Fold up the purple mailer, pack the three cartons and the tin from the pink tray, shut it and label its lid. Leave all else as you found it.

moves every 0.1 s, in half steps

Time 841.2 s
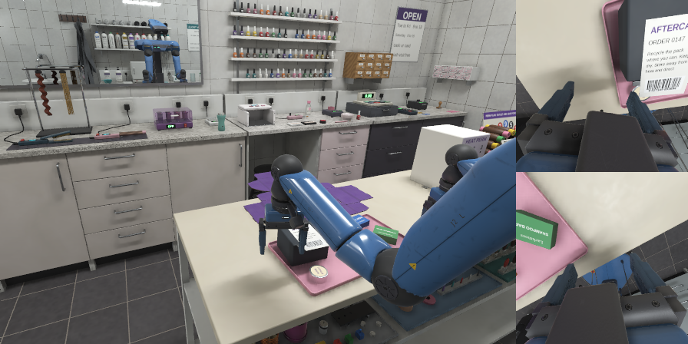C521 R639620445500600500600500503094e670581374 L515620417500600500600500503094e560587356

hold
R500494500 L500494500
R500482500e500482500 L500480500e500482500
R500466500e500464500 L500464500e500464500
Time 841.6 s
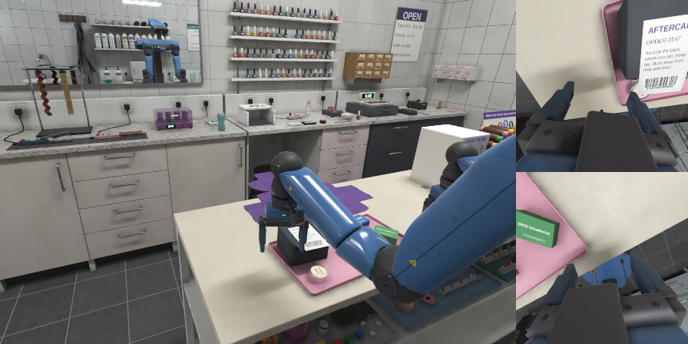C521 R639618445500600500600500503094e670579374 L515618417500600500600500503094e560585356

R500452500e500456500 L500452500e500456500
R500448497e498458501 L502450499e498458501
R500452497e500460500 L502454499e498460501
R500458500e500460500 L500458500e500460500
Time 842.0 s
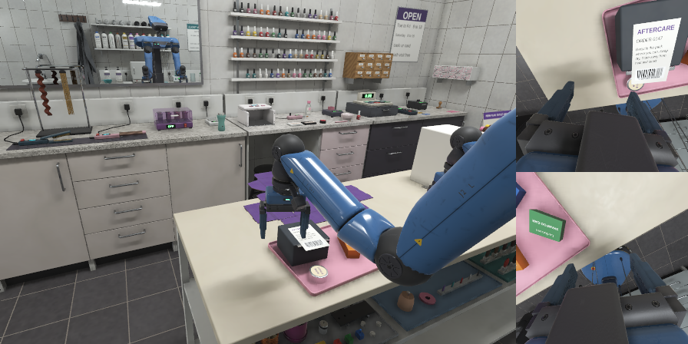C521 R639606445500600500600500503094e670570374 L515606417500600500600500503094e559576357

R500462500e500460500 L500462500e500460500
R500468500e502460499 L500468500e502460499
R500480500e500468497 L502480499e502468496
hold
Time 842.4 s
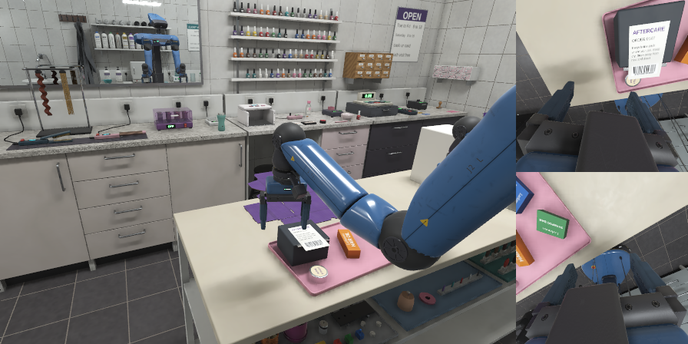C521 R639600445500600500600500503094e670562374 L515601417500600500600500503094e560568356

hold
hold
L498498501
hold
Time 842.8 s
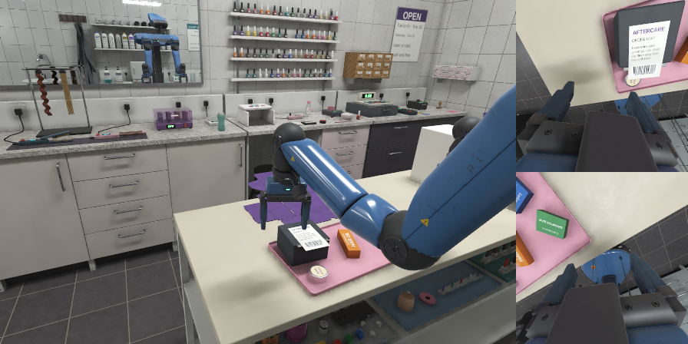C521 R639600445500600500600500503094e670562374 L515601417500600500600500503094e560567356

hold
B499502498
B497504496
B495506495
B493508493
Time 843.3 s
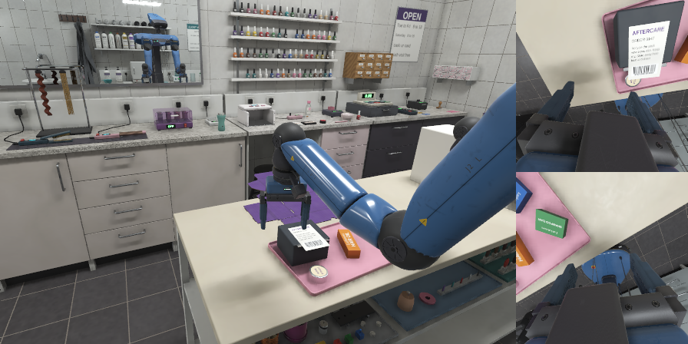C521 R639601445500600500600500502094e669562373 L515601418500600500600500502094e559567356

B492510491
B490512489
B489514488
B487516486
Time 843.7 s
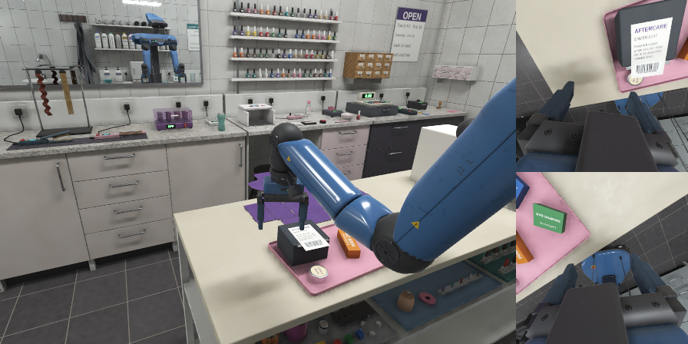C521 R638600440500600500600500499094e666562367 L513601417500600500600500499094e555567354

B486518485
B484520483
B483521481
B482523479
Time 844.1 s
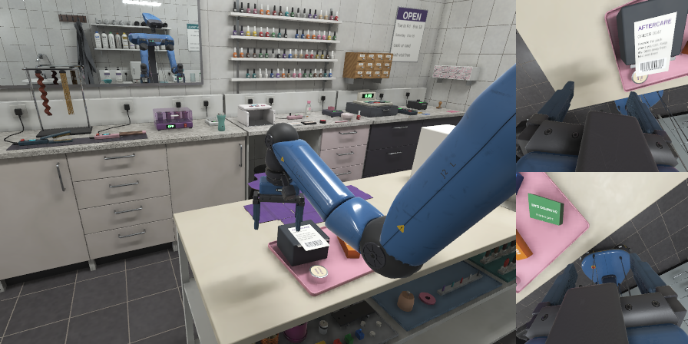C521 R637600433500600500600500495094e661562359 L511601416500600500600500494094e549567351

B481525478
B479527477
B478528476
B477529474
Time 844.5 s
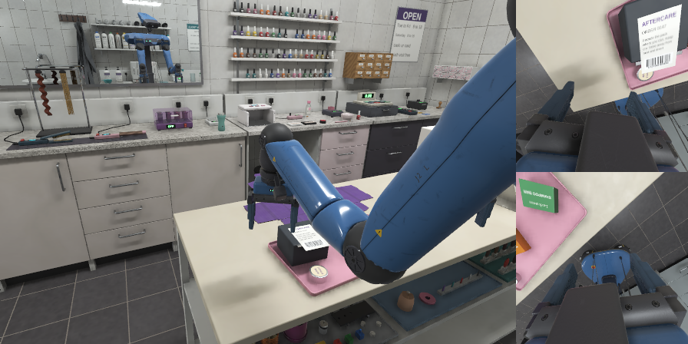C521 R634600423500600500599500487094e653562347 L507601416500600500599500487094e541567348

B476531473
B475533472
B474534470
B473535469
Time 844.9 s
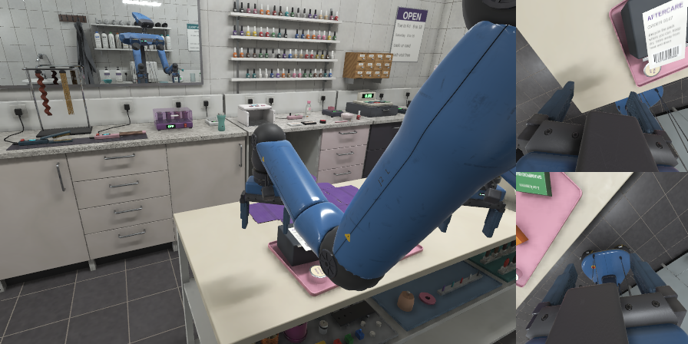C521 R630600413500600500598500479094e642562335 L503601415500600500598500479094e531567345

B472536468
B472537468
B471538467
B470539466
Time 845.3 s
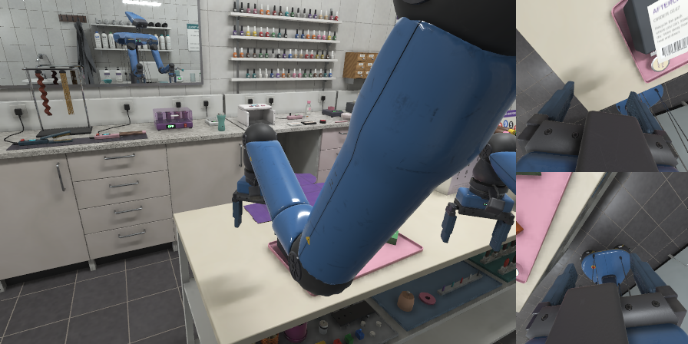C521 R624600398500600500595500469094e628562321 L497601415500600500595500468094e519567342

B469540465
B469541465
B469542464
B468542464
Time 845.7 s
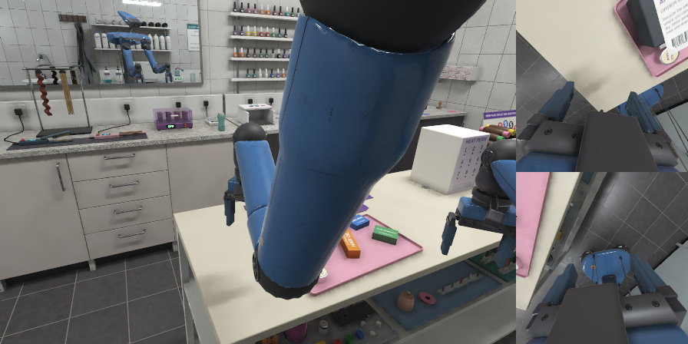C521 R616600385500600500591500458094e612562308 L492601416500600500591500458094e505567341

B468542464
B468542463
B468542463
B468542463
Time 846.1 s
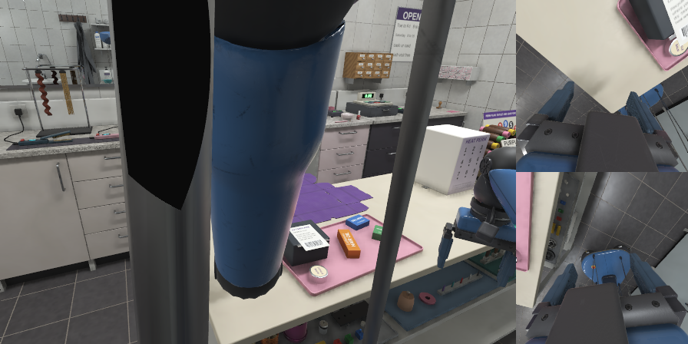C521 R606600373500600500586500448094e593562296 L486601417500600500586500448094e491567341

B468543463
B467543463
B467542463
B468542464
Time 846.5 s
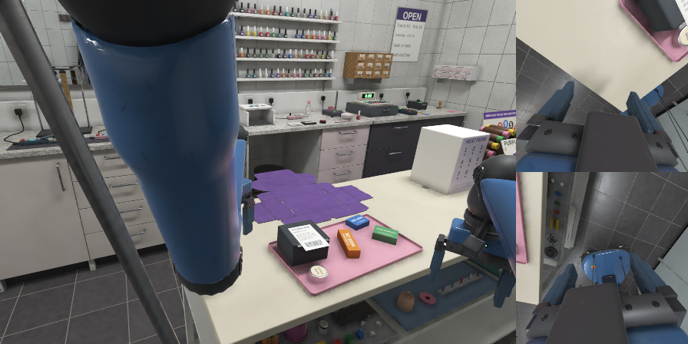C521 R595600361500600500579500439094e573562287 L481601419500600500579500439094e477567343

B469541464
B469541464
B469540465
B470540466
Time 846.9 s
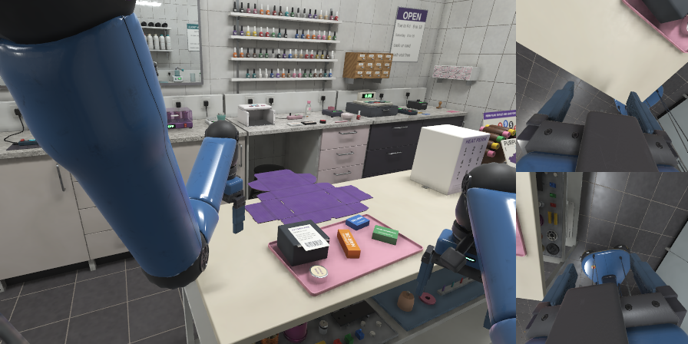C521 R583600352500600500572500431094e553562280 L476601421500600500572500431094e464567346

B471539466
B471538467
B471536468
B473535469
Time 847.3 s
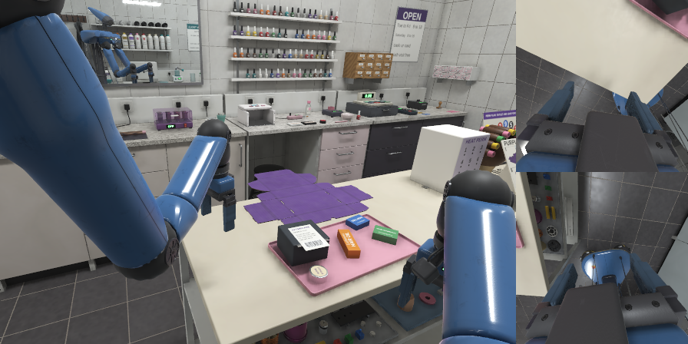C521 R570600344500600500565500424094e534562275 L471601424500600500565500424094e452567350

B474534470
B475533471
B475532472
B476531474
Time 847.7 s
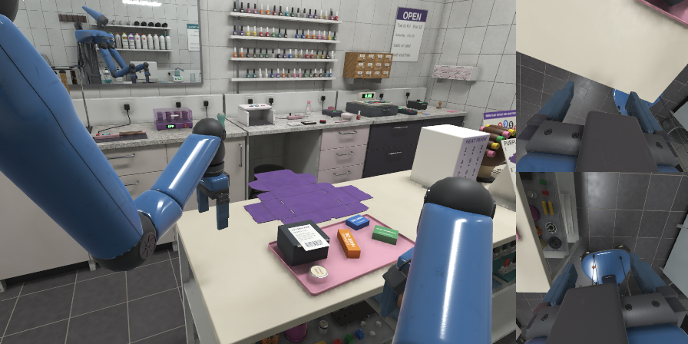C521 R560600338500600500558500418094e517562273 L468601426500600500558500418094e442567355

B477529475
B479527476
B480525477
B481524479
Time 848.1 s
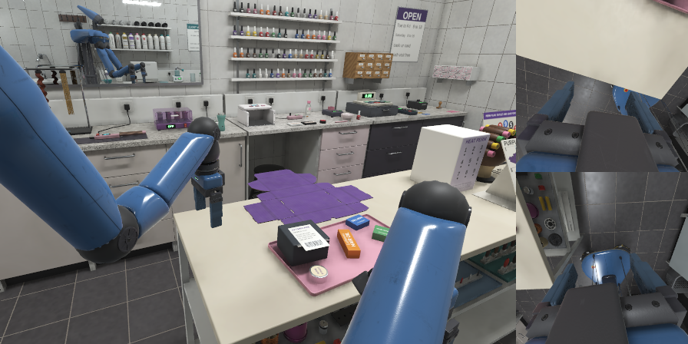C521 R550600334500600500551500414094e503562272 L465601429500600500551500414094e433567360

B483522481
B484521482
B485519483
B486517485
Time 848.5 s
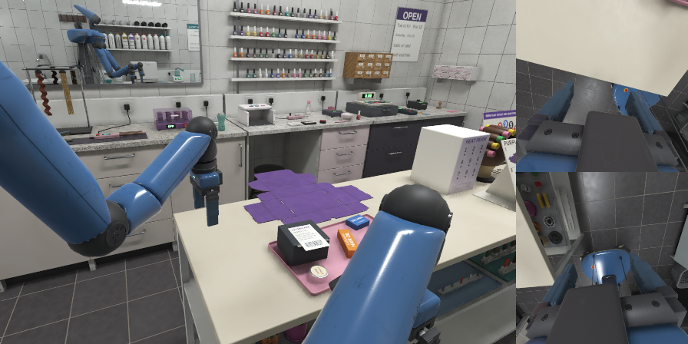C521 R542600331500600500546500411094e492562272 L463601431500600500546500411094e428567364

B488514487
B490513489
B492511491
B493509492
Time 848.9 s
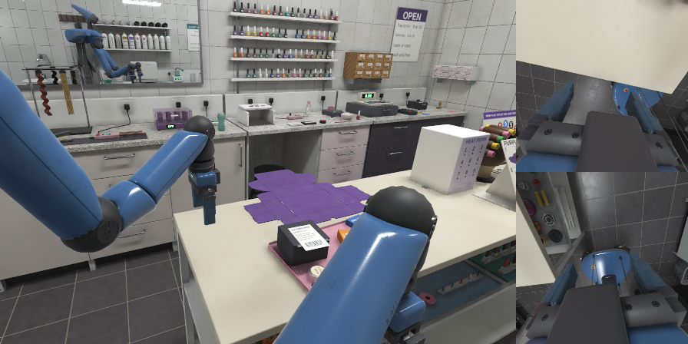C521 R537600330500600500543500410094e485562273 L461601432500600500543500410094e424567366

B494506494
B496505496
B498503497
hold
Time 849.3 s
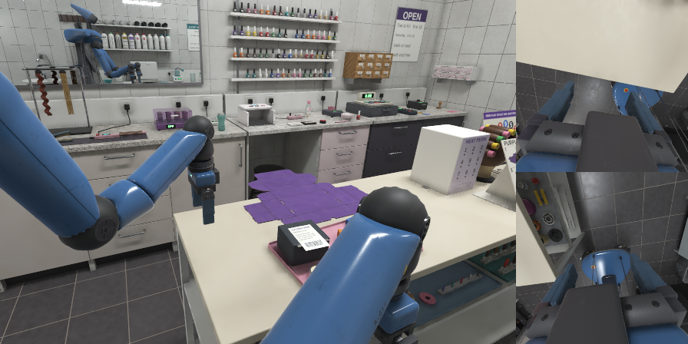C521 R535600329500600500542500409094e482562273 L461601433500600500542500409094e423567367

B499501499
B498502499
B497504497
B496506496
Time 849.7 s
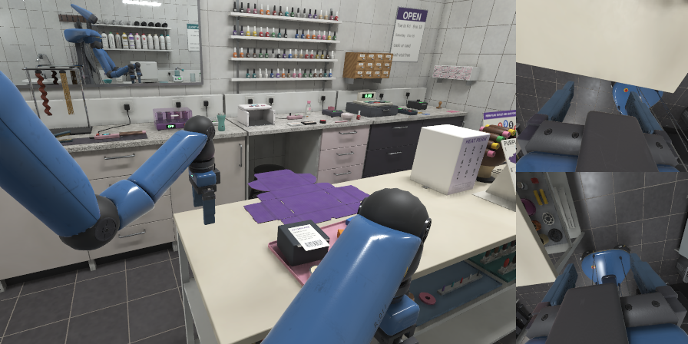C521 R535601329500600500542500409094e481562273 L461601433500600500541500409094e422567368

B494508494
B493510493
B492511492
B491512491
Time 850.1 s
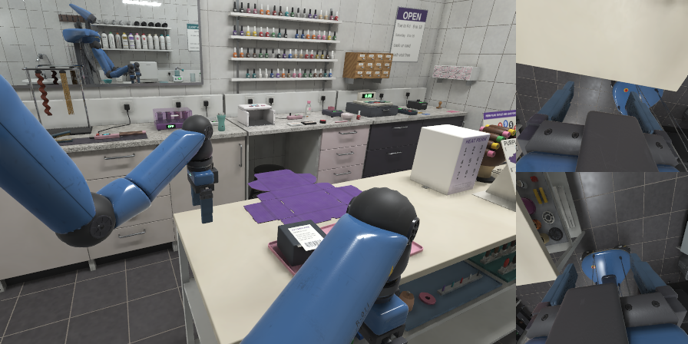C521 R531600329500600500540500408094e477562274 L460601434500600500540500408094e419567370

B490514490
B489516489
B488517488
B487518486
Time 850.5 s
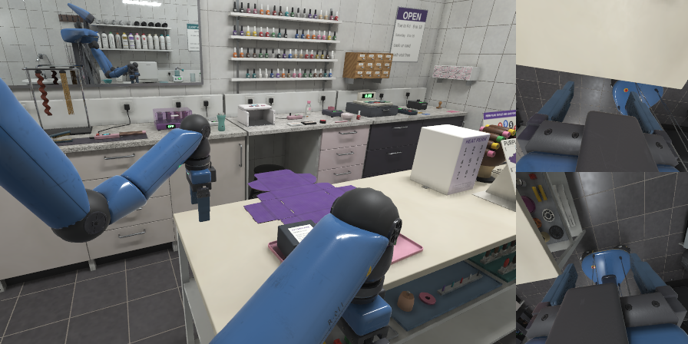C521 R526600329500600500537500407094e469562276 L458601437500600500536500407094e415567374

B486520485
B484522484
B483523483
B483524482
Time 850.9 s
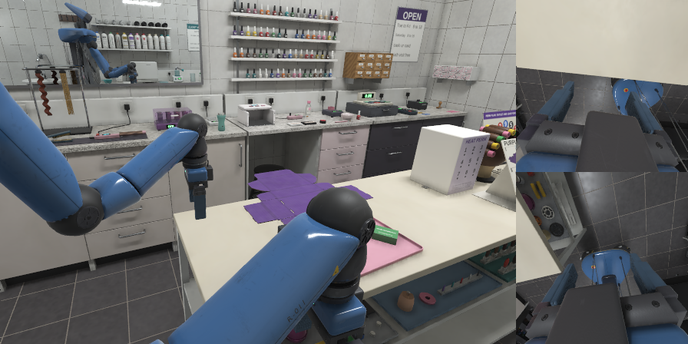C521 R518600329500600500532500405094e459562279 L456601440500600500532500405094e410567379

B482525482
B481527481
B480529479
B479530478
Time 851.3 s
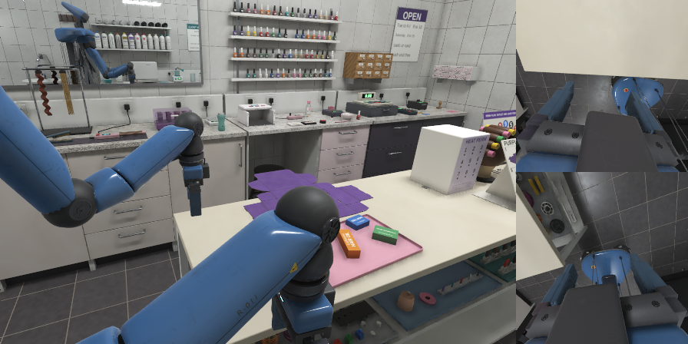C521 R510600330500600500527500404094e447562283 L453601443500600500527500404094e403567386

B478531478
B478532477
B477533476
B476534475
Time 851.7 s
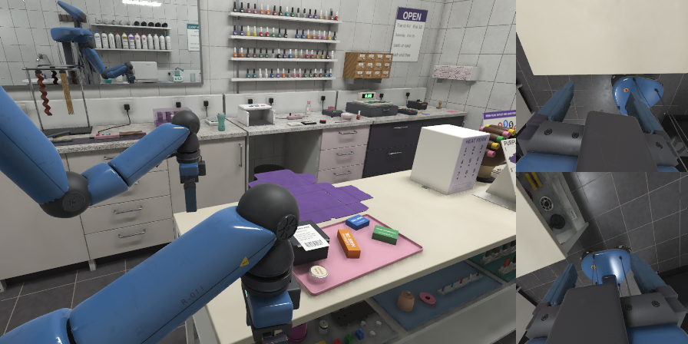C521 R499600331500600500520500402094e432562289 L450601449500600500520500402094e396567395

B475535474
B475536473
B474537473
B474538473
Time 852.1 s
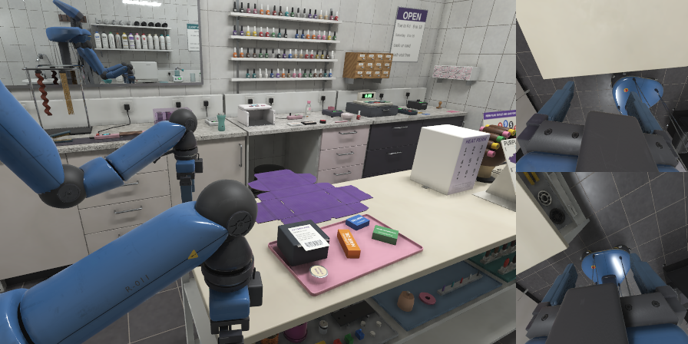C521 R484600334500600500511500401094e416562297 L446601455500600500511500401094e389567406

B473539472
B472540471
B472540471
B472541470
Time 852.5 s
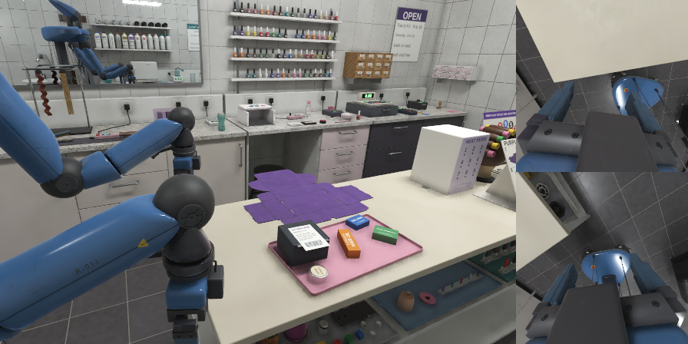C521 R471600338500600500503500400094e400562308 L444601463500600500502500400094e382567418

B471541470
B471542469
B471543469
B470543469
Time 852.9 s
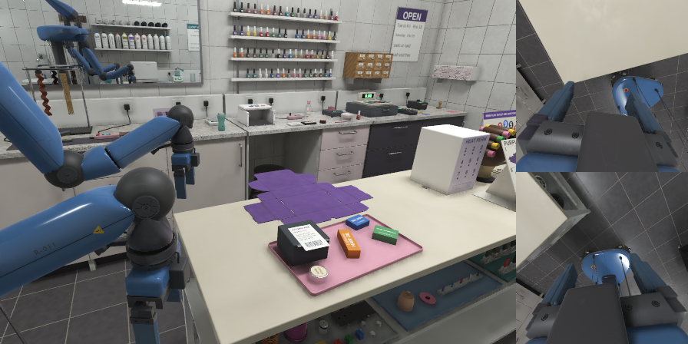C521 R459600343500600500494500400094e383562320 L442601469500600500494500400094e376567432

B469543469
B470544468
B470544468
B469544468
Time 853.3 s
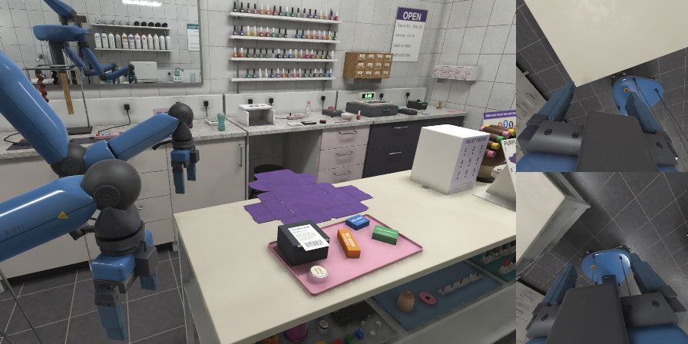C521 R443600351500600500483500401094e367562335 L440601478500600500483500401094e371567446

B469544468
B470545468
B470544468
B469544468
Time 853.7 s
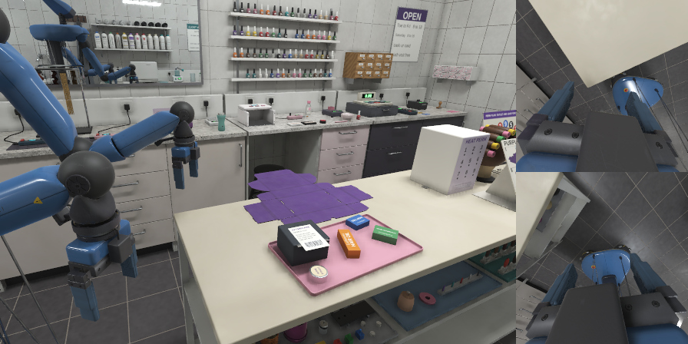C521 R430600360500600500474500403094e353562351 L439601487500600500474500404094e368567462

B469544468
B470544469
B470543469
B470543469
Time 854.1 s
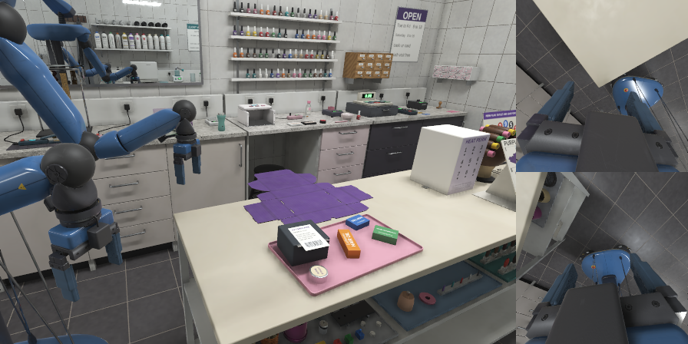C521 R417600370500600500465500406094e340562369 L439601495500600500465500407094e366567477

B471542469
B471542469
B471541470
B471541470
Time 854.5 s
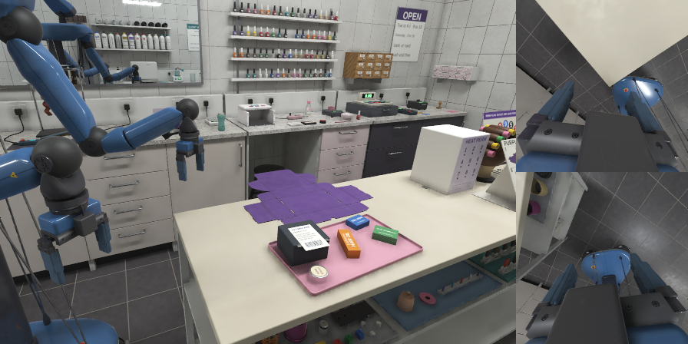C521 R408600379500600500457500410094e329562386 L440601502500600500457500410094e365567492

B472541471
B473540471
B473539472
B473538472
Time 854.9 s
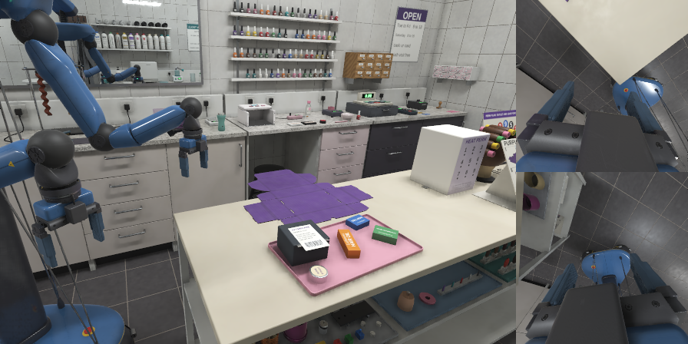C521 R397600392500600500448500414094e321562404 L442601511500600500448500415094e366567506

B474537473
B475536473
B476535474
B476534475
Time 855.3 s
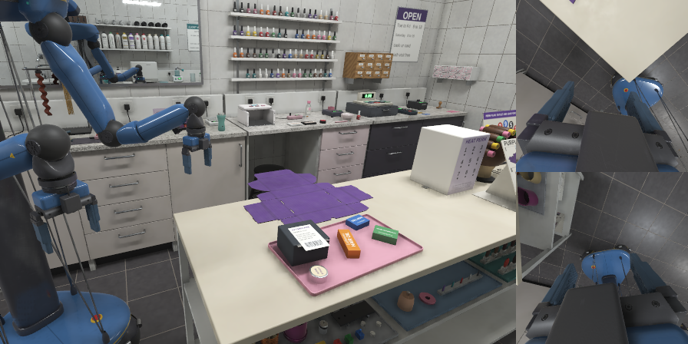C521 R390600401500600500442500418094e315562421 L443601517500600500442500419094e368567519

B477533476
B477532477
B478531478
B479530478
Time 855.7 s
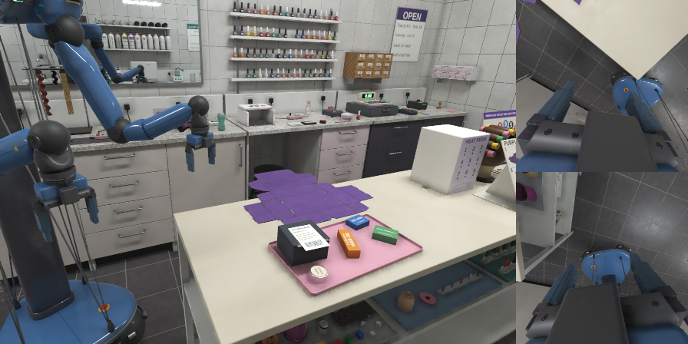C521 R384600412500600500436500423094e310562436 L446601523500600500436500424094e370567530

B480529479
B481527480
B482526481
B483524482
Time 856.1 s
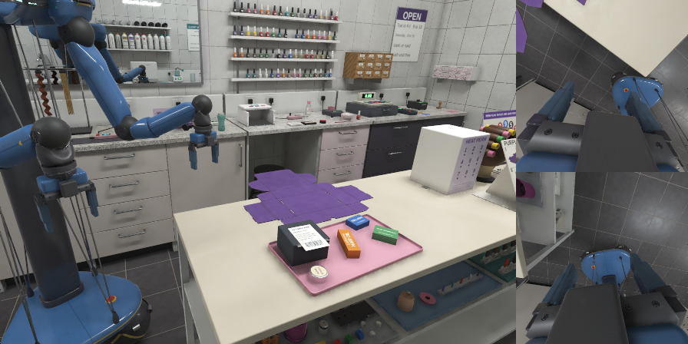C521 R379600421500600500431500428094e307562450 L448601528500600500431500428094e373567540

B483523484
B484521485
B485520485
B487519486
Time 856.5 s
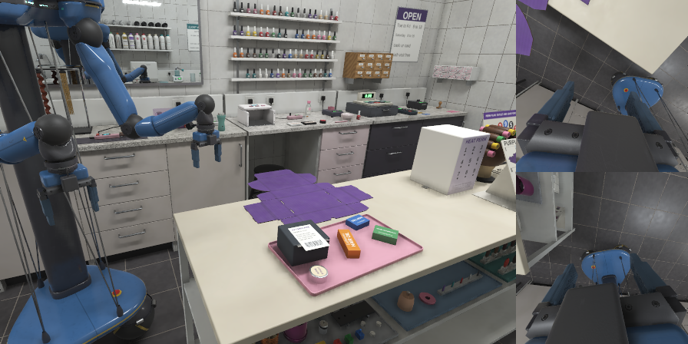C521 R376600427500600500428500431094e306562460 L450601531500600500428500431094e376567547

B488518487
B489516489
B490514490
B491512491
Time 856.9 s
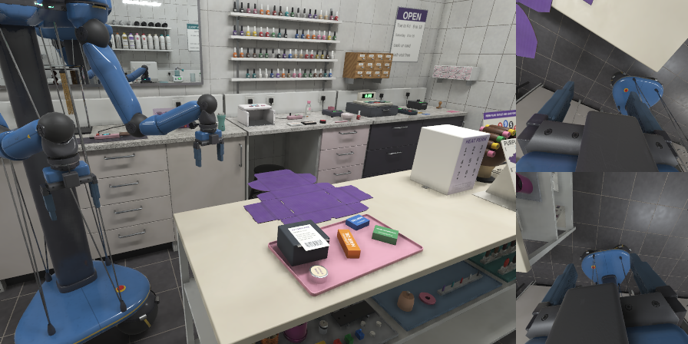C521 R374600434500600500425500434094e305562468 L452601535500600500425500434094e378567553

B492510492
B493509493
B494508494
B496506495
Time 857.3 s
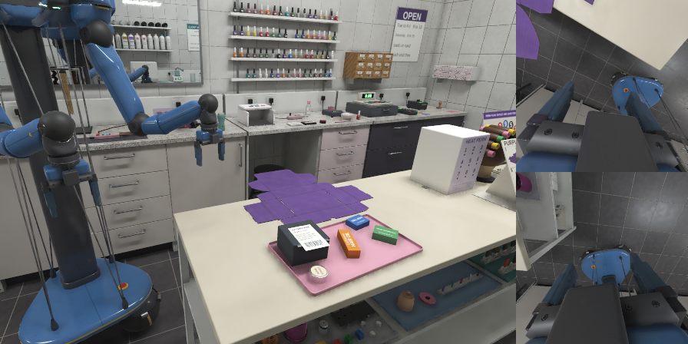C521 R373600437500600500424500435094e304562473 L453601536500600500424500435094e379567556

B497504497
B498503498
hold
B500502500
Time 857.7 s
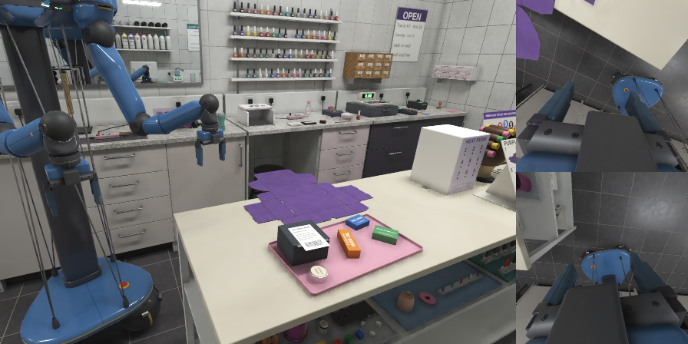C521 R373600438500600500423500436094e304562475 L453601536500600500423500436094e380567557

B500504500
B501508499
B501512498
B501517497
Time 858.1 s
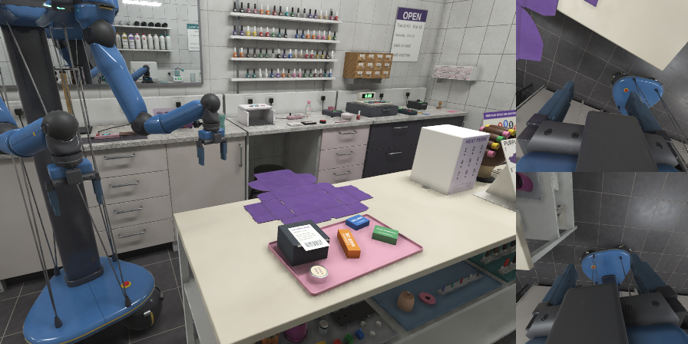C521 R374600439500600500423500436094e307562476 L455600537500600500423500436094e383567558

B501520497
B501523496
B502526496
B502530495
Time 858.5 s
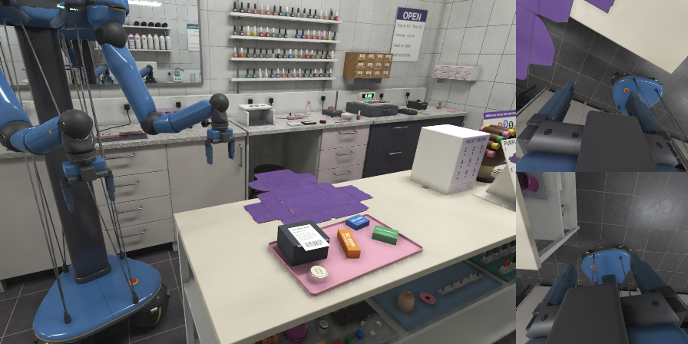C521 R381600444500600500422500437094e314562482 L463601542500600500422500437094e391567563

B502533495
B502536494
B502538494
B503541493
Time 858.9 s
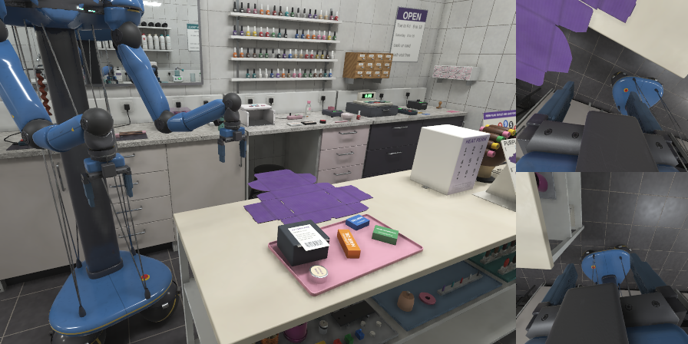C521 R391600451500600500421500438094e325562491 L474601547500600500421500438094e403567571

B503544493
B503547493
B503549492
B503551492
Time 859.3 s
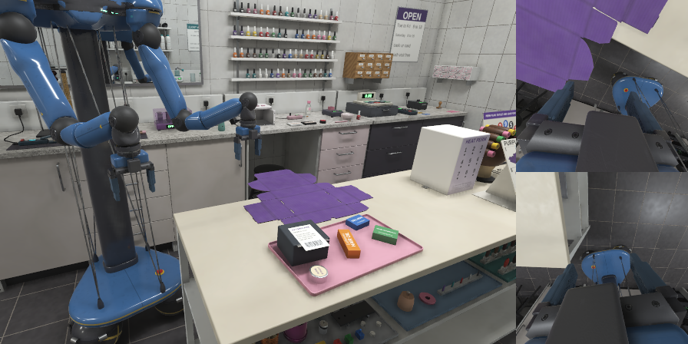C521 R406600462500600500420500440094e341562502 L492601556500600500420500440094e421567580

B503554492
B504556491
B504557490
B504557491
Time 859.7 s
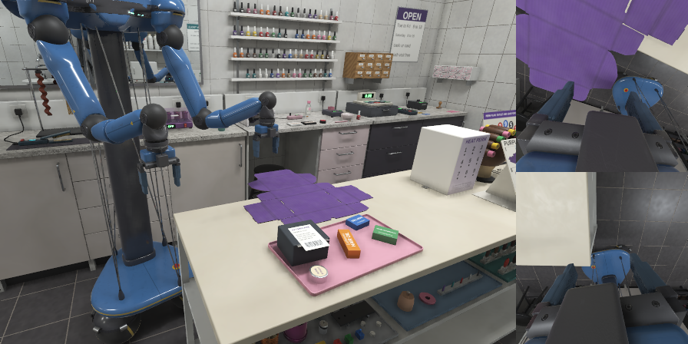C521 R424600473500600500418500442094e359562515 L512601565500600500418500442094e441567591

B504559491
B504560490
B504561490
B504562490
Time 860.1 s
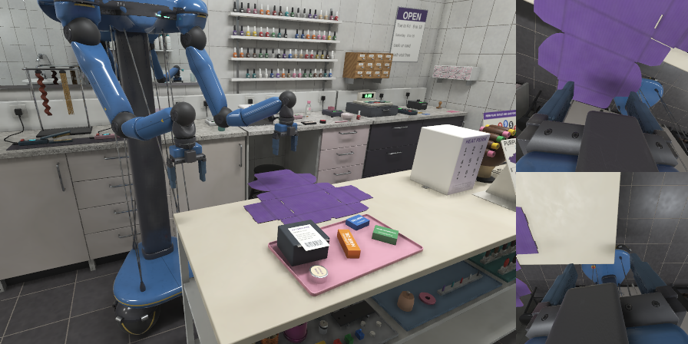C521 R443600484500600500417500445094e380562529 L534601573500600500417500445094e464567602

B504563490
B504562490
B504562490
B504562490
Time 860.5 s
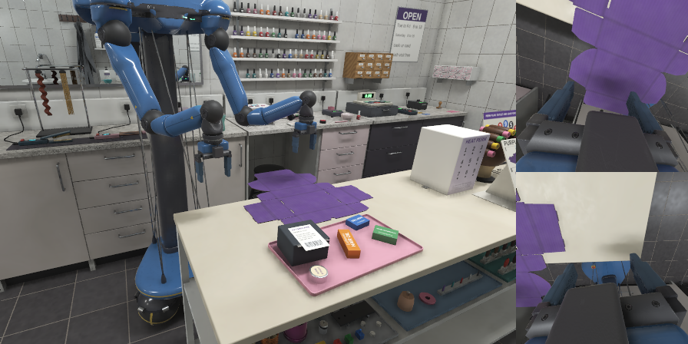C521 R461600495500600500415500447094e401562542 L555601581500600500415500447094e488567613

B504562490
B504561491
B504560491
B504558491
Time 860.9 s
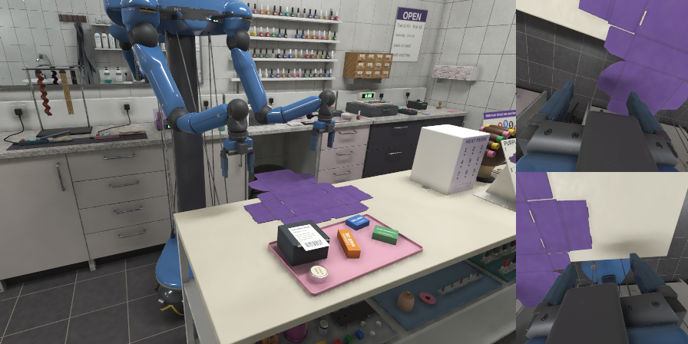C521 R484600507500600500413500450094e423562555 L580601590500600500413500450094e512567623

B504557491
B504556491
B504554491
B503552491
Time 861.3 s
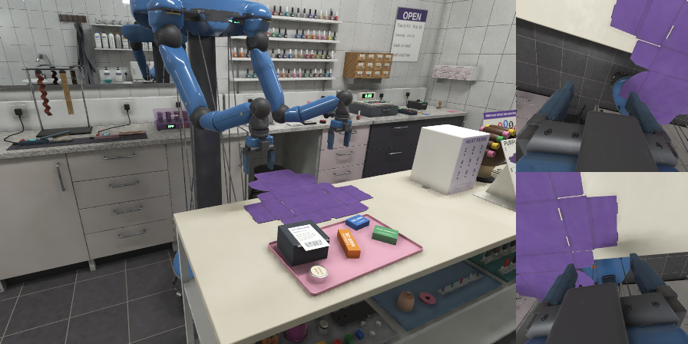C521 R503600516500600500412500452094e443562565 L602601597500600500412500452094e534567631

B503550492
B503548493
B503545493
B503543493
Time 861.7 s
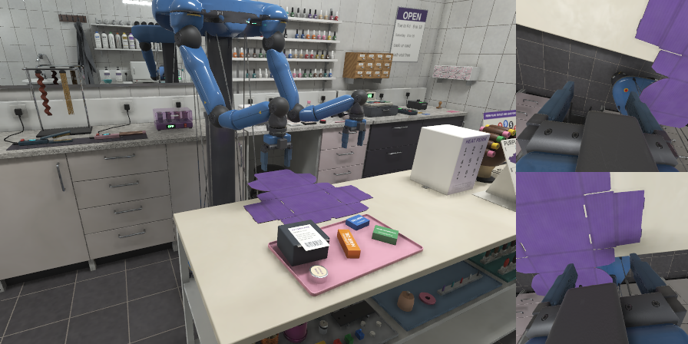C521 R520600524500600500411500454094e461562574 L620601602500600500411500454094e553567638

B502540493
B502537494
B502534495
B502531495
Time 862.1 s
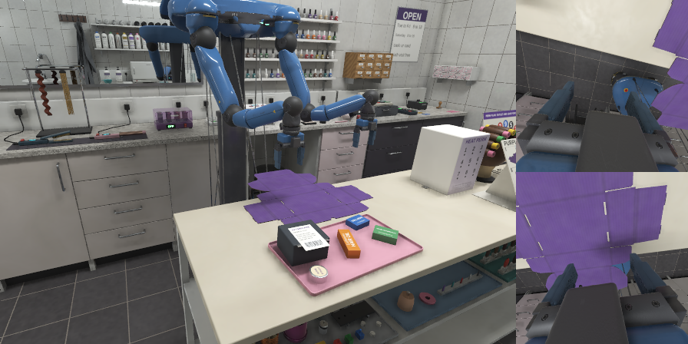C521 R533600529500600500410500456094e475562581 L634601606500600500410500456094e568567643

B502528496
B502525496
B501521497
B501517497
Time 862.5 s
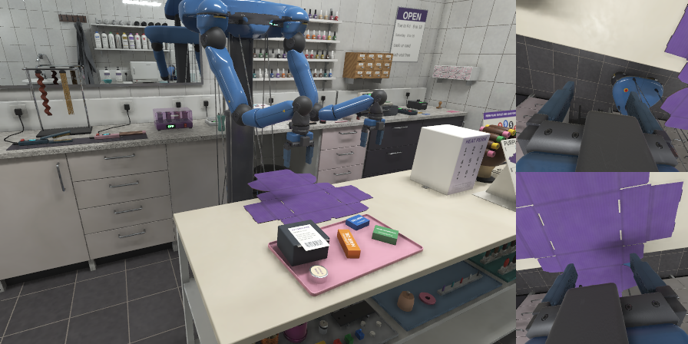C521 R541600533500600500410500457094e484562585 L644601608500600500410500457094e578567646

B501514498
B501510498
B500506499
hold
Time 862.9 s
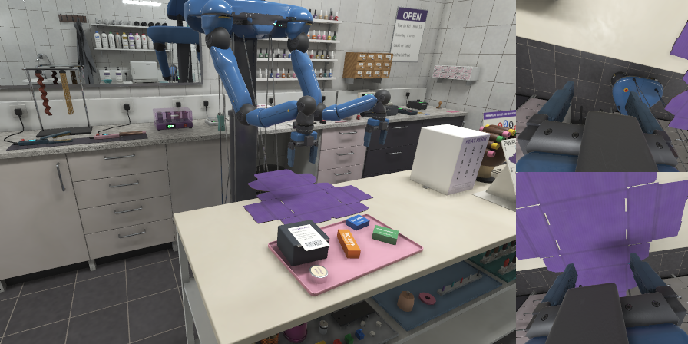C521 R545600534500600500409500458094e488562587 L648601609500600500409500458094e582567647

hold
hold
hold
hold
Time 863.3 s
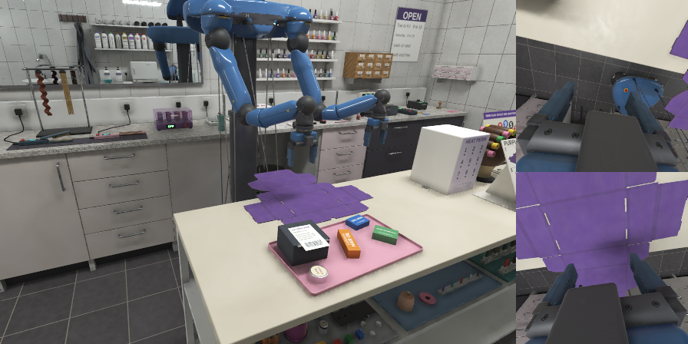C521 R545600534500600500409500458094e488562587 L648601609500600500409500458094e582567647

hold
B501500500
B505501499
B512502498
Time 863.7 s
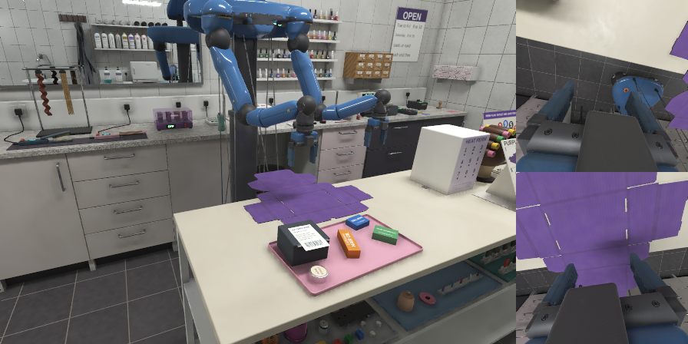C521 R545600534500600500409500458094e489562587 L648601608500600500409500458094e583567646

B520502497
B526503497
B529504497
B530504496
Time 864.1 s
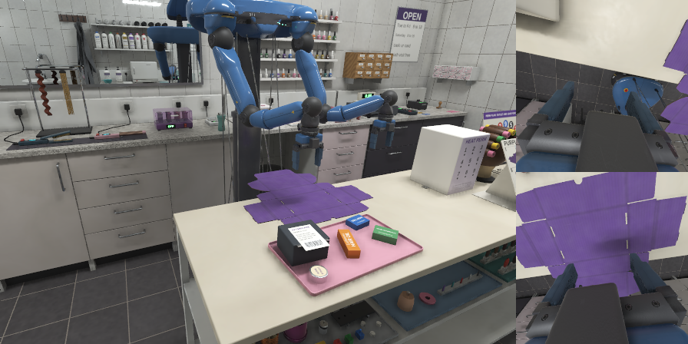C521 R549600524500600500409500458094e494562578 L653601598500600500409500459094e588567637

B529503496
B526503497
B522503497
B516502498
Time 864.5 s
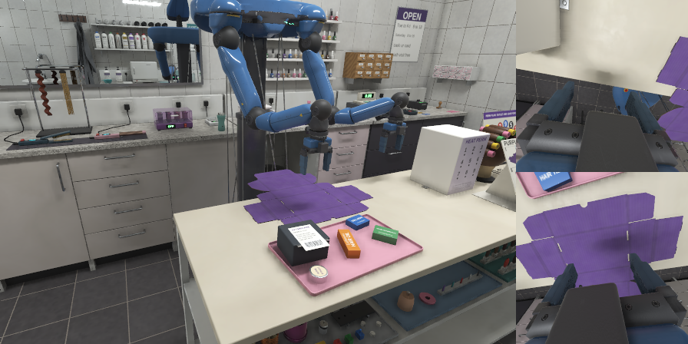C521 R554601514500600500409500459094e499562568 L659601587500600500409500459094e594567626

B509501499
hold
hold
hold
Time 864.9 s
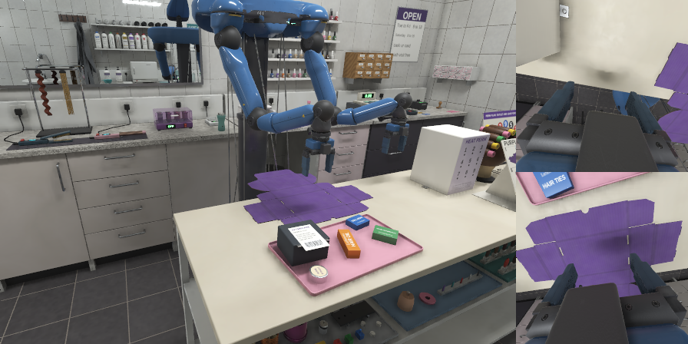C521 R555601511500600500409500460094e500562566 L660601583500600500408500460094e595567624

hold
hold
hold
hold
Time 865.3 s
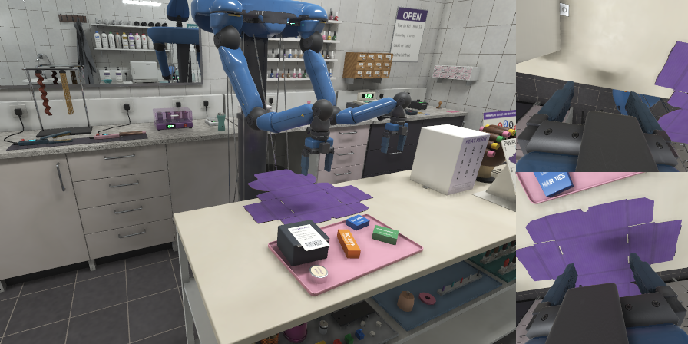C521 R555600511500600500409500460094e500562566 L660601584500600500408500460094e595567624

hold
hold
R486538521 L474514469496500498487
R473578538 L449532436493500498473
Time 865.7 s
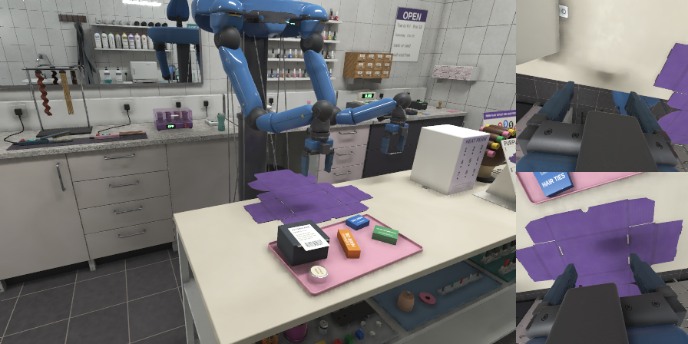C521 R555601512500600500409500460094e499563567 L660601583500600499409500460094e594568623

R468594544 L439538423493500498500
R469592541 L439538423492500496460
R469592541 L442538424492500496500
R471590542 L442538424490500497473
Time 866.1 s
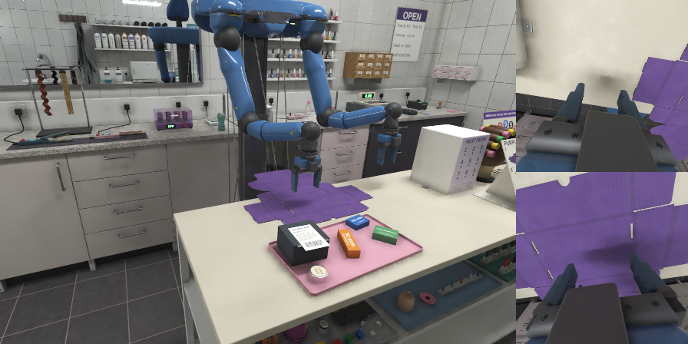C521 R547624522500600500409500460094e489569577 L645611564503600494408500460054e587570622

R483578528 L443538425490500497500
R494564509 L442538426492500496486
R500546500 L442538424492500496500
R502530499 L442538424490500497486
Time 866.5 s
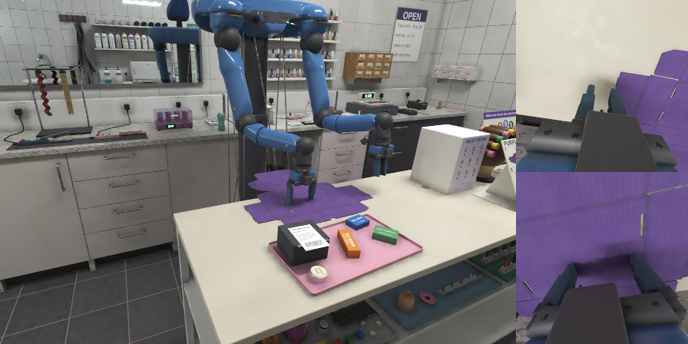C521 R545638526500600500408500460094e487570580 L634618549506599488409501460026e582570619

R502514499 L442536424490500497500
L442536424490500497487
L442538421
L447538427496502498500
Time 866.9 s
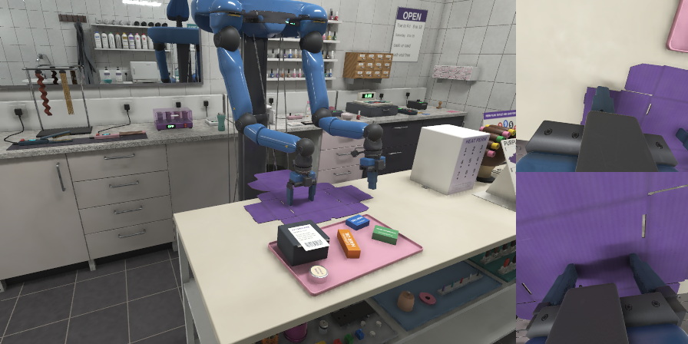C521 R545639526500600500409500460094e487570579 L620627531508598482409500459000e580568612

L469522453
L491508484498500501500
hold
L503500500
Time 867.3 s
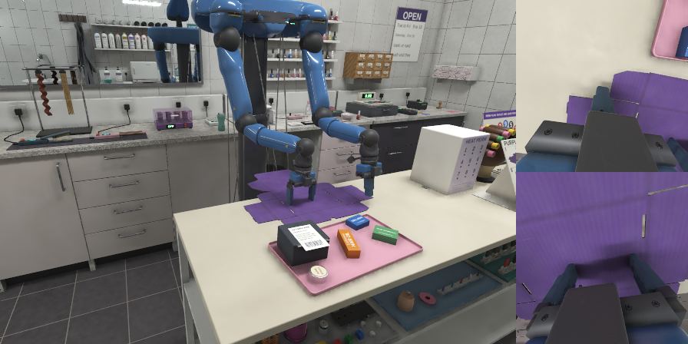C521 R545639526500600500409500460094e487570579 L615630525509598481408500460000e579567609

hold
hold
L503502498
L505502496
hold
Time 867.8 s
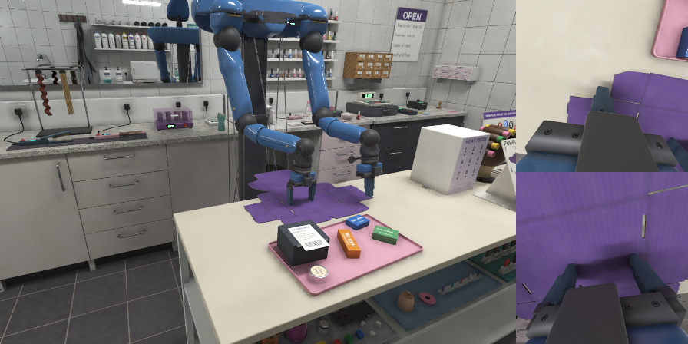C521 R545639526500600500409500460094e487570579 L616630525508598481408500460000e579567609

hold
hold
L496528495
L495554494
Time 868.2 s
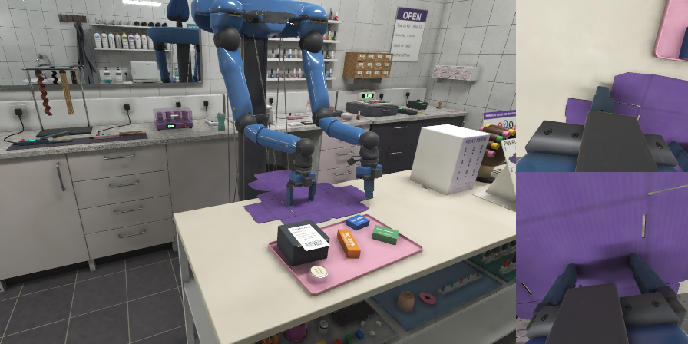C521 R545639526500600500409500460094e487570579 L615634524508598481408500460000e580567608

L495550494
L495530494
L490514493
L486506491
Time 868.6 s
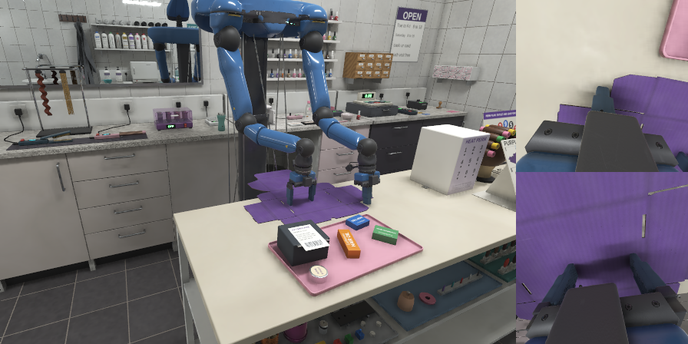C521 R545639526500600500409500460094e487570579 L614639523509598481408500460000e580566607

L487496492
L491484494
L495470494
L490462493
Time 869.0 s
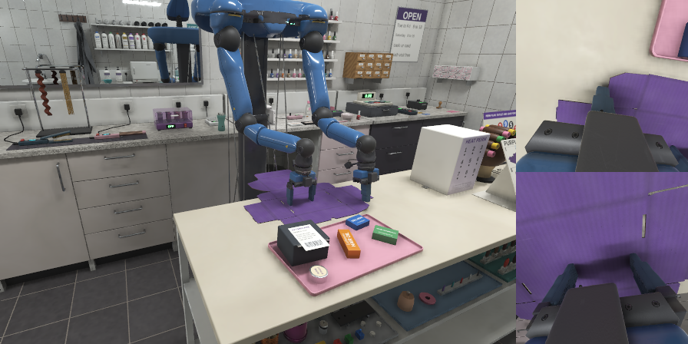C521 R545639526500600500408500460094e487570579 L612635523509598481408500460000e579567607

R498512501 L483460490
L477464490
L469468486
L461472482
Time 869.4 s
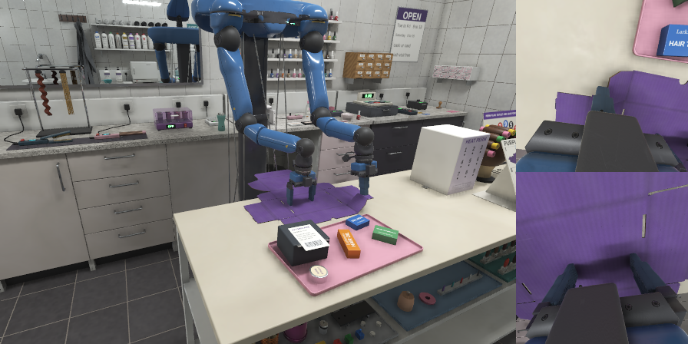C521 R545639526500600500408500460094e487570579 L608626520509598481408501460000e577567607

L443482475
L431498469
L423522468
L429534466
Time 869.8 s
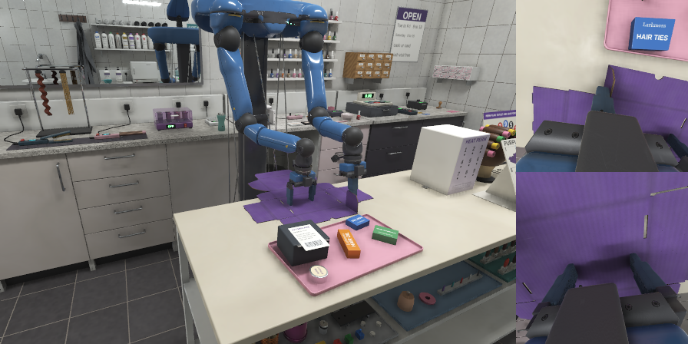C521 R545639526500600500408500460094e487570579 L593627514509598481408500460000e573566604

L442546474
L460554480
L478552487
L491536494
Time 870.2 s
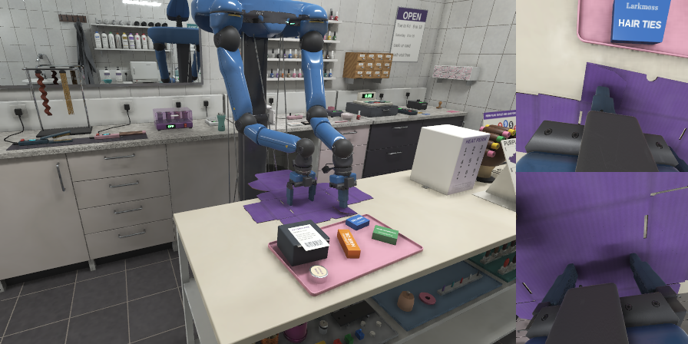C521 R545639526500600500408500460094e487570579 L586637511509598481408500460000e571564600

L504480502
L516434511501500502500
L526412528505500504500
L529418548511500504500
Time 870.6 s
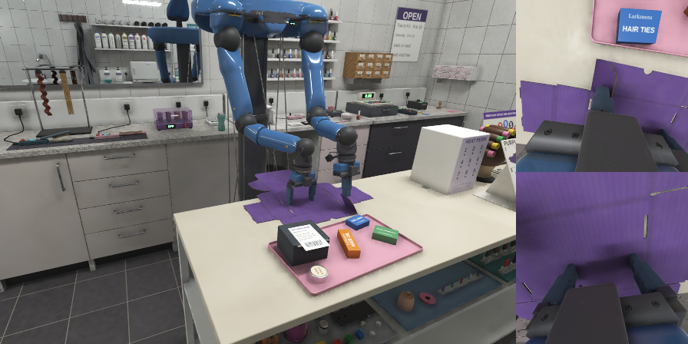C521 R545639526500600500408500460094e487570579 L589623515507598483408500460000e571566603

L529446571512500503500
L525474592511500504500
L519498604512500506500
L513512606514500505500
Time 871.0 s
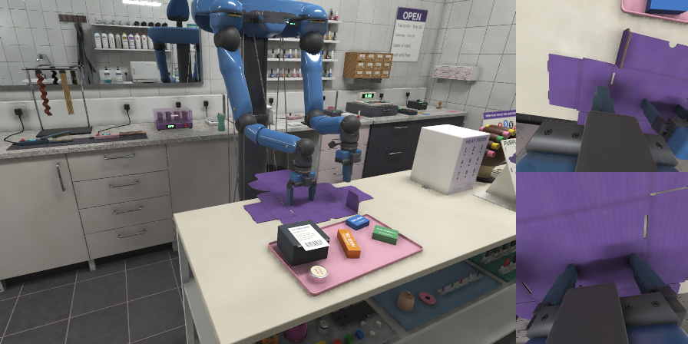C521 R545639526500600500408500460094e487570579 L593619536503600491408500460000e572570615

L511516607512500503500
L510518606511500504500
L509524604511500504500
L506530601510500503500
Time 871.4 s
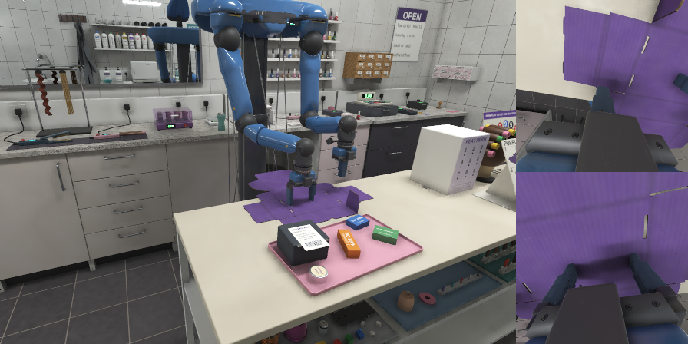C521 R545639526500600500408500460094e487570579 L595623559501600498408500460000e568574632

L502544592
L498552580
L496536548
hold
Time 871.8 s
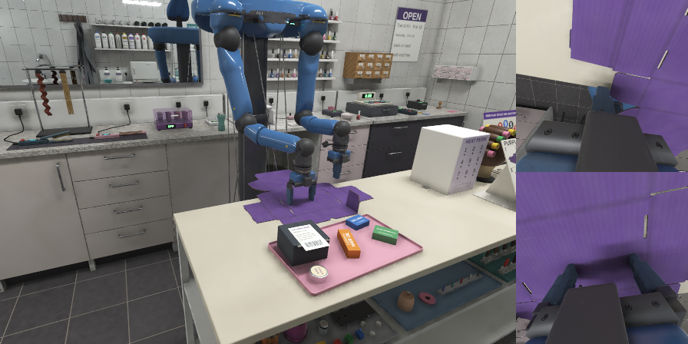C521 R545639526500600500408500460094e487570579 L594631573500600499408500460000e563575647

hold
hold
L502528496501502502500
L502552493
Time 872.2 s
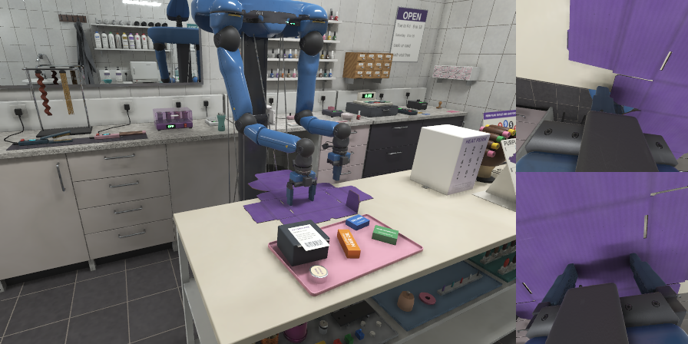C521 R545639526500600500408500460094e487570579 L594633573500600500408500460000e563575646

L500548493
L494530492500502500500
L487514492
L484506492
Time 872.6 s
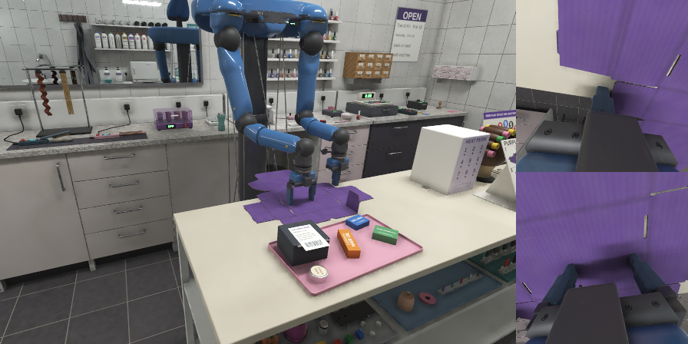C521 R545639526500600500408500460094e487570579 L594640572500600500408500461000e564575645

L485496494
L491484494
L492470493
L490462493
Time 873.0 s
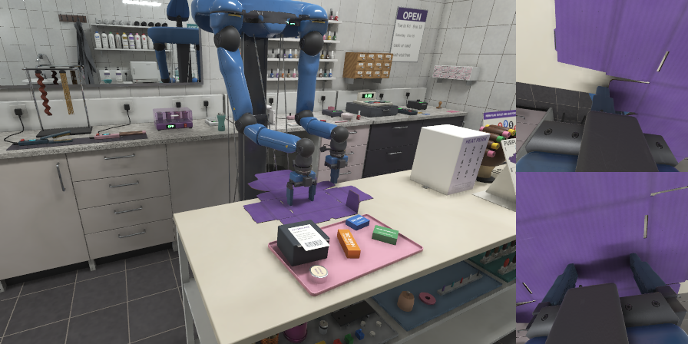C521 R545639526500600500408500460094e487570579 L591636571500600500408500462000e564575646

L484460489
L478462487
L470466483
L460472480
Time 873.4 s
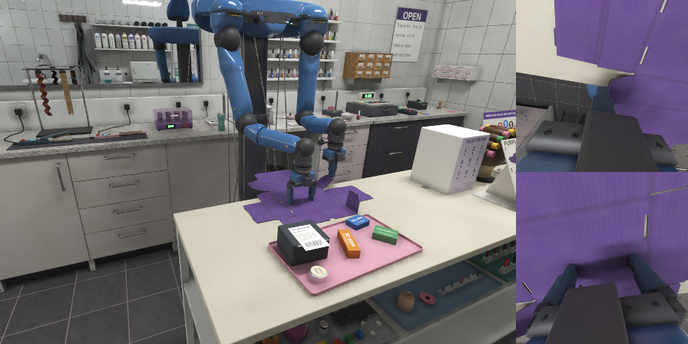C521 R545639526500600500408500460094e487570579 L587627569501600501408501461000e564575645

L444482472
L430498468
L422524464
L428540464
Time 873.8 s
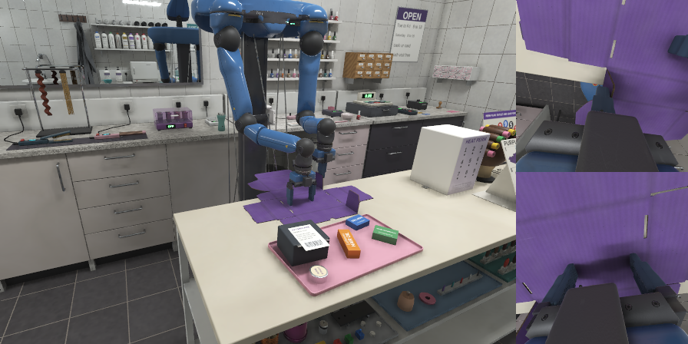C521 R545639526500600500408500460094e487570579 L572628563500600501408501462000e565575642

L444546472
L460554483
L477550490
R497506500500500500497 L491534494
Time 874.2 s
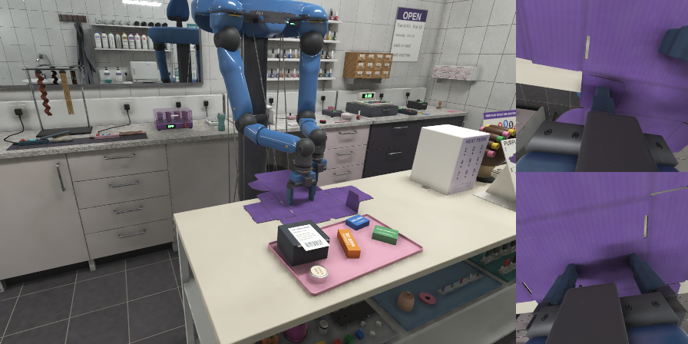C521 R545639526500600500408500460094e487570579 L564637560500600500408500462000e565575639

R490476497500502500500 L503482498
R481444495500502500480 L509438496500500500514
R464442485500502500500 L509412478
R444466482500502500480 L504414459500500500533
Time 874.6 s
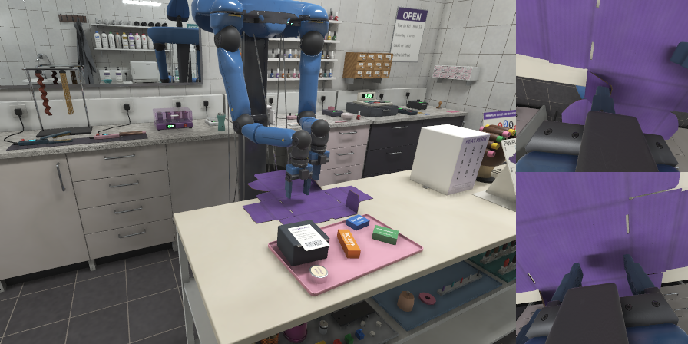C521 R539630523500600500408500461067e484571581 L566625556500600500408500462000e565575637

R437484483 L501438452
R438490482501500502480 L500466450500500500540
R438494482 L501488452500500500533
R436496486500500500480 L505500456500500500538
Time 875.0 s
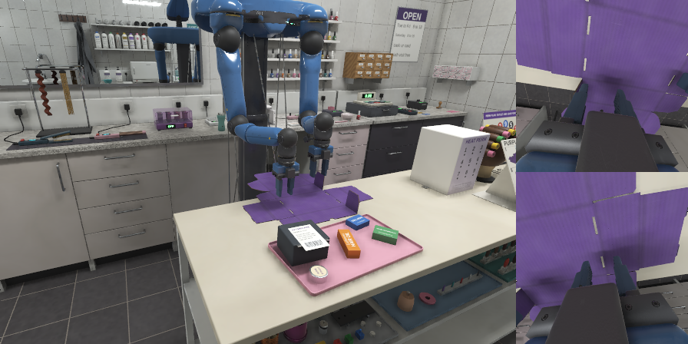C521 R526628519500600500408500461033e479573583 L566618546500600500408500462055e565573625

R430500500 L504506459
R426502516498500501486 L501510462500500500528
R425508534 L501520462
R427512546500500500488 L501534464500500500509
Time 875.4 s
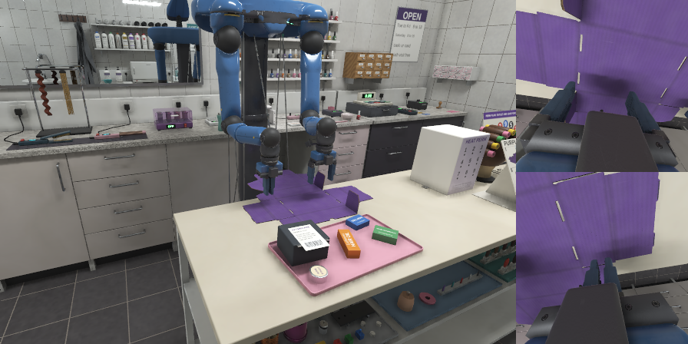C521 R509629524500600500408500461005e471574592 L567622537500600501408500462094e565571617

R427514553 L501560474
R433512548 L500582487
R460508530 L502574496
R487502510 L501552502
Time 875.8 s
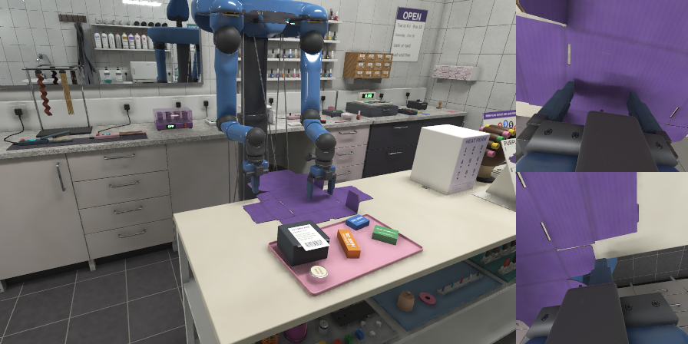C521 R498631532501600500408501461000e464575604 L567635534500600501408500462094e566570613

L501534502
R502500499 L500524500
L500514500
hold
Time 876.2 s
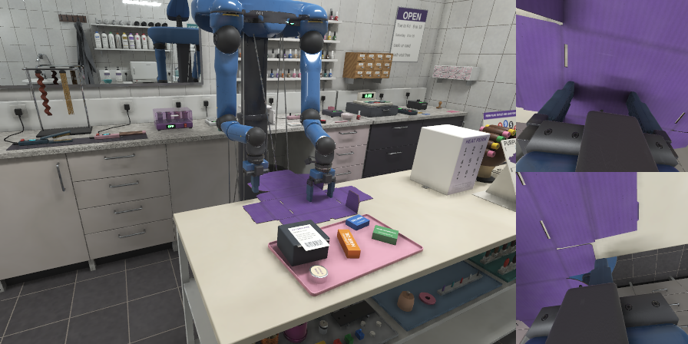C521 R498631532501600500408500461000e464574604 L567639534500600500408500462094e566570613

hold
hold
hold
hold
R501500494
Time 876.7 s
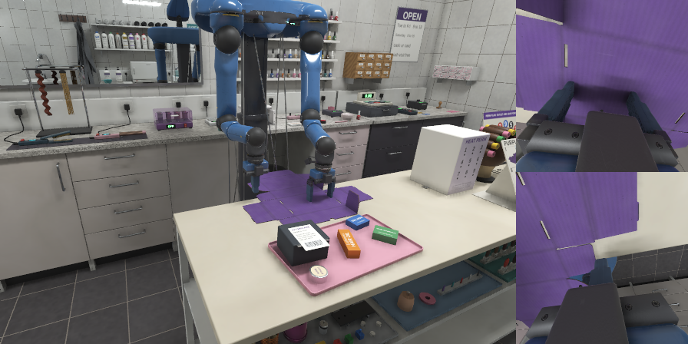C521 R498631532500600500408500461000e464575604 L567639534500600500408500462094e566570613

hold
hold
hold
R502530496501500502500 L500514500
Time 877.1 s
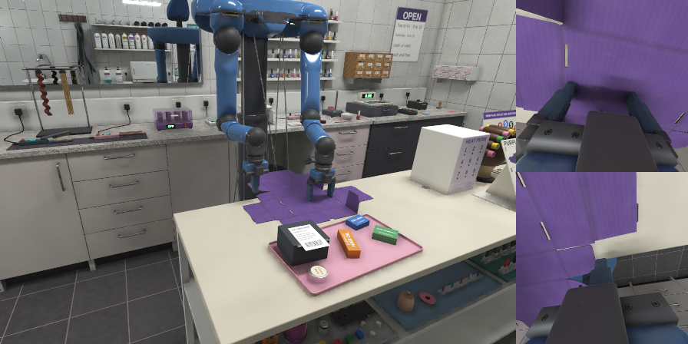C521 R498631532500600500408500461000e464575604 L567639534500600500408500462094e566570613

R501554494
R504548495
R506530498
R511516502
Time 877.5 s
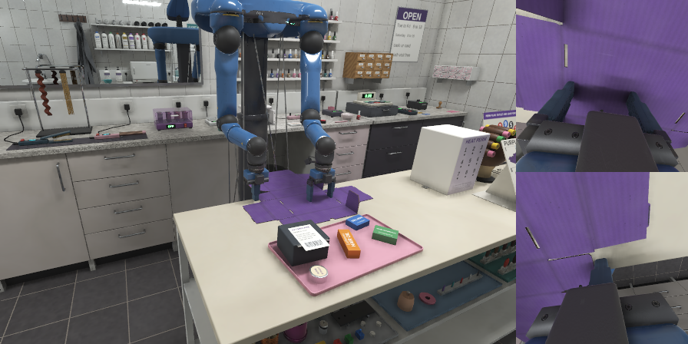C521 R499640531500600500408500461000e464575603 L567639534500600500408500462094e566570613

R515506504
R515496504
R511484502
R513468500
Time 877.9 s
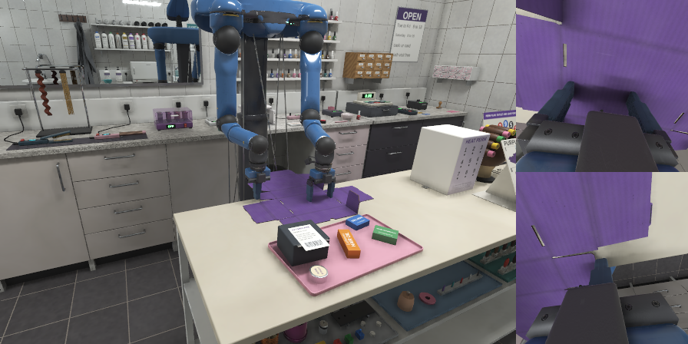C521 R500638532499600500408499461000e464575603 L567639534500600500408500462093e566570613

R517460502
R521460504
R528464507
R536468511
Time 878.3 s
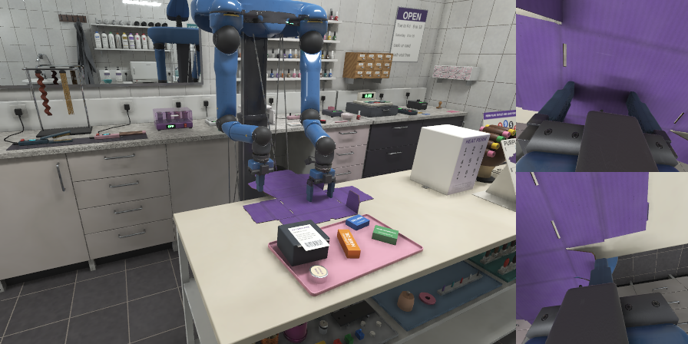C521 R503630534499600500408499462000e464575602 L567639534500600500408500462093e566570613

R545472513
R560484520
R573500527
R573512527
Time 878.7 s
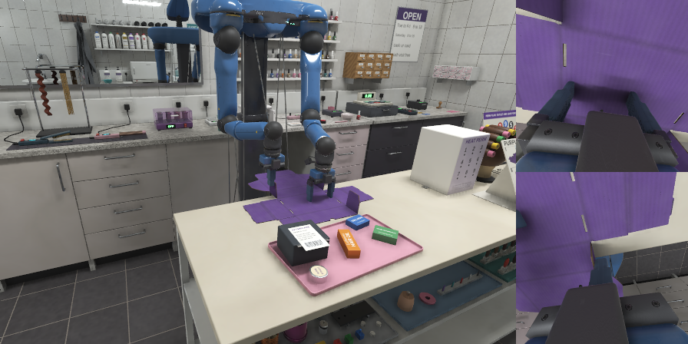C521 R517626539499600500408499461000e465575600 L567639534500600500408500462093e566570613

R571528527
R559546521
R541556514
R523552507
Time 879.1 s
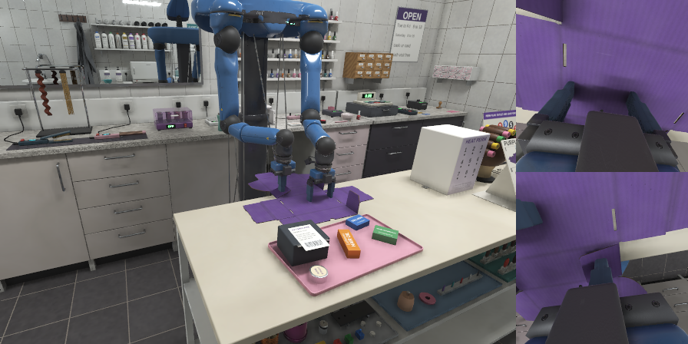C521 R528636544499600500408499461000e468575597 L567639534500600500408500462093e566570613

R511534502
R496480495
R488436487
R477412467
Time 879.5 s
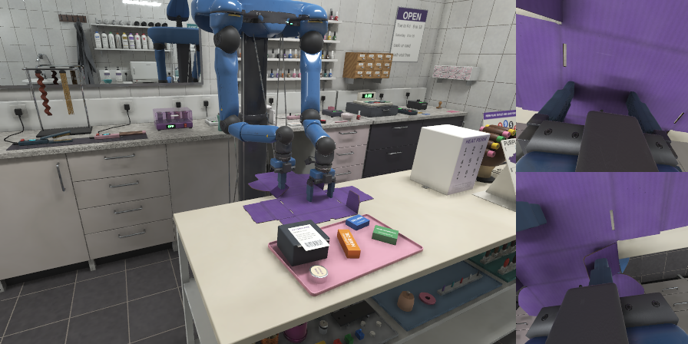C521 R526629542500600500408500461000e468575597 L567639534500600500408500462093e566570613

R471416449
R472442426500500500500
R477472407497500500500
R484496396
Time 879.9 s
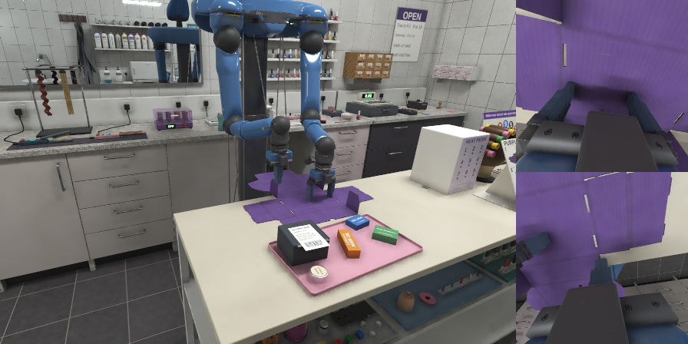C521 R521618525501600499408500461000e473574590 L567639534500600500408500462093e566570613

R489508393496500501500
R489512393494500499500
R489514393494500499500
R492520393493500498500
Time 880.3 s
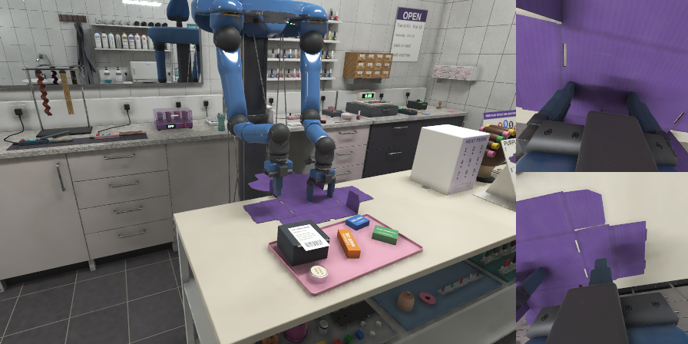C521 R519621505501600497408500461000e479571576 L567639534500600500408500462093e566570613

R493526395489500496500
R499542400480500493500
R504550412474500489500
R503534448482500493500
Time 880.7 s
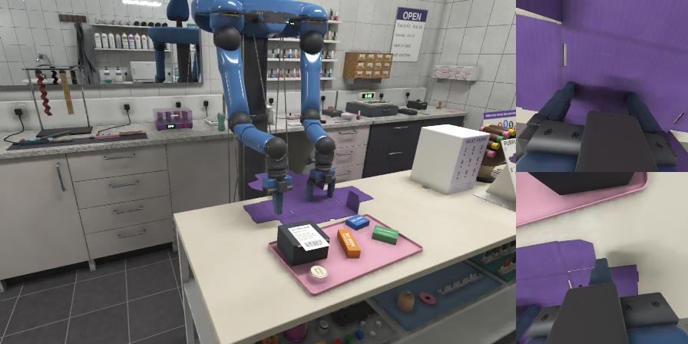C521 R518629484507599484408500461000e481567566 L567639534500600500408500462093e566570613

R503512480
R502504496497500500500
hold
R502506499
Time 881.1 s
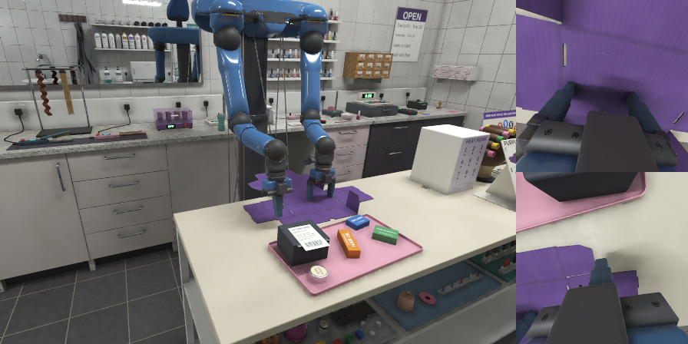C521 R518630482508598481408500461000e481567565 L567639534500600500408500462093e566570613

R502528499
R503550500499502498500
R504548502
R507532502
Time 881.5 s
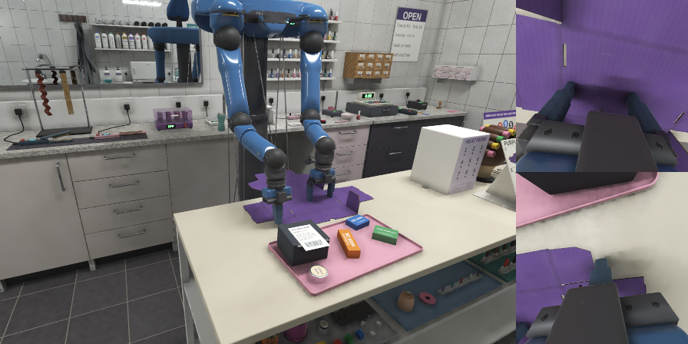C521 R519639482508598480407500462000e482567565 L567639534500600500408500462093e566570613

R512514503
R516506505
R515498504
R511484502
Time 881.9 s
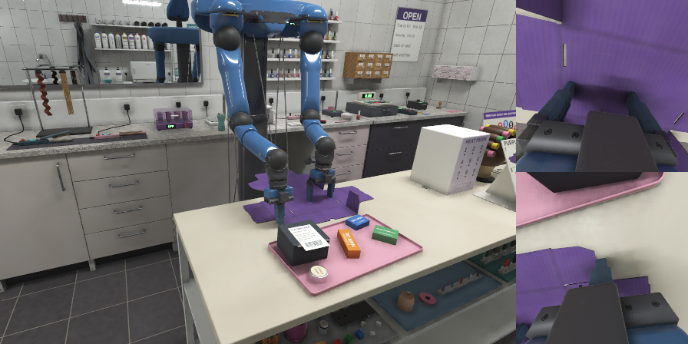C521 R521639483508598480407500462000e482567565 L567639534500600500408500462093e566570613

R512468503
R516462505
R520462507
R527466509
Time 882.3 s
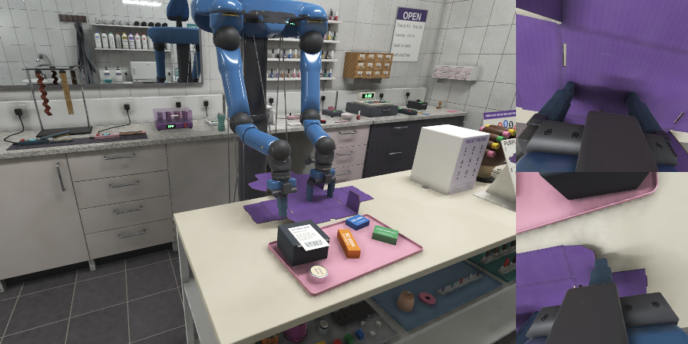C521 R523631484508598480407499462000e483567566 L567639534500600500408500461093e566570613

R535470513
R543474517
R558484524
R573500530
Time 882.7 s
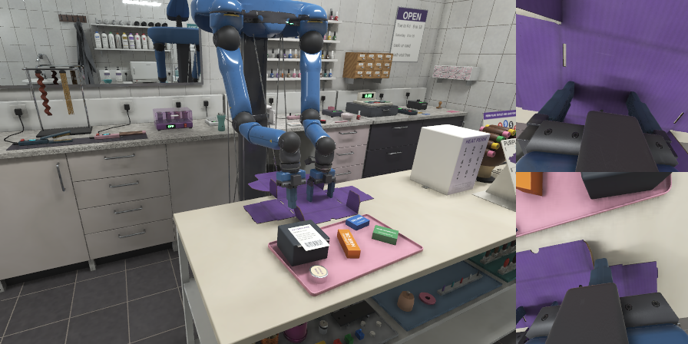C521 R533625488508598480408500462000e486567567 L567639534500600500408500461093e566570613

R575514526
R571530524
R559546521
R542556516
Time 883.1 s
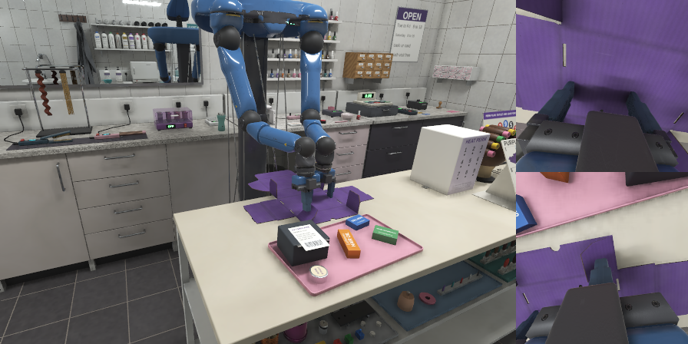C521 R547632494508598480407500462000e492565567 L567639534500600500408500461093e566570613

R526552508
R510534503500498500510
R494474495500494500507
R483424490498484501518
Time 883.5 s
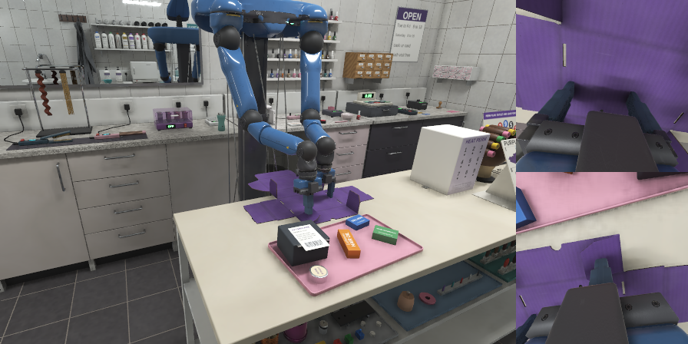C521 R548632494508598480409499459000e493564566 L567639534500600500408500461093e566570613

R477406483495462504500
R472418483495442506533
R474438485493434508500
R480460487492432509530
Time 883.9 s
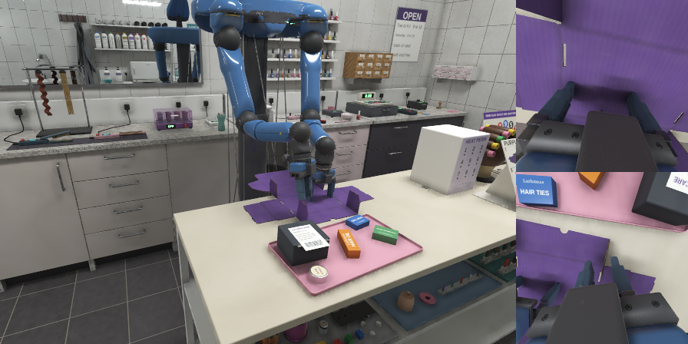C521 R542616491513597480434493425039e489566568 L567639534500600500408500461093e566570613

R488484491492430509500
R493500490493430508517
R497508492493432508500
R497510492490432507517
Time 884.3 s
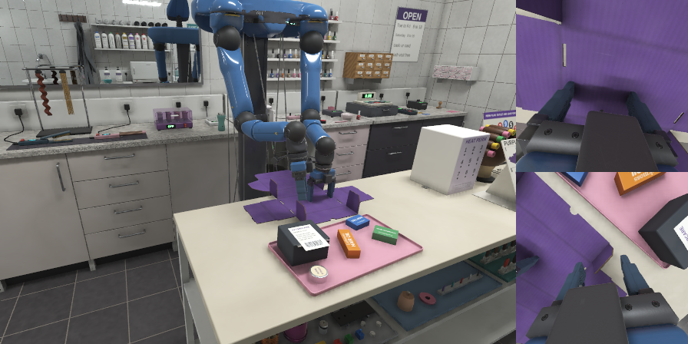C521 R541615490517597482475486404063e487566567 L567639534500600500408500461093e566570613

R495510494490432507500
R496514495493432508513
R498532497495438506500
R496546495494450505500
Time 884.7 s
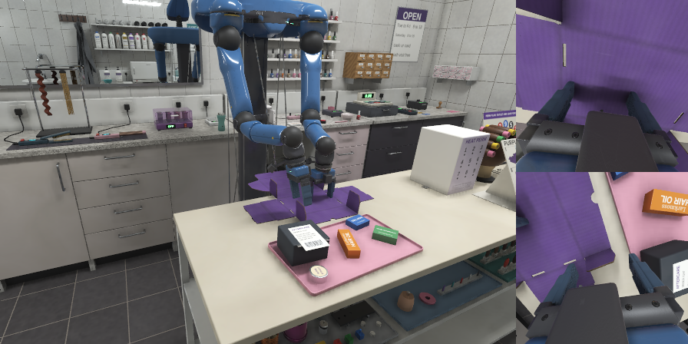C521 R540621489521597486529480406090e486566566 L567639534500600500408500461093e566570613

R498534497495472504500
R499512498498490501500
R502502499
hold
hold
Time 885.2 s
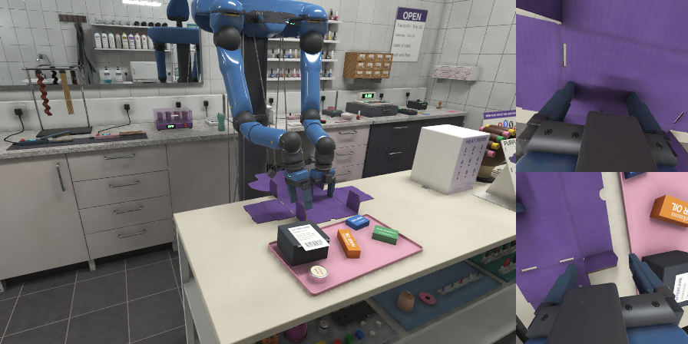C521 R539623489521597486537479410090e486566566 L567639534500600500408500461093e566570613

hold
R502536496
R505566496501498502500
R501554502
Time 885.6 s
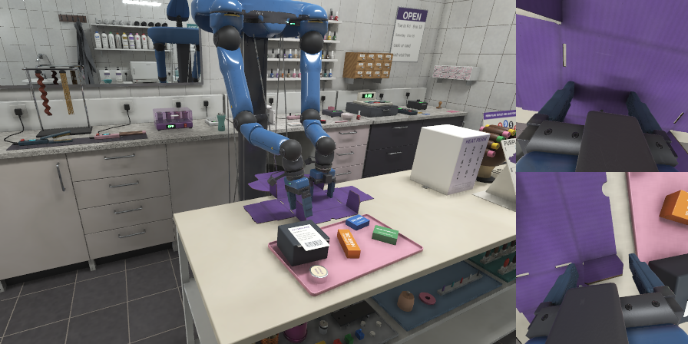C521 R540632489521597487538480410090e487566565 L567639534500600500408500461093e566570613

R498522507500500500500
R496504508
R496496508
R496492508
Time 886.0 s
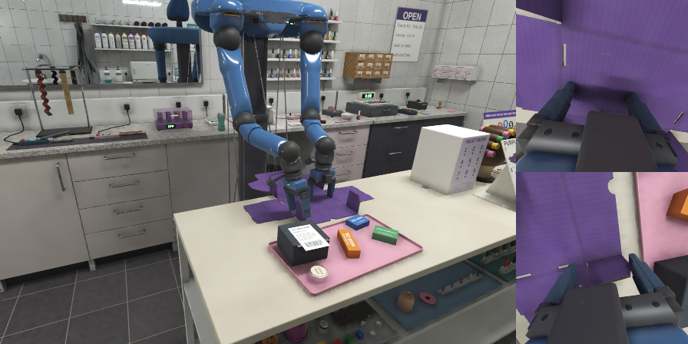C521 R539632491521597486538479410090e486567566 L567639534500600500408500461093e566570613

R496488508
R497484510
R495482514503500500500
R492478519
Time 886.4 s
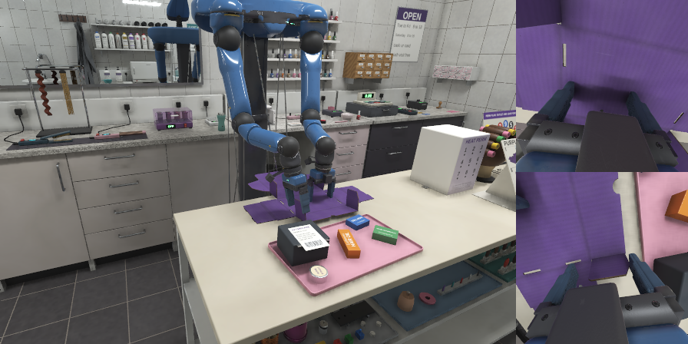C521 R538628494521597487538480410091e485568569 L567639534500600500408500461093e566570613

R490476523504500502500
R489480528
R489482531504500502500
R485488536511500504500
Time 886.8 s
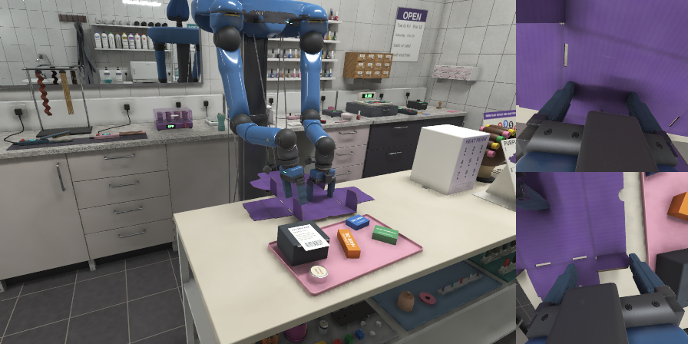C521 R536623500520597488538481409092e482570574 L567639534500600500408500462094e566570613

R485488536518500507494
R485492536524500509500
R487496535527500512487
R485502534530500513500
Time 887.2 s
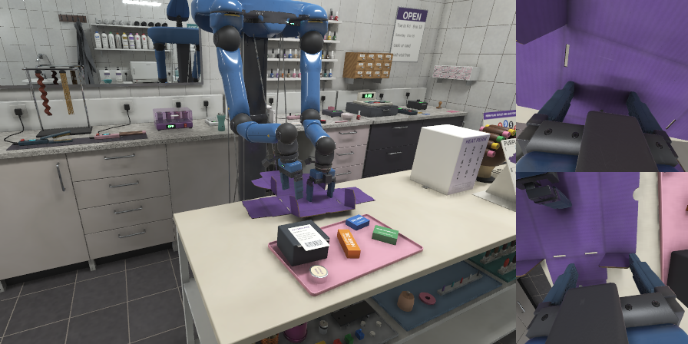C521 R533619505515599500538494408091e483569573 L567639534500600500408500462094e566570613

R485506534528500511482
R487516535528500511500
R487524532528500511497 L500508500
R489530528527500509500 L502472499500498500500
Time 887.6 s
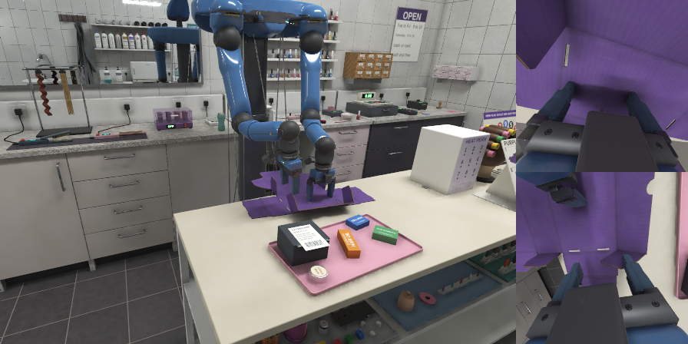C521 R531616510509599514538510408072e484568569 L567639534500600500408500462094e566570613

R488534527524500509500 L502432499496498498483
R489538526523498507500 L506416508485500494500
R493540523 L511426524477500490469
R495540519516500505500 L514442535472500489500
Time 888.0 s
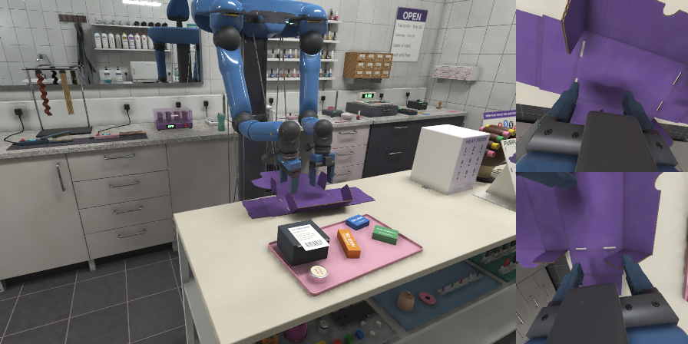C521 R530616512506598519538515409071e485567568 L568622538505599487408500461070e565572622

L515456534470500487479
L515470529469500486500
L514482525469500486496
L511490524470500487500
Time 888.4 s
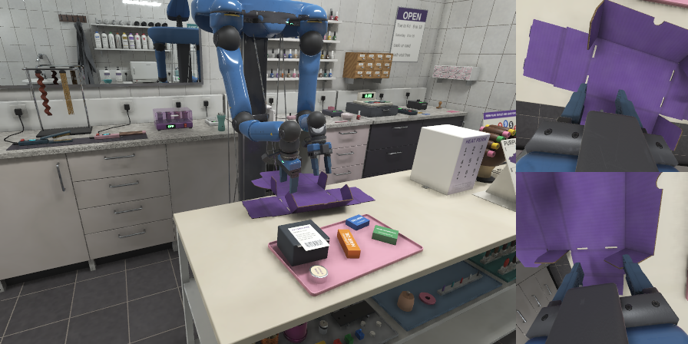C521 R530616513506598519538516409070e485567568 L571616546515592464408500461052e565575643

L510496523469500489500
L509500521468500487500
L509502521469500486496
L509502521470500487500
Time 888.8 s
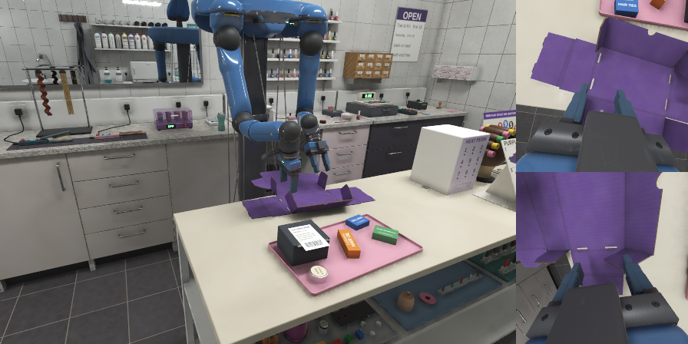C521 R530616513506598519538516409071e485567568 L572615552524579443408500461048e567573662

L510504520469500489500
L509504521468500487500
L507502522469500486496
L508502524470500487500
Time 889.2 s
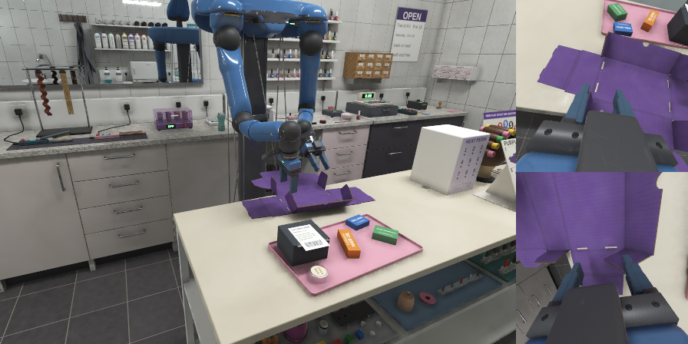C521 R530616513506598519538516409071e485567568 L574615558532560427408500461044e572568676

L507502520472500489500
L504502509482502493500
hold
hold
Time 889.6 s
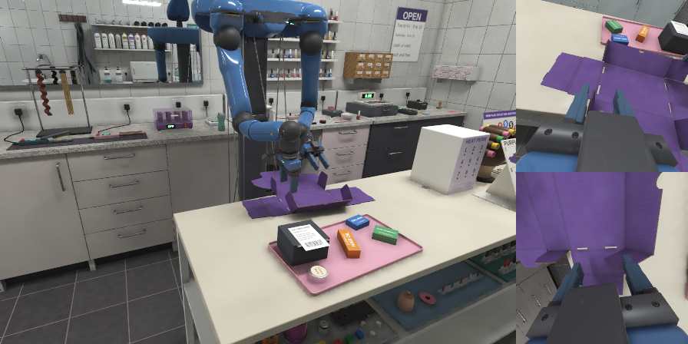C521 R530616513506598519538516409070e485567568 L574615561533550420408500462044e576565682

hold
hold
hold
L503504490
hold
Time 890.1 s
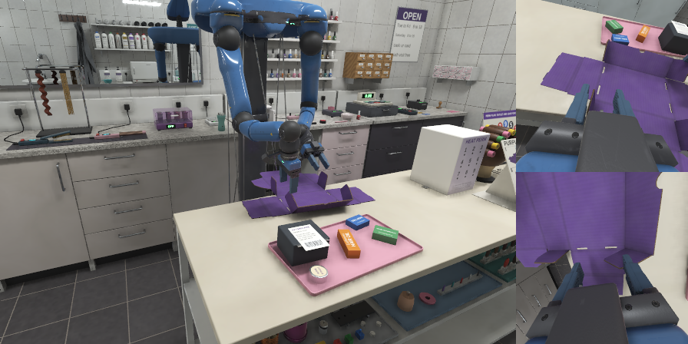C521 R530616513506598520538516409071e485567568 L574615561533550420408500462044e576565681

L501504492
hold
hold
R499516508510500500500 L501504482514500505503
R499494506506500498508 L499504468530502510504
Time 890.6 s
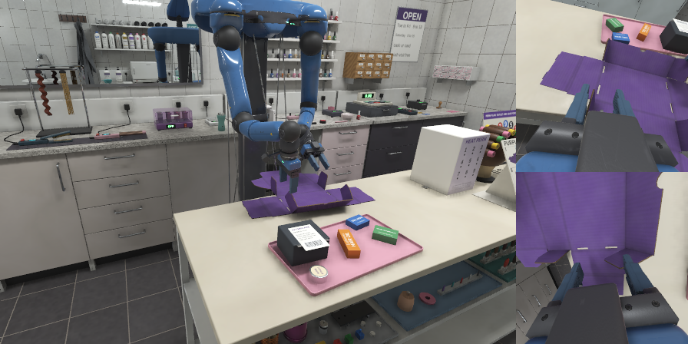C521 R530616513506598520538516409072e485568569 L574615560533554422408500461044e575566680

R504480489500502497500 L495502464535504513500
R508476474492506496514 L494500469535506513506
R509486466482508493500 L493500475534506512500
R509498463476508491522 L493500475534506512503
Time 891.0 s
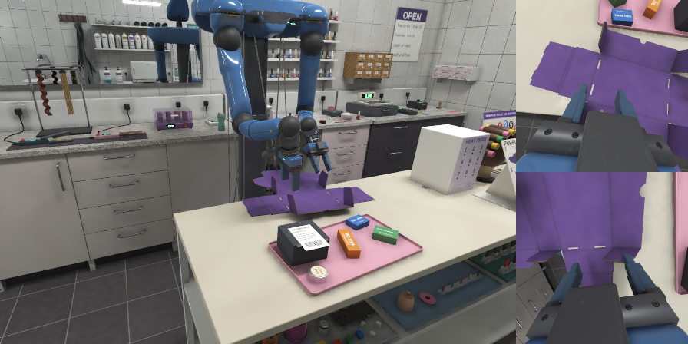C521 R531612509509598515535511407076e485568569 L574616553525573436407501465050e568571668

R511504462473510491500 L493500475537506512500
R511504462476508491500 L494502472537504512505
R507504477485504494500 L493504470534504512500
R503502490493502498500 L490508470534504512511
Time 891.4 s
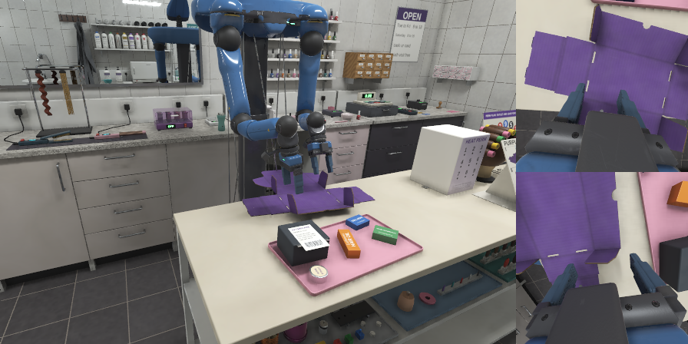C521 R533613501516599496530491405094e483569571 L572616547514590459405501469058e565574649

L484514469537504512500
L479522466537502512517
L475532461536500511500
L471544459533500510511
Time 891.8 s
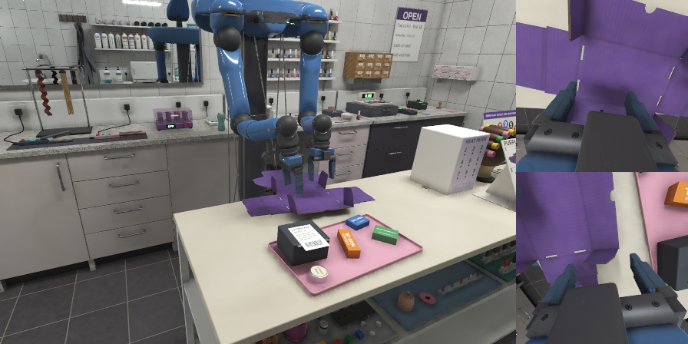C521 R533613501516599495529490405094e483569572 L568621539505599485404500471086e565573627

L476566465526500508500
L483582478519500505500
L491572492510500503500
L497550500
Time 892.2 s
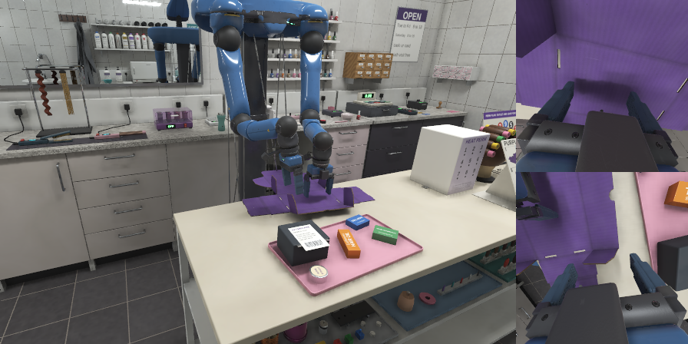C521 R533613501516599495529490405094e483569572 L564636533500600501404500471094e565570612

L500536503
L501526502
L501520502
hold
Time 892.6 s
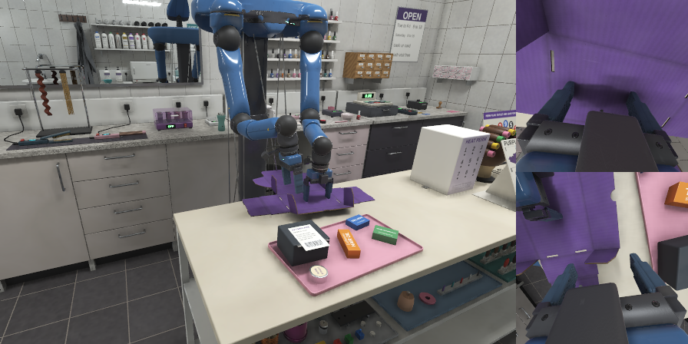C521 R533612502516598494529490405094e483569572 L564639533500600500404500471094e565569612

R502504496
hold
hold
hold
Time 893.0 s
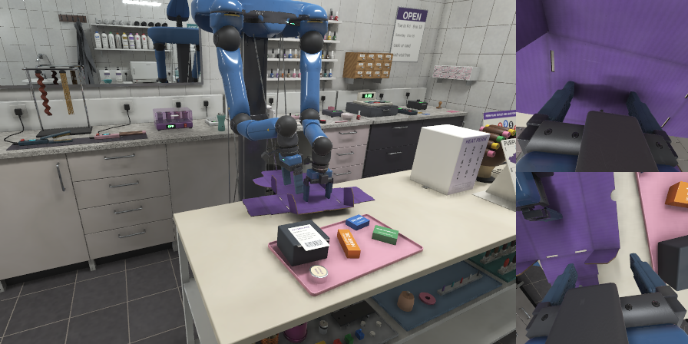C521 R533613502516599495529490405094e483569572 L564639533500600500404500471094e565569612

R500532500500504500500
R500558503500506500500
R500560503
R502544499
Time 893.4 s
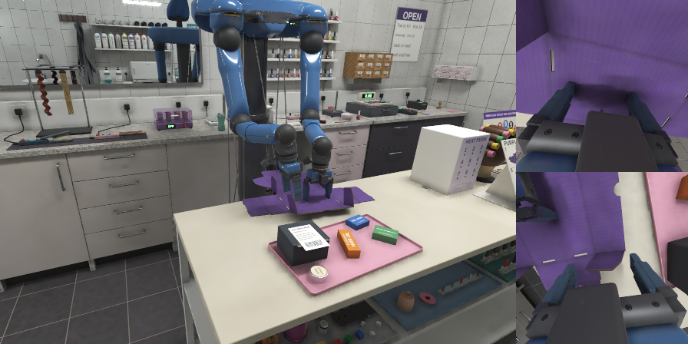C521 R533620503516599494527490404094e482570574 L564639533500600500404500471094e565570612

R500528500
R498514504
R498508507
R499504508
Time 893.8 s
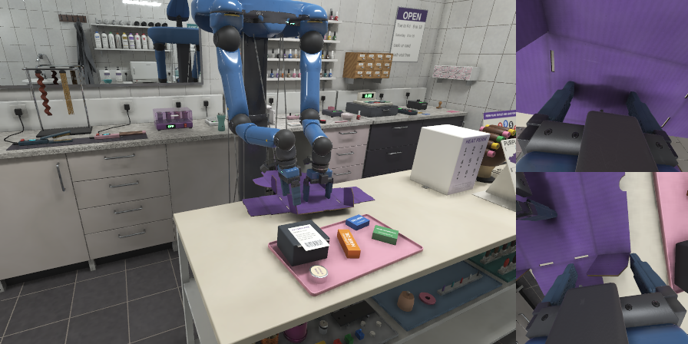C521 R533625504516598494527490404094e481570575 L564639533500600500404500471094e565570612

R499500508
R497498512503500500500
R496494518
R494492525506500501500
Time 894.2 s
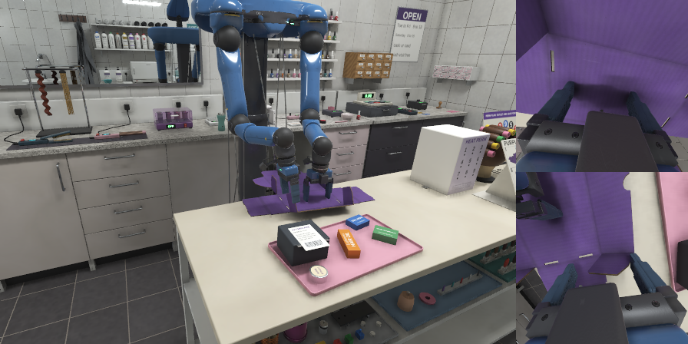C521 R532624507517598494527489404094e480571578 L564639533500600500404500471094e565569612

R493492528507500502500
R492494529508500504496
R492494529512500503500
R493494528516500505490
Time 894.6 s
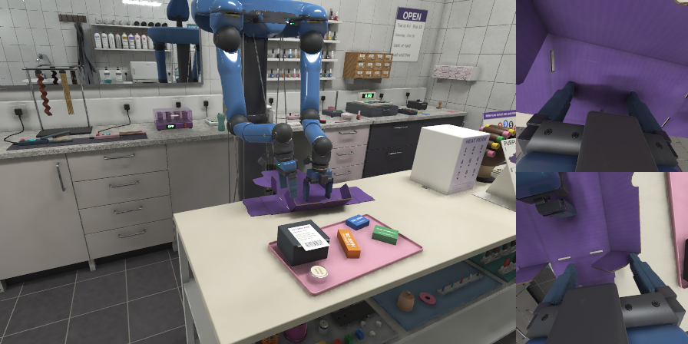C521 R530621512516599496527492404093e478572580 L564639533500600500404500471094e565569612

R494498525519500505500
R495500524522500506494
R494502522522500506500
R493504520519500505495
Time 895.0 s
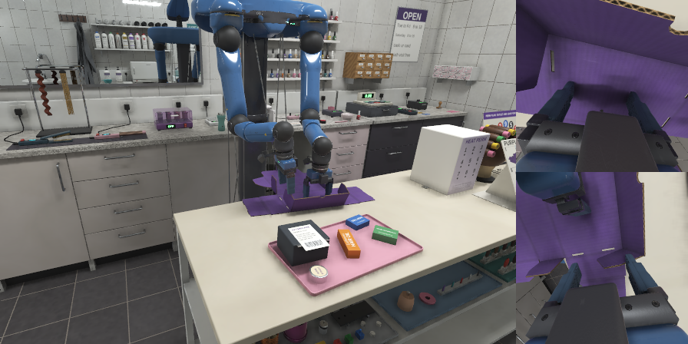C521 R529619517512599510526506404079e480571578 L564639533500600500404500471094e565569612

R493508518518500504500
R496508515516500505500
R496510515516500505500
R497512512514500505500
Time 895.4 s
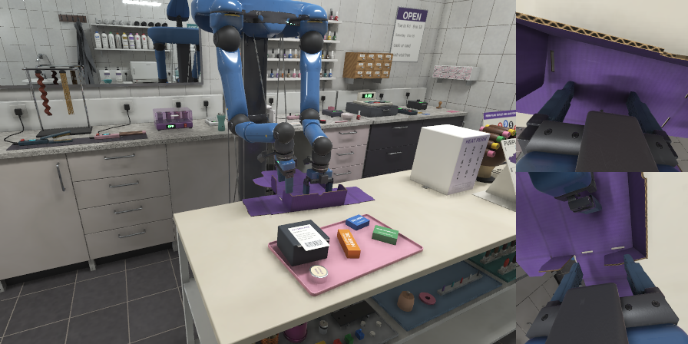C521 R528619521509598519526516405074e480571576 L564639533500600500404500471094e565569612

R497512510510500503500
R498512507508500501500
R498510504507500502500
R499510498
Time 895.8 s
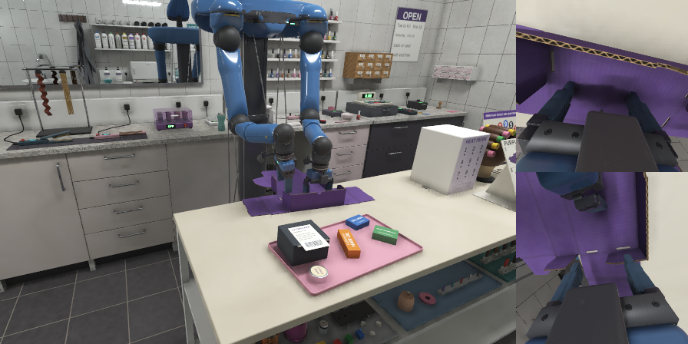C521 R527620523509597523526520406074e480571576 L564639533500600500404500471094e565569612

hold
hold
L504480509500502500500
L510440520497504500485
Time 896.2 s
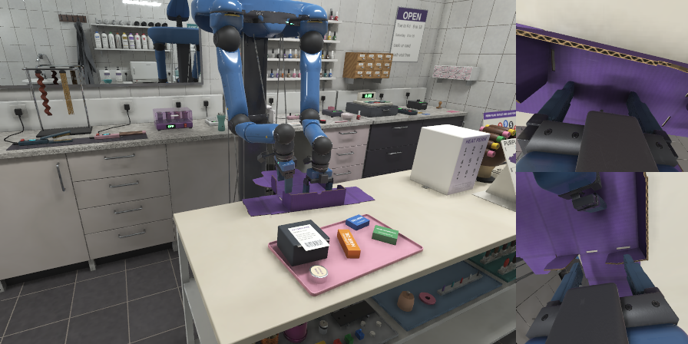C521 R528620523508597523526520406073e481571576 L564638534500600500404500471094e565570613

L518416527486504495500
L523422537477502493470
L526438541471502492500
L526452538468500491479
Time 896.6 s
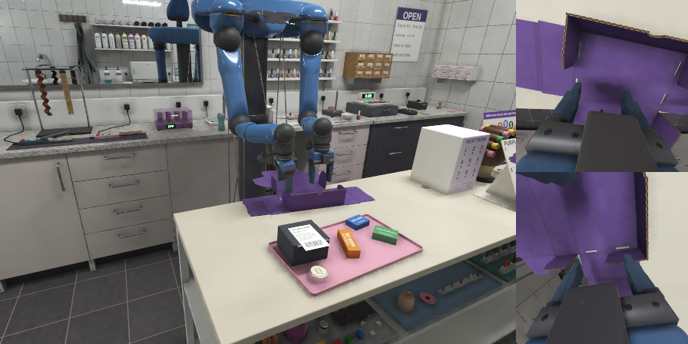C521 R528619522508597523526520406074e481571576 L568621542504599485404500474064e565574630

L525466533466500491500
L521478531466500491496
L517486530466500491500
L515492526467500490500
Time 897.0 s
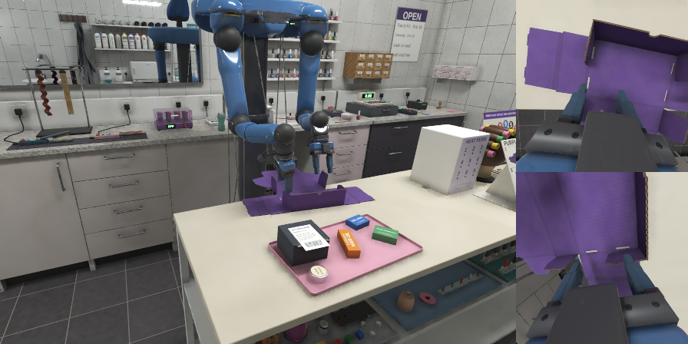C521 R528619522508597523526520406074e481571576 L572616548510592463404500474052e565574651

L512498526467500490500
L511500524466500491496
L511500524466500491500
L509502526466500491500
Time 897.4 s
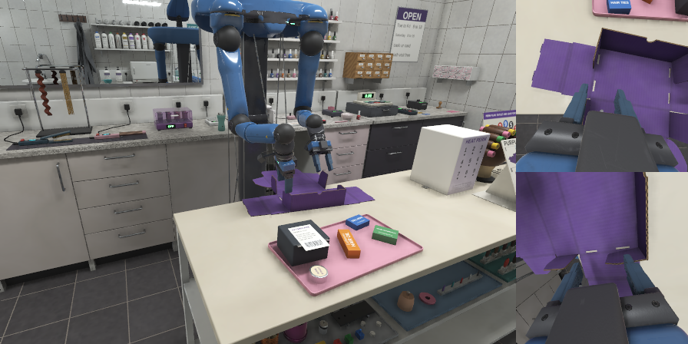C521 R528619522508597523526520406074e481571576 L575615555517577439404500474048e565570671

L509502526466500491500
L512500526467500493496
L512500526466500491500
L509498526468500491500
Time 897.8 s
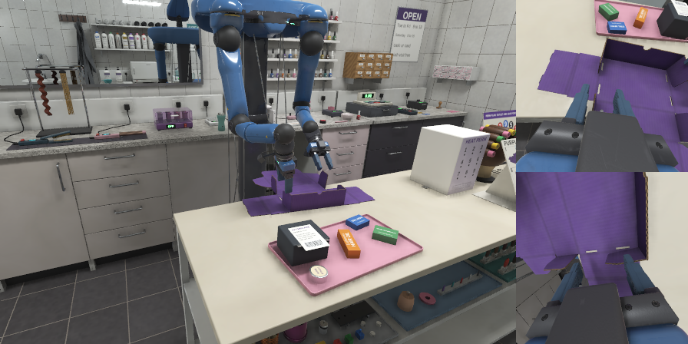C521 R528619522508597523526520406074e481571576 L577615560521561423404500473044e565564685

L502500513481500495500
L501500502
hold
hold
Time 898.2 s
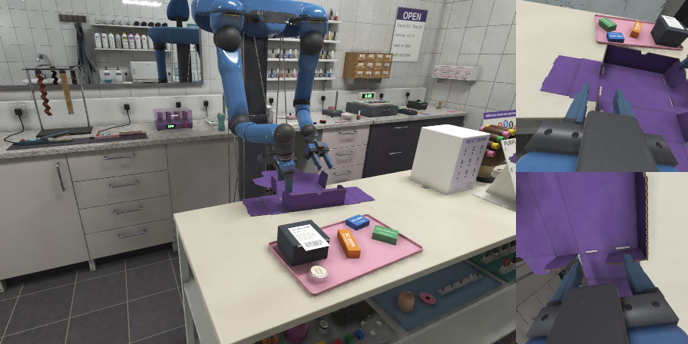C521 R528620522508597523526520406074e481571576 L578615564523550417404500473044e566562689

hold
hold
L499500498
L498498501
hold
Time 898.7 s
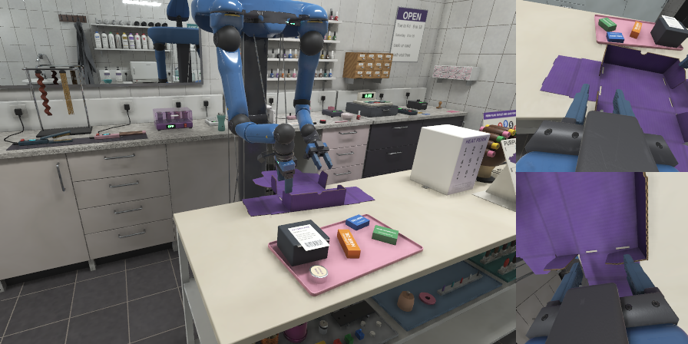C521 R528620522508597523526520406074e481571576 L578615564523550417404500473044e566562689

hold
L499534498500500500496
L499564498500500500488
L500564497
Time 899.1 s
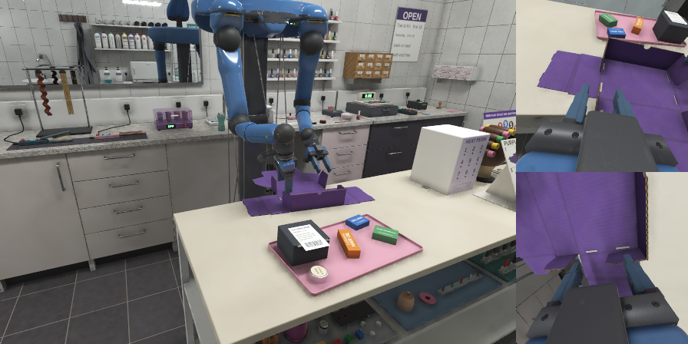C521 R528620522508597523526520406074e481571576 L578620564523550417404500473044e567563687

L502550499501500502480
L500530500
L500512500500500500478
hold
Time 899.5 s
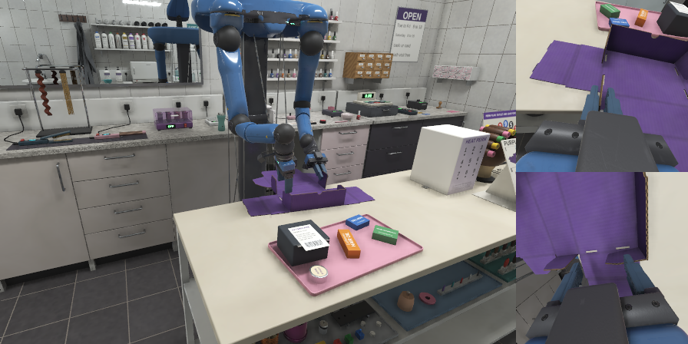C521 R528620522508597523526520406074e481571576 L578629564523550417404500473008e566564685

L500502497503500500500
hold
hold
L502500496506500501500
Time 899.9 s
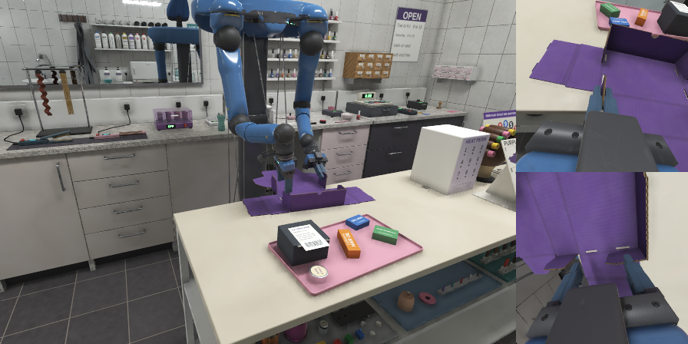C521 R528620522508597523526520406074e481571576 L578629564523551417404499473006e566564684

L504500495511500502500
L504498492518500504500
L504498489525500506500
L504498485533500507500
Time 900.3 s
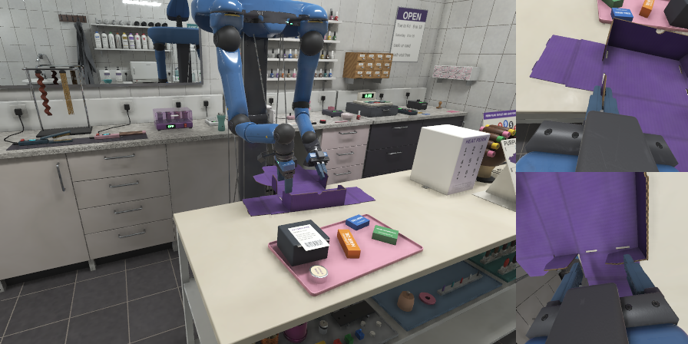C521 R528620522508597523526520406074e481571576 L578628562521561424404500473006e564566682

L505498484537500509500
L504500482537500509500
L503500480536498511500
R499510498504498502500 L501502482537496512500
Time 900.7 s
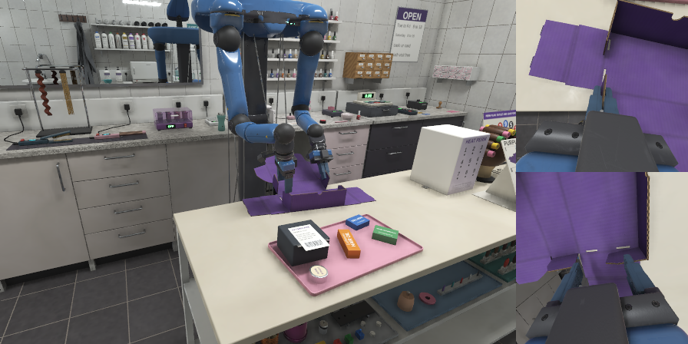C521 R528619522508597523526520406074e481571576 L579627559516581443403500474006e562570672

R499510498506494501500 L499502486538494511500
R499508496504494499500 L498506487538492511500
R499508496503494500500 L498506487538492511500
R498508497504494502500 L498510487538492511500
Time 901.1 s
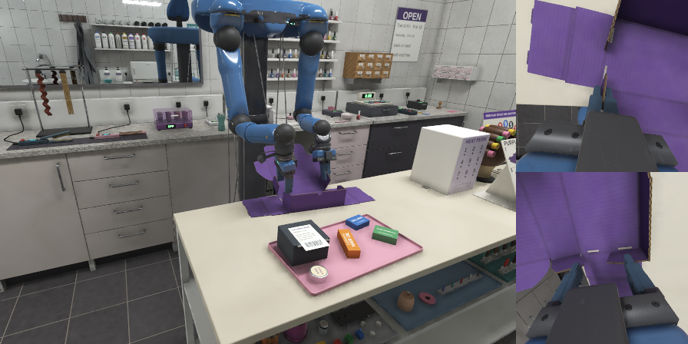C521 R527619522507597523530520407074e481570575 L578627557510594467404500471007e563574655

R498508497504494502500 L496512488538492511500
R498508494503494500500 L497514490538490511500
R498508494503494500500 L498518491538490514500
R498508494503494500500 L498520491538490514500
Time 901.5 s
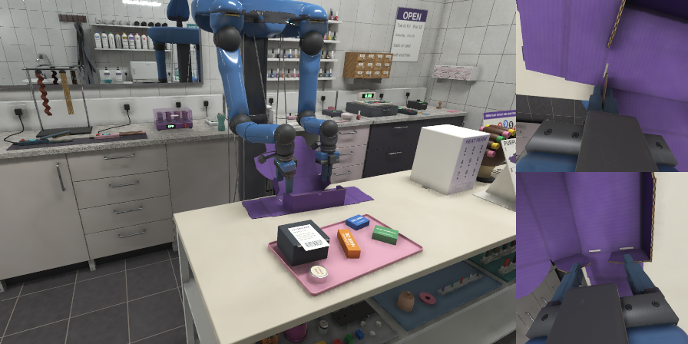C521 R527620521506597524533520408074e481570574 L578628555503600491406500467007e566575637

R499508496503494500500 L497524492538490514500
R499508496504494502500 L495528494538490514500
R501508494504494502500 L495530496536490511500
R501508494 L496530501522492506500
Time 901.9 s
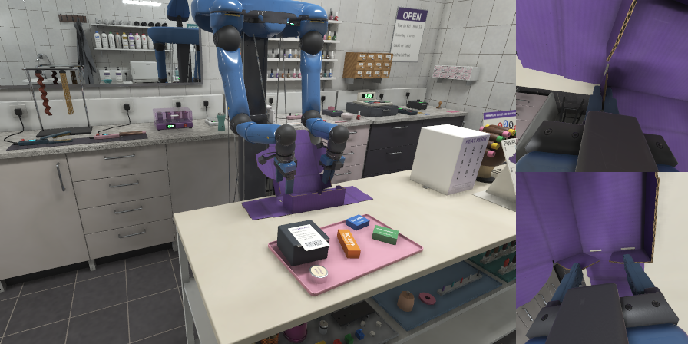C521 R527620521505597525538521410074e482570573 L577629553491597520407499463007e569572619

hold
hold
L498526507502496499500
hold
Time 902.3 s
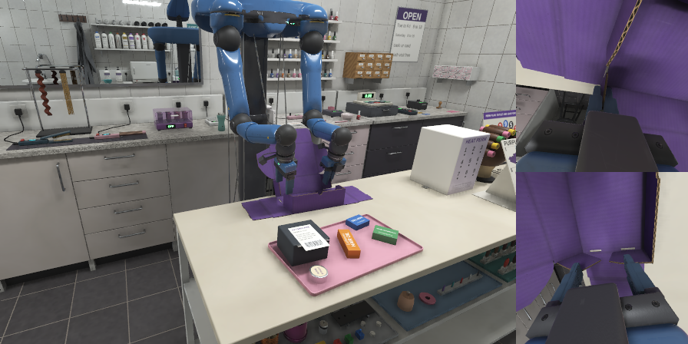C521 R527620520505597525538521410074e482570573 L578629553489597523407499463007e570571617

hold
L500524497502498499500
L503524490500500500500
L505524486
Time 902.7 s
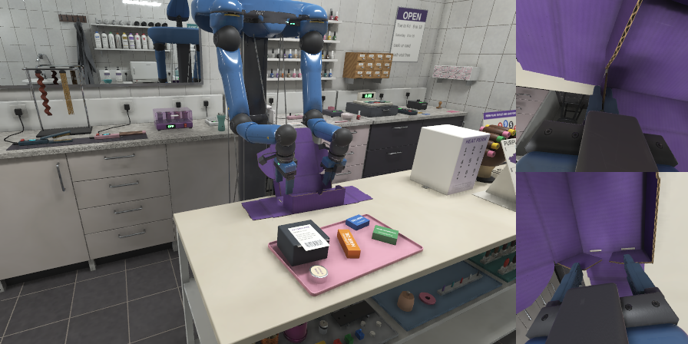C521 R527620521505597525538521410074e482570573 L578629552489596524407498463007e570571616

L505522486
L505522486
L503520488
hold
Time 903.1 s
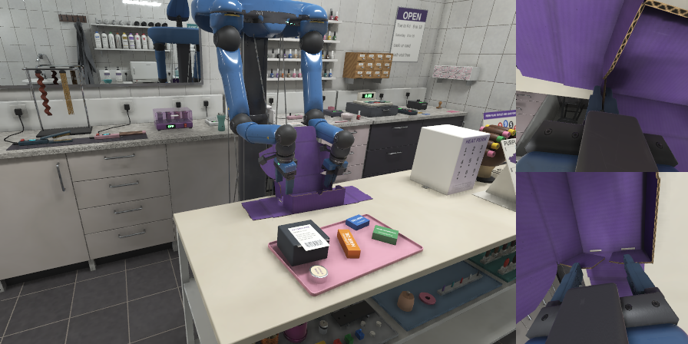C521 R527620520505597525538521410074e482570573 L579631550489596524407498464007e571570613

L502514496
hold
hold
R498514497492506496500
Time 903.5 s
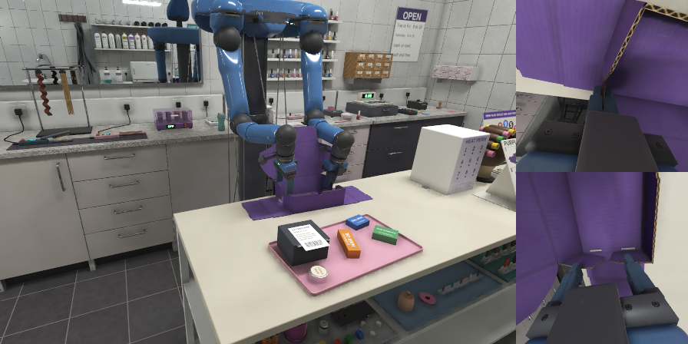C521 R527620520505597524538520410074e482570573 L579631549489596524407498463006e571570613

R498518497482512493500 L500514497497498500523
R496518498488510497500
R499516498 L500512497
R500516497503502500497 L500510497
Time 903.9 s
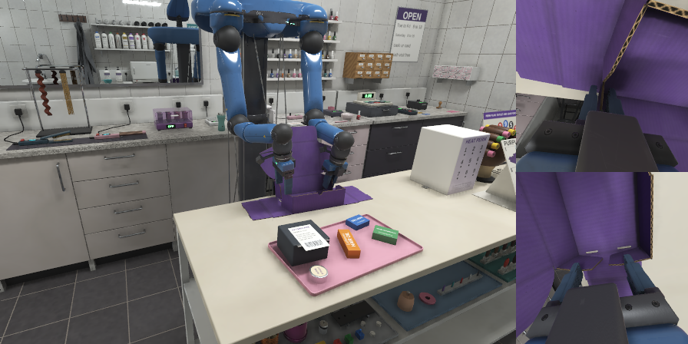C521 R526621520509598516534512407074e479571578 L579632549488597523407498463026e571570613

R500516497501500502492 L504496495
R501516494498500501500 L508474491498500497500
R502516493497500500486 L517454482495500496500
R501516494496500498500 L536442465491502494500
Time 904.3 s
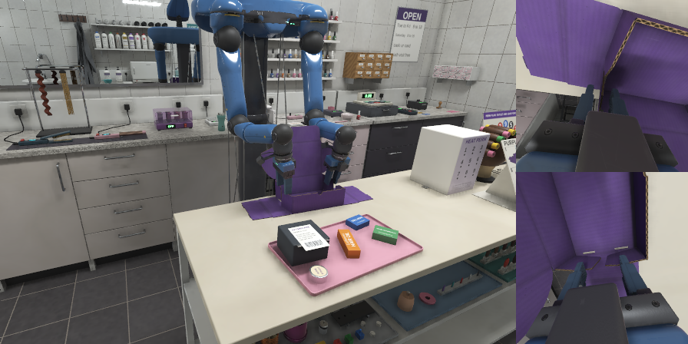C521 R527621519510599513534509406059e479571578 L581625547490597520407498463029e571570613

R501516494495500496494 L557442452488504494492
R501518494493500498500 L574454459488504494500
R501516494493500498494 L589474475488504494479
R502518493490500497500 L597498502
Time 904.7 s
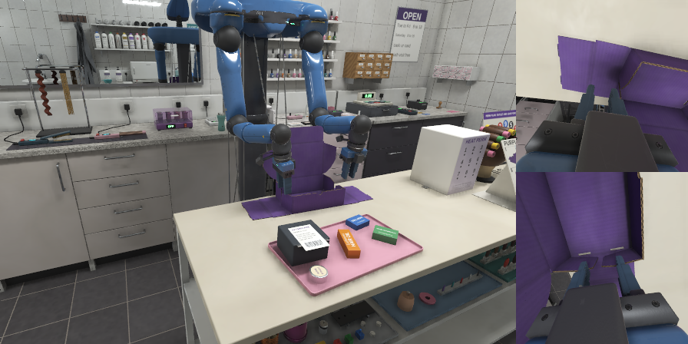C521 R527622518513599507534502406047e478572580 L599617540495599512406499466020e576568609

R502518496489500496500 L597518522499500498473
R500516497493500498500 L592534528
L589546528
L585558526
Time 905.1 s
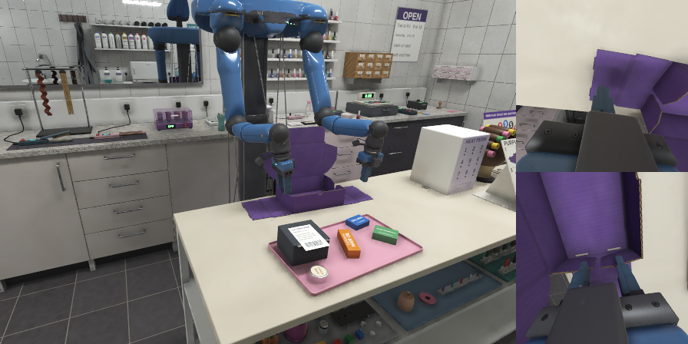C521 R527622517514599502534497406047e476573583 L619625547495599512406499466000e582567610

L574560522
L542540513
hold
L500502497
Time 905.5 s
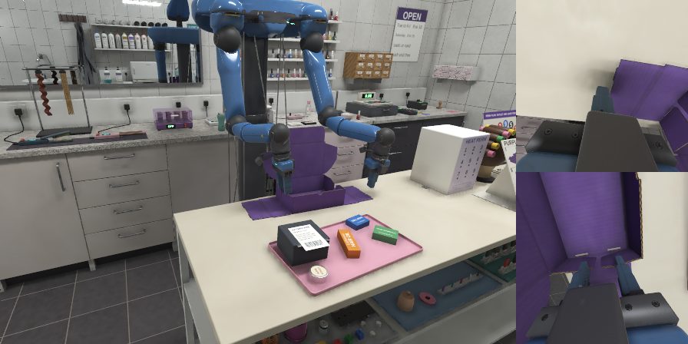C521 R527622517514599502534497406047e476573583 L626631550495599512406499466000e586566610

hold
L500504497
L502526496500502500500
L502548496
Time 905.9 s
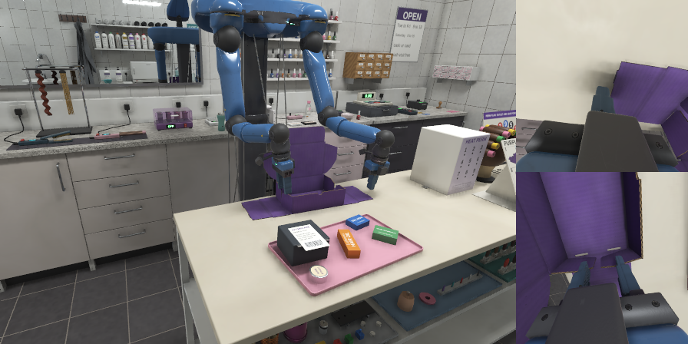C521 R527622517514599502534497406047e476573583 L627635550495599512406499467000e586566609

L499546496
L494528495499500498500
R500516500 L484512492
L478506491
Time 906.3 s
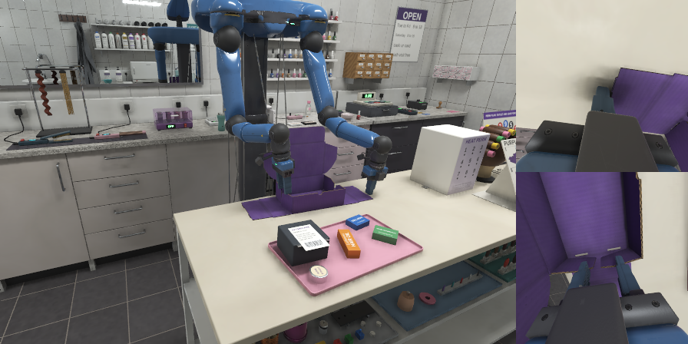C521 R527622517514599502534497406047e477573583 L625640549497599511406500467000e586566609

L482498493
L489488496
L492478496
L491474494
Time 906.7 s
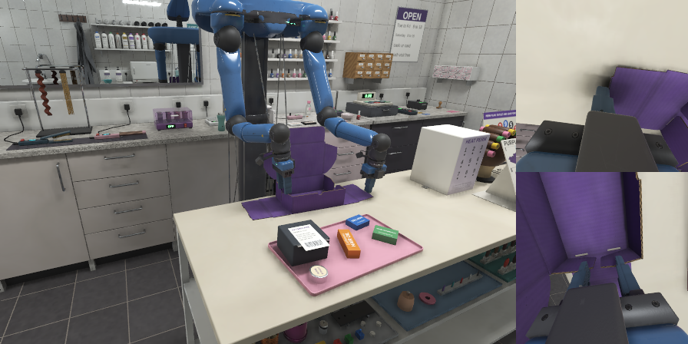C521 R527622517514599502534497406047e476573583 L624636549497599511406501467000e585566610

L487470492
L483466490
L477464490
L472466489
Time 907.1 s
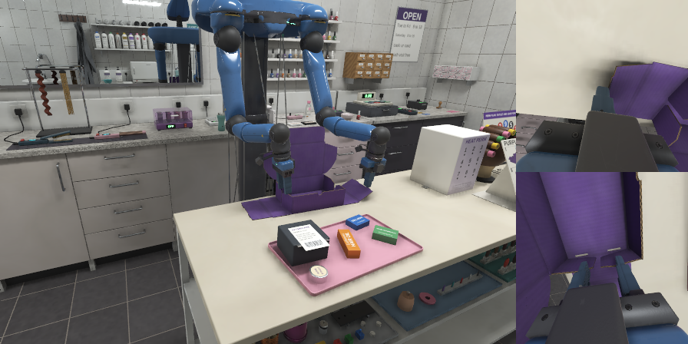C521 R527622517514599502534497406047e477573583 L621629548497599511406501467000e584567610

L468470487
L465476487501502504500
L461488485498500514500
L456502485494498525500
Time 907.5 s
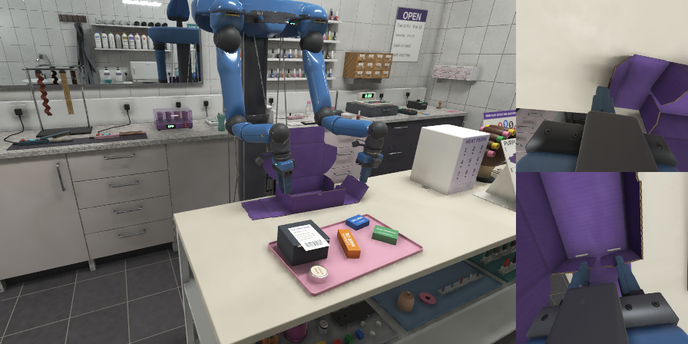C521 R527622517514599502534497406047e477573583 L614624545491599510406495466000e582567610

L459510486492496529500
L465510487490496530500
L470512487489496531500
L477518490489496528500
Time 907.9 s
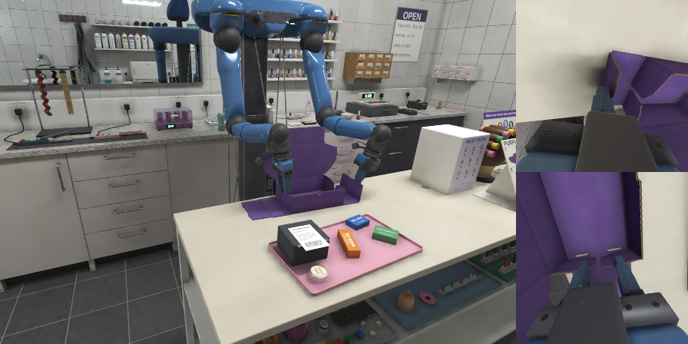C521 R527622517514599502534497406047e476573583 L607626543469595501411471465000e584567610

L487534492493498518500
L495548496
L499550498501500502500
L500542497502500499510
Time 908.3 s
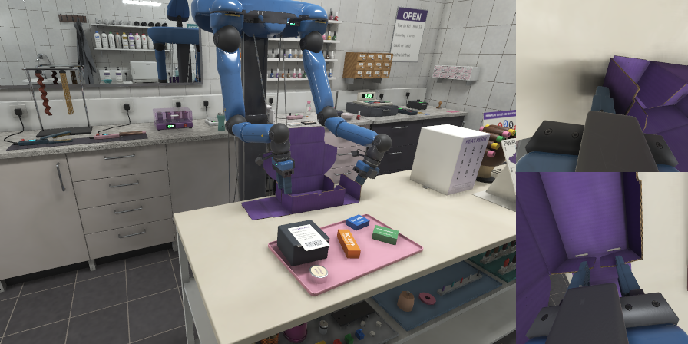C521 R527622517514599502534497406047e476573583 L606635543464593499413466465000e585566610

L500514497502502496500
L499484498504502492530
L498464497504502489500
L495454496505502486540
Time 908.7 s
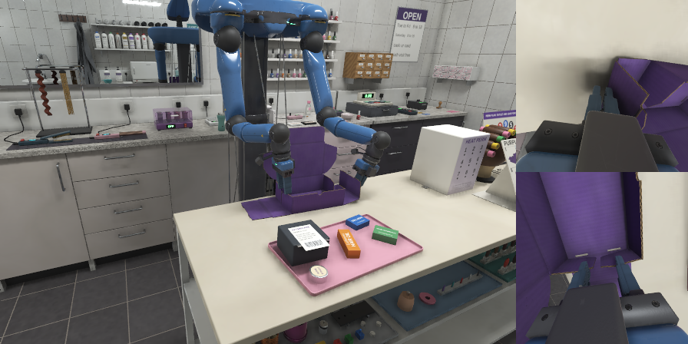C521 R527622517514599502534497406047e476573583 L606631543470595502410472465015e584566610

L491450494505502484540
L481448492507502480540
L469450486507502477535
L455458481509504476523
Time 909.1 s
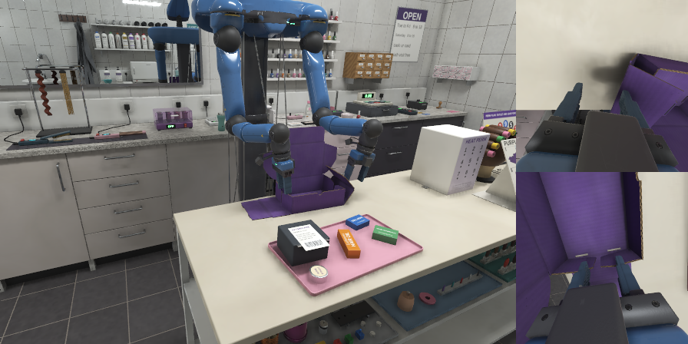C521 R527622517514599502534497406047e476573583 L602620541485599507407488466073e580568610

L442472476509504478500
L432486474508502481500
L431502475
L439514479500502497504
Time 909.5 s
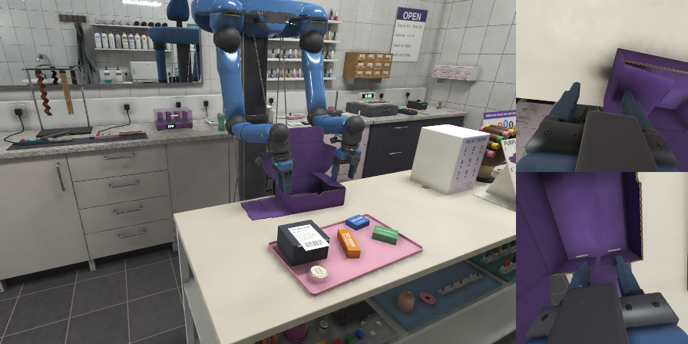C521 R527622517514599502534497406047e476573583 L587618536496599511406500467078e573567607

L460520487501500504500
L482520496503500508482
L490516500502500509500
L490514500503500508466
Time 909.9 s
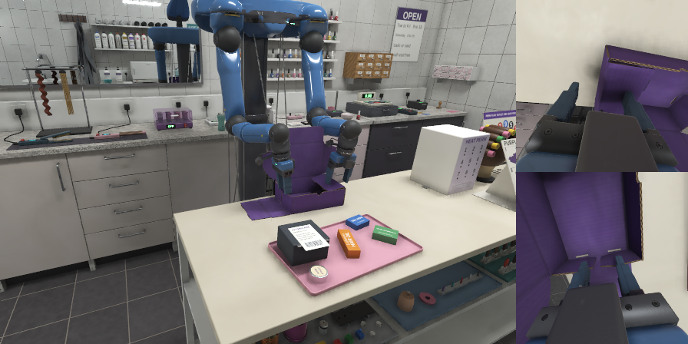C521 R527622517514599502534497406047e476573583 L583621535491599512406495467078e572567606

L490512503505498506500
L490510503505500506500
hold
hold
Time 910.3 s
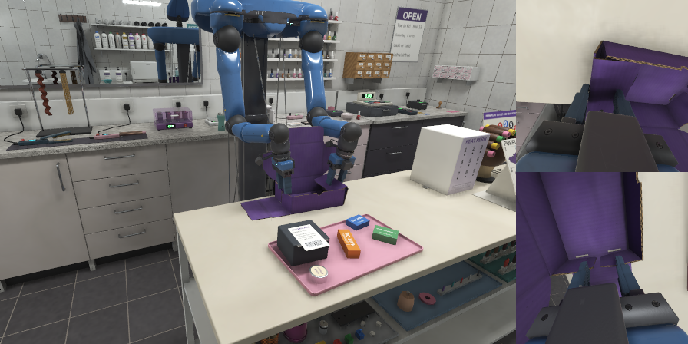C521 R527622517514599502534497406047e476573583 L581622536487598514406493466044e573567605

hold
hold
hold
L490510500506500501500
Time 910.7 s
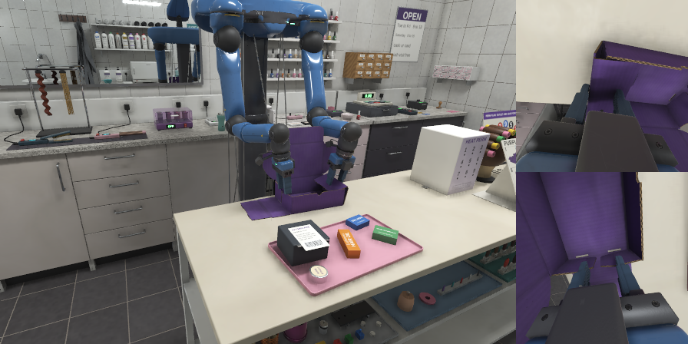C521 R527622517514599502534497406047e476573583 L581622536487598515406493466044e573567606

L481520505511500502497
L483530510515500504500
L489536516516500505500
L493538518516502505497
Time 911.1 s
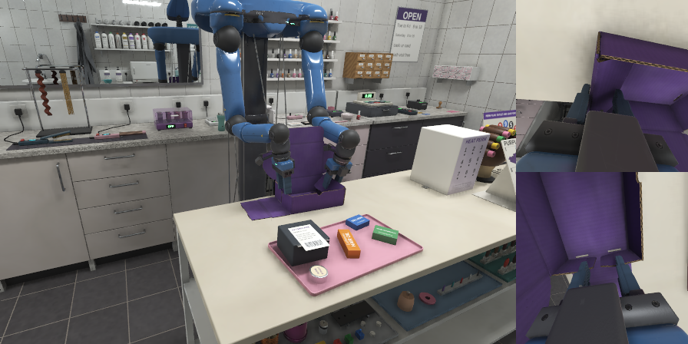C521 R527622517514599502534497406047e476573583 L578627538485596524406494466042e572565602

L496540518517502502490
L502532513514502499490
L504528512514502499485
L511526514516502498500
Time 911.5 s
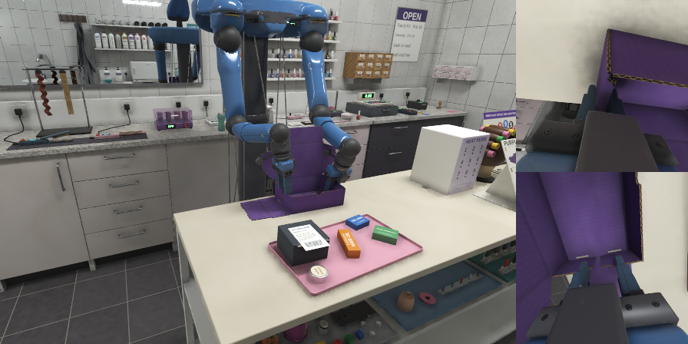C521 R528622517514599502534497406047e477573583 L579633542485593534406497466023e573563598

L509524518516504498490
L506518515512504499490
hold
hold
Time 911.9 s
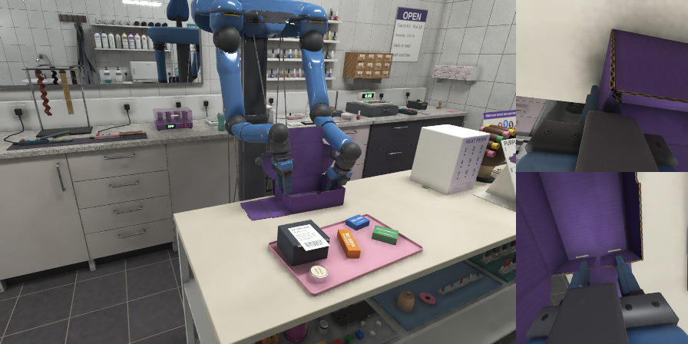C521 R527622517515599502534497406047e476573583 L580635543486590540405499468014e574561595

L500512507502500499494
L500510507502500499494
L500510507503502500504
hold
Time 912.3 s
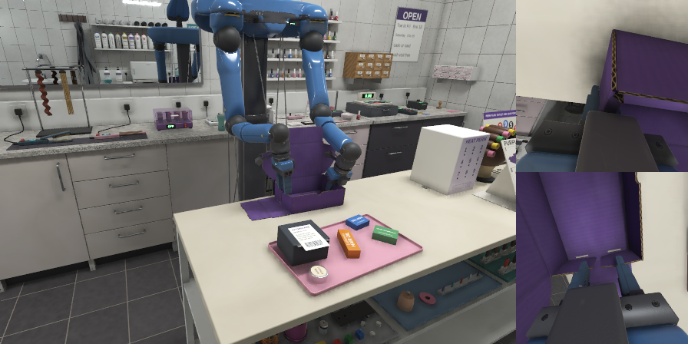C521 R527622517514599502534497406047e476573583 L580635543486590540406499467013e574561595

hold
hold
hold
hold
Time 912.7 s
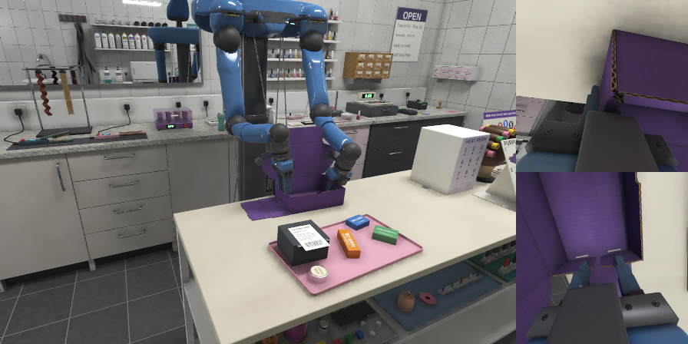C521 R527622517514599502534497406047e476573583 L580635543486590540406500467013e574561595

hold
hold
hold
L499514508
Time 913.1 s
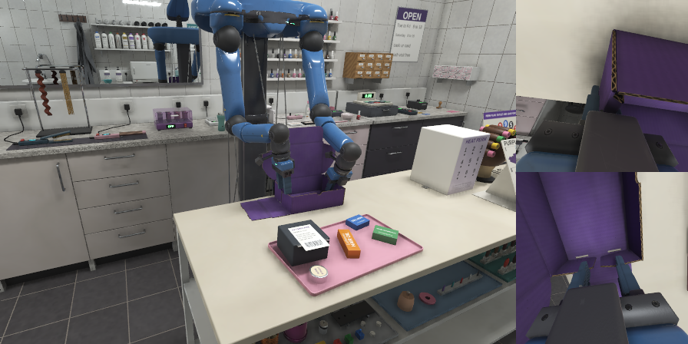C521 R527622517514599502534497406047e476573583 L580635543486590540406500467013e574561595

L496516508506502501500
L496522511
L496526511507502502500
L495528514
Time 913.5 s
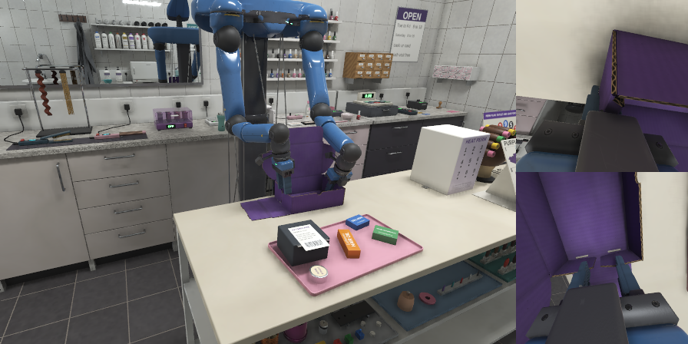C521 R527622517514599501534496406047e477573583 L580635543486590541406500467013e574560594

L496530515510502503510
L498530517512504499509
L500528517512506493513
L503526518514508489500
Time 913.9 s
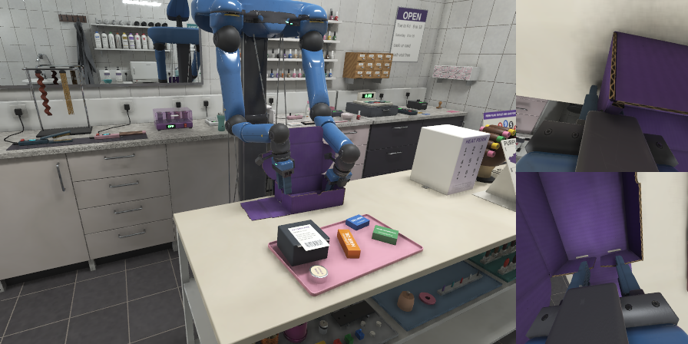C521 R527622517514599501534496406047e477573583 L580636544490590542405504468022e574560594

L503524518515512486500
L500524517517510492500
L499526516
L496526515
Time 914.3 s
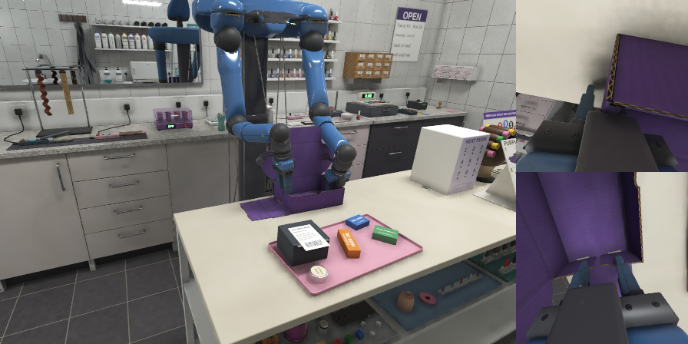C521 R528622517514599501534496406047e477573583 L581637544496590543405509471027e572560594

hold
hold
hold
hold
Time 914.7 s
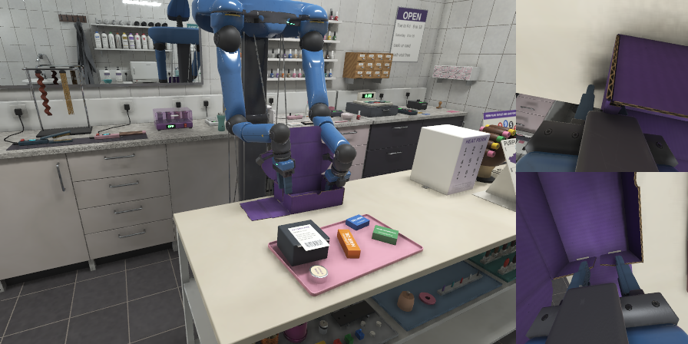C521 R528622517515599501534496406047e477573583 L581637544496591542405509471027e572561594

R495516496 L493518510513500508500
R493516498 L489510506507496512495
R492516496 L491502502505496514500
R493516498 L493496500504496512491
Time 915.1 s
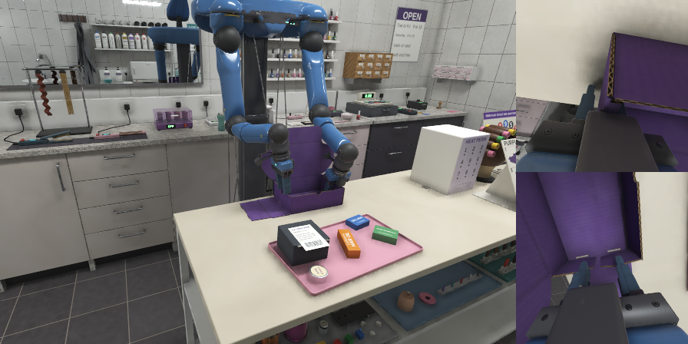C521 R527622517515599502534497406046e476573583 L579636544489591540405502469020e573562596

R494516499 L496498501503498508500
R496516501
R496516501
hold
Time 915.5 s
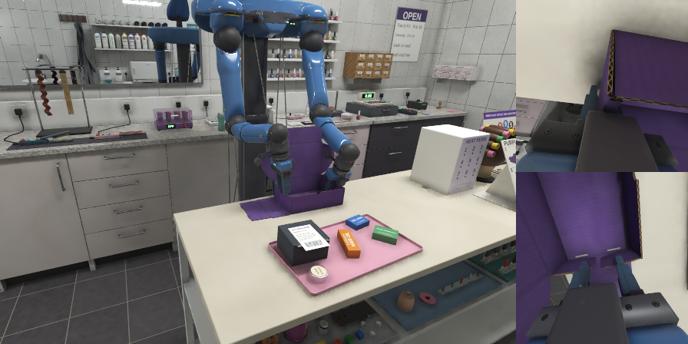C521 R526622517515599502534496406047e476573583 L579636544486590540405500468017e573562596

hold
L502502499503500500492
hold
hold
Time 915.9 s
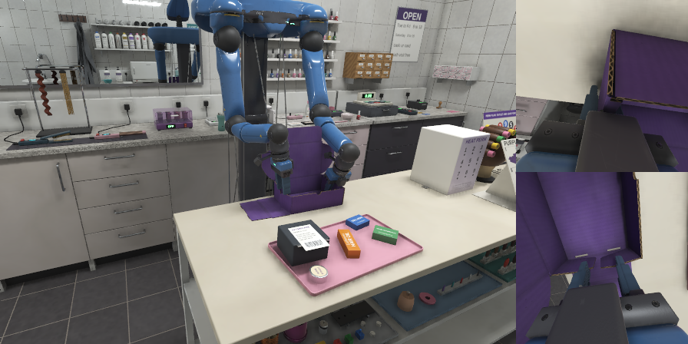C521 R526622517515599501534496406047e476573583 L579636544487590541405500468017e573561596

hold
hold
hold
L500506500503500500494
L498510501
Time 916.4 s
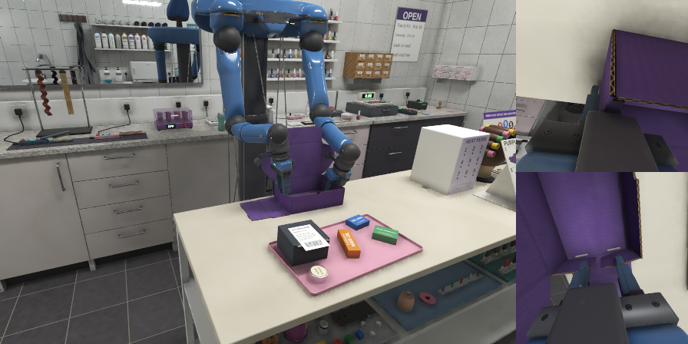C521 R526622517515599501534496406047e476573583 L579636544486590541406500467014e574561596

L498514504506502501504
L498520507507502502500
L499524508510504503500
L499526508510504503510
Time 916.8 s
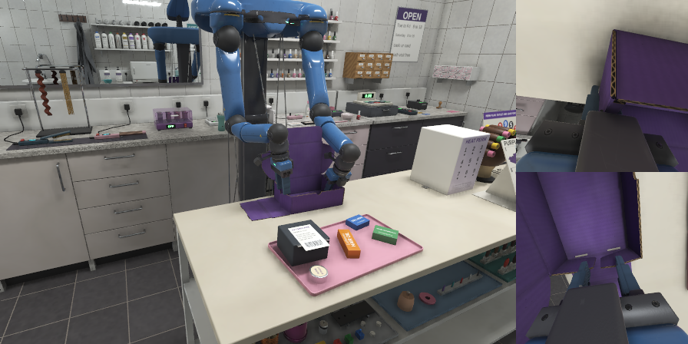C521 R526622517515599501534496406047e476573583 L579636544485590541406500467014e574560594

L500526510510506497508
L503522510515508494500
L504520512518510491500
L504520512518512491500
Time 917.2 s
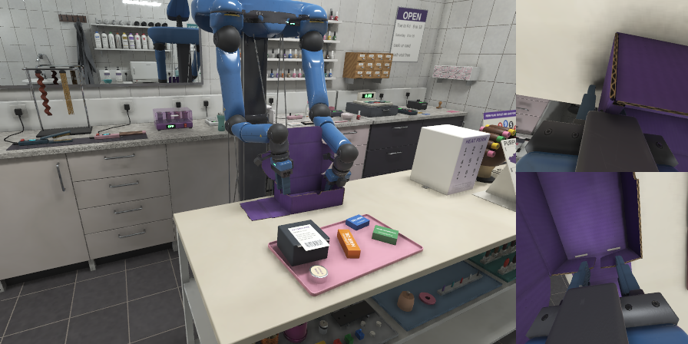C521 R526622517514599501534496406047e476573583 L580637544492591541405506469023e573561595

L500522513518510494503
L496526515519506498500
hold
hold
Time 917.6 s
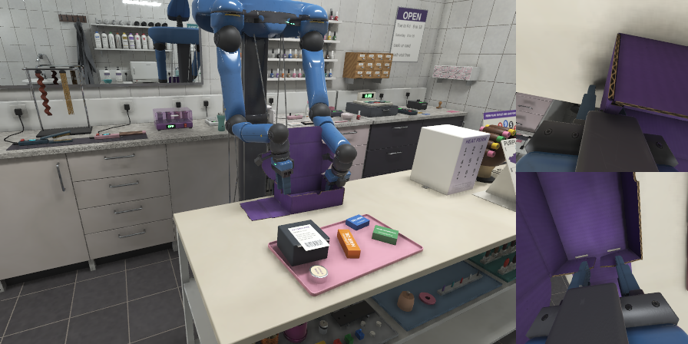C521 R527622517514599501534496406046e476573583 L581637544495590542405509470024e572560594

hold
hold
hold
hold
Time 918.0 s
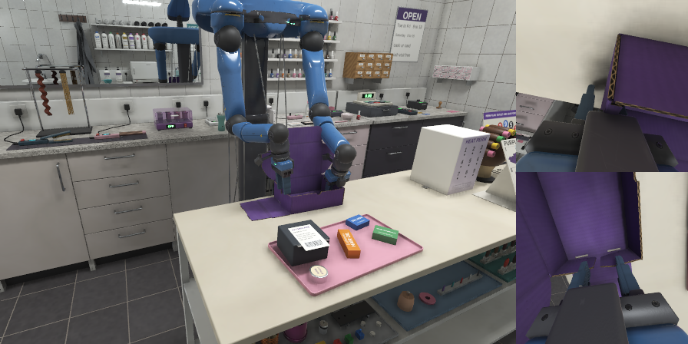C521 R527622517514599501534496406047e476573583 L581637544496591542405510471027e572560594

R489490496504506502497 L494518515516502501500
R484466492505514504490 L493512518514500502497
R477466483505524504500 L495506514509498506500
R470478477505532504481 L496502508507498510482
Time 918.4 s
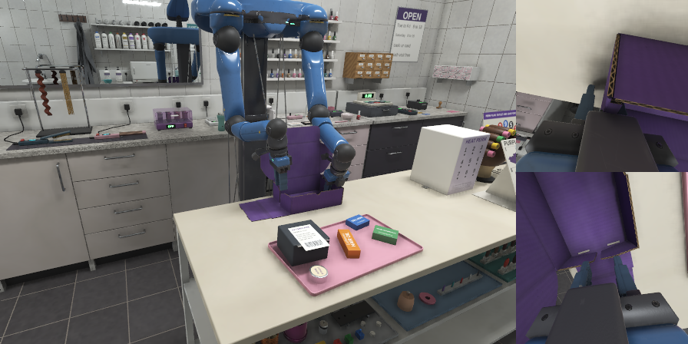C521 R523617515513599502524499403037e476573582 L580637545494591541405508469026e572563597

R467490480505536506500 L495498504502496513500
R467496483503536508493 L496496501498494514500
R464498482503534508500 L498498501502496509500
R463500481504534505495
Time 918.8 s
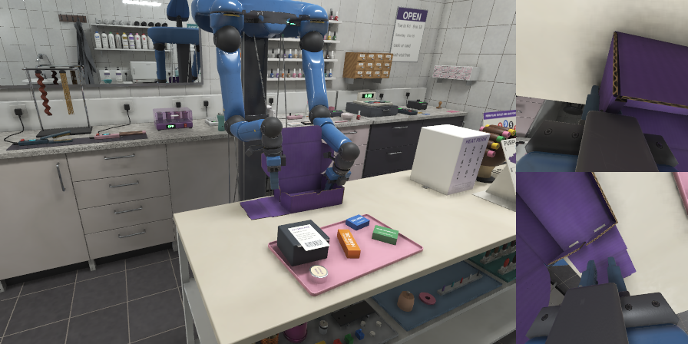C521 R516616511509600502500502400022e476572580 L579636545486591539406500466014e573563598

R461504482504536505500 L497498500503500500500
R460506483502536506496 L497500500501500502495
R460506483502536506500
R461508485503536508496 L501500502
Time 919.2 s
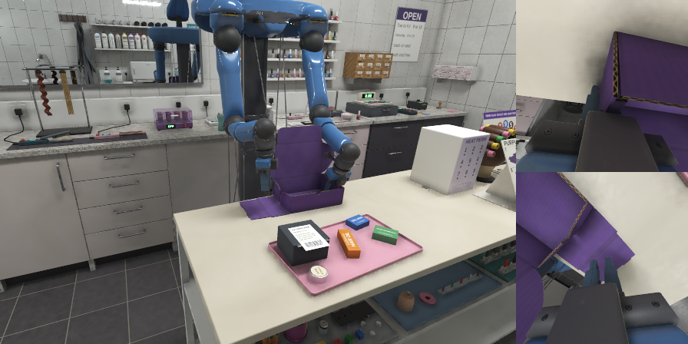C521 R507616507505600502470504405013e475572578 L579636545485590540406500465013e573562597

R459510486505534506500
R459510486504534505500
R459510486502536506500
R459510486503536508492
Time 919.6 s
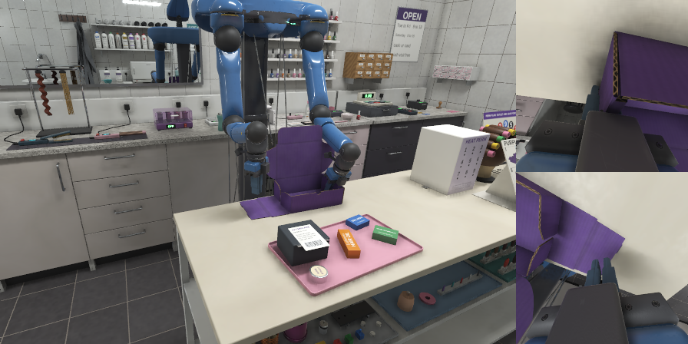C521 R498618503502600504445505416008e473572576 L579636545485590540406500466013e573562597

R462512486505536506500
R466516488502536506500
R470520490502534506500
R474524492502534506500
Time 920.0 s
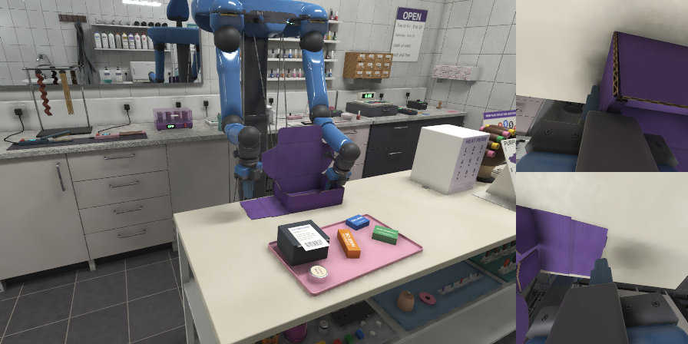C521 R490622501499600507425504434000e472571574 L579636545485590540406500466013e573562597

R480528493502536506500
R485534496504536505500
R486536495504534505500
R489532496504532505500
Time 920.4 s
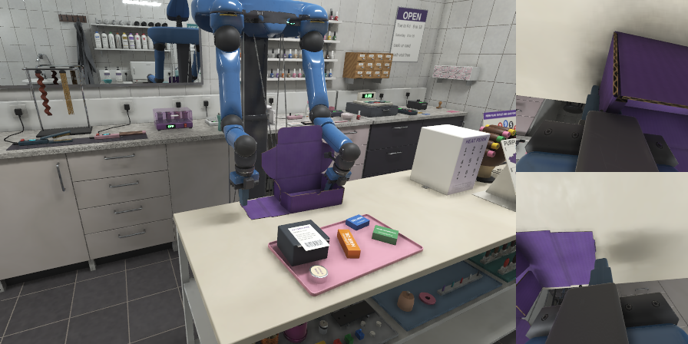C521 R487628499497599510411502454000e472570572 L579636545485590540406499466013e573562597

R493520498501520504500
hold
hold
R500498500500500500500
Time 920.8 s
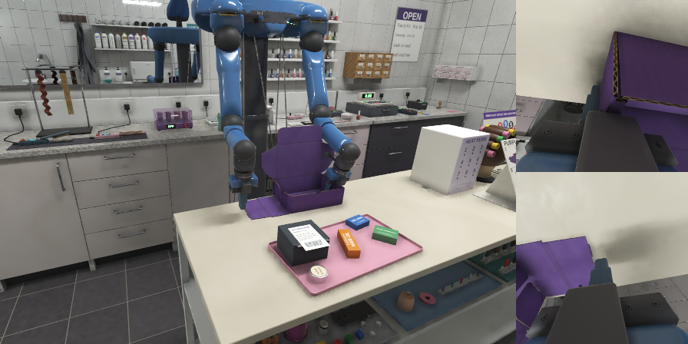C521 R486632499496599511406500465000e472570571 L579636545485590540406500466013e573562597

L500500500502500499500
R500500500
hold
R500500503
hold
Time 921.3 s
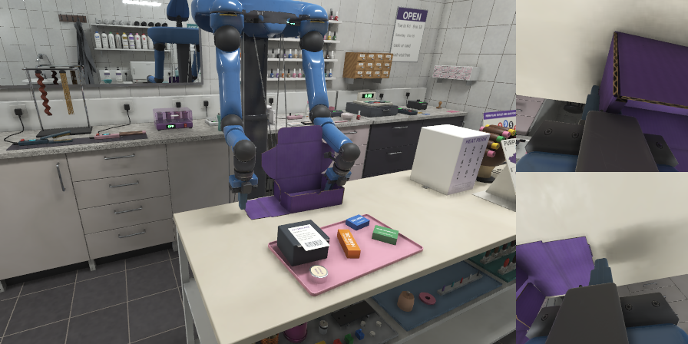C521 R486632499496599511406500465000e472570571 L579636545485590540406500466013e573562597

hold
hold
R501526504
R500548507
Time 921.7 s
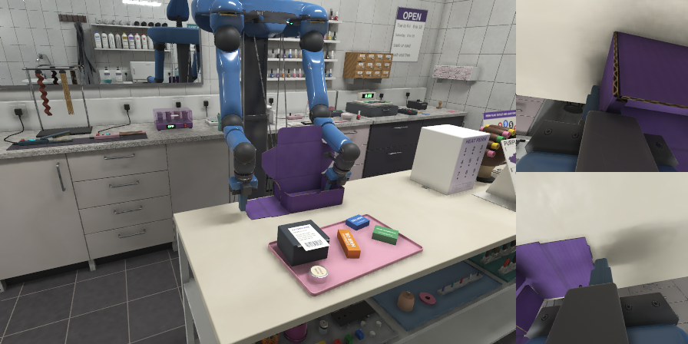C521 R486635500496599511406500465000e472570571 L579636545485590540406500466013e573562597

R503544508
R506526505
R514512505
R522506509
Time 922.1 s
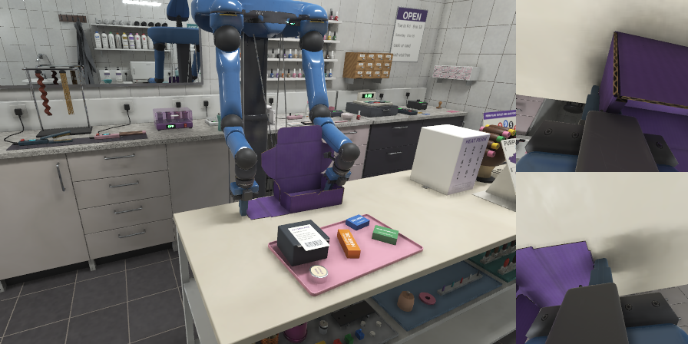C521 R487639501495599510406499466000e472570571 L579636545485590540406500465013e573562597

R519498508502500499500
R514488505
R512478503
R512472506
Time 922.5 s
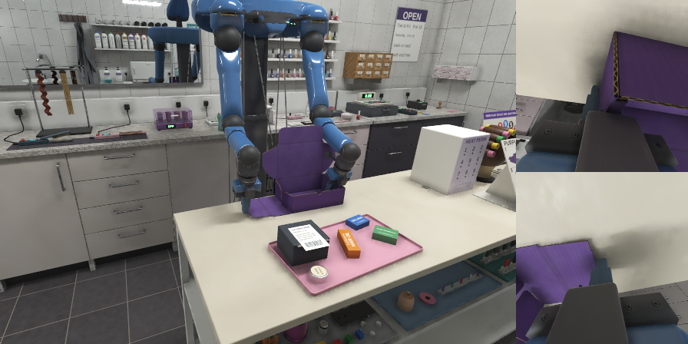C521 R489636501495599511406499466000e473571572 L580636545486590540406500465013e574562597

R513468508
R517466510
R523466510
R527466512
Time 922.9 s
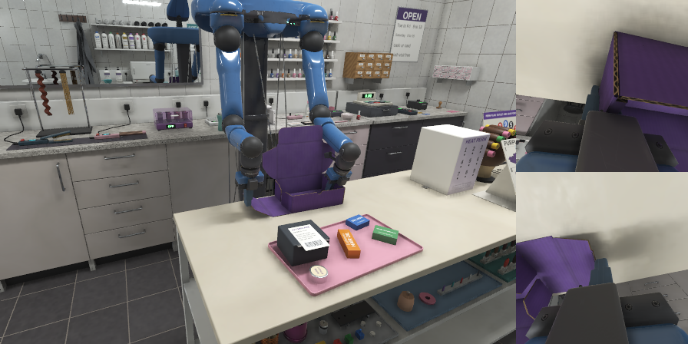C521 R491630502495599510406499466000e473571573 L580636545486591540406501465013e574563598

R532470513
R534476515504500495500
R539488515508500487500
R542502516510502477500
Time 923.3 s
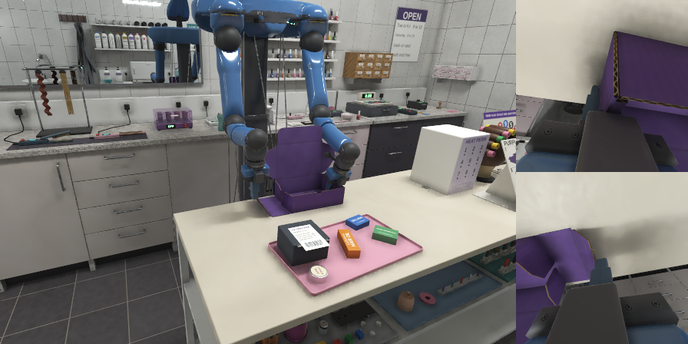C521 R497623504498599512406502466000e474571573 L580636545486591540406501465013e573563598

R542512516511502472500
R535512513511504469500
R531510511511504469500
R524514509510504470500
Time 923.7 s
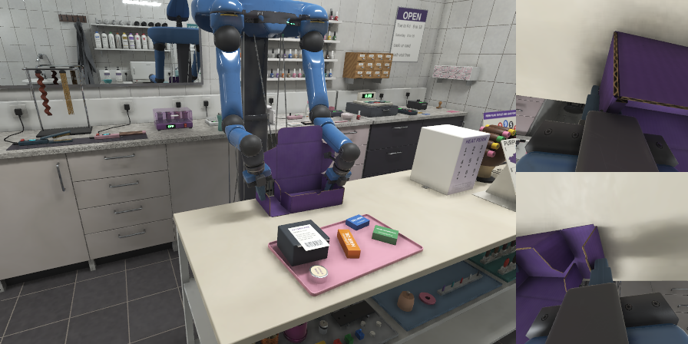C521 R505626507520596520408526470000e473571573 L579636545486590540406500466013e573562597

R514530505505502481500
R502548503
R500552500
R500542500500500500510
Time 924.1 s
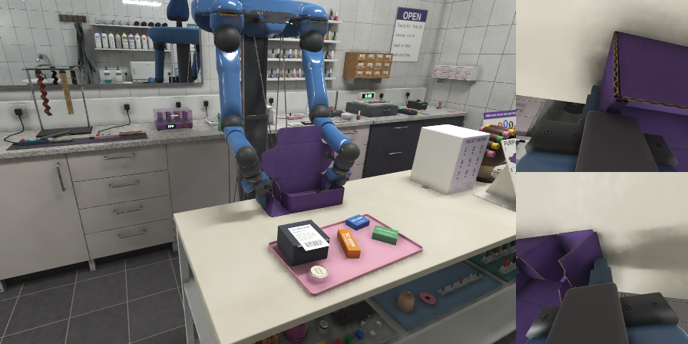C521 R506634508529593522410534472000e472571572 L579636545486591540406500466013e573562597

R500512500498500504500
R501484502499498508530
R501462502497498512500
R504452502495498514540
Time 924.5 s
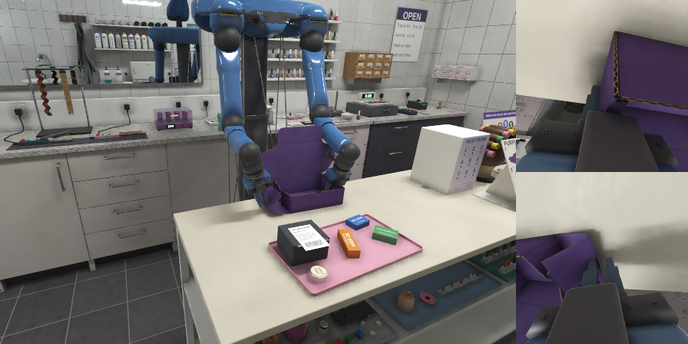C521 R506631508522595520408527471024e473571573 L579636545486590540406501465013e573562597

R511448504495496516535
R519446508493496520540
R531450511493496523500
R545456516491496524515
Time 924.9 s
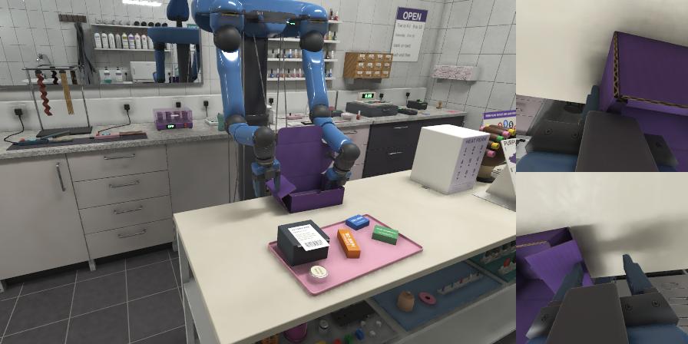C521 R511620509507599515406512467075e476571574 L579636545486590540406500465013e573562597

R559468521493498523500
R567482525495498519500
R567500525
R560514522500498503504
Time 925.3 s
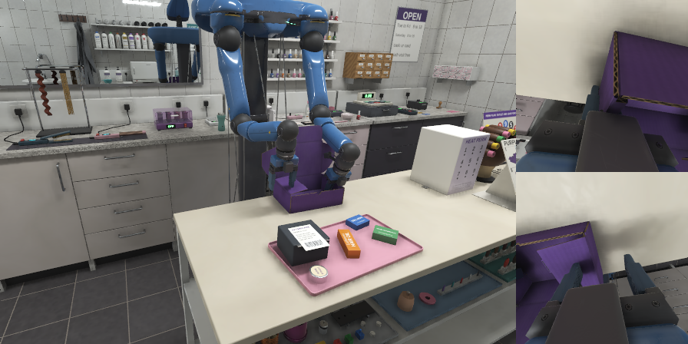C521 R525618515496599512406500466079e483570574 L579636545485590540406500466013e573562597

R538520517503500498500
R516518511505502494481
R506514508507502492500
R504510509506500495465
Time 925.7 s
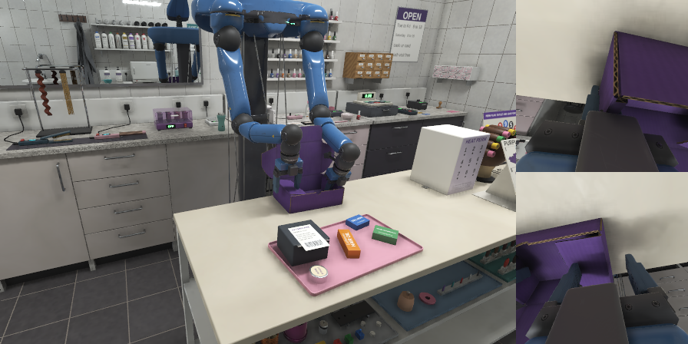C521 R529621517499599516406505467079e484569574 L579636545485590540406500466013e573562597

R504508509506500498500
R506508511507500500500
hold
R500502503502500499500
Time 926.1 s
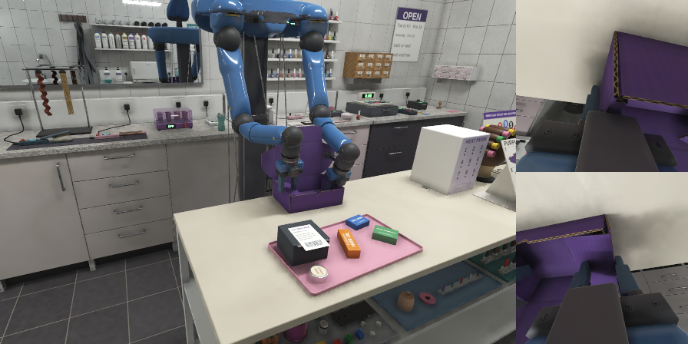C521 R530622518500598519406506467045e484569573 L579636545485590540406500466013e573562597

hold
hold
hold
hold
R501508512505500504500
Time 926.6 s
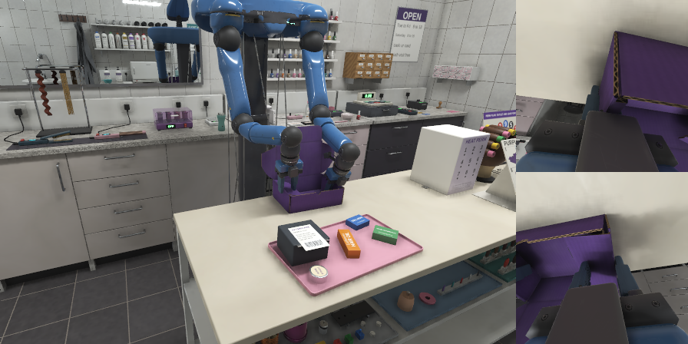C521 R529622519501598519406507467045e484569573 L579636545485590540406500466013e573562597

R503518520511500504497
R501528524514500505500
R495534524516500505500
R494538522516500508500
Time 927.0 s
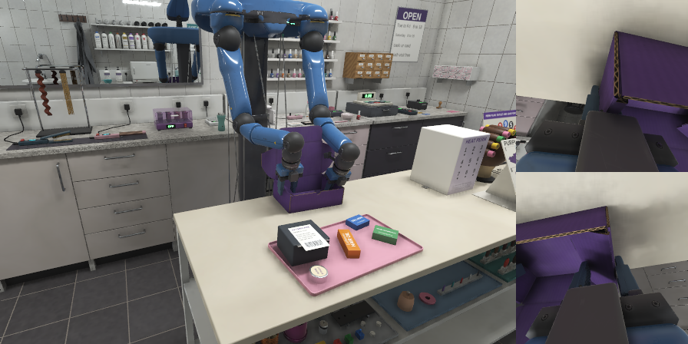C521 R529627523497596528406506468045e485569572 L579636545486591540406500466013e573563598

R492540519513500508490
R488532511512498509500
R485526506512498509500
R482518503510498510474
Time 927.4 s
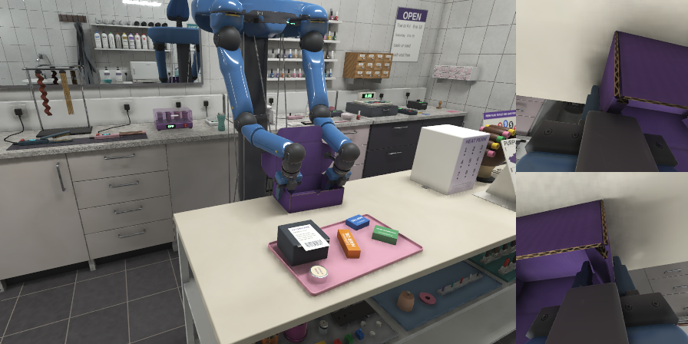C521 R527634526491593536406504467039e487567569 L579636545486590540406500466013e573562597

R479518506510496510500
R486514508506496508490
R493510508504498505490
hold
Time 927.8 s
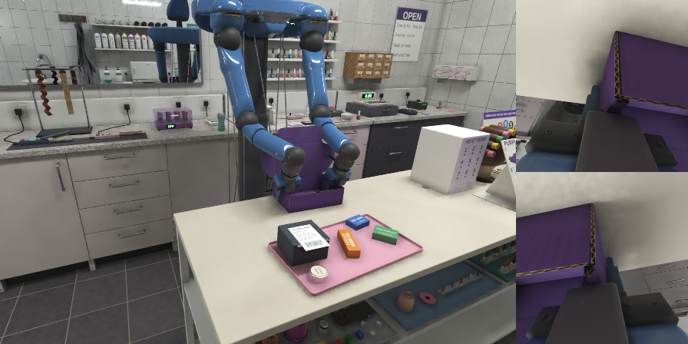C521 R524635526486591540406500466017e488566567 L579636545486591540406500466013e573562597

hold
hold
hold
R498508507502500503490
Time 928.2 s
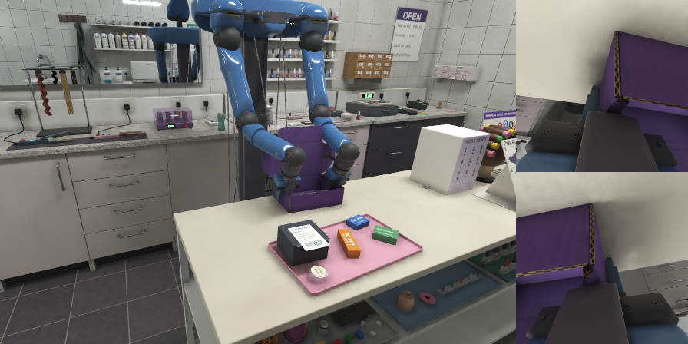C521 R524635525486591540406500466015e488566567 L579636545486591540406501466013e573562597

hold
R499508508504500502494
hold
hold
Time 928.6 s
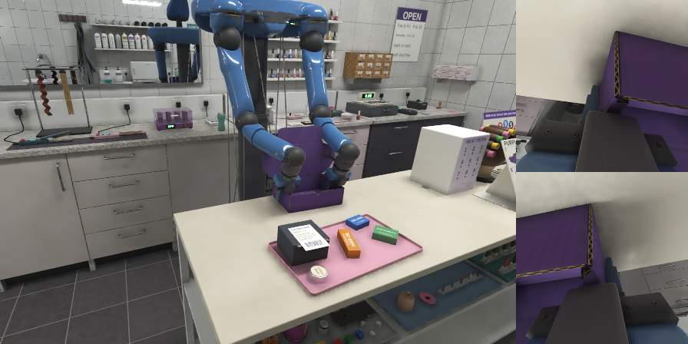C521 R524635525486591540406500466014e488566567 L579636545486591540406501466013e573562597

R499508508504500502504
hold
hold
hold
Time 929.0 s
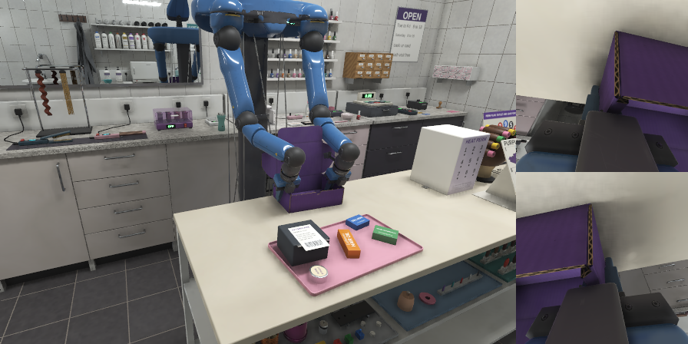C521 R524635525486591540406500466014e488566567 L579636545486591540406501466013e573562597

hold
hold
hold
R497510510
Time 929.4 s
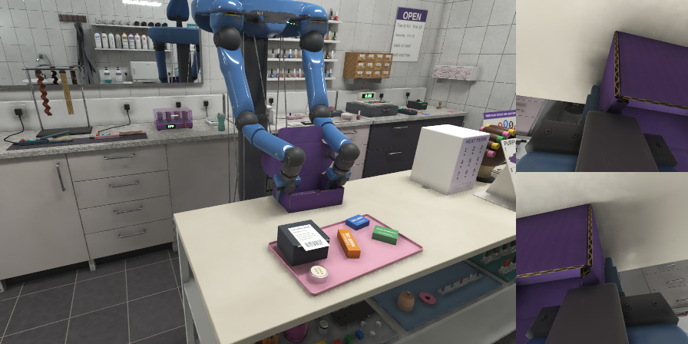C521 R524635525486591540406500466013e488566567 L579636545486591540406501466013e573562597

R497514510507498502500
R497518512
R496524515508500504500
R495526516511500504500
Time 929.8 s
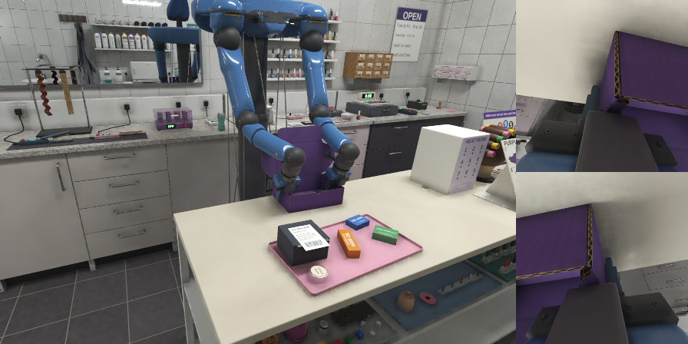C521 R524635526486590540406500466013e489566566 L579636545486591540406501466013e573562597

R495530516511500504510
R492530516509498508509
R489528516505494514513
R488524514505492519500
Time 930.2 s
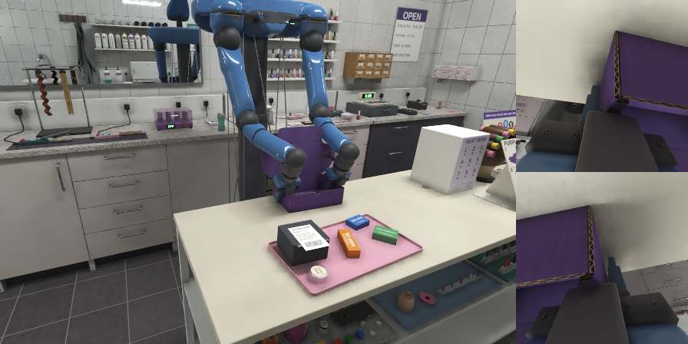C521 R523636525482591539406497465023e489565566 L579636545486591540406500466013e573562597

R486520515507492520500
R490522517509492516500
R492526519
R493526520513494508500
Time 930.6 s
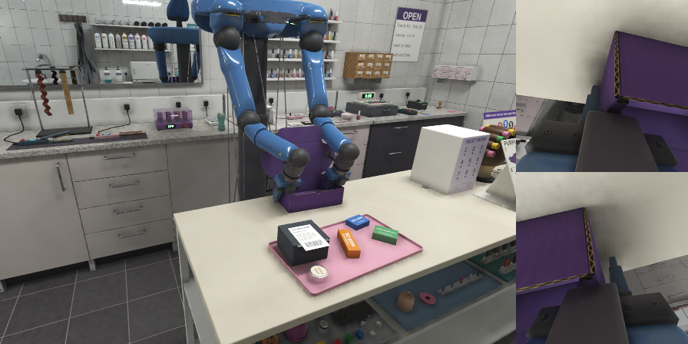C521 R522637525477590536407490464026e490565566 L579636545486591540406501466013e573562597

hold
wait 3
R496518515513496508500
R499512508510498507497
R502508506510498503500
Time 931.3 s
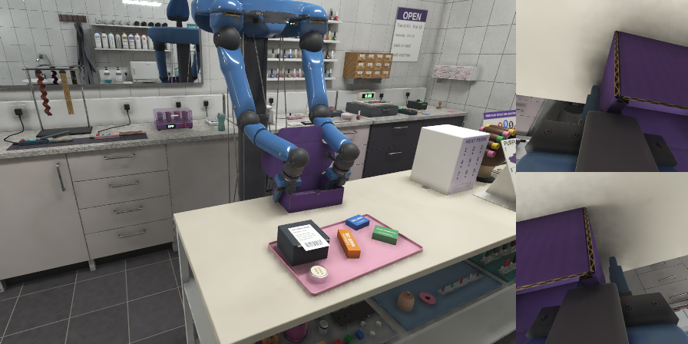C521 R523637525477590536407490464026e490565566 L579636545486590540406501466013e573562597

R506502505509502496500 L499498496501498502523
R510500503508504491500
R508498501506504488485
R506498501506502491500
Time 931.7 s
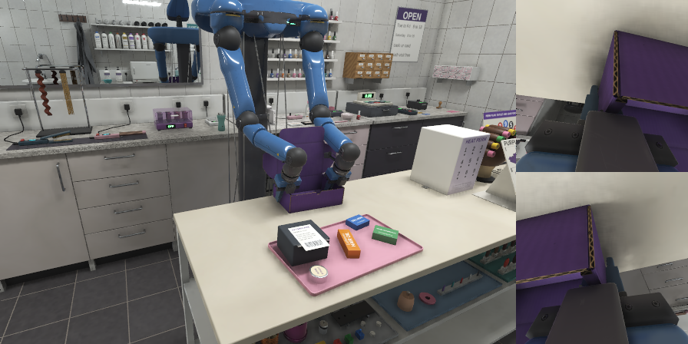C521 R524636525485591539406499467014e489566567 L579636545485590540406500466023e573562597

hold
L500500503500500500500
R500500500501500502495
hold
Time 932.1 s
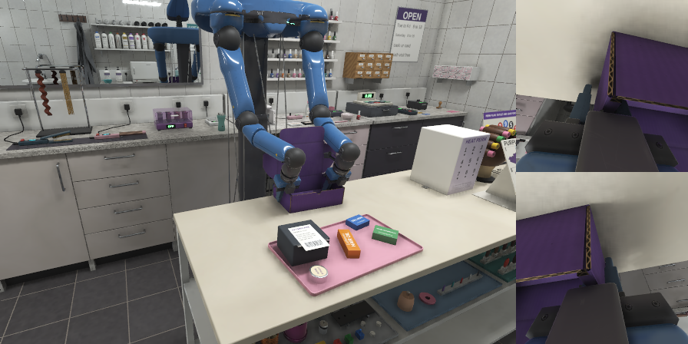C521 R524636525486591540406500466014e489566566 L579636545485590540406500466036e573562597

hold
R500500500
hold
L498500501
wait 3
L507466490489498496500
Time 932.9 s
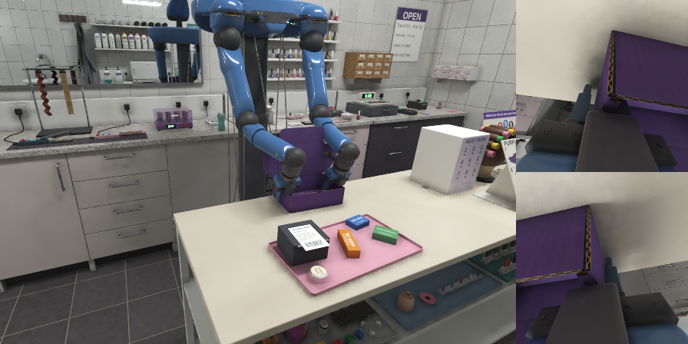C521 R524636525486591540406500466013e489566566 L579636545485590540406500465036e573563598

L513432478476496491500
L516414468463498488500
L518406461454500485497
L523404455452504483500
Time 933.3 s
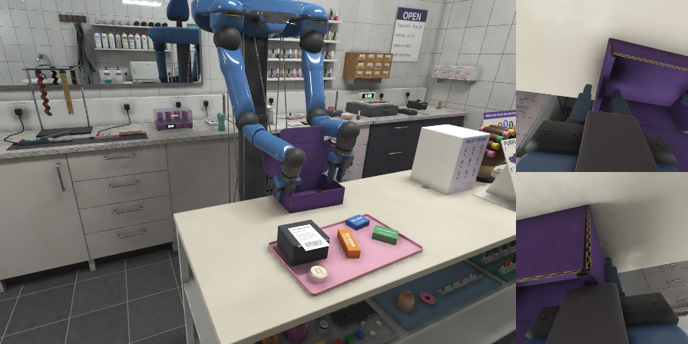C521 R524636525486590540406500467013e489566566 L582621540492598520407499464036e571568608

R502500503 L530408450457510483491
R518500511501504502500 L540410447461516479500
R536500521500508500500 L550408447465522477493
R553500530500510500500 L553404457465528474500
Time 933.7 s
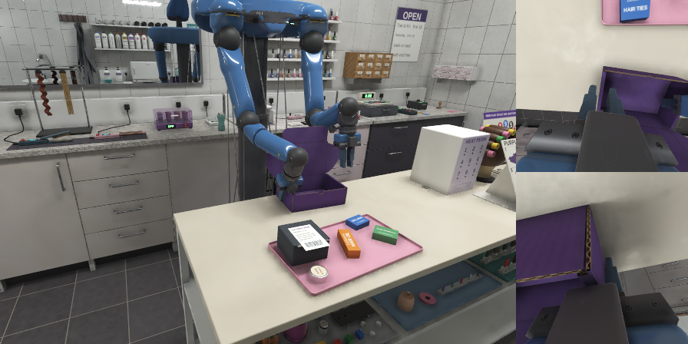C521 R527636527487590541405500469013e490566567 L589600529506599488404503473021e571568610

R565500539500510500500 L553400470464530472492
R571500544503512500500 L549398488463530471500
R574500544503512500500 L544394505463530471495
R574500544502512499500 L537396522463528471500
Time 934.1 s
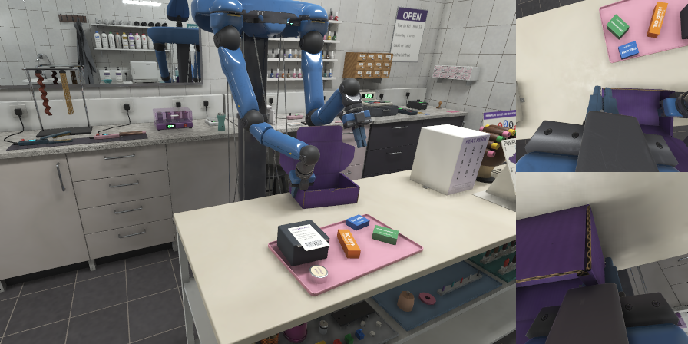C521 R541636535490590542403500477013e496564568 L600578524521589459402519492006e572570614

R574500544500512500500 L531400534467526473495
R575500543500512500500 L525406549473522478500
R575500543502512499500 L520416555481516485500
R575500543502514499500 L511450537490508493500
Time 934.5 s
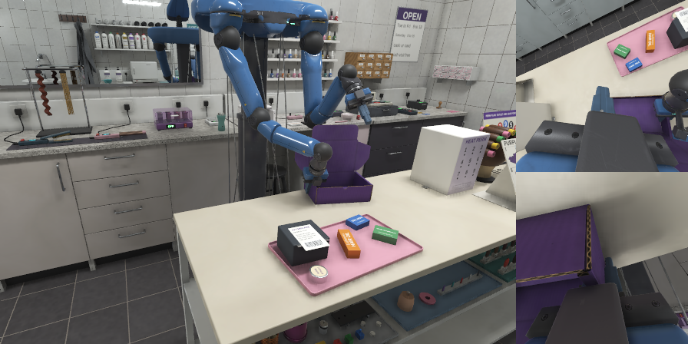C521 R560636546495590542401500488013e503562570 L607554534526571435407537504000e573572622

R573500540500512500500
R566500538500510500500
R560498532502510499500
R551498527502508499500
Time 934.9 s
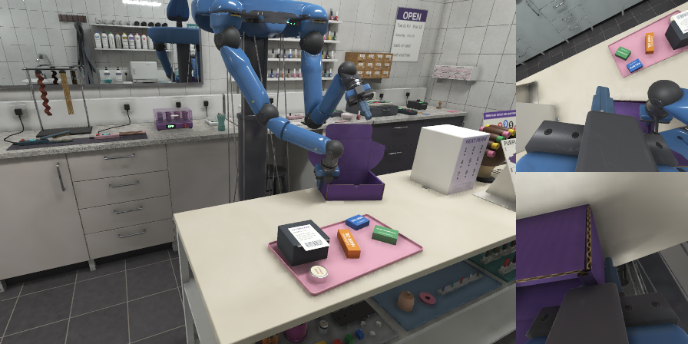C521 R573636554498591542400500496013e511558570 L607553536526570434408538504000e573572623

R537500522502506499500
R520500513500504500500
hold
hold
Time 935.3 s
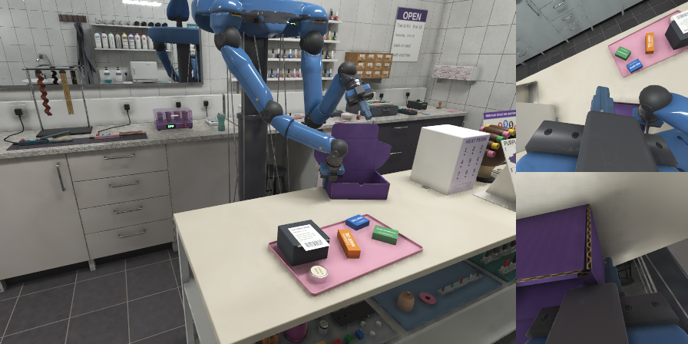C521 R580636558500590543400500500013e515555570 L607553536526570434408538504000e573572623

hold
hold
R500500500501496502523
R500498497501494502500
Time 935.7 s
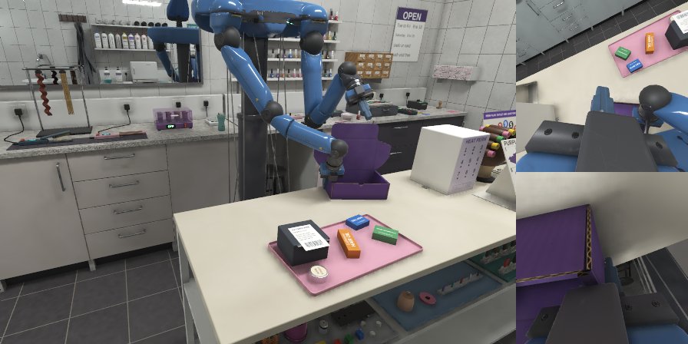C521 R580636557500590543400500499013e516555570 L607553536526570434408538504000e573572623

R500496497500494500500
R501490494497498500500
R500464487487500500500
R501436479477500500500 L498498501
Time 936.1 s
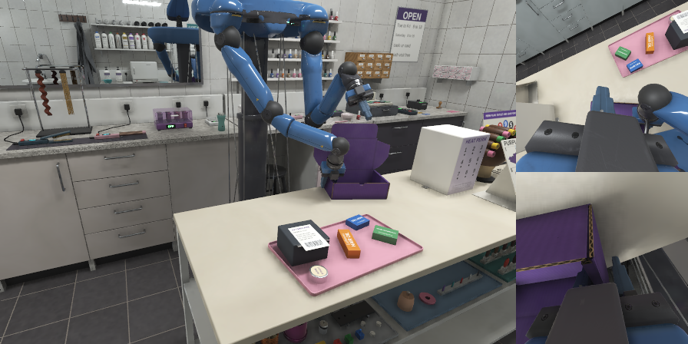C521 R580632556499592539400500496036e514556571 L607553535526570434408538504000e573572623

R500416470469500499500
R497408457466500498500
R488420441472498499500
R477440427479496499500
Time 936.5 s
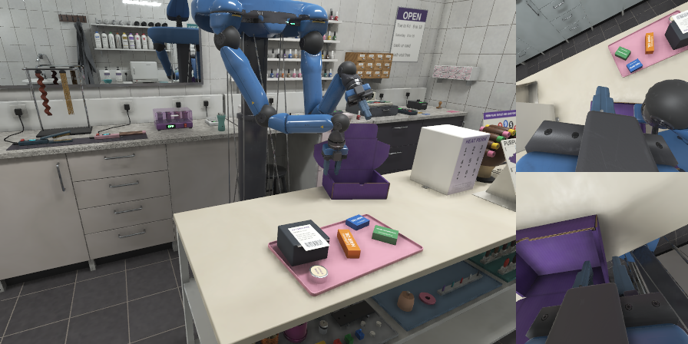C521 R579614546500599517400501496036e509560575 L607552536526570434408538504000e573572623

R462466413486494498503
R449486406493494498505
R440494408498492497500
R437494410496492495500
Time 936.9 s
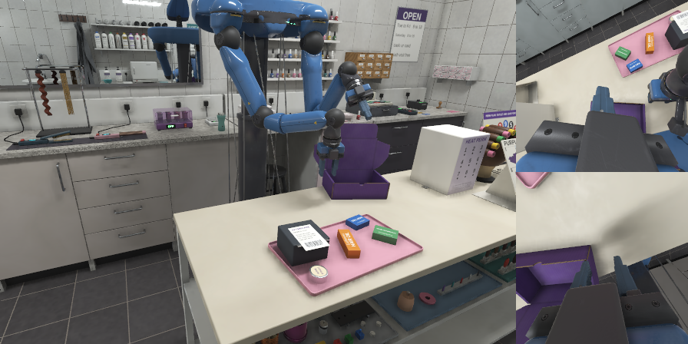C521 R569609527502599511400503491041e505561569 L607553536526570434408538504000e573572623

R433494415495492496500
R428496419496492498503
R425496421496492498500
R422494424496492498500
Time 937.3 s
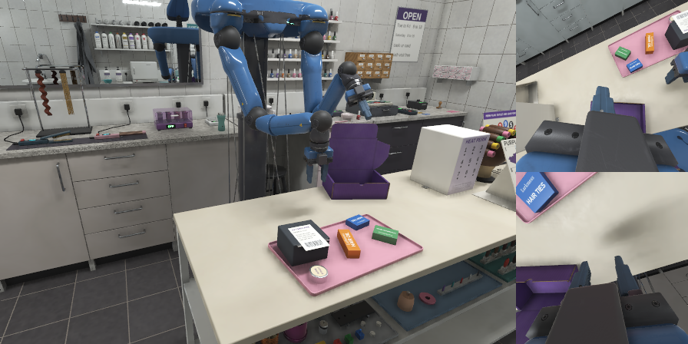C521 R556609510504600509401505485044e499561563 L607553536526570434408538504000e573572623

R418494429496494498500
R415496431494494499504
R410496438494492499500
R408494442494492499500
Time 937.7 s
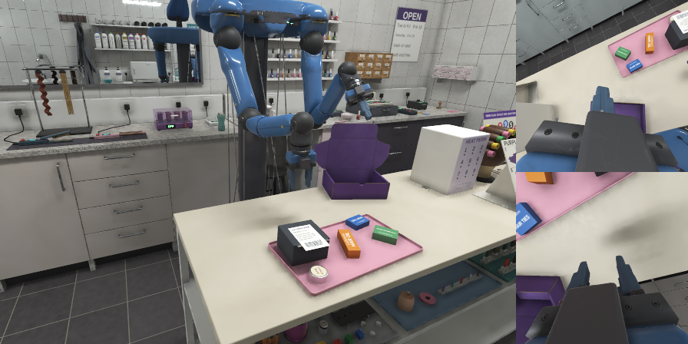C521 R538608495505600506402506480048e491561558 L607553536526570434408538504000e573572623

R406494446494492499500
R404494450496492501504
R401496455496494501500
R399496459496494501500
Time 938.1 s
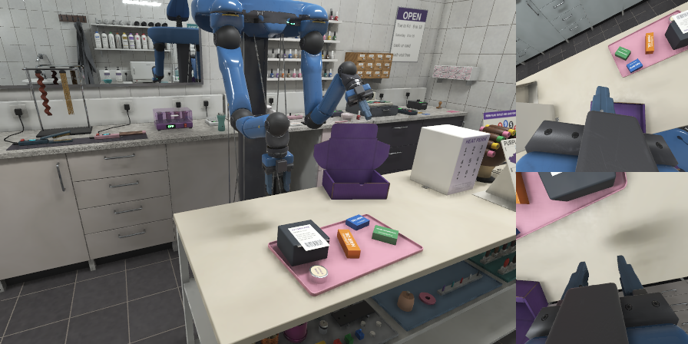C521 R514606481506600502404506473052e483561554 L607553536526570434408538504000e573572623

R398496465496492501500
R397494470494492502504
R393494475495492504500
R391494479497492502500
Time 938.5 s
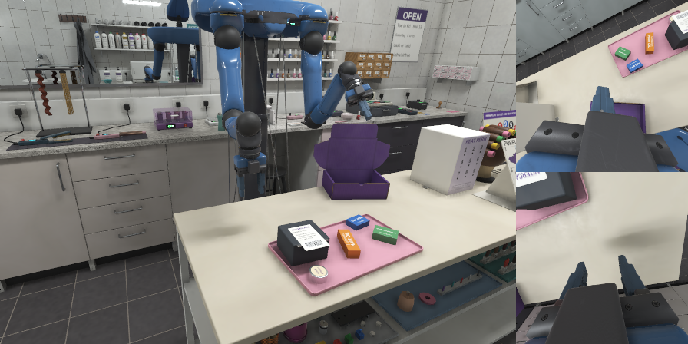C521 R494605475505600499405505468056e475561552 L607553536526570434408538504000e573572623

R394494485497494502500
R392496489497494502504
R391496495498492504500
R390494501496492505500
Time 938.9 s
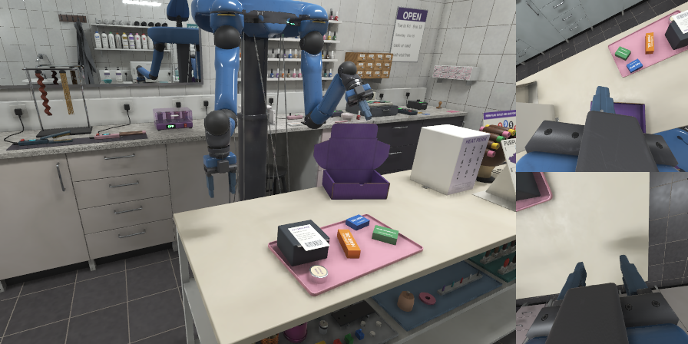C521 R467604471504600497408503462060e466561551 L607553536526570434408538504000e573572623

R392494507496492505500
R393494511498494504504
R392494517498494504500
R393494521498492504500
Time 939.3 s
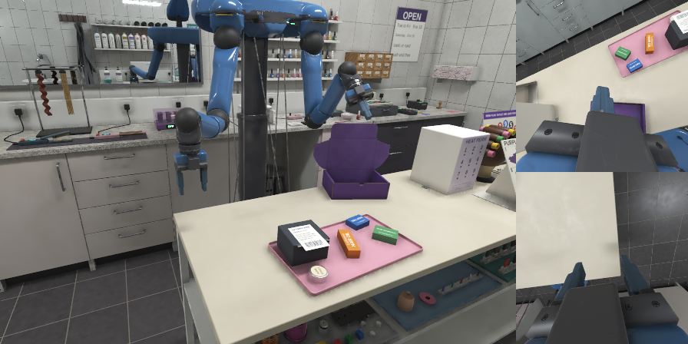C521 R443603473501600495410499457064e457562553 L607553536526570434408538504000e573572623

R394496525499492506500
R395496530499492506504
R397494536499494506500
R399494542499494506500
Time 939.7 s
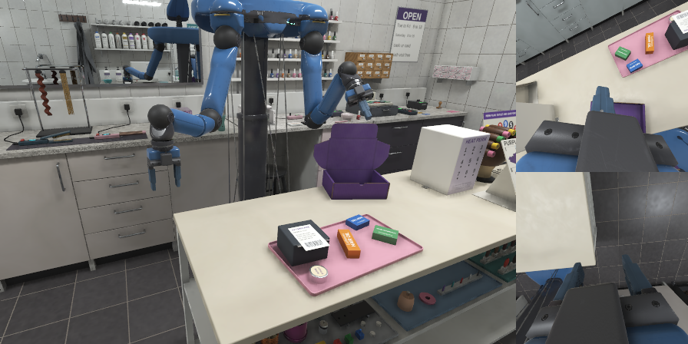C521 R420602480498600494413496451068e449562555 L607553536526570434408538504000e573572623

R401494545501492504500
R405494550501494504504
R406494554500496503500
R408496560500496503500
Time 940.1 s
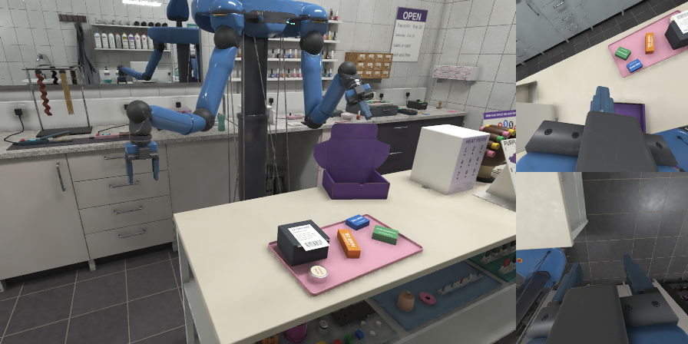C521 R398601490496600494415494447072e442562560 L607553536526570434408538504000e573572623

R410494563
R420494560
R452496539501500502500
hold
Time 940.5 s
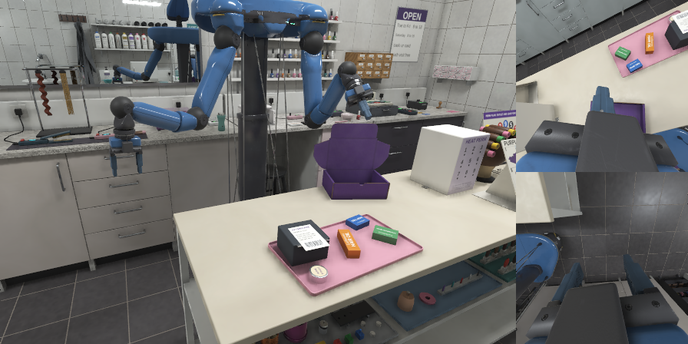C521 R383600501496600494416493447072e436562564 L607553536526570434408538504000e573572623

R500500500
hold
hold
hold
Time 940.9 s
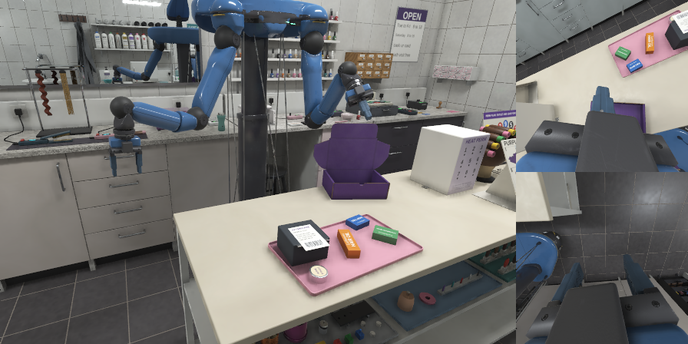C521 R382600502495600494416493446072e436562564 L607553535526570434408538504000e573572623

B500500501
B499498506
B497496513
B496494520
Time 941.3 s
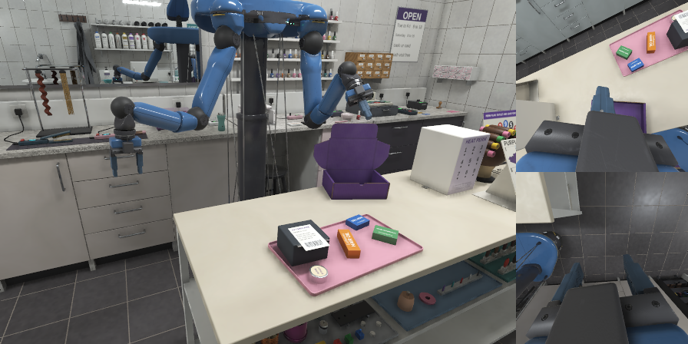C521 R384600500495600494417493445072e436562562 L608553538527570434408538502000e572572624

B495493527
B493491533
B492490539
B491488545
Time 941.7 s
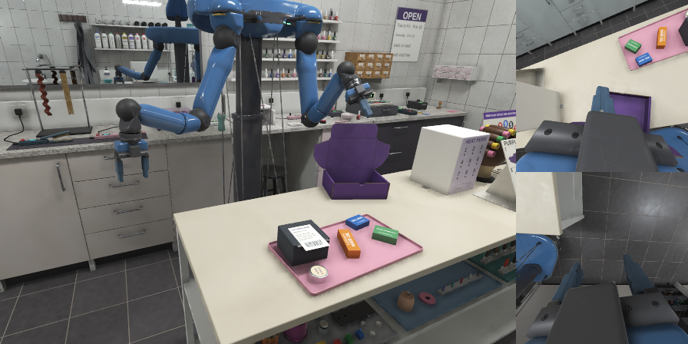C521 R393600489496600494423493437072e439562557 L613553549534570437408538493000e569572631

B490486551
B489484556
B488483561
B488482566
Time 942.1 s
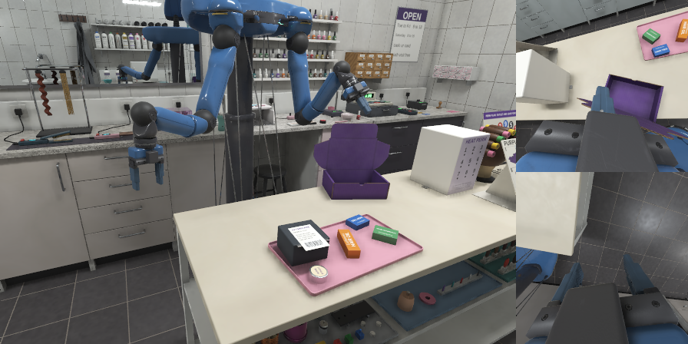C521 R412600474497600493434493425072e446562548 L619553569544570444410538478000e561572643

B487481570
B486480573
B485479576
B485478579
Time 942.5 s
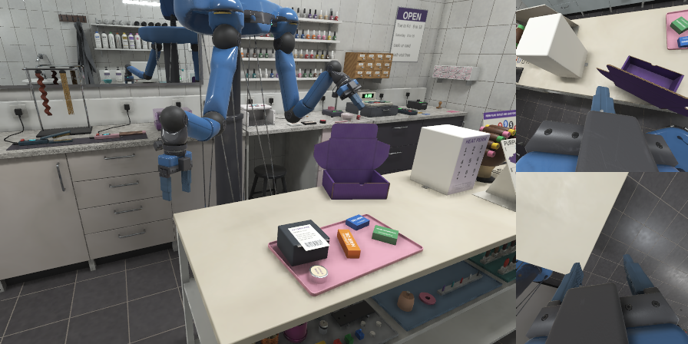C521 R441600458498600493453493412072e457562538 L621553597555570455417538458000e548572657

B485477581
B485477582
B485477583
B485477584
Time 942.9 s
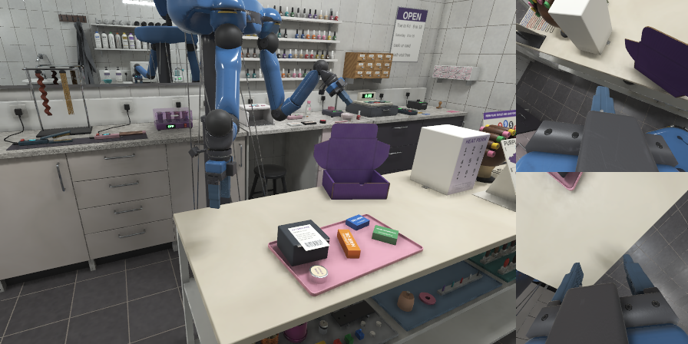C521 R471600449500600493473493404072e472562530 L616553624564570468429538441000e530572668

B484477584
B484477582
B485477581
B486478579
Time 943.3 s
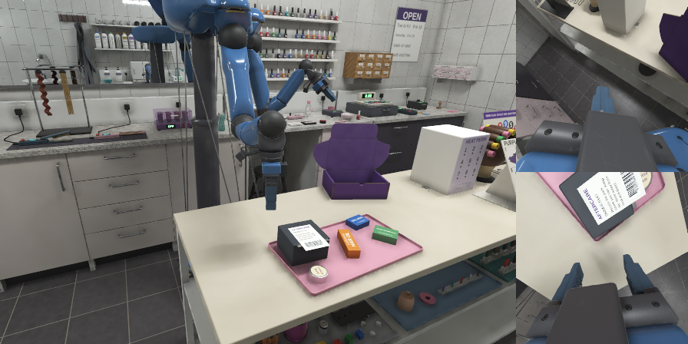C521 R513600448502600493501493400072e488562526 L602553657570570487448538423000e510572674

B486479577
B486480574
B486480570
B487482566
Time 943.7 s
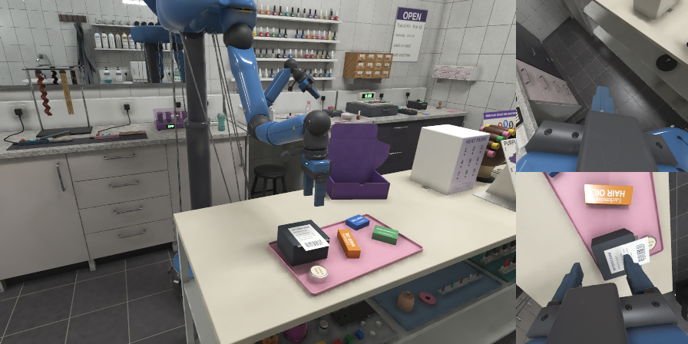C521 R541600455503600493521493403072e504562526 L587553677571570502464538415000e492572675

B488483562
B489484558
B490486552
B491488546
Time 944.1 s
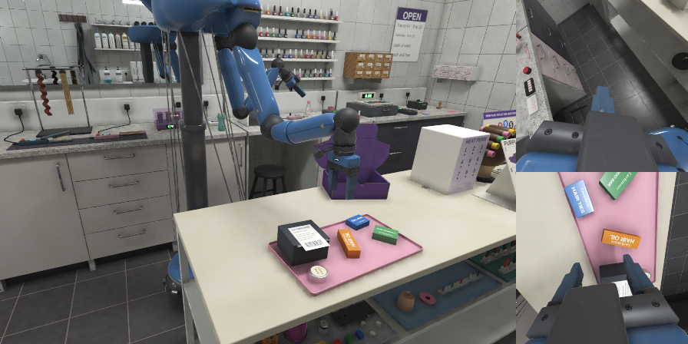C521 R566600465505600494539493408072e515562529 L570553693570570515481538409000e477572673

B492489540
B493490534
B495493528
B496495521
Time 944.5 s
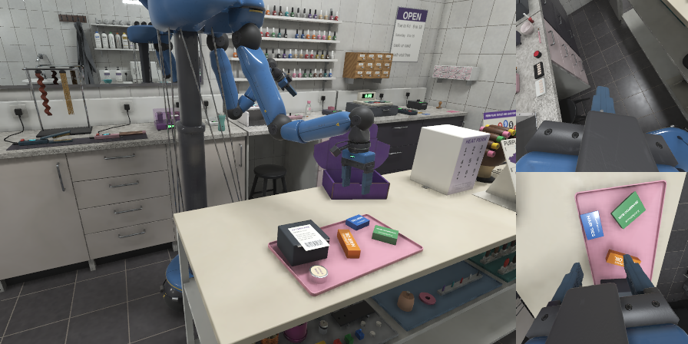C521 R581600475505600495550493414072e522562531 L557553701567570524493538408000e468572671

B497496514
B498498508
hold
hold
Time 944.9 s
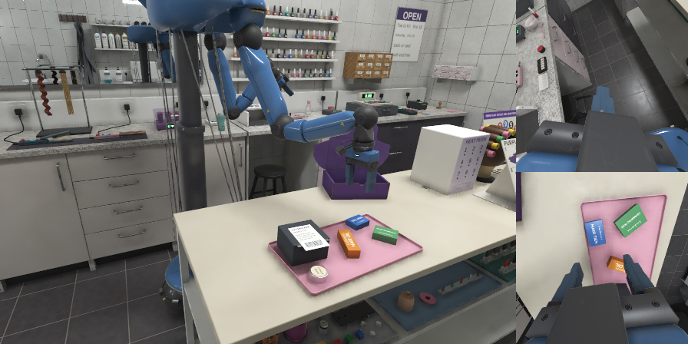C521 R585600478505600495553493415072e524562532 L553553703566570526495538408000e466572670

hold
R500504500 L500504500
R500516500e500516500 L500516500e500516500
R500532500e500534500 L499532498e500534500
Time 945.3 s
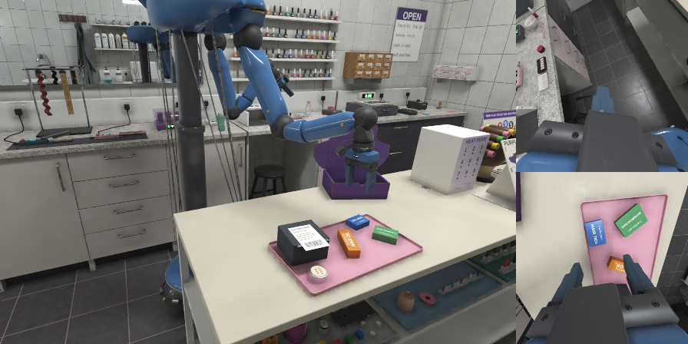C521 R585601478506600495553493415072e524563532 L554553703567570525495538408000e466574670

R500546500e500544500 L500546500e497544500
R500552500e498544501 L500552500e493544498
R500548500e498542501 L500548500e494544499
R500540500e500542500 L500540500e500542500
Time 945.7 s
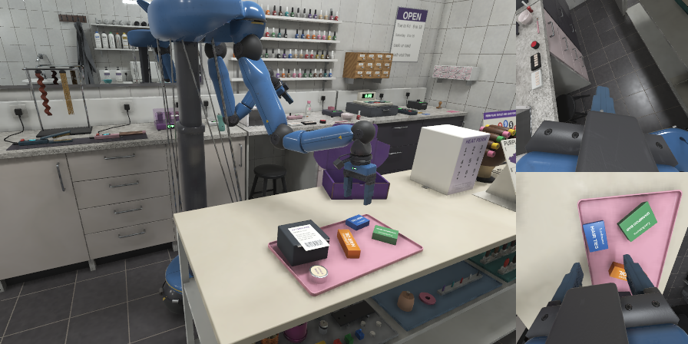C521 R585613478505600495553493415072e523573532 L553565703566570525495538408000e464583669

R500534500e502540499 L500534500e507540502
R500522500e502536499 L498522501e511534504
hold
R500500500 L500500500
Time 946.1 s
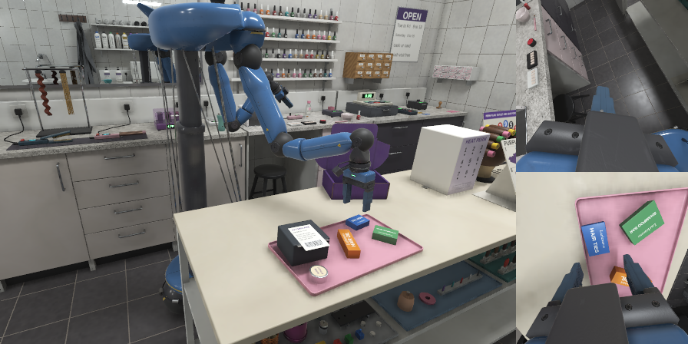C521 R585618478506600495553493415072e524580532 L553570703566570525495538408000e466590670

hold
hold
hold
R507500510500498500500
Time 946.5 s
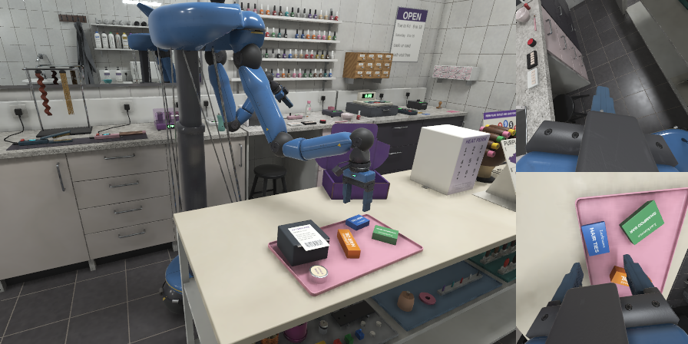C521 R585618478506600495553493415072e524579532 L553570703566570525495538408000e466590670

R515500519
R511498514
R504498505
hold
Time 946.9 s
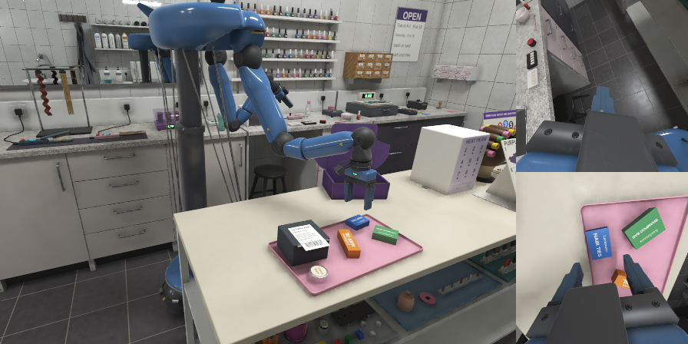C521 R587618481505600495553493416072e524579533 L554570703566570525495538408000e466590670

hold
R506538501506500505495
R510574503509500508494
R510580503506498508500
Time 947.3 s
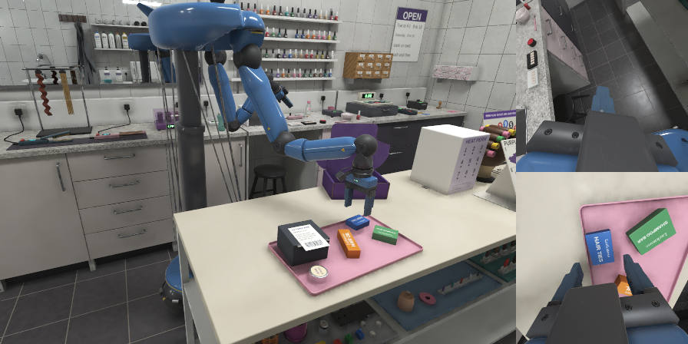C521 R588626481502600499554498416072e526578532 L553570703566570525495538408000e466590670

R506568501504498505500
R503544500
R500518500500502500480
hold
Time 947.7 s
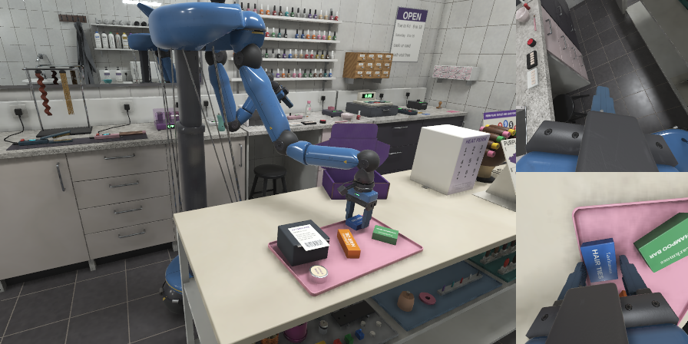C521 R589636481499600500554501416052e527577532 L554570703566570525495538408000e466590670

hold
R500500500
hold
R500494500499500498497
R498466501496500495500
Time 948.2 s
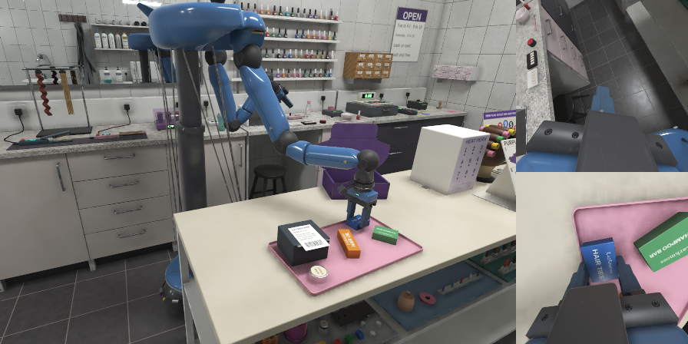C521 R589636481500600500554500416049e527578532 L554570703566570525495538408000e466590670

R498432501493500490500
R500402500488498484500
R502388506484498479500 L498500501
R517406532487492482500
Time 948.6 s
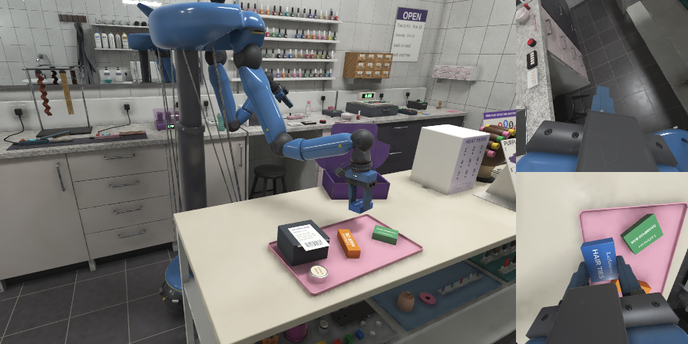C521 R589619481509599493554489416049e523581535 L554570703566570526495538408000e466590670

R536432561488482487500
R552464586491466494500
R559490601494452499500
R563500606495444504500
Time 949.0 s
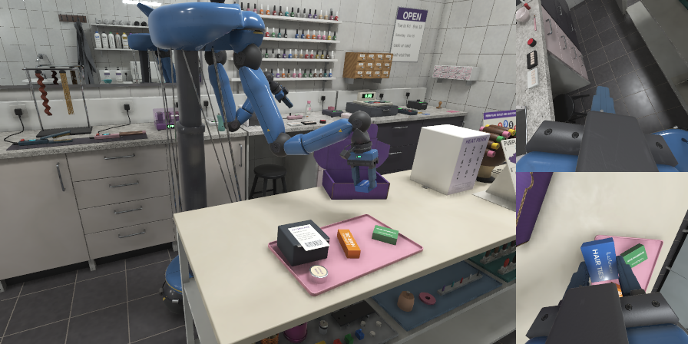C521 R599607499520597488571478433049e524582542 L553570703566570526495538408000e466590670

R563500606496440505500
R563500606496440505500
R560500605495442506500
R561500604496442508500
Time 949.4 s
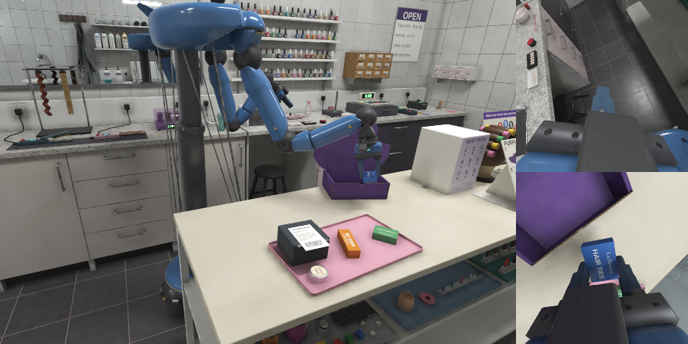C521 R611607519520598493592479466049e531581549 L553570703566570526495538408000e466590670

R560506602498446511500
R555522592504460522500
R548538579507476532500
R533530553505488524500
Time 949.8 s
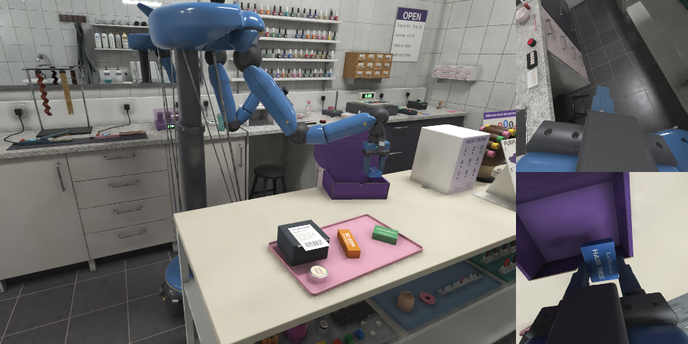C521 R624612543504600499600496502049e545572555 L553570703566570525495538408000e466590670

R511512522502496509500
R500502503501500502500
hold
hold
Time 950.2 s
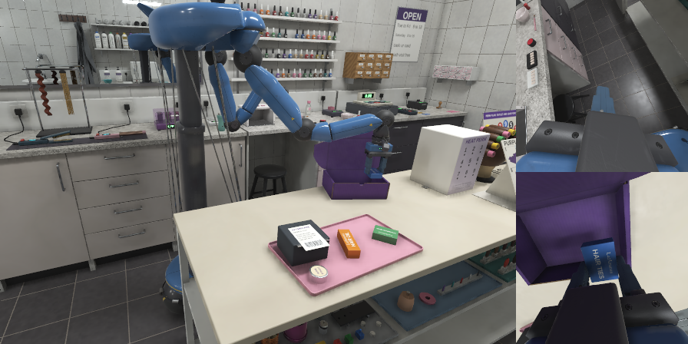C521 R626614546499600500600501504049e548570556 L553570703566570525495538408000e466590670

R500528497
R503560498499502498500
R503576498
R502576499
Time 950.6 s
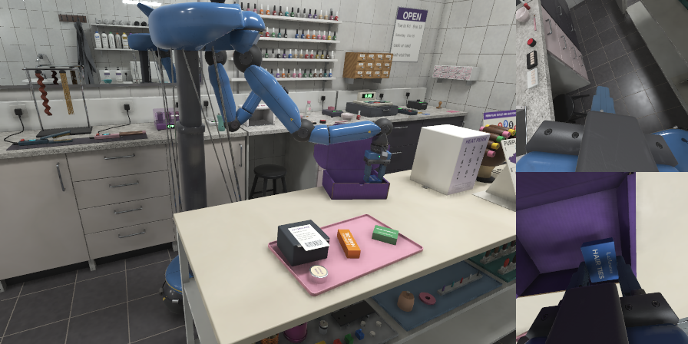C521 R626624545500600500600500503049e547571556 L554570703566570525495538408000e466590670

R497566500
R497548500
R500526500
R500510500502500499510
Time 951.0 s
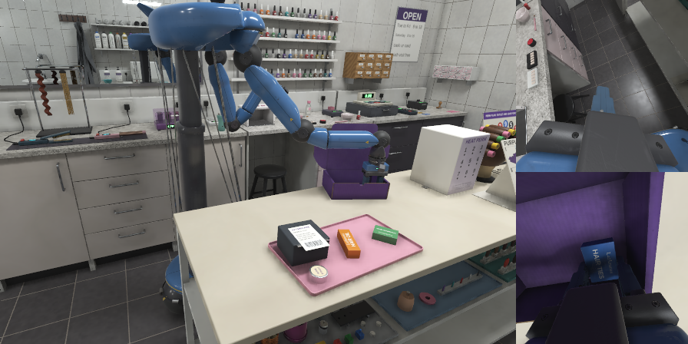C521 R626636545500600500600500503049e547571556 L553570703566570525495538408000e466590670

R500502500
R500502500
hold
hold
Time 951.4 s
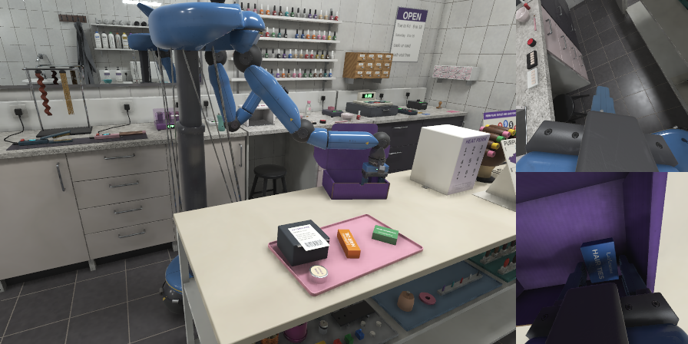C521 R626636545500600500600500503059e547571555 L553570703566570525495538408000e466590670

hold
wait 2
R500474500
R500444500
R500420500499500498500
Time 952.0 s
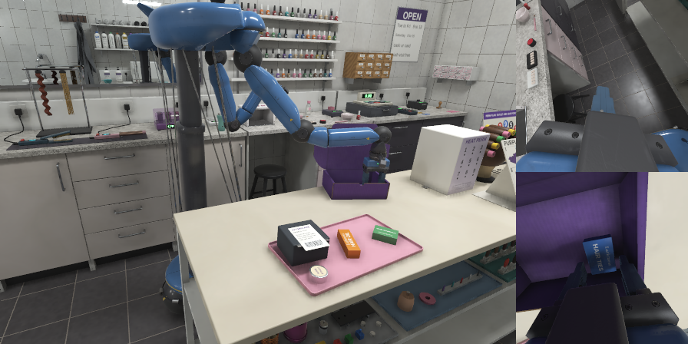C521 R626628545501600500600499503059e547571555 L554570703566570525495538408000e466590670

R498408497499500496500
R494406482499508488500
R487416460497518482504
R480448430499536486500
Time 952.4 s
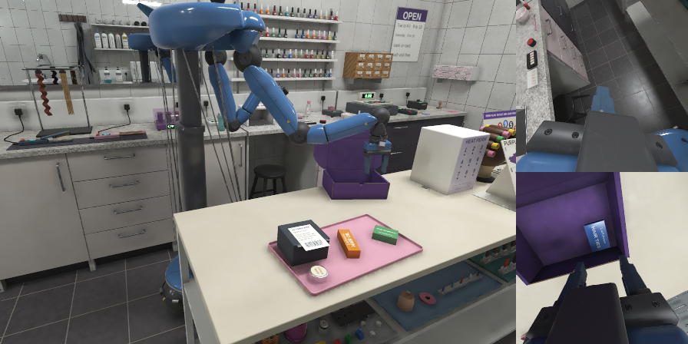C521 R624609539511599498599489494059e543573554 L553570703566570525495538408000e466590670

R473482408502554493506
R471498406506562498500
R476502418504566499506
R478502424504568499500
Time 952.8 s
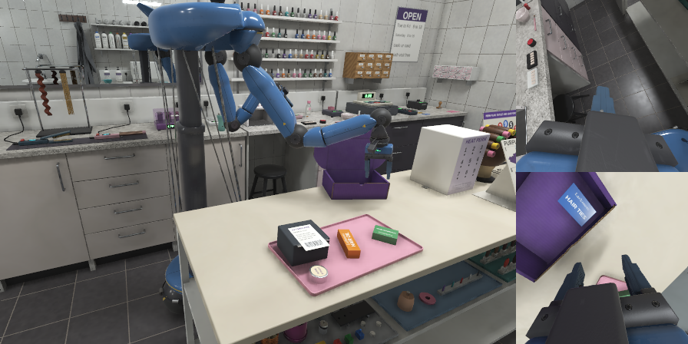C521 R619609520511599496585488448067e540575547 L553570703566570525495538408000e466590670

R479500426506566501500
R477498427506566501500
R477498427506566501504
R479500426507566502500
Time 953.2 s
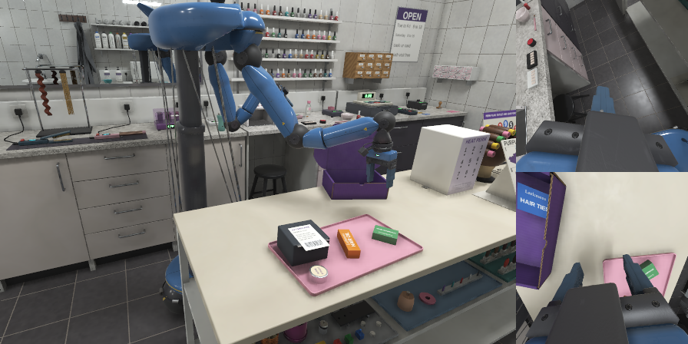C521 R615609506509600496554492416071e540573540 L553570703566570525495538408000e466590670

R479500426506566505500
R479500426506566508500
R480498427506566508504
R477498427505568506500
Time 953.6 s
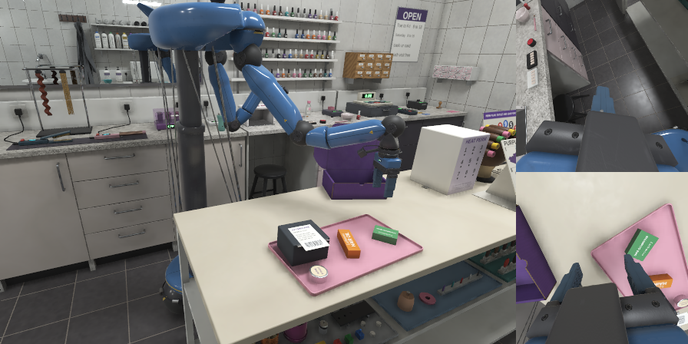C521 R610609487502600499500499400075e542567531 L554570703566570525495538408000e466590670

R476498425504566505500
R476502418501564502500
R475508414500560500504
R475534421500542500500
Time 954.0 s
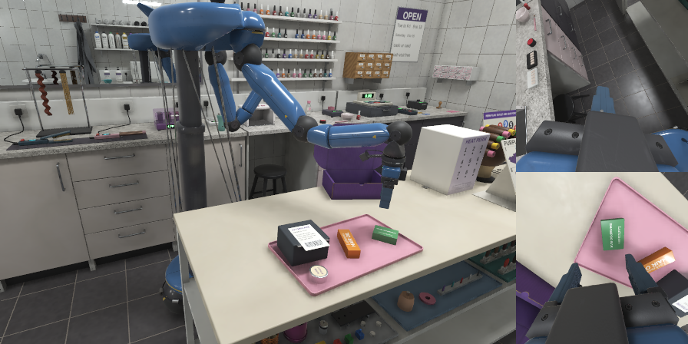C521 R605611469500600500455500410079e543561521 L553570703566570525495538408000e466590670

R480554435500520500500
R489540463
R499512488499500498500
R501500502
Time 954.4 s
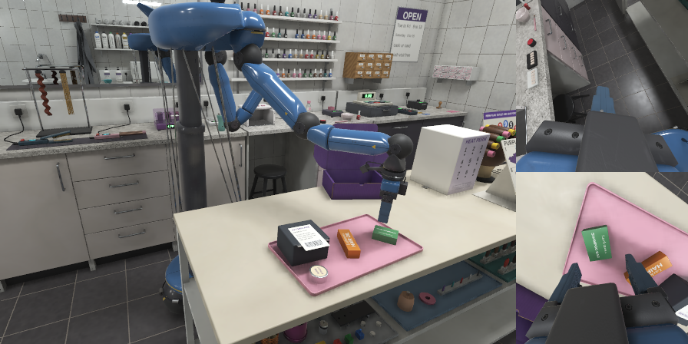C521 R603617462500600500451500413079e543556515 L554570703566570526495538408000e466590670

hold
R501506502
R507538502496500495500
R512570506492502493500
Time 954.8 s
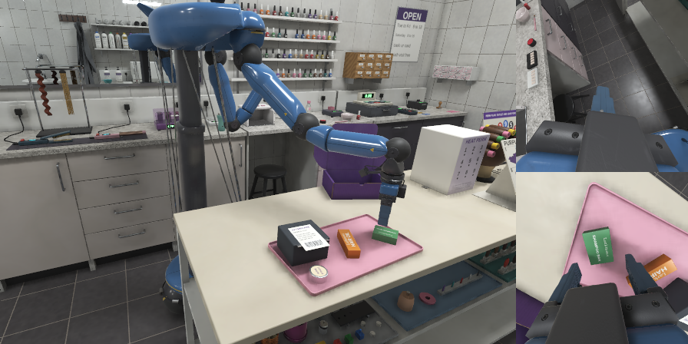C521 R604623463502600498451500413079e543557516 L553570703566570525495538408000e466590670

R509580506494502495500
R507568502498500497473
R503542500
R500518500
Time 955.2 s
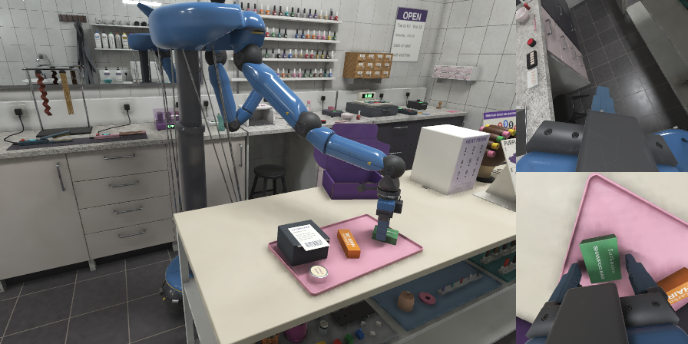C521 R605635463504600496450499413079e544556516 L554570703566570525495538408000e466590670

R500506500499500498500
R500500500
hold
R500498500500500500496
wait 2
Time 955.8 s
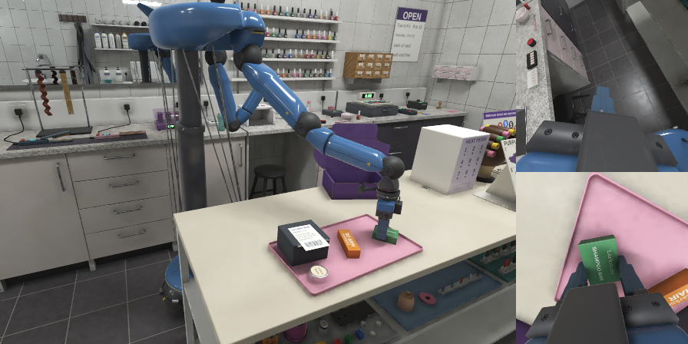C521 R605636463504600496450499413054e544556516 L553570703566570525495538408000e466590670

hold
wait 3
R498462501501500502500
R498426501502500503500
R498400501504500505500
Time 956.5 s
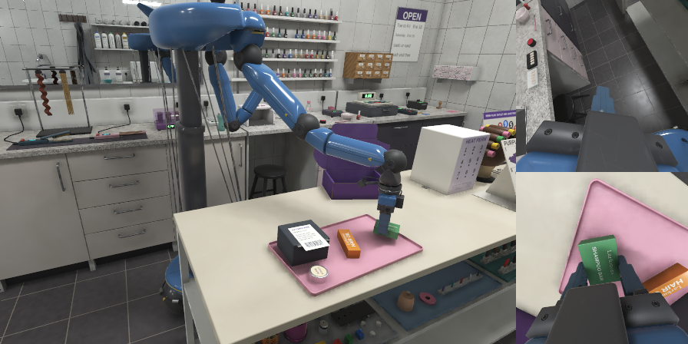C521 R605628463503600497450499413054e543558517 L554570703566570526495538408000e466590670

R500388507504496505500
R502402536504484505500
R503430570502468503500
R504464588496450498500
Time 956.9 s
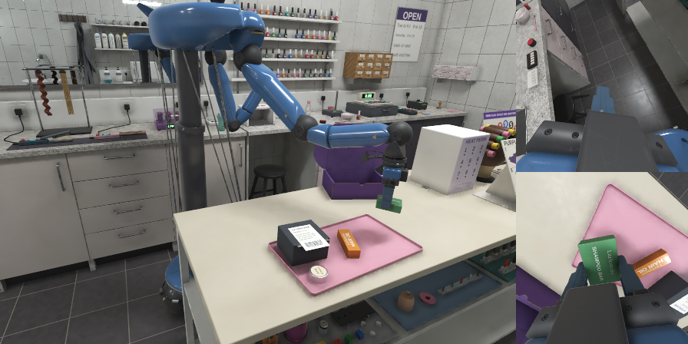C521 R605608471501600499461499408054e543561521 L553570703566570526495538408000e466590670

R505488589491438492500
R504500585487432490500
R502500579487432490500
R502500576488432491500
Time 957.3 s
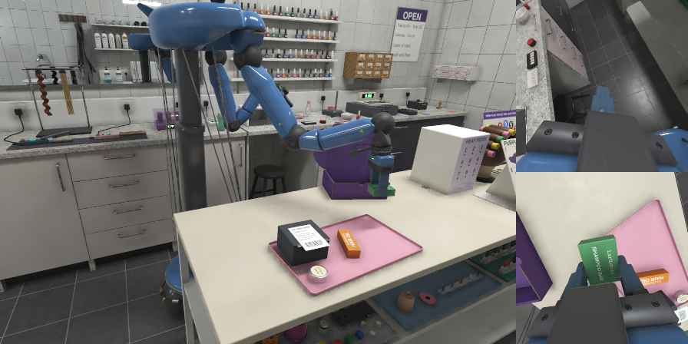C521 R606607489510599492509492401054e536574534 L554570703566570526495538408000e466590670

R504500575488432494500
R505500576488432497500
R505500576488432497500
R504498578489432498500
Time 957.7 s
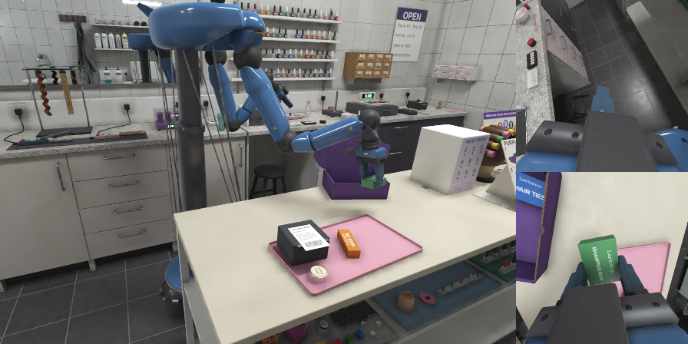C521 R607607506519598491557481420054e529580544 L554570703566570526495538408000e466590670

R502498576487432500500
R504500575487432500500
R504500575487432500500
R504500578488432501500
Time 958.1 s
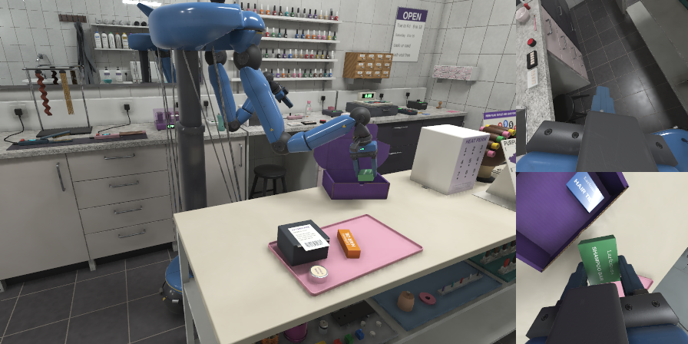C521 R608607521523597492586476455054e525584551 L553570703566570526495538408000e466590670

R504506582491434504500
R506526594502446513500
R505542596513460523500
R503530560510478517500
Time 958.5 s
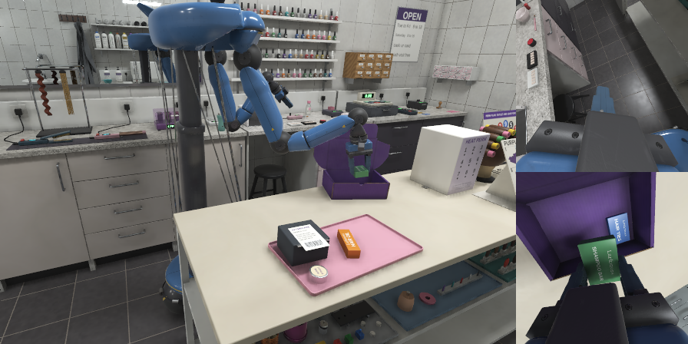C521 R608611540518598499598482497054e526584556 L553570703566570526495538408000e466590670

R500508520
hold
hold
R499498498
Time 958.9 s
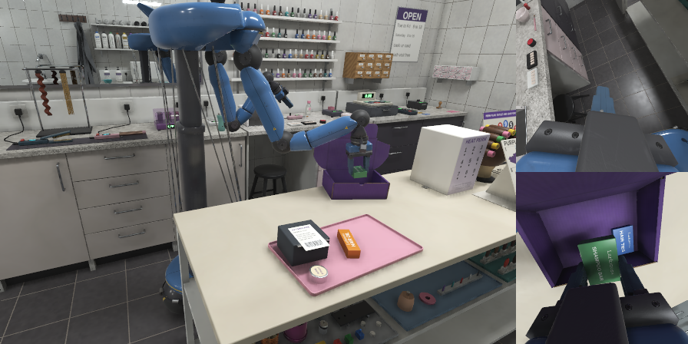C521 R609613545513599503599487503054e527583556 L554570703566570525495538408000e466590670

hold
hold
R503500500
R500500500
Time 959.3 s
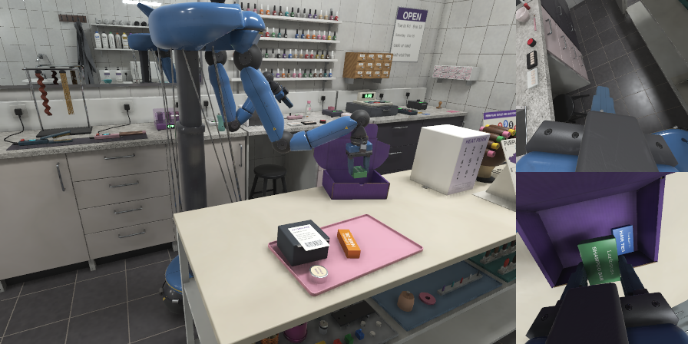C521 R609613545513599503599487503054e527583556 L554570703566570525495538408000e466590670

hold
hold
hold
R500522500504498515500
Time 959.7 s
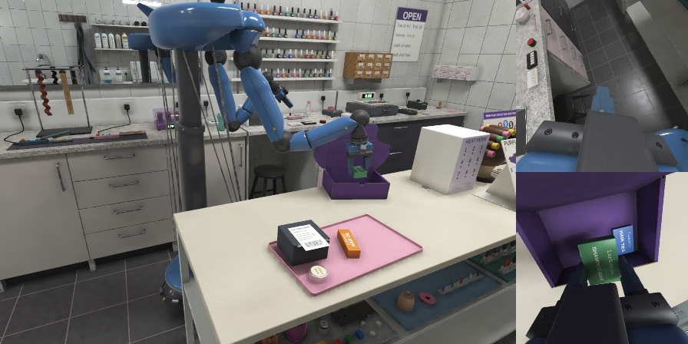C521 R609613545513599503599487503054e527583556 L553570703566570525495538408000e466590670

R499548498505498526500
R499568498503498520500
R499580498
R497574500
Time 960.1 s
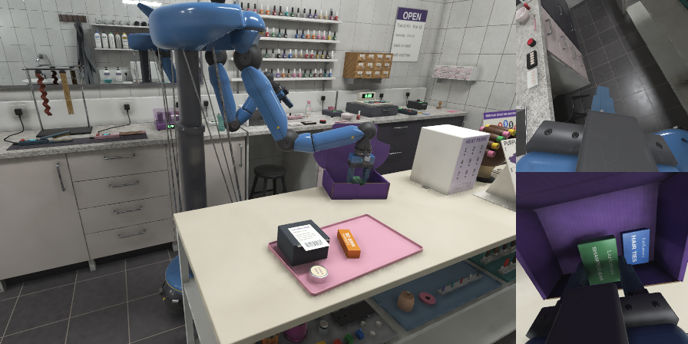C521 R609628545499600506600500504054e531581556 L554570703566570525495538408000e466590670

R497556500
R498530501
R500510500500500500510
R500504500
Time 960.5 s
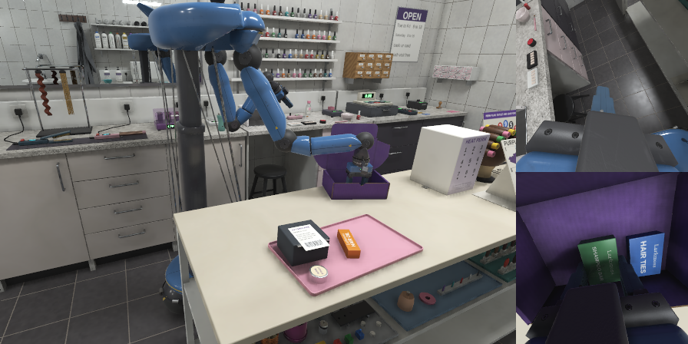C521 R608636545500600506600500504054e530582556 L553570703566570525495538408000e466590670

hold
hold
hold
R500500500
hold
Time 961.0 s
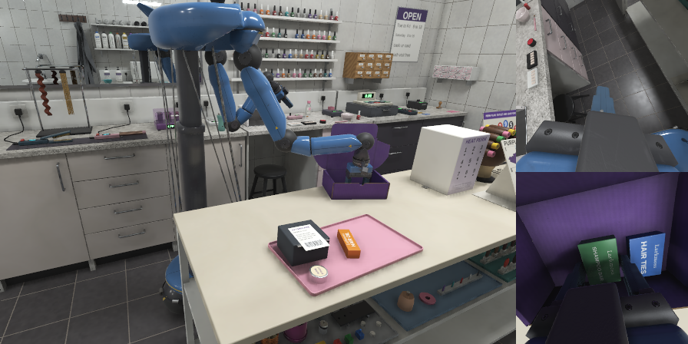C521 R608636545500600506600500504064e530582556 L553570703566570525495538408000e466590670

hold
hold
R500472500
R500442500
R500420500498500494500
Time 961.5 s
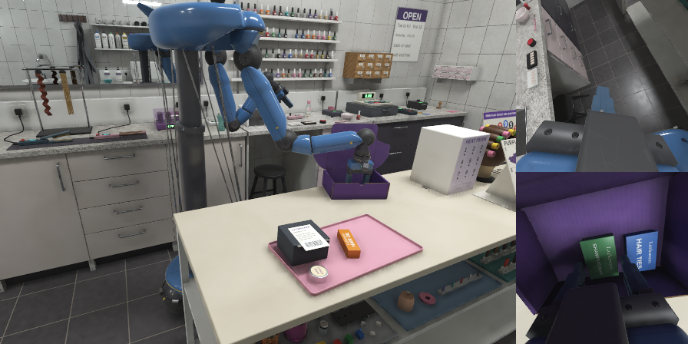C521 R609630545500600506600500504064e530582556 L554570703566570525495538408000e466590670

R498410501496502488500
R497418500491502479500
R496434491488500471500
R487452462487500472500
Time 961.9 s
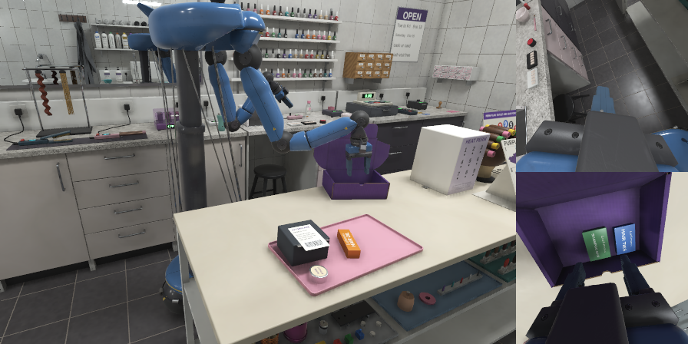C521 R608613544515599500599485504064e526584557 L554570703566570525495538408000e466590670

R474468432487502480500
R465484411490502490500
R462496401493500498500
R461502399494502502500
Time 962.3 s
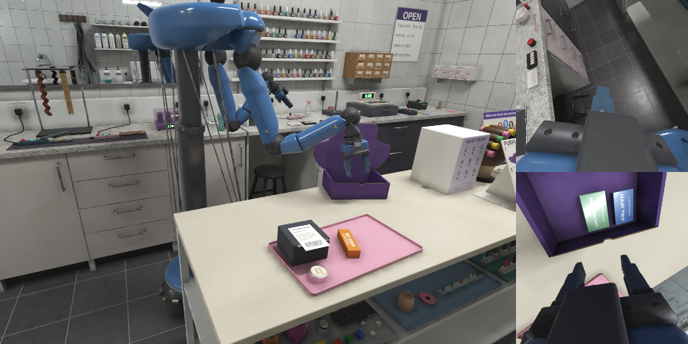C521 R602608529525597493597475504064e518587553 L553570703566570525495538408000e466590670

R461502399492502503500
R461500399494502505500
R461498399494502505500
R459498400496502505500
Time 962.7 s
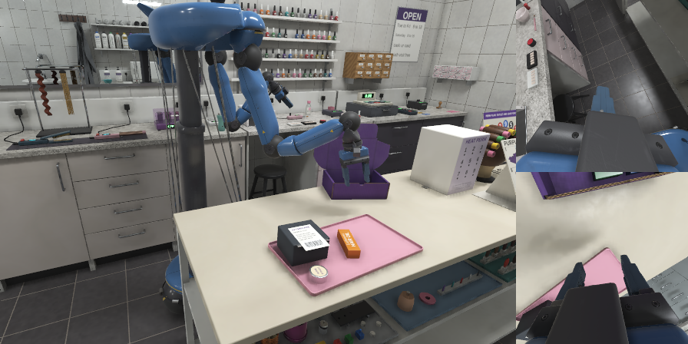C521 R593609504522597488598478504064e517586547 L553570703566570525495538408000e466590670

R461500399498502507500
R461500399498502507500
R462498401498502507500
R461498402500502510500
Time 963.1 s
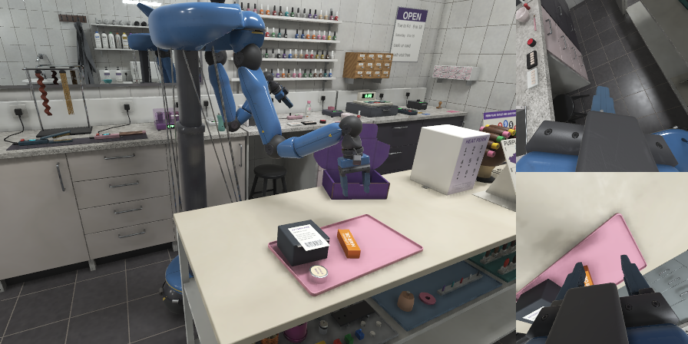C521 R585609482517598487598483503064e519583537 L553570703566570525495538408000e466590670

R462500401503502510500
R462500401506502511500
R461500402507500512497
R462502403510500513500
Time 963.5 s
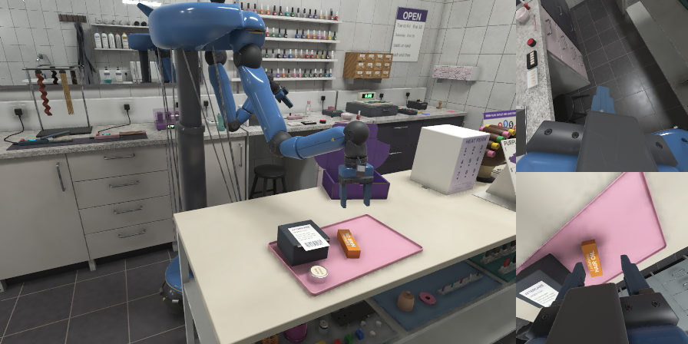C521 R578609463510599490600490502064e522576523 L553570703566570525495538408000e466590670

R464510407512502513500
R471532422510500510500
R478552444508500507500
R488540471505500504500
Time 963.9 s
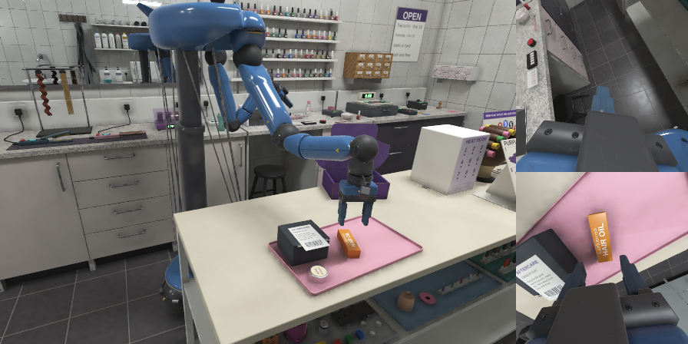C521 R570616443500600500600500501061e525565509 L553570703566570525495538408000e466590670

hold
hold
hold
hold
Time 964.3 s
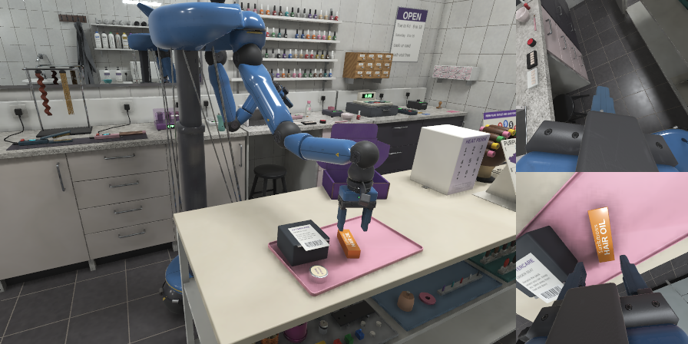C521 R570617442500600501600500501061e525563508 L553570703566570525495538408000e466590670

R500500500
R503522500
R511562504
R513586508
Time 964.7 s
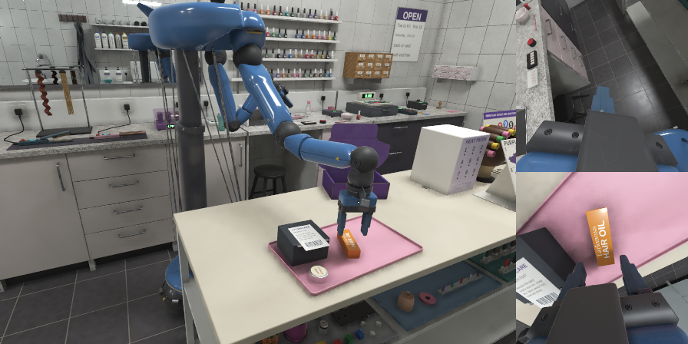C521 R571624442500600501600500501061e526563508 L553570703566570525495538408000e466590670

R508584504497502500500
R503562500497502500474
R500532500
R499510498
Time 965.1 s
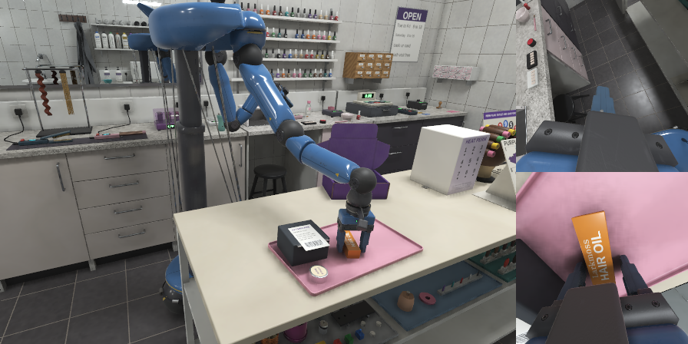C521 R572637443500600500600500500061e527562507 L554570703566570525495538408000e466590670

hold
hold
hold
R500500500500500500496
hold
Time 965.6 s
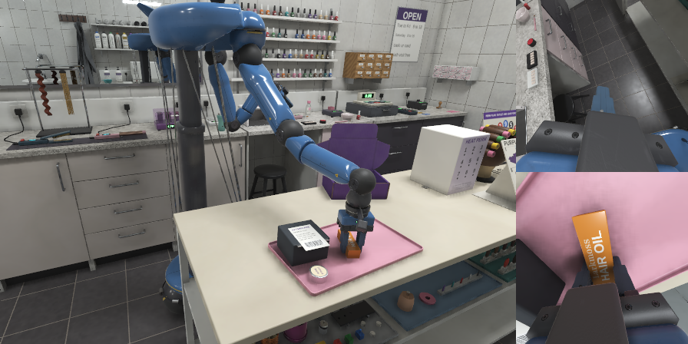C521 R572638443500600499600500500038e527562507 L553570703566570525495538408000e466590670

hold
R500470500
R500438500
R500414500
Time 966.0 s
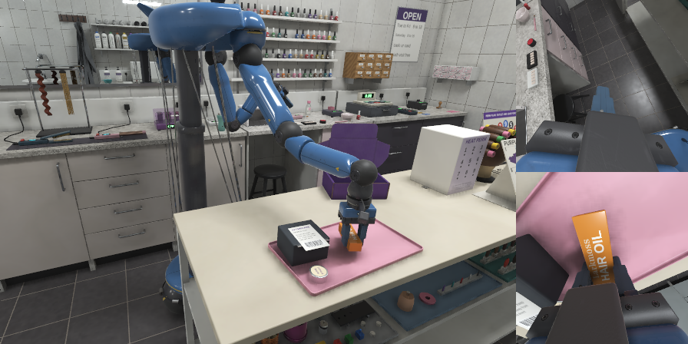C521 R572629442500600499600500500037e526563509 L554570703566570526495538408000e466590670

R499404506
R503404518499500498500
R508416537494500495500
R514450565490500490500
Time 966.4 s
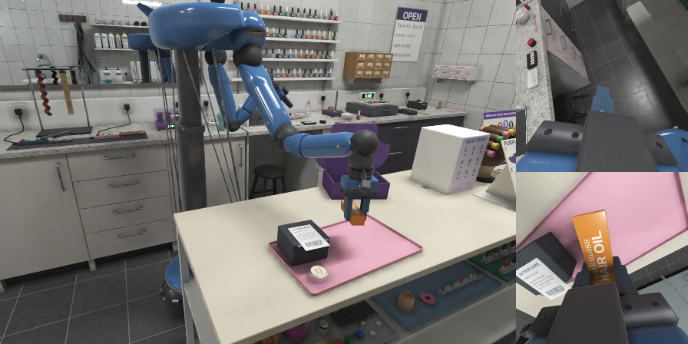C521 R573610448504600495600496500037e525567512 L553570703566570526495538408000e466590670

R519480588486500488500
R521496600486498488500
R520500603489498486500
R521500600493498488500
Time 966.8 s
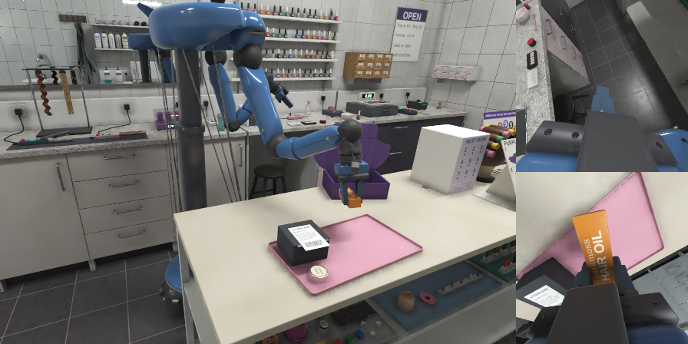C521 R577609467512598486599488502037e519580530 L554570703566570526495538408000e466590670

R521500600494498489500
R521502600497500490500
R521502600500500490500
R522500601501498492500
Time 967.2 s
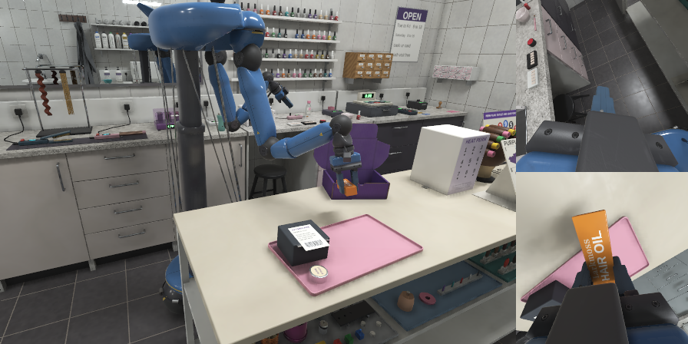C521 R581609492521596483598479503037e513587544 L553570703566570526495538408000e466590670

R522500601502498493500
R522500601505498494500
R522500601507498492500
R522500601505498494500
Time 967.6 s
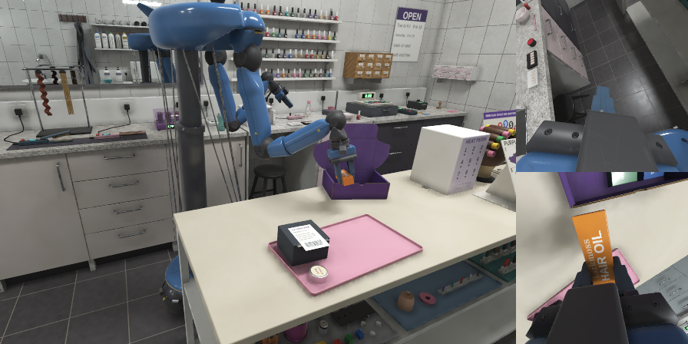C521 R586609514526596486597474504037e508590553 L553570703566570526495538408000e466590670

R522500601506498495500
R522504601509496498500
R521510600511498502500
R520526595511498512500
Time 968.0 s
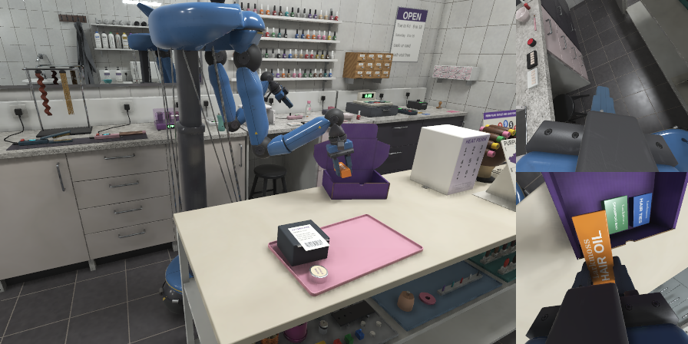C521 R590611536526596492597474503037e506590558 L553570703566570526495538408000e466590670

R518538587512498519500
R511528552508498514500
hold
R500500500
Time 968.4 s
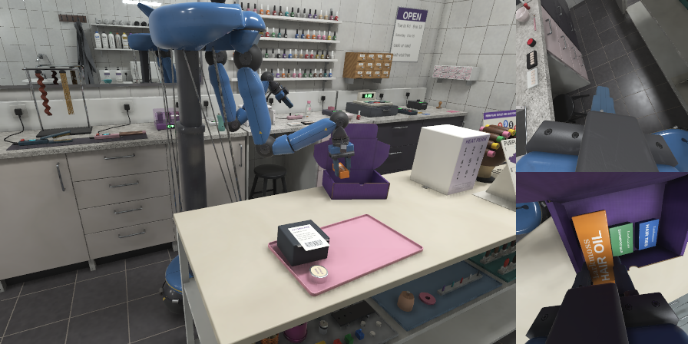C521 R592616546518598497598482504037e509590560 L554570703566570525495538408000e466590670

hold
R500502500500500503500
R500524500502500513500
R500548500505502524500
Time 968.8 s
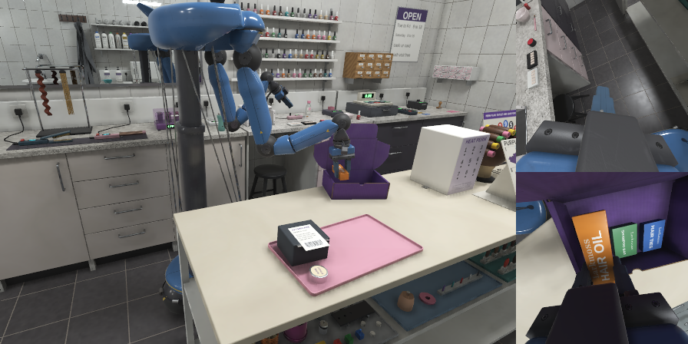C521 R592619546511599498599489503037e511589559 L553570703566570525495538408000e466590670

R500570500504502522500
R499580498504500515500
R497570500502500509500
R497550500501500504500
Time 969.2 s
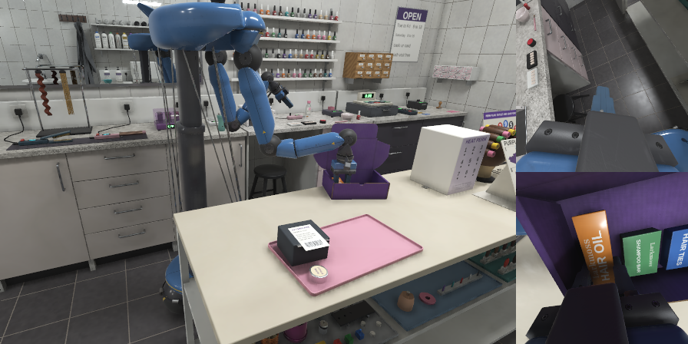C521 R592635545500600500600500503037e514589559 L554570703566570525495538408000e466590670

R498528501
R500510500500500500510
R500502500
R500502500
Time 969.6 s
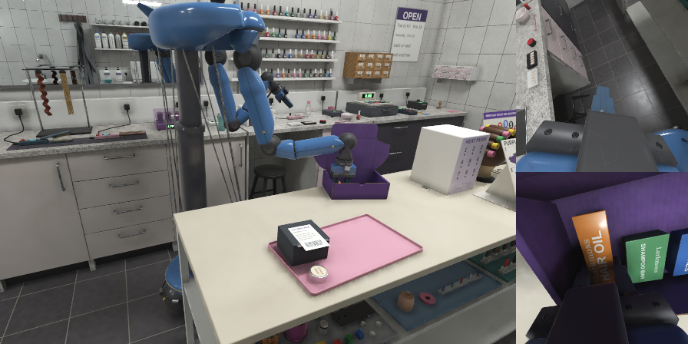C521 R592638545500600500600500503044e514589559 L553570703566570525495538408000e466590670

hold
hold
hold
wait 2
R500472500500500497500
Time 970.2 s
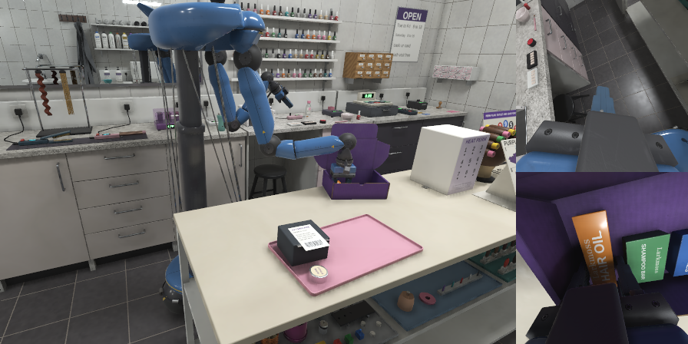C521 R592638546500600500600500503047e514589559 L553570703566570525495538408000e466590670

R500444500498500494500
R500420500499500488500
R499408498497500482500
R496400488493504468500
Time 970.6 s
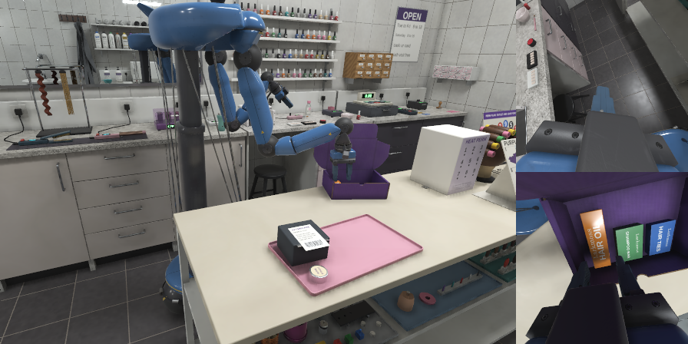C521 R592619545512599498599488503047e512589559 L554570703566570525495538408000e466590670

R489402473492510456503
R474434437495524466500
R462470403498538484504
R458492389504550492500
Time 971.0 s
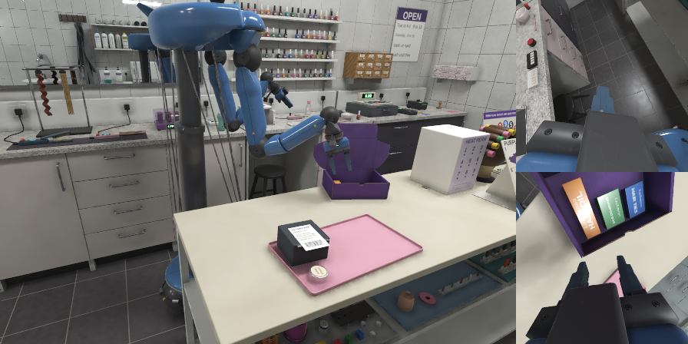C521 R586607530531595490593468482051e503591559 L553570703567570525495538408000e466590670

R457500390506560495500
R460502397509566496500
R462500403512568496504
R463500408512568496500
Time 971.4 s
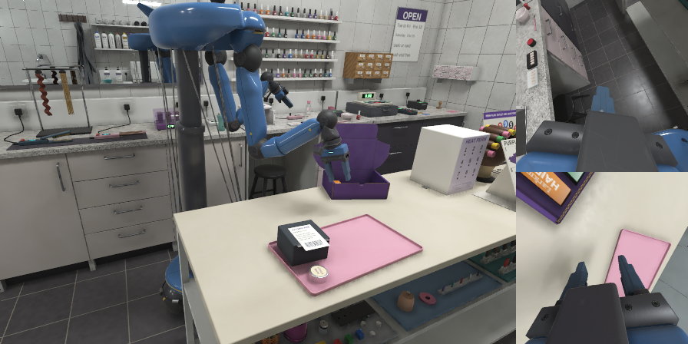C521 R577607507527595483572468438055e502591555 L553570703566570525495538408000e466590670

R463500408511568494500
R465500408512568493500
R464500409512568493503
R464500409511568494500
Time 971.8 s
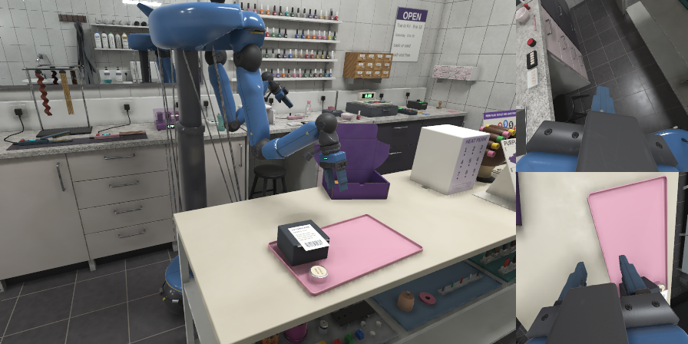C521 R570607487522595480530474408058e505590549 L553570703566570525495538408000e466590670

R464500409511566494500
R465500411512566493500
R465498411512566493504
R465498411512566496500
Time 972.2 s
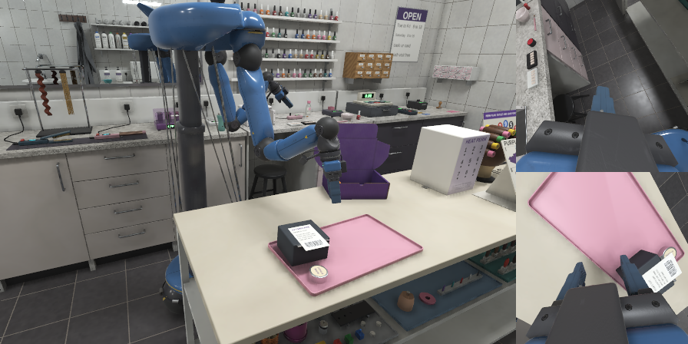C521 R563607470517596479486482403062e509586538 L553570703566570525495538408000e466590670

R464500412513566498500
R464500412515568496500
R464498409516568498503
R464498407517566500500
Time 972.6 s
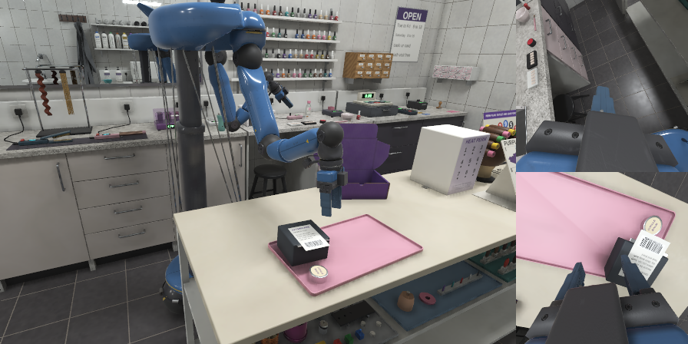C521 R555608448508599485434494425065e512580523 L553570703566570525495538408000e466590670

R463498405517564502500
R461498406518560504500
R461496406518556504505
R464490409514542505500
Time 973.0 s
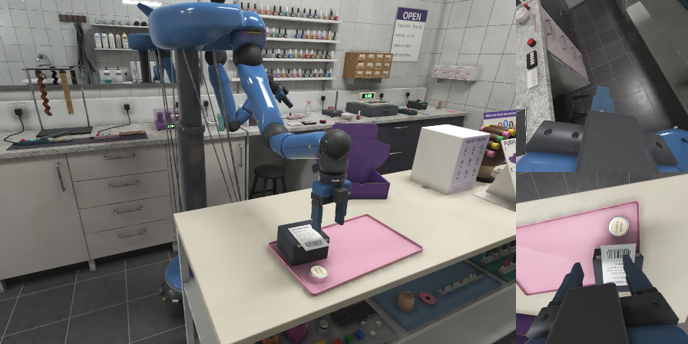C521 R547607429502600496410500456070e515565503 L553570703566570525495538408000e466590670

R466484415508524504500
R473484428503514500500
R485490461500506500500
R497496490
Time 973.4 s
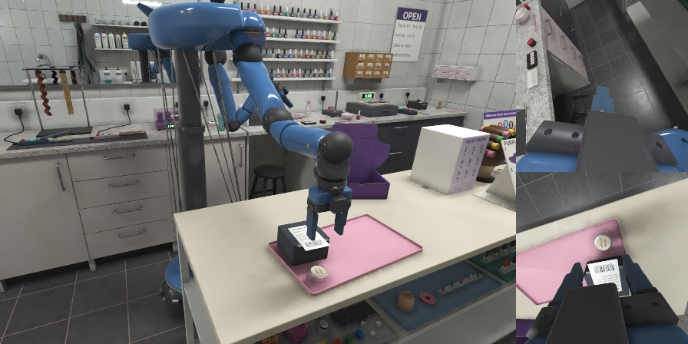C521 R542605415500600501405500469070e515548490 L553570703567570525495538408000e466590670

hold
hold
R501500502500500500500
hold
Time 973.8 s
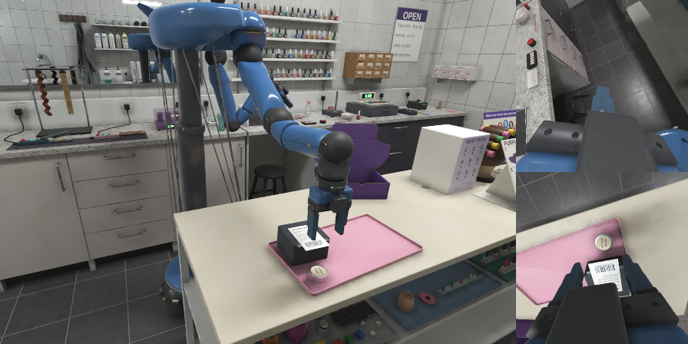C521 R542605415500600500405500469070e515548490 L554570703566570525495538408000e466590670

R500506500e500508500 L500506500e500508500
R500520500e500522500 L500520500e500522500
R500536500e500536500 L500536500e500536500
R500544500e500542500 L500544500e497542500
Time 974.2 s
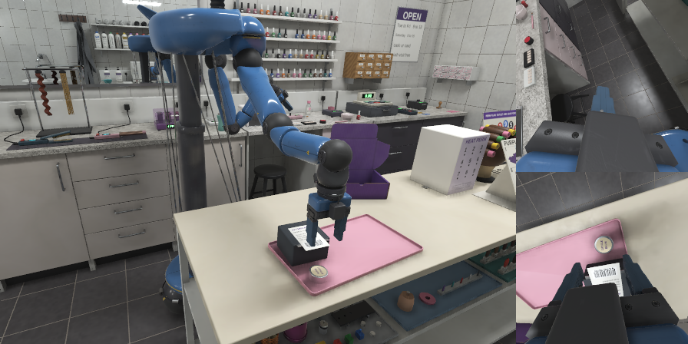C521 R542611415500600500405500469070e515553490 L553576703566570525495538408000e466594670

R500540500e500542500 L500542500e500542500
R500530500e500536500 L500530500e504536502
R500514500e500520500 L498514501e504518502
hold
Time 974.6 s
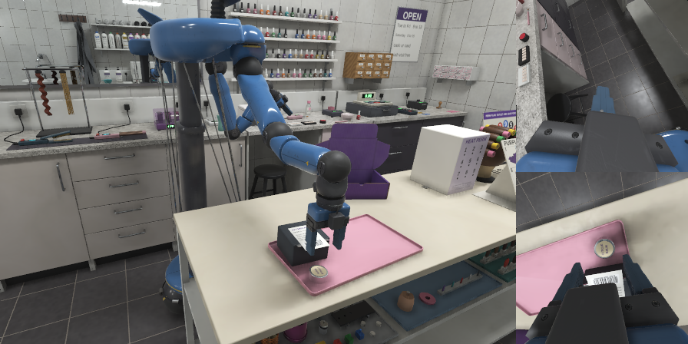C521 R542616415500600500405500469070e515560490 L553581703566570526495538408000e466601670

hold
hold
hold
R498532497496500498500
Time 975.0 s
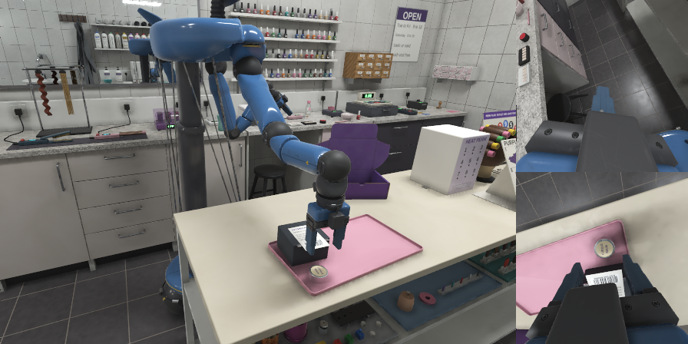C521 R542616414500600499405500468070e515560490 L553581703566570525495538408000e466601670

R495562494492500496500
R495572494490500497500
R496566495492500499500
R497558500
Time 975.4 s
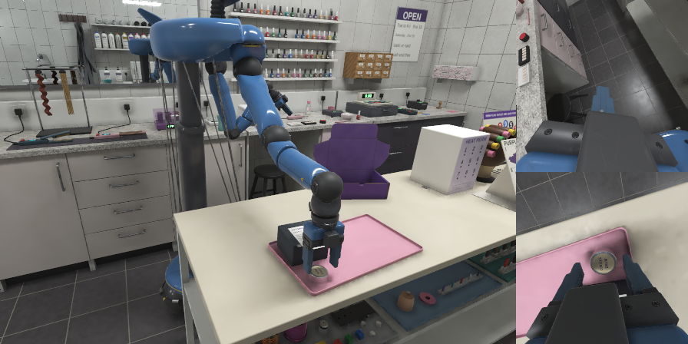C521 R541632413502600494405500469070e514563492 L553581703566570525495538408000e466601670

R498550501499500498478
R500532500499500498500
R500516500
hold
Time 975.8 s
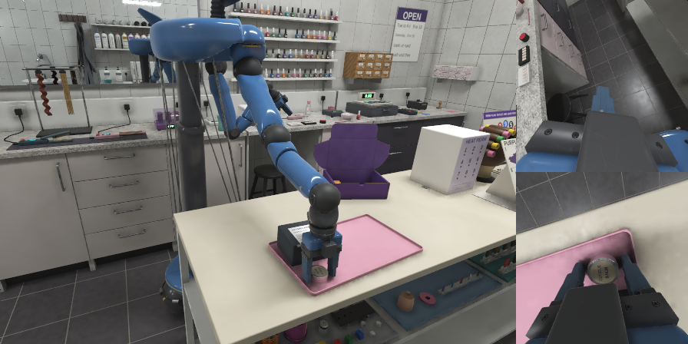C521 R541638413502600493405500469067e514562491 L553582703566570525495538408000e466601670

hold
hold
hold
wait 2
R502464493
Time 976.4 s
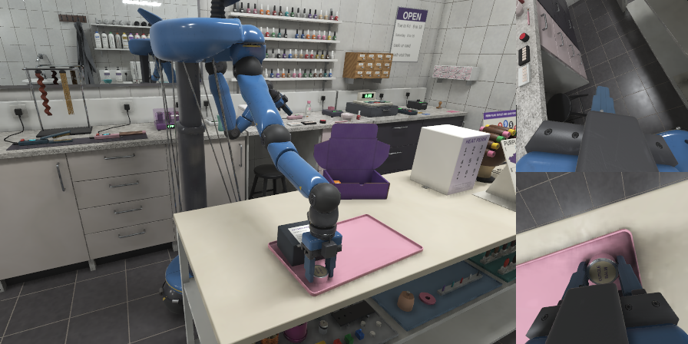C521 R541638414502600493405500469051e514562491 L553582703566570525495538408000e466601670

R505426486
R505398486504500502500
R505390494507498502500
R512406513503492500500
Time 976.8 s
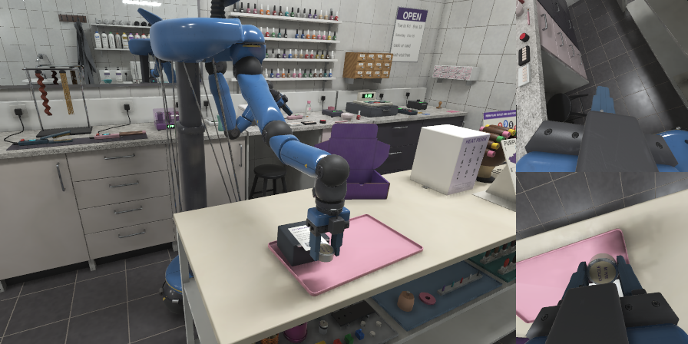C521 R542618411502600496405500468051e515559489 L553581703566570525495538408000e466601670

R521430537496486498500
R528456557490480497500
R534478572485474496500
R538496584479470496500
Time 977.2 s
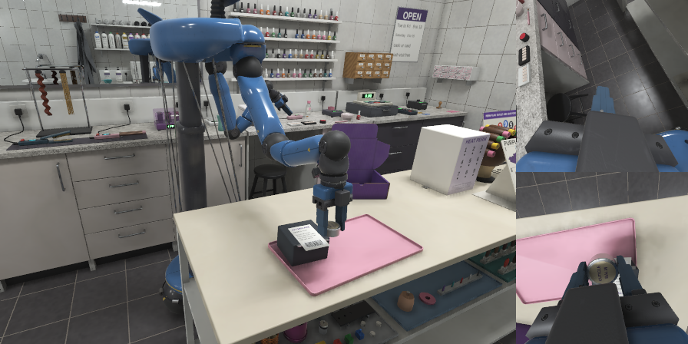C521 R548607422505599489411499455051e515572499 L553582703566570526495538408000e466601670

R542502591476458495500
R547502598479446499500
R549502598478438501500
R547502595480434503500
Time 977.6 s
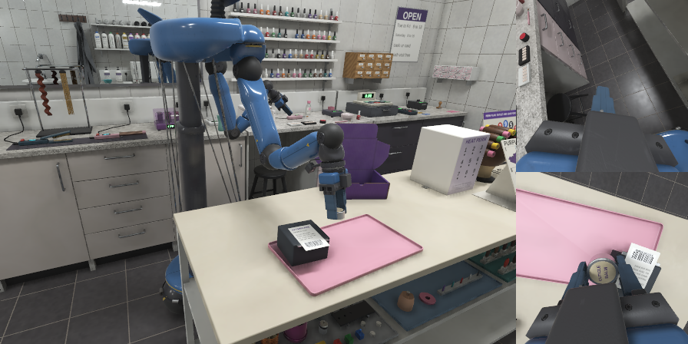C521 R558607443514596475434490426051e514588519 L553582703566570526495538408000e466601670

R546502593482434506500
R546502593483434508500
R547502595483434508500
R547502595484434509500
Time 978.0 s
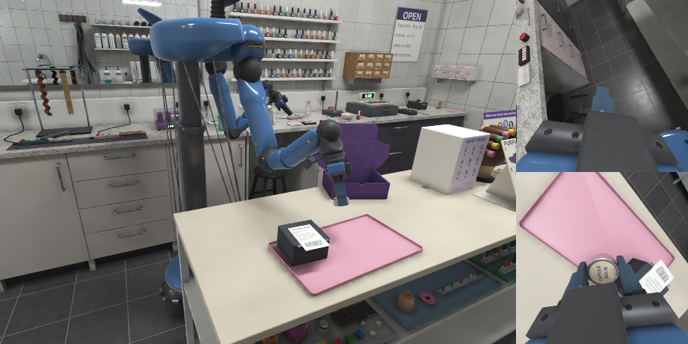C521 R569607466524593471484474405051e512595534 L553582703566570526495538408000e466601670

R547500595484434509500
R547500595484434509500
R547500595484434509500
R546500593484434509500
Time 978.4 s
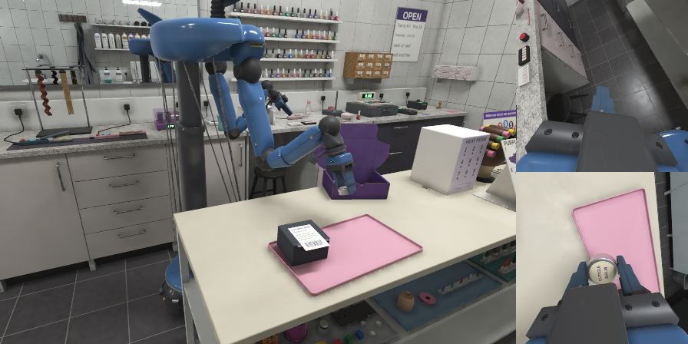C521 R579607487531591473534463413051e510599544 L553582703566570526495538408000e466601670

R547500595484434509500
R547500595484434509500
R547500595486434508500
R547500598486434508500
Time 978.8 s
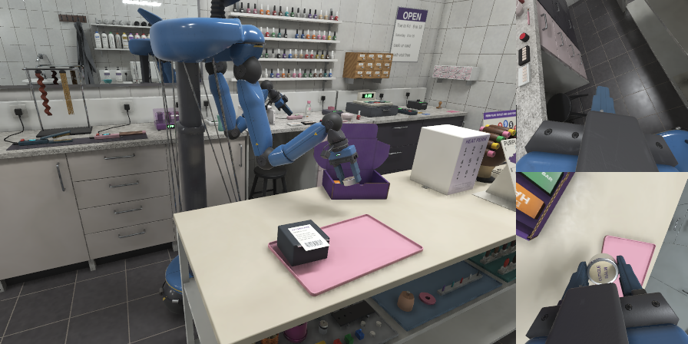C521 R588607506536591478569458441051e510600551 L553582703566570526495538408000e466601670

R550500603485434506500
R553500606486436505500
R554502607490440507500
R554508607494444509500
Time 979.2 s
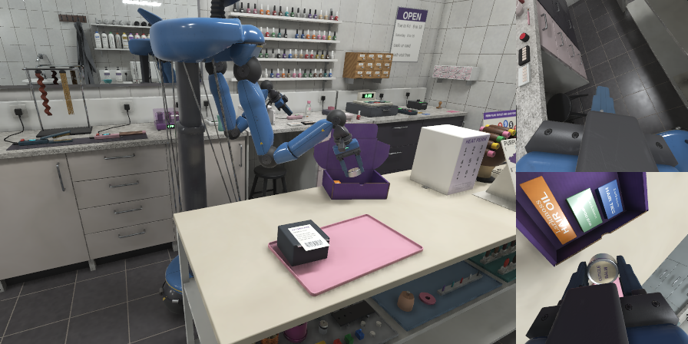C521 R600608532539591489591460490051e513600556 L553582703566570526495538408000e466601670

R550530603508460517500
R545550592521478527500
R527538555517490522500
R509514518
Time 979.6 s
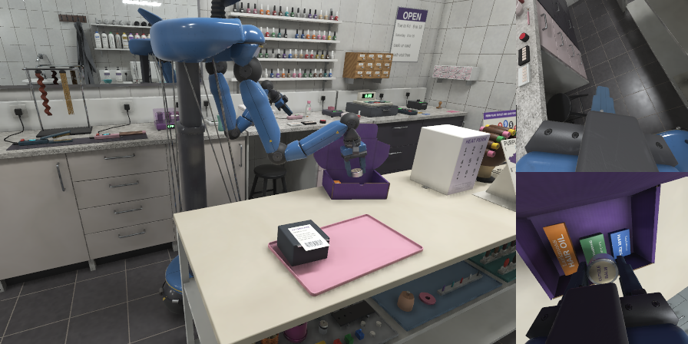C521 R608616548526597503597474502051e523597558 L554582703566570525495538408000e466601670

hold
hold
hold
hold
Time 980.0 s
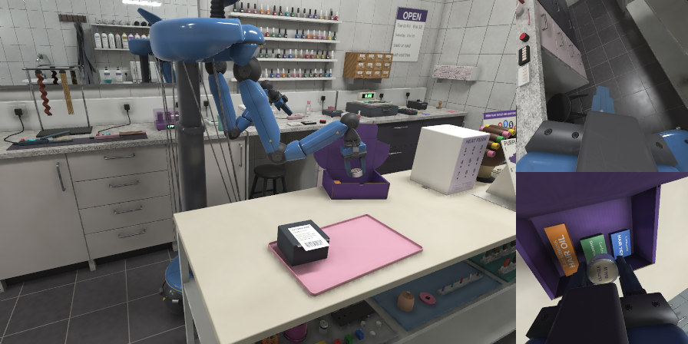C521 R608615548526596503596474502051e523597558 L553581703566570525495538408000e466601670

R502516499504500512500
R502534499505498524500
R502548499505498529500
R500556500505498529500
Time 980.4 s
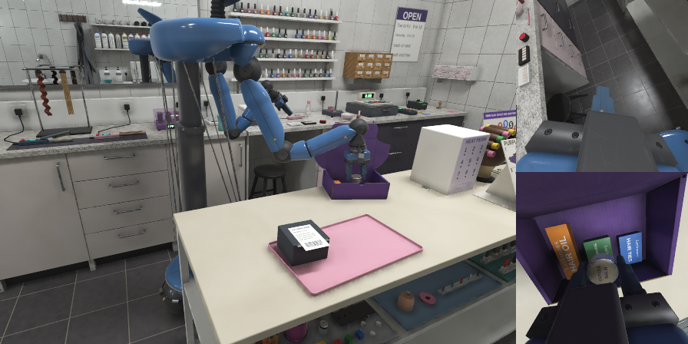C521 R608622548512599506599488502051e528594557 L553582703566570525495538408000e466601670

R498550501503498523500
R498538501502498513500
R499522498501500504500
R499508498498500501510
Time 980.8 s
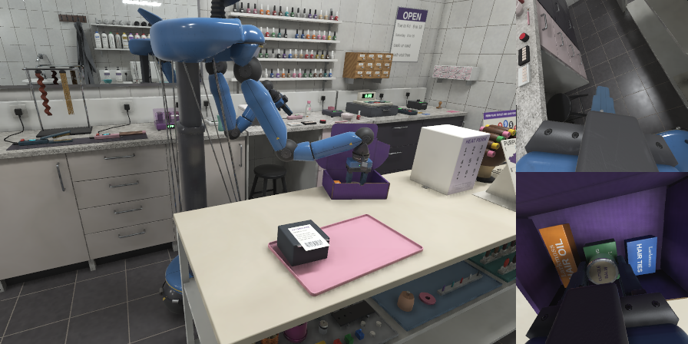C521 R608631548500600508600500503051e532593556 L553582703566570525495538408000e466601670

hold
R500500500
hold
R500500500
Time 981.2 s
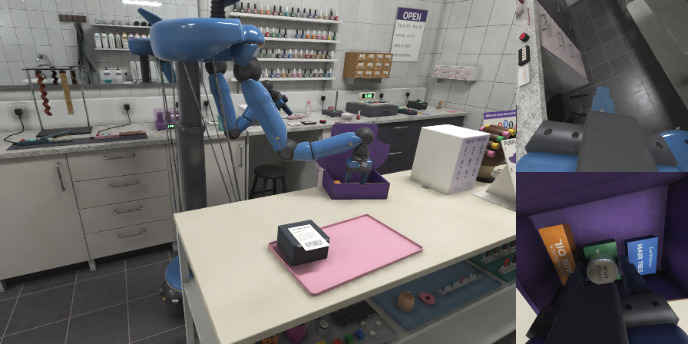C521 R608632548500600507600500503061e532593556 L553582703566570525495538408000e466601670

R500500500
hold
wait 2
R500474500500502490500
R500444500497502477500
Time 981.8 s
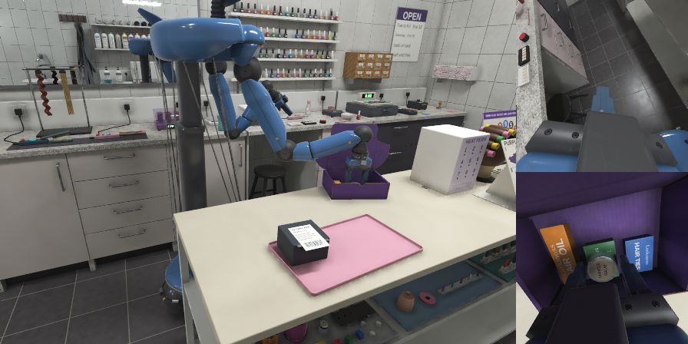C521 R608628548505600507600494502061e531593556 L554582703566570525495538408000e466601670

R497424500494506459500
R496418501494514449490
R488438501504532462500
R483468500516550478481
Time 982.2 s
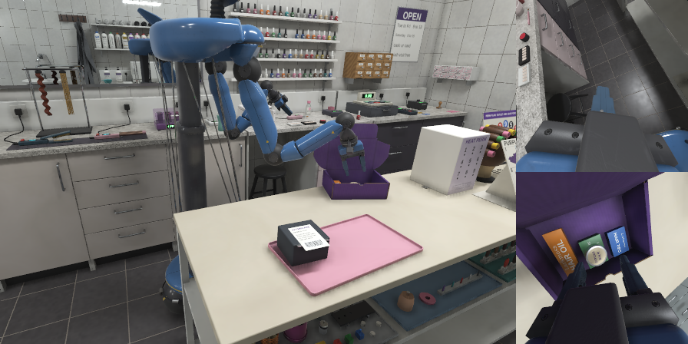C521 R606613548535594503593466485054e519598558 L553581703567570525495538408000e466601670

R483486500523560487500
R483492500524562492485
R482492499524560492500
R480492500524560492491
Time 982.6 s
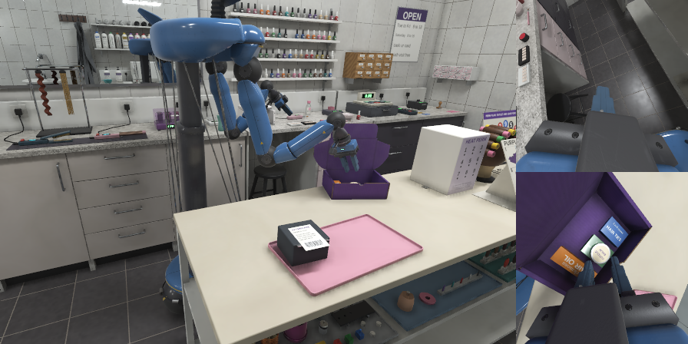C521 R602611548543590501572467440025e512601559 L554582703566570525495538408000e466601670

R480490500524562492500
R480490500525562493490
R480492500525560493500
R480492500522560493487
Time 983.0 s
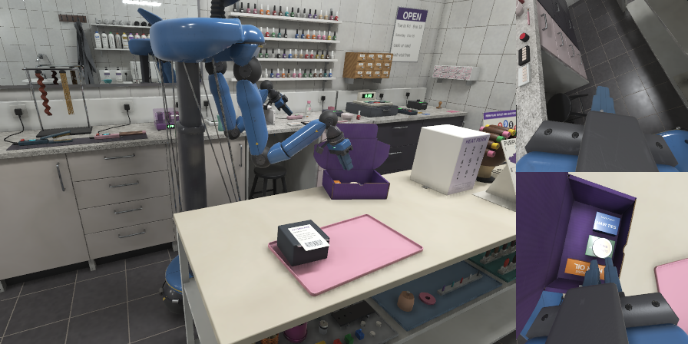C521 R598609548547588497535478409006e506602560 L553582703566570525495538408000e466601670

R474490499522558493500
R474488499520552493500
R483492500512532496500
hold
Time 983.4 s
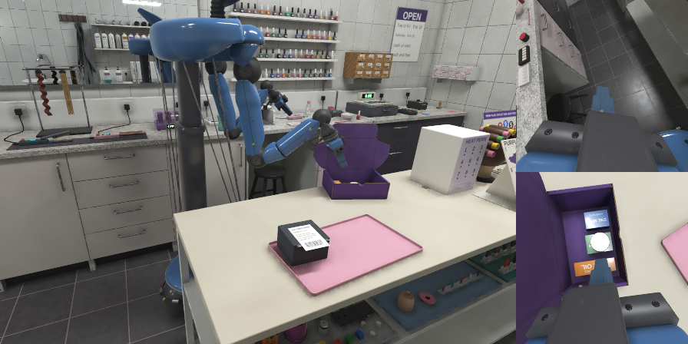C521 R594607548549587492504489401000e501603561 L553582703566570525495538408000e466601670

hold
hold
B501501498
R499500498 B504504492
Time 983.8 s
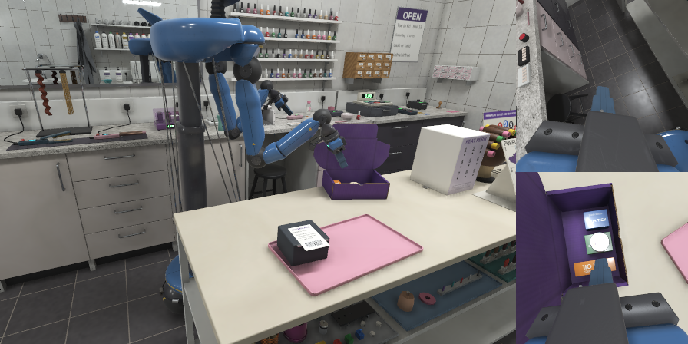C521 R594608547549587492504489401000e501603562 L554581703567570525495538408000e466601670

B509507482
B515511471
B520515462
B524519454
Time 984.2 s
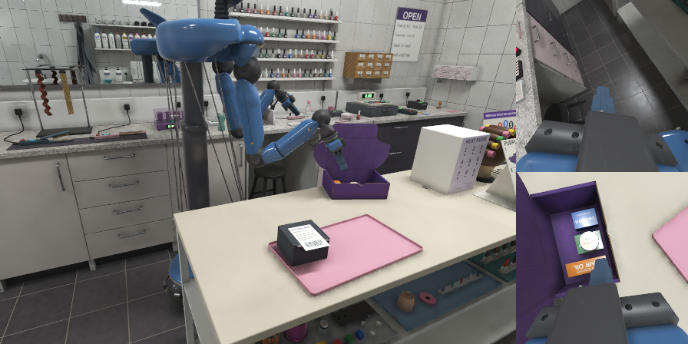C521 R592608541548587488495489401000e500603564 L567581700569570519486538409000e475601675

R502500503 B528521446
B532523439
B535525433
B537527428
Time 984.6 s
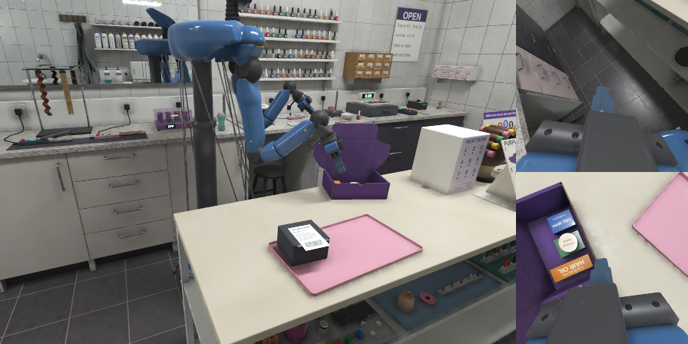C521 R587607532545587480478489403000e501603570 L589581693571570507471538412000e496601683

B539528424
B540529422
B541529421
B542529421
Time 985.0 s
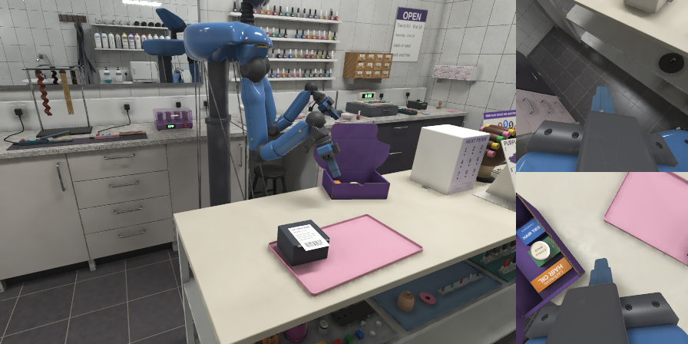C521 R577607518538587469454489412000e504603576 L622582673570570488449538423000e525601688

B541529421
B539528423
B537527427
B535526432
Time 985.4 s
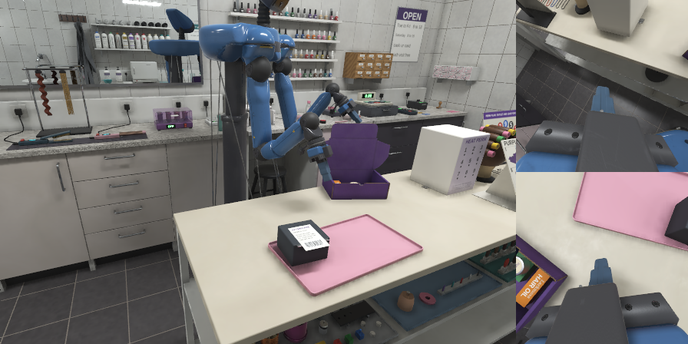C521 R566608508530587461435489425000e507603582 L644582649565570472432538437000e555601686

B532524438
B528521445
B524518453
B520515461
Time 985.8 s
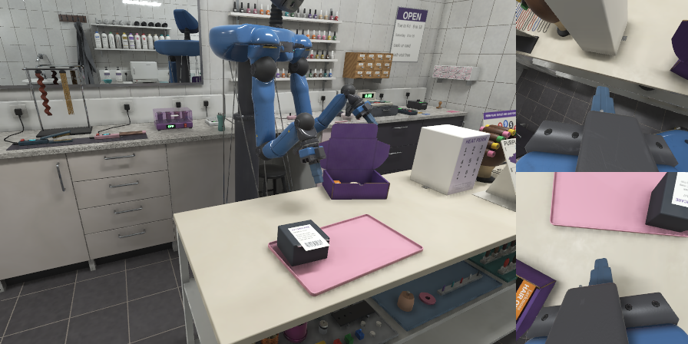C521 R557608504523587456424489437000e511603586 L657582629560570462423538448000e576601680

B515512470
B510508479
B505504489
B502504494
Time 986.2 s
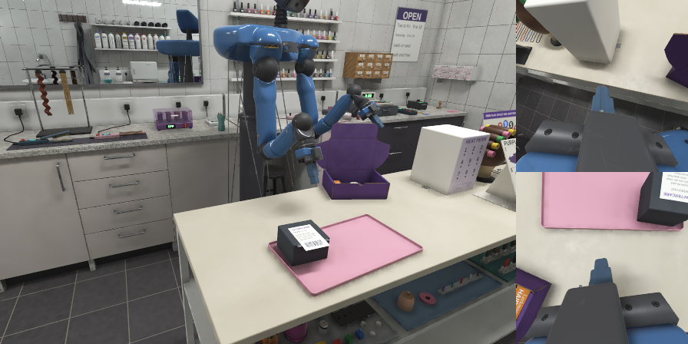C521 R553608502521587455420489441000e513603587 L660582622558570459420538453000e583601676

B501510488
B502520475
B503531461
L506502505 B505541450
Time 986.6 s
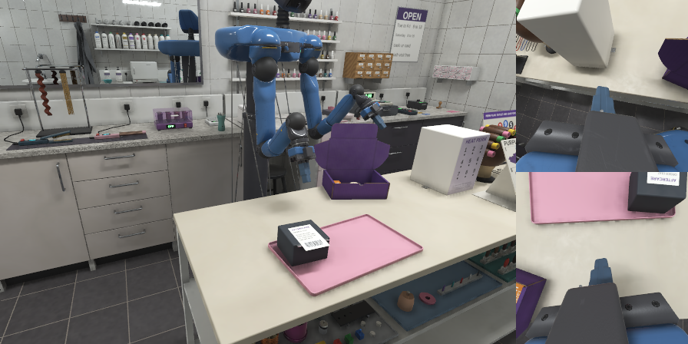C521 R545608507517587454415489448000e513603594 L662581617554570454417538460000e590601678

B507548441
B508553434
B509556428
B509558425
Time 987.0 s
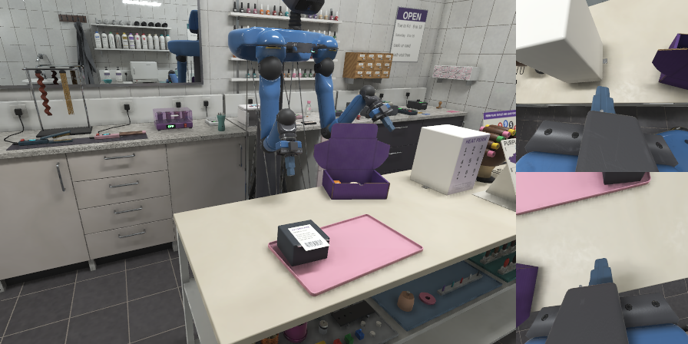C521 R533607521508587451407489464000e517603613 L668581608545570445411538475000e609601680

B509558426
B509556429
B508551434
B507545442
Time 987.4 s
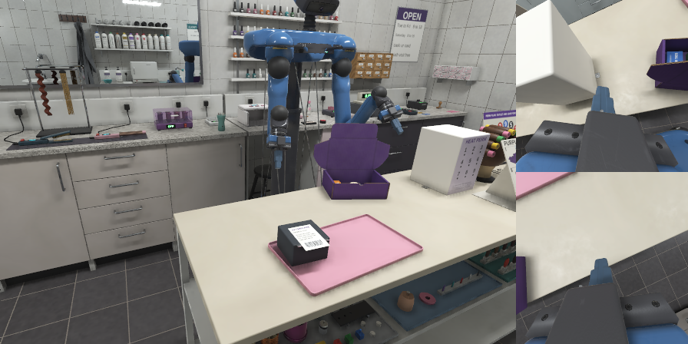C521 R521607541496587451401489487000e525603633 L673582594531570436407538497000e630601678

B505538452
B503529463
B502518475
B501508488
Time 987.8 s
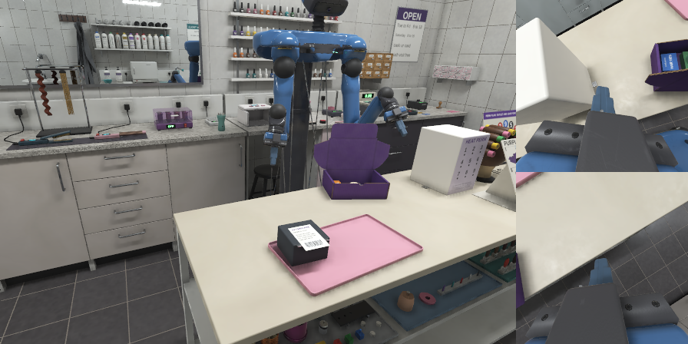C521 R517607550491587451401488497000e532603642 L673582587524570433408538507000e641601675

hold
hold
hold
hold
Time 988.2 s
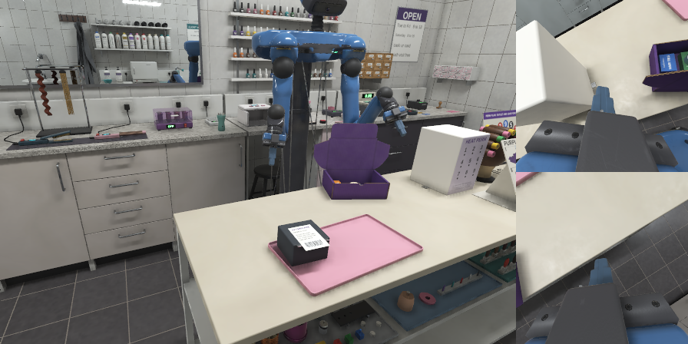C521 R515608550492587451401489497000e532603643 L672581587524570433408538507000e641601675

hold
hold
hold
hold
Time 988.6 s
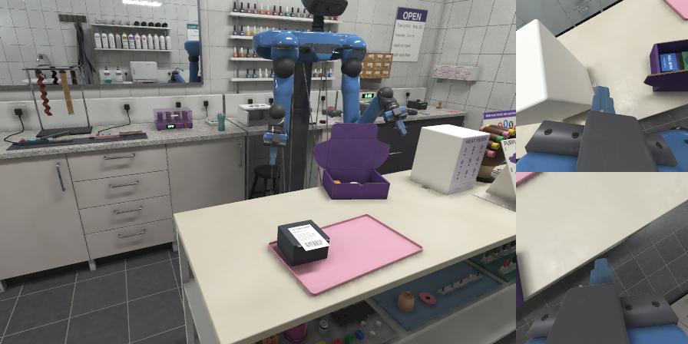C521 R516607550491587451401489497000e532603643 L673582587524570433408538507000e641601675

R535496526498520507500 L485510496485492506500
R570488552494538515500 L475522494471482515500
R582482561482538519500 L473526498466480515500
R578480556472532519500 L473522498466482515500
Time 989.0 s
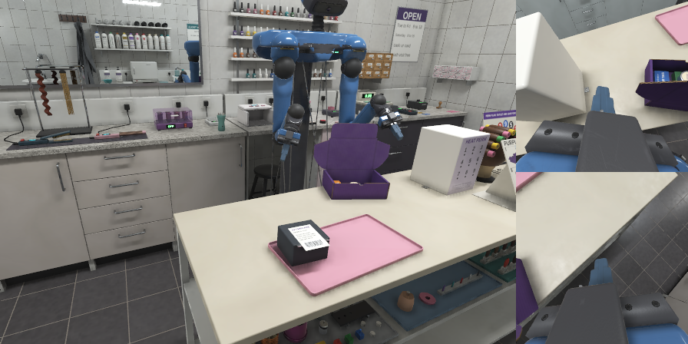C521 R528606558473582450404480519000e534604653 L668585585526560425405531491000e636603687

R574482552461524515500 L472522496468482514500
R571482544451516512500 L472522493471482515500
R570482540445506507500 L474524492469482516500
R571482537440496500500 L472526493466480515500
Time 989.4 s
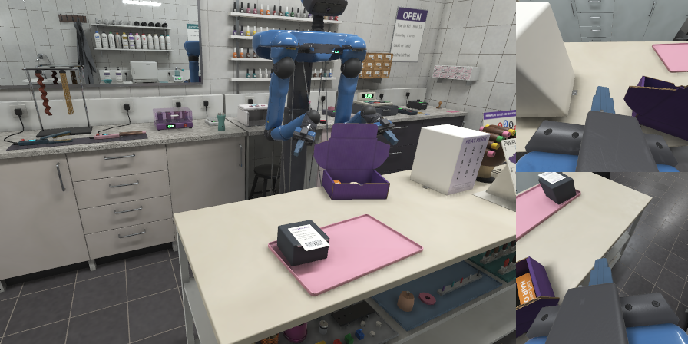C521 R546601570459553426409485539000e524602668 L662591584533543416406513470000e633603702

R576480540442490494500 L469528496466480515500
R584480544449484489500 L466530495468482514500
R567486535463486491500 L472526496476488511500
R531494514
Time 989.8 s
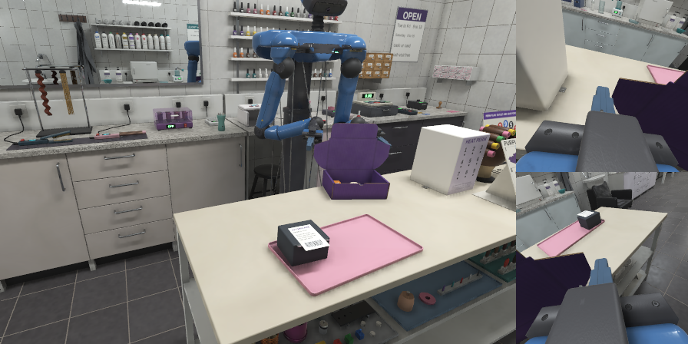C521 R560597579469528409406503533000e509599667 L656597583539528413409498458000e634602711

R506500501497498500500 L499502498
L502500499
L500500500
hold
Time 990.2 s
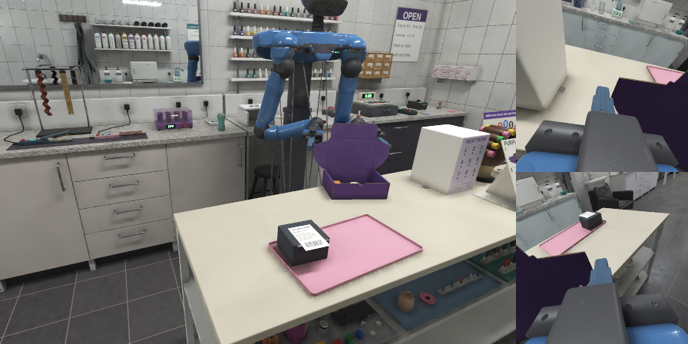C521 R560597579470528409405503532000e509599667 L656597583539528413409498458000e634602711

hold
L500498500
hold
hold
hold
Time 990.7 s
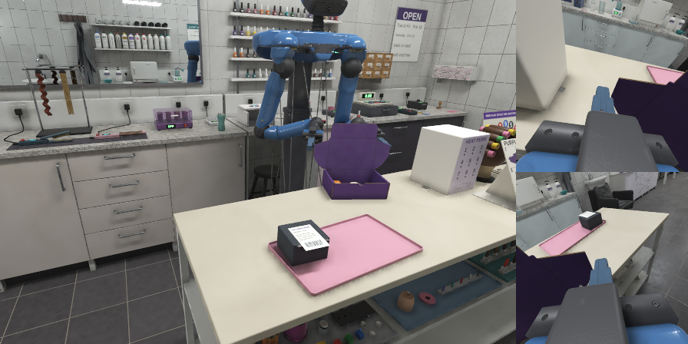C521 R560597578470528409405503532000e509599667 L656597583539528413409498458000e634602711

R504498472506502501500 L502498473506500501500
R504496446511502502500 L504496446508500501500
R503498445 L505498444506500501500
R503500458503500500500 L502502456504500499500
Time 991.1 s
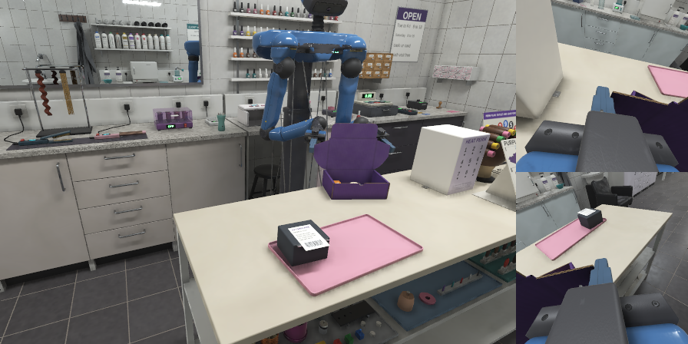C521 R561597569468532411406500534000e517601666 L657597573539532414409499458000e634603701

R501500469502498499500 L500498470503502500500
R503498475502494499500 L497496477501506502500
R506498475500484500500 L496498475500516500500
R510498470501472502500 L494500469502526499500
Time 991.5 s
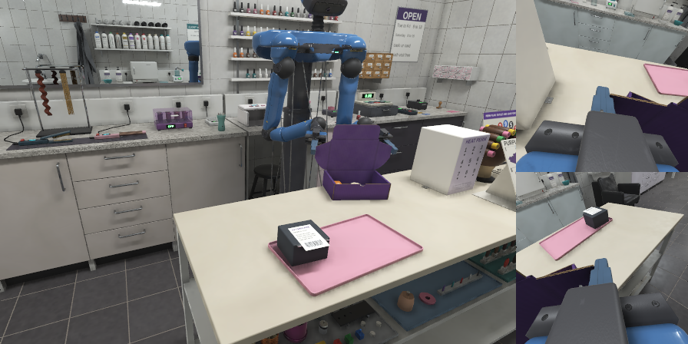C521 R562597563476533409403500525000e520602667 L656597567532533411406500466000e634604695

R513500468501468502500 L489500466502532499500
R519500465500468500500 L484500462501532502500
R526498465500468497500 L477500463501530502500
R531498469500470497500 L470498467500530500500
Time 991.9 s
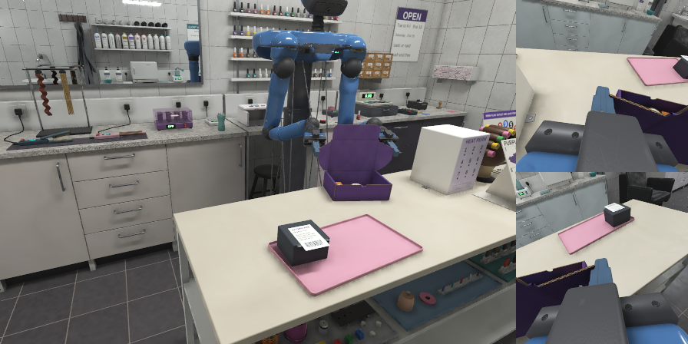C521 R565597556495534406400500505000e521601671 L654597560514534407401500485000e635603689

R534498479500474500500 L466498475500528500500
R536498488500476500500 L465500484500524500500
R538500494500480500500 L463502491501520502500
R536502498500482500500 L464502495501516502500
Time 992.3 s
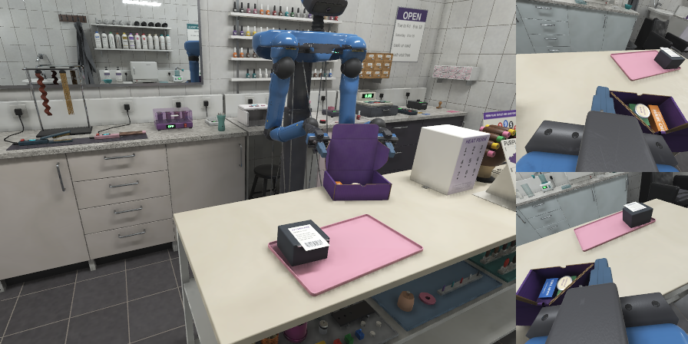C521 R573597552513534407401500486000e523602670 L646596556495534406400500505000e636603685

R536502501500484500500 L463502498500514500500
R534500502500486500500 L464500499500514500500
R534500502500486500500 L467500500500514500500
R530502500503488500500 L470502497503514500500
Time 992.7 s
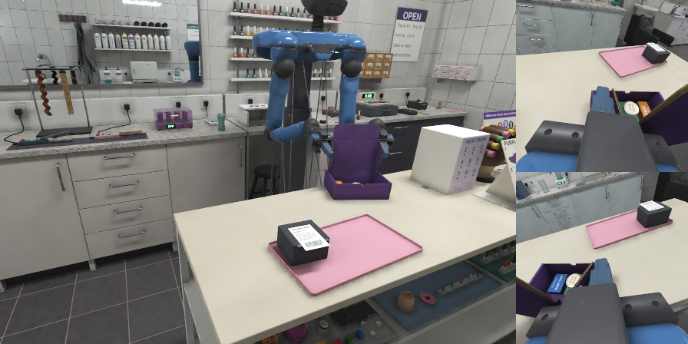C521 R580597552523534409403500476000e524602669 L639597555486534407401500515000e636603684

R520512490516492501500 L482512489516508501500
R510522483531496501500 L494524482528504501500
R503530478537500502500 L499530478536500501500
R500532477536500501500 L500532477537498502500
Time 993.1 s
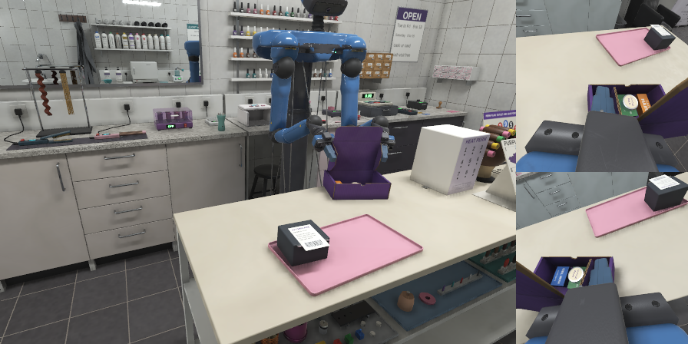C521 R582602548525553419404505474000e530603661 L638601551483552416402495517000e637601675

R500534480536500501500 L501532479537500502500
R500532483535500503500 L501534482536500501500
R501534484535500503500 L501534484536500501500
R502534486536500501500 L499536486536500501500
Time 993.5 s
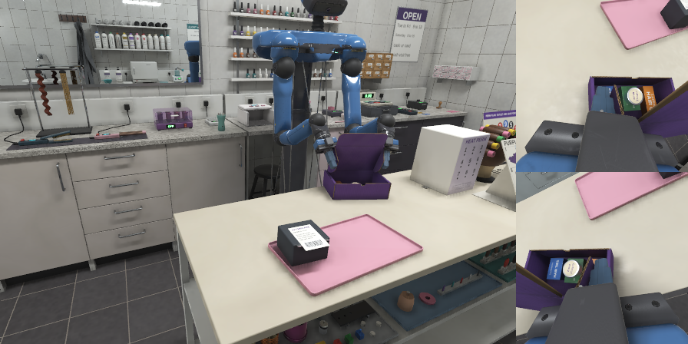C521 R582608545524570433404509475000e537603648 L638608548482570431402490516000e639597662

R500536487534502502500 L500536487536498501500
R498534491532502503500 L501536492534496499500
R491530494530508507500 L509530496531492494500
R482524496524514512500 L519526498524486489500
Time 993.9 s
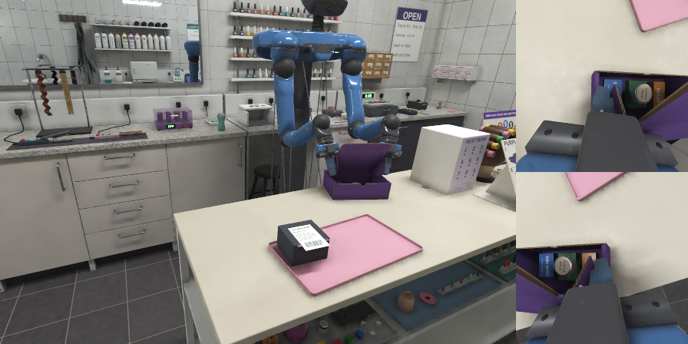C521 R581616543518586453402511483000e541602637 L639616546486586452401488509000e639592650

R474518499519516515500 L526520501519484485500
R472518499516514515500 L528518501516484485500
R478532494518510511500 L521532494521490491500
R488552487524506505500 L513550488524496499500
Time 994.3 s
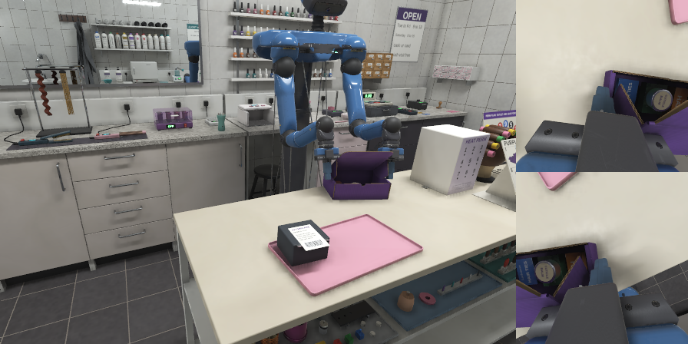C521 R576622542506593465400504492000e544600631 L644622545496593465400496498000e639588644

R495566484523502500500 L506566485524498502500
R499570488520502500500 L503570488518498501500
R501544494 L499544496510498500500
R500514500503500500500 L498512501503500500500
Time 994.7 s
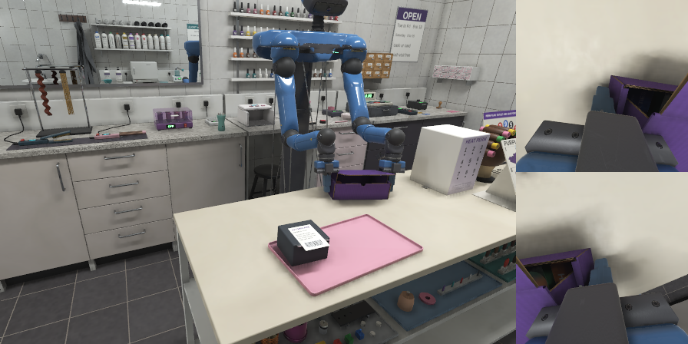C521 R576634540506597476400505494000e545598626 L645634543496597476400495496000e639583637

R500498503
hold
hold
hold
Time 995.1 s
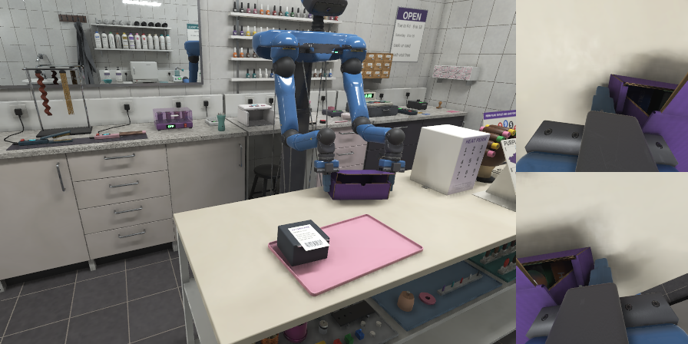C521 R576633540506597476400504494000e545598626 L645633544496597475400495497000e639583637

L500500497
L500500497
hold
hold
R494460502486500498500 L506464508485504496510
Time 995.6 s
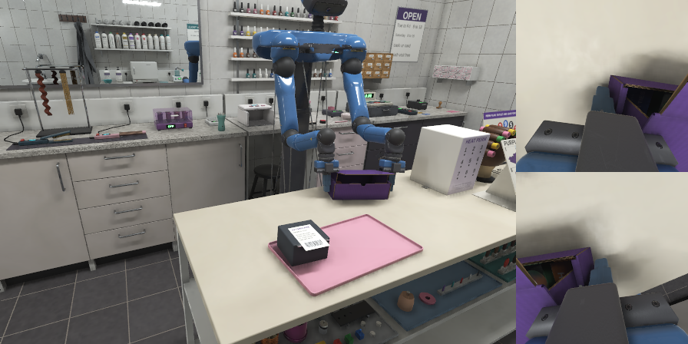C521 R576633540506597476400504494000e545598626 L645633543496597475400495497000e640583637

R488420501469498496500 L512426519468510491500
R487402512468494491500 L510424550468518484500
R487398525475490487500 L507442582476526478518
R490396517481488482500 L503460600483534470500
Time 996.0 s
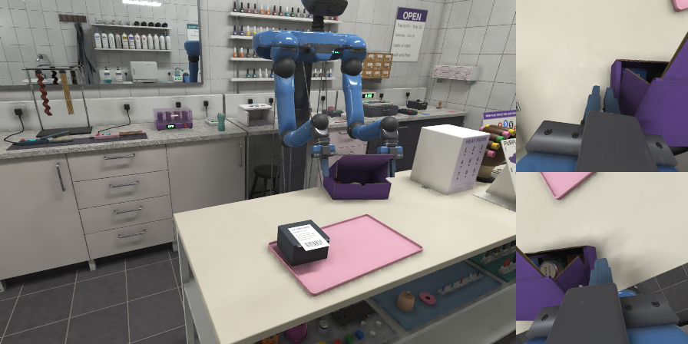C521 R573614543514589457401510488000e541601633 L647619553501590456401506510017e638594654

R500398500484488479500 L499468601485538466515
R509402473484486479500 L488478590485540464500
R518408451486486478500 L475488577485544461517
R526412438486486478500 L462496559486546458500
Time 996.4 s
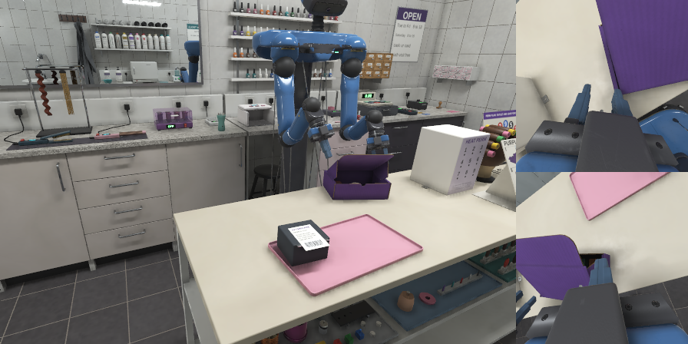C521 R574595540530581450405521478000e541599626 L645614571509583446411531533039e635602677

R533416435484488479500 L451502542484546459518
R552432443485488481500 L443504524484548459500
R576454455488488481500 L436504511483548458517
R595478470491492484500 L428502497483546460500
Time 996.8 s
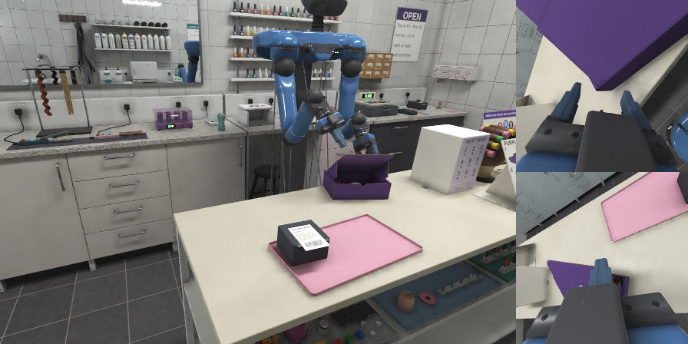C521 R586578526548569446413534465000e544593613 L632614579512571431447563556078e634604693

R604500484492494489500 L418498482483546460516
R608510493493494490500 L410494468484546459500
R606514495493496490500 L405492457483546460500
R574512499495496494500 L429494466488532474500
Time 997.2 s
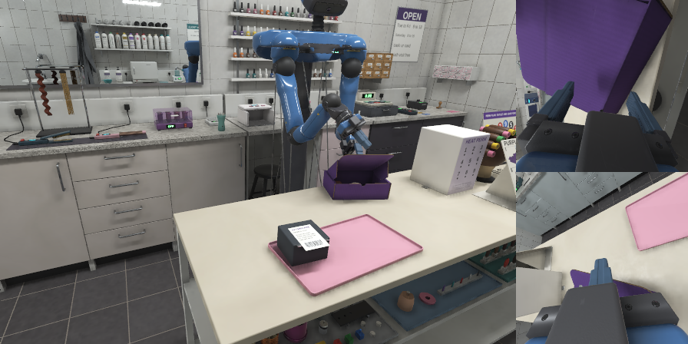C521 R606578523555562445417538460000e552592613 L615613574507561421485579559094e633604692

R531506501 L470496487496514491500
hold
L501498502
hold
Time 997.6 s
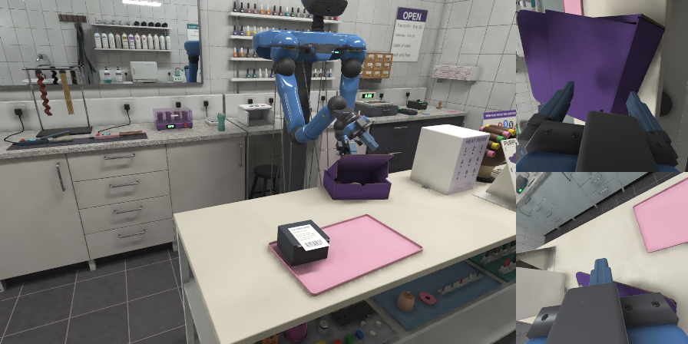C521 R613579523557561445418539459000e553592614 L609613571503557418497582557094e632603691

hold
hold
hold
L501500502
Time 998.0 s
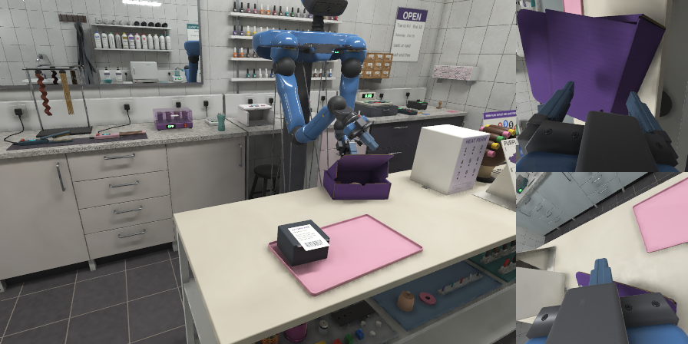C521 R613579523557561445418539459000e553592614 L609613570503557418497582557094e632603691

hold
hold
R504524492510500500500 L507506480509500498500
R508546484518500501500 L511512462514500499500
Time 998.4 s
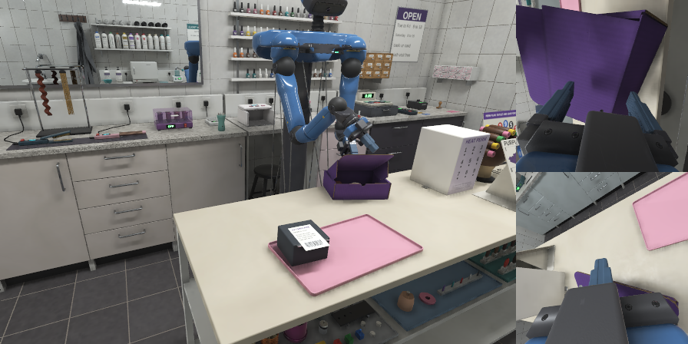C521 R614583522557563448418541460000e553591613 L610614568504560420497580560094e632603688

R506538488513502500500 L508512464512500499500
R503520500 L503508480
R500522503500500500500 L501502494
R500532497
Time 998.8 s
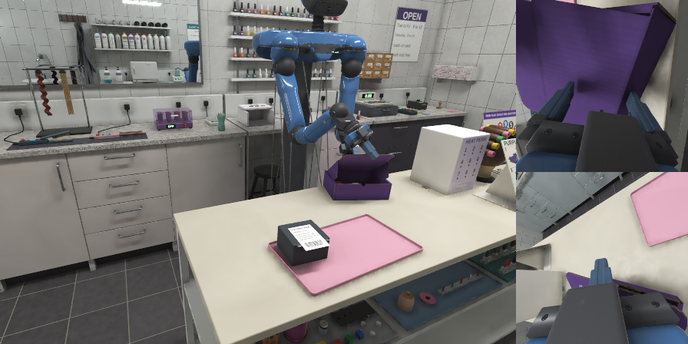C521 R614589521556565450418542462000e553591613 L611615564504563423498577563094e630603682

R500540490503500500500 L500498500501500502500
R500544483507500500500 L499500498504500502500
R500548487513500500500 L501502494506500501500
R499548496516500501500 L501504494510500500500
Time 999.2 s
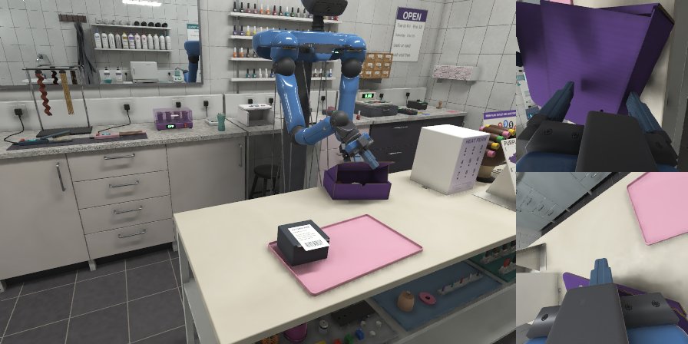C521 R615597517557568453418545465000e552591612 L611616564503567426497574567094e630602681

R501546504518500501500 L500502493510498500500
R500550513521500501500 L501500492506498501500
R501552522524498502500 L500500490503500500500
R501550527527498502500 L500500487500500500500
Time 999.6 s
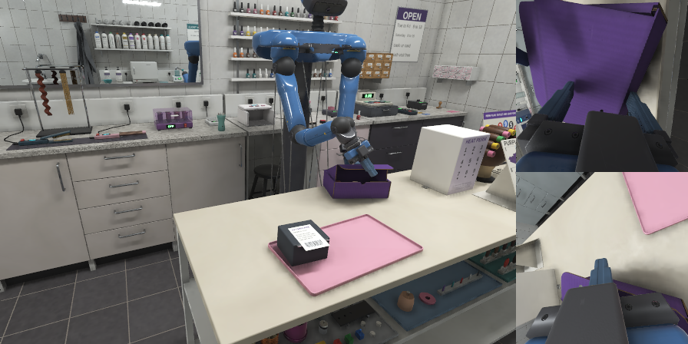C521 R614605518556573462417548470000e553589609 L611617565503573432497569573094e629602677

R500544533527500502500 L501498484497500500500
R500532533524500502500
R502520539526498501500 L500502490498498501500
R500512540526500501500 L501506492
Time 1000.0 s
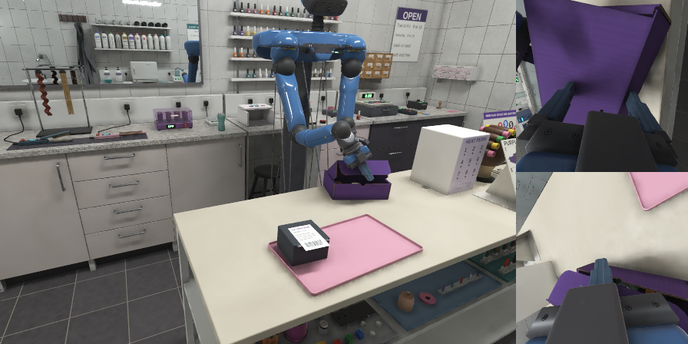C521 R614612525556580478417552481000e553589608 L610616564503572431497569572094e629602677

R499504538527500502500 L502506493503500500500
R499498536527500502500 L501506494504500499500
R500492533526498501500
R500490533526498501500
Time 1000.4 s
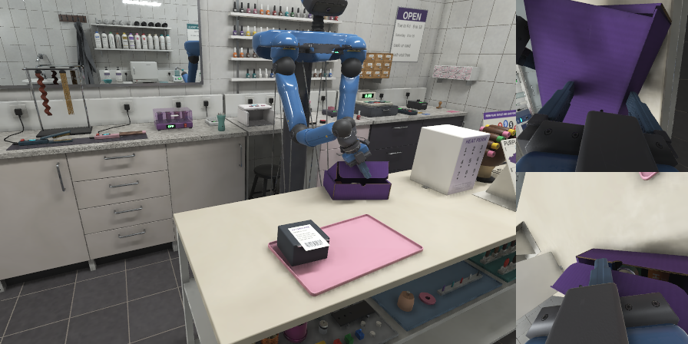C521 R614612531555583491416554489000e553588607 L611616563503573432497569573094e629601676

R498496524523500500500 L501506494507500500500
R501504514518500501500 L501508494513500500500
R500508507513500500500 L501512494514498502500
R501508502508500501500 L501514492513498500500
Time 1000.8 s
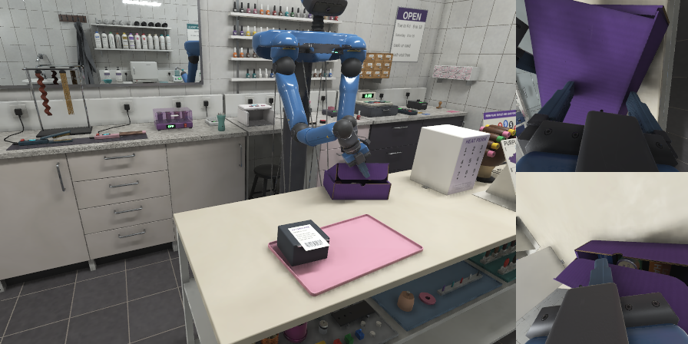C521 R614612534555584503416555496000e554585604 L610617563503578437496563578094e628601672

R502506499 L501516492514500499500
R501504494 L502512493513500500500
R502506489497500500500 L502514493513500500500
R500506483492500499500 L501514494514498499500
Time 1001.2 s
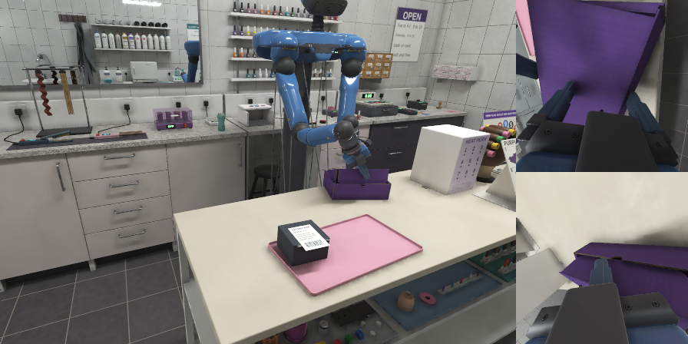C521 R614613532554584502416554496000e554585603 L611619562502584445497555583094e627599667

R499500478490500500500 L501518494514498499500
R495490471490500500500 L501520494513500500500
R483480465490500500500 L502522496513500500500
R466476465487500500500 L502526496512500499500
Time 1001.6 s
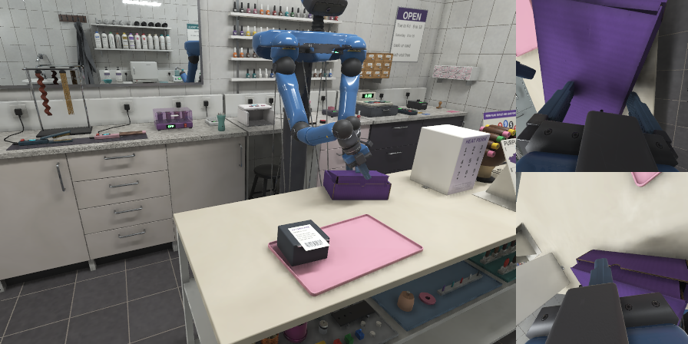C521 R611611526554584496416554492000e554584601 L611622561502588453496547588094e626597663

R444470472486500498500 L502526499507498500500
R424468482487500500500 L502524499504498499500
R409468496486500501500 L500522500
R410472503487500500500 L500516500
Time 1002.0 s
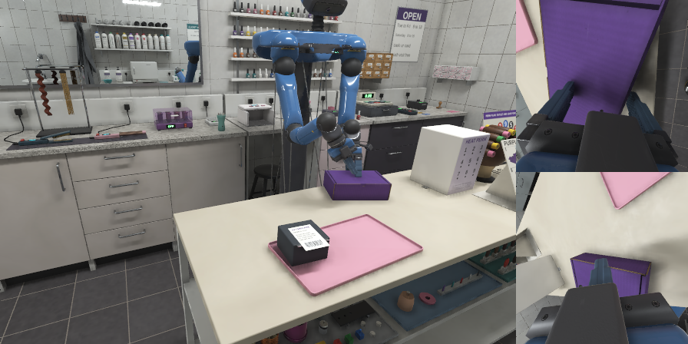C521 R597605523555583487416553487000e547586602 L611626561502589455496545589094e626597662

R444484505493500500500 L501512502
hold
R500502500
hold
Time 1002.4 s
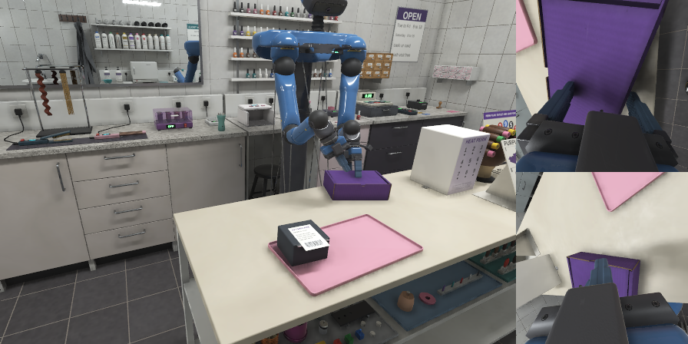C521 R589603523555582485416553485000e544588604 L611627561503589454496546589094e626597662

L501500502
L500476510
L500442517
L501414514
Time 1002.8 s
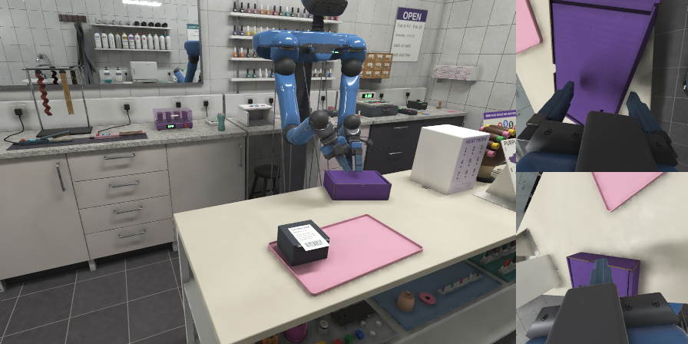C521 R589603523555582485416553485000e544588604 L611618563503589455496545589094e626597662

L500402510
L499418506
L498444501
L499472498
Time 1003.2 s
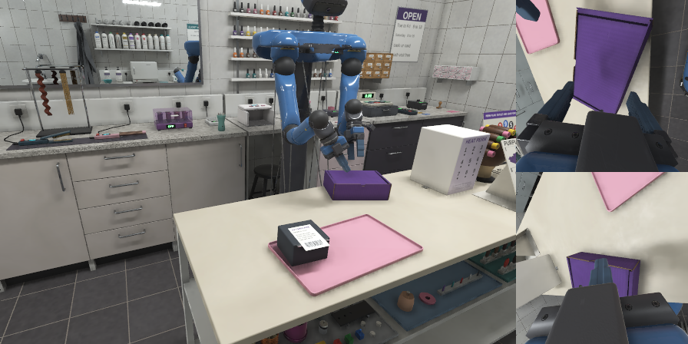C521 R589603523555582485416553485000e544587604 L611603564503589455496545589094e625594656

L500490500
hold
hold
L500500500
B500498500
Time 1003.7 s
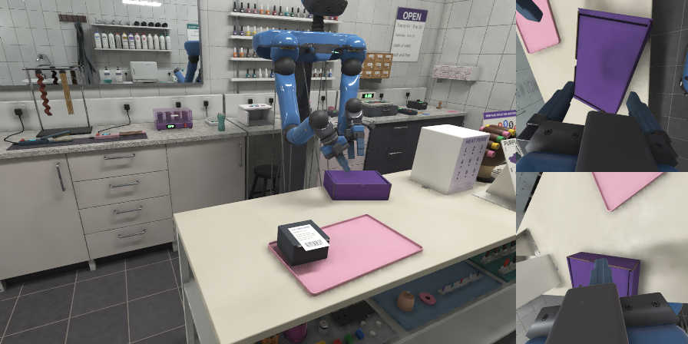C521 R589603523555582485416553485000e544587604 L611602564503589455496545589094e624594655

B501494499
B502489499
B503485499
B503481498
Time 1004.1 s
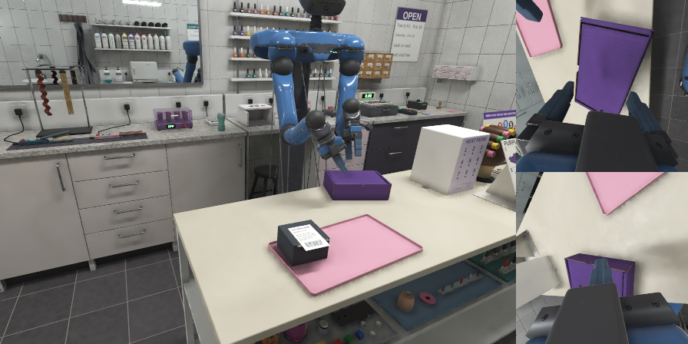C521 R585603521554582485416553485000e540587602 L606602561503589455496545589094e621594653

B503477497
B504473497
B505470497
B505466497
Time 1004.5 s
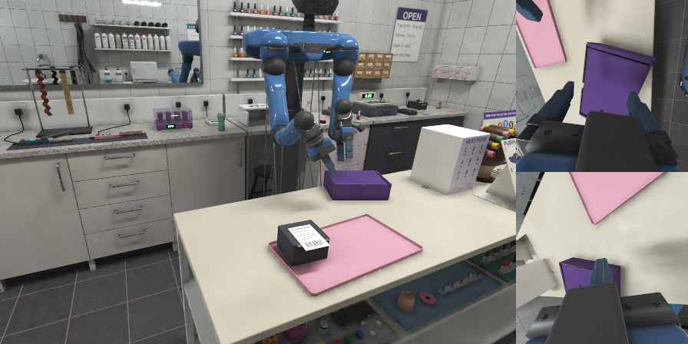C521 R572602514554582484416553486000e529587596 L594602555502589455497545589094e610594647

B506462496
R499500498 B507458496
B507455495
B507452495
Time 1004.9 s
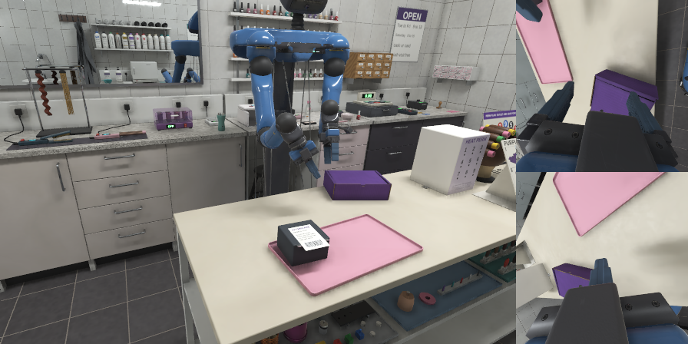C521 R556603506554582484416553487000e512587587 L578602546502589455498545589094e594594637

B508449494
B508446494
B508443494
B509441494
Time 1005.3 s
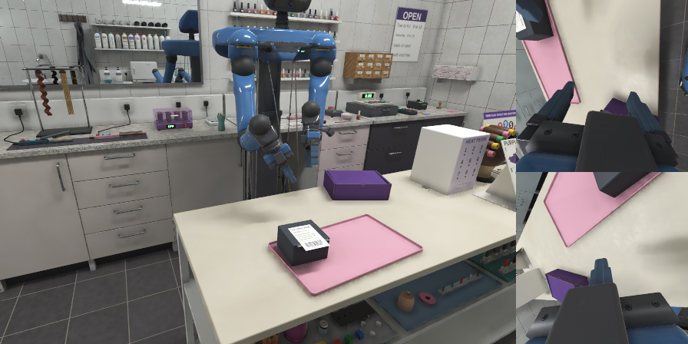C521 R529603493554582482416553489000e490587576 L552602532501589455500545589094e572594624

B510439494
B510437494
B510435493
B510434493
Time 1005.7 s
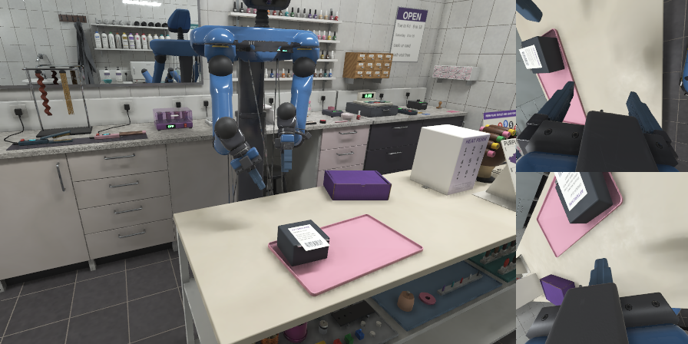C521 R500603479553582481415553491000e463587564 L524602518500589455502545589094e547594610

B510433493
B510431493
B510430492
B511430493
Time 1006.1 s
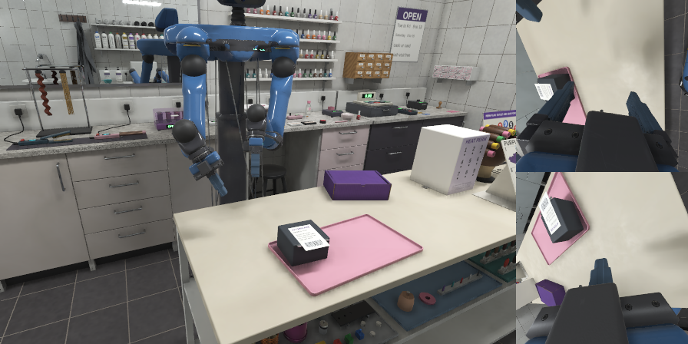C521 R473603467553582480415553492000e434587551 L497602506499589455503545589094e519594596

B511431493
B511430493
B510430492
B510431493
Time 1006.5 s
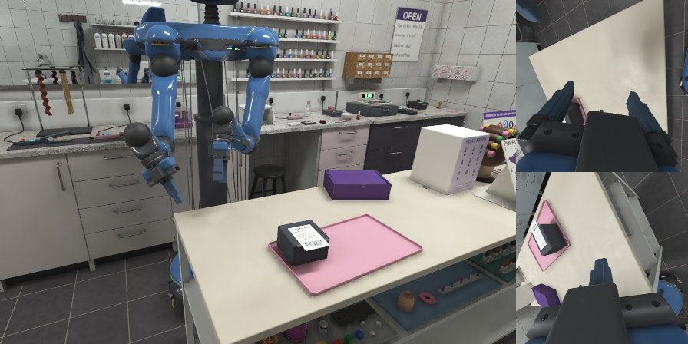C521 R437603452553582479415553494000e404587539 L463602490498589455506545589094e490594581

B510432493
B511433493
B510434493
B510436493
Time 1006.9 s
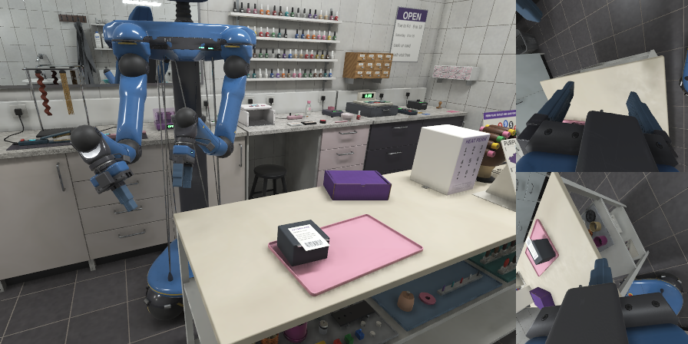C521 R406603440552582478415553496000e375587527 L432602478497589455508545589094e461594568

B509438493
B509440493
B509442494
B509445495
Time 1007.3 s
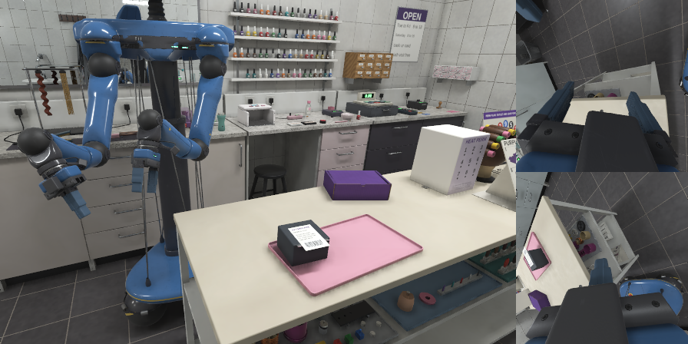C521 R378603430552582477415553498000e348587517 L405602467496589455509545589094e436594556

B508447495
B507450495
B507453495
B507457495
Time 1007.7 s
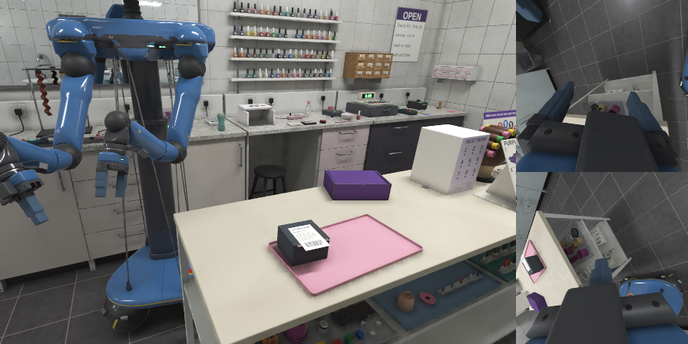C521 R355603422551582476415553499000e326587510 L383602459495589455511545589094e414594547

B506460495
B506464496
B505467497
B505471497
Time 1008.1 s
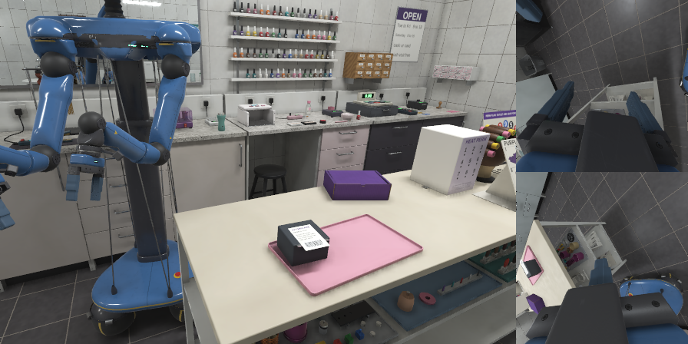C521 R339603416551582476415553500000e309587504 L367602453495589456512545589094e398594541

B504475497
B503479498
B502483499
B502488499
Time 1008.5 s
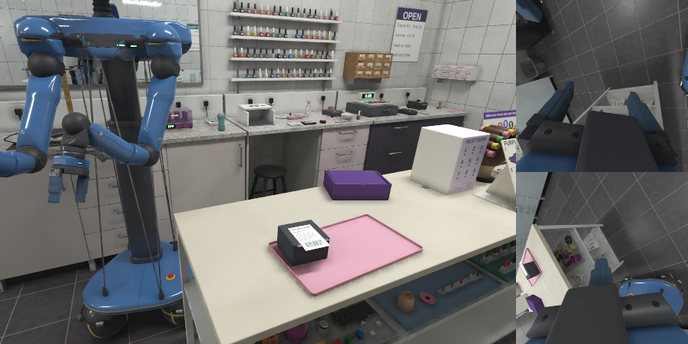C521 R329603414551582475415553501000e300587501 L358602450495589456512545589094e389594537

B502492499
B501496499
B501498501
B502496506
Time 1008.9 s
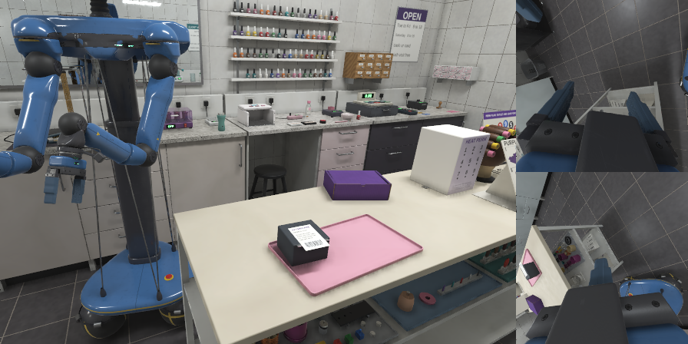C521 R328603413551582475415553501000e298587500 L356602449495589456512545589094e386594536

B504492513
B506487519
B508483524
B511479530
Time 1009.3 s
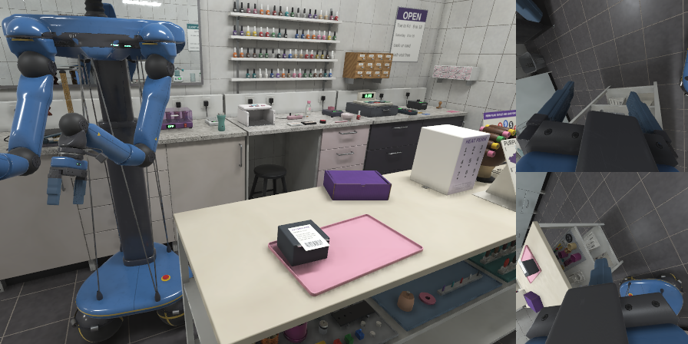C521 R334602408552582478415553495000e298587495 L360602446497589455506545589094e385594535

B513476536
B515473542
B517470547
B519467552
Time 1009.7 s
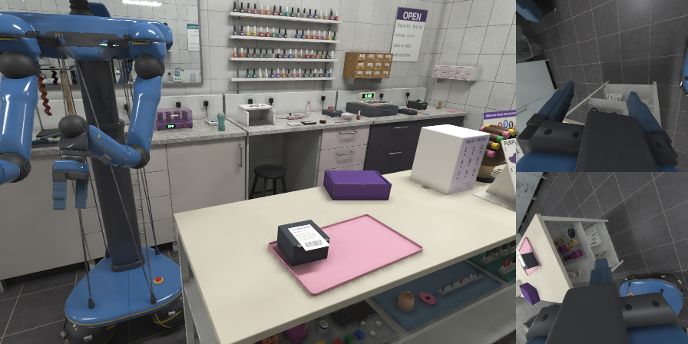C521 R344602400555582484416553485000e299587480 L366602440503589455496545589094e380594531

B520463556
B522460561
B524458565
B526456569
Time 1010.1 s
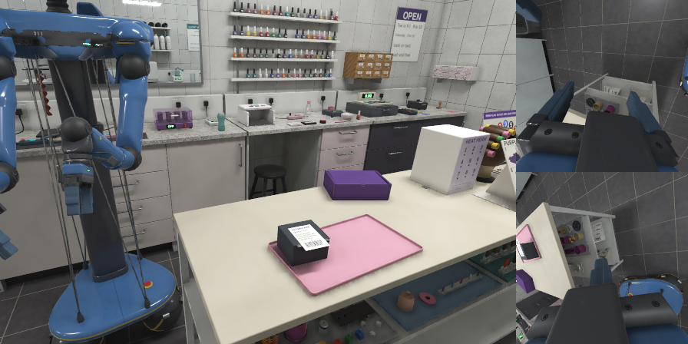C521 R366602388557582496421553468000e304587460 L379602432512589457478545587094e375594525

B527454572
B528452575
B529450578
B530449580
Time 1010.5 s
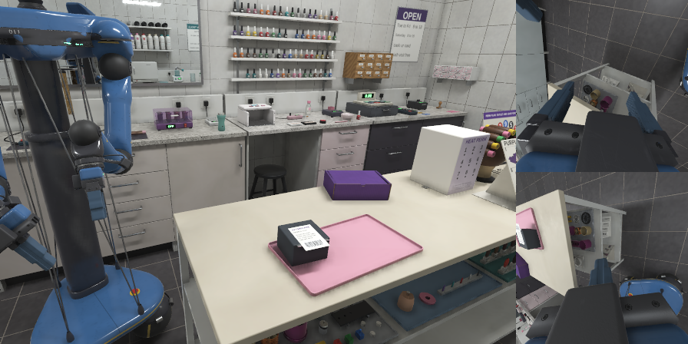C521 R393602381556582510431553451000e316587436 L395602426522589461458545579094e369594516

B531448582
B532447583
B532446584
B532446584
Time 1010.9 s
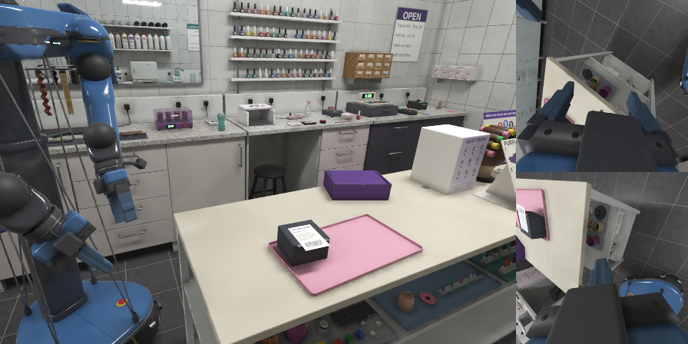C521 R420603379552582522443553437000e334587414 L411602424530589466442545568094e366594505

B532447584
B532447584
B531447583
B531448582
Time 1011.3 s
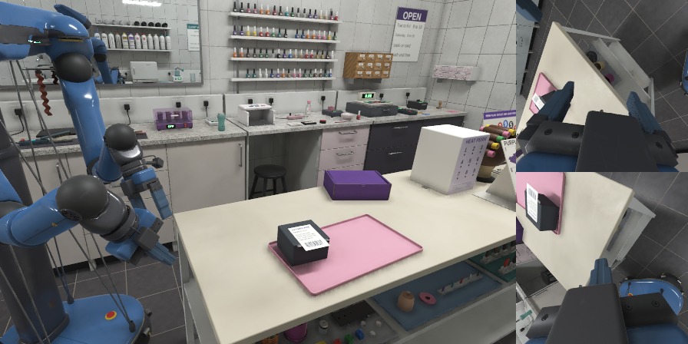C521 R450603385545582534461553424000e358587397 L430602427537589475426545551094e366594493

B530449580
B529450578
B528452575
B527454572
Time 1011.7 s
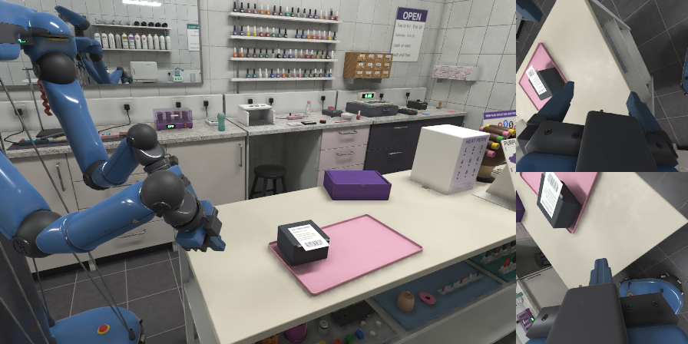C521 R476603398535582544481553417000e384587388 L447602434542589485416545532094e369594483

B525456568
B524459564
B522461560
B520464556
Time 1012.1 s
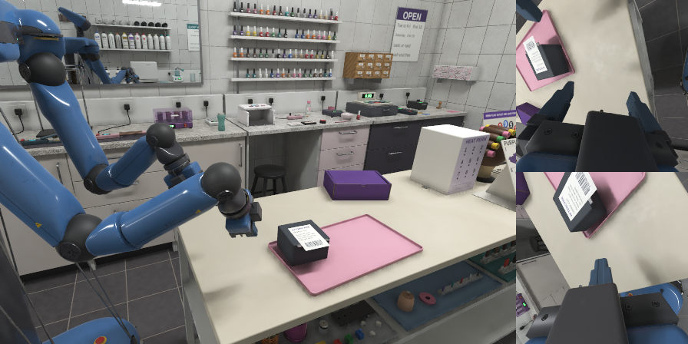C521 R497603415525582551499553415000e407587385 L461602443544589494411545512094e373594474

B518467551
B516470546
B514473541
B512477536
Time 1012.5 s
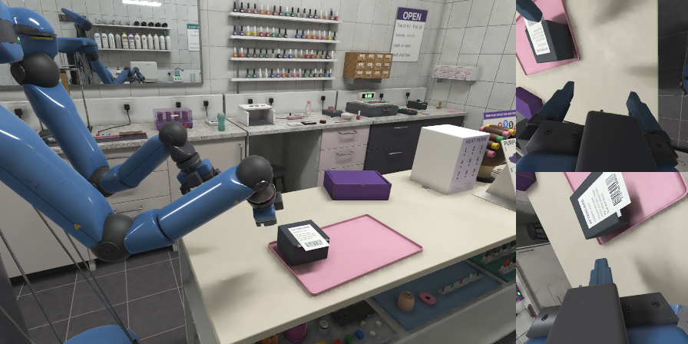C521 R506603426518582554510553416000e423587385 L467602449545589500411545501094e377594469

B511481530
B508484523
B506488517
B504492512
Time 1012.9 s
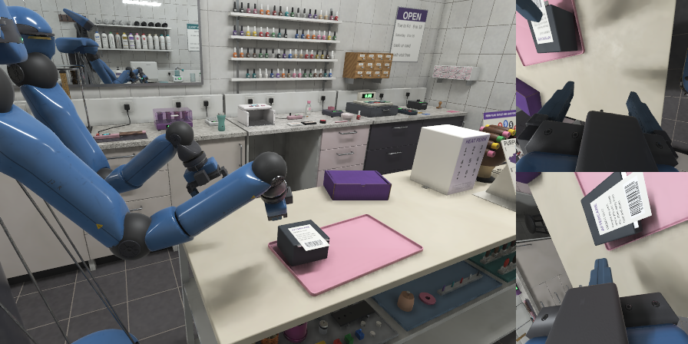C521 R512603433514582555516553417000e432587386 L471603454545589503411545495094e379594466

hold
hold
hold
hold
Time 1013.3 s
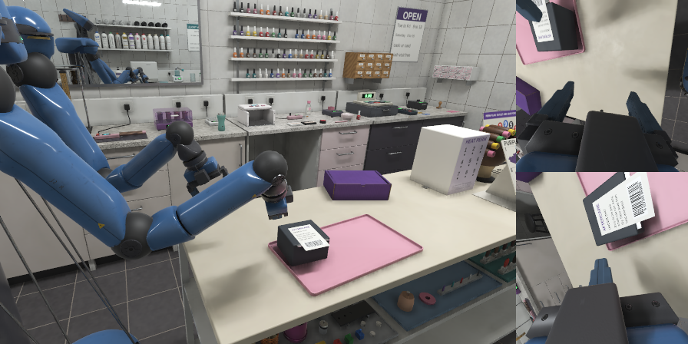C521 R512603434514582555517553417000e433587387 L471602455545589504411545494094e379594466

hold
hold
R519506475525510496510
R538510454551520494517
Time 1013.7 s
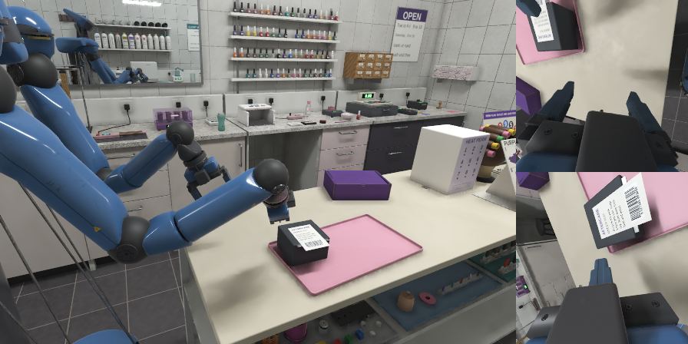C521 R514603433516578560515558420000e431588384 L471602455545589504411545494094e379594466

R542510440560524492500
R544508439560524492526
R544510439560524492500
R546508438558524494510
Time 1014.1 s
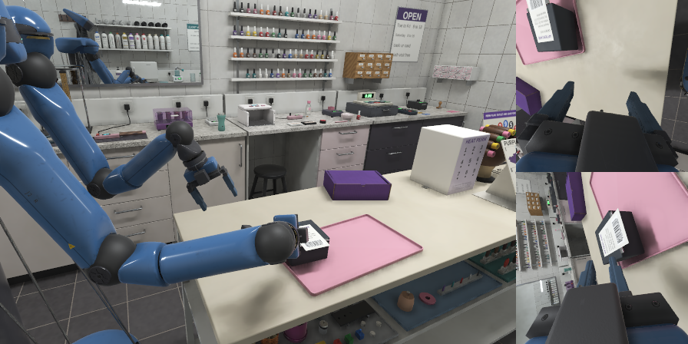C521 R523605420532544584507587452026e426592374 L471602454545589504411545494094e379594466

R548510434552524493500
R546510432547520492500
R529508455529512495500
R508502484
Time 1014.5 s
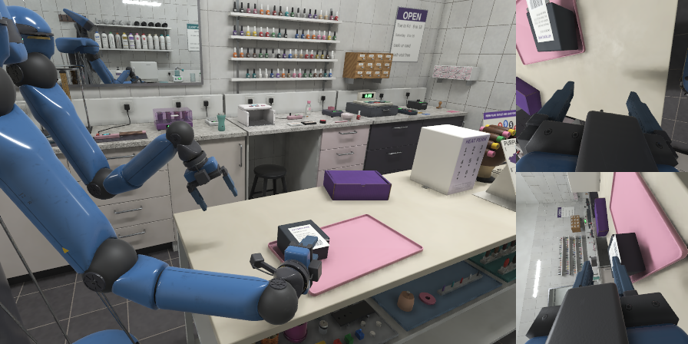C521 R533608406545513588506598482036e427591368 L471602454545589504411545494094e379594466

hold
hold
R500498503
hold
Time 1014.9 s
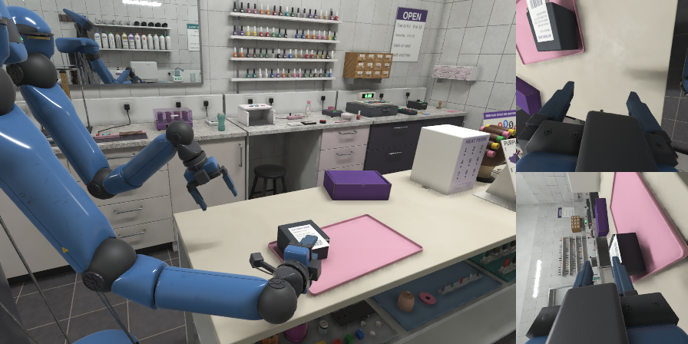C521 R532607407546513588506598482036e427591368 L471602455545589504411545494094e379594466

hold
R500500503
hold
R498498501
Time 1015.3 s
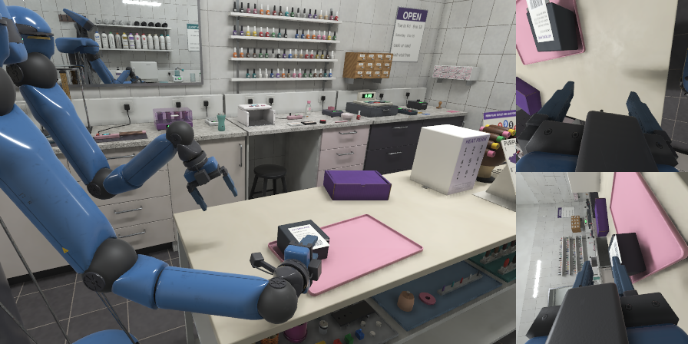C521 R532608407545513588506598482036e427591368 L471602454545589504411545494094e379594466

hold
hold
R507532520
R516562541
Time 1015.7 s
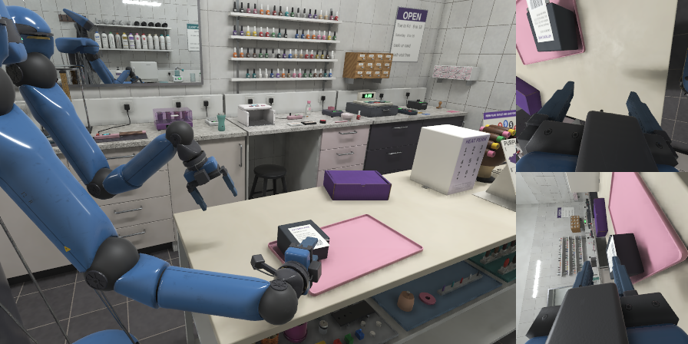C521 R533610409546513588506598482036e428591369 L471602454545589504411545494094e379594466

R519554551
R520532553
R517516550
R514506545
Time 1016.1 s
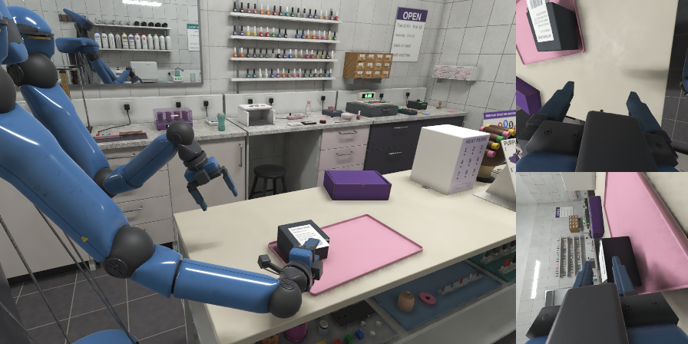C521 R538619421545513588506598482036e434587373 L471602455545589504411545494094e379594466

R508500527
hold
R500500500
R500500500500500500464
hold
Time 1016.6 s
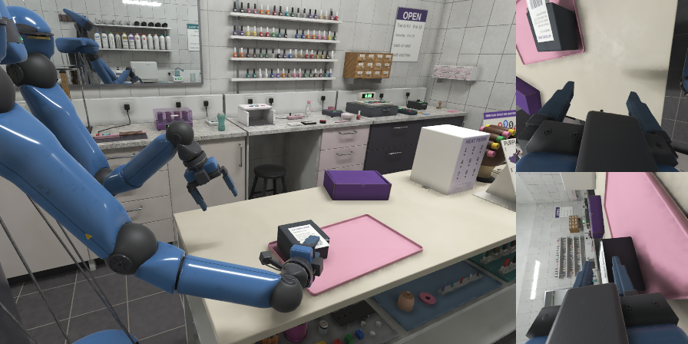C521 R538619423545513588506598482036e436586374 L471602454545589504411545494094e379594466

hold
hold
hold
hold
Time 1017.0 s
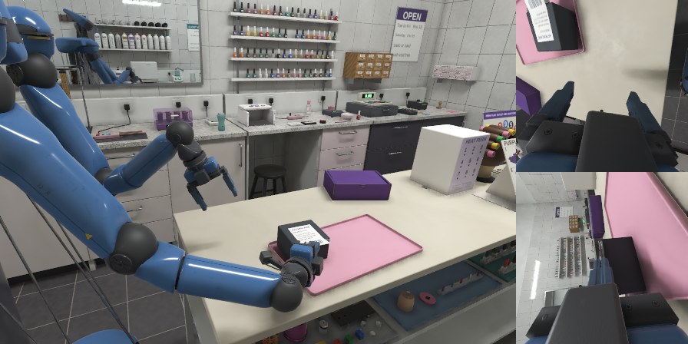C521 R538619424545513588506598482000e436586374 L471602455545589504411545494094e379594466

R500498500
R498484504494500499500
R496466508490500497500
R495456514489500496500
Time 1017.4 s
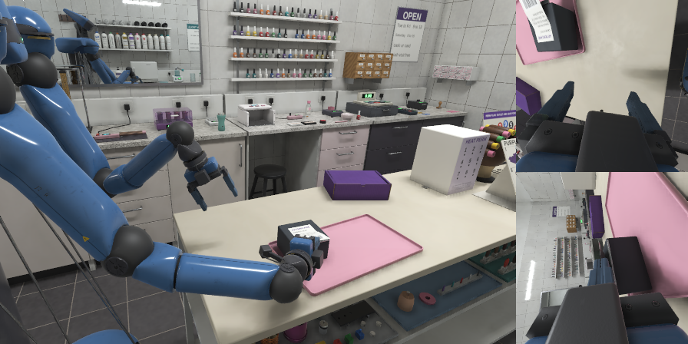C521 R538614425546517587507597478000e433588374 L471602454545589504411545494094e379594466

R495452516486500495500
R495444516484500495500
R495438514484498495500
R498424504488498497500
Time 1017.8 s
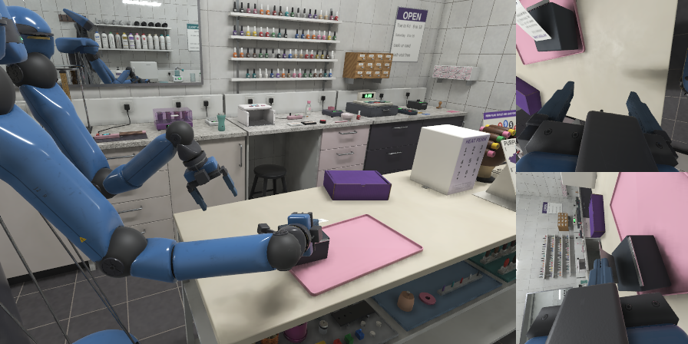C521 R537601428546525585511594466000e430590376 L471602455545589504411545494094e379594466

R499416498493500498500
R500444497
R500480500
hold
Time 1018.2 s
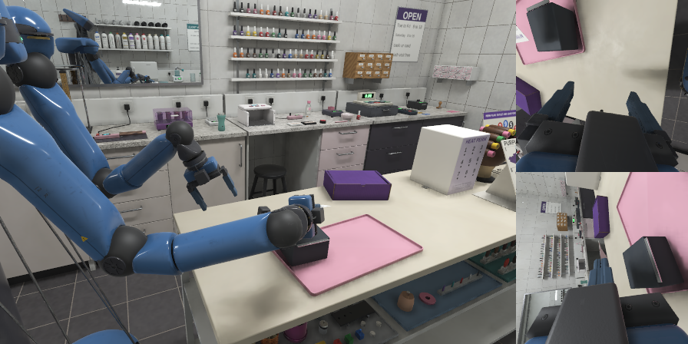C521 R537592427546527584511593464000e431589376 L471602454545589504411545494094e379594466

hold
hold
hold
R499500498
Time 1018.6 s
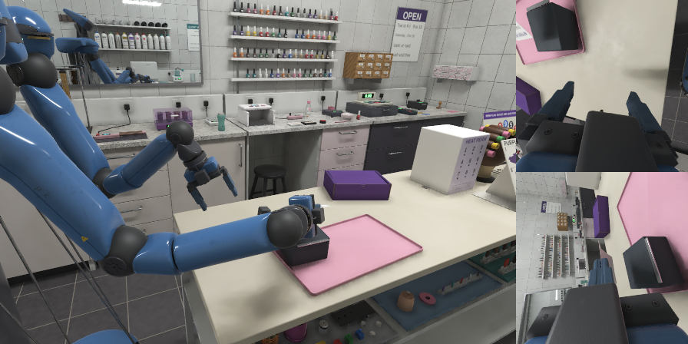C521 R537592427546526585512593465000e431589376 L471602455545589504411545494094e379594466

hold
hold
hold
B500501499
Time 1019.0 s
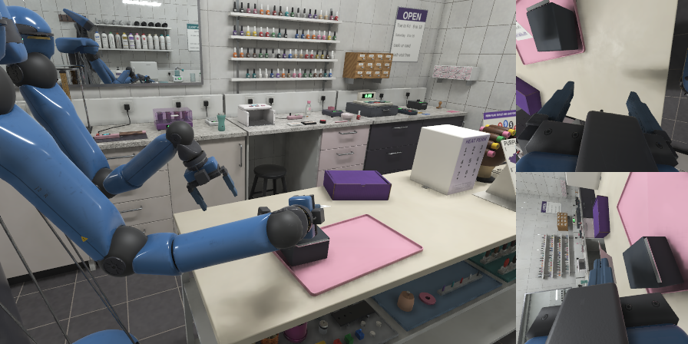C521 R537592427546526585512593465000e431589376 L471602455545589504411545494094e379594466

B499504496
B499509492
B499514487
R497498502 B499518483
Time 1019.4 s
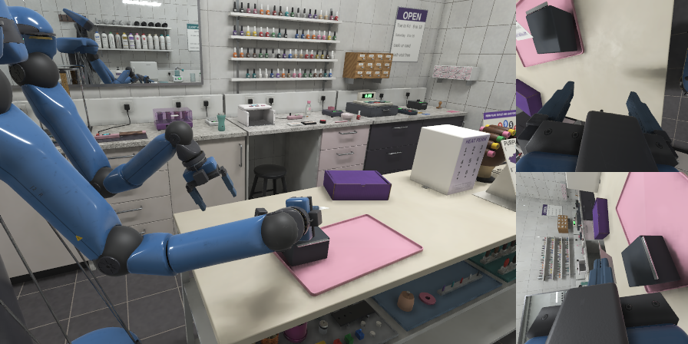C521 R535592425549526583510593464000e428589377 L470602454545589503411545497094e379594468

B498522478
B498526474
B498530470
B498534467
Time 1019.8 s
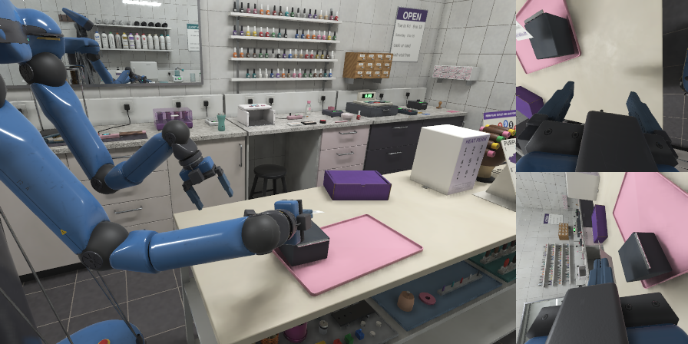C521 R530592419556526579507593464000e420589381 L467602454545589499411545504094e378594475

B497538463
B497542459
B497546455
B498549452
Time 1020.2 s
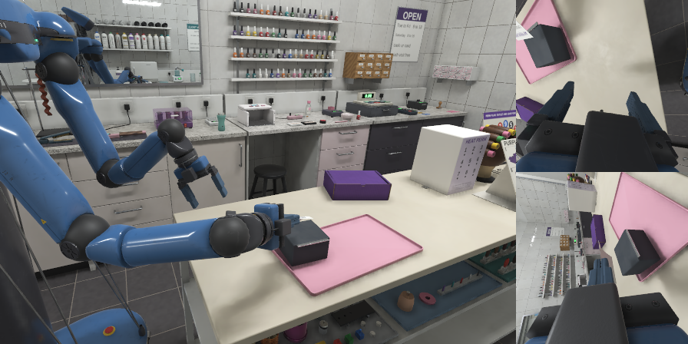C521 R520592413565526571503593463000e407589388 L462602455544589493412545516094e377594487

B498552449
B498554446
B497557444
B497559442
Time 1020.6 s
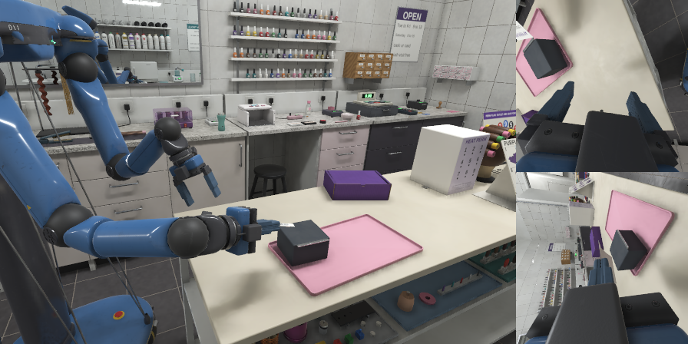C521 R507592405576526559496593463000e391589399 L457602457542589486416545530094e378594502

B497562439
B498564437
B498565436
B498566435
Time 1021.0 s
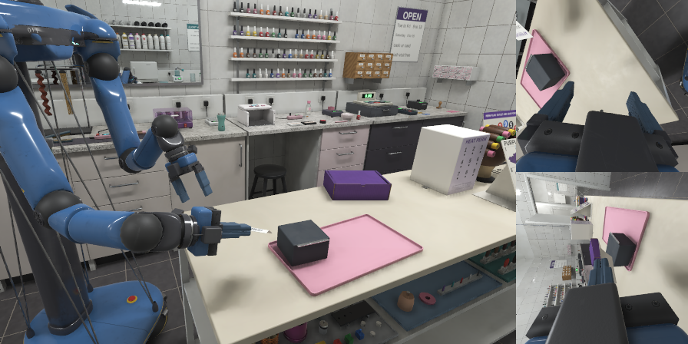C521 R490592400586526543490593464000e376589416 L451602460539589478423545546094e382594520

B497568433
B497569432
B498569432
B498568433
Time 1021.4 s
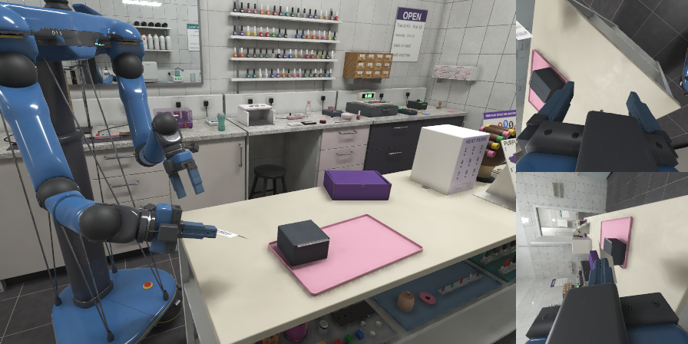C521 R471592398593526525482593467000e363589437 L446602465534589470434545561094e391594537

B498568433
B497568433
B497568433
B497566435
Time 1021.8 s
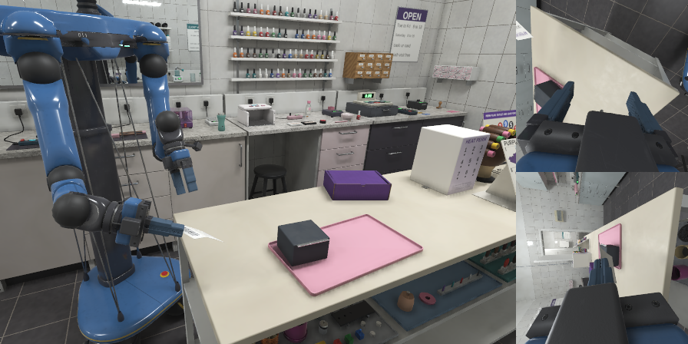C521 R453592399596526505476593472000e355589460 L442602470527589464448545573094e402594552

B498565436
B498563438
B498561440
B497559442
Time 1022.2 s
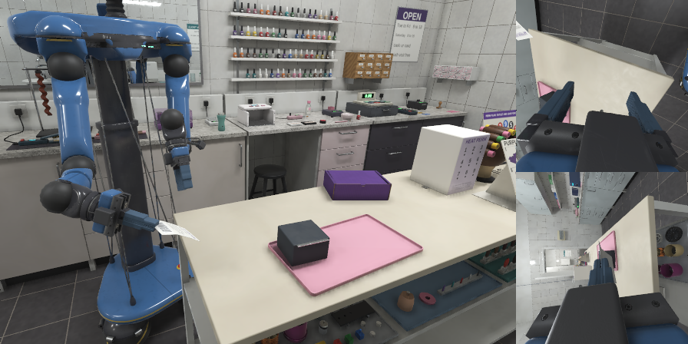C521 R437592404596526487471593477000e352589482 L439602475519589460463545581094e416594564

B497557444
B497554446
B497551449
B497548453
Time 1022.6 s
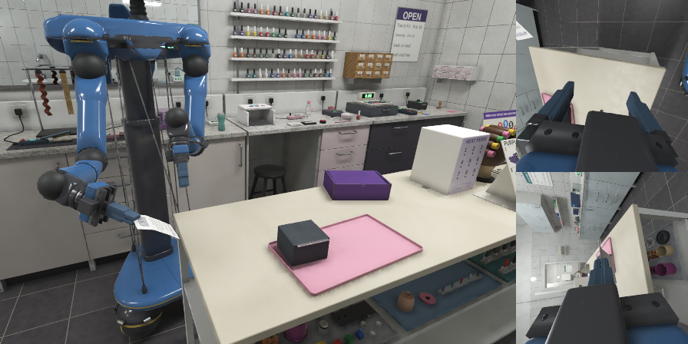C521 R424592410592526471468593482000e352589502 L437602481513589457476545586094e429594572

B498545456
B498541459
B498538463
B497534467
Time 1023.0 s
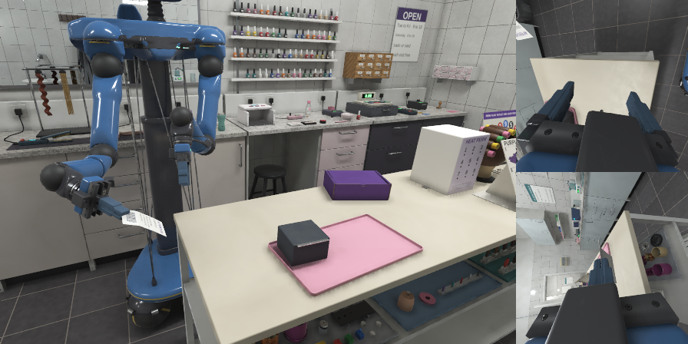C521 R415592416588526461466593486000e355589517 L437602484507589456487545588094e440594576

B498529471
B498525475
B498521479
B498517483
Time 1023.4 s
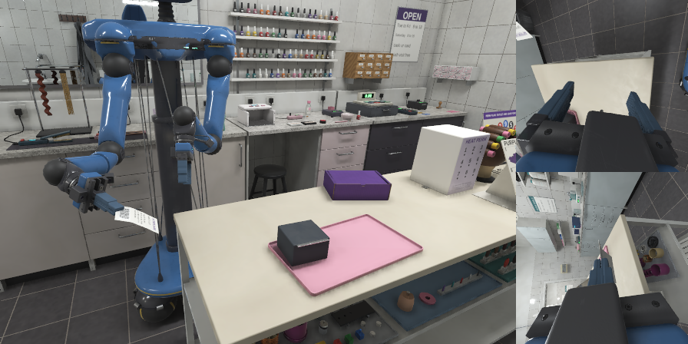C521 R410592421585527454465593488000e358589526 L437602487504589455493545589094e447594578

B499513488
B499508492
B500504496
B502504503
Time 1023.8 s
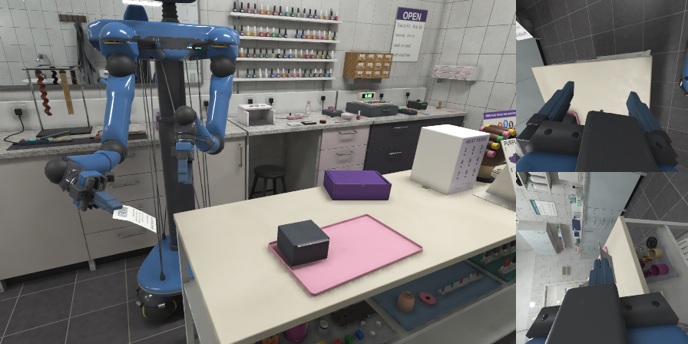C521 R409592422584526453464593489000e359589529 L437602488503589455495545589094e450594579

B505512512
B509523520
B513533529
B517542537
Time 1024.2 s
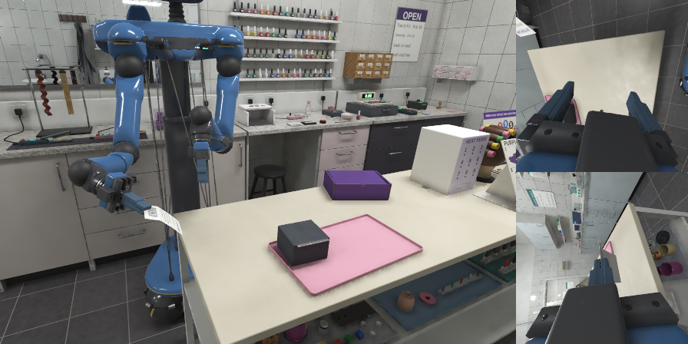C521 R433592423587526459466593486000e373589526 L457602490507589456489545589094e461594582

B520550544
B521555548
B522558552
B522561554
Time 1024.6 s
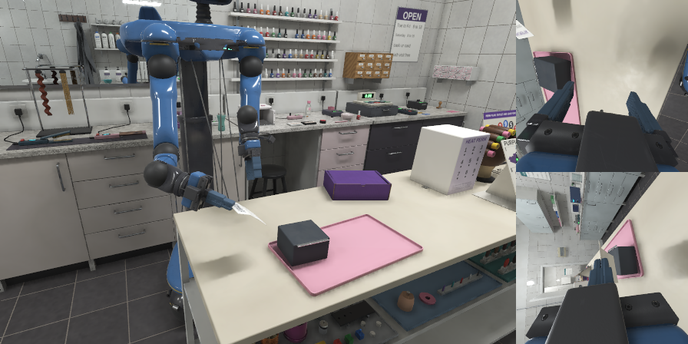C521 R482592429592526471467593482000e412589525 L497603500512589457477545587094e491594592

B523561554
B522560553
B521557551
B520552547
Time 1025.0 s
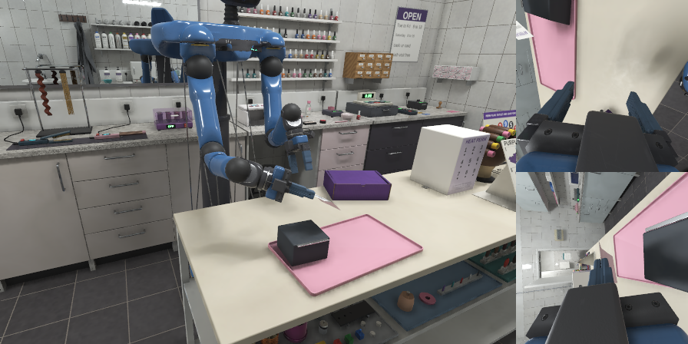C521 R546592450596527487471593476000e455589530 L548603521519589460462545581094e522594609

B518545541
B515536534
B511528526
B507518517
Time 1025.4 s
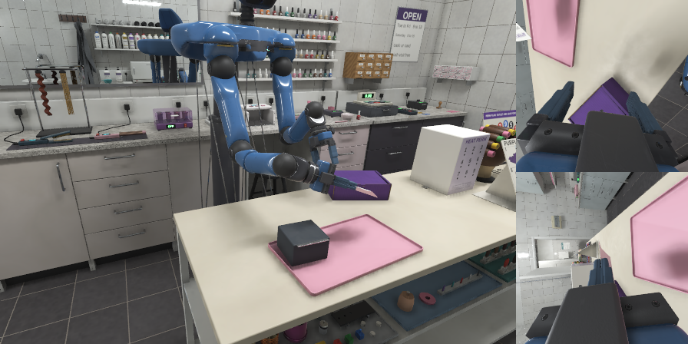C521 R576592464596527496473593474000e482589536 L571603535523589461455545577094e540594622

B503508507
hold
hold
hold
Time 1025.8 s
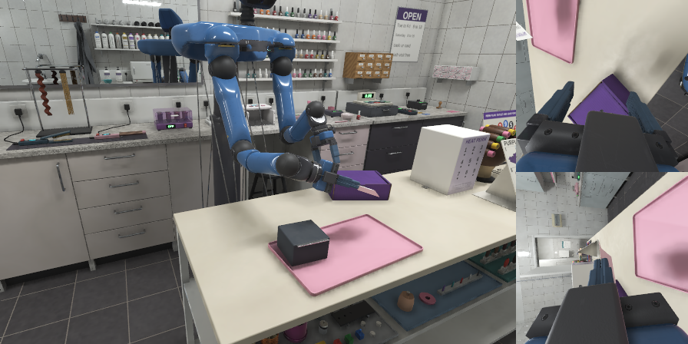C521 R578592465596526497474593474000e485589537 L573602537524589462454545577094e542594624

hold
hold
hold
hold
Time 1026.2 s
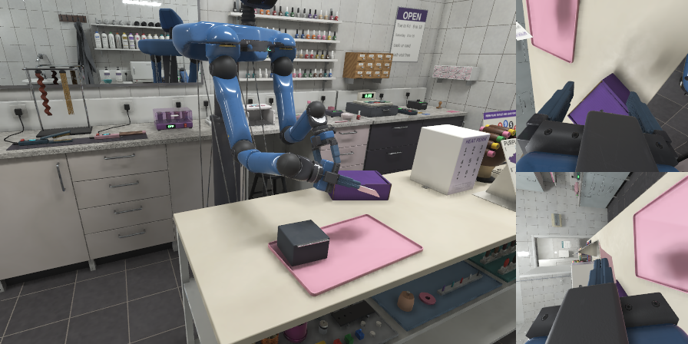C521 R579592466596527497474593474000e485589537 L574602537524589462454545577094e542594624

hold
hold
R514504542500486500500 L536504518503496500490
R529508588500472500500 L573506540504490502480
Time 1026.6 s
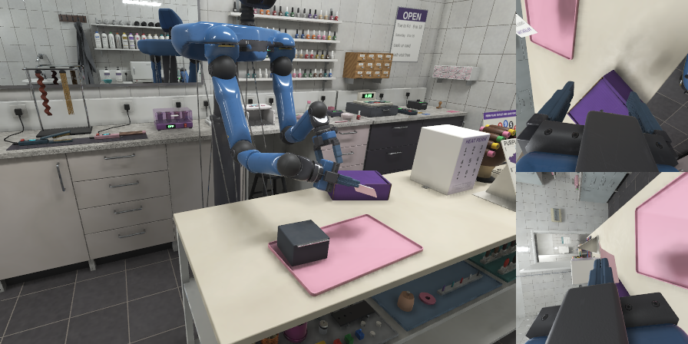C521 R580593472596526504476593472000e486590538 L578603540524590464452544576094e543594624

R537508605500468500500 L586508550504488502500
R536506603500468500500 L583508553506488501470
R530508603500466500500 L580508555506488501500
R528508599500466500500 L577508555503490500487
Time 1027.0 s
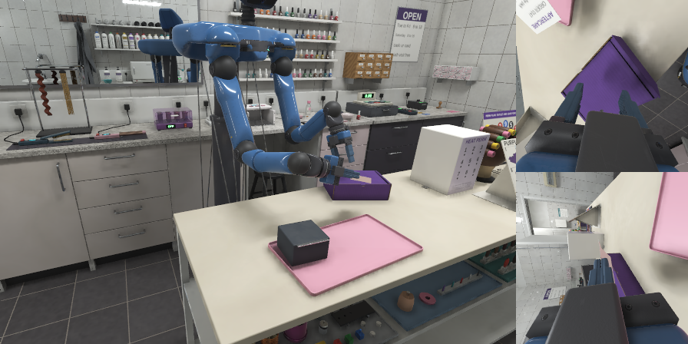C521 R588595495592527527483593467000e488592543 L596605552526591469445540573057e549595628

R529508598500466500500 L575508559503490500500
R531508600500466500500 L573506563504488502489
R529508601500466500500 L568506566504488502500
R529508601500468500500 L566508570504488502490
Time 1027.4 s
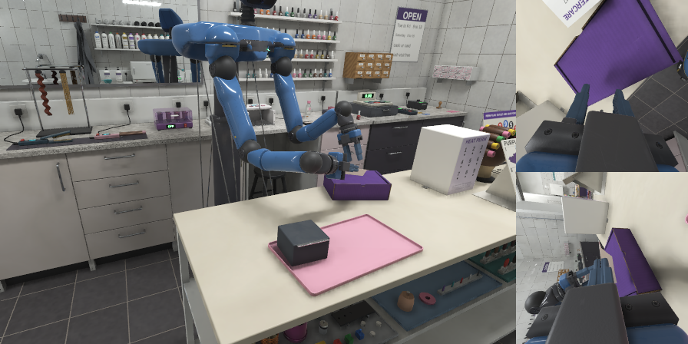C521 R594597517583527550492593463000e492592546 L612606566527592473439538569036e554596633

R528508599500468500500 L563508573504488502500
R527508598500468500500 L560506572504490502489
R528508597500474500500 L557506575504492502500
R529508588500482500500 L550506573503494500500
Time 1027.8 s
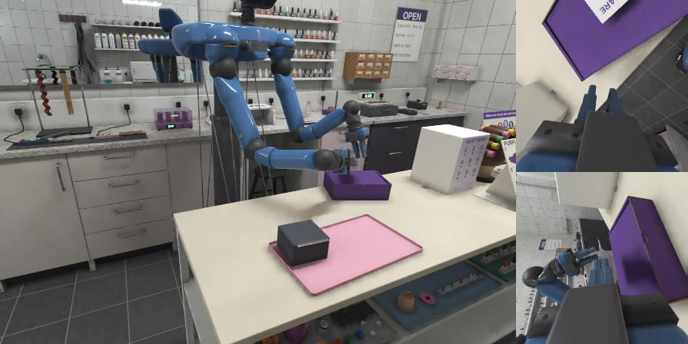C521 R600599538570527566500593462000e498591550 L625608582527594477433535566022e558596639

R517506555 L529504545
L509500516500498500500
R497498500
hold
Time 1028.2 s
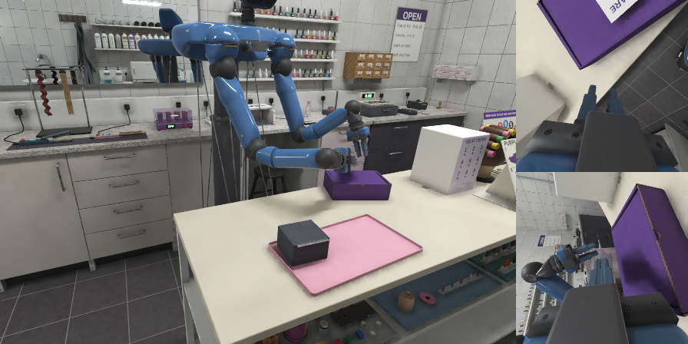C521 R602599543569527567501593462000e498592553 L627608586527594478432535565022e559597641

hold
hold
R503500500
hold
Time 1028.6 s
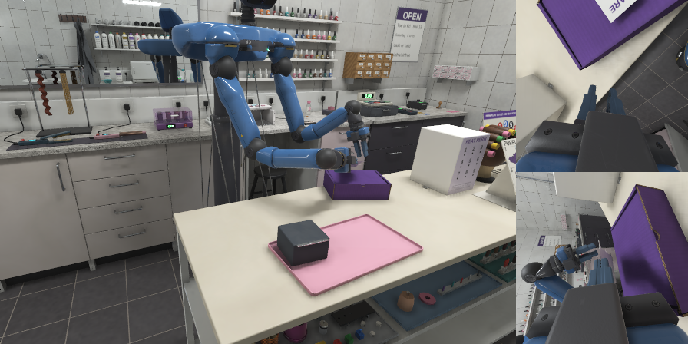C521 R602599543569527567501593462000e498591552 L627608586527594478432535565022e559597641

hold
hold
R501522502506498498500
R503544500512498499500 L495500494
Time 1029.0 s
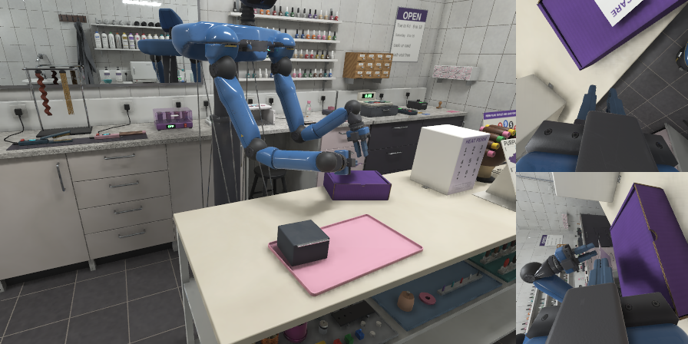C521 R602603543569524569502594465000e499591552 L627608586527594478432535565022e559597641

R502542499513500500500 L471500465500500503500
R500530497513500500500 L444500432498502507500
R500526493513500500500 L429498416496502508500
R499526488513500500500 L428500414496500508500
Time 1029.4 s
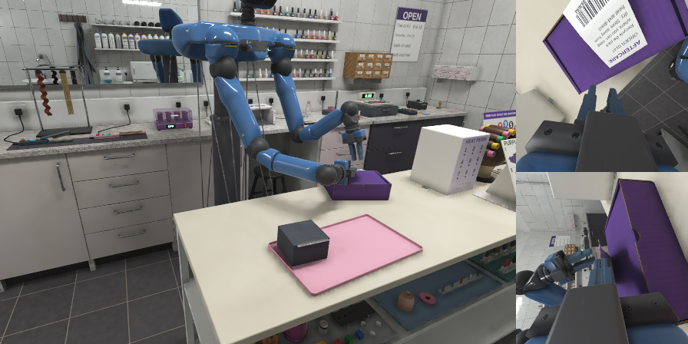C521 R602609542568518571501596474000e500590551 L617608573523594476431533565022e557596637

R499526488513500500500 L436512423504500512500
R500526490513500500500 L446526436510502517500
R502524489511500502500 L461538452519502521500
R503518490511500502513 L475546471526500521500
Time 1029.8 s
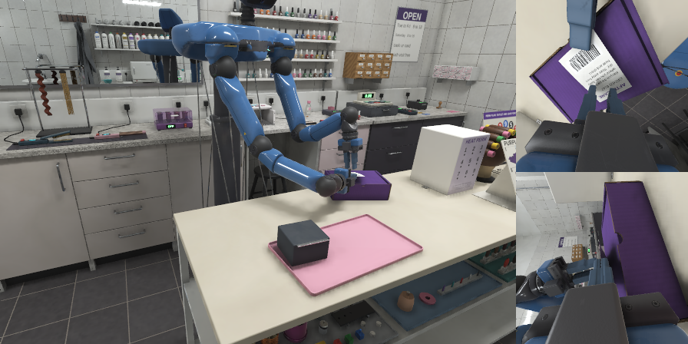C521 R602615539568511572501599484000e503587547 L605615558510599486428517568022e557592627

R499510496 L489540486522500516500
L495530496513500510500
R498494501 L498516501506500505500
R498486501 L498512504
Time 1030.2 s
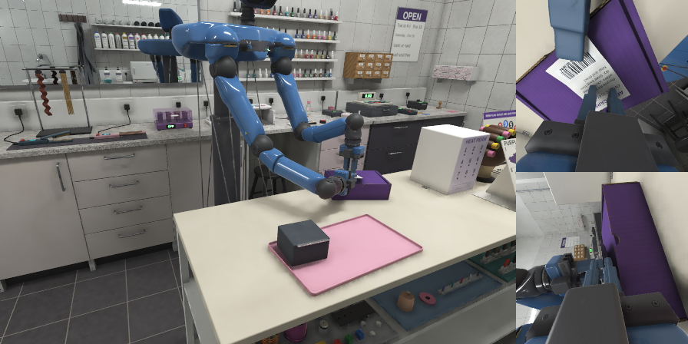C521 R602615539568510572501599486013e504586546 L604620557503600496427505569022e560589622

R495490496 L501506502
R490496490 L501506502501500502500
R483498480 L501508502
R473494471
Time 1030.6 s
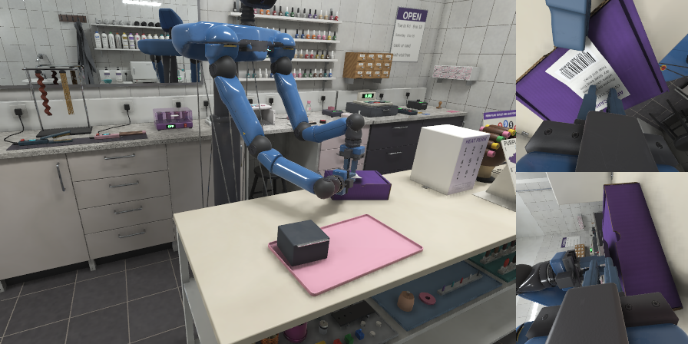C521 R599614536568510572501599486013e502586545 L604620557503600497427504569022e560588621

R459484456 L501510502500500500500
R448474444500500500515
R448468444 L501500502496500498500
R455464454497500500531 L501490494492500496500
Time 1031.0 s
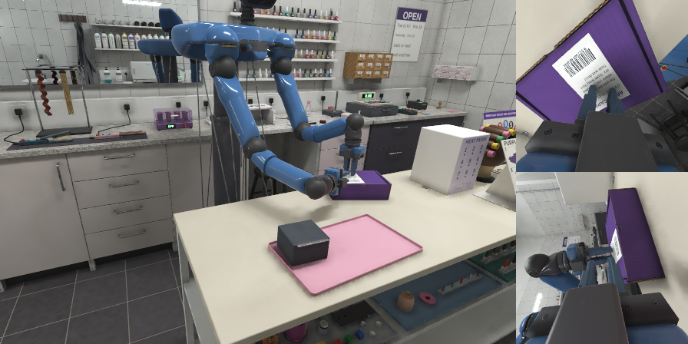C521 R589609526568510572501599486022e497587542 L604620557503600496427505569022e560588622

R460462460496500501500 L502488456500500500500
R460462460496500501524 L501492422510500507500
R459462459496500498500 L500504437510500507500
R460464457496500498500 L501516474
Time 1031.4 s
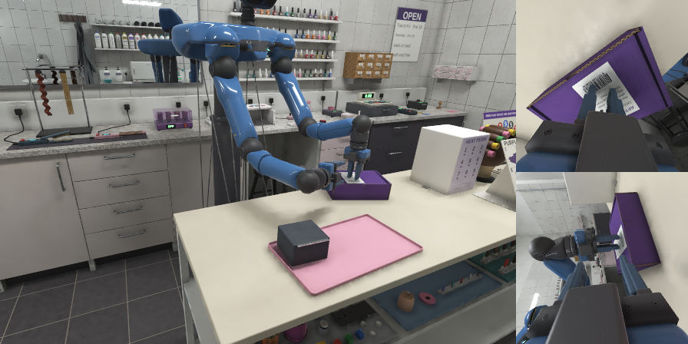C521 R579600515569513571501598482060e493588539 L604620545500600501427499569022e564580612

R473476475 L500516497
L501508504
L501494504
R503500500 L501476504499500498509
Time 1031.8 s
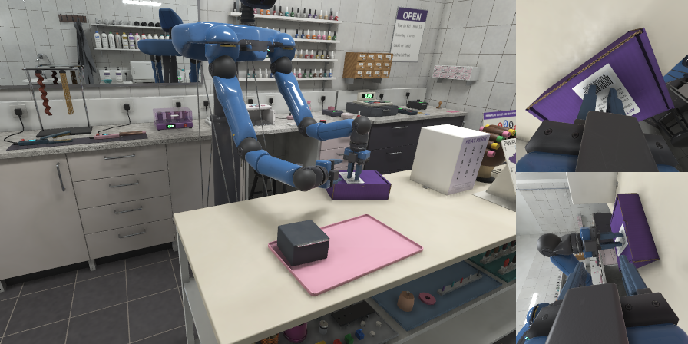C521 R577598513569513571501598481060e492587537 L604621545500600500427500569022e564580611

L508448514487500490500
L514432532474500479523
L521440551473500478500
L528454567478500481538
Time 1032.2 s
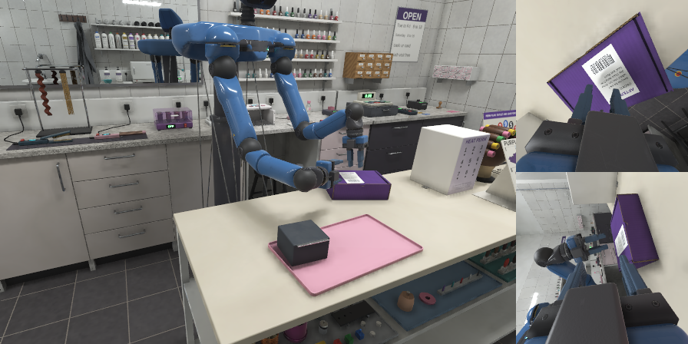C521 R577598513569513572501598481060e492587537 L608607553514598484429521567040e561587619

L533464573484500482500
L534468572485500484528
L535470569484500482500
L532470566480500480500
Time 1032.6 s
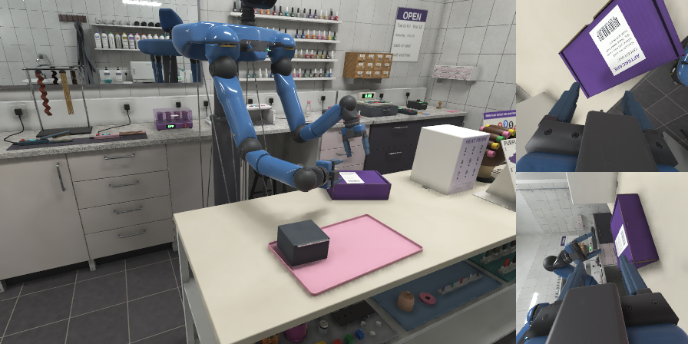C521 R578598513569513572501598481060e492587537 L615600569527592472433539563075e558594632

L518478544485500486500
hold
hold
L500502497502500499500
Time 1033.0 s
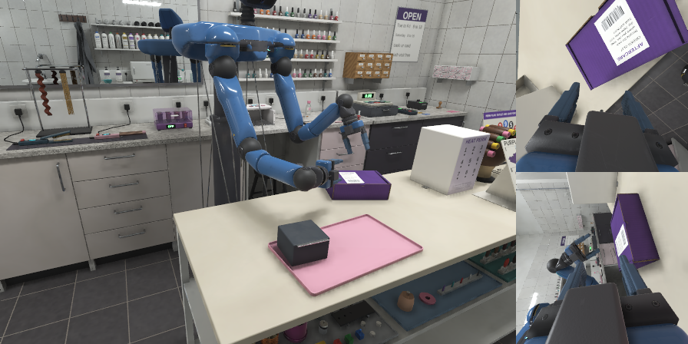C521 R577598513569513571501598481060e492587537 L617598573530589467435545561075e556596637

hold
hold
hold
hold
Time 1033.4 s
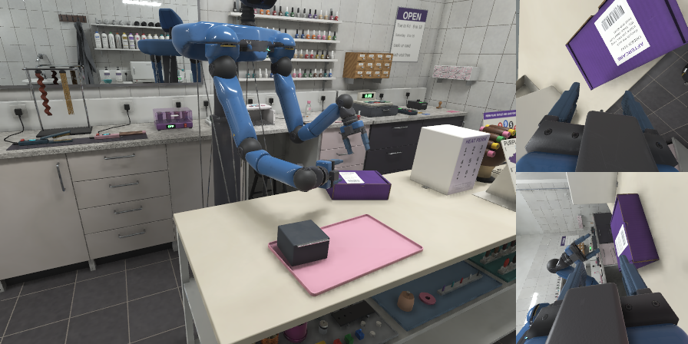C521 R577598513569513571501598481060e492587537 L617598573531589467435545561075e556596637

hold
hold
hold
hold
hold
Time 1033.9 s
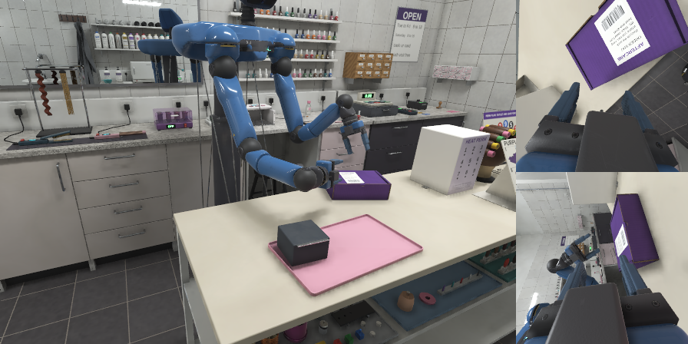C521 R577598513569513571501598481060e492587537 L617599573531589468435545561075e556596637

hold
hold
hold
hold
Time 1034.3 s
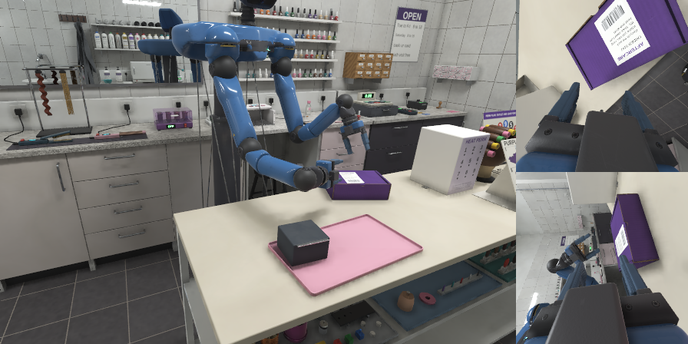C521 R577598513569513571501598481060e492587537 L617598573531589468435545561075e556596637

done
